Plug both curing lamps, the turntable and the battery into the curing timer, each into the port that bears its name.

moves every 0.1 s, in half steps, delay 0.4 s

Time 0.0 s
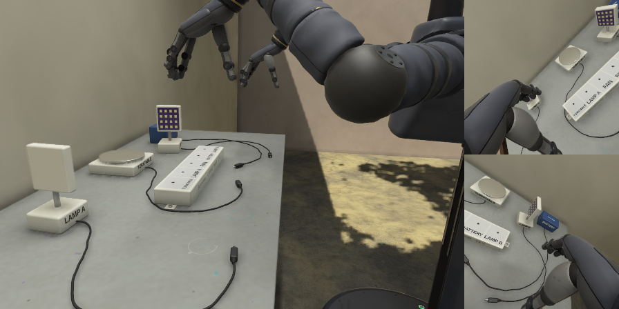C518 R518526523500600500407500536096t515488623i521606624m504606625r487607622l472604602e588500576 L481513415500600500593500464096t515512623i521394624m504394625r487393622l472396602e537513350

hold
Rm500498500
Ri498500500m500481499r500489501l500498501
Ri496500500m500456485r500458494l502476507
Ri495500500m502445462r502437467l506446496
Rm502459456r503450448l507439468
Ri498500500m502483469l505462455
Rl501489465
Rm500499494l500500486
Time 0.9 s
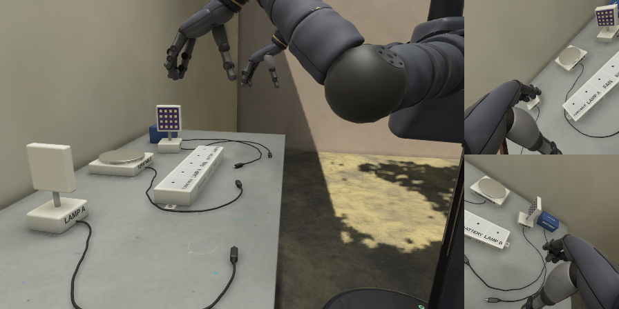C518 R518526523500600500407500536085t515488623i518605624m504572617r487576620l473589608e588500576 L481513415500600500593500464096t515512623i521394624m504394625r487393622l472396602e537513350

Rm500500496r500501495l501500495
Rl501501497 Lm500502500
Rl500501497 Li498500500m500519499r500511501l500502501
Rr500500499l500501499 Li496500500m500544485r500542494l502524507
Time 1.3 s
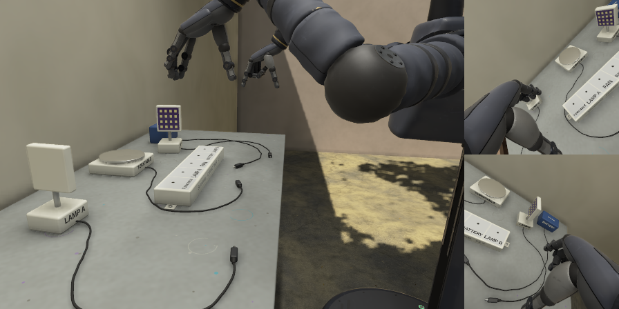C518 R518526523500600500407500536071t515488623i515605624m506544578r490540571l478538564e588500576 L481513415500600500593500464096t515512623i521394624m504394625r487393622l472396602e537513350

Li495500500m501555462r502563467l506554496
Lm502540456r503550448l507561468
Li498500500r502523457l505538455
Lm501504488l501510466
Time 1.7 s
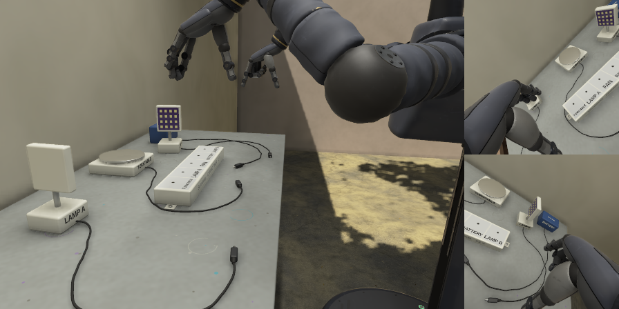C518 R518526523500600500407500536072t515488623i515605624m506544575r490541566l479539560e588500576 L481513415500600500593500464096t515512623i520394624m504407625r487401622l472398603e537513350

Lm501501494l500499484
Lm500500495r500500498
Lr500499496l501500497 B500500505
B500500519
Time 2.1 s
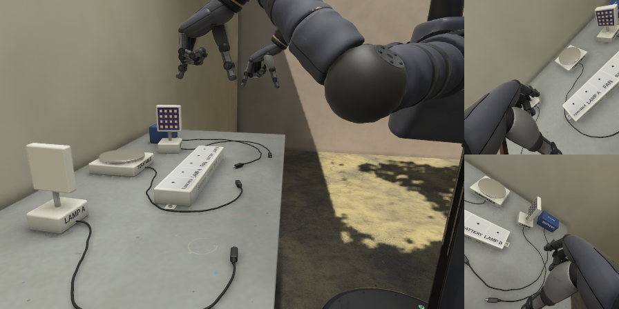C518 R518526523500600500407500536072t515488623i515605624m506544575r490540566l479539560e588500576 L481513415500600500593500464071t515512623i516395624m506456580r490461572l479463570e537513350

L501500498r500500498 B500500537
R498500495 L500500494r500500499 B500500552
R499498493 B500500560
L502500496 B500500562
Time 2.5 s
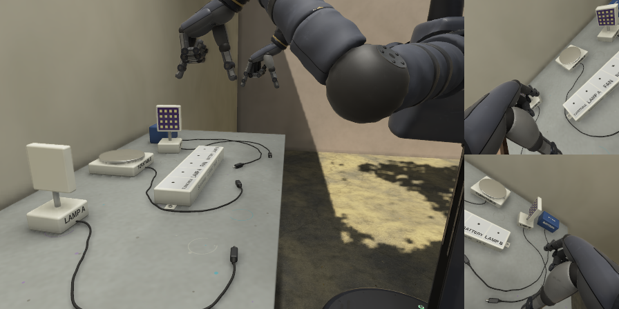C518 R517526522500600500406500535072t515488623i515605624m506544575r490540566l479539560e588500576 L482513413500600500594500465072t515512623i515394624m506456574r490460568l479461560e537513350

B500500557
B500500547
B500500531
L498500504 B500500513
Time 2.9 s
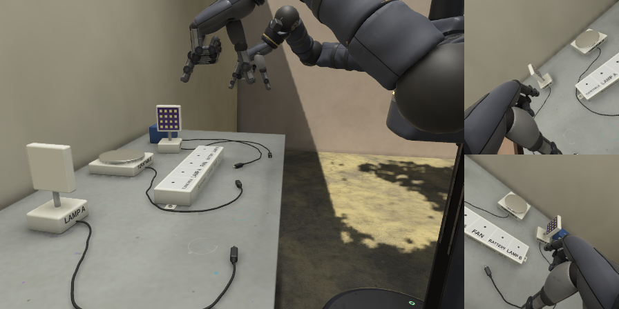C518 R507526501500600500402500520072t515488623i515605624m506544575r490540566l479539560e570500568 L490513388500600500598500480072t515512623i515394624m506456574r490460566l479461560e553513337

R500502504 L498500506
hold
R500500504
hold
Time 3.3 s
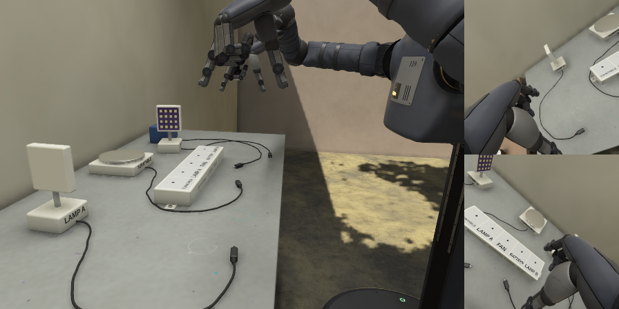C518 R502526485500600500400500507072t515488623i515605624m506544575r490540566l479539560e553500557 L500513370500600500600500493072t515512623i515394624m506456574r490460566l479461560e571513326

hold
hold
hold
R509508515494500500500t500503501i500497501
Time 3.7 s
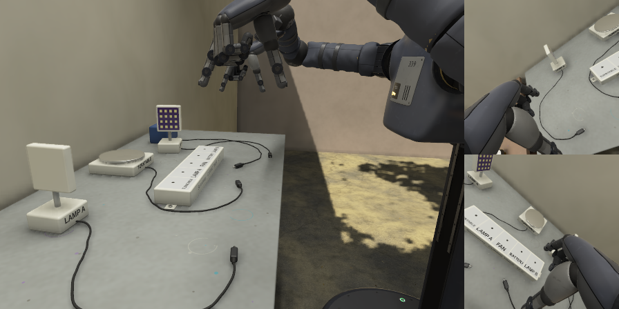C518 R502526486500600500400500507072t515488623i515605624m506544575r490540566l479539560e553500557 L499513372500600500600500493072t515512623i515394624m506456574r490460566l479461560e571513326

R518518529487500501500t500511501i500489501
R530532549480500501500t500511501i500489501
R538546565474500500500t500513500i500487500
R542556571473500502500t500511500i500487500
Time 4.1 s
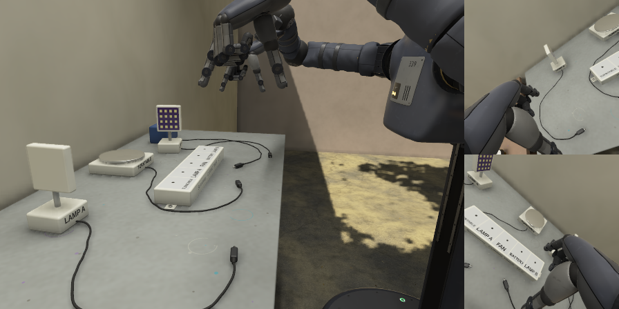C518 R503526486500600499400500507072t515488623i515605624m506544575r490540566l479539560e554500558 L499513371500600500600500493072t515512623i515394624m506456574r490460566l479461560e571513326

R543560569474500500500t500512500i500487500
R542562567474500500500t500514500i500487500
R540566566476498501500t500512500i500488500
R538568565476498501500t500510500i500488500
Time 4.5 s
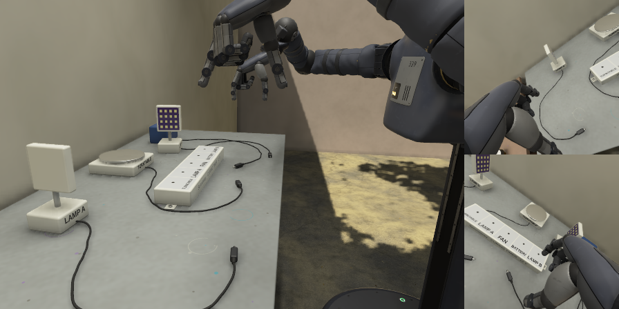C518 R509534497500599483400501507050t515502624i515590625m506544575r490540566l479539560e566508571 L499513371500600500600500493072t515512623i515394624m506456574r490460566l479461560e571513326

R537570563476500501500t500509500i500496500
R537574558474500500500t500508500i500496500
R534576553472500499500t500502499i500495499m500500499l500500499
R530574543470500500500t501512497i502482496m500500497r500500497l500500498
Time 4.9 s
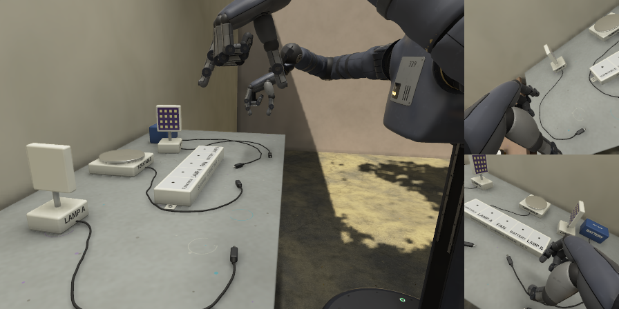C518 R518549512499594465400502506026t515517624i516574625m506544575r490540566l479539560e593515587 L499513371500600500600500493072t515512623i515394624m506456574r490460566l479461560e571513326

R524568531470500500500t500504499i500497499m501500500r500500499l500500499
R515550517476500501500t501514497i501491497m500500499r500500498l500500499
R506530507484500502500t499495501i498509502m500500502r500500502l500500501
R502514501491500501500t499494502
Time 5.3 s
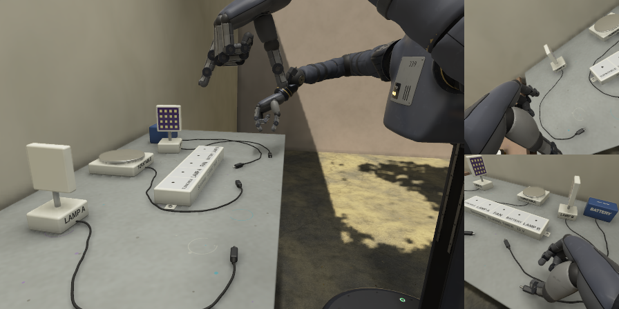C518 R526565523500584446400503506015t515525624i516567625m506544574r490540566l479539560e616511592 L499513371500600500600500493072t515512623i515394624m506456574r490460566l479461560e571513326

hold
hold
hold
R499510493
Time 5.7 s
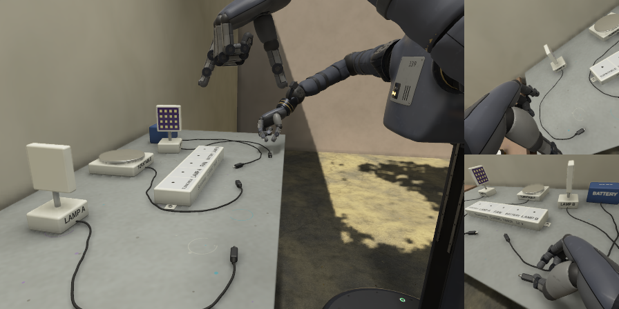C518 R529574526499574433400504505006t515532623i516562624m506543574r490540565l479539559e620510592 L499513372500600500600500493072t515512623i515394624m506456574r490460566l479461560e571513326

R500520485
R500528478
R499532476
R499530476
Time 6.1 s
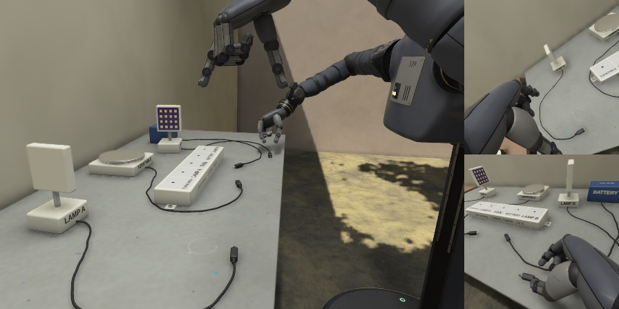C518 R529575526499574433400504505014t515526625i515567625m506544575r490540566l479539559e620510592 L499513372500600500600500493072t515512623i515394624m506456574r490460566l479461560e571513326

R500524478
R500518485
R501512492
hold
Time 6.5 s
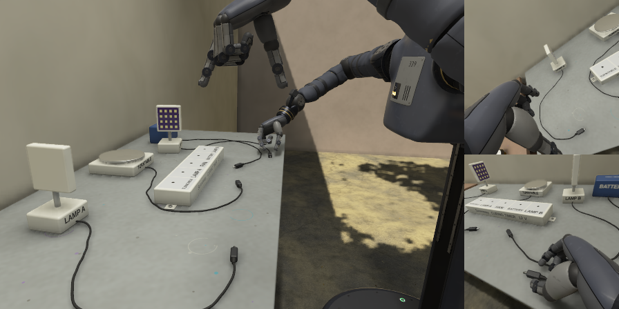C518 R529581521499574433400504505014t515526625i515567625m506544575r490540566l479539559e617514592 L499513371500600500600500493072t515512623i515394624m506456574r490460566l479461560e571513326

hold
Rt500506500i500497501
Rt500507500
Ri500495500
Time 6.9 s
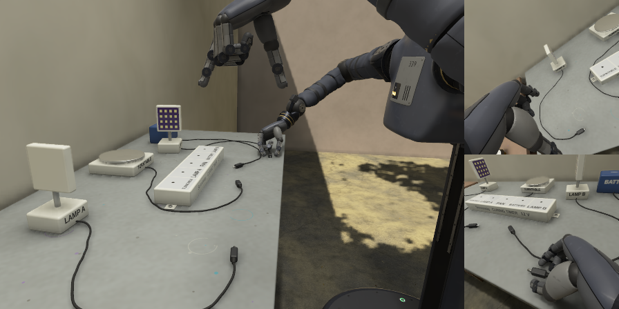C518 R529585518499574433400504505014t515526625i515567625m506544575r490540566l479539559e614517591 L499513371500600500600500493072t515512623i515394624m506456574r490460566l479461560e571513326

Rt500505500i500492500
Rt500505500
Rt500505500i501493500
Rt500502499i501494499
Rt501510497i502487496m500500499r500500498l500500499
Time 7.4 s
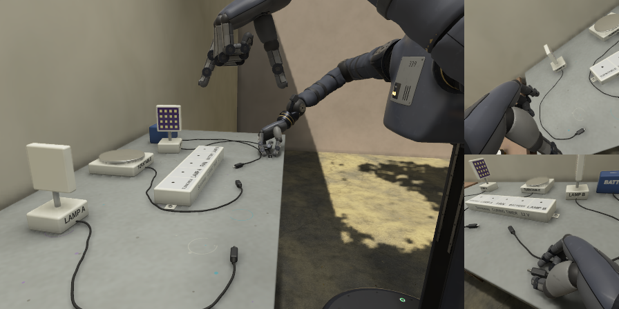C518 R529584518499574433400503505007t515532625i515565626m506544574r490540566l479539559e614517591 L499513371500600500600500493072t515512623i515394624m506456574r490460566l479461560e571513326

Rt502519492i503479491m500500497r500500497l501500497
Rt503526488i505473487
Rt503526489i505475488m500500497r500500497l501501497
Rt502519493i503482493m500500497r500500497
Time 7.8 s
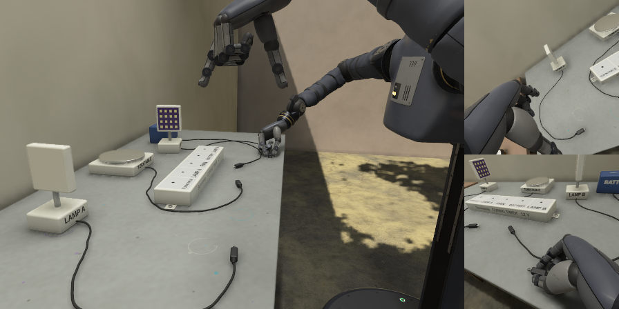C518 R529584518499574433400503505002t515535625i516560627m506544574r490540566l479539559e614517591 L499513371500600500600500493072t515512623i515394624m506456574r490460566l479461560e571513326

Rt502515495i503485494m500500497r500500497l500500498
Rt502518493i503482493m500500497r500500497l500500498
Rt503521492i504480491m500500497l500500498
Rt502514495i502486495m500500497r500501497l500501498
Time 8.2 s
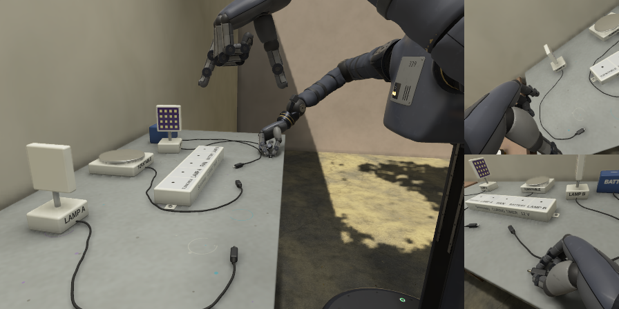C518 R529585518499574433400504505000t515536624i516558626m506544571r490540563l479539556e614517591 L499513371500600500600500493072t515512623i515394624m506456574r490460566l479461560e571513326

R498500499t502512497i501488496m500500497l500501498
R499494497506500500500t502512496m500500497r499501498l500501498
R497484497513498499500r499501498
R489472495522498500500m500501498l500501499
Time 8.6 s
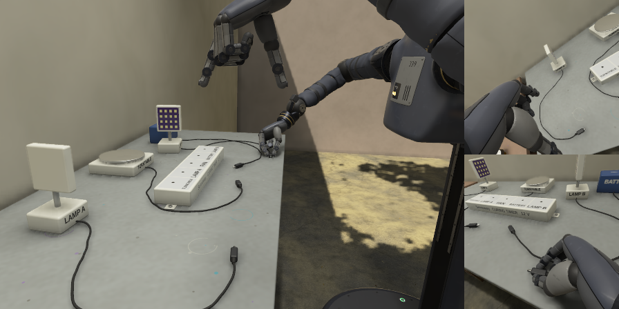C518 R529585518499574433400504505000t515536624i517558626m506544568r491540560l479540554e614517591 L499513371500600500600500493072t515512623i515394624m506456574r490460566l479461560e571513326

R482464491530496501500e477500497
R472460489536496502500r500502499e463504496
R462462487538496503500
R454464485536496502500
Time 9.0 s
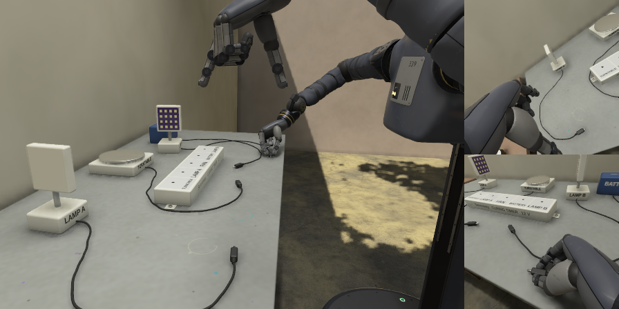C518 R529583518500577437400504505000t515536624i516559626m507544564r490541557l478541551e614517591 L499513372500600500600500493072t515512623i515394624m506456574r490460566l479461560e571513326

R449468483536494502500
R443472481538494503500
R439474481538496503500
R435476480538496503500e403506456
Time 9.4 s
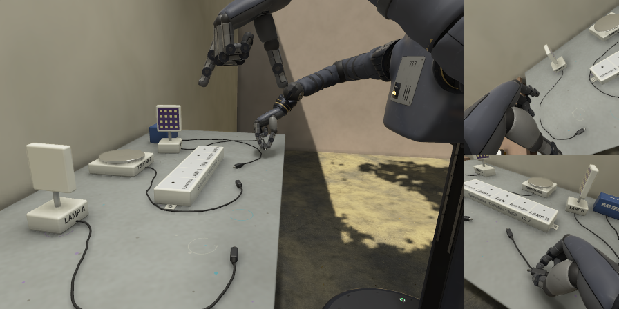C518 R523576517500591458400501503001t515536624i516559626m507545563r490543556l478542551e606518590 L499513371500600500600500493072t515512623i515394624m506456574r490460566l479461560e571513326

R434480477539496505500t502513496i502486495e406498450
R431482478539496505500
R433486479537496504500
R436490478536494506500
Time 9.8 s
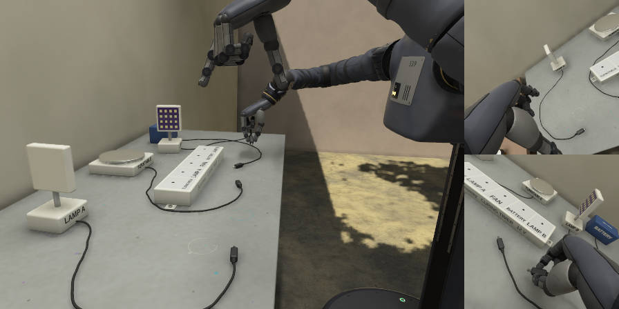C518 R510569514499599485400499499001t515536624i516559626m507545563r490543556l478542551e588523584 L499513372500600500600500493072t515512623i515394624m506456574r490460566l479461560e571513326

R437492479536494506500t503516495i503484494
R441496480536496506500t503518493i504481492
R447502482538496507500t503521492i504479491
R454506485537494509500t503523491i503477490
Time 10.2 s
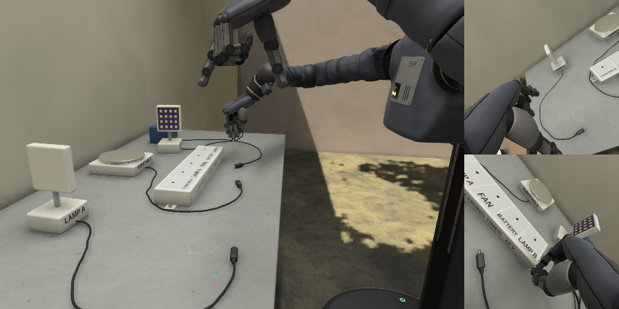C518 R495565510496599514400497495001t515536624i516558626m507545563r490543556l478542551e568522571 L499513371500600500600500493072t515512623i515394624m506456574r490460566l479461560e571513326

R460510486536494508500t503525490i501474488e465494449
R470516488536496508500t505521491i500477490e469494450
R480518490533496509500t504514495i501485494m500500499
R490516494526496506500t504512496i502488496
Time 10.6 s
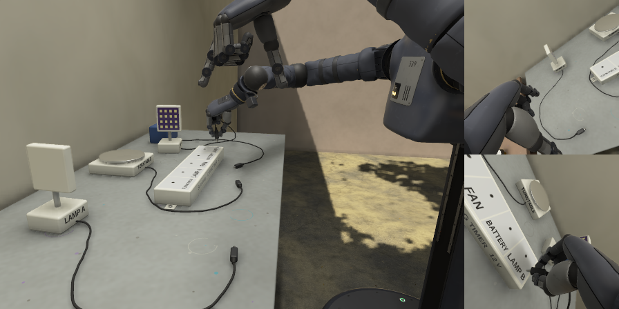C518 R482564507491591541401495490000t516536624i520558626m507545563r490543556l478542551e555521557 L499513371500600500600500493072t515512623i515394624m506456574r490460566l479461560e571513326

R495512496518496503500t502512496
R498508499509498504500t500512496
hold
R502500501500500500500
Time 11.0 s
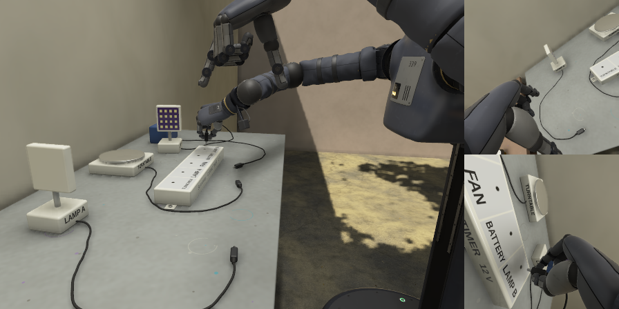C518 R474567505484575564402492485001t516536624i516558626m507545563r490543556l478542551e548520546 L499513371500600500600500493072t515512623i515394624m506456574r490460566l479461560e571513326

hold
hold
R501504498500500496500
R502508496501500492500
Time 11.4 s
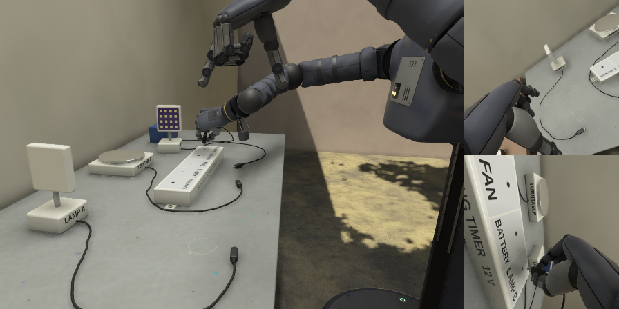C518 R473569505481569570402491482001t517536624i516559626m507545562r490543556l478542551e547521544 L499513371500600500600500493072t515512623i515394624m506456574r490460566l479461560e571513326

R502510496503500493500
R501510498502500494500
R499508502
R498504504
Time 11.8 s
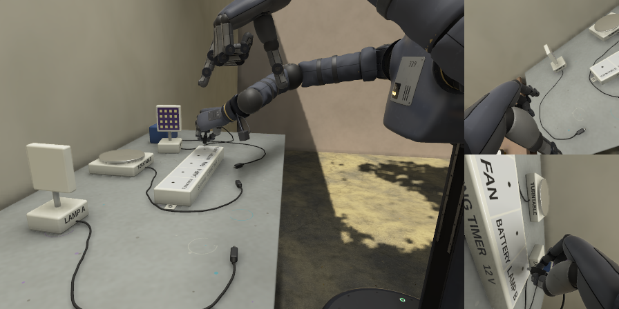C518 R474569504482570570402492482001t517536624i516559626m507545562r490543556l478542551e547521544 L499513371500600500600500493072t515512623i515394624m506456574r490460566l479461560e571513326

R498502506
R498504506
R498506504
R500506500t500513496i503486495m500500501
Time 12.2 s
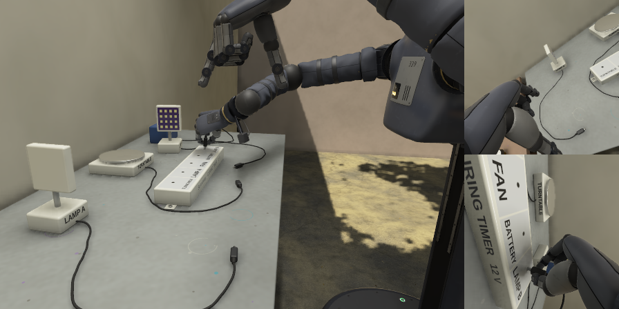C518 R474571504485569571402497482001t517536624i516559626m507545562r490543556l478542551e546522542 L499513371500600500600500493072t515512623i515394624m506456574r490460566l479461560e571513326

R501508498t500515495i503483494
R501508498t501518493i503481492
R502508501t502520492i503478491
Rt503522491i504476489
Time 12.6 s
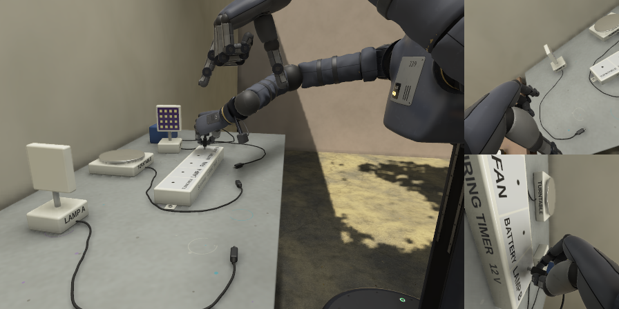C518 R473571505485569571402497482001t516536624i516559626m507545562r490543556l478542551e546522543 L499513371500600500600500493072t515512623i515394624m506456574r490460566l479461560e571513326

Rt503524490i504474488
Ri501473487
R504508500t505527488i503469484
R506510500499500502500t506530486i505467483
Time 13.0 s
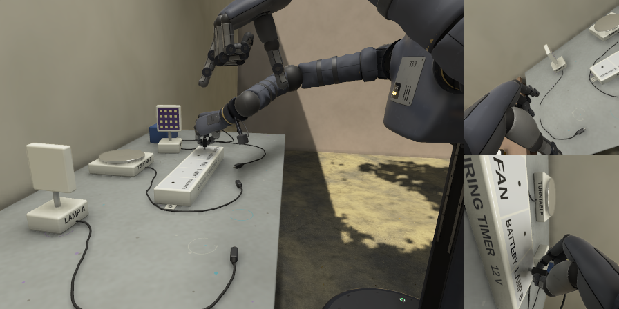C518 R473572504485569571402496482000t514537624i516559626m507545563r490543556l478542551e546522542 L499513371500600500600500493072t515512623i515394624m506456574r490460566l479461560e571513326

R506514500498500504500t507531485i506467482
R508518501498500504500
R507522503498500504500
R506526502499500502500
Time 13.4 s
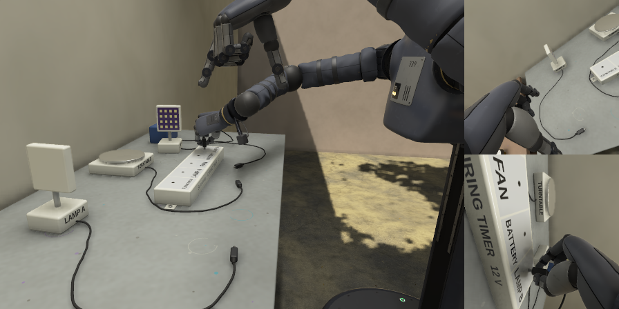C518 R473572504484569571402496482000t513537624i517559626m507545563r490543556l478542551e546522542 L499513371500600500600500493072t515512623i515394624m506456574r490460566l479461560e571513326

R506524502500500500500
R506524502
R505522504499500497500
Rt506530486
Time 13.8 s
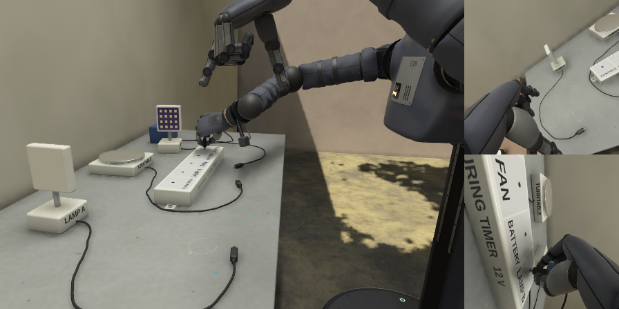C518 R474573504481569570402491482000t513538623i516559626m507545563r490543556l478542551e547524543 L500513371500600500600500493072t515512623i515394624m506456574r490460566l479461560e571513326

hold
hold
R504516506
R504510506
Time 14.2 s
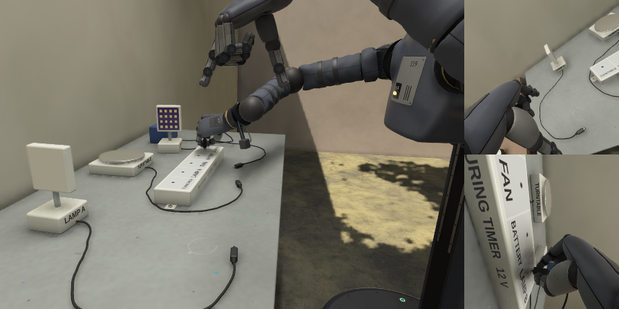C518 R474573504479568570402488482000t513538623i516559626m507545563r490543556l478542551e547524543 L500513371500600500600500493072t515512623i515394624m506456574r490460566l479461560e571513326

R503504508
R503500508
hold
hold
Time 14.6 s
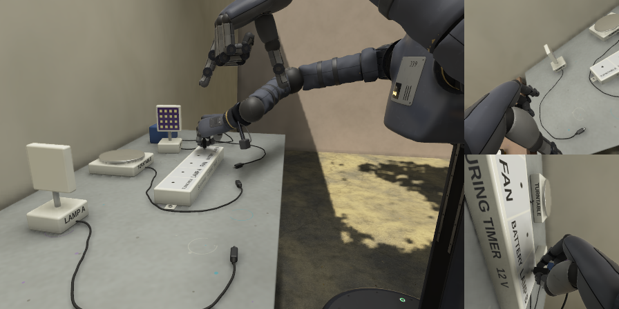C518 R474573504479569570402488482000t511540623i515560626m507545563r490543556l478542551e547524543 L500513371500600500600500493072t515512623i515394624m506456574r490460566l479461560e571513326

hold
R503506503t506531484i508463480
R504510502500500500500
R506516502
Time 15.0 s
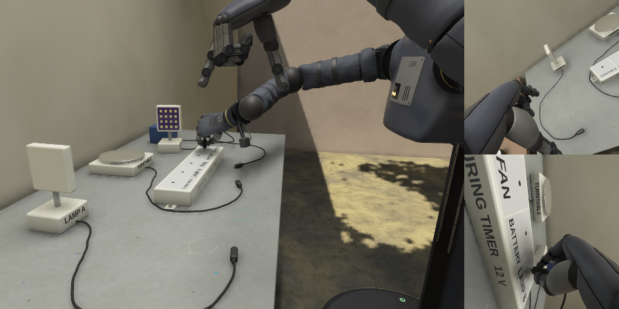C518 R474573505480569570402490482000t513539623i515560626m507545563r490543556l478542551e547524544 L499513371500600500600500493072t515512623i515394624m506456574r490460566l479461560e571513326

R506520502
R505522504500500500500e500502500
R505524504
R505524504499500497500
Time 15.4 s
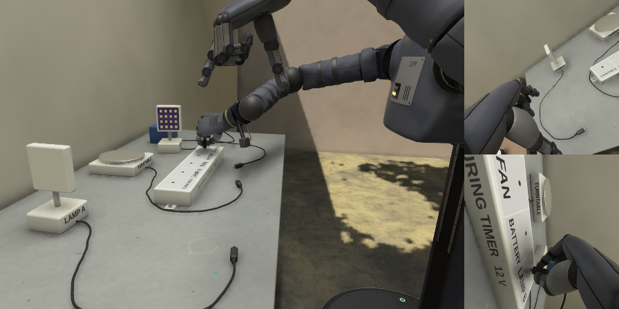C518 R474573504479569570402489482000t513539623i515560626m507545563r490543556l478542551e548524544 L499513371500600500600500493072t515512623i515394624m506456574r490460566l479461560e571513326

hold
hold
R506518507
R506512507
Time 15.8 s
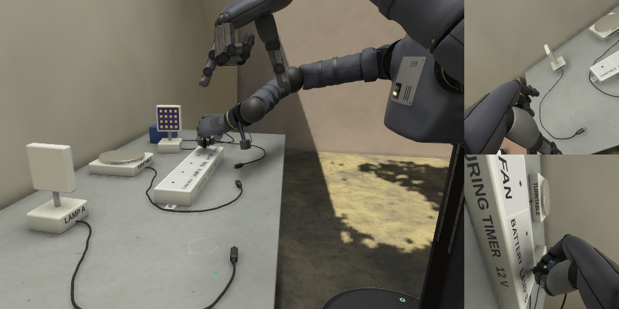C518 R474573504478568570403486482000t512540623i515560626m507545563r490543556l478542551e547524544 L500513371500600500600500493072t515512623i515394624m506456574r490460566l479461560e571513326

R505506509
R505502509
R503502508
Rt505531484
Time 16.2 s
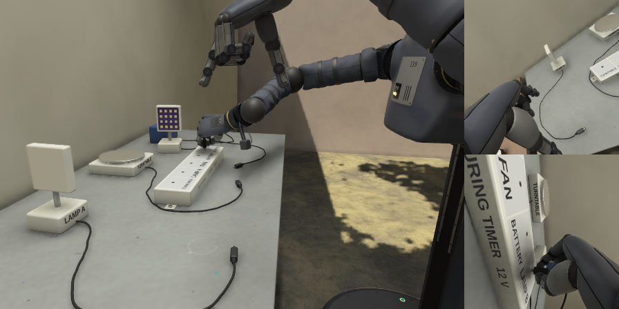C518 R474573504477568569403486482000t512540623i515560626m507545563r490543556l478542551e548524544 L500513371500600500600500493072t515512623i515394624m506456574r490460566l479461560e571513326

hold
hold
R502502505t502517493i504480492
Rt501500500i500499500
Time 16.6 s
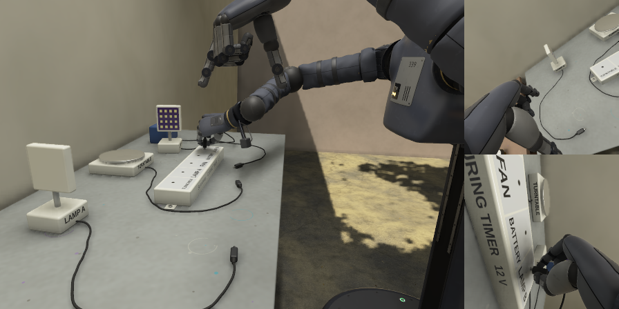C518 R474573505478569569403487482000t514539623i515560626m507545563r490543556l478542551e548523545 L499513371500600500600500493072t515512623i515394624m506456574r490460566l479461560e571513326

R500500504502500496500t500498500i499501500
R499500502502500494500t500497500i499502500
R496498500503502493500t499497500i499502499
R496496498504502491500t500494500i500504499m500500502r500499502l500499501
R496496498504500491500i499502499m500501504r500496504l501497503
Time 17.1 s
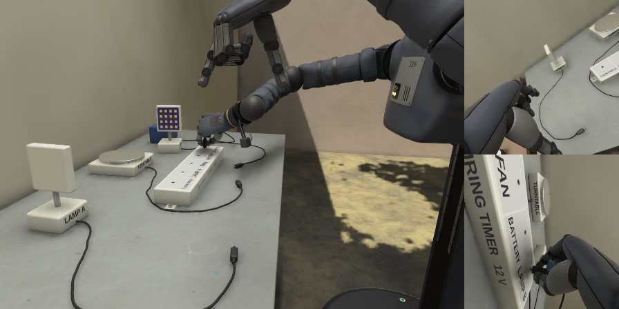C518 R474573505478569569402488482000t515539623i517561626m507545563r490543556l478542551e548523545 L499513371500600500600500493072t515512623i515394624m506456574r490460566l479461560e571513326

R497498497503500493500t501495501m500500505r500499505l500499504
R497498497503500493500i500499500m500497506r500499503l500499503
R496498498503500493500m500497505r500501504l500501504
Rm499500505r500500504l501499504
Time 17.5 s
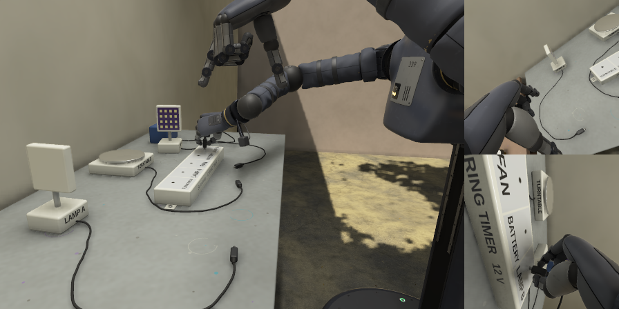C518 R474572505483568571402493482005t514534623i515564626m507545563r490543556l478542551e547522543 L499513372500600500600500493072t515512623i515394624m506456574r490460566l479461560e571513326

Ri500499500l501499504
Rm500500502r500500502
Rm500500502
Rt500504500i500495500m500500501r500499502
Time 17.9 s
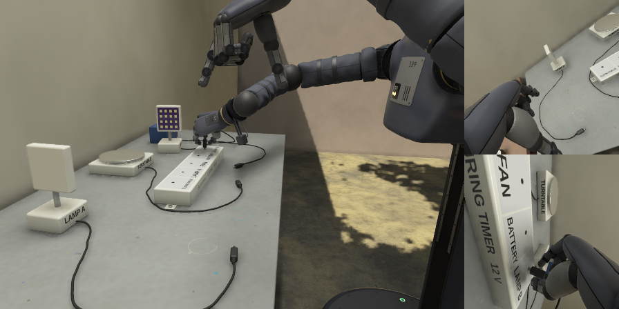C518 R473572505487567573402500482009t515529624i515565626m507542570r490541561l478540556e546522541 L499513372500600500600500493072t515512623i515394624m506456574r490460566l479461560e571513326

Rt500505500i500494500r500499501
Rt500505500i501494500
Rt500505500i501494500
Rt500499500
Rt501510497i502489496m500500499r500500499l500500499
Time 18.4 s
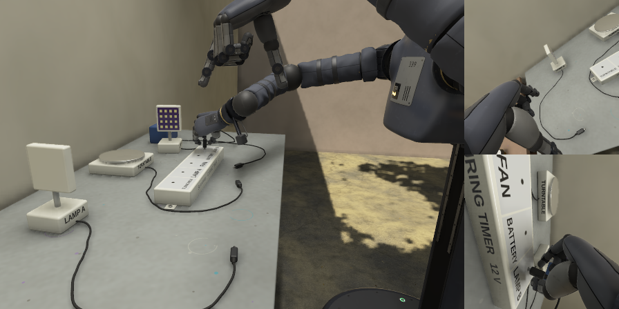C518 R473572505487567573402500482008t515530624i515564626m506543574r490541565l479539559e546522541 L499513371500600500600500493072t515512623i515394624m506456574r490460566l479461560e571513326

Rt502521492i504479491m500500497r500500497l500500497
Rt503529487i505473486l501500497
Rm500500497r500500497
Rt503526489m500500497r500500497l501501497
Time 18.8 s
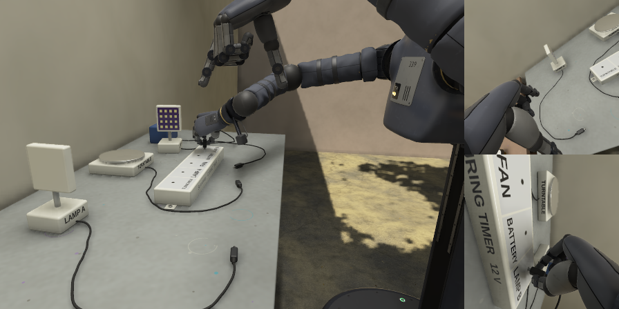C518 R473572505487567573402500482003t515533625i516559627m506543574r490540566l479539560e546522541 L499513371500600500600500493072t515512623i515394624m506456574r490460566l479461560e571513326

Rt504525489m500500497
Rm500500497r500500497
Rt505526489m500500497r500501497l500500498
Rt505528487i505471485m500500497l500500498
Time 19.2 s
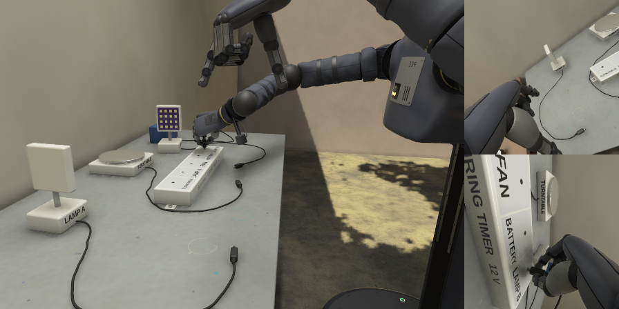C518 R473572505487567573402500482000t515536624i517558626m506543571r490540563l479539557e546522541 L499513371500600500600500493072t515512623i515394624m506456574r490460566l479461560e571513326

R502504501t506530485i506469483m500500497r500501498l500501498
R502510501m500500497r500501498
R502516501500500500500m500501498l500501499
R502522501500500500500
R503526503500500500500m500501499r499501499l500501499
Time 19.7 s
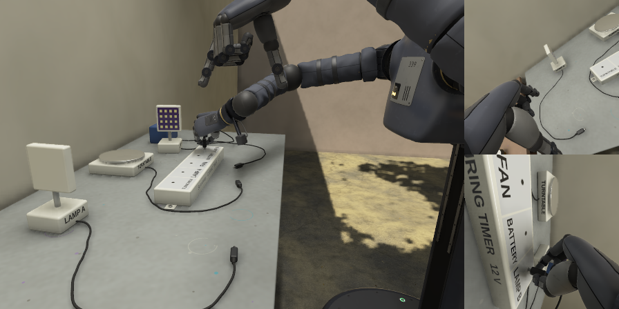C518 R473572505487567573402500482000t514536624i516557626m506544566r490541558l479540553e546522541 L499513371500600500600500493072t515512623i515394624m506456574r490460566l479461560e571513326

R503528503500500500500
R505526504t508528487
R504524506499500497500
hold
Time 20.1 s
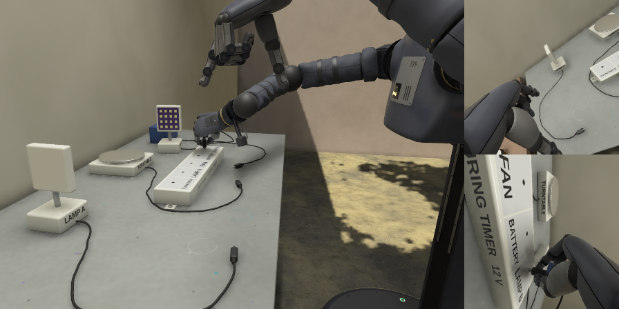C518 R473572504486567573402499482000t512537623i516558626m506545564r490542557l479541551e546522540 L500513371500600500600500493072t515512623i515394624m506456574r490460566l479461560e571513326

hold
R506516507
R505510509
R503506508
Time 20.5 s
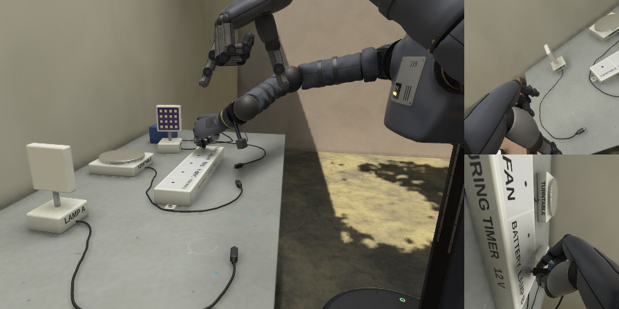C518 R473573504484566573402496482000t509539622i516559626m506545563r490542556l478542551e546523540 L500513371500600500600500493072t515512623i515394624m506456574r490460566l479461560e571513326

R503502508
R503502508
Rt507527487r500501500
hold
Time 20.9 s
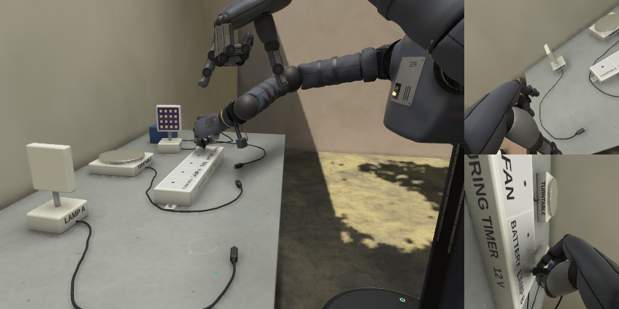C518 R473573504485567573402497482000t510539622i516559626m506545563r490542556l478542551e546523541 L499513371500600500600500493072t515512623i515394624m506456574r490460566l479461560e571513326

hold
R505508504499500502500t506529486i507465481
R507512505500500506500i507465480
R507518505500500506500
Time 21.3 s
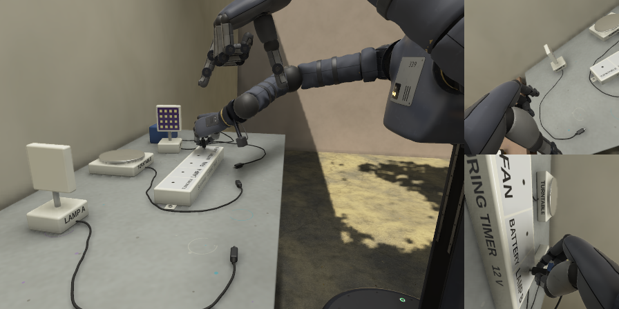C518 R473573505485567573402497482000t511539622i516559626m506545563r490543556l478542551e546523541 L499513371500600500600500493072t515512623i515394624m506456574r490460566l479461560e571513326

R508522506i507464480
R508524506499500502500e503504503
R508526506
Rt510528486
hold
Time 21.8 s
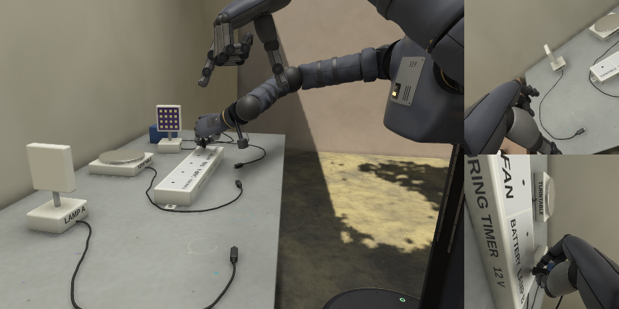C518 R473573504482567572402493482000t510539622i516559626m506545563r490543556l478542551e546524542 L499513371500600500600500493072t515512623i515394624m506456574r490460566l479461560e571513326

hold
R506518507
R507512509
R507506509
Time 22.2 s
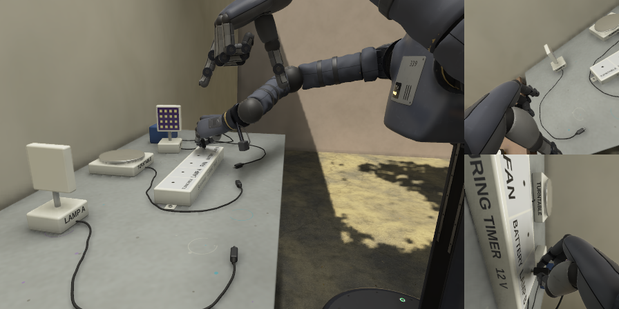C518 R473573504479566572402490482000t508541621i516560626m506545563r490543556l478542551e547523542 L500513371500600500600500493072t515512623i515394624m506456574r490460566l479461560e571513326

R505502509
R505502509
hold
hold
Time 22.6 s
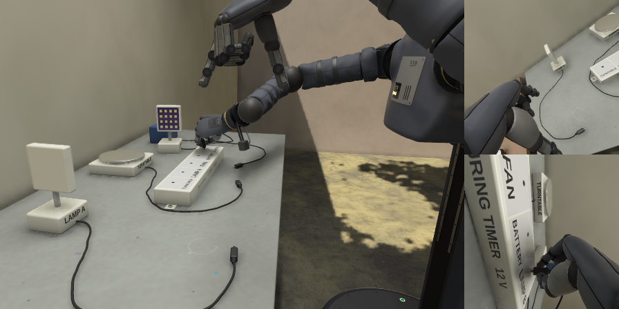C518 R473573504480566572402490481000t509541621i516560626m506545563r490543556l478542551e547523542 L499513371500600500600500493072t515512623i515394624m506456574r490460566l479461560e571513326

hold
R502504505t503515494i503480493
R502502505t499500500i500499500
R500500504t500499500i500501500
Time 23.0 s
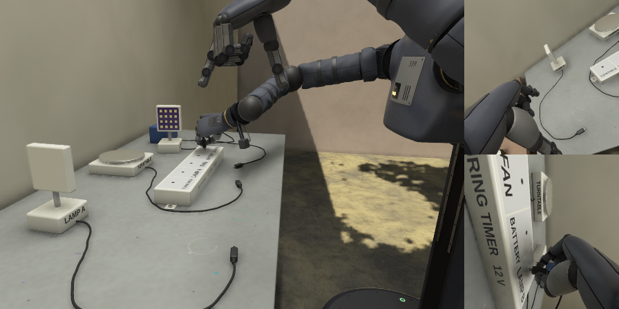C518 R473573505480567572402491481000t512540622i516560626m506545563r490543556l478542551e547523543 L499513371500600500600500493072t515512623i515394624m506456574r490460566l479461560e571513326

R498498504502502496500t500497500i499502500
R497498501500500494500t500497499i499503499
R498496499500500494500t500495500i499503499m500500502r500499502l500499501
R499496497500500494500t502494501i500502499m500501504r500500504l501497503
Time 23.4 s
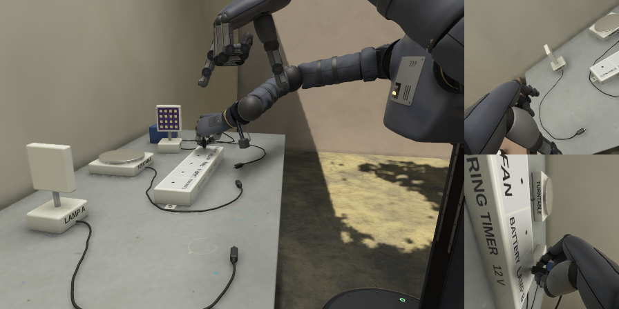C518 R474572505481567572402491482000t512539622i517561626m506545563r490543556l478542551e547523543 L499513371500600500600500493072t515512623i515394624m506456574r490460566l479461560e571513326

R497496497500500494500m500499504r500499504l500499504
R496496498502500494500t502497502i500499500m500498507l500499503
R499498497502500496500m500499506r500497504l500501504
Rt501499501m500501504r500498504l501499504
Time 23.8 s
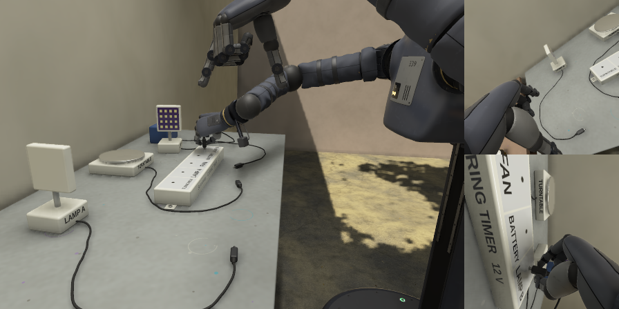C518 R473572505484567572402495482005t512535622i515565626m506545563r490543557l478542551e546522542 L499513372500600500600500493072t515512623i515394624m506456574r490460566l479461560e571513326

R500500500m500500502r500499504l501499504
Rm500500502r500500502
Rr500500502
Rt500505500i500496500m500500502
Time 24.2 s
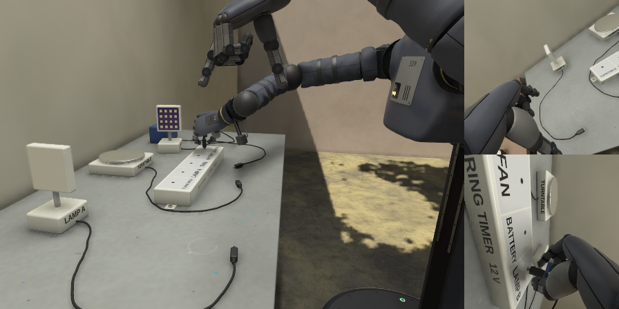C518 R473571505486567573402499482009t514530624i516565626m506543571r490541561l478540555e546521541 L499513371500600500600500493072t515512623i515394624m506456574r490460566l479461560e571513326

Ri500495500
Rt500505500i500495500
Rt500505500i500494500
Rt500501500i500494500
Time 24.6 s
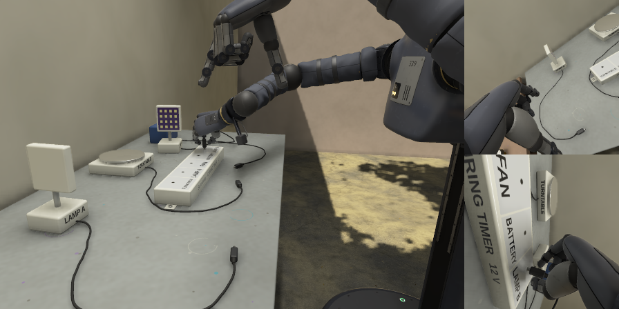C518 R473571505486567573402499482009t515530624i516565626m507544573r490540566l479539559e546521541 L499513371500600500600500493072t515512623i515394624m506456574r490460566l479461560e571513326

Rt501510497i502490497m500500499r500500499l500500499
R502500501501500498500t503520492i504480491m500500497r500500497l500500498
Rt503529487i505474486l501500497
R500500500t503527488m500500497r500500497
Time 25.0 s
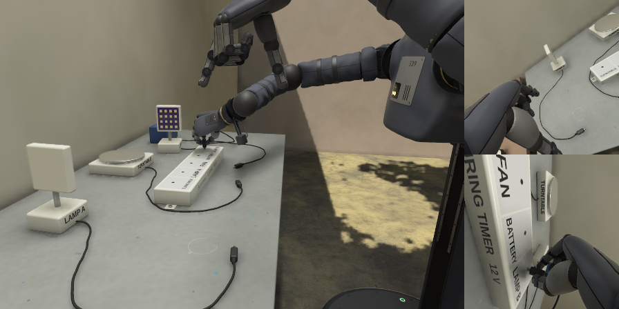C518 R473571505486567573402499482002t515534625i515560626m507544575r490540566l479539559e546521541 L499513371500600500600500493072t515512623i515394624m506456574r490460566l479461560e571513326

R500500500t502527488i504472486m500500497r500500497l501501497
Rt503527488m500500497r500500497
Rm500500497r500500497l500500498
Rm500500497r500501497l500500498
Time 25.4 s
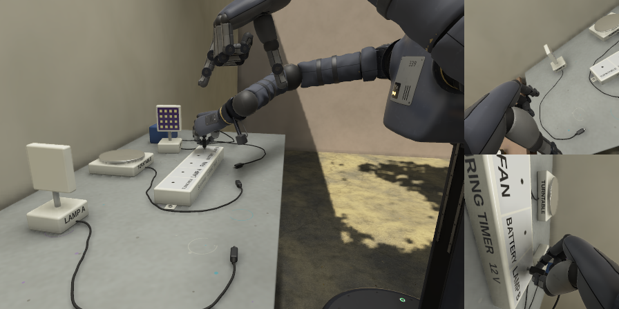C518 R473571505487567573402500482000t515537624i517558625m507544572r490540563l479539557e546521541 L499513371500600500600500493072t515512623i515394624m506456574r490460566l479461560e571513326

Rt503529486i505470485m500500497l500501498
R502506501t504531485i506468484m500500497r500501498l500501498
R502512501499500502500i506468483m500500497r500501498
R502518501t505531485l500501499
R501526503m500501498r499501499l500501499
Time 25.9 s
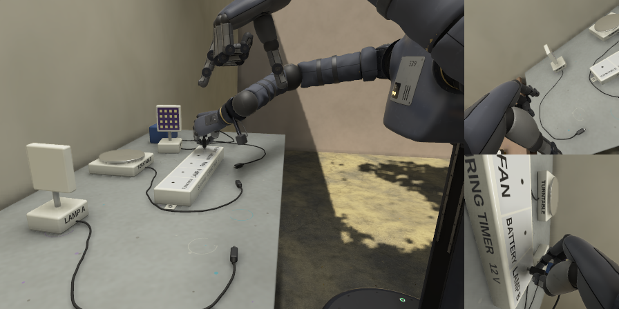C518 R473571505487567573402500482000t515537624i517558625m507544568r490540559l479539554e546521541 L499513371500600500600500493072t515512623i515394624m506456574r490460566l479461560e571513326

R501530503498500499500
R503532503498500499500
R507530505t509530486r500502499
R507528505
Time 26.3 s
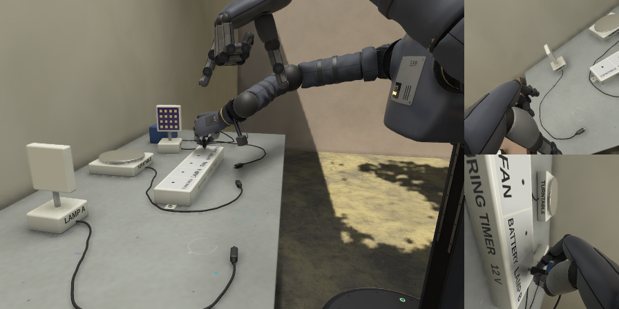C518 R473572505486567573402499482000t513538624i516559626m507544564r490541557l478541552e546522541 L500513371500600500600500493072t515512623i515394624m506456574r490460566l479461560e571512326

R506528507500500496500
hold
R506526507
R506520507
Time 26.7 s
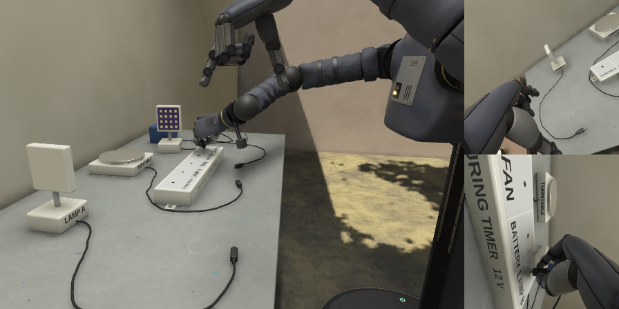C518 R473573504484567573402496482000t509540622i516560626m507545563r490542556l478541551e546523540 L500513371500600500600500493072t515512623i515394624m506456574r490460566l479461560e571513326

R505512509
R504506510
R504502510
R505502509
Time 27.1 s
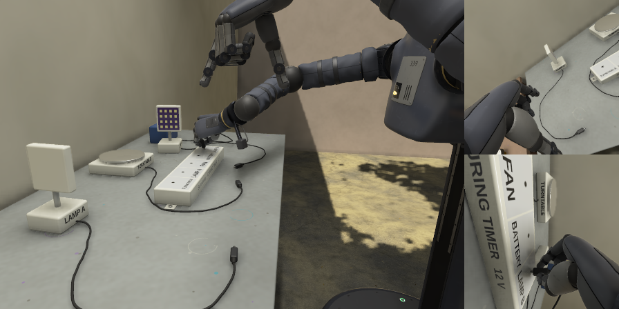C518 R473573504484566573402496482000t508540622i515560626m507545563r490543556l478541551e546523540 L500513371500600500600500493072t515512623i515394624m506456574r490460566l479461560e571513326

Rt507529486
hold
hold
R505508504498500504500t506531484i507464481
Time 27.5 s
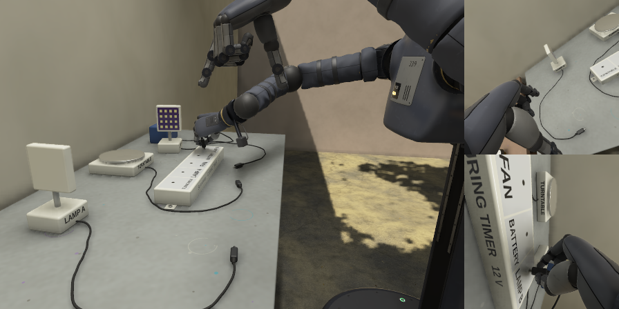C518 R473572505484567573402497482000t511539623i516560626m507545563r490543556l478541551e546523541 L499513371500600500600500493072t515512623i515394624m506456574r490460566l479461560e571513326

R507512503499500508500
R507518503499500508500t506532483e501502503
R507520503500502506500i507464480e503506503
R507524503498502504500e505512504
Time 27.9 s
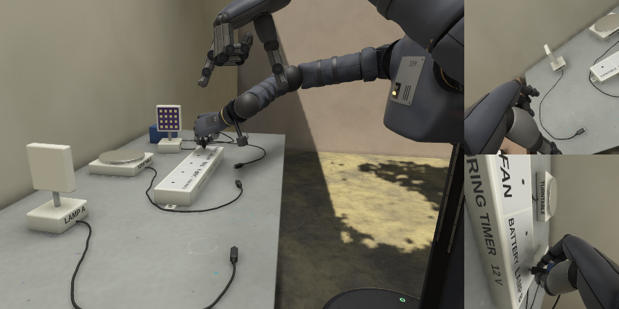C518 R473572505484567573402497482000t512539623i516560626m507545563r490543556l478541551e546523541 L499513371500600500600500493072t515512623i515394624m506456574r490460566l479461560e571513326

R507526503499500502500t508530485i507463480
R508526506500500500500
R508524506t511528486
hold
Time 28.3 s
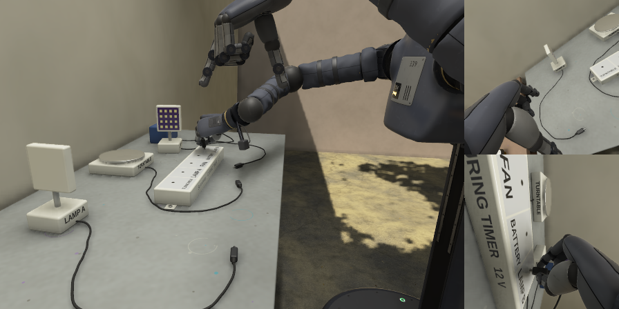C518 R473573504479566572402489482000t509541622i516561626m507545563r490543556l478541551e547523542 L500513371500600500600500493072t515512623i515394624m506456574r490460566l479461560e571513326

hold
R506518507
R504514506
R504510506
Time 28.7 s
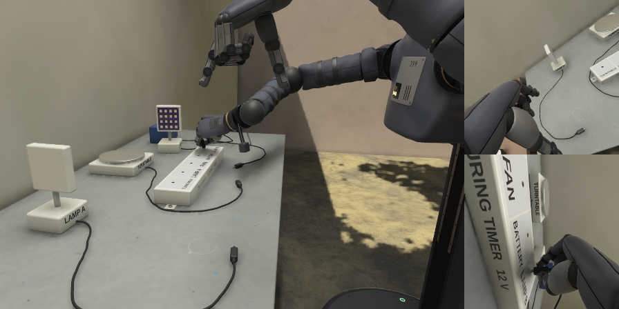C518 R473573504477566572403486482000t507543621i516562626m507545563r490543556l478541551e547524542 L500513371500600500600500493072t515512623i515394624m506456574r490460566l479461560e571513326

R502504505
R500500504
R500498504
hold
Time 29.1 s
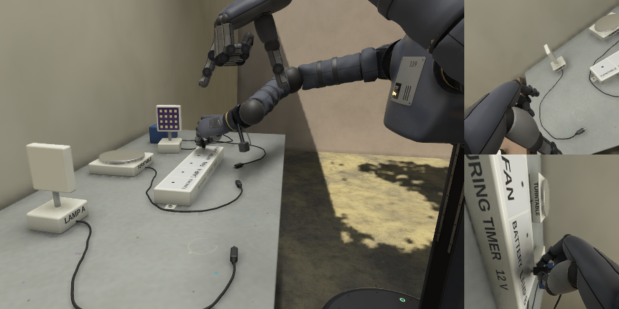C518 R473573504477566572403486482000t508543621i516562626m507545563r490543556l478541551e547524542 L499513371500600500600500493072t515512623i515394624m506456574r490460566l479461560e571513326

Rt508529484
hold
hold
Rt504516494i503480493
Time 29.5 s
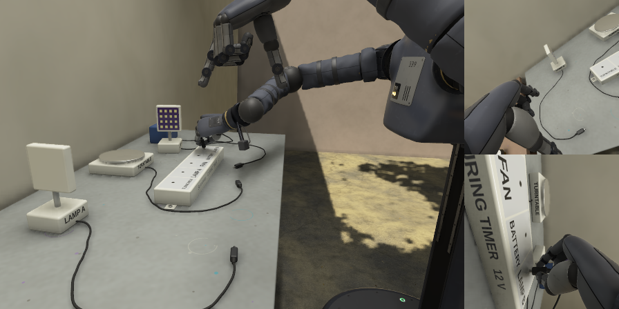C518 R473573504478566572402488482000t510542622i516561626m507545563r490543556l478541551e547523542 L499513371500600500600500493072t515512623i515394624m506456574r490460566l479461560e571513326

Rt501500500i500500501
Rt500499500i499501500
R501502503t500497500i499502499
Rt500497500i499503499
Rt501492500i499504499m500500502r500499502l500499501
Rt503491501i499503499m500499507r500500504l500499504
Rt504493501i500499499m500498508r500499504l500499503
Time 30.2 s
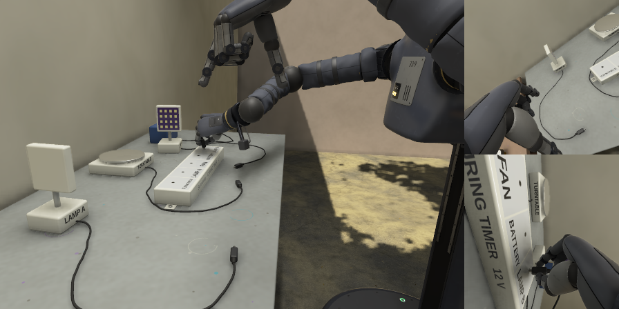C518 R473572504479566572402488482000t510539623i516564627m507545563r490543556l478541551e547523542 L499513371500600500600500493072t515512623i515394624m506456574r490460566l479461560e571513326

Rt503497501i499498500m500498505r500497504l501499505
Rt502499501m500499503r500497504l501499504
R500498500499500502500t501499501m500500502r500499504l501499504
Ri500499500m499500502r500501503
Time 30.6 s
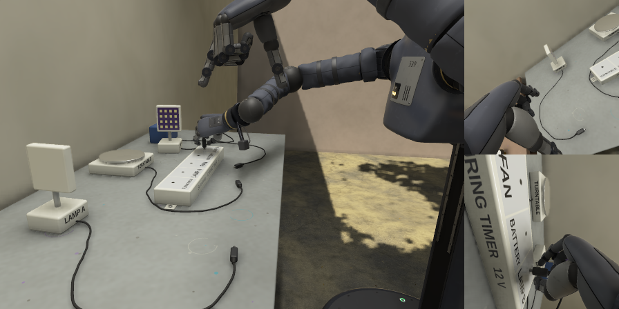C518 R473573505479566572402488482009t512531623i516567625m507544567r490543559l478540554e547523543 L499513371500600500600500493072t515512623i515394624m506456574r490460566l479461560e571513326

R502494501498500504500m499500502r500500502
R502490501499500508500m500501502r500500502l500500501
R502488501497500512500
R504488502497500512500m500501501
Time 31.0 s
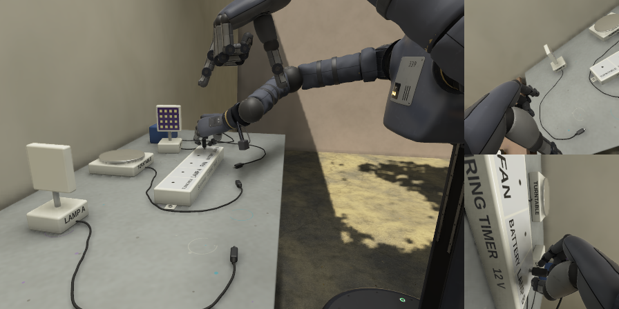C518 R473572505478566572402487482010t514529624i515566626m507543572r490540564l479539558e547523543 L499513371500600500600500493072t515512623i515394624m506456574r490460566l479461560e571513326

R503490503498500510500
R501492503498500510500
R500492500499500508500
R500496500
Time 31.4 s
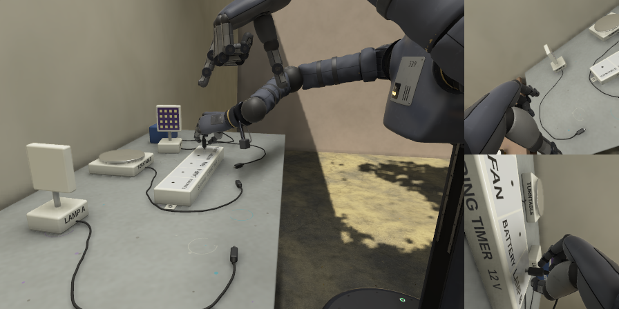C518 R473570505474566570403481482010t514529625i515565626m507543574r490540566l479539560e547523544 L499513371500600500600500493072t515512623i515394624m506456574r490460566l479461560e571513326

hold
hold
Rt500505500i500495500
R501502498i501494500
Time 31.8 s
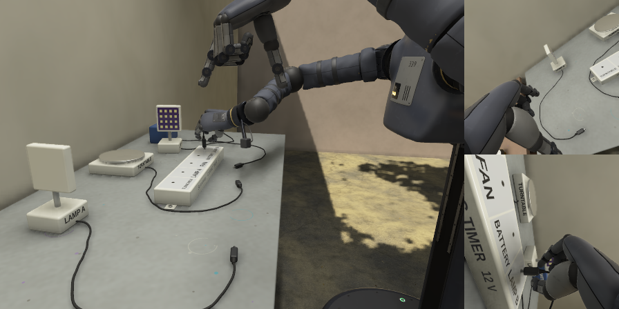C518 R473568505470565570405474483010t514529625i515565626m506543574r490540566l478539560e548524545 L499513371500600500600500493072t515512623i515394624m506456574r490460566l479461560e571513326

Rt501505500i501494500
Rt501505500i501493500
R500500500t500505500i500498500
Rt501506498i501493497
Rt502516494i503482493m500500497r500500497l501500498
Rt503525488i505473487l501500497
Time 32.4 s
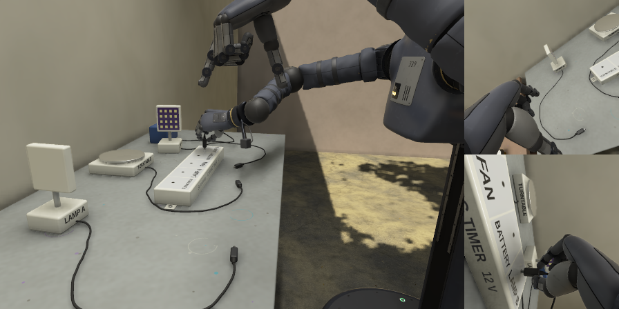C518 R473569505470565570405474483004t515533625i516560626m506543574r490540566l478539560e548524545 L499513371500600500600500493072t515512623i515394624m506456574r490460566l479461560e571513326

Rt503527488i505473487m500500497r500500497
Rt503528488i505473487m500500497r500500497l501500497
Rm500500497r500500497
Rm500500497r500500497l500500498
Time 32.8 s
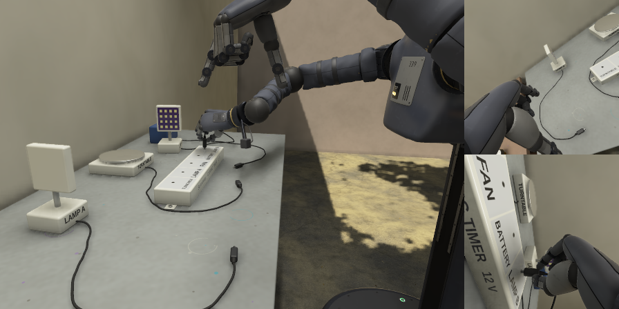C518 R473569505470565570405474483001t515535625i516558626m506544574r490540565l479539559e548524545 L499513371500600500600500493072t515512623i515394624m506456574r490460566l479461560e571513326

Rt505531485i506470484m500500497r500500497l500500498
R500504500t505534483i507467482m500500497l500500498
R501508498m500500497r500501497l500501498
R501510498t506534483i507466481m500500497l500501498
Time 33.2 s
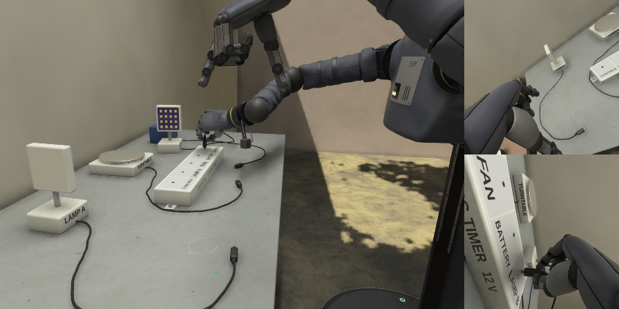C518 R473569505470565570405474483000t514535624i516557625m506544569r490540561l479539556e548524545 L499513371500600500600500493072t515512623i515394624m506456574r490460566l479461560e571513326

R500514500m500500497
R499518502m500501498r499501499l500501499
R499522502
R501524503
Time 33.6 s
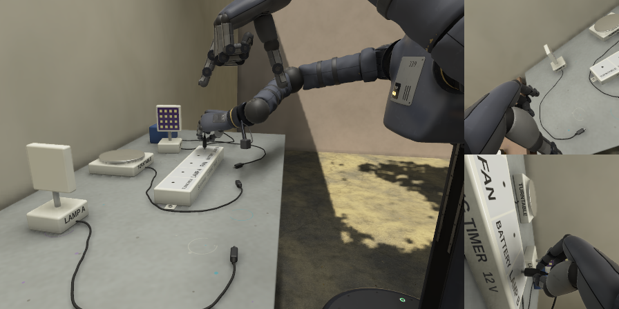C518 R473569505470565570405474483000t514536624i516557625m506544566r490540558l479539553e548524545 L499513371500600500600500493072t515512623i515394624m506456574r490460566l479461560e571513326

R501526503t509532484r500502499l500501499
R503526503
Rt508532484
hold
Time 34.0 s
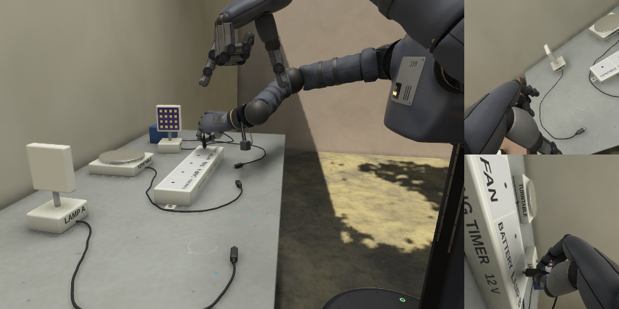C518 R473570504469564570405473483000t512537623i516558626m506545563r490541556l478541551e548525544 L500513371500600500600500493072t515512623i515394624m506456574r490460566l479461560e571513326

hold
R505524504
R506524502499500497500
hold
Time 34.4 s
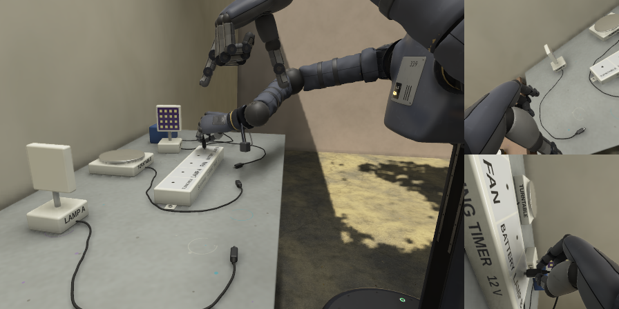C518 R473570504468564570405472483000t510538623i516559626m506545563r490543556l478542551e548525544 L500513371500600500600500493072t515512623i515394624m506456574r490460566l479461560e571513326

hold
R507522505499500497500
R507522503
hold
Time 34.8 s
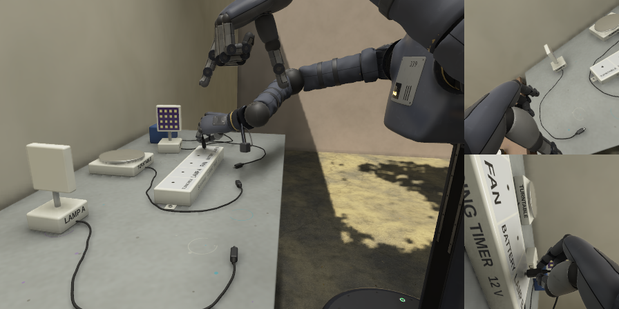C518 R473570504468564570406472482000t509539622i516559626m506545563r490543556l478542551e548526544 L500513371500600500600500493072t515512623i515394624m506456574r490460566l479461560e571513326

hold
R504522506
hold
hold
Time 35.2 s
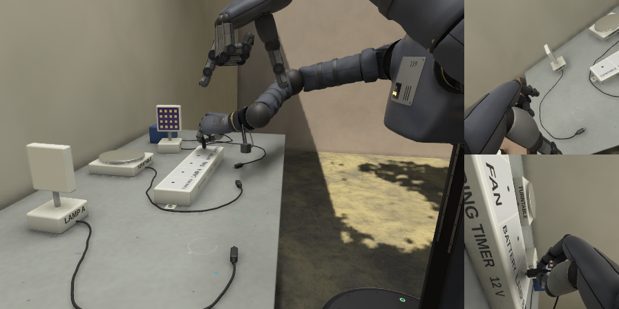C518 R473571503467564569406470482000t509540622i516560626m506545563r490543556l478542551e548526544 L500513371500600500600500493072t515512623i515394624m506456574r490460566l479461560e571513326

R503518508
R503514508500502494500e499494502
R503508508
R501504507500500494500
R501500509
R501498507
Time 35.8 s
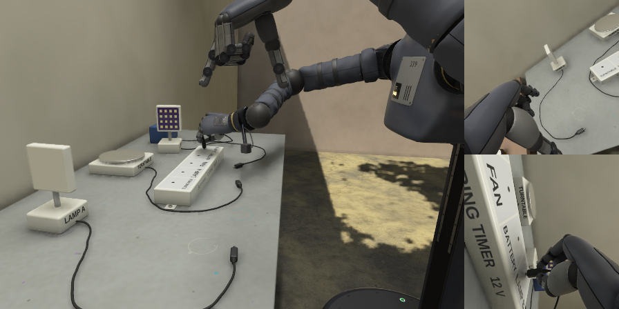C518 R473571503467564569406471482000t509540622i516560626m506545563r490543556l478542551e548526544 L500513371500600500600500493072t515512623i515394624m506456574r490460566l479461560e571513326

hold
R501500503
hold
hold
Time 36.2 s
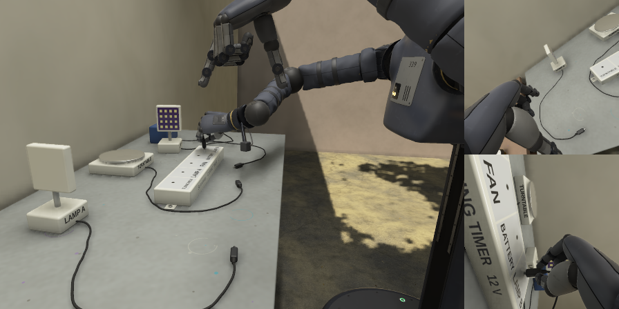C518 R473570504469564570405473482000t511539623i516559626m506545563r490543556l478542551e548524544 L499513371500600500600500493072t515512623i515394624m506456574r490460566l479461560e571513326

Rt503517493i503480492
Rt499500500i500499500
Rt500499500i500501500
Rt500498500i500503500
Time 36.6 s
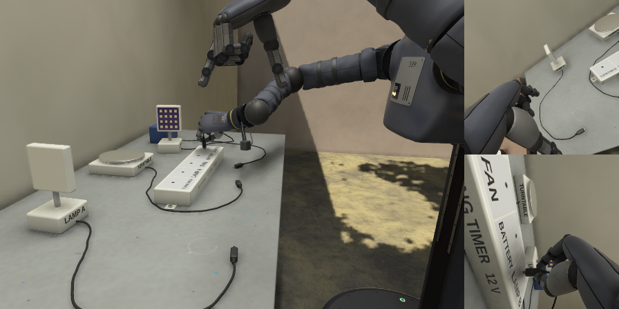C518 R473570504469565570405474482000t512538623i516559626m506545563r490543556l478542551e548524545 L499513371500600500600500493072t515512623i515394624m506456574r490460566l479461560e571513326

Rt501497499i500503499
Rt502495500i500503499m500500502r500499502l500499501
Rt502496501m500501504r500496504l501498505
Rt502497501i499501500m500500505r500499505l500499504
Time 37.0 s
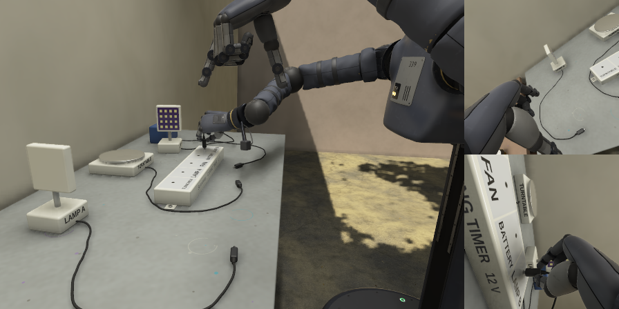C518 R473570505469565570405474482002t511536623i516561626m506545563r490543556l478542551e548524545 L499513371500600500600500493072t515512623i515394624m506456574r490460566l479461560e571513326

Rt502499501i500499500m500498508r500499503l501498504
Ri500499500m500498506r500501504l501499504
Rr500501504l501499504
R500498500m500500502r500501503
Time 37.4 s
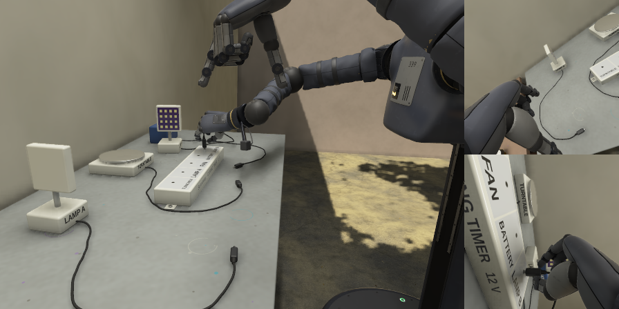C518 R473570505469565570405474482008t513531624i516564625m507545566r490541559l478540553e548524545 L499513371500600500600500493072t515512623i515394624m506456574r490460566l479461560e571513326

R500496500r500500502
R500492500m500500502l500500501
R500490500r500499501
R500490500r500499501
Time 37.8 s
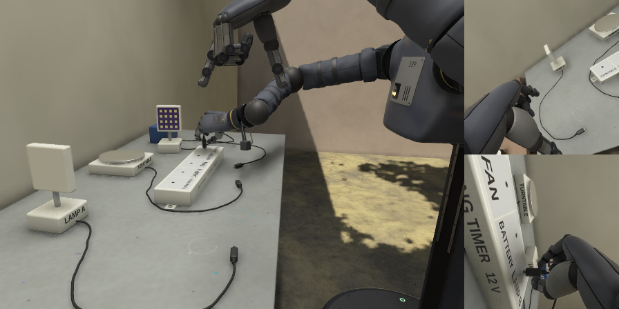C518 R473570505469565570405474482008t515531624i516564625m507543572r490542564l479539558e548524545 L499513371500600500600500493072t515512623i515394624m506456574r490460566l479461560e571513326

R502492501
hold
hold
hold
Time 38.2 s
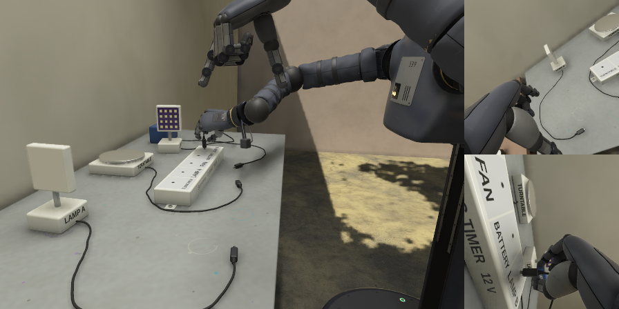C518 R473568505469565570405474482008t515531624i516564625m507543574r490541565l478539560e548523545 L499513371500600500600500493072t515512623i515394624m506456574r490460566l479461560e571513326

Rt500505500i500495500
hold
R498500499t500505500i500495500
Rt500504500i500495500
R500500500t500501500i500495500
Rt500499500
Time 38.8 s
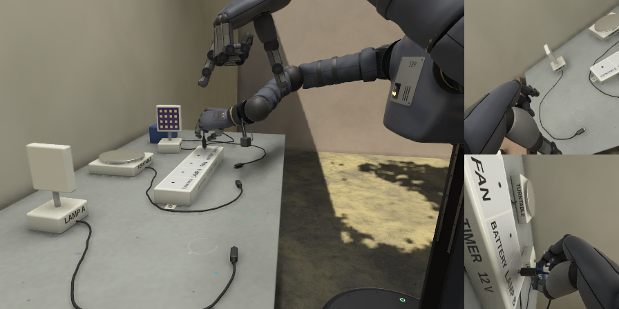C518 R473567505469565570405474482006t515532624i516563625m507543574r490540566l478539560e548523545 L499513371500600500600500493072t515512623i515394624m506456574r490460566l479461560e571513326

Rt502511496i502490496m500500499r500500499l500500499
Rt503522491i504481491m500500497r500500497l501500497
Rt504529487i505475487
Rt503524490i503477489m500500497r500500497l501501497
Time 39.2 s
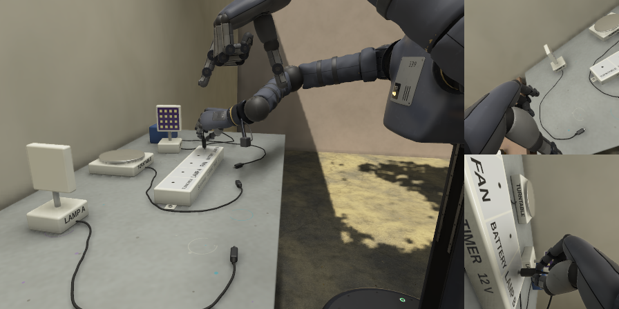C518 R473567505469565570405474482000t515536625i516558626m507543575r490540566l478539560e548523545 L499513371500600500600500493072t515512623i515394624m506456574r490460566l479461560e571513326

Rt503513495i500484493m500500497r500500497l501500497
Rt503509497i501489496m500500497l500500498
Rt504511496i502488495m500500497r500501498l500501498
Rt503512496i501487494m500500497
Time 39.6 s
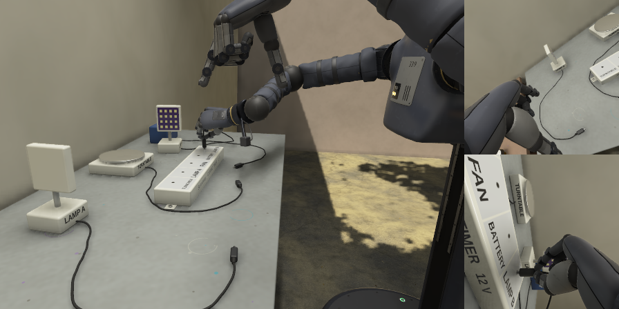C518 R473567505469564570405473482000t515543622i520554625m507543572r490540563l479539557e548523545 L499513371500600500600500493072t515512623i515394624m506456574r490460566l479461560e571513326

Rt504513495i502486493m500501498r500501498
Rt504514495i502484493m500501498l500501499
Rt502498501i498501500m500500507r500499507l500499506
Rt503507498i500492497m500499506r500499505l500499505
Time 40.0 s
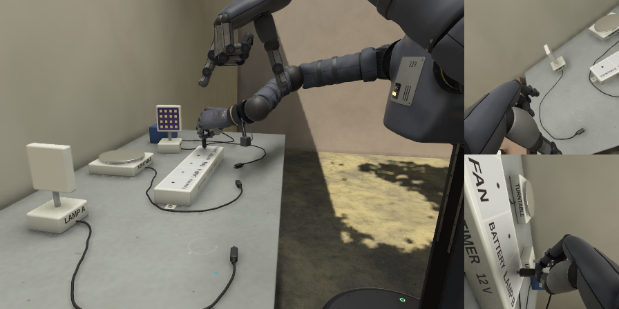C518 R473567505469564570405474482000t513543622i518552624m507543568r490540560l479539554e548523545 L499513371500600500600500493072t515512623i515394624m506456574r490460566l479461560e571513326

Rt504503500i501496499m500500503r499500503l500499502
Rt504503499
R499504502t504503499r500500499
R499506502t504504499r500500499
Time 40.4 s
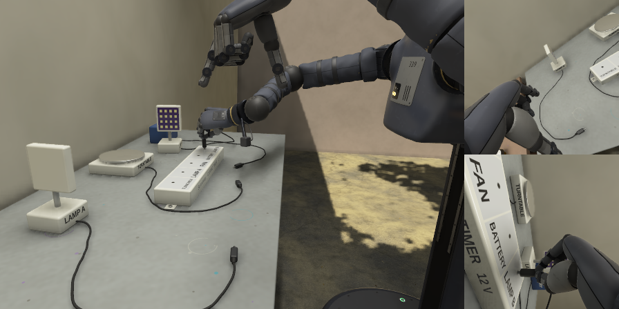C518 R473567504469564570405474482000t512543623i517552624m507544568r491541560l479540555e548523545 L499513371500600500600500493072t515512623i515394624m506456574r490460566l479461560e571513326

R501510503
R501514503
R500516504
R500520504
R500522504
R500524504500500496500i501494498
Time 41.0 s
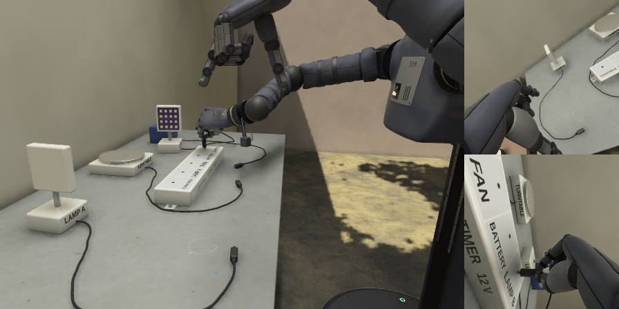C518 R473567504469564570405473482000t512543623i517553625m507544571r490540563l478539557e548523545 L499513371500600500600500493072t515512623i515394624m506456574r490460566l479461560e571513326

R500528504
R500528504t505504499i501491497m500500499
Rt506505498i502490496
Rt506506498i502488495r500501499l501501499
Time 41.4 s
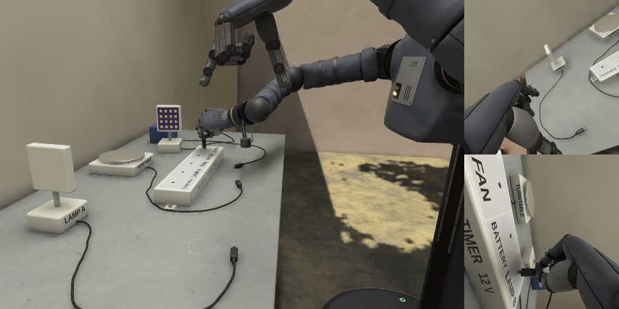C518 R473567505468564570405473482000t511544622i517554625m507544571r490540563l478539557e548524545 L500513371500600500600500493072t515512623i515394624m506456574r490460566l479461560e571513326

hold
Rt506510497i503486495m500500499r500500499
hold
Rt506512496i502485494m500500498r500500499l500500499
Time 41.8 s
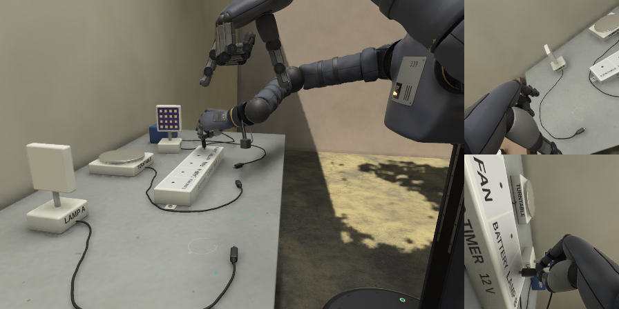C518 R473568505468564570405473482000t510546622i516555625m507544570r490540563l478539557e548524545 L500513371500600500600500493072t515512623i515394624m506456574r490460566l479461560e571513326

Rt505510496i501487494m500500499
Rt505500499i500497498m500500502r500500501l500500501
Rt504490501i499508500m499500505r500500502l500499504
Rt504487502i498512501m499500506
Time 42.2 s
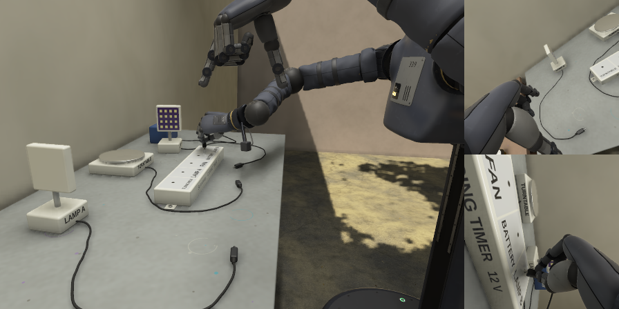C518 R474570505469564570405474482000t511544623i518553625m507544569r490541562l479540556e548525545 L499513371500600500600500493072t515512623i515394624m506456574r490460566l479461560e571513326

Rt503486502i498511501r500500502
Rt502487502r500500502
Rt501494501r500500502l501500501
Rt499500500
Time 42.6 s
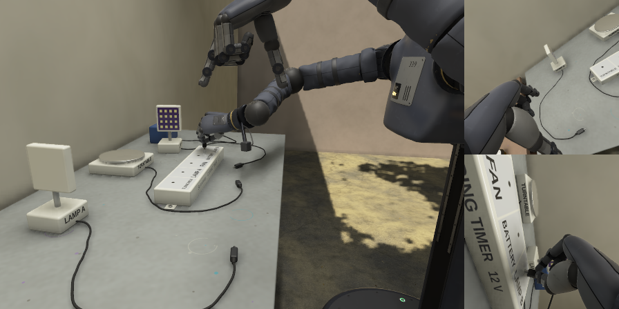C518 R474571505469565570405474482000t513541622i517554624m506544571r490541562l479540557e548525545 L499513371500600500600500493072t515512623i515394624m506456574r490460566l479461560e571513326

Rr500499501
hold
Rt500501500
R500498500
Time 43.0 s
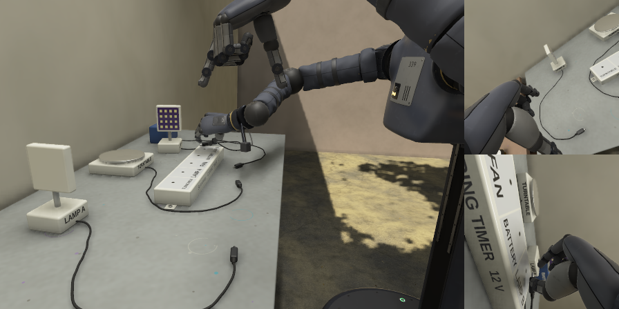C518 R473571505470565570405475482012t516526625i515564625m506544575r490541565l479539559e548525545 L499513372500600500600500493072t515512623i515394624m506456574r490460566l479461560e571513326

R500496500
hold
R500498500
hold
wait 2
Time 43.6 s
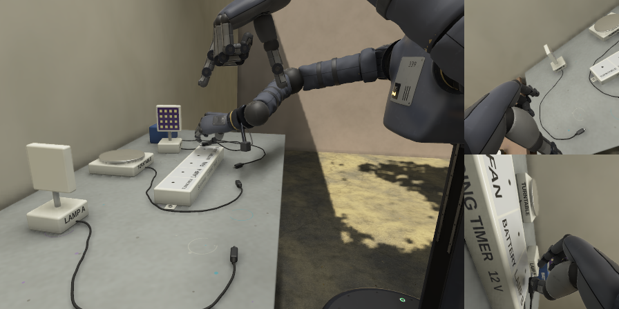C518 R473571505470565570405475482010t515529625i515564625m506544575r490540566l479539560e548525545 L499513371500600500600500493072t515512623i515394624m506456574r490460566l479461560e571513326

Rt500497500i499503500
hold
Ri500503500
hold
R501498498
R502496494
R506488492498502499500
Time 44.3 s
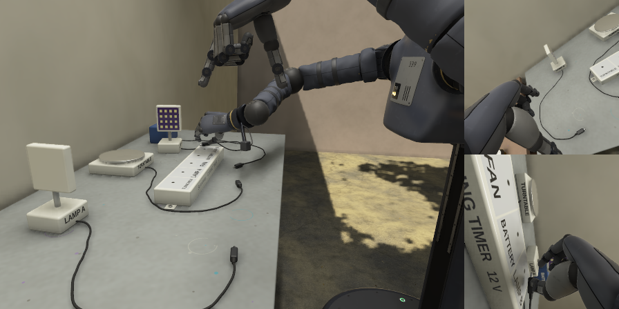C518 R473570505470565570405475482013t515527625i515566625m506544575r490540566l479539560e548525545 L499513371500600500600500493072t515512623i515394624m506456574r490460566l479461560e571513326

R510478487492506499500
R512474487484510496500
R511476494477514493500e497486501
R509480504471518492500
R507482509468520493500
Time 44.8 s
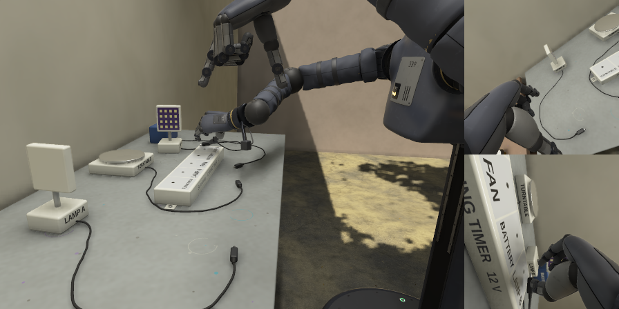C518 R474569504470565570405475483014t515526625i515567625m506544575r490540566l479539560e548524545 L499513371500600500600500493072t515512623i515394624m506456574r490460566l479461560e571513326

R507484514469520496500
R507486516468520498500
R505490519468520498500
R506490522468518500500
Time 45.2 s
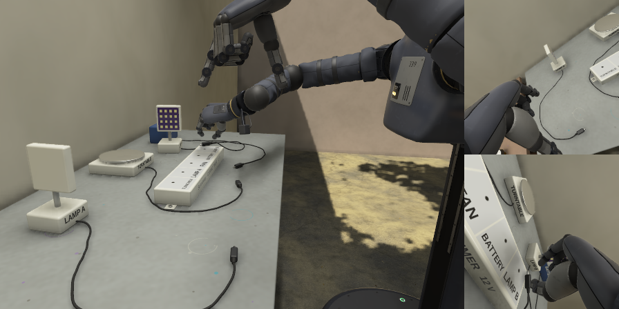C518 R477564502480577560403477497014t515526625i515567625m506544575r490540566l479539560e548522545 L499513371500600500600500493072t515512623i515394624m506456574r490460566l479461560e571513326

R507490525467518502500
R506494526469520502500
R506494528470520505500
R508496529470520505500e527504535
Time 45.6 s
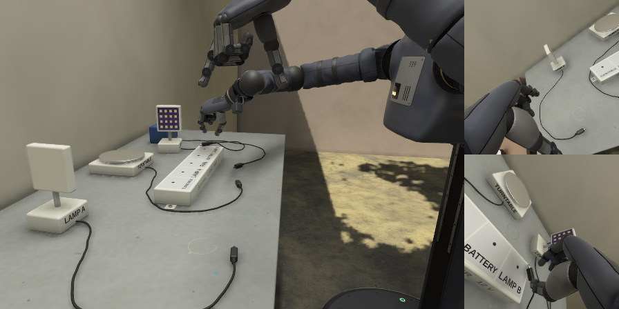C518 R478562505490590542403482517014t515526625i515567625m506544575r490540566l479539560e550523549 L499513371500600500600500493072t515512623i515394624m506456574r490460566l479461560e571513326

R508498529469518507500
R505498530468518509500
R506500528468520509500
R506502526469520511500
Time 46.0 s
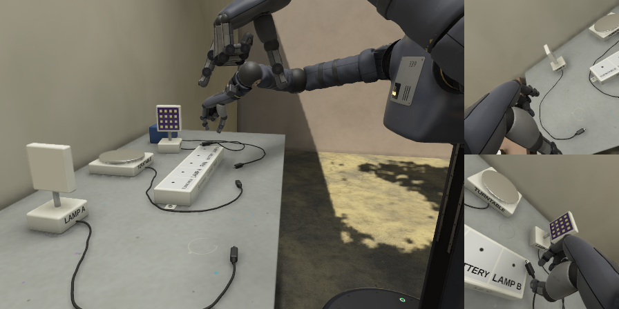C518 R480561510493598520408486535014t515526625i515567625m506544575r490540566l479539560e555526556 L499513371500600500600500493072t515512623i515394624m506456574r490460566l479461560e571513326

R505504526471520512500
R505504526471518512500
R503506523472518515500
R502508520473520517500
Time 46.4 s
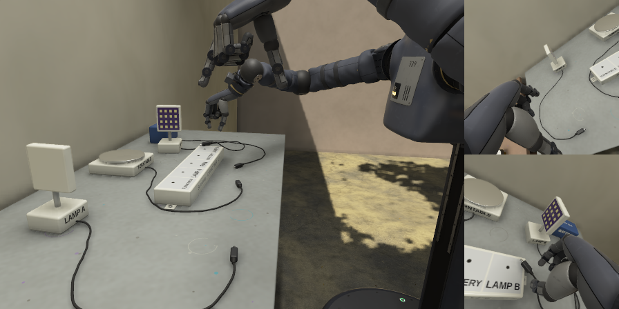C518 R481560515488599497415492551014t515526625i515567625m506544575r490540566l479539560e562528564 L499513372500600500600500493072t515512623i515394624m506456574r490460566l479461560e571513326

R502510516473520517500
R502512512473518519500
R502514512475518520500e533516516
R501516507476518521500e528514511
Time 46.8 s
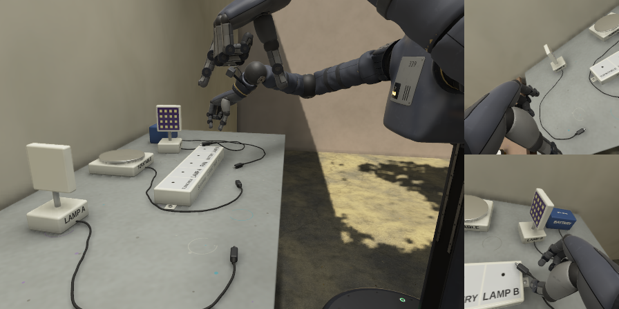C518 R481561520477595477424497565014t515526625i515567625m506544575r490540566l479539560e570532570 L499513371500600500600500493072t515512623i515394624m506456574r490460566l479461560e571513326

R499516502480516518500e522520505
R498512499486512514500
R498506499492508508500
R500502500
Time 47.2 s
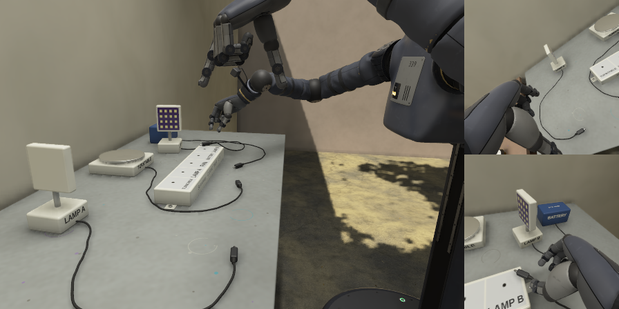C518 R481563523459584464434501576014t515526625i515567625m506544575r490540566l479539560e578536574 L499513371500600500600500493072t515512623i515394624m506456574r490460566l479461560e571513326

hold
R500500500500500500500
R500500500
R497504497
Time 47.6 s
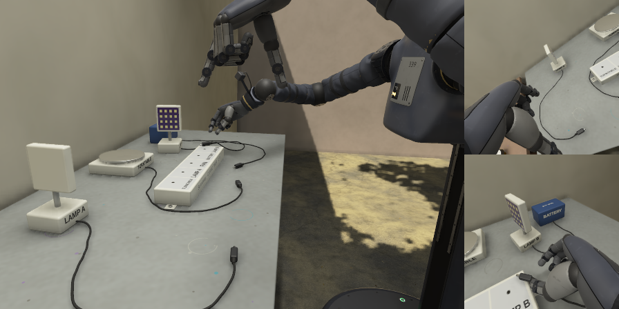C518 R480565523447574459442504581014t515526625i515567625m506544575r490540566l479539560e581540574 L499513371500600500600500493072t515512623i515394624m506456574r490460566l479461560e571513326

R490514492499496502500
R484522487499494502500
R479526483499494502500
R479528483
R481526483500498500500
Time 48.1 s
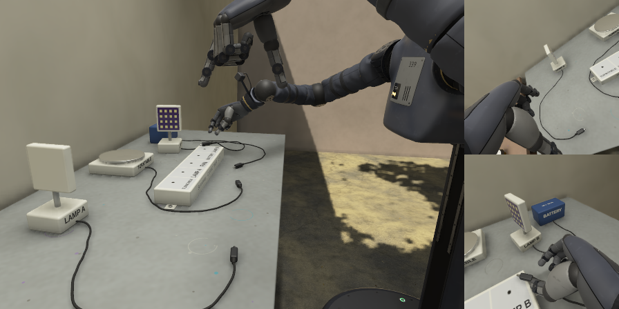C518 R480566522447574459442504581014t515526625i515567625m506544575r490540566l479539560e581540574 L499513371500600500600500493072t515512623i515394624m506456574r490460566l479461560e571513326

R486520488
R492514492
R496508498
hold
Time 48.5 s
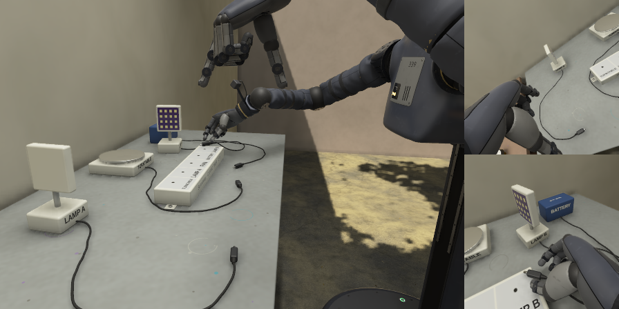C518 R475572518448573456439504579014t515526625i515567625m506544575r490540566l479539560e579543571 L499513371500600500600500493072t515512623i515394624m506456574r490460566l479461560e571513326

hold
Rt500501500
hold
Rt500506500i500496500
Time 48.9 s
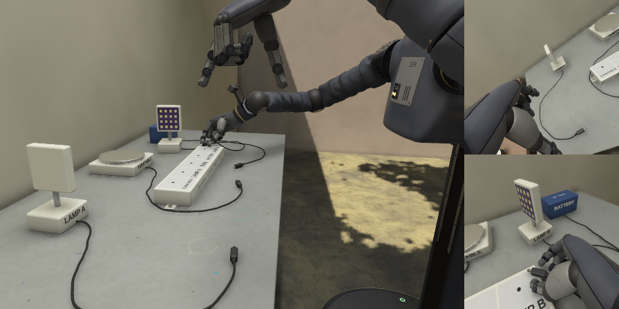C518 R473575517448573456438504579014t515526625i515567625m506544575r490540566l479539560e577545568 L499513371500600500600500493072t515512623i515394624m506456574r490460566l479461560e571513326

hold
Rt500506500i500495500
Rt499505500i500495500
Rt499500500i500495500
Ri500495500
Ri500495500
Ri501494500
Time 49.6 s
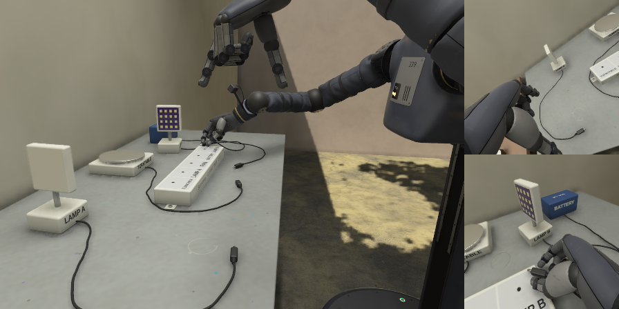C518 R473575517448573456438504579008t516530625i516563625m506544575r490540566l479539560e577545568 L499513371500600500600500493072t515512623i515394624m506456574r490460566l479461560e571513326

Rt500507498i501495498m500500499
Rt501518494i502487494m500500497r500501498l500500498
Rt502522493i503485493r500500497
Rt501513496i502491496m500500497r500500497l501500497
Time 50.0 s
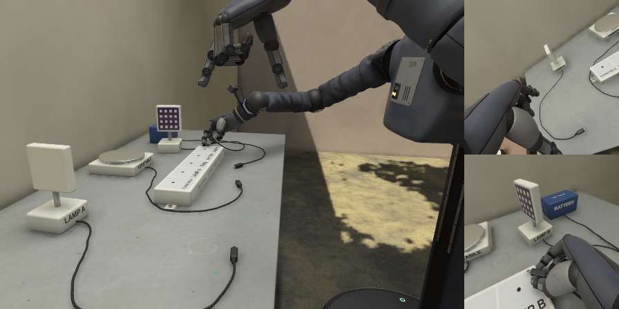C518 R473575517448573456438504579004t516531625i516558626m506544575r490540566l479539560e577545568 L499513371500600500600500493072t515512623i515394624m506456574r490460566l479461560e571513326

Rt501511497i502490496m501500497r500500497
Ri501489496m501500497r500500497l501500497
Rm500500497r500500497
hold
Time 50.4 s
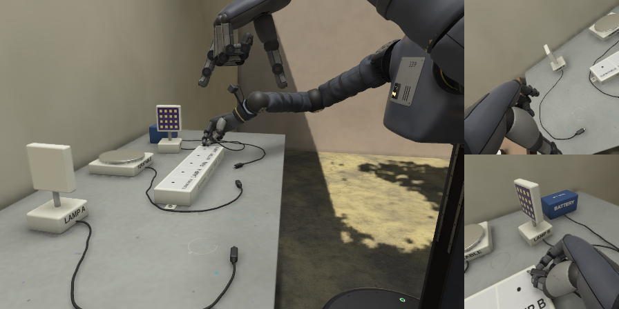C518 R473575517448573456438504579001t516534624i516556625m506544572r490540564l479539558e577545568 L499513371500600500600500493072t515512623i515394624m506456574r490460566l479461560e571513326

Rm500500497r500501497l500500498
hold
R500498500501498498500
R500494500503496497500m500500497r499501498l500501498
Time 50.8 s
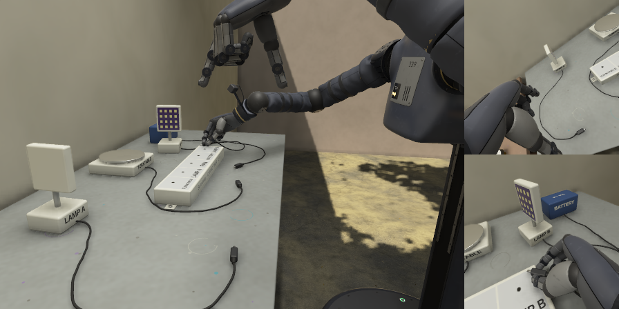C518 R473575517448573456438504579001t516534624i516557625m507544569r490540560l479539555e577545568 L499513371500600500600500493072t515512623i515394624m506456574r490460566l479461560e571513326

R498486499508492492500
R499476497512488486500
R498470495518484482500m500501498r500502499l500501499
R496470494521480481500
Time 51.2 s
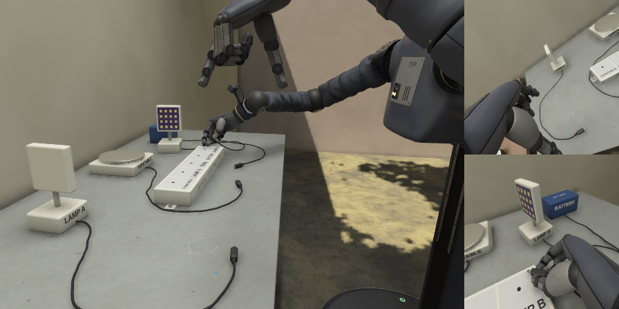C518 R473575517449574456438504578001t516534624i516557625m507544566r491541558l479539553e577545568 L499513371500600500600500493072t515512623i515394624m506456574r490460566l479461560e571513326

R497472492523480481500e466460493
R497476492525480482500
R497478492525480482500
R496482488525480482500
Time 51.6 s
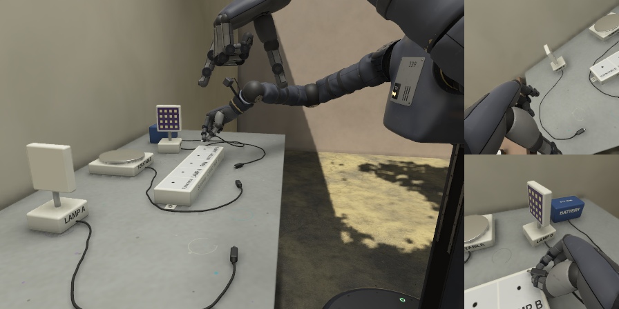C518 R473570516462584460430502572002t516534624i516557625m507545563r490542556l478541551e573540568 L499513371500600500600500493072t515512623i515394624m506456574r490460566l479461560e571513326

R496484488526480485500
R497486486525480486500
R499488487527482487500
R500490485529482488500
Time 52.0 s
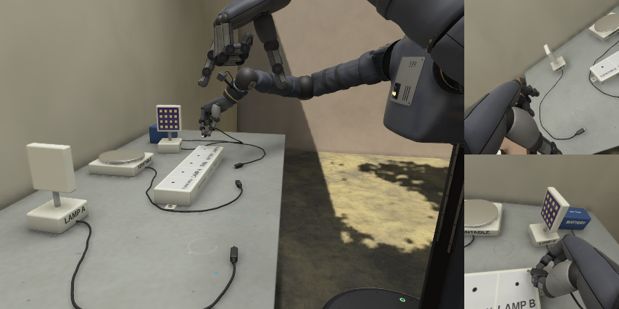C518 R473565515480594473420501560002t516534624i516557625m507545562r490543556l478541551e566532566 L499513372500600500600500493072t515512623i515394624m506456574r490460566l479461560e571513326

R498492484528480490500
R498496484528480490500
R498498484527480492500
R500498485527480492500
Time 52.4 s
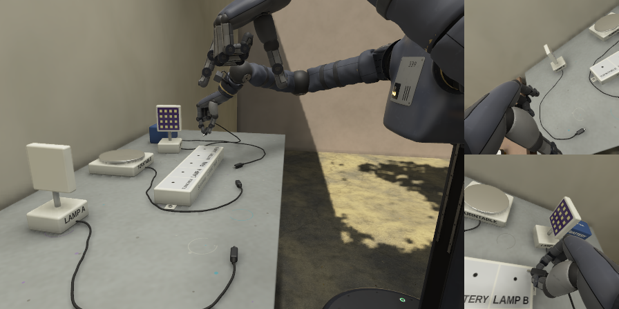C518 R473562513493599491412498547002t516534624i516557625m507545562r490543556l478541551e559527561 L499513372500600500600500493072t515512623i515394624m506456574r490460566l479461560e571513326

R501500483528480494500
R501502483530482495500
R502506486530482495500e486484481
R501506487529480497500
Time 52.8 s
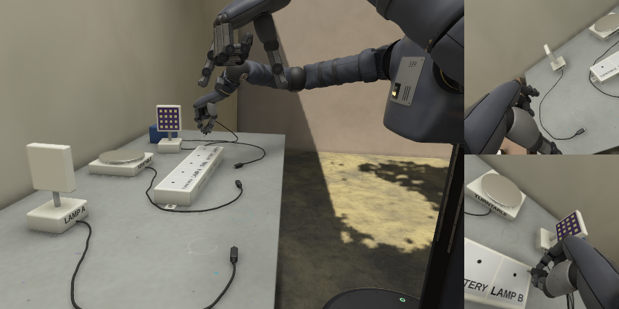C518 R473562510500599512405496532002t516534624i516557625m507545562r490543556l478541551e554524555 L499513371500600500600500493072t515512623i515394624m506456574r490460566l479461560e571513326

R502508486529480499500
R501510487528480501500
R501512487530480501500
R502516490530480501500
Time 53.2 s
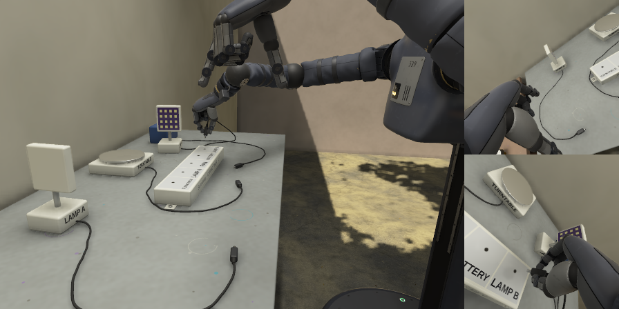C518 R473562507500594534402494517002t516534624i516557625m507545562r490543556l478541551e550521550 L499513371500600500600500493072t515512623i515394624m506456574r490460566l479461560e571513326

R504518491529480503500
R503520493529480503500
R502518494524484504500
R503514497516488504500
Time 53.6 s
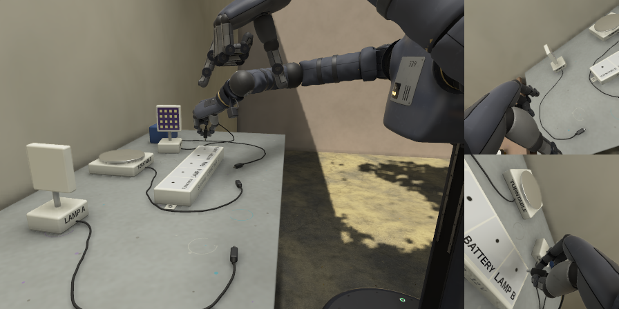C518 R473564505493584554400492500002t516534624i516557625m507545562r490543556l478541551e548520546 L499513371500600500600500493072t515512623i515394624m506456574r490460566l479461560e571513326

R503508499510492502500
hold
hold
R500504500498502504500
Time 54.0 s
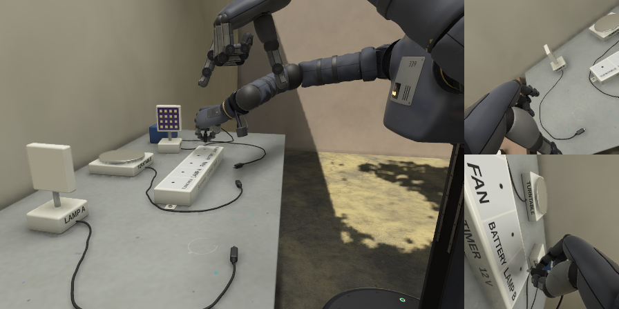C518 R474568504483571568402491485002t516534624i516557625m507545562r490543556l478541551e547521544 L499513371500600500600500493072t515512623i515394624m506456574r490460566l479461560e571513326

R501510498497502507500e500502500
R502512496500500506500
R501508498500500506500
R499508502
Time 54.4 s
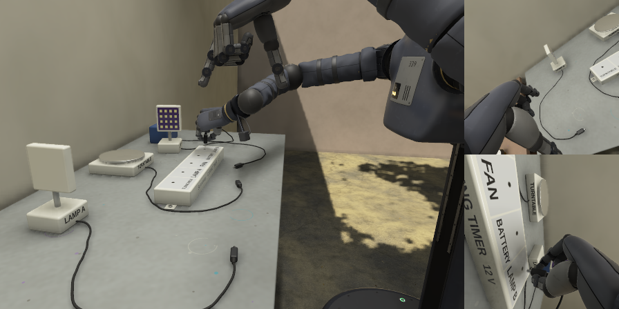C518 R474568504480569570402490482002t516534624i516557625m507545562r490543556l478541551e547521544 L499513371500600500600500493072t515512623i515394624m506456574r490460566l479461560e571513326

R498504506
R496502505
R497504503
R499506502
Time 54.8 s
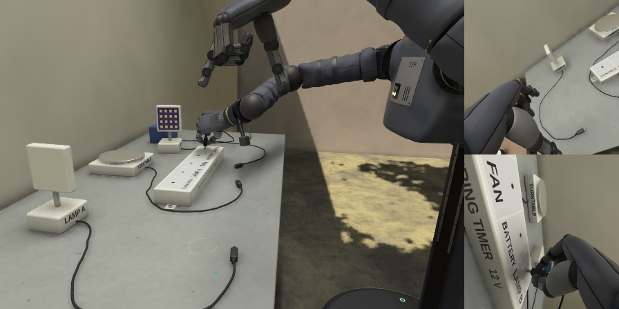C518 R474571504478569569403485483002t516534624i516557625m507545562r490543556l478541551e547522544 L499513371500600500600500493072t515512623i515394624m506456574r490460566l479461560e571513326

R500506500
R503508499t502513496i502486495
R503510499t503516495i503484494
Rt503518493i503482492
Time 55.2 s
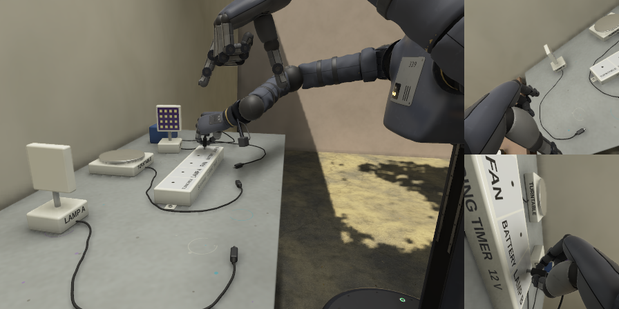C518 R473571505477569569403485483002t515534624i516557625m507545562r490543556l478541551e547523544 L499513371500600500600500493072t515512623i515394624m506456574r490460566l479461560e571513326

Rt504520493i504479491
Rt504522491i505477489
Rt504523491i505476489l500501500
Rt505527488i506472486
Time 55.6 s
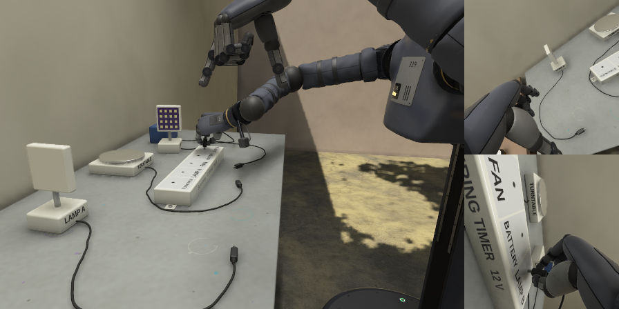C518 R473572504477568569403485483002t515534624i516557625m507545562r490543556l478541551e547523544 L499513371500600500600500493072t515512623i515394624m506456574r490460566l479461560e571513326

R500512500t505532485i507468482
R500516500500500500500t505533484i507467481
R502520501499500502500t506533484
R504524502498500504500
R503524503498500504500
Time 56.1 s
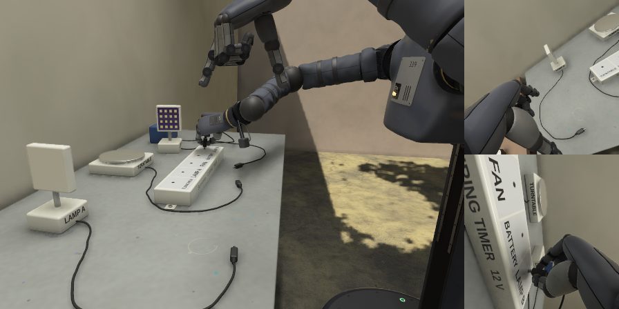C518 R473572504477568569403485483001t515535624i516557625m507545562r490543556l478542551e547523544 L499513371500600500600500493072t515512623i515394624m506456574r490460566l479461560e571513326

R503526503499500502500
hold
R502524505499500497500t511531485
hold
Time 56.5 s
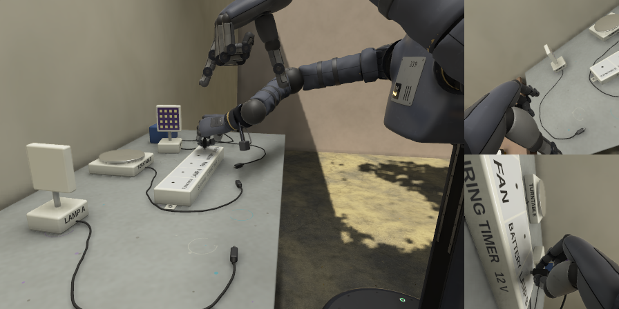C518 R473573504475568569403481483000t512536623i516557625m507545562r490543556l478542551e547525543 L500513371500600500600500493072t515512623i515394624m506456574r490460566l479461560e571513326

Rt508531484
hold
R503524508499500497500
R505526509500500500500
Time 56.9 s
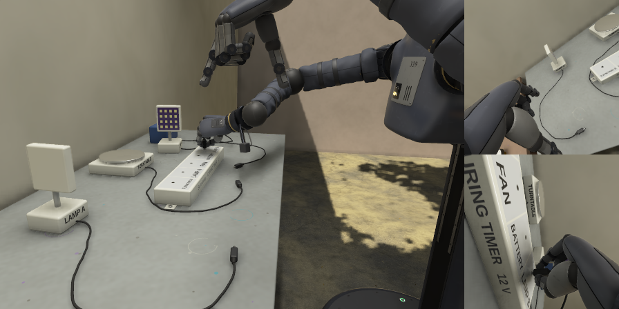C518 R473574503473567569404479483000t511537623i516557625m507545562r490543556l478542551e548525543 L500513371500600500600500493072t515512623i515394624m506456574r490460566l479461560e571513326

R506526511500500500500t510529487
R506526511498500499500
R506528511
R506528511500502496500
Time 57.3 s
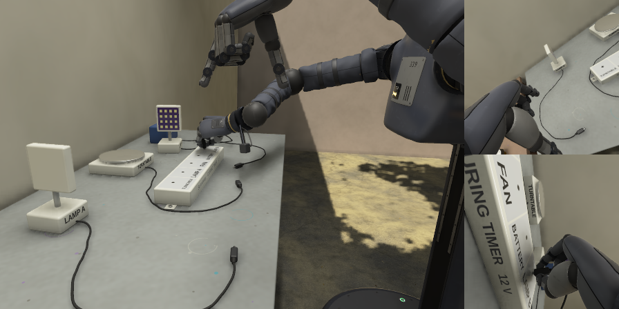C518 R473574503472567568404478483000t509539622i516558625m507545562r490543556l478542551e548526544 L500513371500600500600500493072t515512623i515394624m506456574r490460566l479461560e571513326

hold
hold
R503522510
R500516511499502491500
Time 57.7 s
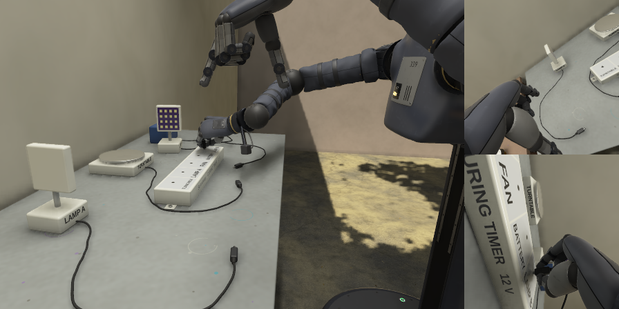C518 R474574503470567568405475482000t508540622i516559626m507545562r490543556l478542551e548526544 L500513371500600500600500493072t515512623i515394624m506456574r490460566l479461560e571513326

R498512510500500489500
R497508507501500492500t510528486
R498504506501502492500
R496500505
hold
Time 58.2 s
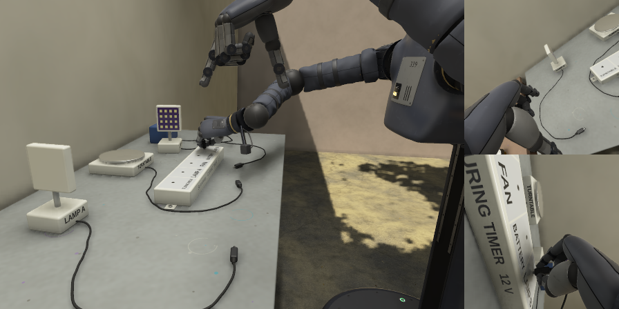C518 R473574503472567568404477483000t509540622i516559626m507545562r490543556l478542551e548526544 L500513371500600500600500493072t515512623i515394624m506456574r490460566l479461560e571513326

R500502504501500498500t508531484
R500502504
hold
Rt506524490i505474488
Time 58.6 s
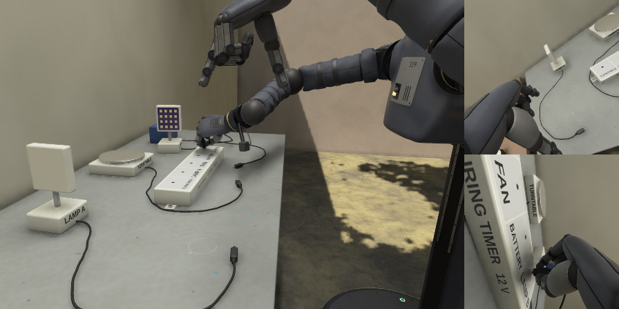C518 R473573504475568569403482483000t510538623i516558625m507545562r490543556l478542551e548525543 L499513371500600500600500493072t515512623i515394624m506456574r490460566l479461560e571513326

Rt502508497i501491497
Rt500499500i500501500
Rt500498500i500502500
Rt500497500i500503500
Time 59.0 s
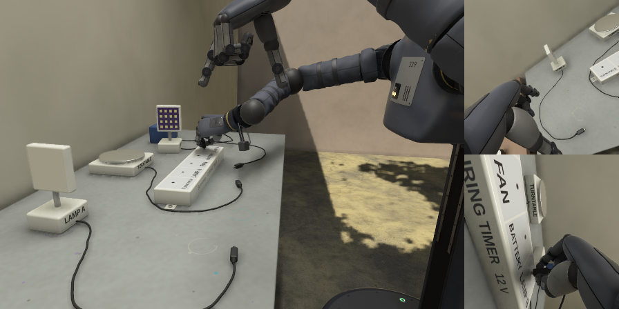C518 R473573504475568569403482483000t510538623i516558625m507545562r490543556l478542551e547525543 L499513371500600500600500493072t515512623i515394624m506456574r490460566l479461560e571513326

Rt501496500i500503500
Rt503495501i499504500m500499505r500498504l501498502
Rt504496501i499502500m500499504r500499504l500499503
Rt504497501m500499507r500498507l500499504
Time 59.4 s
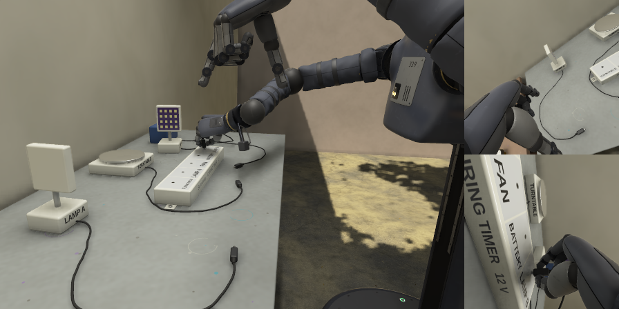C518 R473573504475568569403482483002t509536623i516560626m507545562r490543556l478542551e547525543 L499513371500600500600500493072t515512623i515394624m506456574r490460566l479461560e571513326

Rm500500503r500500504l500499503
Rm500498505r500500503l501498504
R500498500499500502500m500499504r500500502
R500496500500500504500r500500502l501499503
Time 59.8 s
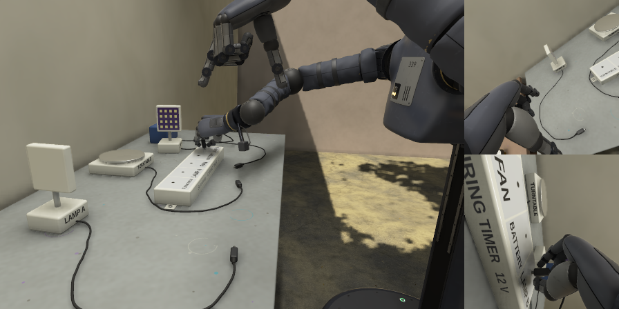C518 R473574504476568569403483483008t512531623i515565626m507544566r490542559l478541553e548525544 L499513371500600500600500493072t515512623i515394624m506456574r490460566l479461560e571513326

R502492501500500511500m499500502r500500502
R504488502500500515500m499501502r500499502e502496505
R504486502499500517500e502496505
R503486503499502517500m500501501e502500505
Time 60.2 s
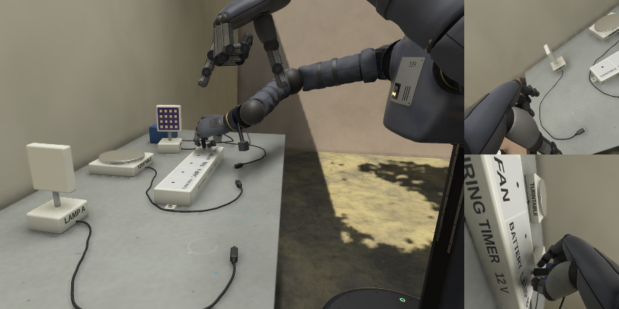C518 R473574504475568569403482483009t514529624i515564626m507542571r490541563l479539557e548525544 L499513371500600500600500493072t515512623i515394624m506456574r490460566l479461560e571513326

R503488503500502515500l500501501
R502490501499500513500
R502494501499500508500
hold
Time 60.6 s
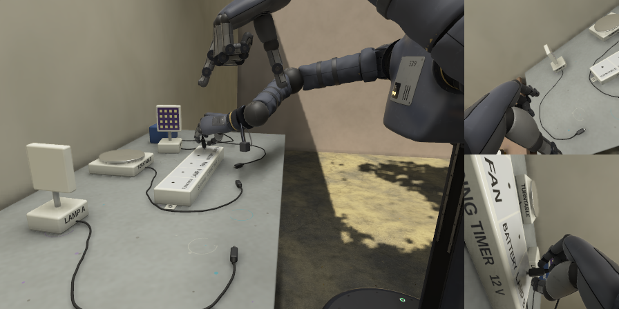C518 R473571504468565569406472483009t514529624i515564626m506543574r490540566l479539559e548525545 L499513371500600500600500493072t515512623i515394624m506456574r490460566l479461560e571513326

R500500500
hold
Rt501503501i501494500
Rt501504501
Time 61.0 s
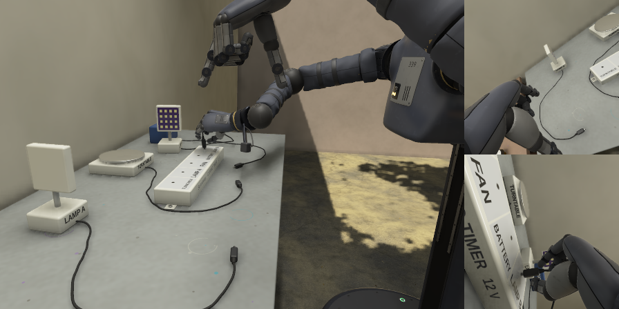C518 R473569505463563568409463484009t514529624i515564626m506543574r490540566l479539560e549525546 L499513371500600500600500493072t515512623i515394624m506456574r490460566l479461560e571513326

Rt501504500i501493500
Rt500506500i500499500
Rt500506499
Rt500506498i501491497l500500499
Rt501514495i503480493m500500497r500500497l500500498
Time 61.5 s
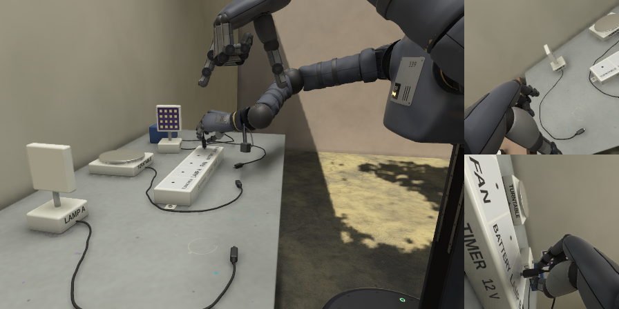C518 R473569505463562569409463484005t515532625i516560626m506544574r490540566l479539560e549525546 L499513371500600500600500493072t515512623i515394624m506456574r490460566l479461560e571513326

Rt503520492i505474489l500500497
Rt502518493i504478491m500500497r500500497l501500497
Rt502520492i504477490m500500497r500500497
Rt503522491i505475489m500500497r500500497l501501498
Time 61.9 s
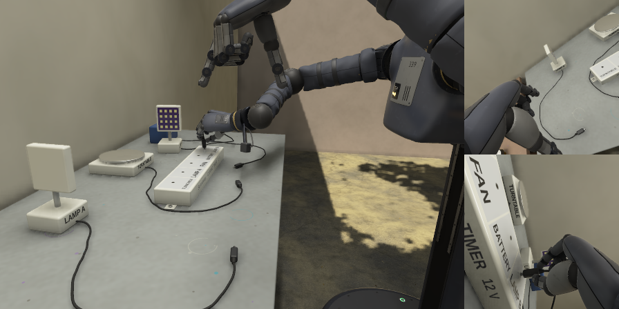C518 R473569505463562569409463484001t515535624i516560626m506544574r490540566l479539559e549525546 L499513371500600500600500493072t515512623i515394624m506456574r490460566l479461560e571513326

Rt502523490i504474487m500500497r500500497l500500498
Rt502523490m500500497r500500497l500500498
Ri505474488m500500497l500500498
Rm500500497r500501497l500501498
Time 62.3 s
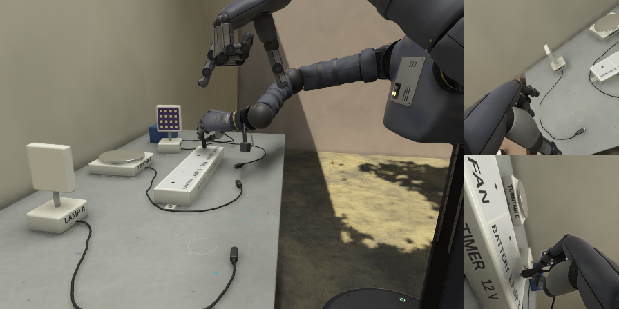C518 R473568505462562569409463484000t515536624i517558626m506544570r490540562l479540556e549525546 L499513371500600500600500493072t515512623i515394624m506456574r490460566l479461560e571513326

hold
Rm500500497l500501498
Rm500501498r499501499
hold
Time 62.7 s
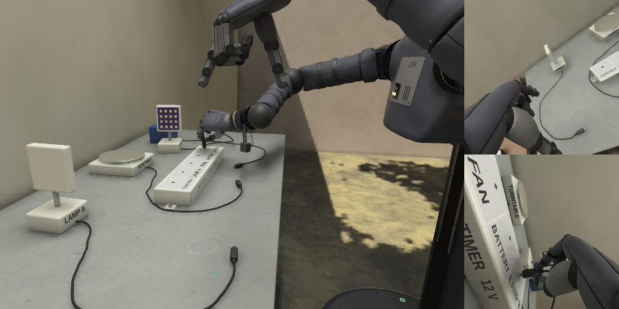C518 R473568505462562569409463484000t515536624i516557625m506544566r490540559l479540553e549525546 L499513371500600500600500493072t515512623i515394624m506456574r490460566l479461560e571513326

hold
R502506501r500502499l500501500
R503510503
R503512503
R505516504501500498500
R505518504
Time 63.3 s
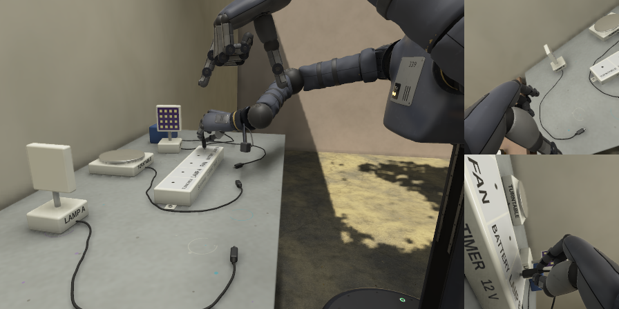C518 R473568505462562569409463484000t515536624i516557626m506545563r490541556l478541551e549525546 L499513371500600500600500493072t515512623i515394624m506456574r490460566l479461560e571513326

R505520504t503521491
R505520504
hold
R503518503
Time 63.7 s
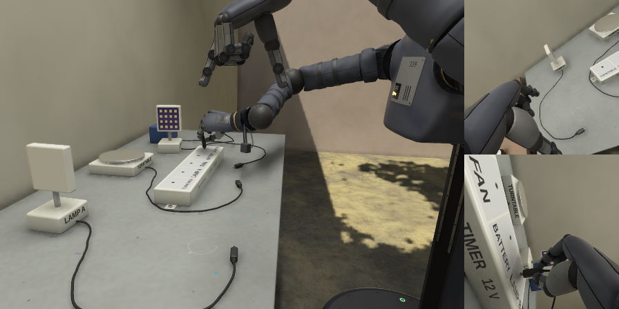C518 R473569505462562569409462484000t515537623i516559626m506545563r490543556l478542551e549526546 L499513371500600500600500493072t515512623i515394624m506456574r490460566l479461560e571513326

hold
Rt505520492
R501516503
Rt506521491i506469485
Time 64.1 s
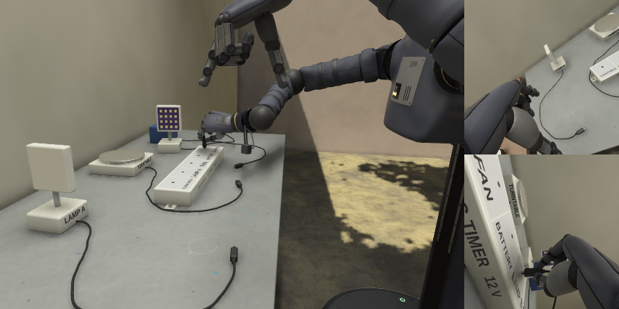C518 R474569505462561569409462484000t514538623i515560626m506545563r490543556l478542551e549526546 L500513371500600500600500493072t515512623i515394624m506456574r490460566l479461560e571513326

R501518503t506522491i506468484
R501522503
R501526503
R501528503
R501530503t505524489i506469485
R501530503
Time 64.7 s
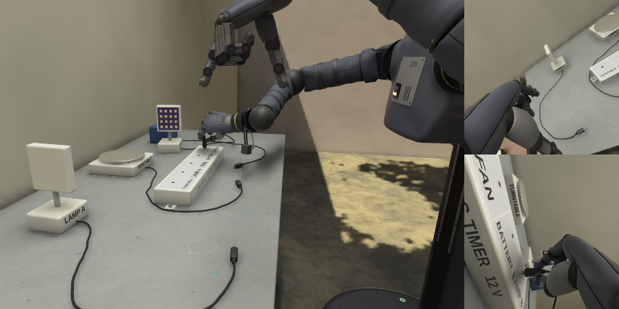C518 R474569505462561569409462484000t513538623i516560626m506545563r490543556l478542551e549526546 L500513371500600500600500493072t515512623i515394624m506456574r490460566l479461560e571513326

hold
R503526503
hold
Rt508520491
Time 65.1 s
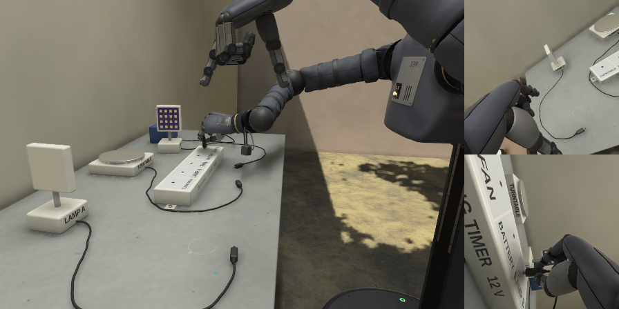C518 R474570505461561569409461484000t511539622i515560626m506545563r490543556l478542551e549527546 L500513371500600500600500493072t515512623i515394624m506456574r490460566l479461560e571513326

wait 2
R501524503t509526488i508462481
R502526501t509527487i508461479
hold
R504526502
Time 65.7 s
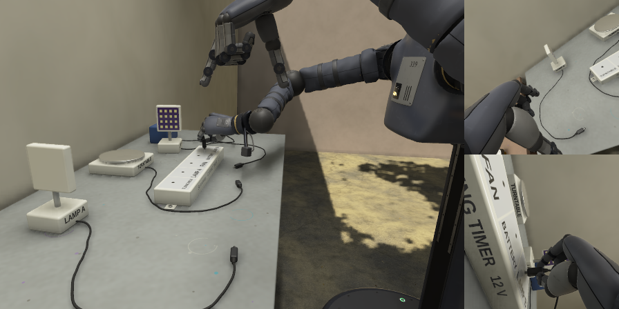C518 R474571505461561569409461484000t510541621i515561626m506545563r490543556l478542551e549527546 L500513371500600500600500493072t515512623i515394624m506456574r490460566l479461560e571513326

R504526502
R504526502
hold
R503526503
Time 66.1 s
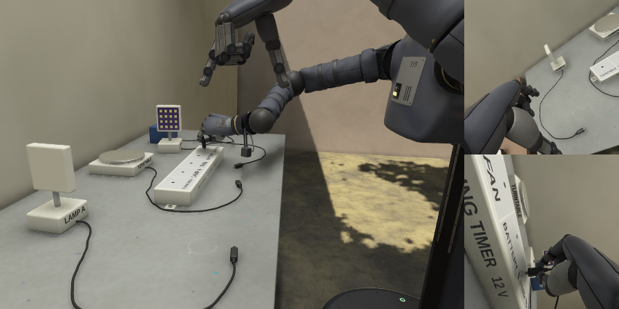C518 R474571505461561569409461484000t509543621i515562627m506545563r490543556l478542551e549527545 L500513371500600500600500493072t515512623i515394624m506456574r490460566l479461560e571513326

hold
hold
R500520504
R498514504
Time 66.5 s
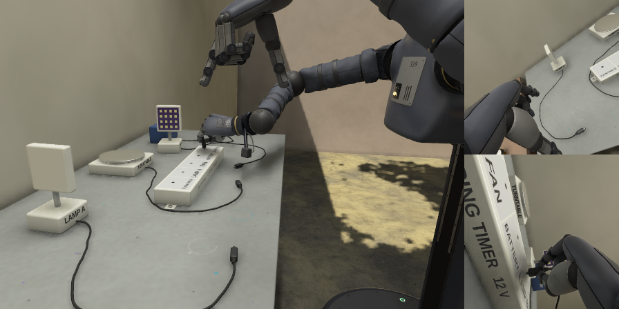C518 R474571504461561569409461484000t508543621i515563627m506545563r490543556l478542551e549528545 L500513371500600500600500493072t515512623i515394624m506456574r490460566l479461560e571513326

R498510504
R497506503
R495502502
R496498500
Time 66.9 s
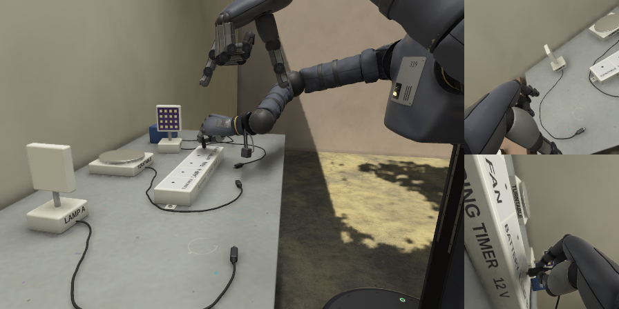C518 R474571504461561569409461484000t508543621i515563627m506545563r490543556l478542551e549528545 L500513371500600500600500493072t515512623i515394624m506456574r490460566l479461560e571513326

hold
R497500501
hold
Rt509528485i507463480
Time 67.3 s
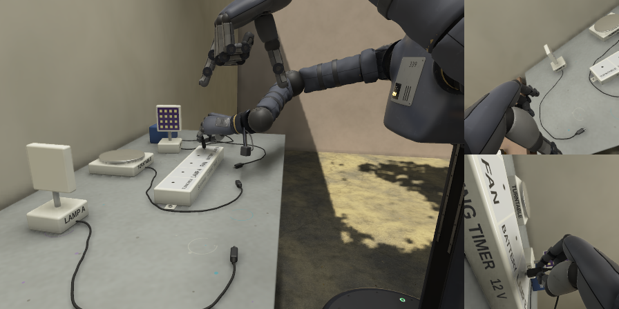C518 R473571504462562569409463484000t510541622i516561627m506545563r490543556l478542551e549527545 L499513371500600500600500493072t515512623i515394624m506456574r490460566l479461560e571513326

Rt506520492i504473489
Rt502507498i501491497
Rt500499500i500501500
Rt500498500i499502500
Rt501497500i500503500
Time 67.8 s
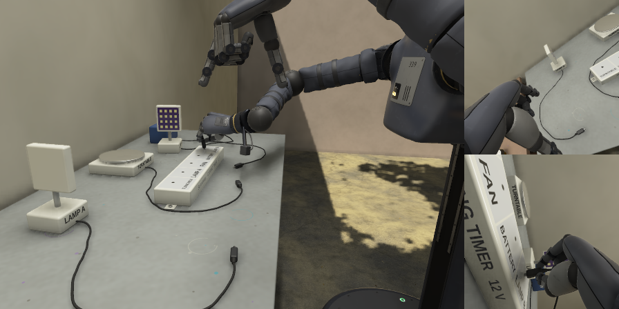C518 R473570504463562569409463484000t510540622i516560626m506545563r490543556l478542551e549527545 L499513371500600500600500493072t515512623i515394624m506456574r490460566l479461560e571513326

Rt501497500i500504500
Rt503491501i499506499m500498503r500498504l501498503
Rt505490502i499503499m500499504l500499503
Rt504493502i499501499m500499508r500498507l500499504
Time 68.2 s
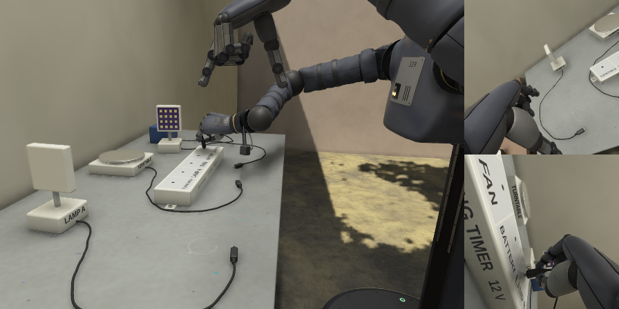C518 R473570504463562569409463484001t509538622i516562627m506545563r490543556l478542551e549527545 L499513371500600500600500493072t515512623i515394624m506456574r490460566l479461560e571513326

Rr500500504l500499502
Rt501500500m500500503r500500504l500500502
Ri500499500m500500502r500500502l501498503
Rt501500500m500500502r500500502
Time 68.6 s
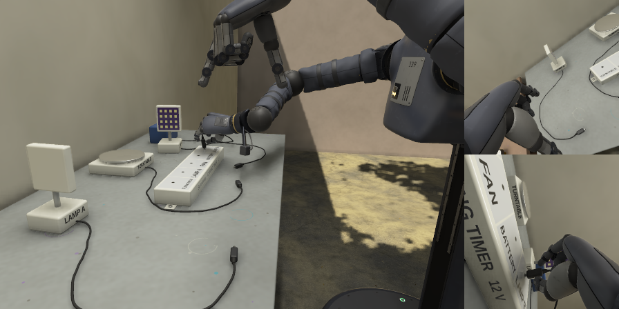C518 R473570504463562569409463484010t512530623i515567626m506543566r490541559l478541553e549527545 L499513371500600500600500493072t515512623i515394624m506456574r490460566l479461560e571513326

R500500500496500498500r500500502l501499503
R499498502493498495500m500500502e501490507
R498498504487496490500
R498496504477494486500
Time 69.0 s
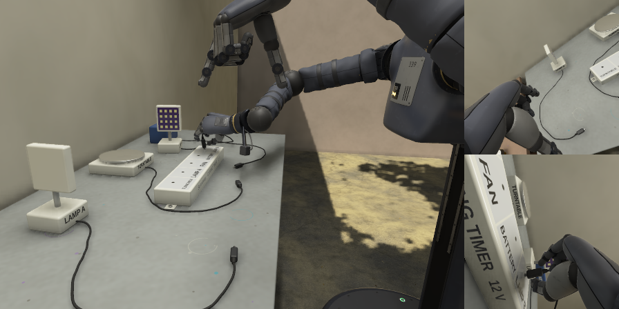C518 R473571504463562569409463484012t514528624i515567626m507543572r490541564l479539557e549527545 L499513371500600500600500493072t515512623i515394624m506456574r490460566l479461560e571513326

R500496504474494485500r500499500
R500494506474494485500
R498494506475494483500
R498496506473494482500
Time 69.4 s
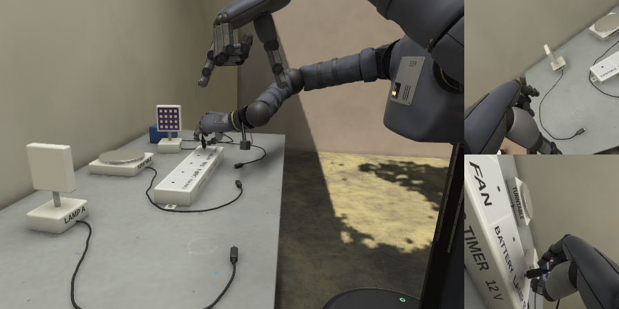C518 R472571504465569563407467485013t515527624i515567626m507543574r490541566l479539559e549525547 L499513371500600500600500493072t515512623i515394624m506456574r490460566l479461560e571513326

R498496506472494484500
R498496506474494485500e512486522
R498496506475494483500
R498496506475494483500
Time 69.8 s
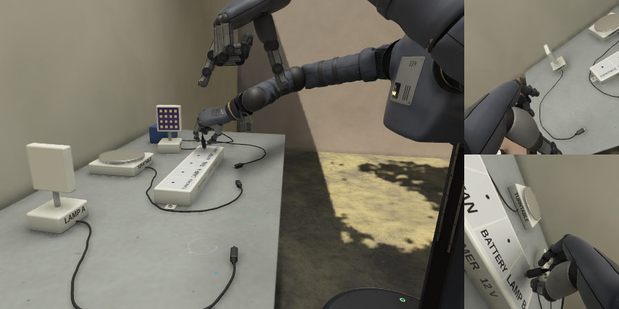C518 R472570505472584546404476486013t515527624i515567626m507543574r490540566l479539559e553524553 L499513371500600500600500493072t515512623i515394624m506456574r490460566l479461560e571513326

R497498507474494485500
R498498506474494485500
R498498506477494486500m499501501
R498498504482496491500
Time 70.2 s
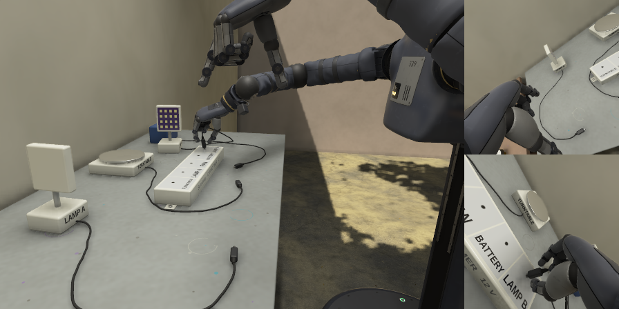C518 R472570505482595527402486486013t515527624i515567626m507543574r490540566l479539559e556521558 L499513371500600500600500493072t515512623i515394624m506456574r490460566l479461560e571513326

R498498504492498494500
hold
R500500500
hold
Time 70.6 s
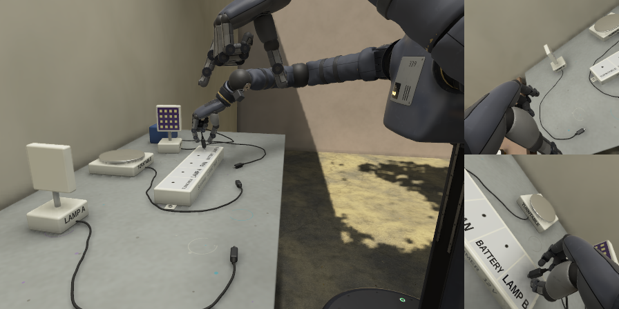C518 R472569505492599509402494483013t515527624i515567626m506543574r490540566l479539559e558521562 L499513371500600500600500493072t515512623i515394624m506456574r490460566l479461560e571513326

hold
hold
Rm500501501
R501502503
Rm501501501
R500502500
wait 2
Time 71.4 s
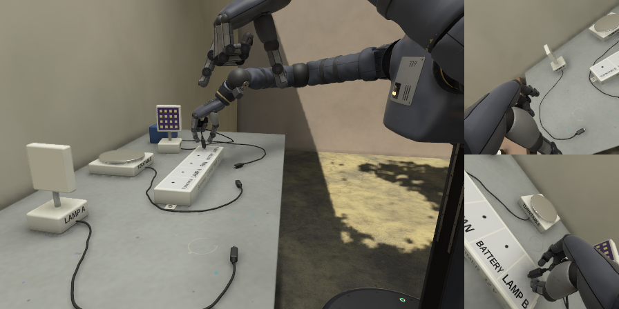C518 R472569506494600506402495483013t515527624i515567626m506544574r490540566l479539559e559521562 L499513371500600500600500493072t515512623i515394624m506456574r490460566l479461560e571513326

Rm500499500
R499502502t500505500i500494500m499499500
R497504503
R495504502t500505500i500494500
R495504502t500504500i501494500
Rt500504500i501494500
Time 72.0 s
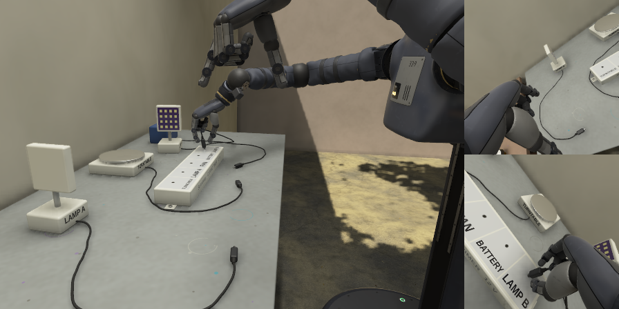C518 R472569506494600506402495483013t515527624i515567626m507544575r490540566l479539559e559521562 L499513371500600500600500493072t515512623i515394624m506456574r490460566l479461560e571513326

Rt500504500i500497500
Rt501510497i502489496m500500499r500500499l500500499
Rt502520493i504479491m500500497r500500497l500500498
Rt503527489i505471487l501500497
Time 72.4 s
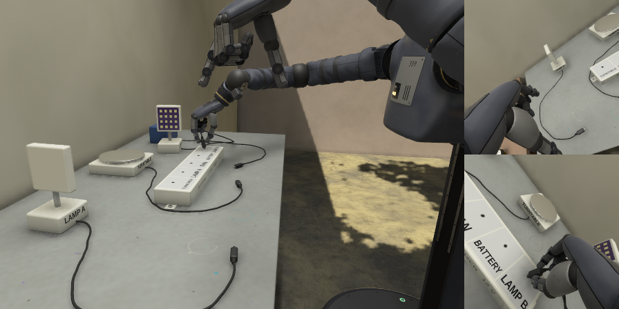C518 R471570506494600507402495483004t515533624i516560626m506543574r490540566l479539559e558521562 L499513371500600500600500493072t515512623i515394624m506456574r490460566l479461560e571513326

Rm500500497r500500497
Ri502473487m500500497r500500497l501501497
Rm500500497r500500497
Rm500500497r500500497l500500498
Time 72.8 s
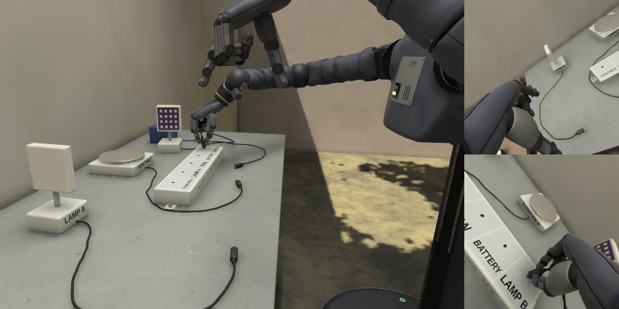C518 R471570506494600507402495483001t515535624i518557626m506543573r490540565l479539559e558521562 L499513371500600500600500493072t515512623i515394624m506456574r490460566l479461560e571513326

Rt505527489m500500497r500500497l500500498
hold
Rm500500497r500501498l500501498
hold
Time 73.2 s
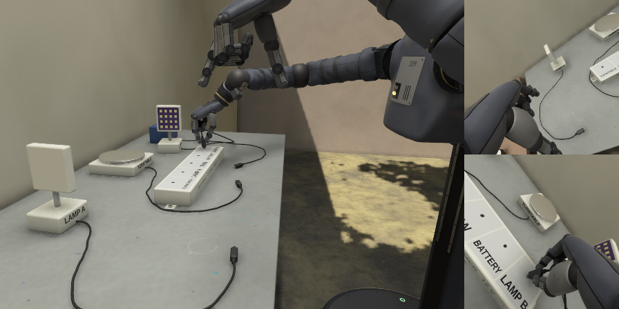C518 R471570506494600506402495483000t513534624i516556626m506543569r490540561l479540555e558521562 L499513371500600500600500493072t515512623i515394624m506456574r490460566l479461560e571513326

Rt505531486i506470484m500501498
R501504498t506534484i507467482m500501498r499501499l500501499
R503508497
R504510495r500501499
R504512495t507534484r500501499
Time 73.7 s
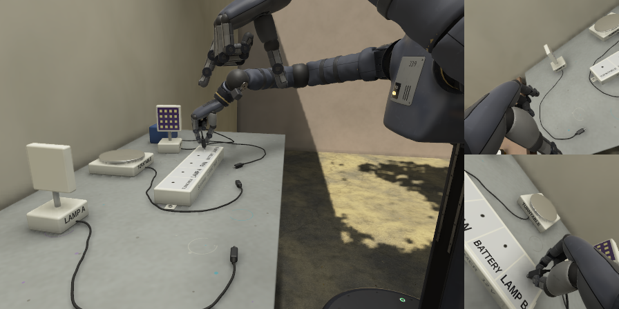C518 R471570506494600506402495483000t513534624i516556626m506544564r491540558l479540552e558521562 L499513371500600500600500493072t515512623i515394624m506456574r490460566l479461560e571513326

R503516497
R503518497
R504520500499500497500
hold
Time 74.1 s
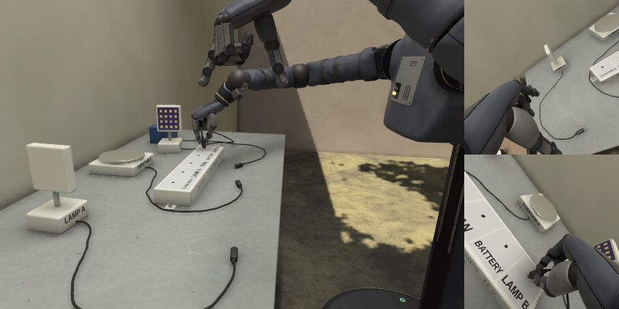C518 R472570506493600506402494483000t512535624i516556626m506545563r490541557l478541551e558521562 L499513371500600500600500493072t515512623i515394624m506456574r490460566l479461560e571513326

hold
R505522498
R508524497
R508528497
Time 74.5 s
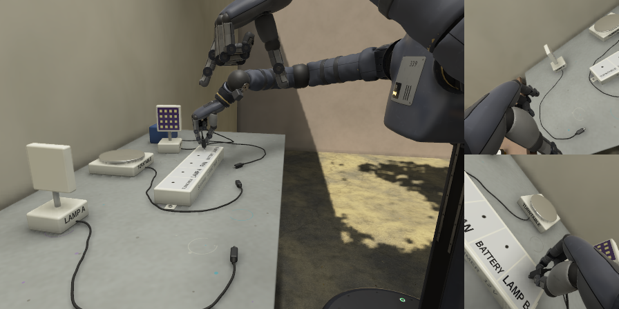C518 R472570505493600506402494483000t511536624i516556626m506545563r490542556l478541551e558522562 L500513371500600500600500493072t515512623i515394624m506456574r490460566l479461560e571513326

R510530497
R510532497
R508534501
hold
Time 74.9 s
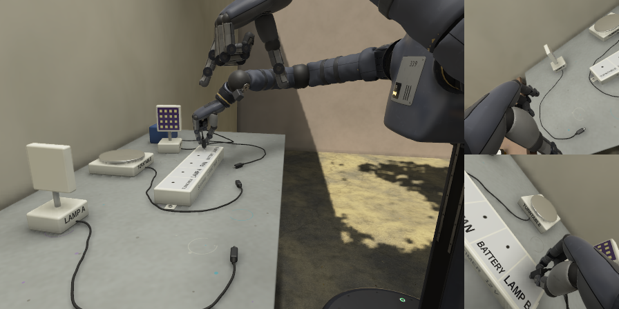C518 R472570505492600506402493483000t510536624i516556626m506545563r490542556l478541551e559522562 L500513371500600500600500493072t515512623i515394624m506456574r490460566l479461560e571513326

R506526502
R506528502
hold
hold
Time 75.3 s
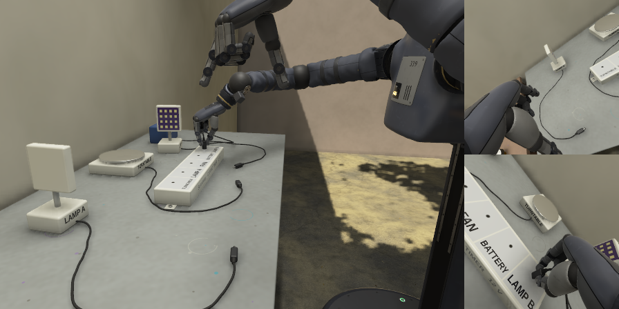C518 R473571504492599506402493483000t508536623i516556626m506545563r490542556l478541551e559523562 L500513371500600500600500493072t515512623i515394624m506456574r490460566l479461560e571513326

hold
R506530502
R507530505
R507532505
Rt511532486r500501499
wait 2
R505526504t510531486i506468483
R503520503t510530487i506468484
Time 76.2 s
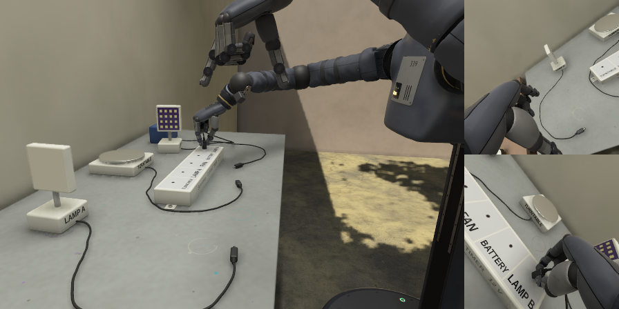C518 R473572504491599506402492483000t508537623i516556626m506545562r490543556l478541551e559523562 L500513371500600500600500493072t515512623i515394624m506456574r490460566l479461560e571513326

R501514503
R501508503
R501502503
R500498500
R500498500t509530487i505470484
hold
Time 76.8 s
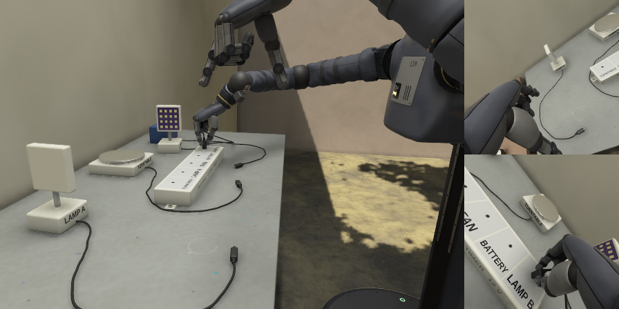C518 R473571504492600506402494483000t509536624i517556626m506545562r490543556l478541551e559523562 L499513371500600500600500493072t515512623i515394624m506456574r490460566l479461560e571513326

Ri505470485
hold
Rt509530487i505471485
Rt508522492i503480490m500500502r500499502l500500501
Rt507505498i500498497m500499507r500499504l500499503
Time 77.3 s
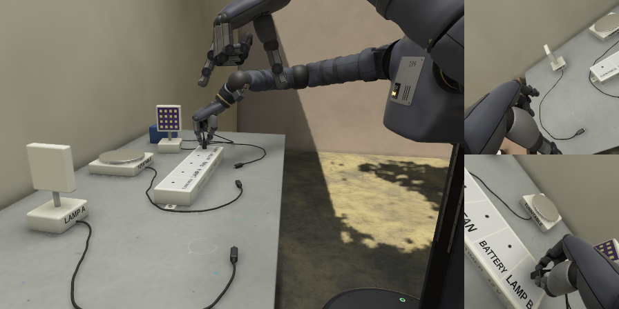C518 R472571505494600506402495483000t509535624i517555626m506545562r490543556l478541551e558522562 L499513371500600500600500493072t515512623i515394624m506456574r490460566l479461560e571513326

Rt506493500i498511499m500499510r500498508l501498507
Rt506491500i498512500m500499509r500499505l500499504
Rt505491500i498512500m500500506
Rt502495500i499505500m500501504r500500502l500500502
Rt500499500i500501500m500501504
Ri500499500r500500502
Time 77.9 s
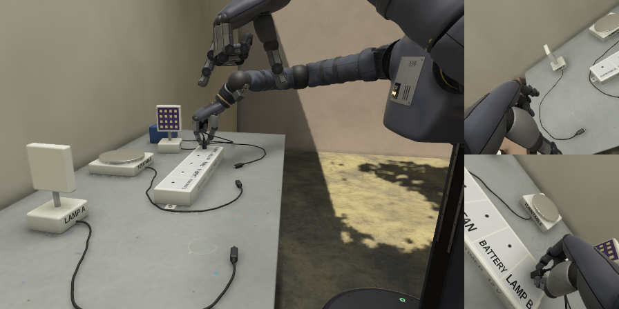C518 R473571505494600506402495483003t511533624i517558625m506543568r490541560l478540554e559522562 L499513372500600500600500493072t515512623i515394624m506456574r490460566l479461560e571513326

R500498500t499501500r500500502l500500501
R502490501i500499500
R504474500e498482504
R507458499498502499500e500474506
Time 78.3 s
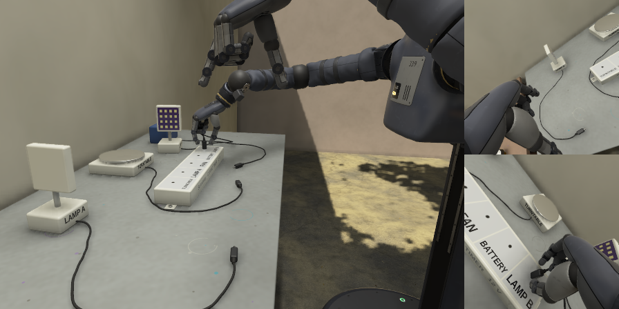C518 R473571504494600506402495483016t516525624i515569625m506543574r490541564l478540558e559522562 L499513371500600500600500493072t515512623i515394624m506456574r490460566l479461560e571513326

R514442497492508499500m500500499
R523434497486514497500m500500498
R529438497482520497500
R534450497480524496500
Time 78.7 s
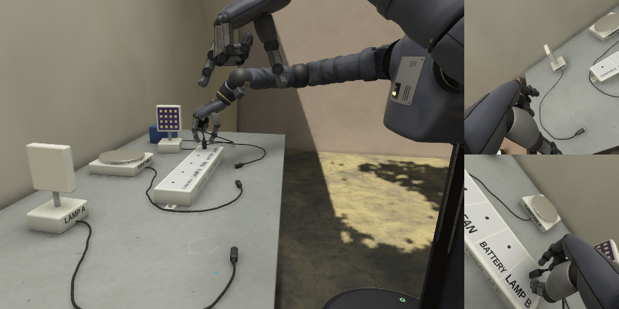C518 R473568504494600506402495483015t515526624i515568625m506544576r490540566l478540559e558520562 L499513371500600500600500493072t515512623i515394624m506456574r490460566l479461560e571513326

R538464496477526497500
R544474499477526497500
R546486497477526499500
R546498497478526502500
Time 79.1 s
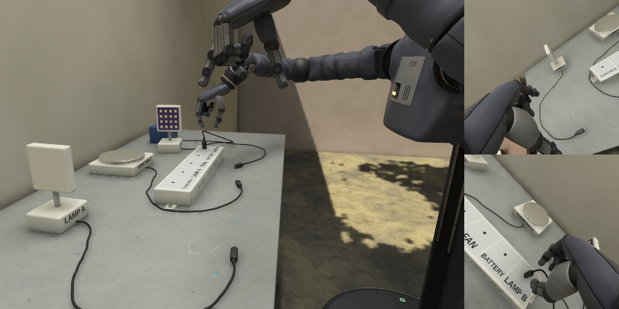C518 R478555503495600497400495494015t515526624i515568625m506544575r490540566l478540559e560516565 L499513371500600500600500493072t515512623i515394624m506456574r490460566l479461560e571513326

R549512496478526502500e532508526
R549520496478524502500e535514525
R547530496477524503500e535524521
R544538494476526505500
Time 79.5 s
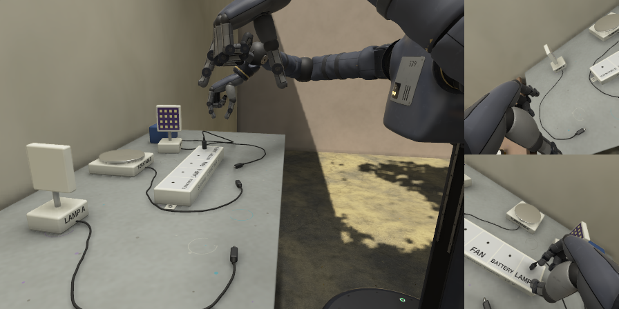C518 R487548502494598480401497514015t515526624i515567625m506544575r490540566l478540559e565516570 L499513371500600500600500493072t515512623i515394624m506456574r490460566l479461560e571513326

R542546493478526506500
R538550492478526506500
R531556489479526509500
R524558488479526509500
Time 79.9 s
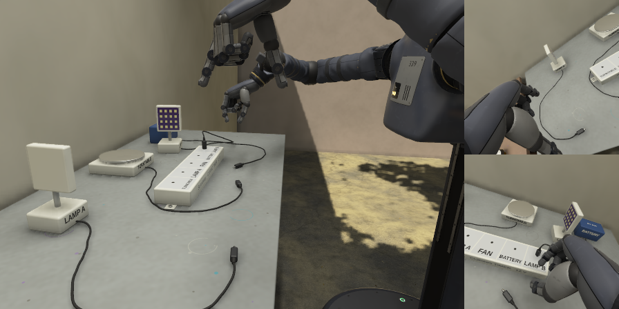C518 R498552501487593466406499534015t515526624i515567625m506544575r490540566l478540559e573520576 L499513371500600500600500493072t515512623i515394624m506456574r490460566l479461560e571513326

R516556487481526509500
R508552486482524512500e508544486
R503540488485518509500
R501526492491512507500
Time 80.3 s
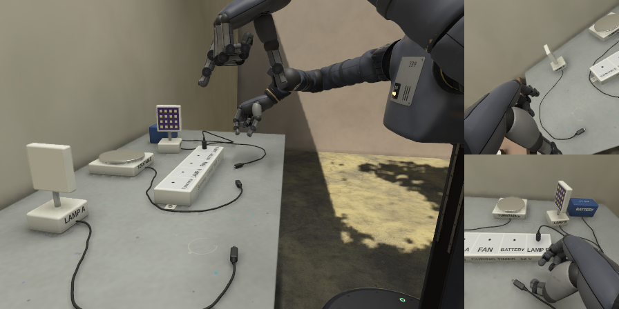C518 R505563499474585455415501552015t515526624i515567625m506544575r490540566l478540559e580528578 L499513371500600500600500493072t515512623i515394624m506456574r490460566l479461560e571513326

R499512497
R500504500498502499500
hold
hold
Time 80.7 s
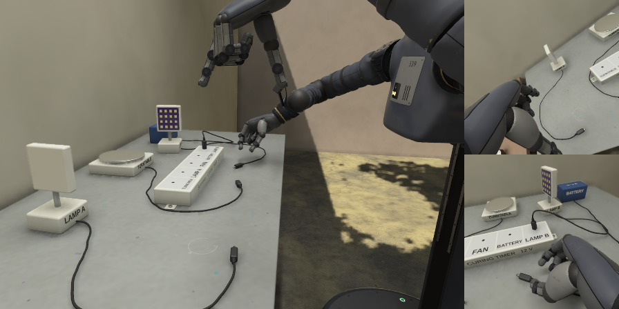C518 R507574496459576449425504566015t515526624i515567625m506544575r490540566l478540559e582538576 L499513371500600500600500493072t515512623i515394624m506456574r490460566l479461560e571513326

hold
hold
R500498500
hold
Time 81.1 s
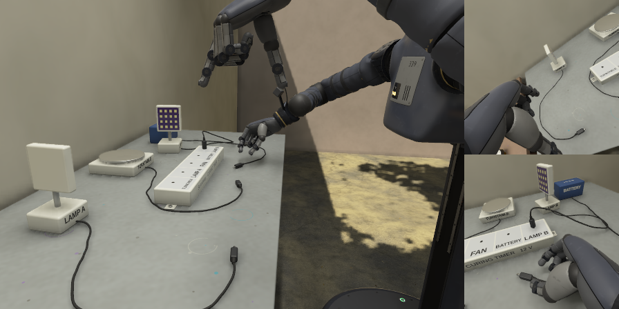C518 R507576495457574449427504568015t515526624i515567625m506544575r490540566l478540559e582539575 L499513371500600500600500493072t515512623i515394624m506456574r490460566l479461560e571513326

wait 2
R494508493
R488518487500498500500
R484526481
R483528478500498500500
R483526478
R485522483
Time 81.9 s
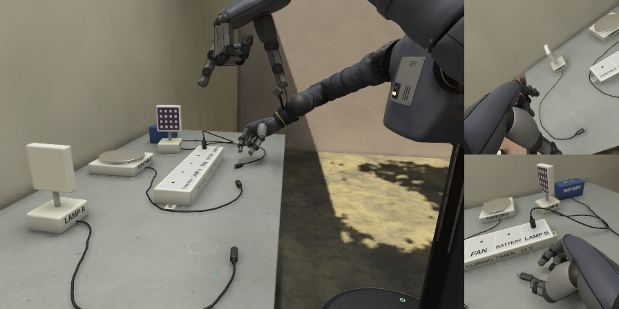C518 R507576495457574449426504568015t515526624i515567625m506544575r490540566l478540559e582540574 L499513372500600500600500493072t515512623i515394624m506456574r490460566l479461560e571513326

R491518490
R496512494
hold
hold
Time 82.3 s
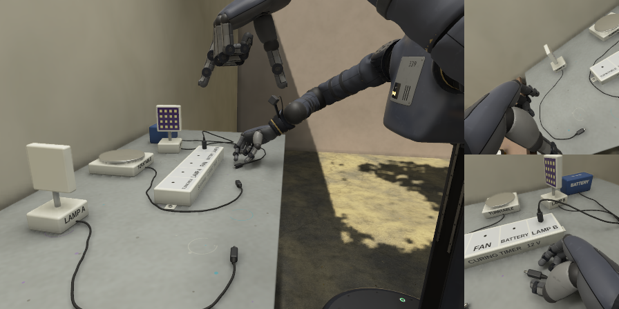C518 R503582490458574448425504566015t515526624i515567625m506544575r490540566l478540559e579544570 L499513371500600500600500493072t515512623i515394624m506456574r490460566l479461560e571513326

hold
Rt500504500i500496500
hold
Ri500496500
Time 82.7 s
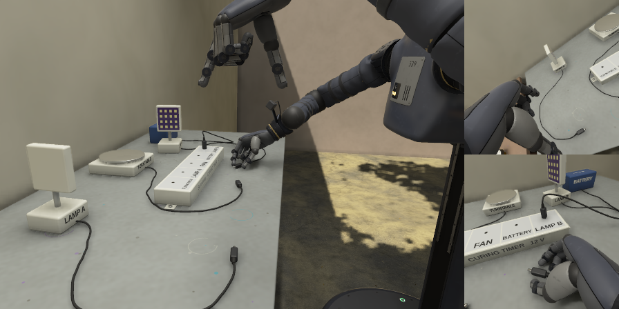C518 R502584488458574448425504567015t515526624i515567625m506544575r490540566l478540559e578546568 L499513371500600500600500493072t515512623i515394624m506456574r490460566l479461560e571513326

Rt500503500i500496500
Rt500503500i500496500
Rt500503500i500496500
Rt500503500i501495500
Rt500503500i501495500
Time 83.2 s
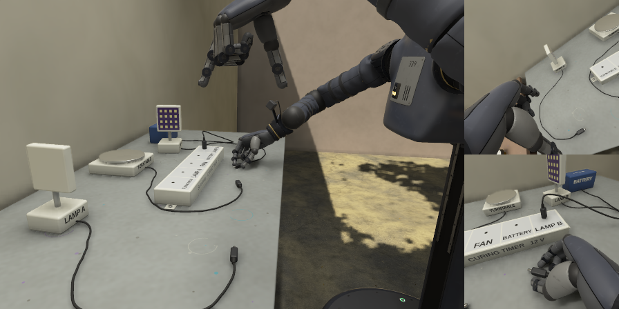C518 R502584488458574448425504567009t515530624i515563625m506544575r490540566l478540559e578546568 L499513371500600500600500493072t515512623i515394624m506456574r490460566l479461560e571513326

Rt500501500i500497500
Rt501508498i501492497m500500499r500500499l501500500
Rt502518494i503483493m500500497r500500497l501500498
Rt503525490i505477489
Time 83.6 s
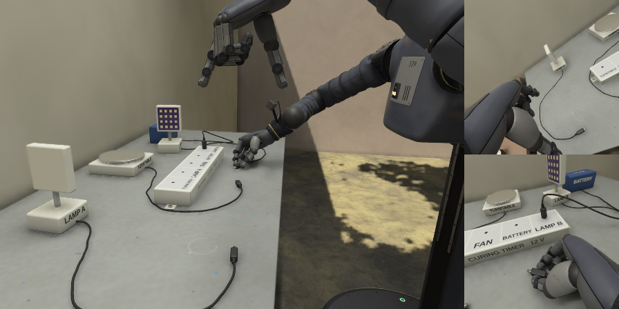C518 R502584488458574448425504567003t515533624i516559626m506544575r490540566l478540559e578546568 L499513371500600500600500493072t515512623i515394624m506456574r490460566l479461560e571513326

Rm500500497r500500497l501500497
Rt502524490i504477489m500500497r500500497
Rm500500497l500500498
Rm500500497r500500497l500500498
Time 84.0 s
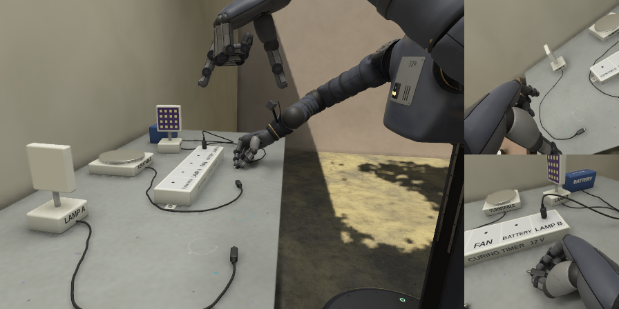C518 R502584489458574448425504567001t515534624i516556625m506544573r490540564l479540558e578546568 L499513371500600500600500493072t515512623i515394624m506456574r490460566l479461560e571513326

hold
Rt504523491i502476489m500500497r500500497l500501498
R500498500502498501500
R500494500505496498500t506523491m500500497r499501498l500501498
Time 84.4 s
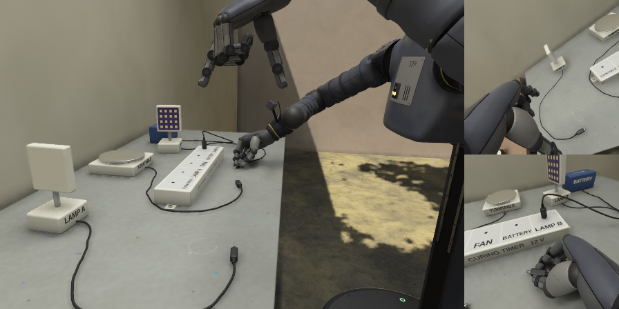C518 R502584489458574448425504567000t514535624i518557625m506544569r491540561l479540555e578546568 L499513371500600500600500493072t515512623i515394624m506456574r490460566l479461560e571513326

R496484500510492491500e480476501
R492472499518488488500m500501497l500501498e467464497
R488466497523484486500r500501499
R484466496527482483500
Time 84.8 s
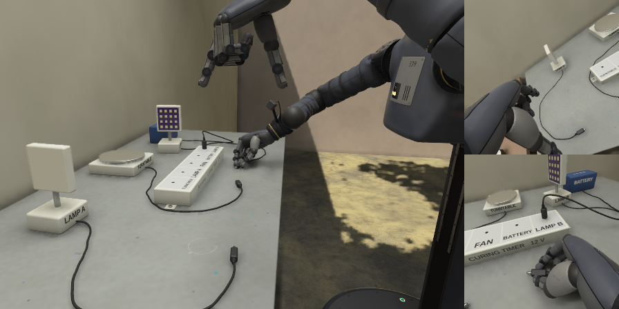C518 R502584488458575449425503566000t513535623i517557625m507544566r491540558l479541553e578546568 L499513371500600500600500493072t515512623i515394624m506456574r490460566l479461560e571513326

R480466496527482483500
R478468495528484485500r500502499
R474472494529484486500
R473474493529482486500
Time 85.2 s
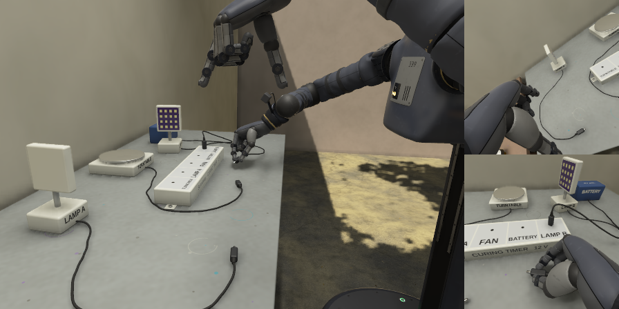C518 R500579488471585457419502558001t515535624i517557625m507545563r490542557l478542551e572539567 L499513371500600500600500493072t515512623i515394624m506456574r490460566l479461560e571513326

R470476494529482488500
R468478493531482489500
R468480493530482491500e461462462
R468482493529482492500
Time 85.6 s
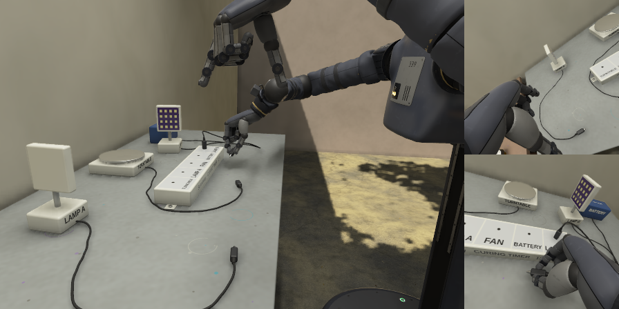C518 R495572488486595474412500547001t515535624i517557625m507545563r490543556l478542551e562532562 L499513371500600500600500493072t515512623i515394624m506456574r490460566l479461560e571513326

R466484493531482493500
R466486494533484494500
R468488493532484496500
R468492493530482495500
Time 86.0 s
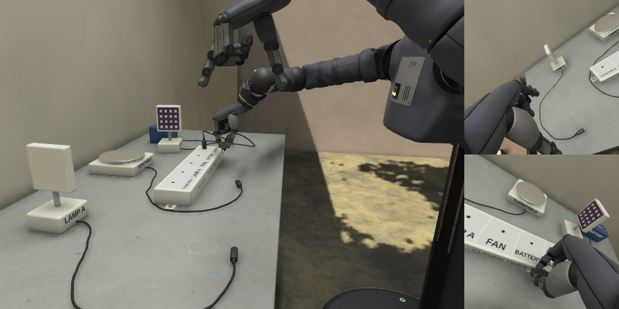C518 R489568487496600495406498534001t515535624i517557625m507545563r490543556l478542551e553524554 L499513371500600500600500493072t515512623i515394624m506456574r490460566l479461560e571513326

R470494494531482498500t506523491
R473496493530482500500
R475500492530482500500
R477502493532482500500e486482462
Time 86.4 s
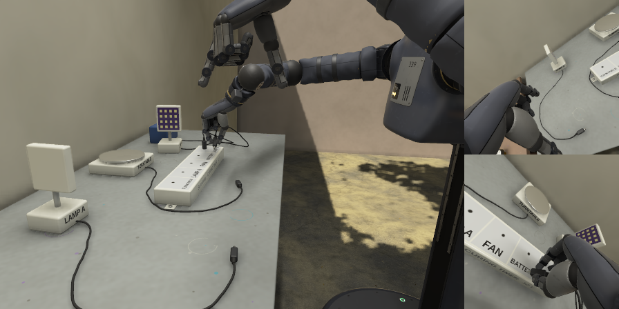C518 R481565487500598519402496521001t515535624i517557625m507545563r490543556l478542551e546518544 L499513371500600500600500493072t515512623i515394624m506456574r490460566l479461560e571513326

R481506494532482502500t501524491
R483508495531482504500
R488512497531484504500
R493516497530484506500
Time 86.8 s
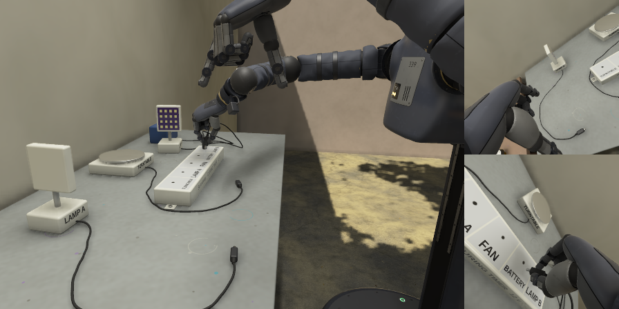C518 R475565486497591542400494506001t519535624i517557625m507545563r490543556l478542551e542514535 L499513371500600500600500493072t515512623i515394624m506456574r490460566l479461560e571513326

R495518496526484506500
R499514497518488503500
R501508498510494502500
R500502500504498502500t500523490
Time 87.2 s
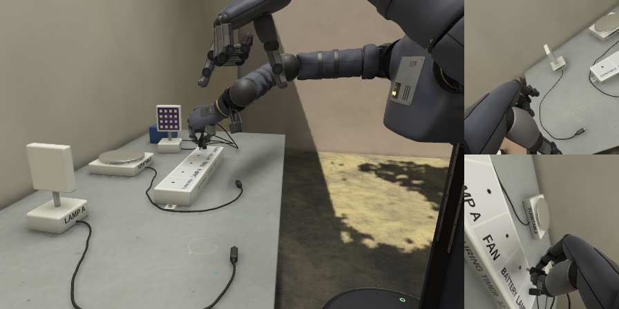C518 R471566486488578562401492491001t519535624i517557626m507545563r490543556l478542551e540513528 L499513371500600500600500493072t515512623i515394624m506456574r490460566l479461560e571513326

hold
hold
hold
R501506498502500494500
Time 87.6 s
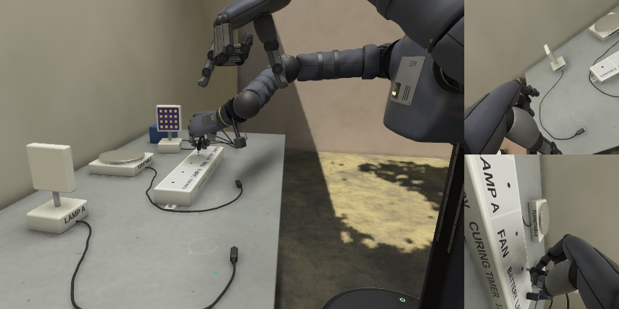C518 R471568485481569570402491482001t519535624i517557626m507545563r490543556l478542551e540514525 L499513371500600500600500493072t515512623i515394624m506456574r490460566l479461560e571513326

R502510496502500490500
R499510497
R497508501501500498500
R498506504
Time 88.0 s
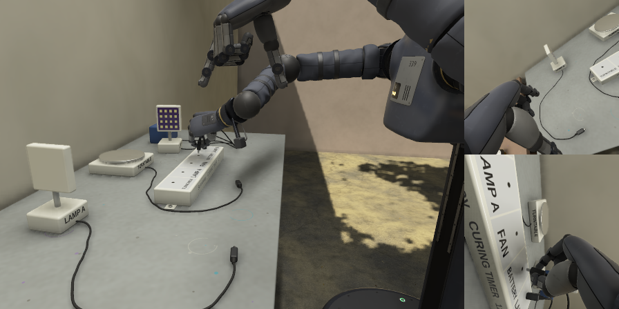C518 R470569486481569570402491482001t518535624i517557626m507545563r490543556l478542551e540514525 L499513371500600500600500493072t515512623i515394624m506456574r490460566l479461560e571513326

R498504504t499523491i504475488
R498504504
R499506502
R502508501
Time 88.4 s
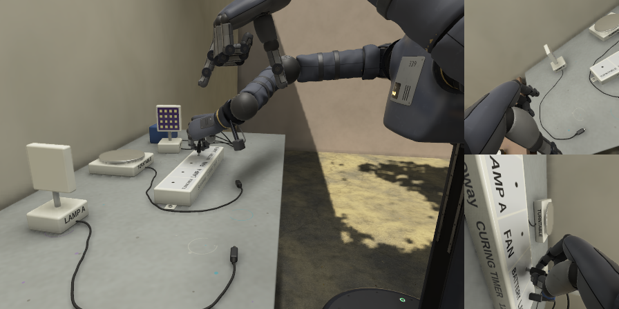C518 R470571485484569571402496482001t518535624i517557626m507545563r490543556l478542551e540515524 L499513371500600500600500493072t515512623i515394624m506456574r490460566l479461560e571513326

R503508499
hold
hold
hold
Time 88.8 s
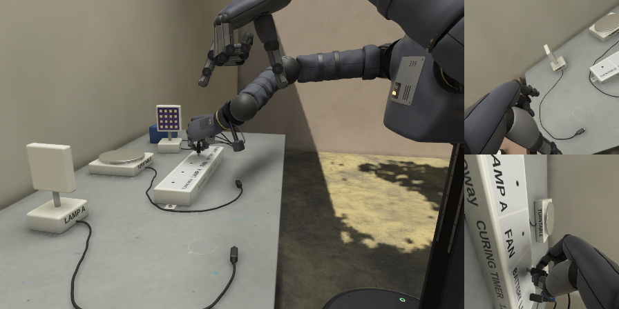C518 R470571486484569571402495482001t516535624i516557625m507545563r490543556l478542551e540515524 L499513371500600500600500493072t515512623i515394624m506456574r490460566l479461560e571513326

R501508503t503525490i505473487
R501512503t503525489i505473486
R501514503
R501516503497500497500t504525489
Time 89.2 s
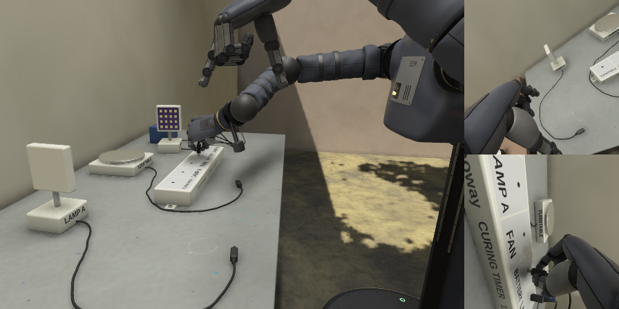C518 R470571485484569571402495482001t515535624i516557625m507545563r490543556l478542551e540515523 L499513371500600500600500493072t515512623i515394624m506456574r490460566l479461560e571513326

R502516505488500497500e504500517
R501514507478500495500e507500531
R503512510473498493500e509502541
R503510508471498492500
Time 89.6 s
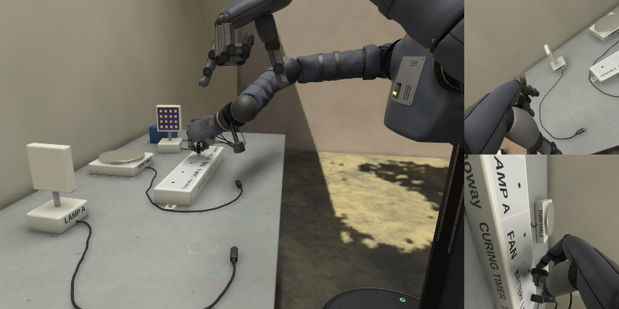C518 R470572485483569571402495482000t514536623i516557625m507545563r490543556l478542551e540516523 L500513371500600500600500493072t515512623i515394624m506456574r490460566l479461560e571513326

R501510507470498494500t507523490
R502510505470498494500
R502510505470500494500
R502512505470500494500
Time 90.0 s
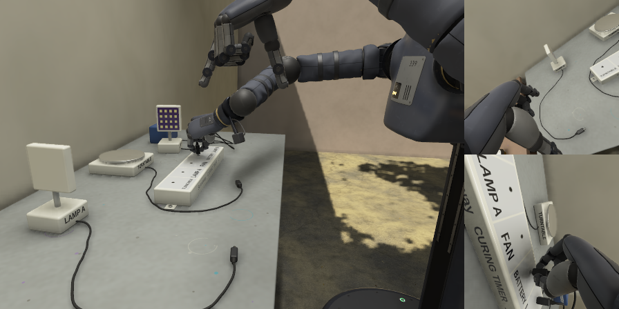C518 R470572485484580558402494482000t513537623i516558626m507545563r490543556l478542551e541515529 L499513371500600500600500493072t515512623i515394624m506456574r490460566l479461560e571513326

R503512503474498494500t505525489i505472486
R504512502481498494500
R503514499489498495500
hold
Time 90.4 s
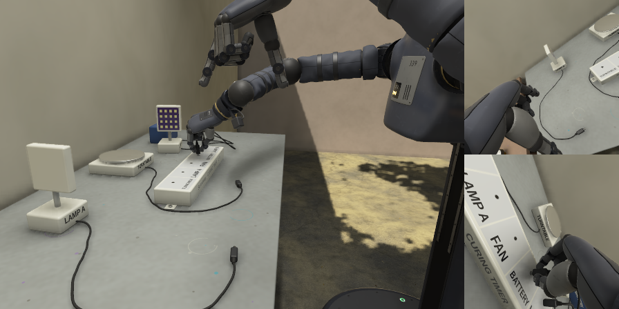C518 R470572486487591540402493483000t513537623i517558625m507545563r490543556l478542551e543516537 L499513372500600500600500493072t515512623i515394624m506456574r490460566l479461560e571512326

R503514497497500497500
hold
Rt507527488i506469485
R506516496497500501500t507529487i506468483
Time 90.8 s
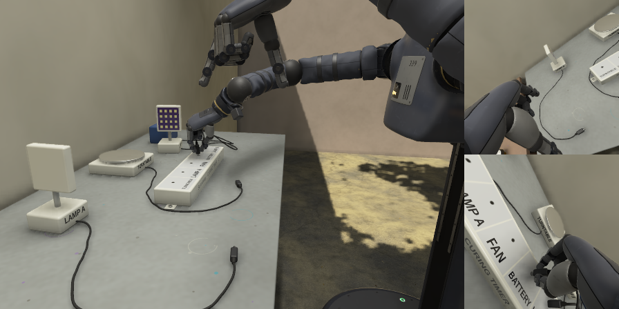C518 R470572486488595529402493482000t512537623i516558625m507545563r490543556l478542551e546518542 L499513372500600500600500493072t515512623i515394624m506456574r490460566l479461560e571512326

R509520495498500504500t507530486i507467482
R510524496498498504500
R510528496497498501500
R510530497498500499500
R509534499e502510501
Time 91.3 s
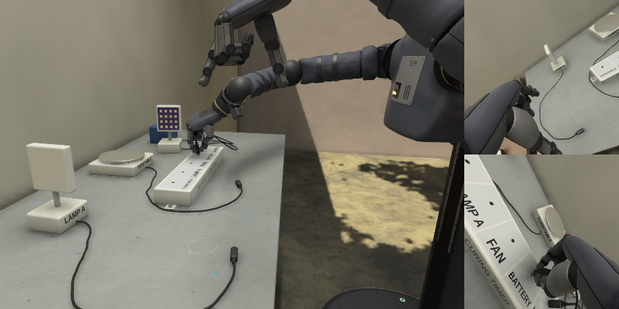C518 R470572486487595528402492483000t511537623i516558626m507545562r490543556l478542551e546518543 L499513372500600500600500493072t515512623i515394624m506456574r490460566l479461560e571512326

R509534499499500497500e503508503
R508534501
hold
hold
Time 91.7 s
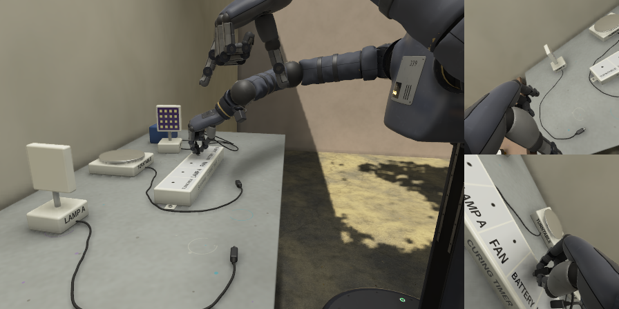C518 R470573485483595527402487482000t508539622i516558626m507545562r490543556l478542551e546519544 L500513371500600500600500493072t515512623i515394624m506456574r490460566l479461560e571512326

R503524503501500492500
R503516503500500489500
R500508504500500489500
R500502504499500491500
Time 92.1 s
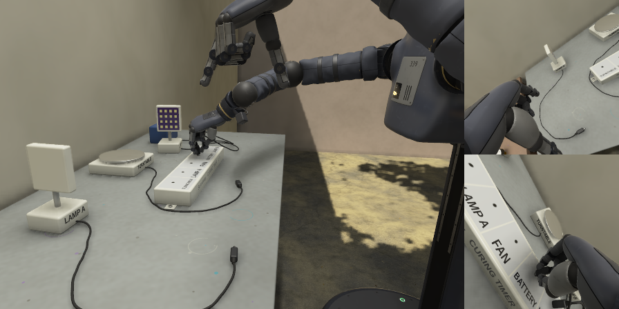C518 R470573485481594527403486482000t506540621i516558626m507545562r490544556l478542551e546519544 L500513371500600500600500493072t515512623i515394624m506456574r490460566l479461560e571513326

R501502503
hold
hold
R502504501501500498500t511528488
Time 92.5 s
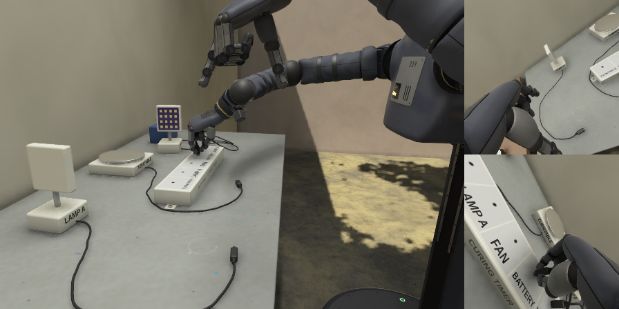C518 R470573485486595528402491482000t507538622i516558625m507545562r490543556l478542551e546518543 L499513371500600500600500493072t515512623i515394624m506456574r490460566l479461560e571513326

Rt510520493i505475489m500500502r500499502l500499501
Rt508503499i501494497m500499507r500498506l501499503
R504504502t508492502i500507500m500500507r500496507l501498507
Rt508490502i499509500m500499508r500498508l500499505
Rt507490502i499508500r500499506l500499503
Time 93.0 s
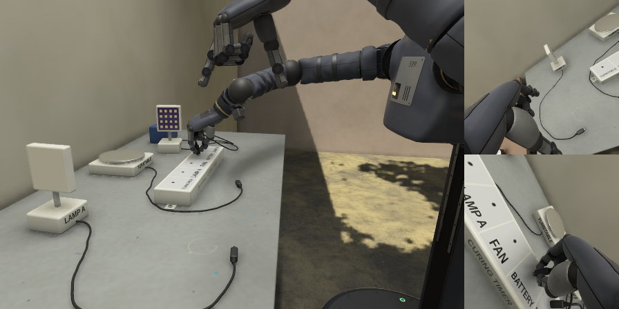C518 R470573485487595528402492482000t507538622i516557625m507545562r490543556l478542551e546518543 L499513371500600500600500493072t515512623i515394624m506456574r490460566l479461560e571513326

Rt502495500m500499504l500500502
Rt500499500i500501500r500501504
Rt499501500i500499500l500500502
Rr499501502
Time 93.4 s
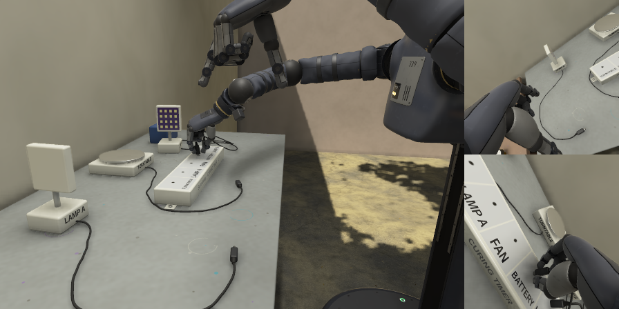C518 R470573485487595528402492482007t514532624i516563625m507544570r490540563l479540556e546518543 L499513372500600500600500493072t515512623i515394624m506456574r490460566l479461560e571513326

R499500502496498498500
R497494503489488495500r499500500
R495490507484480491500r500500499
R495490511480476490500
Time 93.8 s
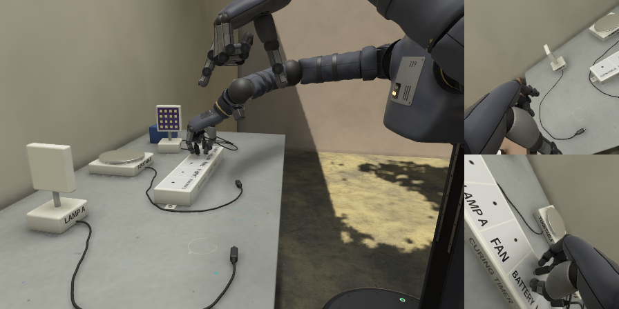C518 R470573485487595528402492482013t516527625i515567625m507543574r490540568l478539559e546518543 L499513371500600500600500493072t515512623i515394624m506456574r490460566l479461560e571513326

R496488509478476491500r500500499
R497488507479478493500r500500499
R495490507483482495500
R496496505491490496500
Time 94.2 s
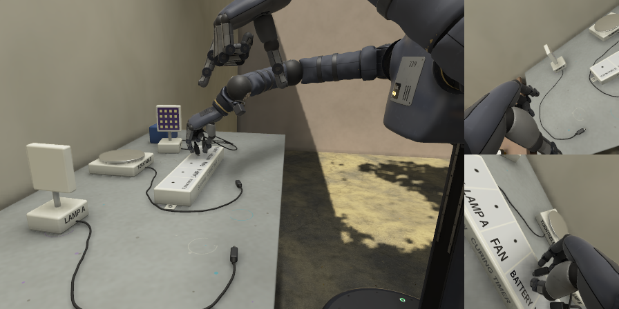C518 R470572486489597520403494475012t515528625i515566625m507543574r489540568l478539559e548518547 L499513371500600500600500493072t515512623i515394624m506456574r490460566l479461560e571513326

R500498500
hold
Rm499501500
hold
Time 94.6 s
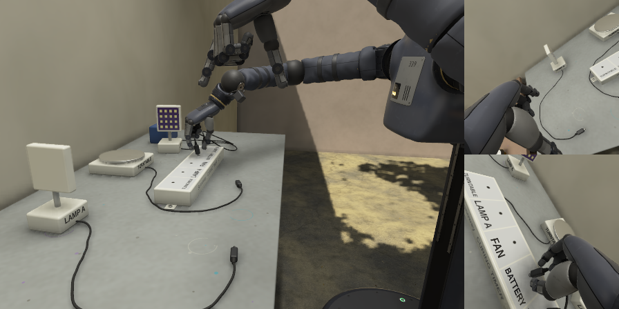C518 R469570487492600504409495460012t515528625i515566625m507543574r490540567l478539559e551518553 L499513371500600500600500493072t515512623i515394624m506456574r490460566l479461560e571513326

R499500502498498499500t500505500i500497500
R497500501498486499500t500506500i500496500e501496503
R497500501500474500500i500496500
R498502504502468501500t499505500i500495500
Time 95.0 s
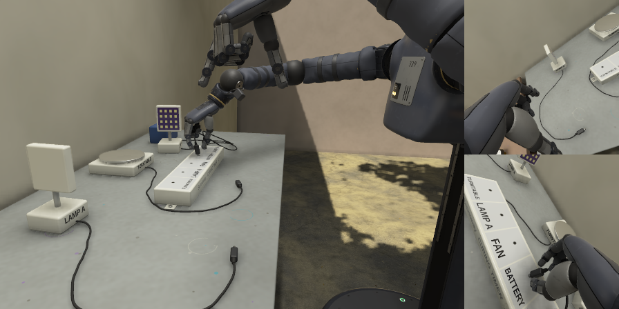C518 R469569487493600503409495459012t515528625i515566625m506544574r490540567l478539559e551518553 L499513371500600500600500493072t515512623i515394624m506456574r490460566l479461560e571513326

R498502504500468500500t499505500i500495500
R499500502498478499500t500505500i501495500m500500501
Rt500506498i501494498r500500499
R500502500500498500500t501517494i502484494m500500498r500500497l501500498
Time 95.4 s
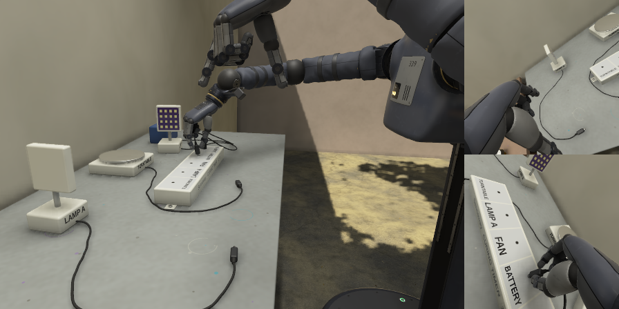C518 R469569487493600502416495447005t516533625i516563625m506544574r490540567l478539559e551517553 L499513371500600500600500493072t515512623i515394624m506456574r490460566l479461560e571513326

Rt502526489i504475489m500500497
Rt503528488i505474488m500500497r500500497l501501497
Ri505474489m500500497r500500497
Rm500500497r500500497l501500498
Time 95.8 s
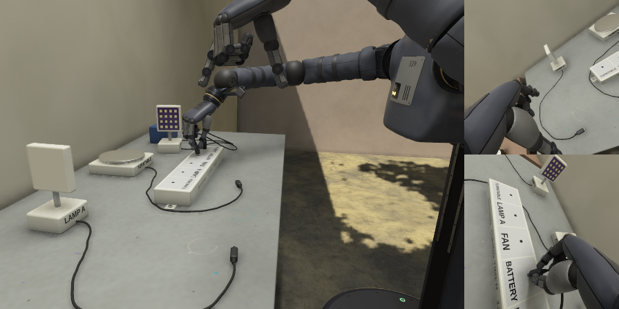C518 R469570487493600500423495436001t515536625i516560626m506544574r490540566l478539559e552518553 L499513372500600500600500493072t515512623i515394624m506456574r490460566l479461560e571513326

Rm500500497r500500497l500500498
Rm500500497r500500497l500500498
Rt504531486i506471486m500500497l500500498
R502504501t505534484i507469484m500500497r500501497l500501498
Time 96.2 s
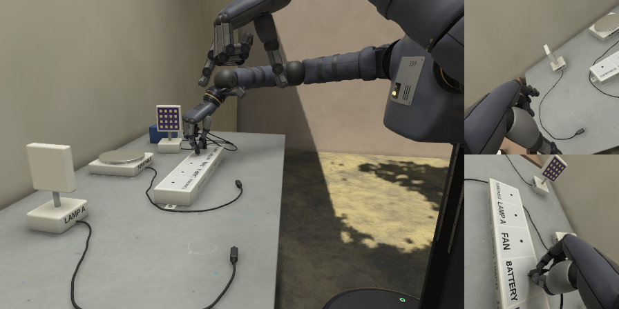C518 R469570487493600500424495436000t515537625i516558625m506544570r490540562l479540556e552519553 L499513371500600500600500493072t515512623i515394624m506456574r490460566l479461560e571513326

R506506500t505534483i507468483m500500497l500501498
R507510499m500500497r500501498
R507512499t505534483r500501498l500501499
R506516500
R504518502
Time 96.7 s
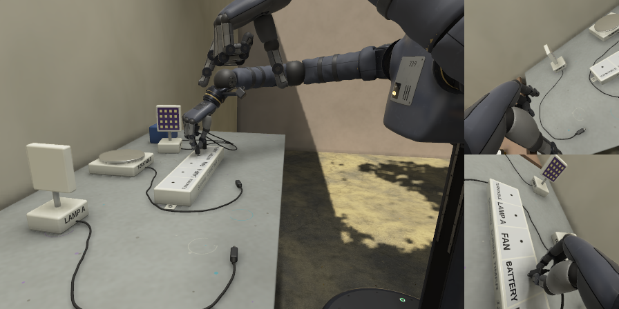C518 R469570487493600500424495436000t514537625i516558625m506544566r490540559l478540553e552519553 L499513371500600500600500493072t515512623i515394624m506456574r490460566l479461560e571513326

R504518502m500501499r500502499
R504520502
hold
hold
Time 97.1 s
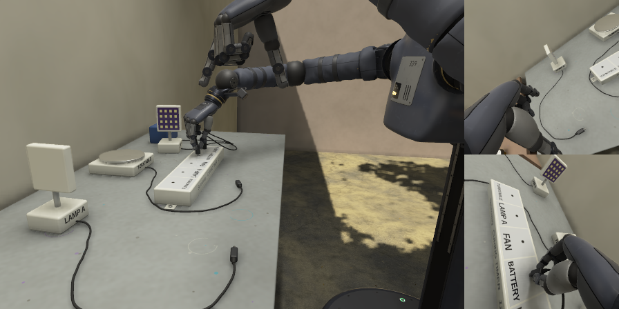C518 R470570487492600500423494436000t514537624i516558626m506544563r490542556l478542551e552519554 L499513371500600500600500493072t515512623i515394624m506456574r490460566l479461560e571513326

hold
R506522502
R506524500
R508528501
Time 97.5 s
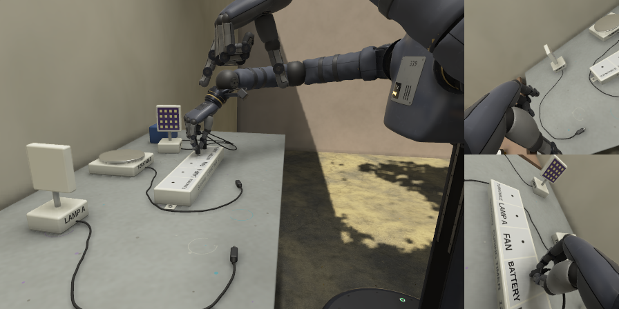C518 R470570487492600500423493436000t513538624i516558626m506545563r490543556l478542551e552519554 L500513371500600500600500493072t515512623i515394624m506456574r490460566l479461560e571513326

R507530503t508533484
R505532504t508533484
R505534504
R505536504
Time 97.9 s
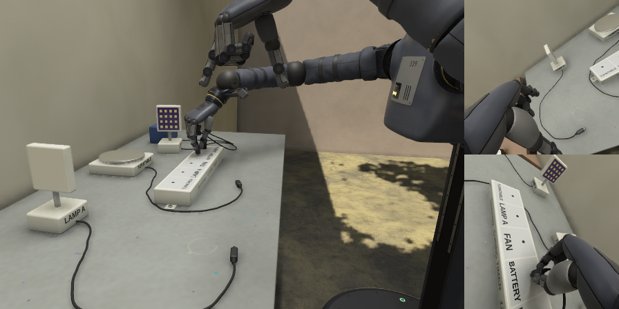C518 R470570487491600500424493436000t512538624i516558626m506546563r490543556l478542551e552519554 L500513371500600500600500493072t515512623i515394624m506456574r490460566l479461560e571513326

hold
hold
hold
hold
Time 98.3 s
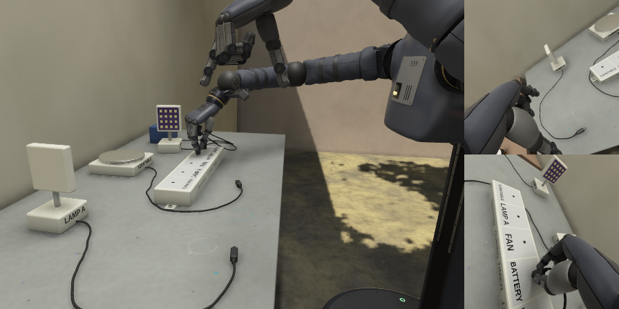C518 R470570486491600500424493436000t511538624i516558626m506546563r490543556l478542551e553520554 L500513371500600500600500493072t515512623i515394624m506456574r490460566l479461560e571513326

R504528506
R504530506
hold
R504532506
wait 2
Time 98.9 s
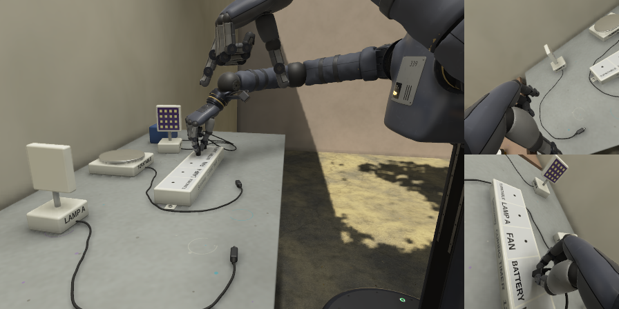C518 R471571486491600499424493436000t510538624i516558625m506546562r490543556l478542551e553520555 L500513371500600500600500493072t515512623i515394624m506456574r490460566l479461560e571513326

Rt508532485
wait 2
R502526505t508531486i506470485e497500497
R500520504
R499512502
R500506500t508530487i506471486
R500500500
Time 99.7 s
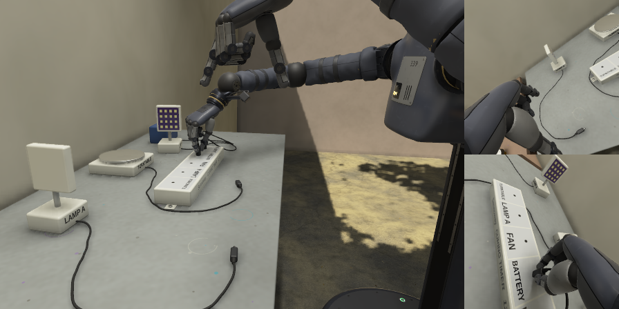C518 R471571486491600499424492436000t510538624i516558625m506545562r490543556l478542551e553520555 L500513371500600500600500493072t515512623i515394624m506456574r490460566l479461560e571513326

R498496499
R498496499
R500496500i505473487
hold
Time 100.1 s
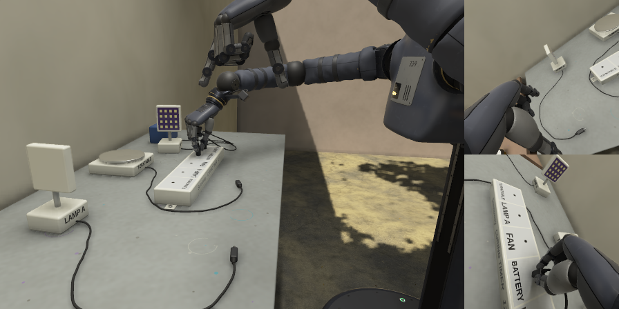C518 R471571486492600500423494436000t510537624i516558625m506546562r490543556l478542551e552519554 L499513371500600500600500493072t515512623i515394624m506456574r490460566l479461560e571513326

hold
R501496498
hold
R502494496
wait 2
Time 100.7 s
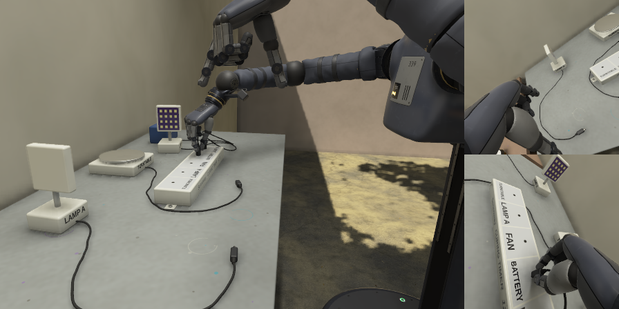C518 R470571486493600500423495436000t511536625i517557625m506545562r490543556l478542551e552519554 L499513372500600500600500493072t515512623i515394624m506456574r490460566l479461560e571513326

hold
Rt504516495i502486495 L503508514504498500500t500492502i500508502
Rt501500500i500499500 L504516532509496499500t500488502i500511502
R502492496t500499500i500501500 L504530554516494498500t500488501i500512501
R503488499t500498500i499503500 L503544571520492498500t500489500i500511500
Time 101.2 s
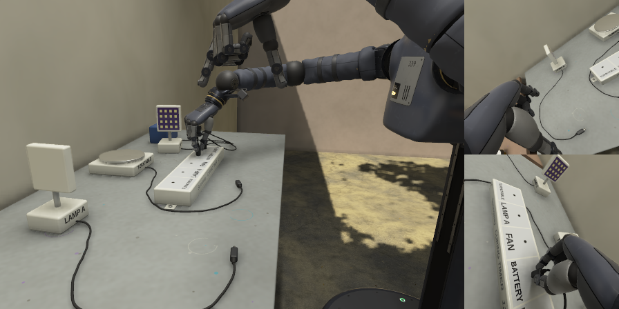C518 R470571486493600500423495436000t511536625i517557625m506545562r490543556l478542551e552518554 L499513372500600500600500493072t515512623i515394624m506456574r490460566l479461560e571513326

R504474502t501498499i500504499 L506554576520492498500t500491499i500510499
R505460504502502501500t502493499i499508500m500500502r500499502l500499501 L506558576520492499500t500490500i500511500
R506444507503510499500t503492499i499507500m500497504r500496504l501498505 L506560576520492499500t500489500i500512500
R508430512503518499500t503494500m500497506r500499505l500499503e501456509 L505564573520492499500t500489500i500512500
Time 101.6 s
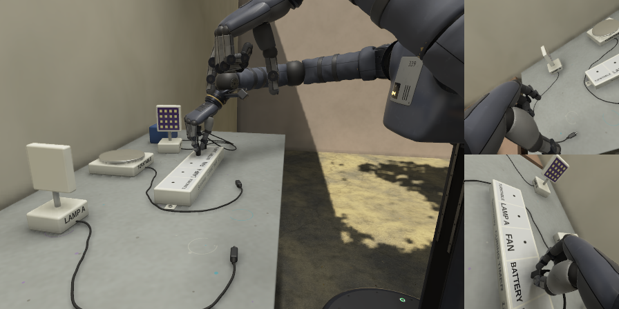C518 R470570486493600500423495436003t511533625i517558626m506545562r490543556l478542551e552518554 L499517379501600507600499496055t515501625i515406626m506456574r490460566l479461560e570515327

R508422516504524500500t502498500m500499505r500499503l501498503 L505566571520492499500t500490500i500512500
R509422519504530500500t501500500r500501504l501498503 L506566570520492499500t500491500i500505500
R509424521504532500500m500500502 L506568570519494501500t500491500i500505500
R508430523504534500500i499500500m500500502r500501503l500500502 L504570569517494501500t500497499i500506499l500500499
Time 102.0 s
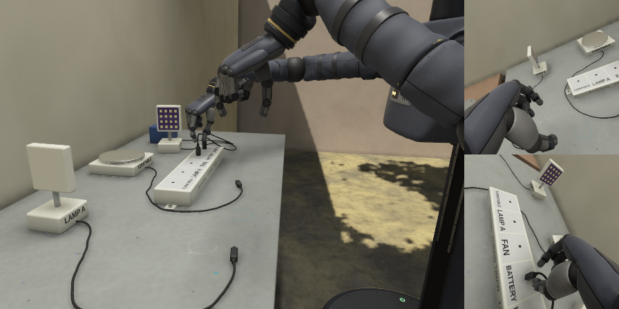C518 R471561486493600501421495438012t513528624i516566625m506545564r490542558l478541553e552514555 L500529396501598522600499502036t515489625i515420626m506456574r490460566l479461560e567522330

R508438523504534500500m500500502r500500502l500500502 L505570567519492501500t501487496i502518495m500500498r500500498l500500498e499546523
R508446523505532498500m500500502 L505572567519492501500t500496499i500504499m501500500r500500499l500500499
R509456521505532498500m500500502r500499501l500500501 L506572565521492502500t501488498i501508498m500500498r500499498l500499499
R509464521507534499500m500500502r500499501 L504574564523490503500t500504501i499494502m500500501r500499501l500500501
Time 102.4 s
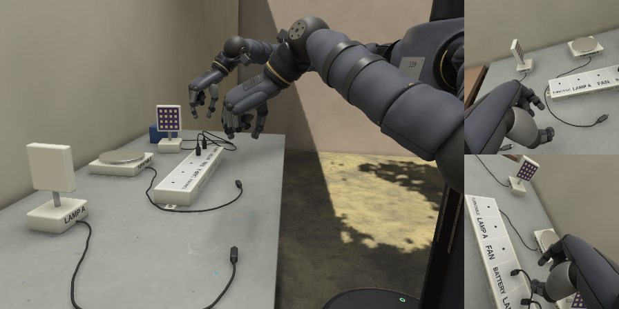C518 R473544491493600506410496456014t514526624i516567625m506543569r490541563l479538557e553504557 L501544413499593536600498507019t515477625i516430626m506457574r490460566l479461560e566532334

R507476520507532499500m500500502e496470488 L502572559525490502500t499505502i498493502r500500501
R506484518505530498500m500501502 L503566551525490502500i498492502m500500502
R504490512503524499500r500500501 L503550536520490504500
R502496505503516499500 L502532522514494503500t500501500
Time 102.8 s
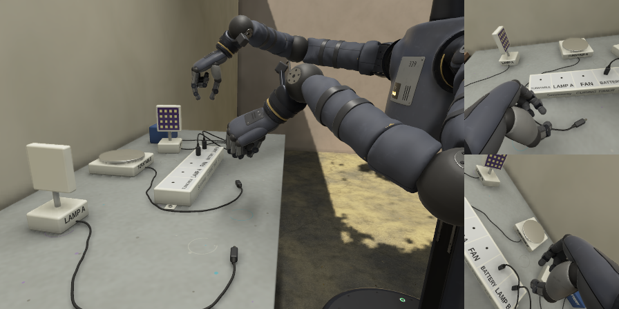C518 R475532496496599510402498481014t514526624i515568626m506543572r490541565l479538559e553496556 L502560428496587550599497513005t516468623i516440623m506457573r490460565l479461559e566544340

L499514508508496501500i500499500
R500500500500502500500 L499504502
L500500500500500500500
hold
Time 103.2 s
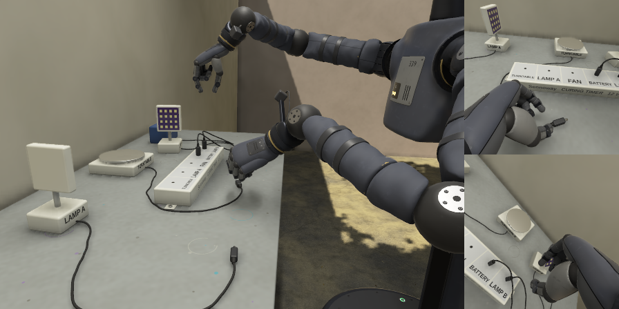C518 R476528500500599514400499503014t514526624i515568626m506543574r490540566l478538559e552492554 L502574440490577564598496520013t515473625i515434625m506457574r490460566l478461560e571556346

hold
hold
R502502501
R501504503
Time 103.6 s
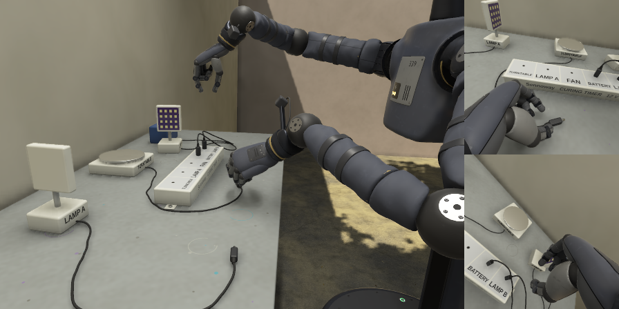C518 R476528500501599515400500507015t514526624i515568626m506543574r490540566l478538559e552491553 L502576441489574566598496521014t515473624i515433625m506456574r490460566l478461560e573558347

hold
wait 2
L499508508
L498518516
L495526524
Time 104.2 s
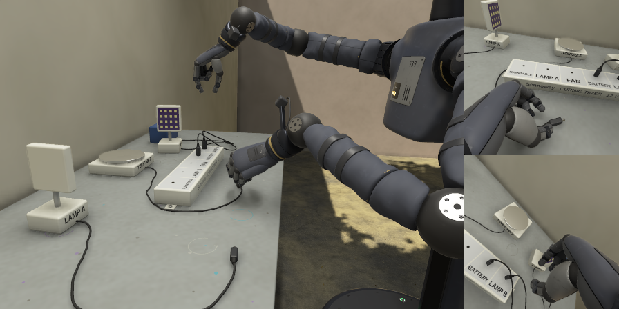C518 R476528500501599515400500507015t514526624i515568626m506543574r490540566l478539559e552491554 L502576441489574566598496521014t515473624i515433625m506456574r490460566l478461560e573558347

L493528527500502500500
L496526526
L498522521
L499516513
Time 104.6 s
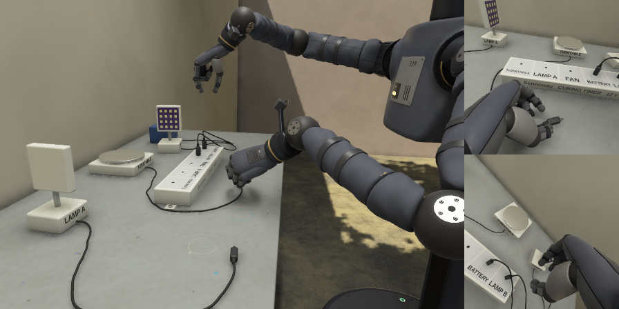C518 R477528500501599515400500507015t514526624i515568626m506543574r490540566l478539559e552491554 L502578444489574566598496521014t515474624i515433625m506456574r490460566l478461560e572560349

L500512506
Le497500501
hold
hold
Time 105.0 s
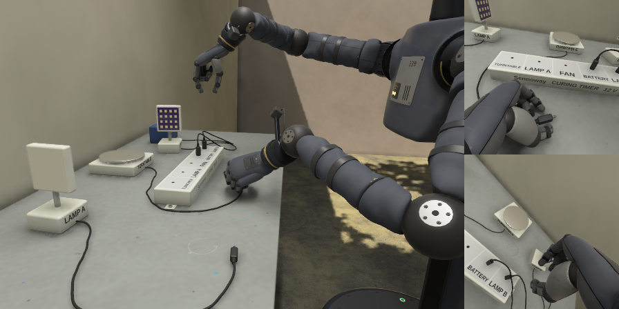C518 R476528500501599515400500507015t514526624i515568626m506543574r490540566l478539559e552491554 L501584449490574566598496520014t515474624i515433625m506456574r490460566l478461560e572563354

hold
Lt500495500i500504500
hold
Lt500495500i500504500
Lt500496500i500505500
Lt500496500
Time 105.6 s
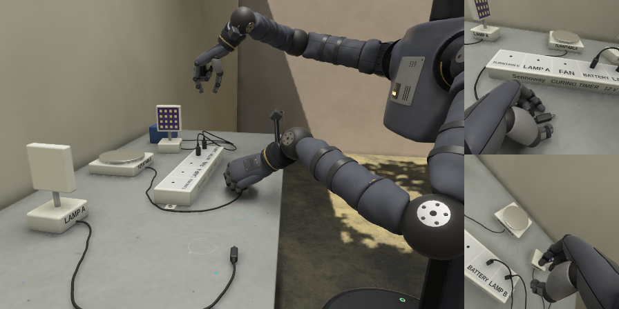C518 R477528500501599515400500507015t514526624i515568626m506543574r490540566l478539559e552492554 L500585449490574566598496520014t515474624i515433625m506456574r490460566l478461560e571564354

Lt500496500i500505500
Lt500496500i501505500
Lt500499499i500502499
Lt501490496i502510496m500500498r500500499l501500499
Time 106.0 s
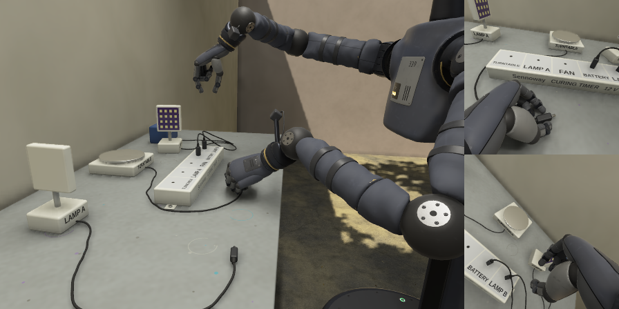C518 R476528500501599515400500507015t514526624i515568626m506543574r490540566l478539559e552492554 L500585449490574566598496520006t515468624i516437626m506457574r490460566l478461560e571564354

Lt502481493i503518492m500500497r500500497l501500497
Lt501486495i502513495m500500497
Lt501490497i501510497m500500497r500500497l501500497
Lm500500497r500500497l501499497
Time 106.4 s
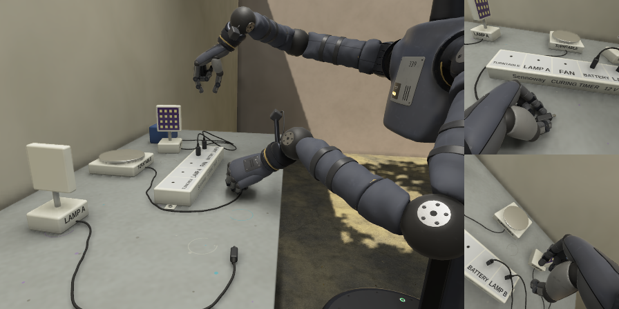C518 R477528500501599515400500507015t514526624i515568626m506543574r490540566l478539559e552492554 L500585449490574566598496520002t515466625i516440626m506457574r490460566l478461560e571564354

Lm500500497
Lm500500497r500500497l500500498
Lm500500497r500499497l500500498
hold
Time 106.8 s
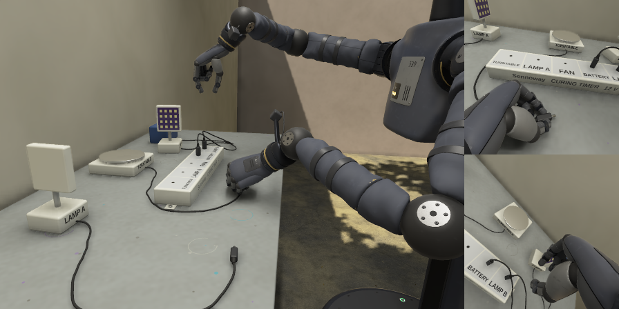C518 R477528500501599515400500507015t514526624i515568626m506543574r490540566l478539559e552492554 L501585449490574566598496520000t515464624i516442625m506456571r490460563l479461557e571564354

Lm500500497r500499498l500499498
L500496500498500499500
L497490501492502499500
L495480502483508499500m500499498r499499499l500499499
L491470501475512498500
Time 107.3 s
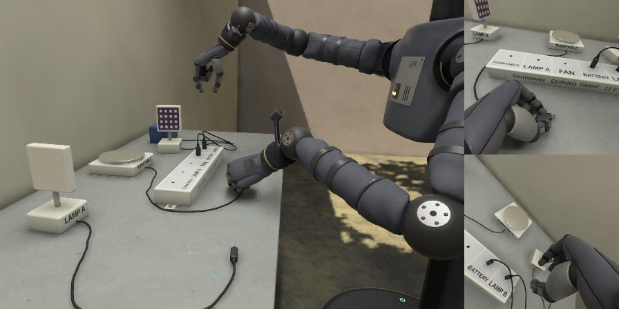C518 R477528500501599515400500507015t514526624i515568626m506543574r490540566l478539559e552492554 L500585449490574566598496520001t515465624i516441625m506456567r490460559l479460553e571564354

L486464498468514498500
L480464496467514497500m500500499r500498499
L475466492466514499500
L471468490465516501500
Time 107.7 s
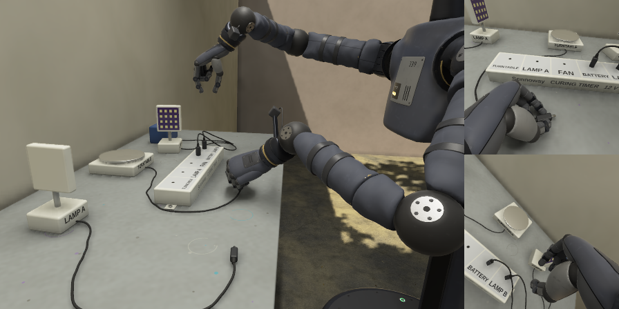C518 R477528500501599515400500507015t514526624i515568626m506543574r490540566l478539559e552492554 L500583449492579561598497518001t515465624i516441625m507456564r490459557l478459552e568562355

L465470490467516502500e451450519
L461472488466516503500
L460476486466514503500
L459478485465514505500
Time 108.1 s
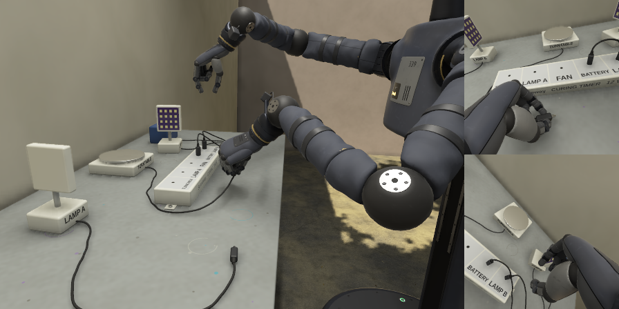C518 R476528500501599515400500507015t514526624i515568626m506543574r490540566l478539559e552492554 L496575448498591541600498508001t515465624i516441625m507455563r490457556l478459551e556553359

L457480484466516508500
L457484484466516508500
L459486485466514508500
L459488485468514509500t501487496i502513495
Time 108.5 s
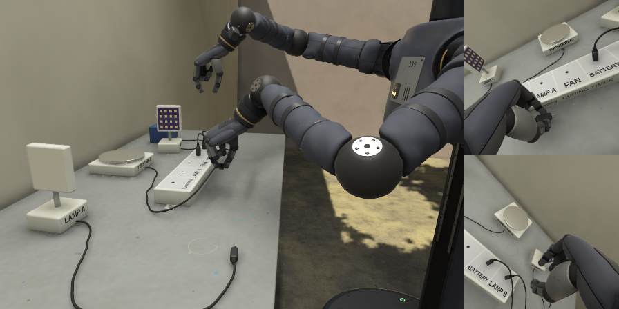C518 R476528500501599515400500507015t514526624i515568626m506543574r490540566l478539559e552492554 L488570444500599515600500496001t515465624i516441625m507455563r490457556l478459551e546543364

L460492486468516510500t502484495i503515494
L460494486467516512500t501487495i502513495
L464496487469514513500t502485494i503515494
L469502487469514513500t502487496i502512496
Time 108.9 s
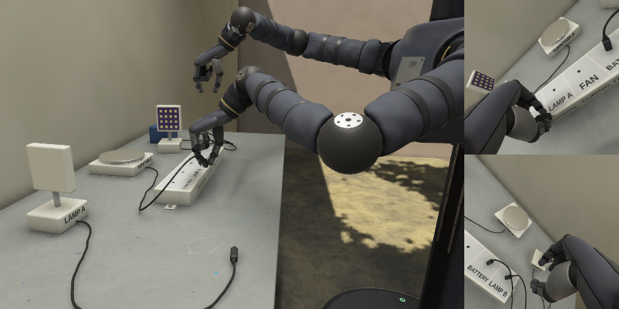C518 R476528500501599515400500507015t514526624i515568626m506543574r490540566l478539559e552492554 L478566439495599489599503484001t515465624i516441625m507455563r490457556l478459551e540535369

L472506489468514515500t501490497i501510497
L475508492470516516500e495488507
L482512492472516516500e497492503
L489516495472514516500i502511496e498498504
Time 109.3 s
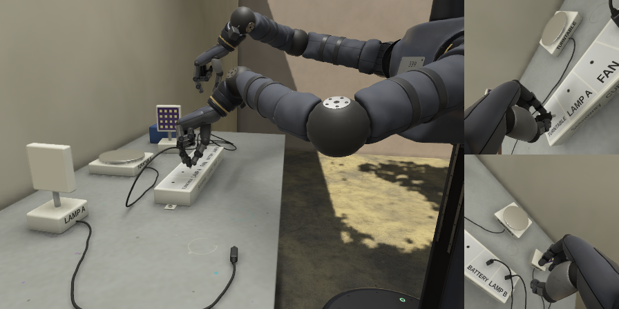C518 R476528500501599515400500507015t514526624i515568626m506543574r490540566l478539559e552492554 L469564435485593466596505471001t515464624i516442625m507455563r490457556l478459551e537530373

L494518498477512514500
L496514498483510510500
L500510500489506506500
hold
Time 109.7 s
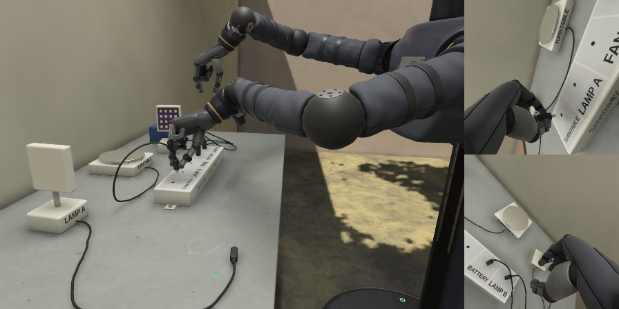C518 R476528500501599515400500507015t514526624i515568626m506543574r490540566l478539559e552492554 L463566432470580448591507459001t516464624i516441625m507455562r490457556l478459551e536528375

hold
hold
hold
hold
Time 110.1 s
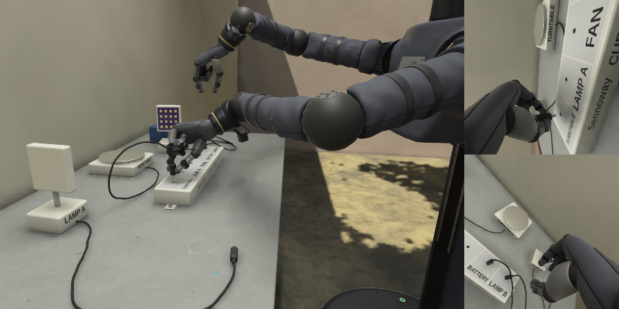C518 R476528500501599515400500507015t514526624i515568626m506543574r490540566l478538559e552492554 L461569431460569440587508451001t516464624i516441625m507455562r490457556l478459551e536529376

L501504498503500503500
L503510499505500509500
L504512500503500508500
L503510499502500505500
L500506500
L496504498
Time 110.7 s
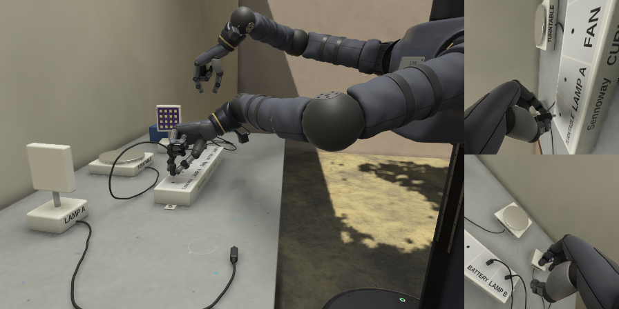C518 R476528500501599515400500507015t514526624i515568626m506543574r490540566l478538559e552492554 L461569432459569440587509451001t516464624i516441625m507455562r490457556l478459551e536529375

L496504498
L497504497
L499506497
L501506498t502489497i502512496
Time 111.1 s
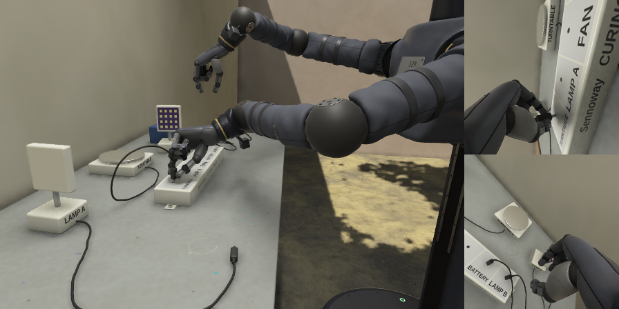C518 R476528500501599515400500507015t514526624i515568626m506543574r490540566l478539559e552492554 L462571431456568442586514452001t516464624i516441625m507455562r490457556l478459551e537531374

L502508501t502486496i502514495
L502508501t503484494i503517493
Lt503481493i504519492
Lt503479492i504521491
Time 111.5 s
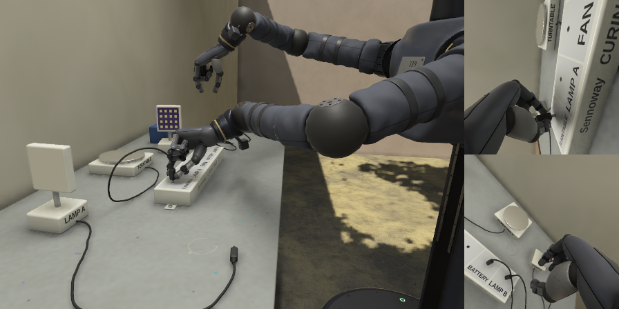C518 R477528500501599515400499507015t514526624i515568626m506543574r490540566l478539559e552492554 L461572431456568442586514451001t515464624i516441625m507455562r490457556l478459551e537532374

L501508498t503478491i503524489
L501508498t504478491
Lt505479491
hold
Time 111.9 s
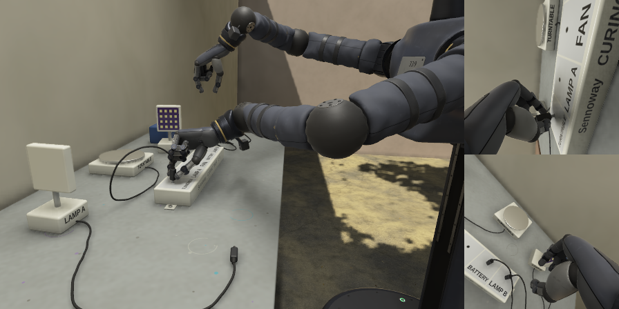C518 R477528500501599515400499507015t514526624i515568626m506543574r490540566l478539559e552492554 L461572431456568442586514451000t515463624i517441625m507455562r490457556l478459551e537532375

hold
hold
hold
hold
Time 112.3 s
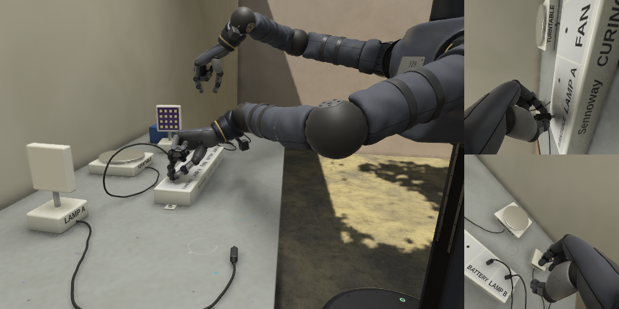C518 R477528501501599515400500507015t514526624i515568626m506543574r490540566l478538559e552492554 L461572431456568442586514451000t514463624i517441625m507455562r490457556l478459551e537532375

Lt507478491
hold
hold
L503510497502500501500t507474488i504527486
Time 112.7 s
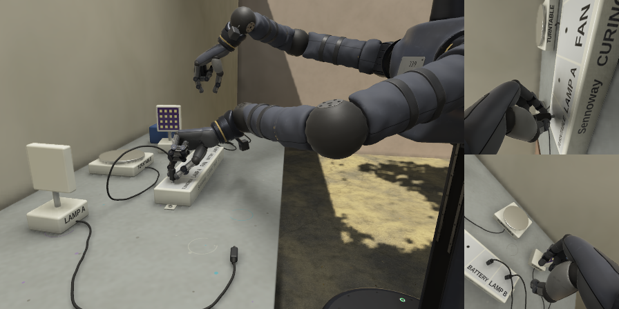C518 R477528501501599515400500507015t514526624i515568626m506543574r490540566l478539559e552492554 L461572431456568442586514451000t514463623i517441625m507455562r490457556l478459551e537532375

L503514497503500503500t507471486i505530484
L503518497
L502522496502498501500
L502524496502498501500t508471486
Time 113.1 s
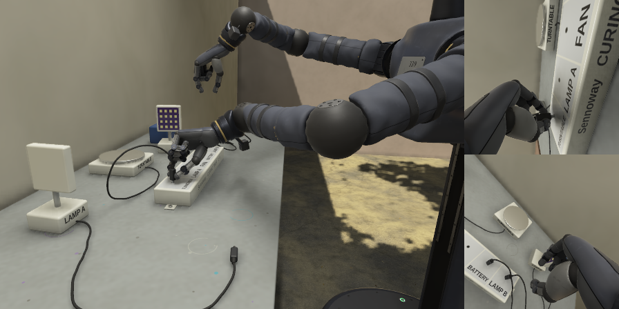C518 R477528500501599515400499507015t514526624i515568626m506543574r490540566l478539559e552492554 L461572431456568442586514451000t515463624i517441625m507455562r490457556l478459551e537532375

L502526496502500501500
hold
hold
L499524493t505471486i506531484
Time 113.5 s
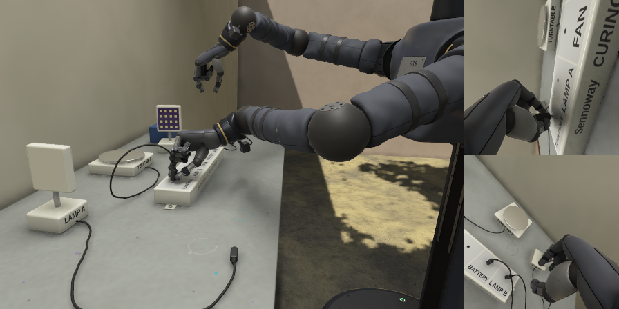C518 R477528500500599515400499507015t514526624i515568626m506543574r490540566l478539559e552492554 L462573432454568443586518452000t514462623i516441625m507455562r490457556l478459551e538533374

hold
L499522493
L498516495
L499508497
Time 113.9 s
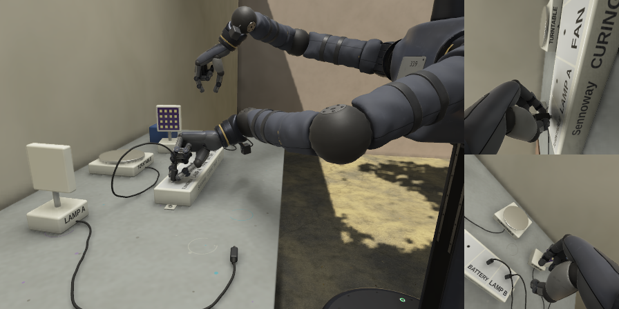C518 R477528501500599515400499507015t514526624i515568626m506543574r490540566l478539559e552492554 L462573432452567444585520452000t514462623i516441625m507455562r490457556l478459551e538534374

L498502499
L497498501
L497498501
hold
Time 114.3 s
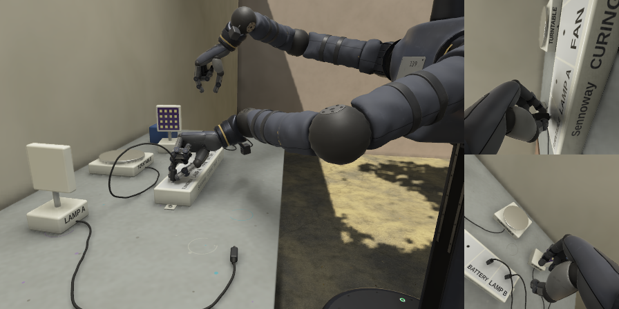C518 R477528501500599515400499507015t514526624i515568626m506543574r490540566l478539559e552492554 L462574432452567444585520452000t511461623i516441625m507455562r490457556l478459551e538534374

Lt507478491i504525489
Lt507486495i502517494m500499499r500499499l500499499
Lt505491497i501511496r500500499
Lt501496499i501504499m500501500l500500501
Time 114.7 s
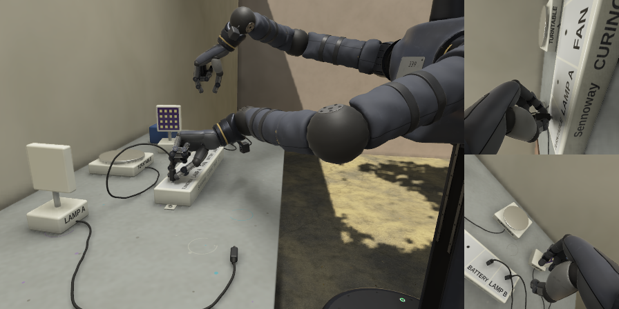C518 R476528500501599515400500507015t514526624i515568626m506543574r490540566l478539559e552492554 L461573432453568443586519452000t512462623i516441625m507455562r490457556l478459551e538534374

Lt499499500i501499500m500501501r500500501l500501501
Lt499501500i500498500
Lt500502499i500497499
Lt500503499i500496499
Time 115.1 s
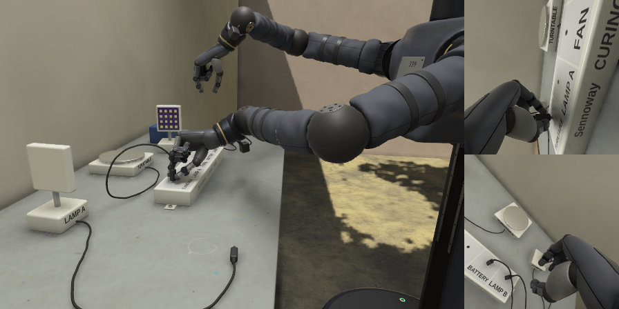C518 R477528500501599515400500507015t514526624i515568626m506543574r490540566l478539559e552492554 L462573432453568443586519452001t513463623i516441625m507454562r490456555l478458550e538534374

Lt502507500i500495500m500499504r500502503l501502502
Lt502506501i499497501m500501506r500501503l501502503
R500500500 Lt502504501m500500506r500502506l501501505
Lm500500504
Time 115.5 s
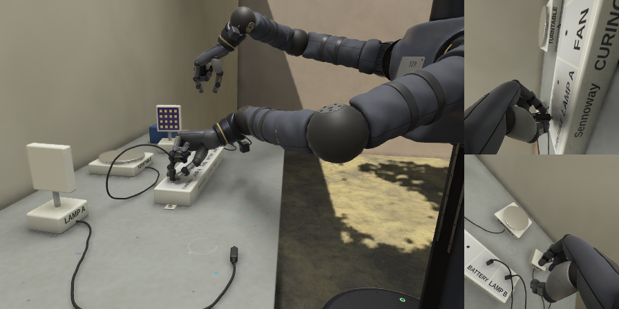C518 R477528500501599515400500507015t514526624i515568626m506543574r490540566l478539559e552492554 L461573432453568443586519452003t512465624i516438625m507455563r490457556l478459551e538534374

Lt501501501m499499504r500500504l500500502
L499498497508504492500m500500502r500500502l500500502
L497494497515506485500t501500500m500500502r500500502
L496492494518508482500m500500502
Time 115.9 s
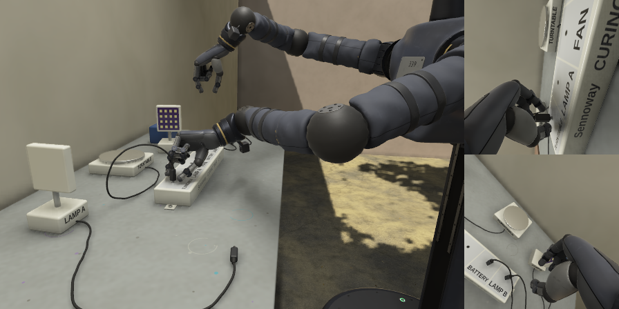C518 R476528500501599515400500507015t514526624i515568626m506543574r490540566l478539559e552492554 L461573432453568444586519452012t514471624i515434626m507456568r490458560l478461554e538534374

L496492494521510481500r500501502l501500502
L496492494524510479500e505484472
L495492496522508479500m500501501e504482476
L494492493522508479500
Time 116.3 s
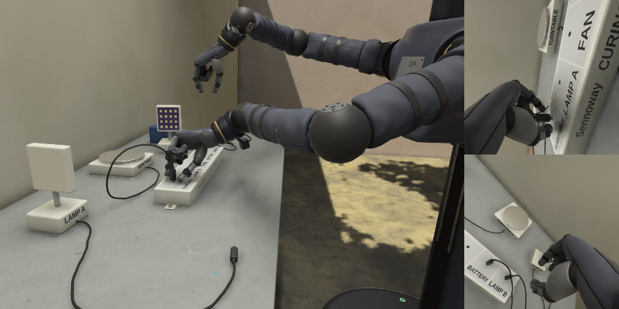C518 R476528500501599515400500507015t514526624i515568626m506543574r490540566l478539559e552492554 L461573432456574448586517451013t515472625i515434626m507455571r490459564l478461558e538533372

L494494493522510479500m500501501
L494492493522510479500
L493494495522510479500
L494494493521508481500
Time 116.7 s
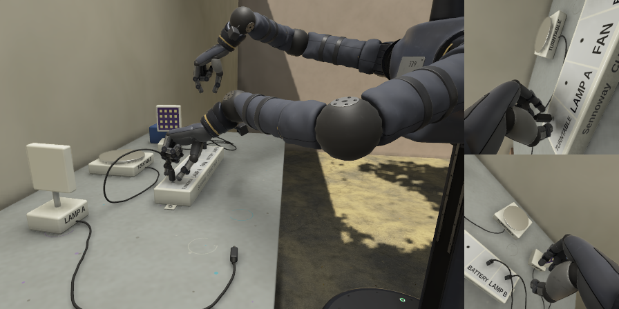C518 R476528500501599515400500507015t514526624i515568626m506543574r490540566l478539559e552492554 L461572431466587464584512447012t515472624i515434626m506456573r490460566l479461559e539530367

L494494493521508481500
L493494495520508482500
L495496496517508485500
L498498499510504491500
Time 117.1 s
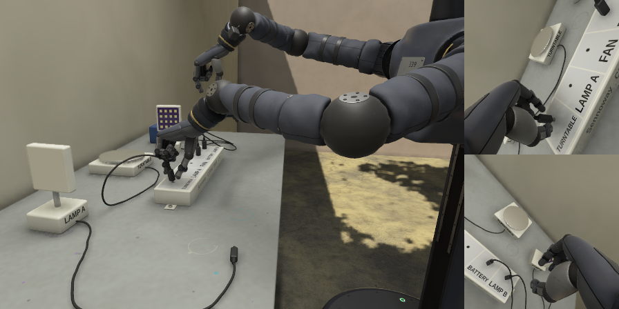C518 R476528500501599515400500507015t514526624i515568626m506543574r490540566l478539559e552492554 L460571431479596482582507443012t515472624i515434626m506457574r490460566l479461559e540528363

L500500500
hold
Lr499500500
L500500500
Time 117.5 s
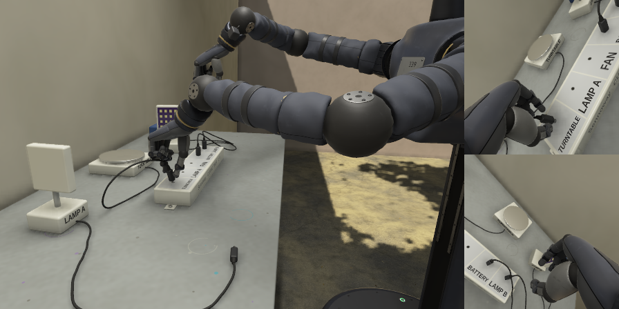C518 R476528500501599515400500507015t514526624i515568626m506543574r490540566l478539559e552492554 L459570430491600497579505439012t515472624i515434626m506457574r490460566l479461559e541528362

Lt500497500i500505500
Lt500496500i500506500
L499502497t500496500i500506500r501500500
Lt500496500i501506500
L499502497t500496500i501506500
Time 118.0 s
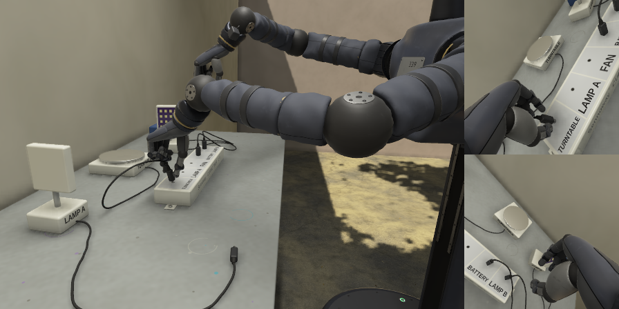C518 R476528500501599515400500507015t514526624i515568626m506543574r490540566l478539559e552492554 L459570430492600499579505439012t515472624i515434626m506457574r490460566l479461559e541528362

Lt500496500i501503500
Lt500495499i501508498
Lt501485495i503518493m500500498r500500498l500500498
Lt503476490i505527488m500500497r500500497
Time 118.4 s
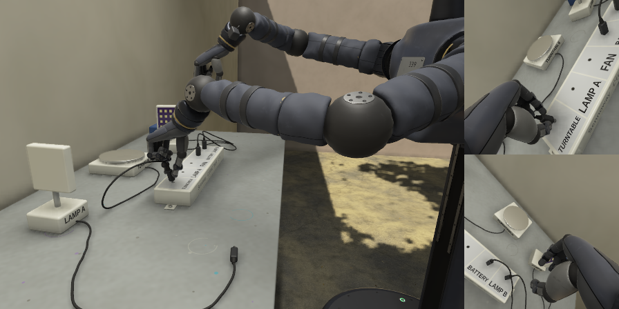C518 R476528500501599515400500507015t514526624i515568626m506543574r490540566l478539559e552492554 L459570430492600499579505439004t515467624i516440626m506457574r490460566l479461559e541528362

Lt503474489i505528487m500500497l501500497
Lm500500497r500500497
Lm500500497r500500497l501500498
Lm500500497l500500498
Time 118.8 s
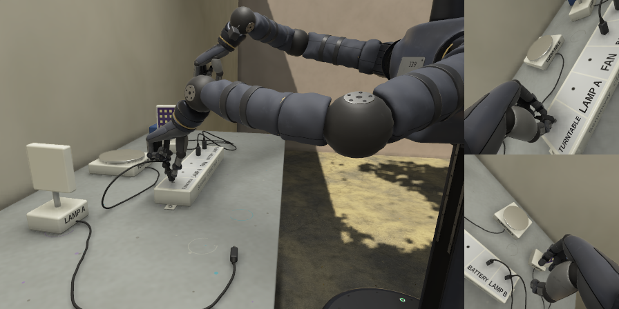C518 R476528500501599515400500507015t514526624i515568626m506543574r490540566l478539559e552492554 L459570430492600499579505439001t515466624i516443626m506457574r490460565l479461559e541528362

Lm500500497r500500497l500500498
hold
Lm500500497r499499497l500499498
hold
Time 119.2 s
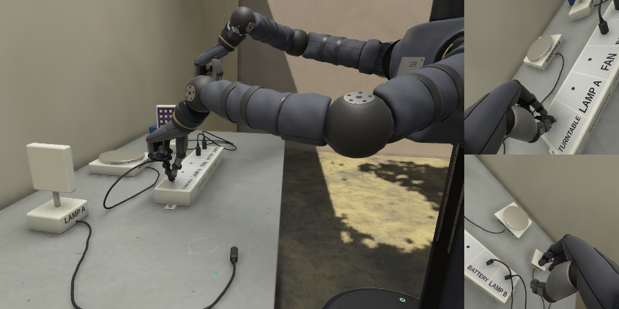C518 R476528500501599515400500507015t514526624i515568626m506543574r490540566l478539559e552492554 L459570430492600499579505439000t515465624i516443626m506456569r491460561l479461556e541528362

Lm500500497l500499498
hold
L502502501t504469486i507533483m500499498r500499499l500499499
L506504500t504467485i507534482l500499499
L508508501t504467484i507535481r500499499
L507512503r500498499
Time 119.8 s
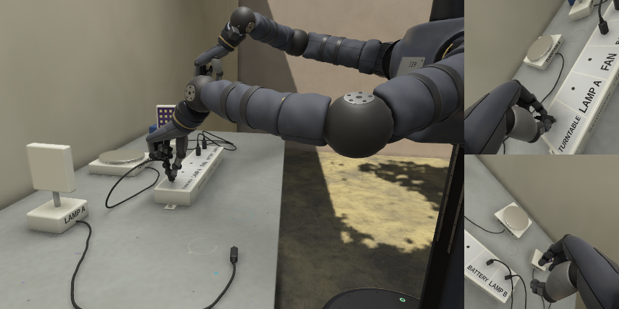C518 R476528500501599515400500507015t514526624i515568626m506543574r490540566l478539559e552492554 L459570430492600499579505439000t515465624i516443626m507456564r490459557l479459552e541528362

L506514500499500497500
L504516500
L504518500
L504520500
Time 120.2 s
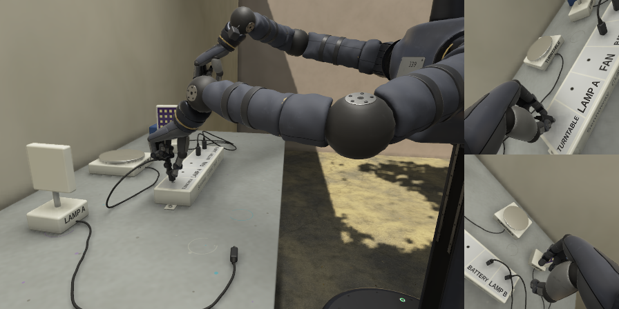C518 R477528500501599515400500507015t514526624i515568626m506543574r490540566l478539559e552492554 L460570430492600499579506439000t514465624i516444626m507455563r490458556l478458551e541528362

hold
hold
hold
hold
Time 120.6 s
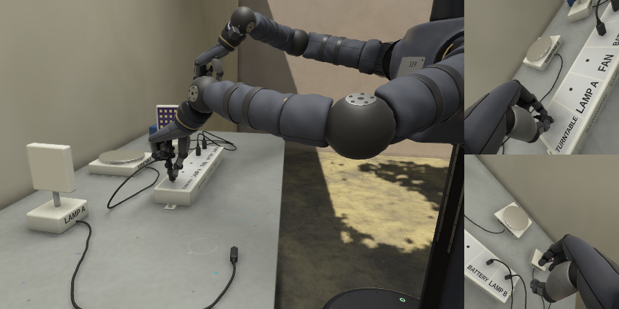C518 R477528500500599515400499507015t514526624i515568626m506543574r490540566l478539559e552492554 L460570431492600499579506439000t513464624i516444626m507455563r490457556l478458551e541528362

hold
L503522497
L505524498
L506528496
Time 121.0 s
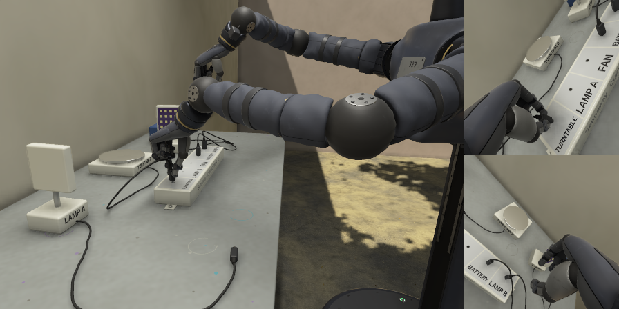C518 R477528501500599515400499507015t514526624i515568626m506543574r490540566l478539559e552492554 L460570431492600499579506439000t512464624i516444626m507455563r490457556l478458551e541529362

L506530496
L504534495
L504536495
L504536495
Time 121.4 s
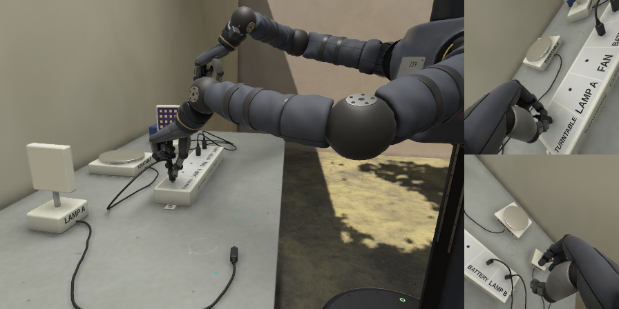C518 R477528501500599515400499507015t514526624i515568626m506543574r490540566l478539559e552492554 L460570431491600499579507439000t511464623i516444626m507455563r490457556l478458551e541529362

L502530494
hold
hold
L501532492
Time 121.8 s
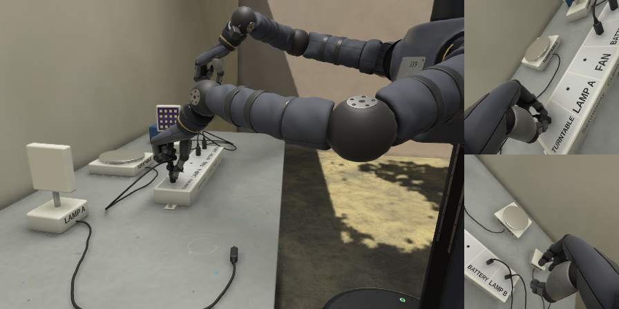C518 R477528501500599515400499507015t514526624i515568626m506543574r490540566l478539559e552492554 L461572431491600500579507439000t510464623i517444626m507455563r490457556l478458551e541529362

hold
hold
L501534492
L501534492498500495500
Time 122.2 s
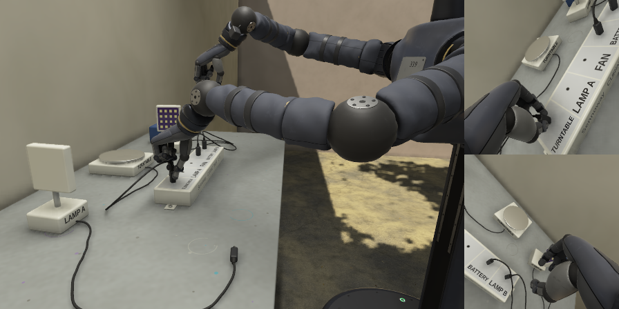C518 R477528501500599515400499507015t514526624i515568626m506543574r490540566l478539559e552492554 L461572431491600500579507439000t510464623i517444626m507455563r490457556l478458551e541530362

Lt509469486i506534482
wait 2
L500528494
L500522496t509470487i506533483
L498514495
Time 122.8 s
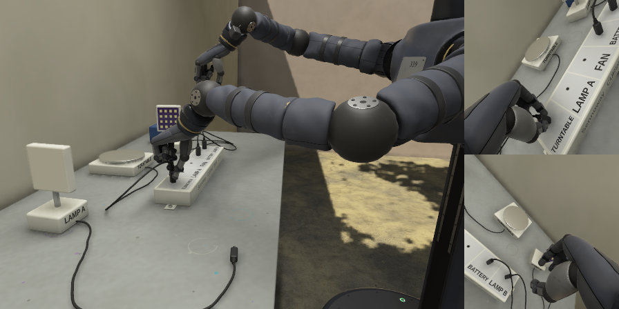C518 R477528501500599515400499507015t514526624i515568626m506543574r490540566l478539559e552492554 L461572431491600500578507438000t509464623i517444626m507455563r490457556l478458551e542530362

L499508497t509471488i506532484
L498502499
L498498499e497490501
hold
L501498498
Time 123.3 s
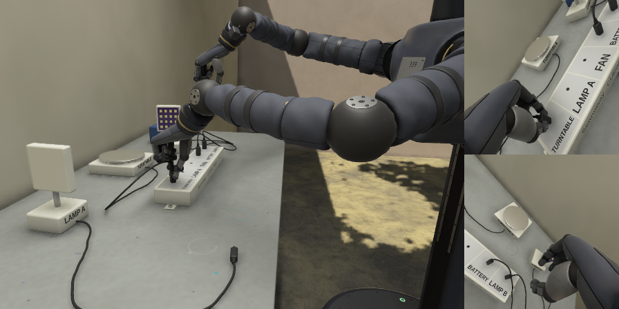C518 R477528501500599515400499507015t514526624i515568626m506543574r490540566l478539559e552492554 L461571431492600499579506438000t510465624i517445626m507455563r490457556l478458551e541529362

hold
hold
Lt508472489i505527487m500500501r500500501
Lt507486495i502511494m500502503r500502503l501502502
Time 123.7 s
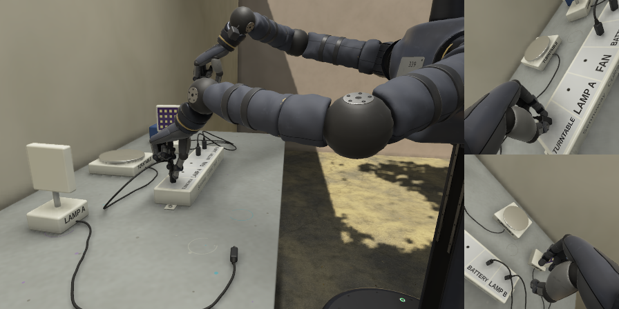C518 R476528500501599515400500507015t514526624i515568626m506543574r490540566l478539559e552492554 L460571432493600499579505438001t510466624i516446626m507455563r490457556l478458551e541528362

Lt505502499i499493499m500502507r500501505l501503505
Lt505507500i498487499m500501510r500502505l501502508
Lt505508501i498487500m500499509r500501504l500501506
Li499491500m499499507r500500502l500500503
Li500498500m499499505r500500502l500500501
Lt499500500r500500502
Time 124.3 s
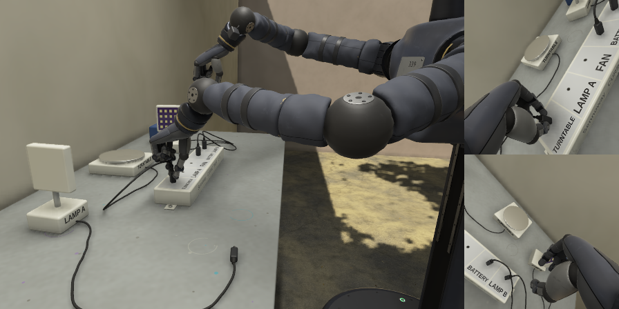C518 R476528500501599515400500507015t514526624i515568626m506543574r490540566l478538559e552492554 L460571431493600499579505438003t512468624i516442625m507457567r490459560l479461555e541528362

L500500500
L500494500m500499502r500500502
L501478498
L504458495m500499501
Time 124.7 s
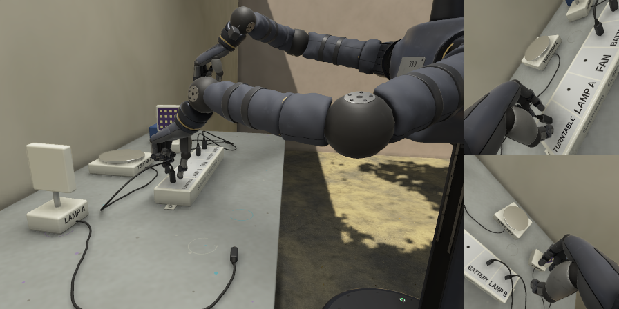C518 R477528500501599515400500507015t514526624i515568626m506543574r490540566l478539559e552492554 L461571431493600499579505439015t516474625i515432625m506457575r490459563l479461559e541528362

L508438486503498499500m500500499
L514420476504496495500m500500498
L519410465508492492500m500500498
L522412453511486489500
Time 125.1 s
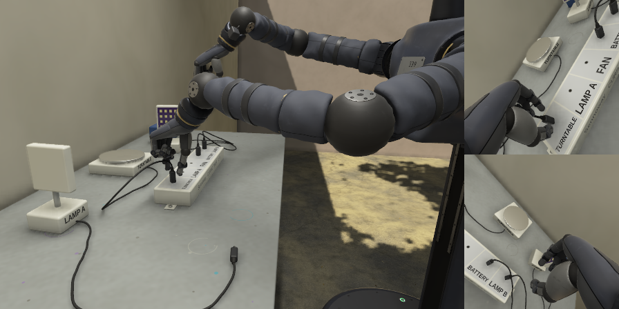C518 R476528500501599515400500507015t514526624i515568626m506543574r490540566l478539559e552492554 L461567431493600499579505438015t515474625i515432625m506456577r490459566l479461559e541527362

L525420439514484486500e523466453
L530428428516484487500e530472448
L535442419516484487500e539478442
L536456411516484487500
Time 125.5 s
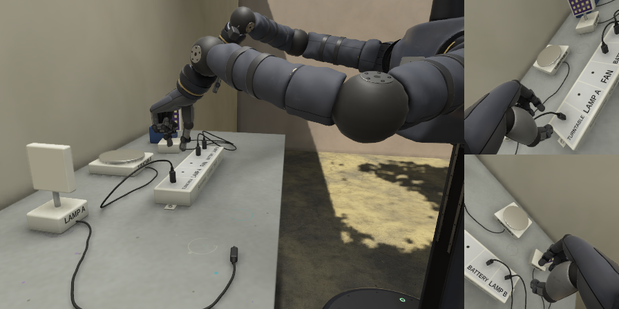C518 R476528500501599515400500507015t514526624i515568626m506543574r490540566l478539559e552492554 L464549425497600503582505443015t515474625i515432625m506456575r490459566l479461559e542521357

L538472408518484488500
L541492405518484488500
L540508402518482488500
L540524404517484490500
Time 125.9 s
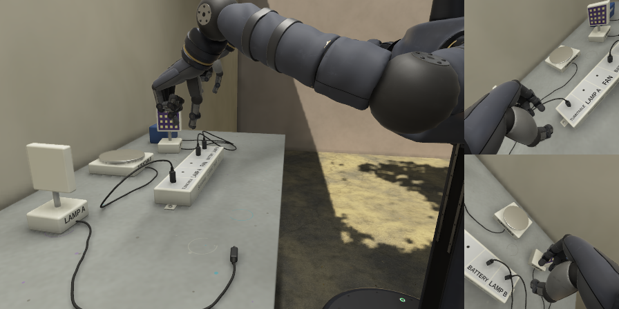C518 R476528500501599515400500507015t514526624i515568626m506543574r490540566l478539559e552492554 L472535409505599515589503454015t515474625i515433625m506456575r490459566l479461559e549515345

L539540410518484492500
L537552416518484492500
L535562421518484492500
L531572429518484492500
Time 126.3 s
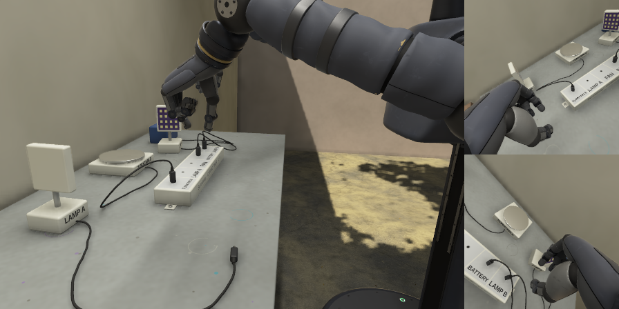C518 R476528500501599515400500507015t514526624i515568626m506543574r490540566l478539559e552492554 L481534388510595530594501467015t515474625i515433625m506456575r490459566l479461559e563515331

L530582437518484492500
L529588445520484493500
L526592459519484495500
L522592472521482496500
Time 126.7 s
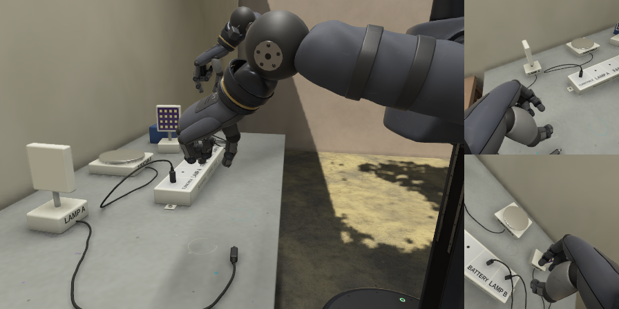C518 R476528500501599515400500507015t514526624i515568626m506543574r490540566l478539559e552492554 L489546370510589545598500479015t515474625i515433625m506456575r490459566l479461559e582516321

L516578487519482495500
L510556497514486497500
L505530504507494499500
L501510503503498499500
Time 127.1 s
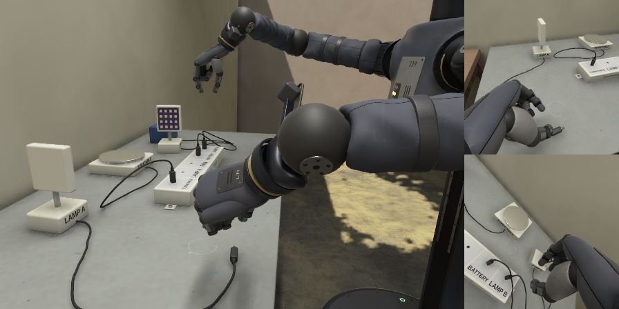C518 R476528500501599515400500507015t514526624i515568626m506543574r490540566l478539559e552492554 L495565360508580559600498491015t515474625i515433625m506456575r490459566l479461559e593515317

hold
L500500500
hold
L500504504
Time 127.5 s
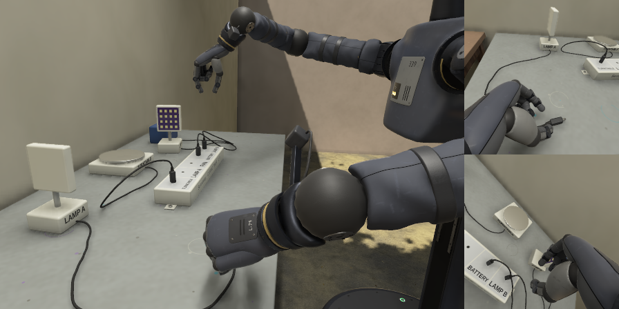C518 R476528500501599515400500507015t514526624i515568626m506543574r490540566l478539559e552492554 L497576359504574567600496499015t515474625i515433625m506456575r490459566l479461559e595517317

L501512513500502500500
L500520522500504500500e488508504
L499526528500506500500
L499526528
L503526525
L503520519
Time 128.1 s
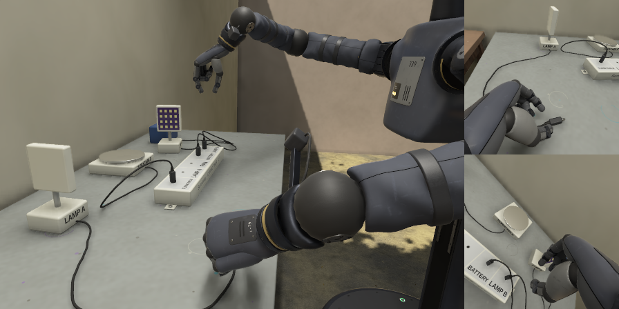C518 R476528500501599515400500507015t514526624i515568626m506543574r490540566l478539559e552492554 L497577361504574567600496498015t515474625i515433625m506456575r490459566l479461559e594517317

L502514512
L500508504
hold
hold
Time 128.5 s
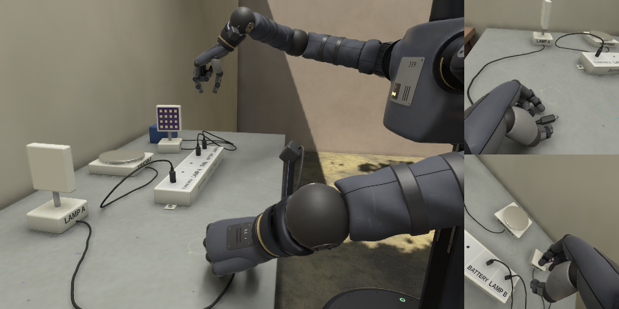C518 R476528500501599515400500507015t514526624i515568626m506543574r490540566l478539559e552492554 L497583366506574567600496496015t515474625i515433625m506456575r490459566l479461559e592520318

Lt501494500i500503501
hold
Lt500494500i500505500
Lt500495500i500507500
Lt499495500i500507500
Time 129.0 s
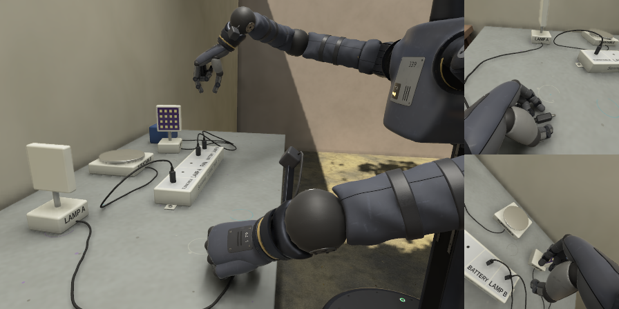C518 R476528500501599515400500507015t514526624i515568626m506543574r490540566l478539559e552492554 L497585368506574567600496496014t515474625i515433625m506456575r490459566l479461559e591521319

Lt500495500i500507500
Li501507499
Lt501490497i502512496m500500499r500500499
Lt502481492i503521491m500500497r500500497l501500498
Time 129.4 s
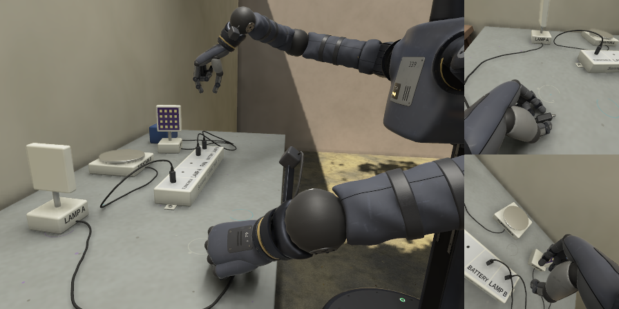C518 R476528500501599515400500507015t514526624i515568626m506543574r490540566l478539559e552492554 L497584368506574567600496496005t515467625i516437626m506456575r490459566l479461559e591521319

Lt503474488i505527487
Lt503474488i505525488m500500497r500500497l501500497
Lt503473488i505526488m500500497r500500497
Lt503474489m500500497l501500497
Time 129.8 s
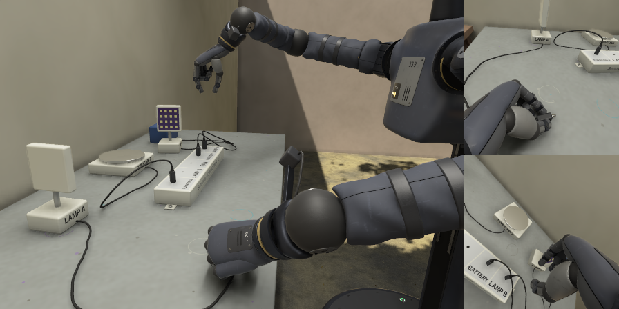C518 R476528500501599515400500507015t514526624i515568626m506543574r490540566l478539559e552492554 L497584368506574567600496496001t515465625i516441626m506456574r490459566l479461559e591521319

Lm500500497r500500497
Lt503477491i504523490m500500497l500500498
Lt503474489i504526488m500500497r499500497l500500498
L499498502498500499500m500500497l500499498
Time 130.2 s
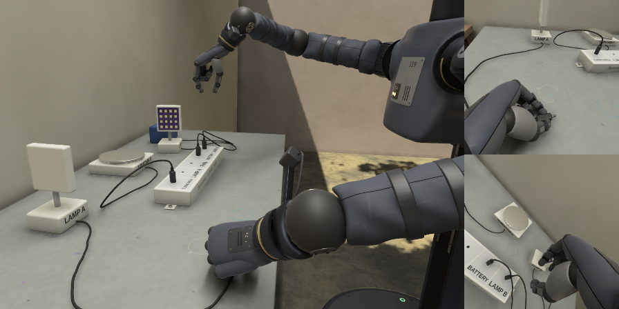C518 R476528500501599515400500507015t514526624i515568626m506543574r490540566l478539559e552492554 L497585368506574567600496496000t515464624i516442626m506456571r490459562l479461556e591521319

L498494504496502500500t503477491i504523490m500500497r500499498
L496484509488504502500t502484495i501515494m500500497l500499499
L495472517477506503500t503487496i501512496r500499499l500499499
L490464529470508505500m500499498r499499499
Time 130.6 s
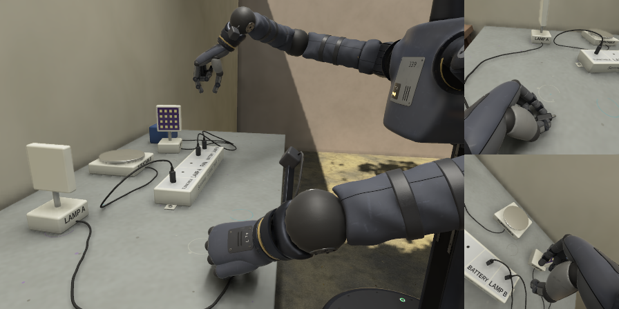C518 R476528500501599515400500507015t514526624i515568626m506543574r490540566l478539559e552492554 L497585368506575566600496496000t515464624i517442626m506456566r490460558l479461553e592521319

L486462540467510506500r499499499l500499499
L482464553467510506500r500499499
L478468564466510508500
L472470573466510510500
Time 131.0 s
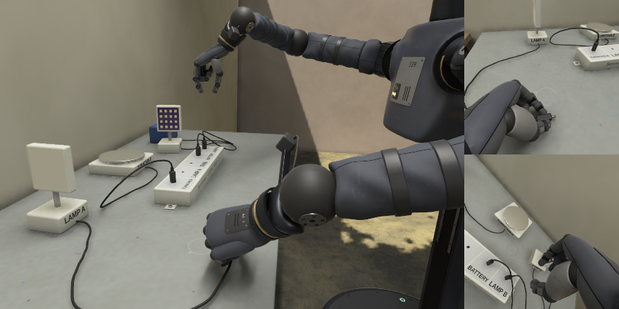C518 R476528500501599515400500507015t514526624i515568626m506543574r490540566l478539559e552492554 L496581370507582556600497493001t515464624i516442626m506456563r490459557l479460552e591519319

L469472580466510510500
L466474588466510510500e418514546
L466476592466508510500
L465478596465508512500
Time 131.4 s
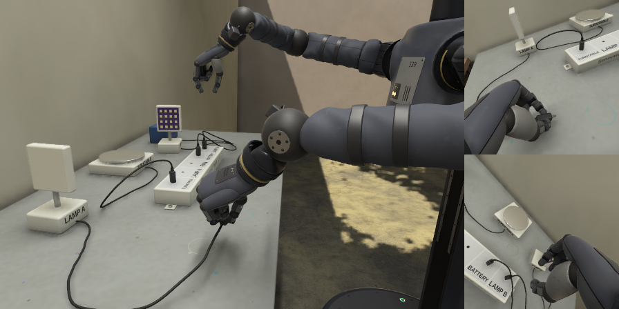C518 R476528500501599515400500507015t514526624i515568626m506543574r490540566l478539559e552492554 L492574382506594533599499485001t515464624i516441626m506455562r490458556l478459551e584520321

L465484600467510512500
L465486600467510512500
L466488598467510512500
L468490595468510515500e430488597
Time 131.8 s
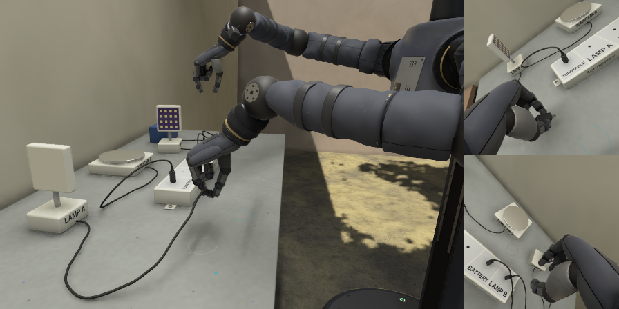C518 R476528500501599515400500507015t514526624i515568626m506543574r490540566l478539559e552491554 L484568401500600507598501478001t515464624i516441626m506455562r490458556l478459551e566523331

L469494591468510515500r499499500
L471496586470510516500l500499500
L474500580470510516500t502486495i503515495
L477506571470510516500t502483494i503517494
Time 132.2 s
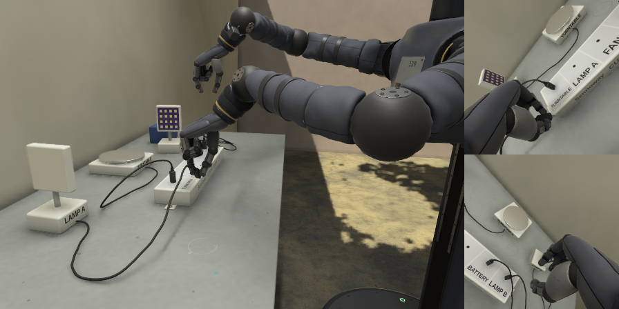C518 R476528500501599515400500507015t514526624i515568626m506543574r490540566l478539559e552492554 L476565422491598482595503470001t515464624i516441626m506455562r490458556l478459551e547525351

L481510561469510518500t502481493i503520492
L486514550471510518500t503478492i503522491
L489518537471510518500t502481493i503520492
L494518526476510516500t501487496i502513495
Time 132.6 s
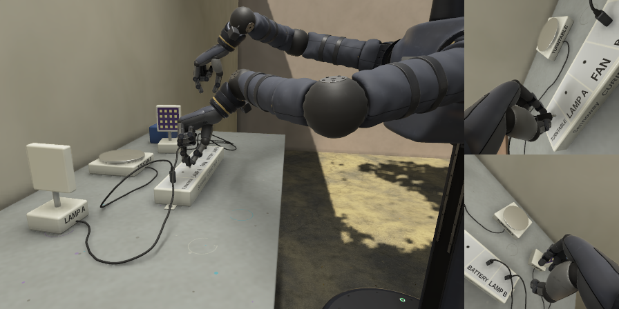C518 R476528500501599515400500507015t514526624i515568626m506543574r490540566l478539559e552492554 L469565439478589460592506462001t515464624i517441626m506455562r489457556l478458551e535523372

L498514514482508512500
L500508506491504507500
Lt502487496
hold
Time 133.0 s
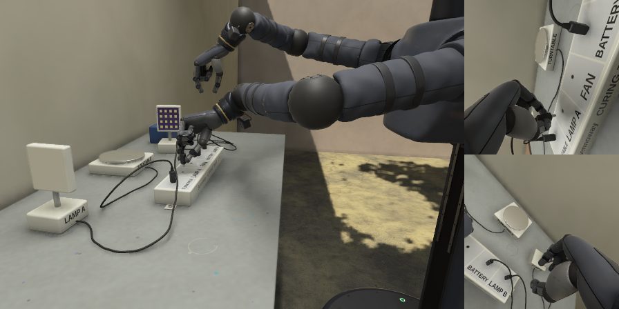C518 R476528501501599515400500507015t514526624i515568626m506543574r490540566l478539559e552492554 L465567449464574444588508454001t515464624i516441626m506455562r489457556l478458551e532523388

L501500498500500500500
hold
hold
hold
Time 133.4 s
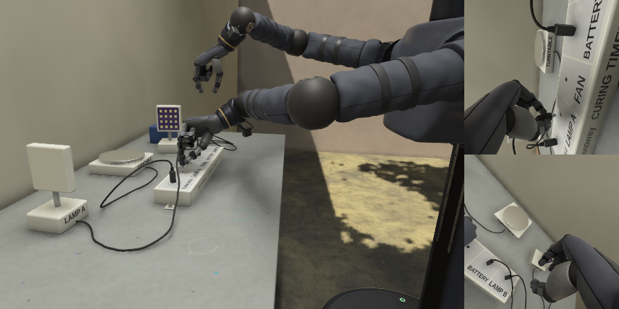C518 R476528500501599515400500507015t514526624i515568626m506543574r490540566l478539559e552492554 L464569450459569440587509451001t515464625i516441626m506455562r489457556l478458551e532524392

L502504501e498496504
L504508502
L504510502
L504512502
L500508500
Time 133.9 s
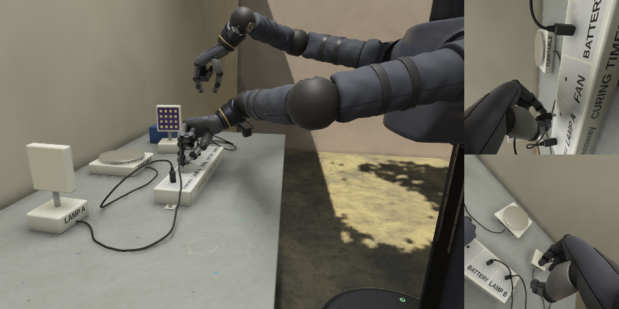C518 R476528500501599515400500507015t514526624i515568626m506543574r490540566l478539559e552492554 L464569450459569440587509451001t516464625i516441626m506455562r489457556l478458551e532524392

L496504498
L496502498
L497504497
hold
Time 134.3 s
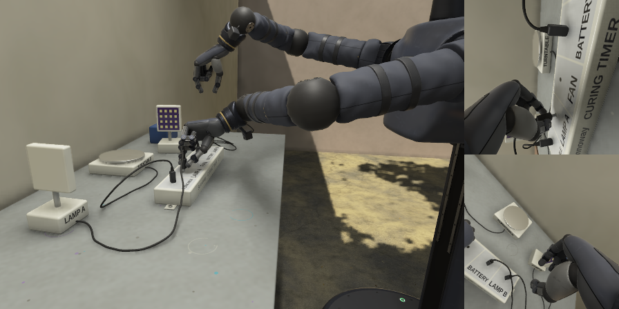C518 R476528500501599515400500507015t514526624i515568626m506543574r490540566l478539559e552492554 L465571450459569440587509451001t516464625i516441626m506455562r489457556l478458551e532525392

L500506500t501485495i502514495
L502508501t502483494i503517494
L502508501t502480493i503519493
Lt503478491i504522491
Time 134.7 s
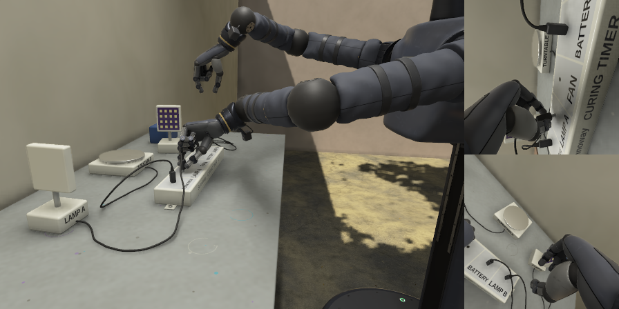C518 R477528500501599515400500507015t514526624i515568626m506543574r490540566l478539559e552492554 L464571450459569440587509451001t515464625i516442626m506455562r489457556l478458551e532525392

L501508498t504477490i505525489
Lt504475489i505527488
hold
Lt505472487i506531485
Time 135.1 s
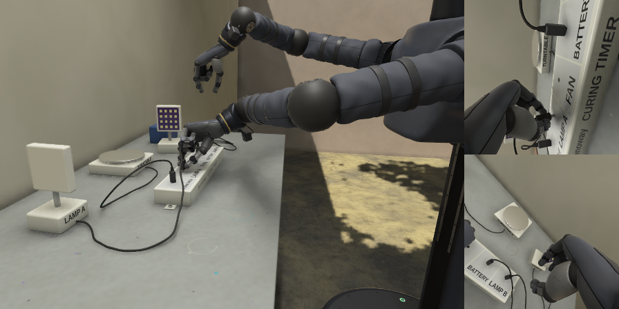C518 R477528500501599515400499507015t514526624i515568626m506543574r490540566l478539559e552492554 L465572450459569440587509451000t514463624i516441626m506455562r489457556l478458551e532525392

L501510498t506469485i507534482
L501514498
L501518498
L503522499500500500500
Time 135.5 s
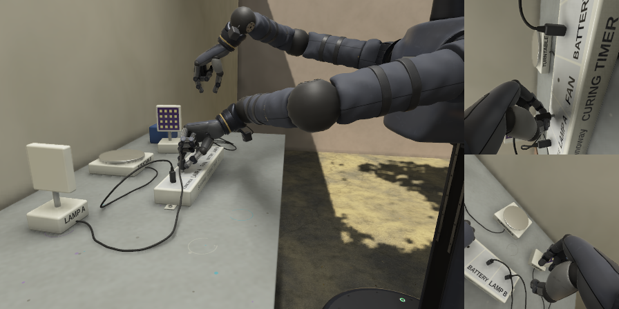C518 R477528500501599515400499507015t514526624i515568626m506543574r490540566l478539559e552492554 L465572450459569440587510451000t514462624i516441626m506455562r489457556l478458551e532525392

L503524497
L502524494501500498500
L502524494501500498500
Lt510470485
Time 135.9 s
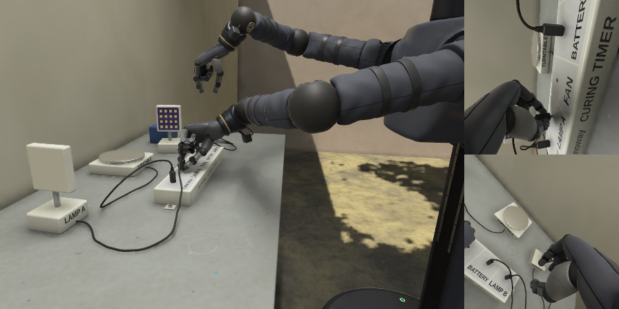C518 R477528500500599515400499507015t514526624i515568626m506543574r490540566l478539559e552492554 L465573450458568440587510451000t513462624i516441626m506455562r489457556l478458551e532526392

hold
hold
L500514494
L500508494t512471486
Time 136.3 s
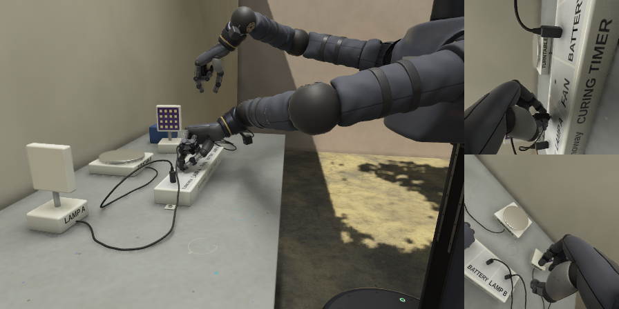C518 R477528501500599515400499507015t514526624i515568626m506543574r490540566l478539559e552492554 L465573451456568441586512451000t510461623i515440626m506455562r489457556l478458551e532527392

L500502496
L501498498
L501498498
hold
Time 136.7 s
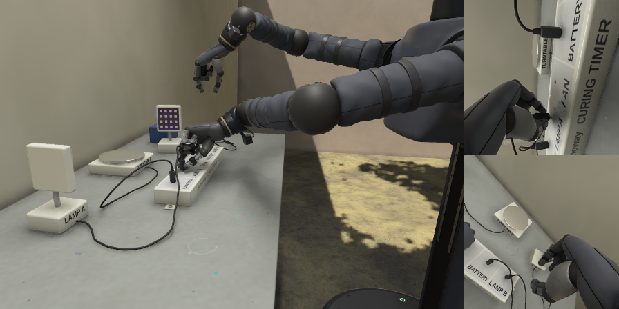C518 R477528501500599515400499507015t514526624i515568626m506543574r490540566l478539559e552492554 L465573451457568441586512450000t511461623i515440626m506455562r489457556l478458551e532527392

hold
hold
hold
Lt504484494i503519493
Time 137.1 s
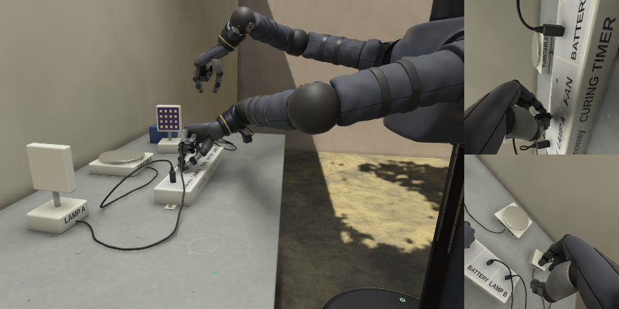C518 R476528500501599515400500507015t514526624i515568626m506543574r490540566l478539559e552492554 L465573450458568441586511451000t515462624i516441626m506455562r489457556l478458551e532526392

Lt499500500i500501500
Lt500501500i500499500
Lt501502500i500497500
Lt501503499i500497499
Lt501508500i499494499m500500502r500501502l500501501
Li499496499m500503504r500500504l501502505
Li500498500m500501505r500501504l500501503
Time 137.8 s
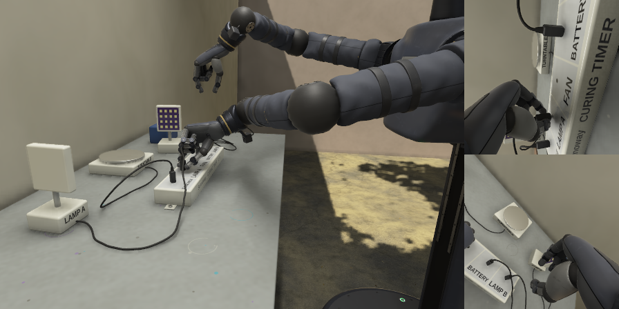C518 R476528500501599515400500507015t514526624i515568626m506543574r490540566l478539559e552492554 L465573451458568441586511451002t514464624i515439626m506455562r489457556l478458551e532526392

Lm500501508r500502506l501502505
L500500500l500500503
Lm500500505r500501504
Ll500500502
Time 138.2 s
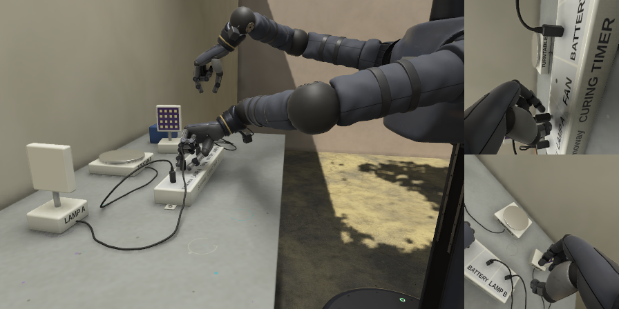C518 R476528500501599515400500507015t514526624i515568626m506543574r490540566l478539559e552492554 L465573451458569441586511451011t515470624i515434625m506456564r490458558l478459552e532526392

L500498500505500498500m500500502r500500502
L499496497513504490500
L498494495519506484500l501500501
L494492493522506483500e501488466
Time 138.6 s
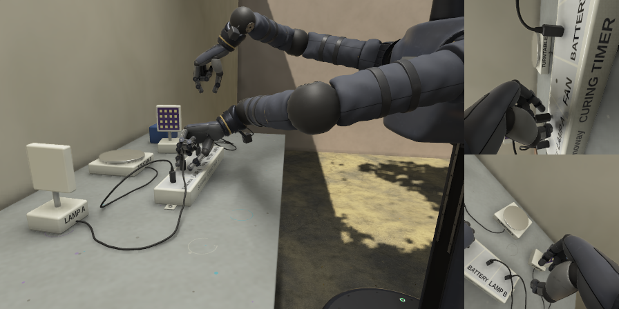C518 R476528500501599515400500507015t514526624i515568626m506543574r490540566l478539559e552492554 L465573451458568441586511451012t515472624i515433626m506457572r490460564l478460557e532526392

L496494494523508481500
L495492496523508481500l500501501
L495492496523508481500
L494494493525508482500
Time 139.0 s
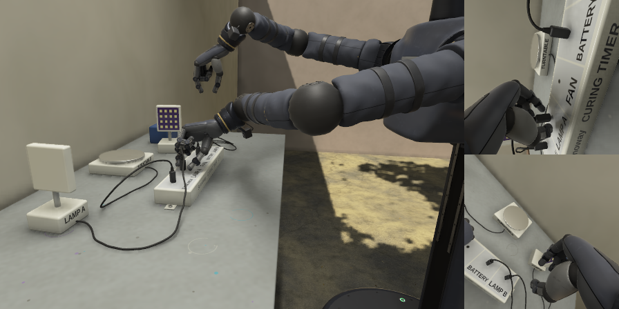C518 R476528501501599515400500507015t514526624i515568626m506543574r490540566l478539559e552492554 L464572451461576448586509450012t515472624i515434626m507457574r490460566l478460559e533526388

L496494494525508482500
L496494494523508481500
L494494493523508481500
L494494493523508481500
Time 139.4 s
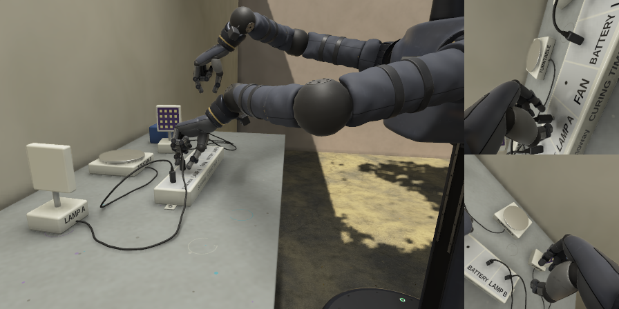C518 R476528500501599515400500507015t514526624i515568626m506543574r490540566l478539559e552492554 L464571450470589464584506446012t515472624i515434626m507457574r490460566l478461560e533524381

L493494495522508483500
L495496496521506485500
L497498497515504489500
hold
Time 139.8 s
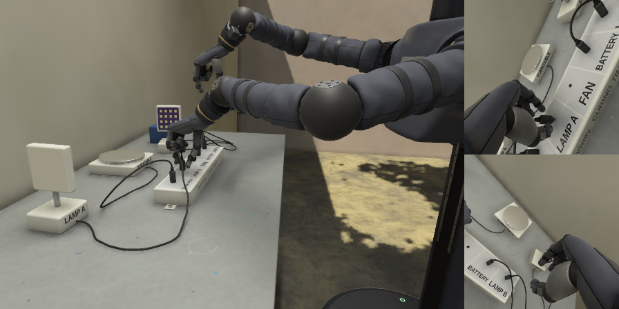C518 R476528500501599515400500507015t514526624i515568626m506543574r490540566l478538559e552492554 L463570450482597483581505442012t515472624i515434626m507457574r490460566l478461560e535525376

hold
L500498500500500500500
hold
hold
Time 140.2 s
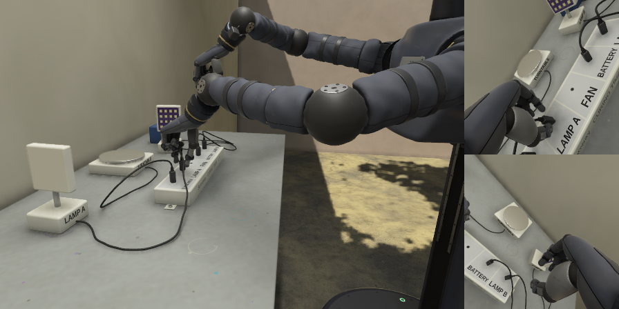C518 R476528500501599515400500507015t514526624i515568626m506543574r490540566l478539559e552492554 L462570449492600498579505439012t515472624i515434626m507457574r490460566l478461560e536526373

L503500499t500496500i500506500
L503502497
Lt500496500i500506500
L502500496t500496500i501506500
Lt500501500i501506500
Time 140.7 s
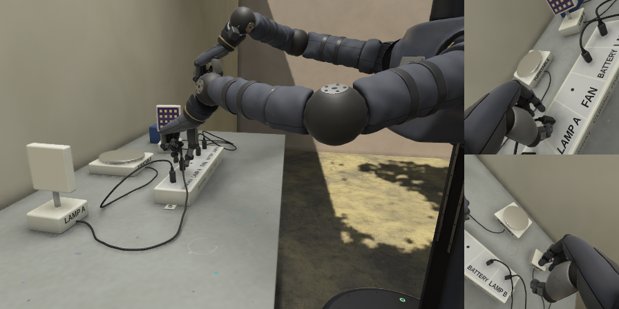C518 R476528500501599515400500507015t514526624i515568626m506543574r490540566l478539559e552492554 L462569449493600499579505439012t515472624i515434626m507457574r490460566l478461560e536526373

Lt500502500i501506500
Lt500494499i501507498l501500499
Lt501483495i502516493m500500498r500500498l501499498
Lt502474491i504523488m500500497r500500497l501500497
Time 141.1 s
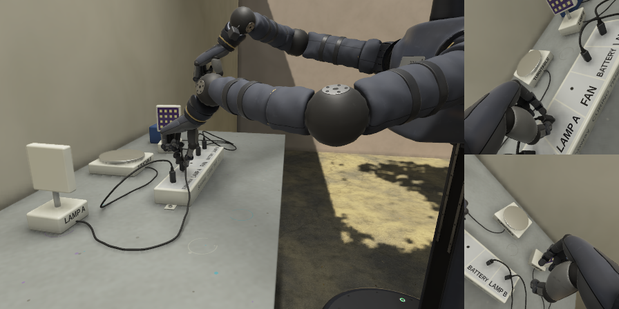C518 R476528500501599515400500507015t514526624i515568626m506543574r490540566l478539559e552492554 L463570449493600499579505439005t515468624i516441626m507457574r490460566l478461560e536526372

Lt503474490i505524488m500500497l501500497
Lm500500497r500500497l501500497
Lm500500497r500500497
L502500501t503471488i505527486m500500497l500500498
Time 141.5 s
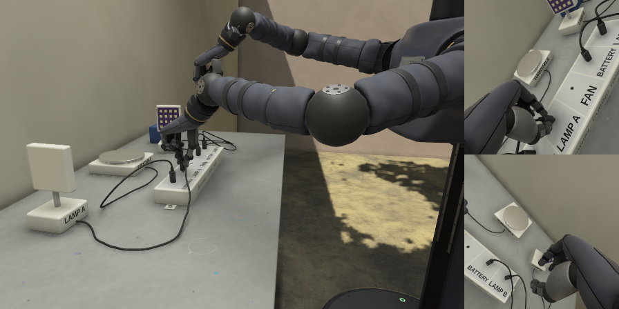C518 R476528500501599515400500507015t514526624i515568626m506543574r490540566l478539559e552492554 L463570449493600499579505439003t515468624i516445626m506457573r490460565l479461559e536526372

L502502501t503467485i506530483m500500497r500499497l500500498
L503506503t504467485i507531483m500500497l500499498
L505508504t504467485m500500497r500499497l500499498
L505512504m500500497l500499498
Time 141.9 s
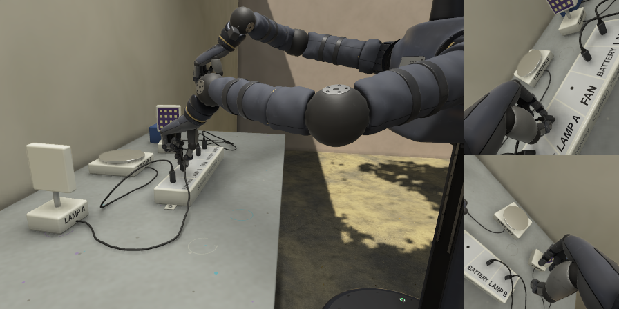C518 R476528500501599515400500507015t514526624i515568626m506543574r490540566l478539559e552492554 L463570449493600499579505439001t515467624i516445625m507457569r490460561l479461555e536526372

L501514503
L502516501t506467485i507532482m500499498r500499498l500499499
hold
L501518498
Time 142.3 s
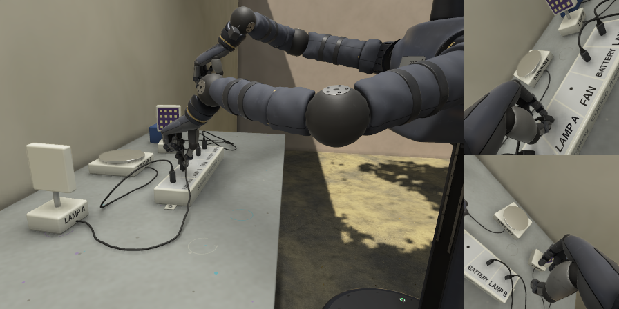C518 R477528500501599515400499507015t514526624i515568626m506543574r490540566l478539559e552491554 L463570449492600499579505439001t514467624i516445625m507456566r490459558l479460553e536527372

hold
hold
L500520500
L500522500
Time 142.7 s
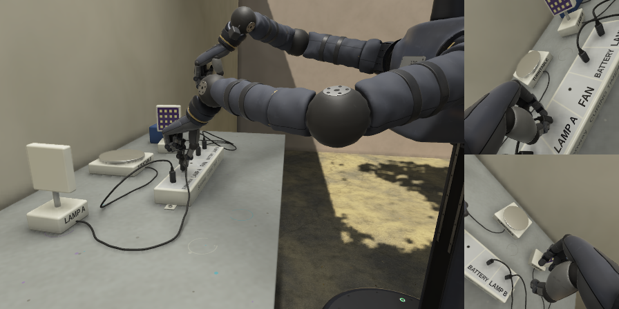C518 R477528500500599515400499507015t514526624i515568626m506543574r490540566l478539559e552492554 L464570450492600499579506439001t511466624i516446625m507455564r490458556l478459551e536527372

L500526500
L500528500
L501532498
L499534497
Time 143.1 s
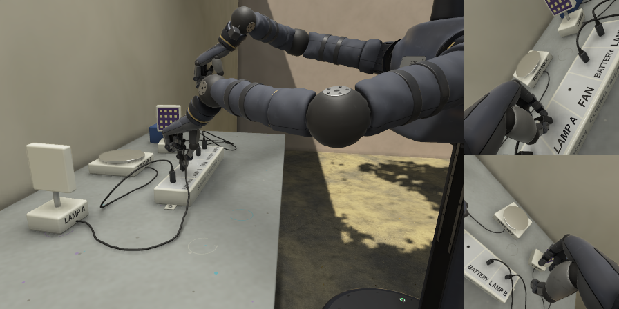C518 R477528500500599515400499507015t514526624i515568626m506543574r490540566l478539559e552492554 L464570450492600499579506439001t510466623i516446625m507455563r490458556l478459551e536527373

L499532497
L500528496
Le501502498
hold
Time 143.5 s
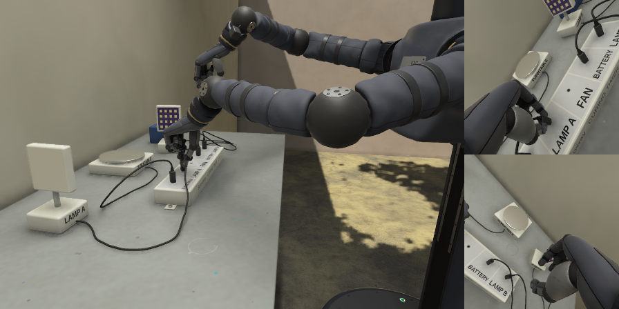C518 R477528500500599515400499507015t514526624i515568626m506543574r490540566l478539559e552492554 L464571450491600500579506439000t506465623i517447625m507455563r490458556l478459551e536528373

hold
hold
hold
L500528494
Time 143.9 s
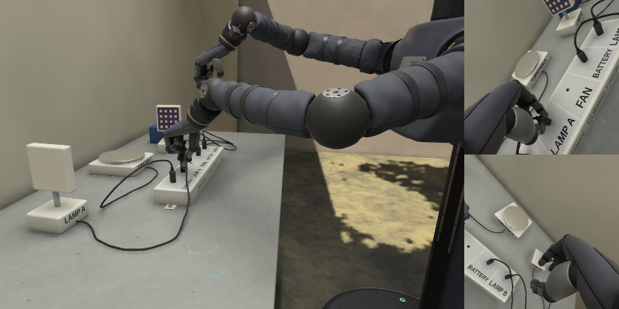C518 R477528500500599515400499507015t514526624i515568626m506543574r490540566l478539559e552492554 L464572451491600500579506439000t504465622i517448624m507455563r490458556l478459551e536527373

L500530494t514469487i506529484r500499500
hold
L500532494
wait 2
L500526496t514470488i506528484
L500520496i505527485
L499514497t513471489
L498506499
L498502499
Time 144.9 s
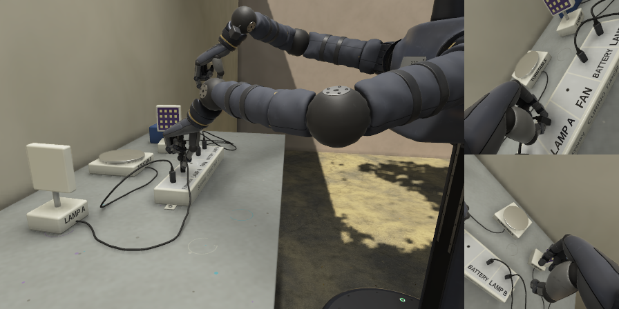C518 R477528500500599515400499507015t514526624i515568626m506543574r490540566l478539559e552492554 L464572451491600500579507439000t504465622i517448625m507455563r490457556l478459551e536527373

L499496502t513471489i504526486
hold
hold
hold
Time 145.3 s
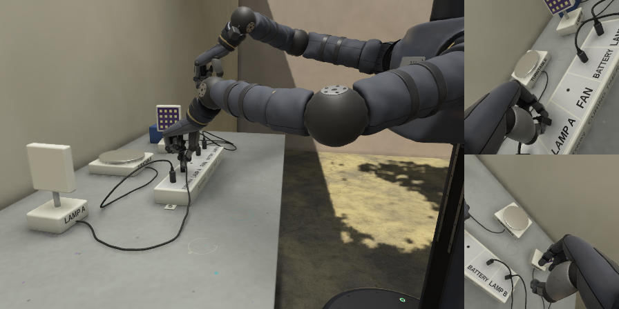C518 R477528500501599515400499507015t514526624i515568626m506543574r490540566l478539559e552492554 L463571451493600499579505439000t504465623i517448625m507455563r490457556l478459551e536527373

hold
hold
L501496503
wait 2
Lt512474491i503523489
Lt512487497i501508496m500501505r500501502l500500502
Lt510503501i498491500m500500506r500502507l500501503
L501496503t509508501i498485500m500502508r500502509l500502505
Lt511508501i497484500m499501509
Lt510506500r500501503
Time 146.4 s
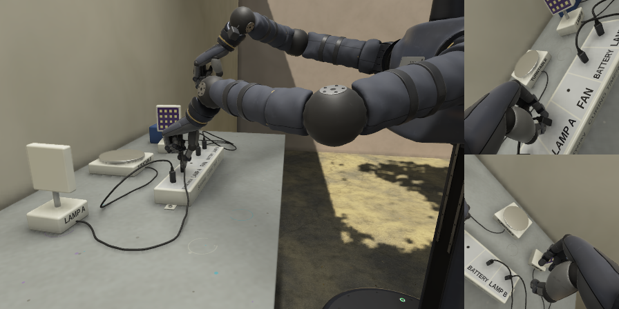C518 R476528500501599515400500507015t514526624i515568626m506543574r490540566l478539559e552492554 L463571451493600499579505439000t504465623i518448625m507455563r490457556l478459551e536526373

Lt505502500i499497500m499499505r500500501l501500502
Lt499500500m500499503
L499500497i500502500m500499500l501500502
L501496498t498499500m500500499
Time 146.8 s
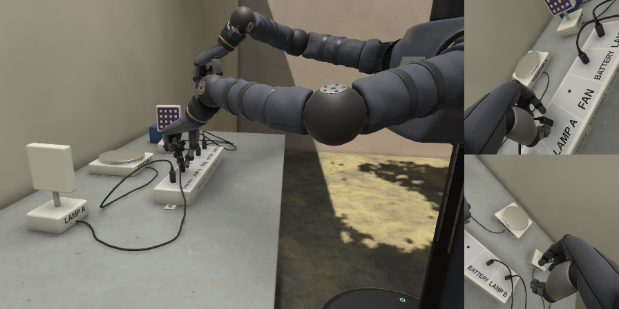C518 R476528500501599515400500507015t514526624i515568626m506543574r490540566l478539559e552492554 L463570451493600499579505439012t513473624i516435625m506457571r490460565l478461556e536526374

L503484499t499499500m500500498l500500501
L503466497l500500501
L508446492500496500500
L513426484501490498500
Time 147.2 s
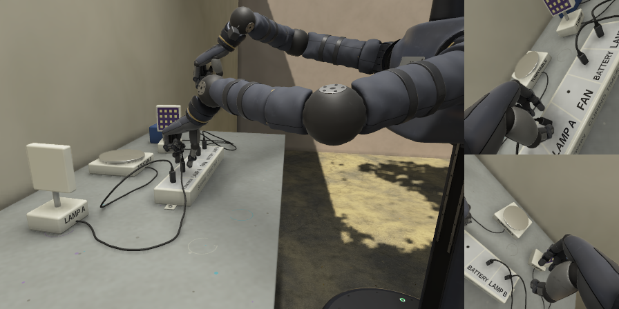C518 R476528500501599515400500507015t514526624i515568626m506543574r490540566l478539559e552492554 L463571451493600499579505439016t516475624i515432625m506457576r490460566l479461558e536526374

L520420472501484498500
L527424459499476497500e506456464
L534440449500472496500
L536464444502468494500
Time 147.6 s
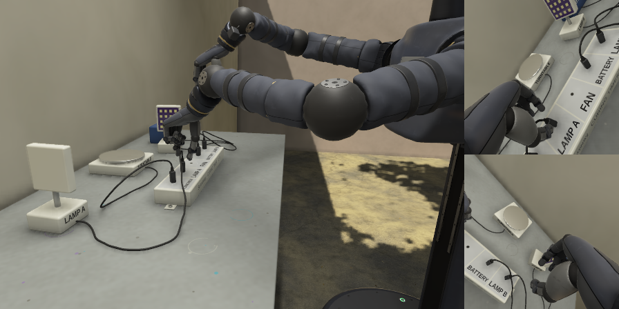C518 R476528500501599515400500507015t514526624i515568626m506543574r490540566l478539559e552492554 L464563450493600499579505439014t515474624i515433625m506457574r490460566l479461559e535523372

L531486450502472496500
L520496467501480498500
L511502483499488497500
L505502493499494497500
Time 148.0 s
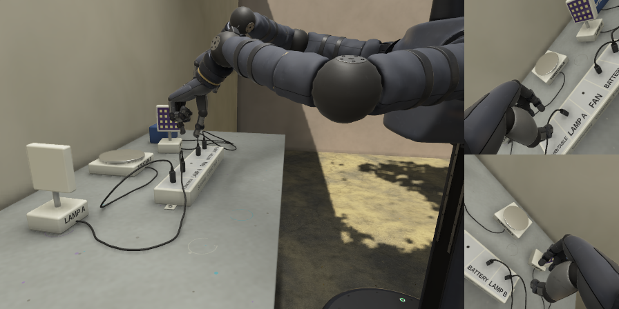C518 R476528500501599515400500507015t514526624i515568626m506543574r490540566l478539559e552492554 L470547442495600498589504454014t515474624i515433625m506457574r490460566l479461560e537515364

hold
hold
hold
hold
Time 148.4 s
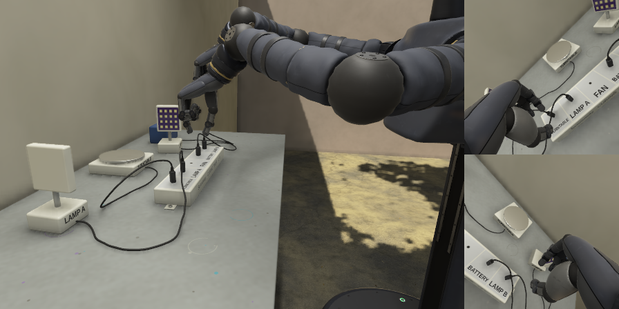C518 R476528500501599515400500507015t514526624i515568626m506543574r490540566l478539559e552492554 L475546434497600499595502469014t515474624i515433625m506457574r490460566l479461560e540514358

L500502500
hold
hold
hold
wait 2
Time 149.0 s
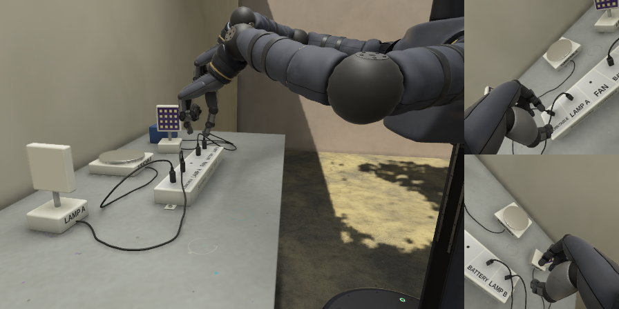C518 R476528500501599515400500507015t514526624i515568626m506543574r490540566l478539559e552492554 L476546434497600498595502470014t515474624i515433625m506457574r490460566l479461560e540514358

hold
hold
hold
hold
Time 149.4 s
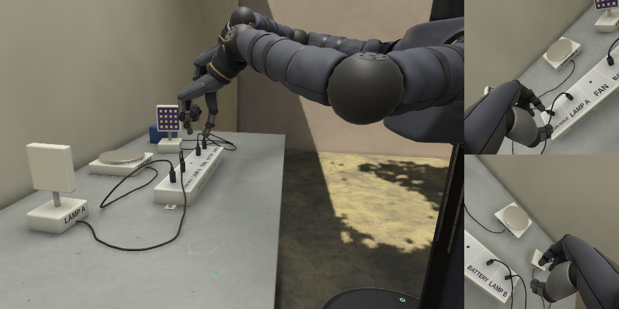C518 R476528500501599515400500507015t514526624i515568626m506543574r490540566l478539559e552492554 L476546434498600498595502470014t515474624i515433625m506457574r490460566l479461560e540515358

hold
hold
hold
hold
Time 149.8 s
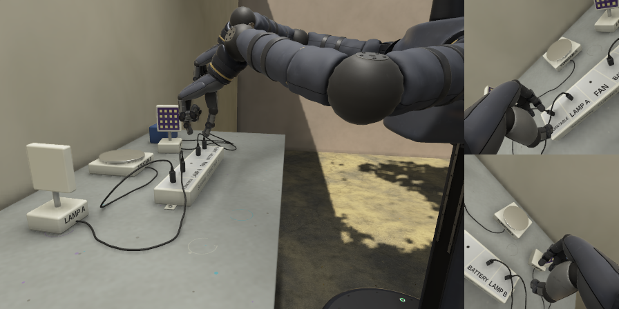C518 R476528500501599515400500507015t514526624i515568626m506543574r490540566l478539559e552492554 L476546434498600498595502470014t515474624i515433625m506457574r490460566l479461560e540515358

done
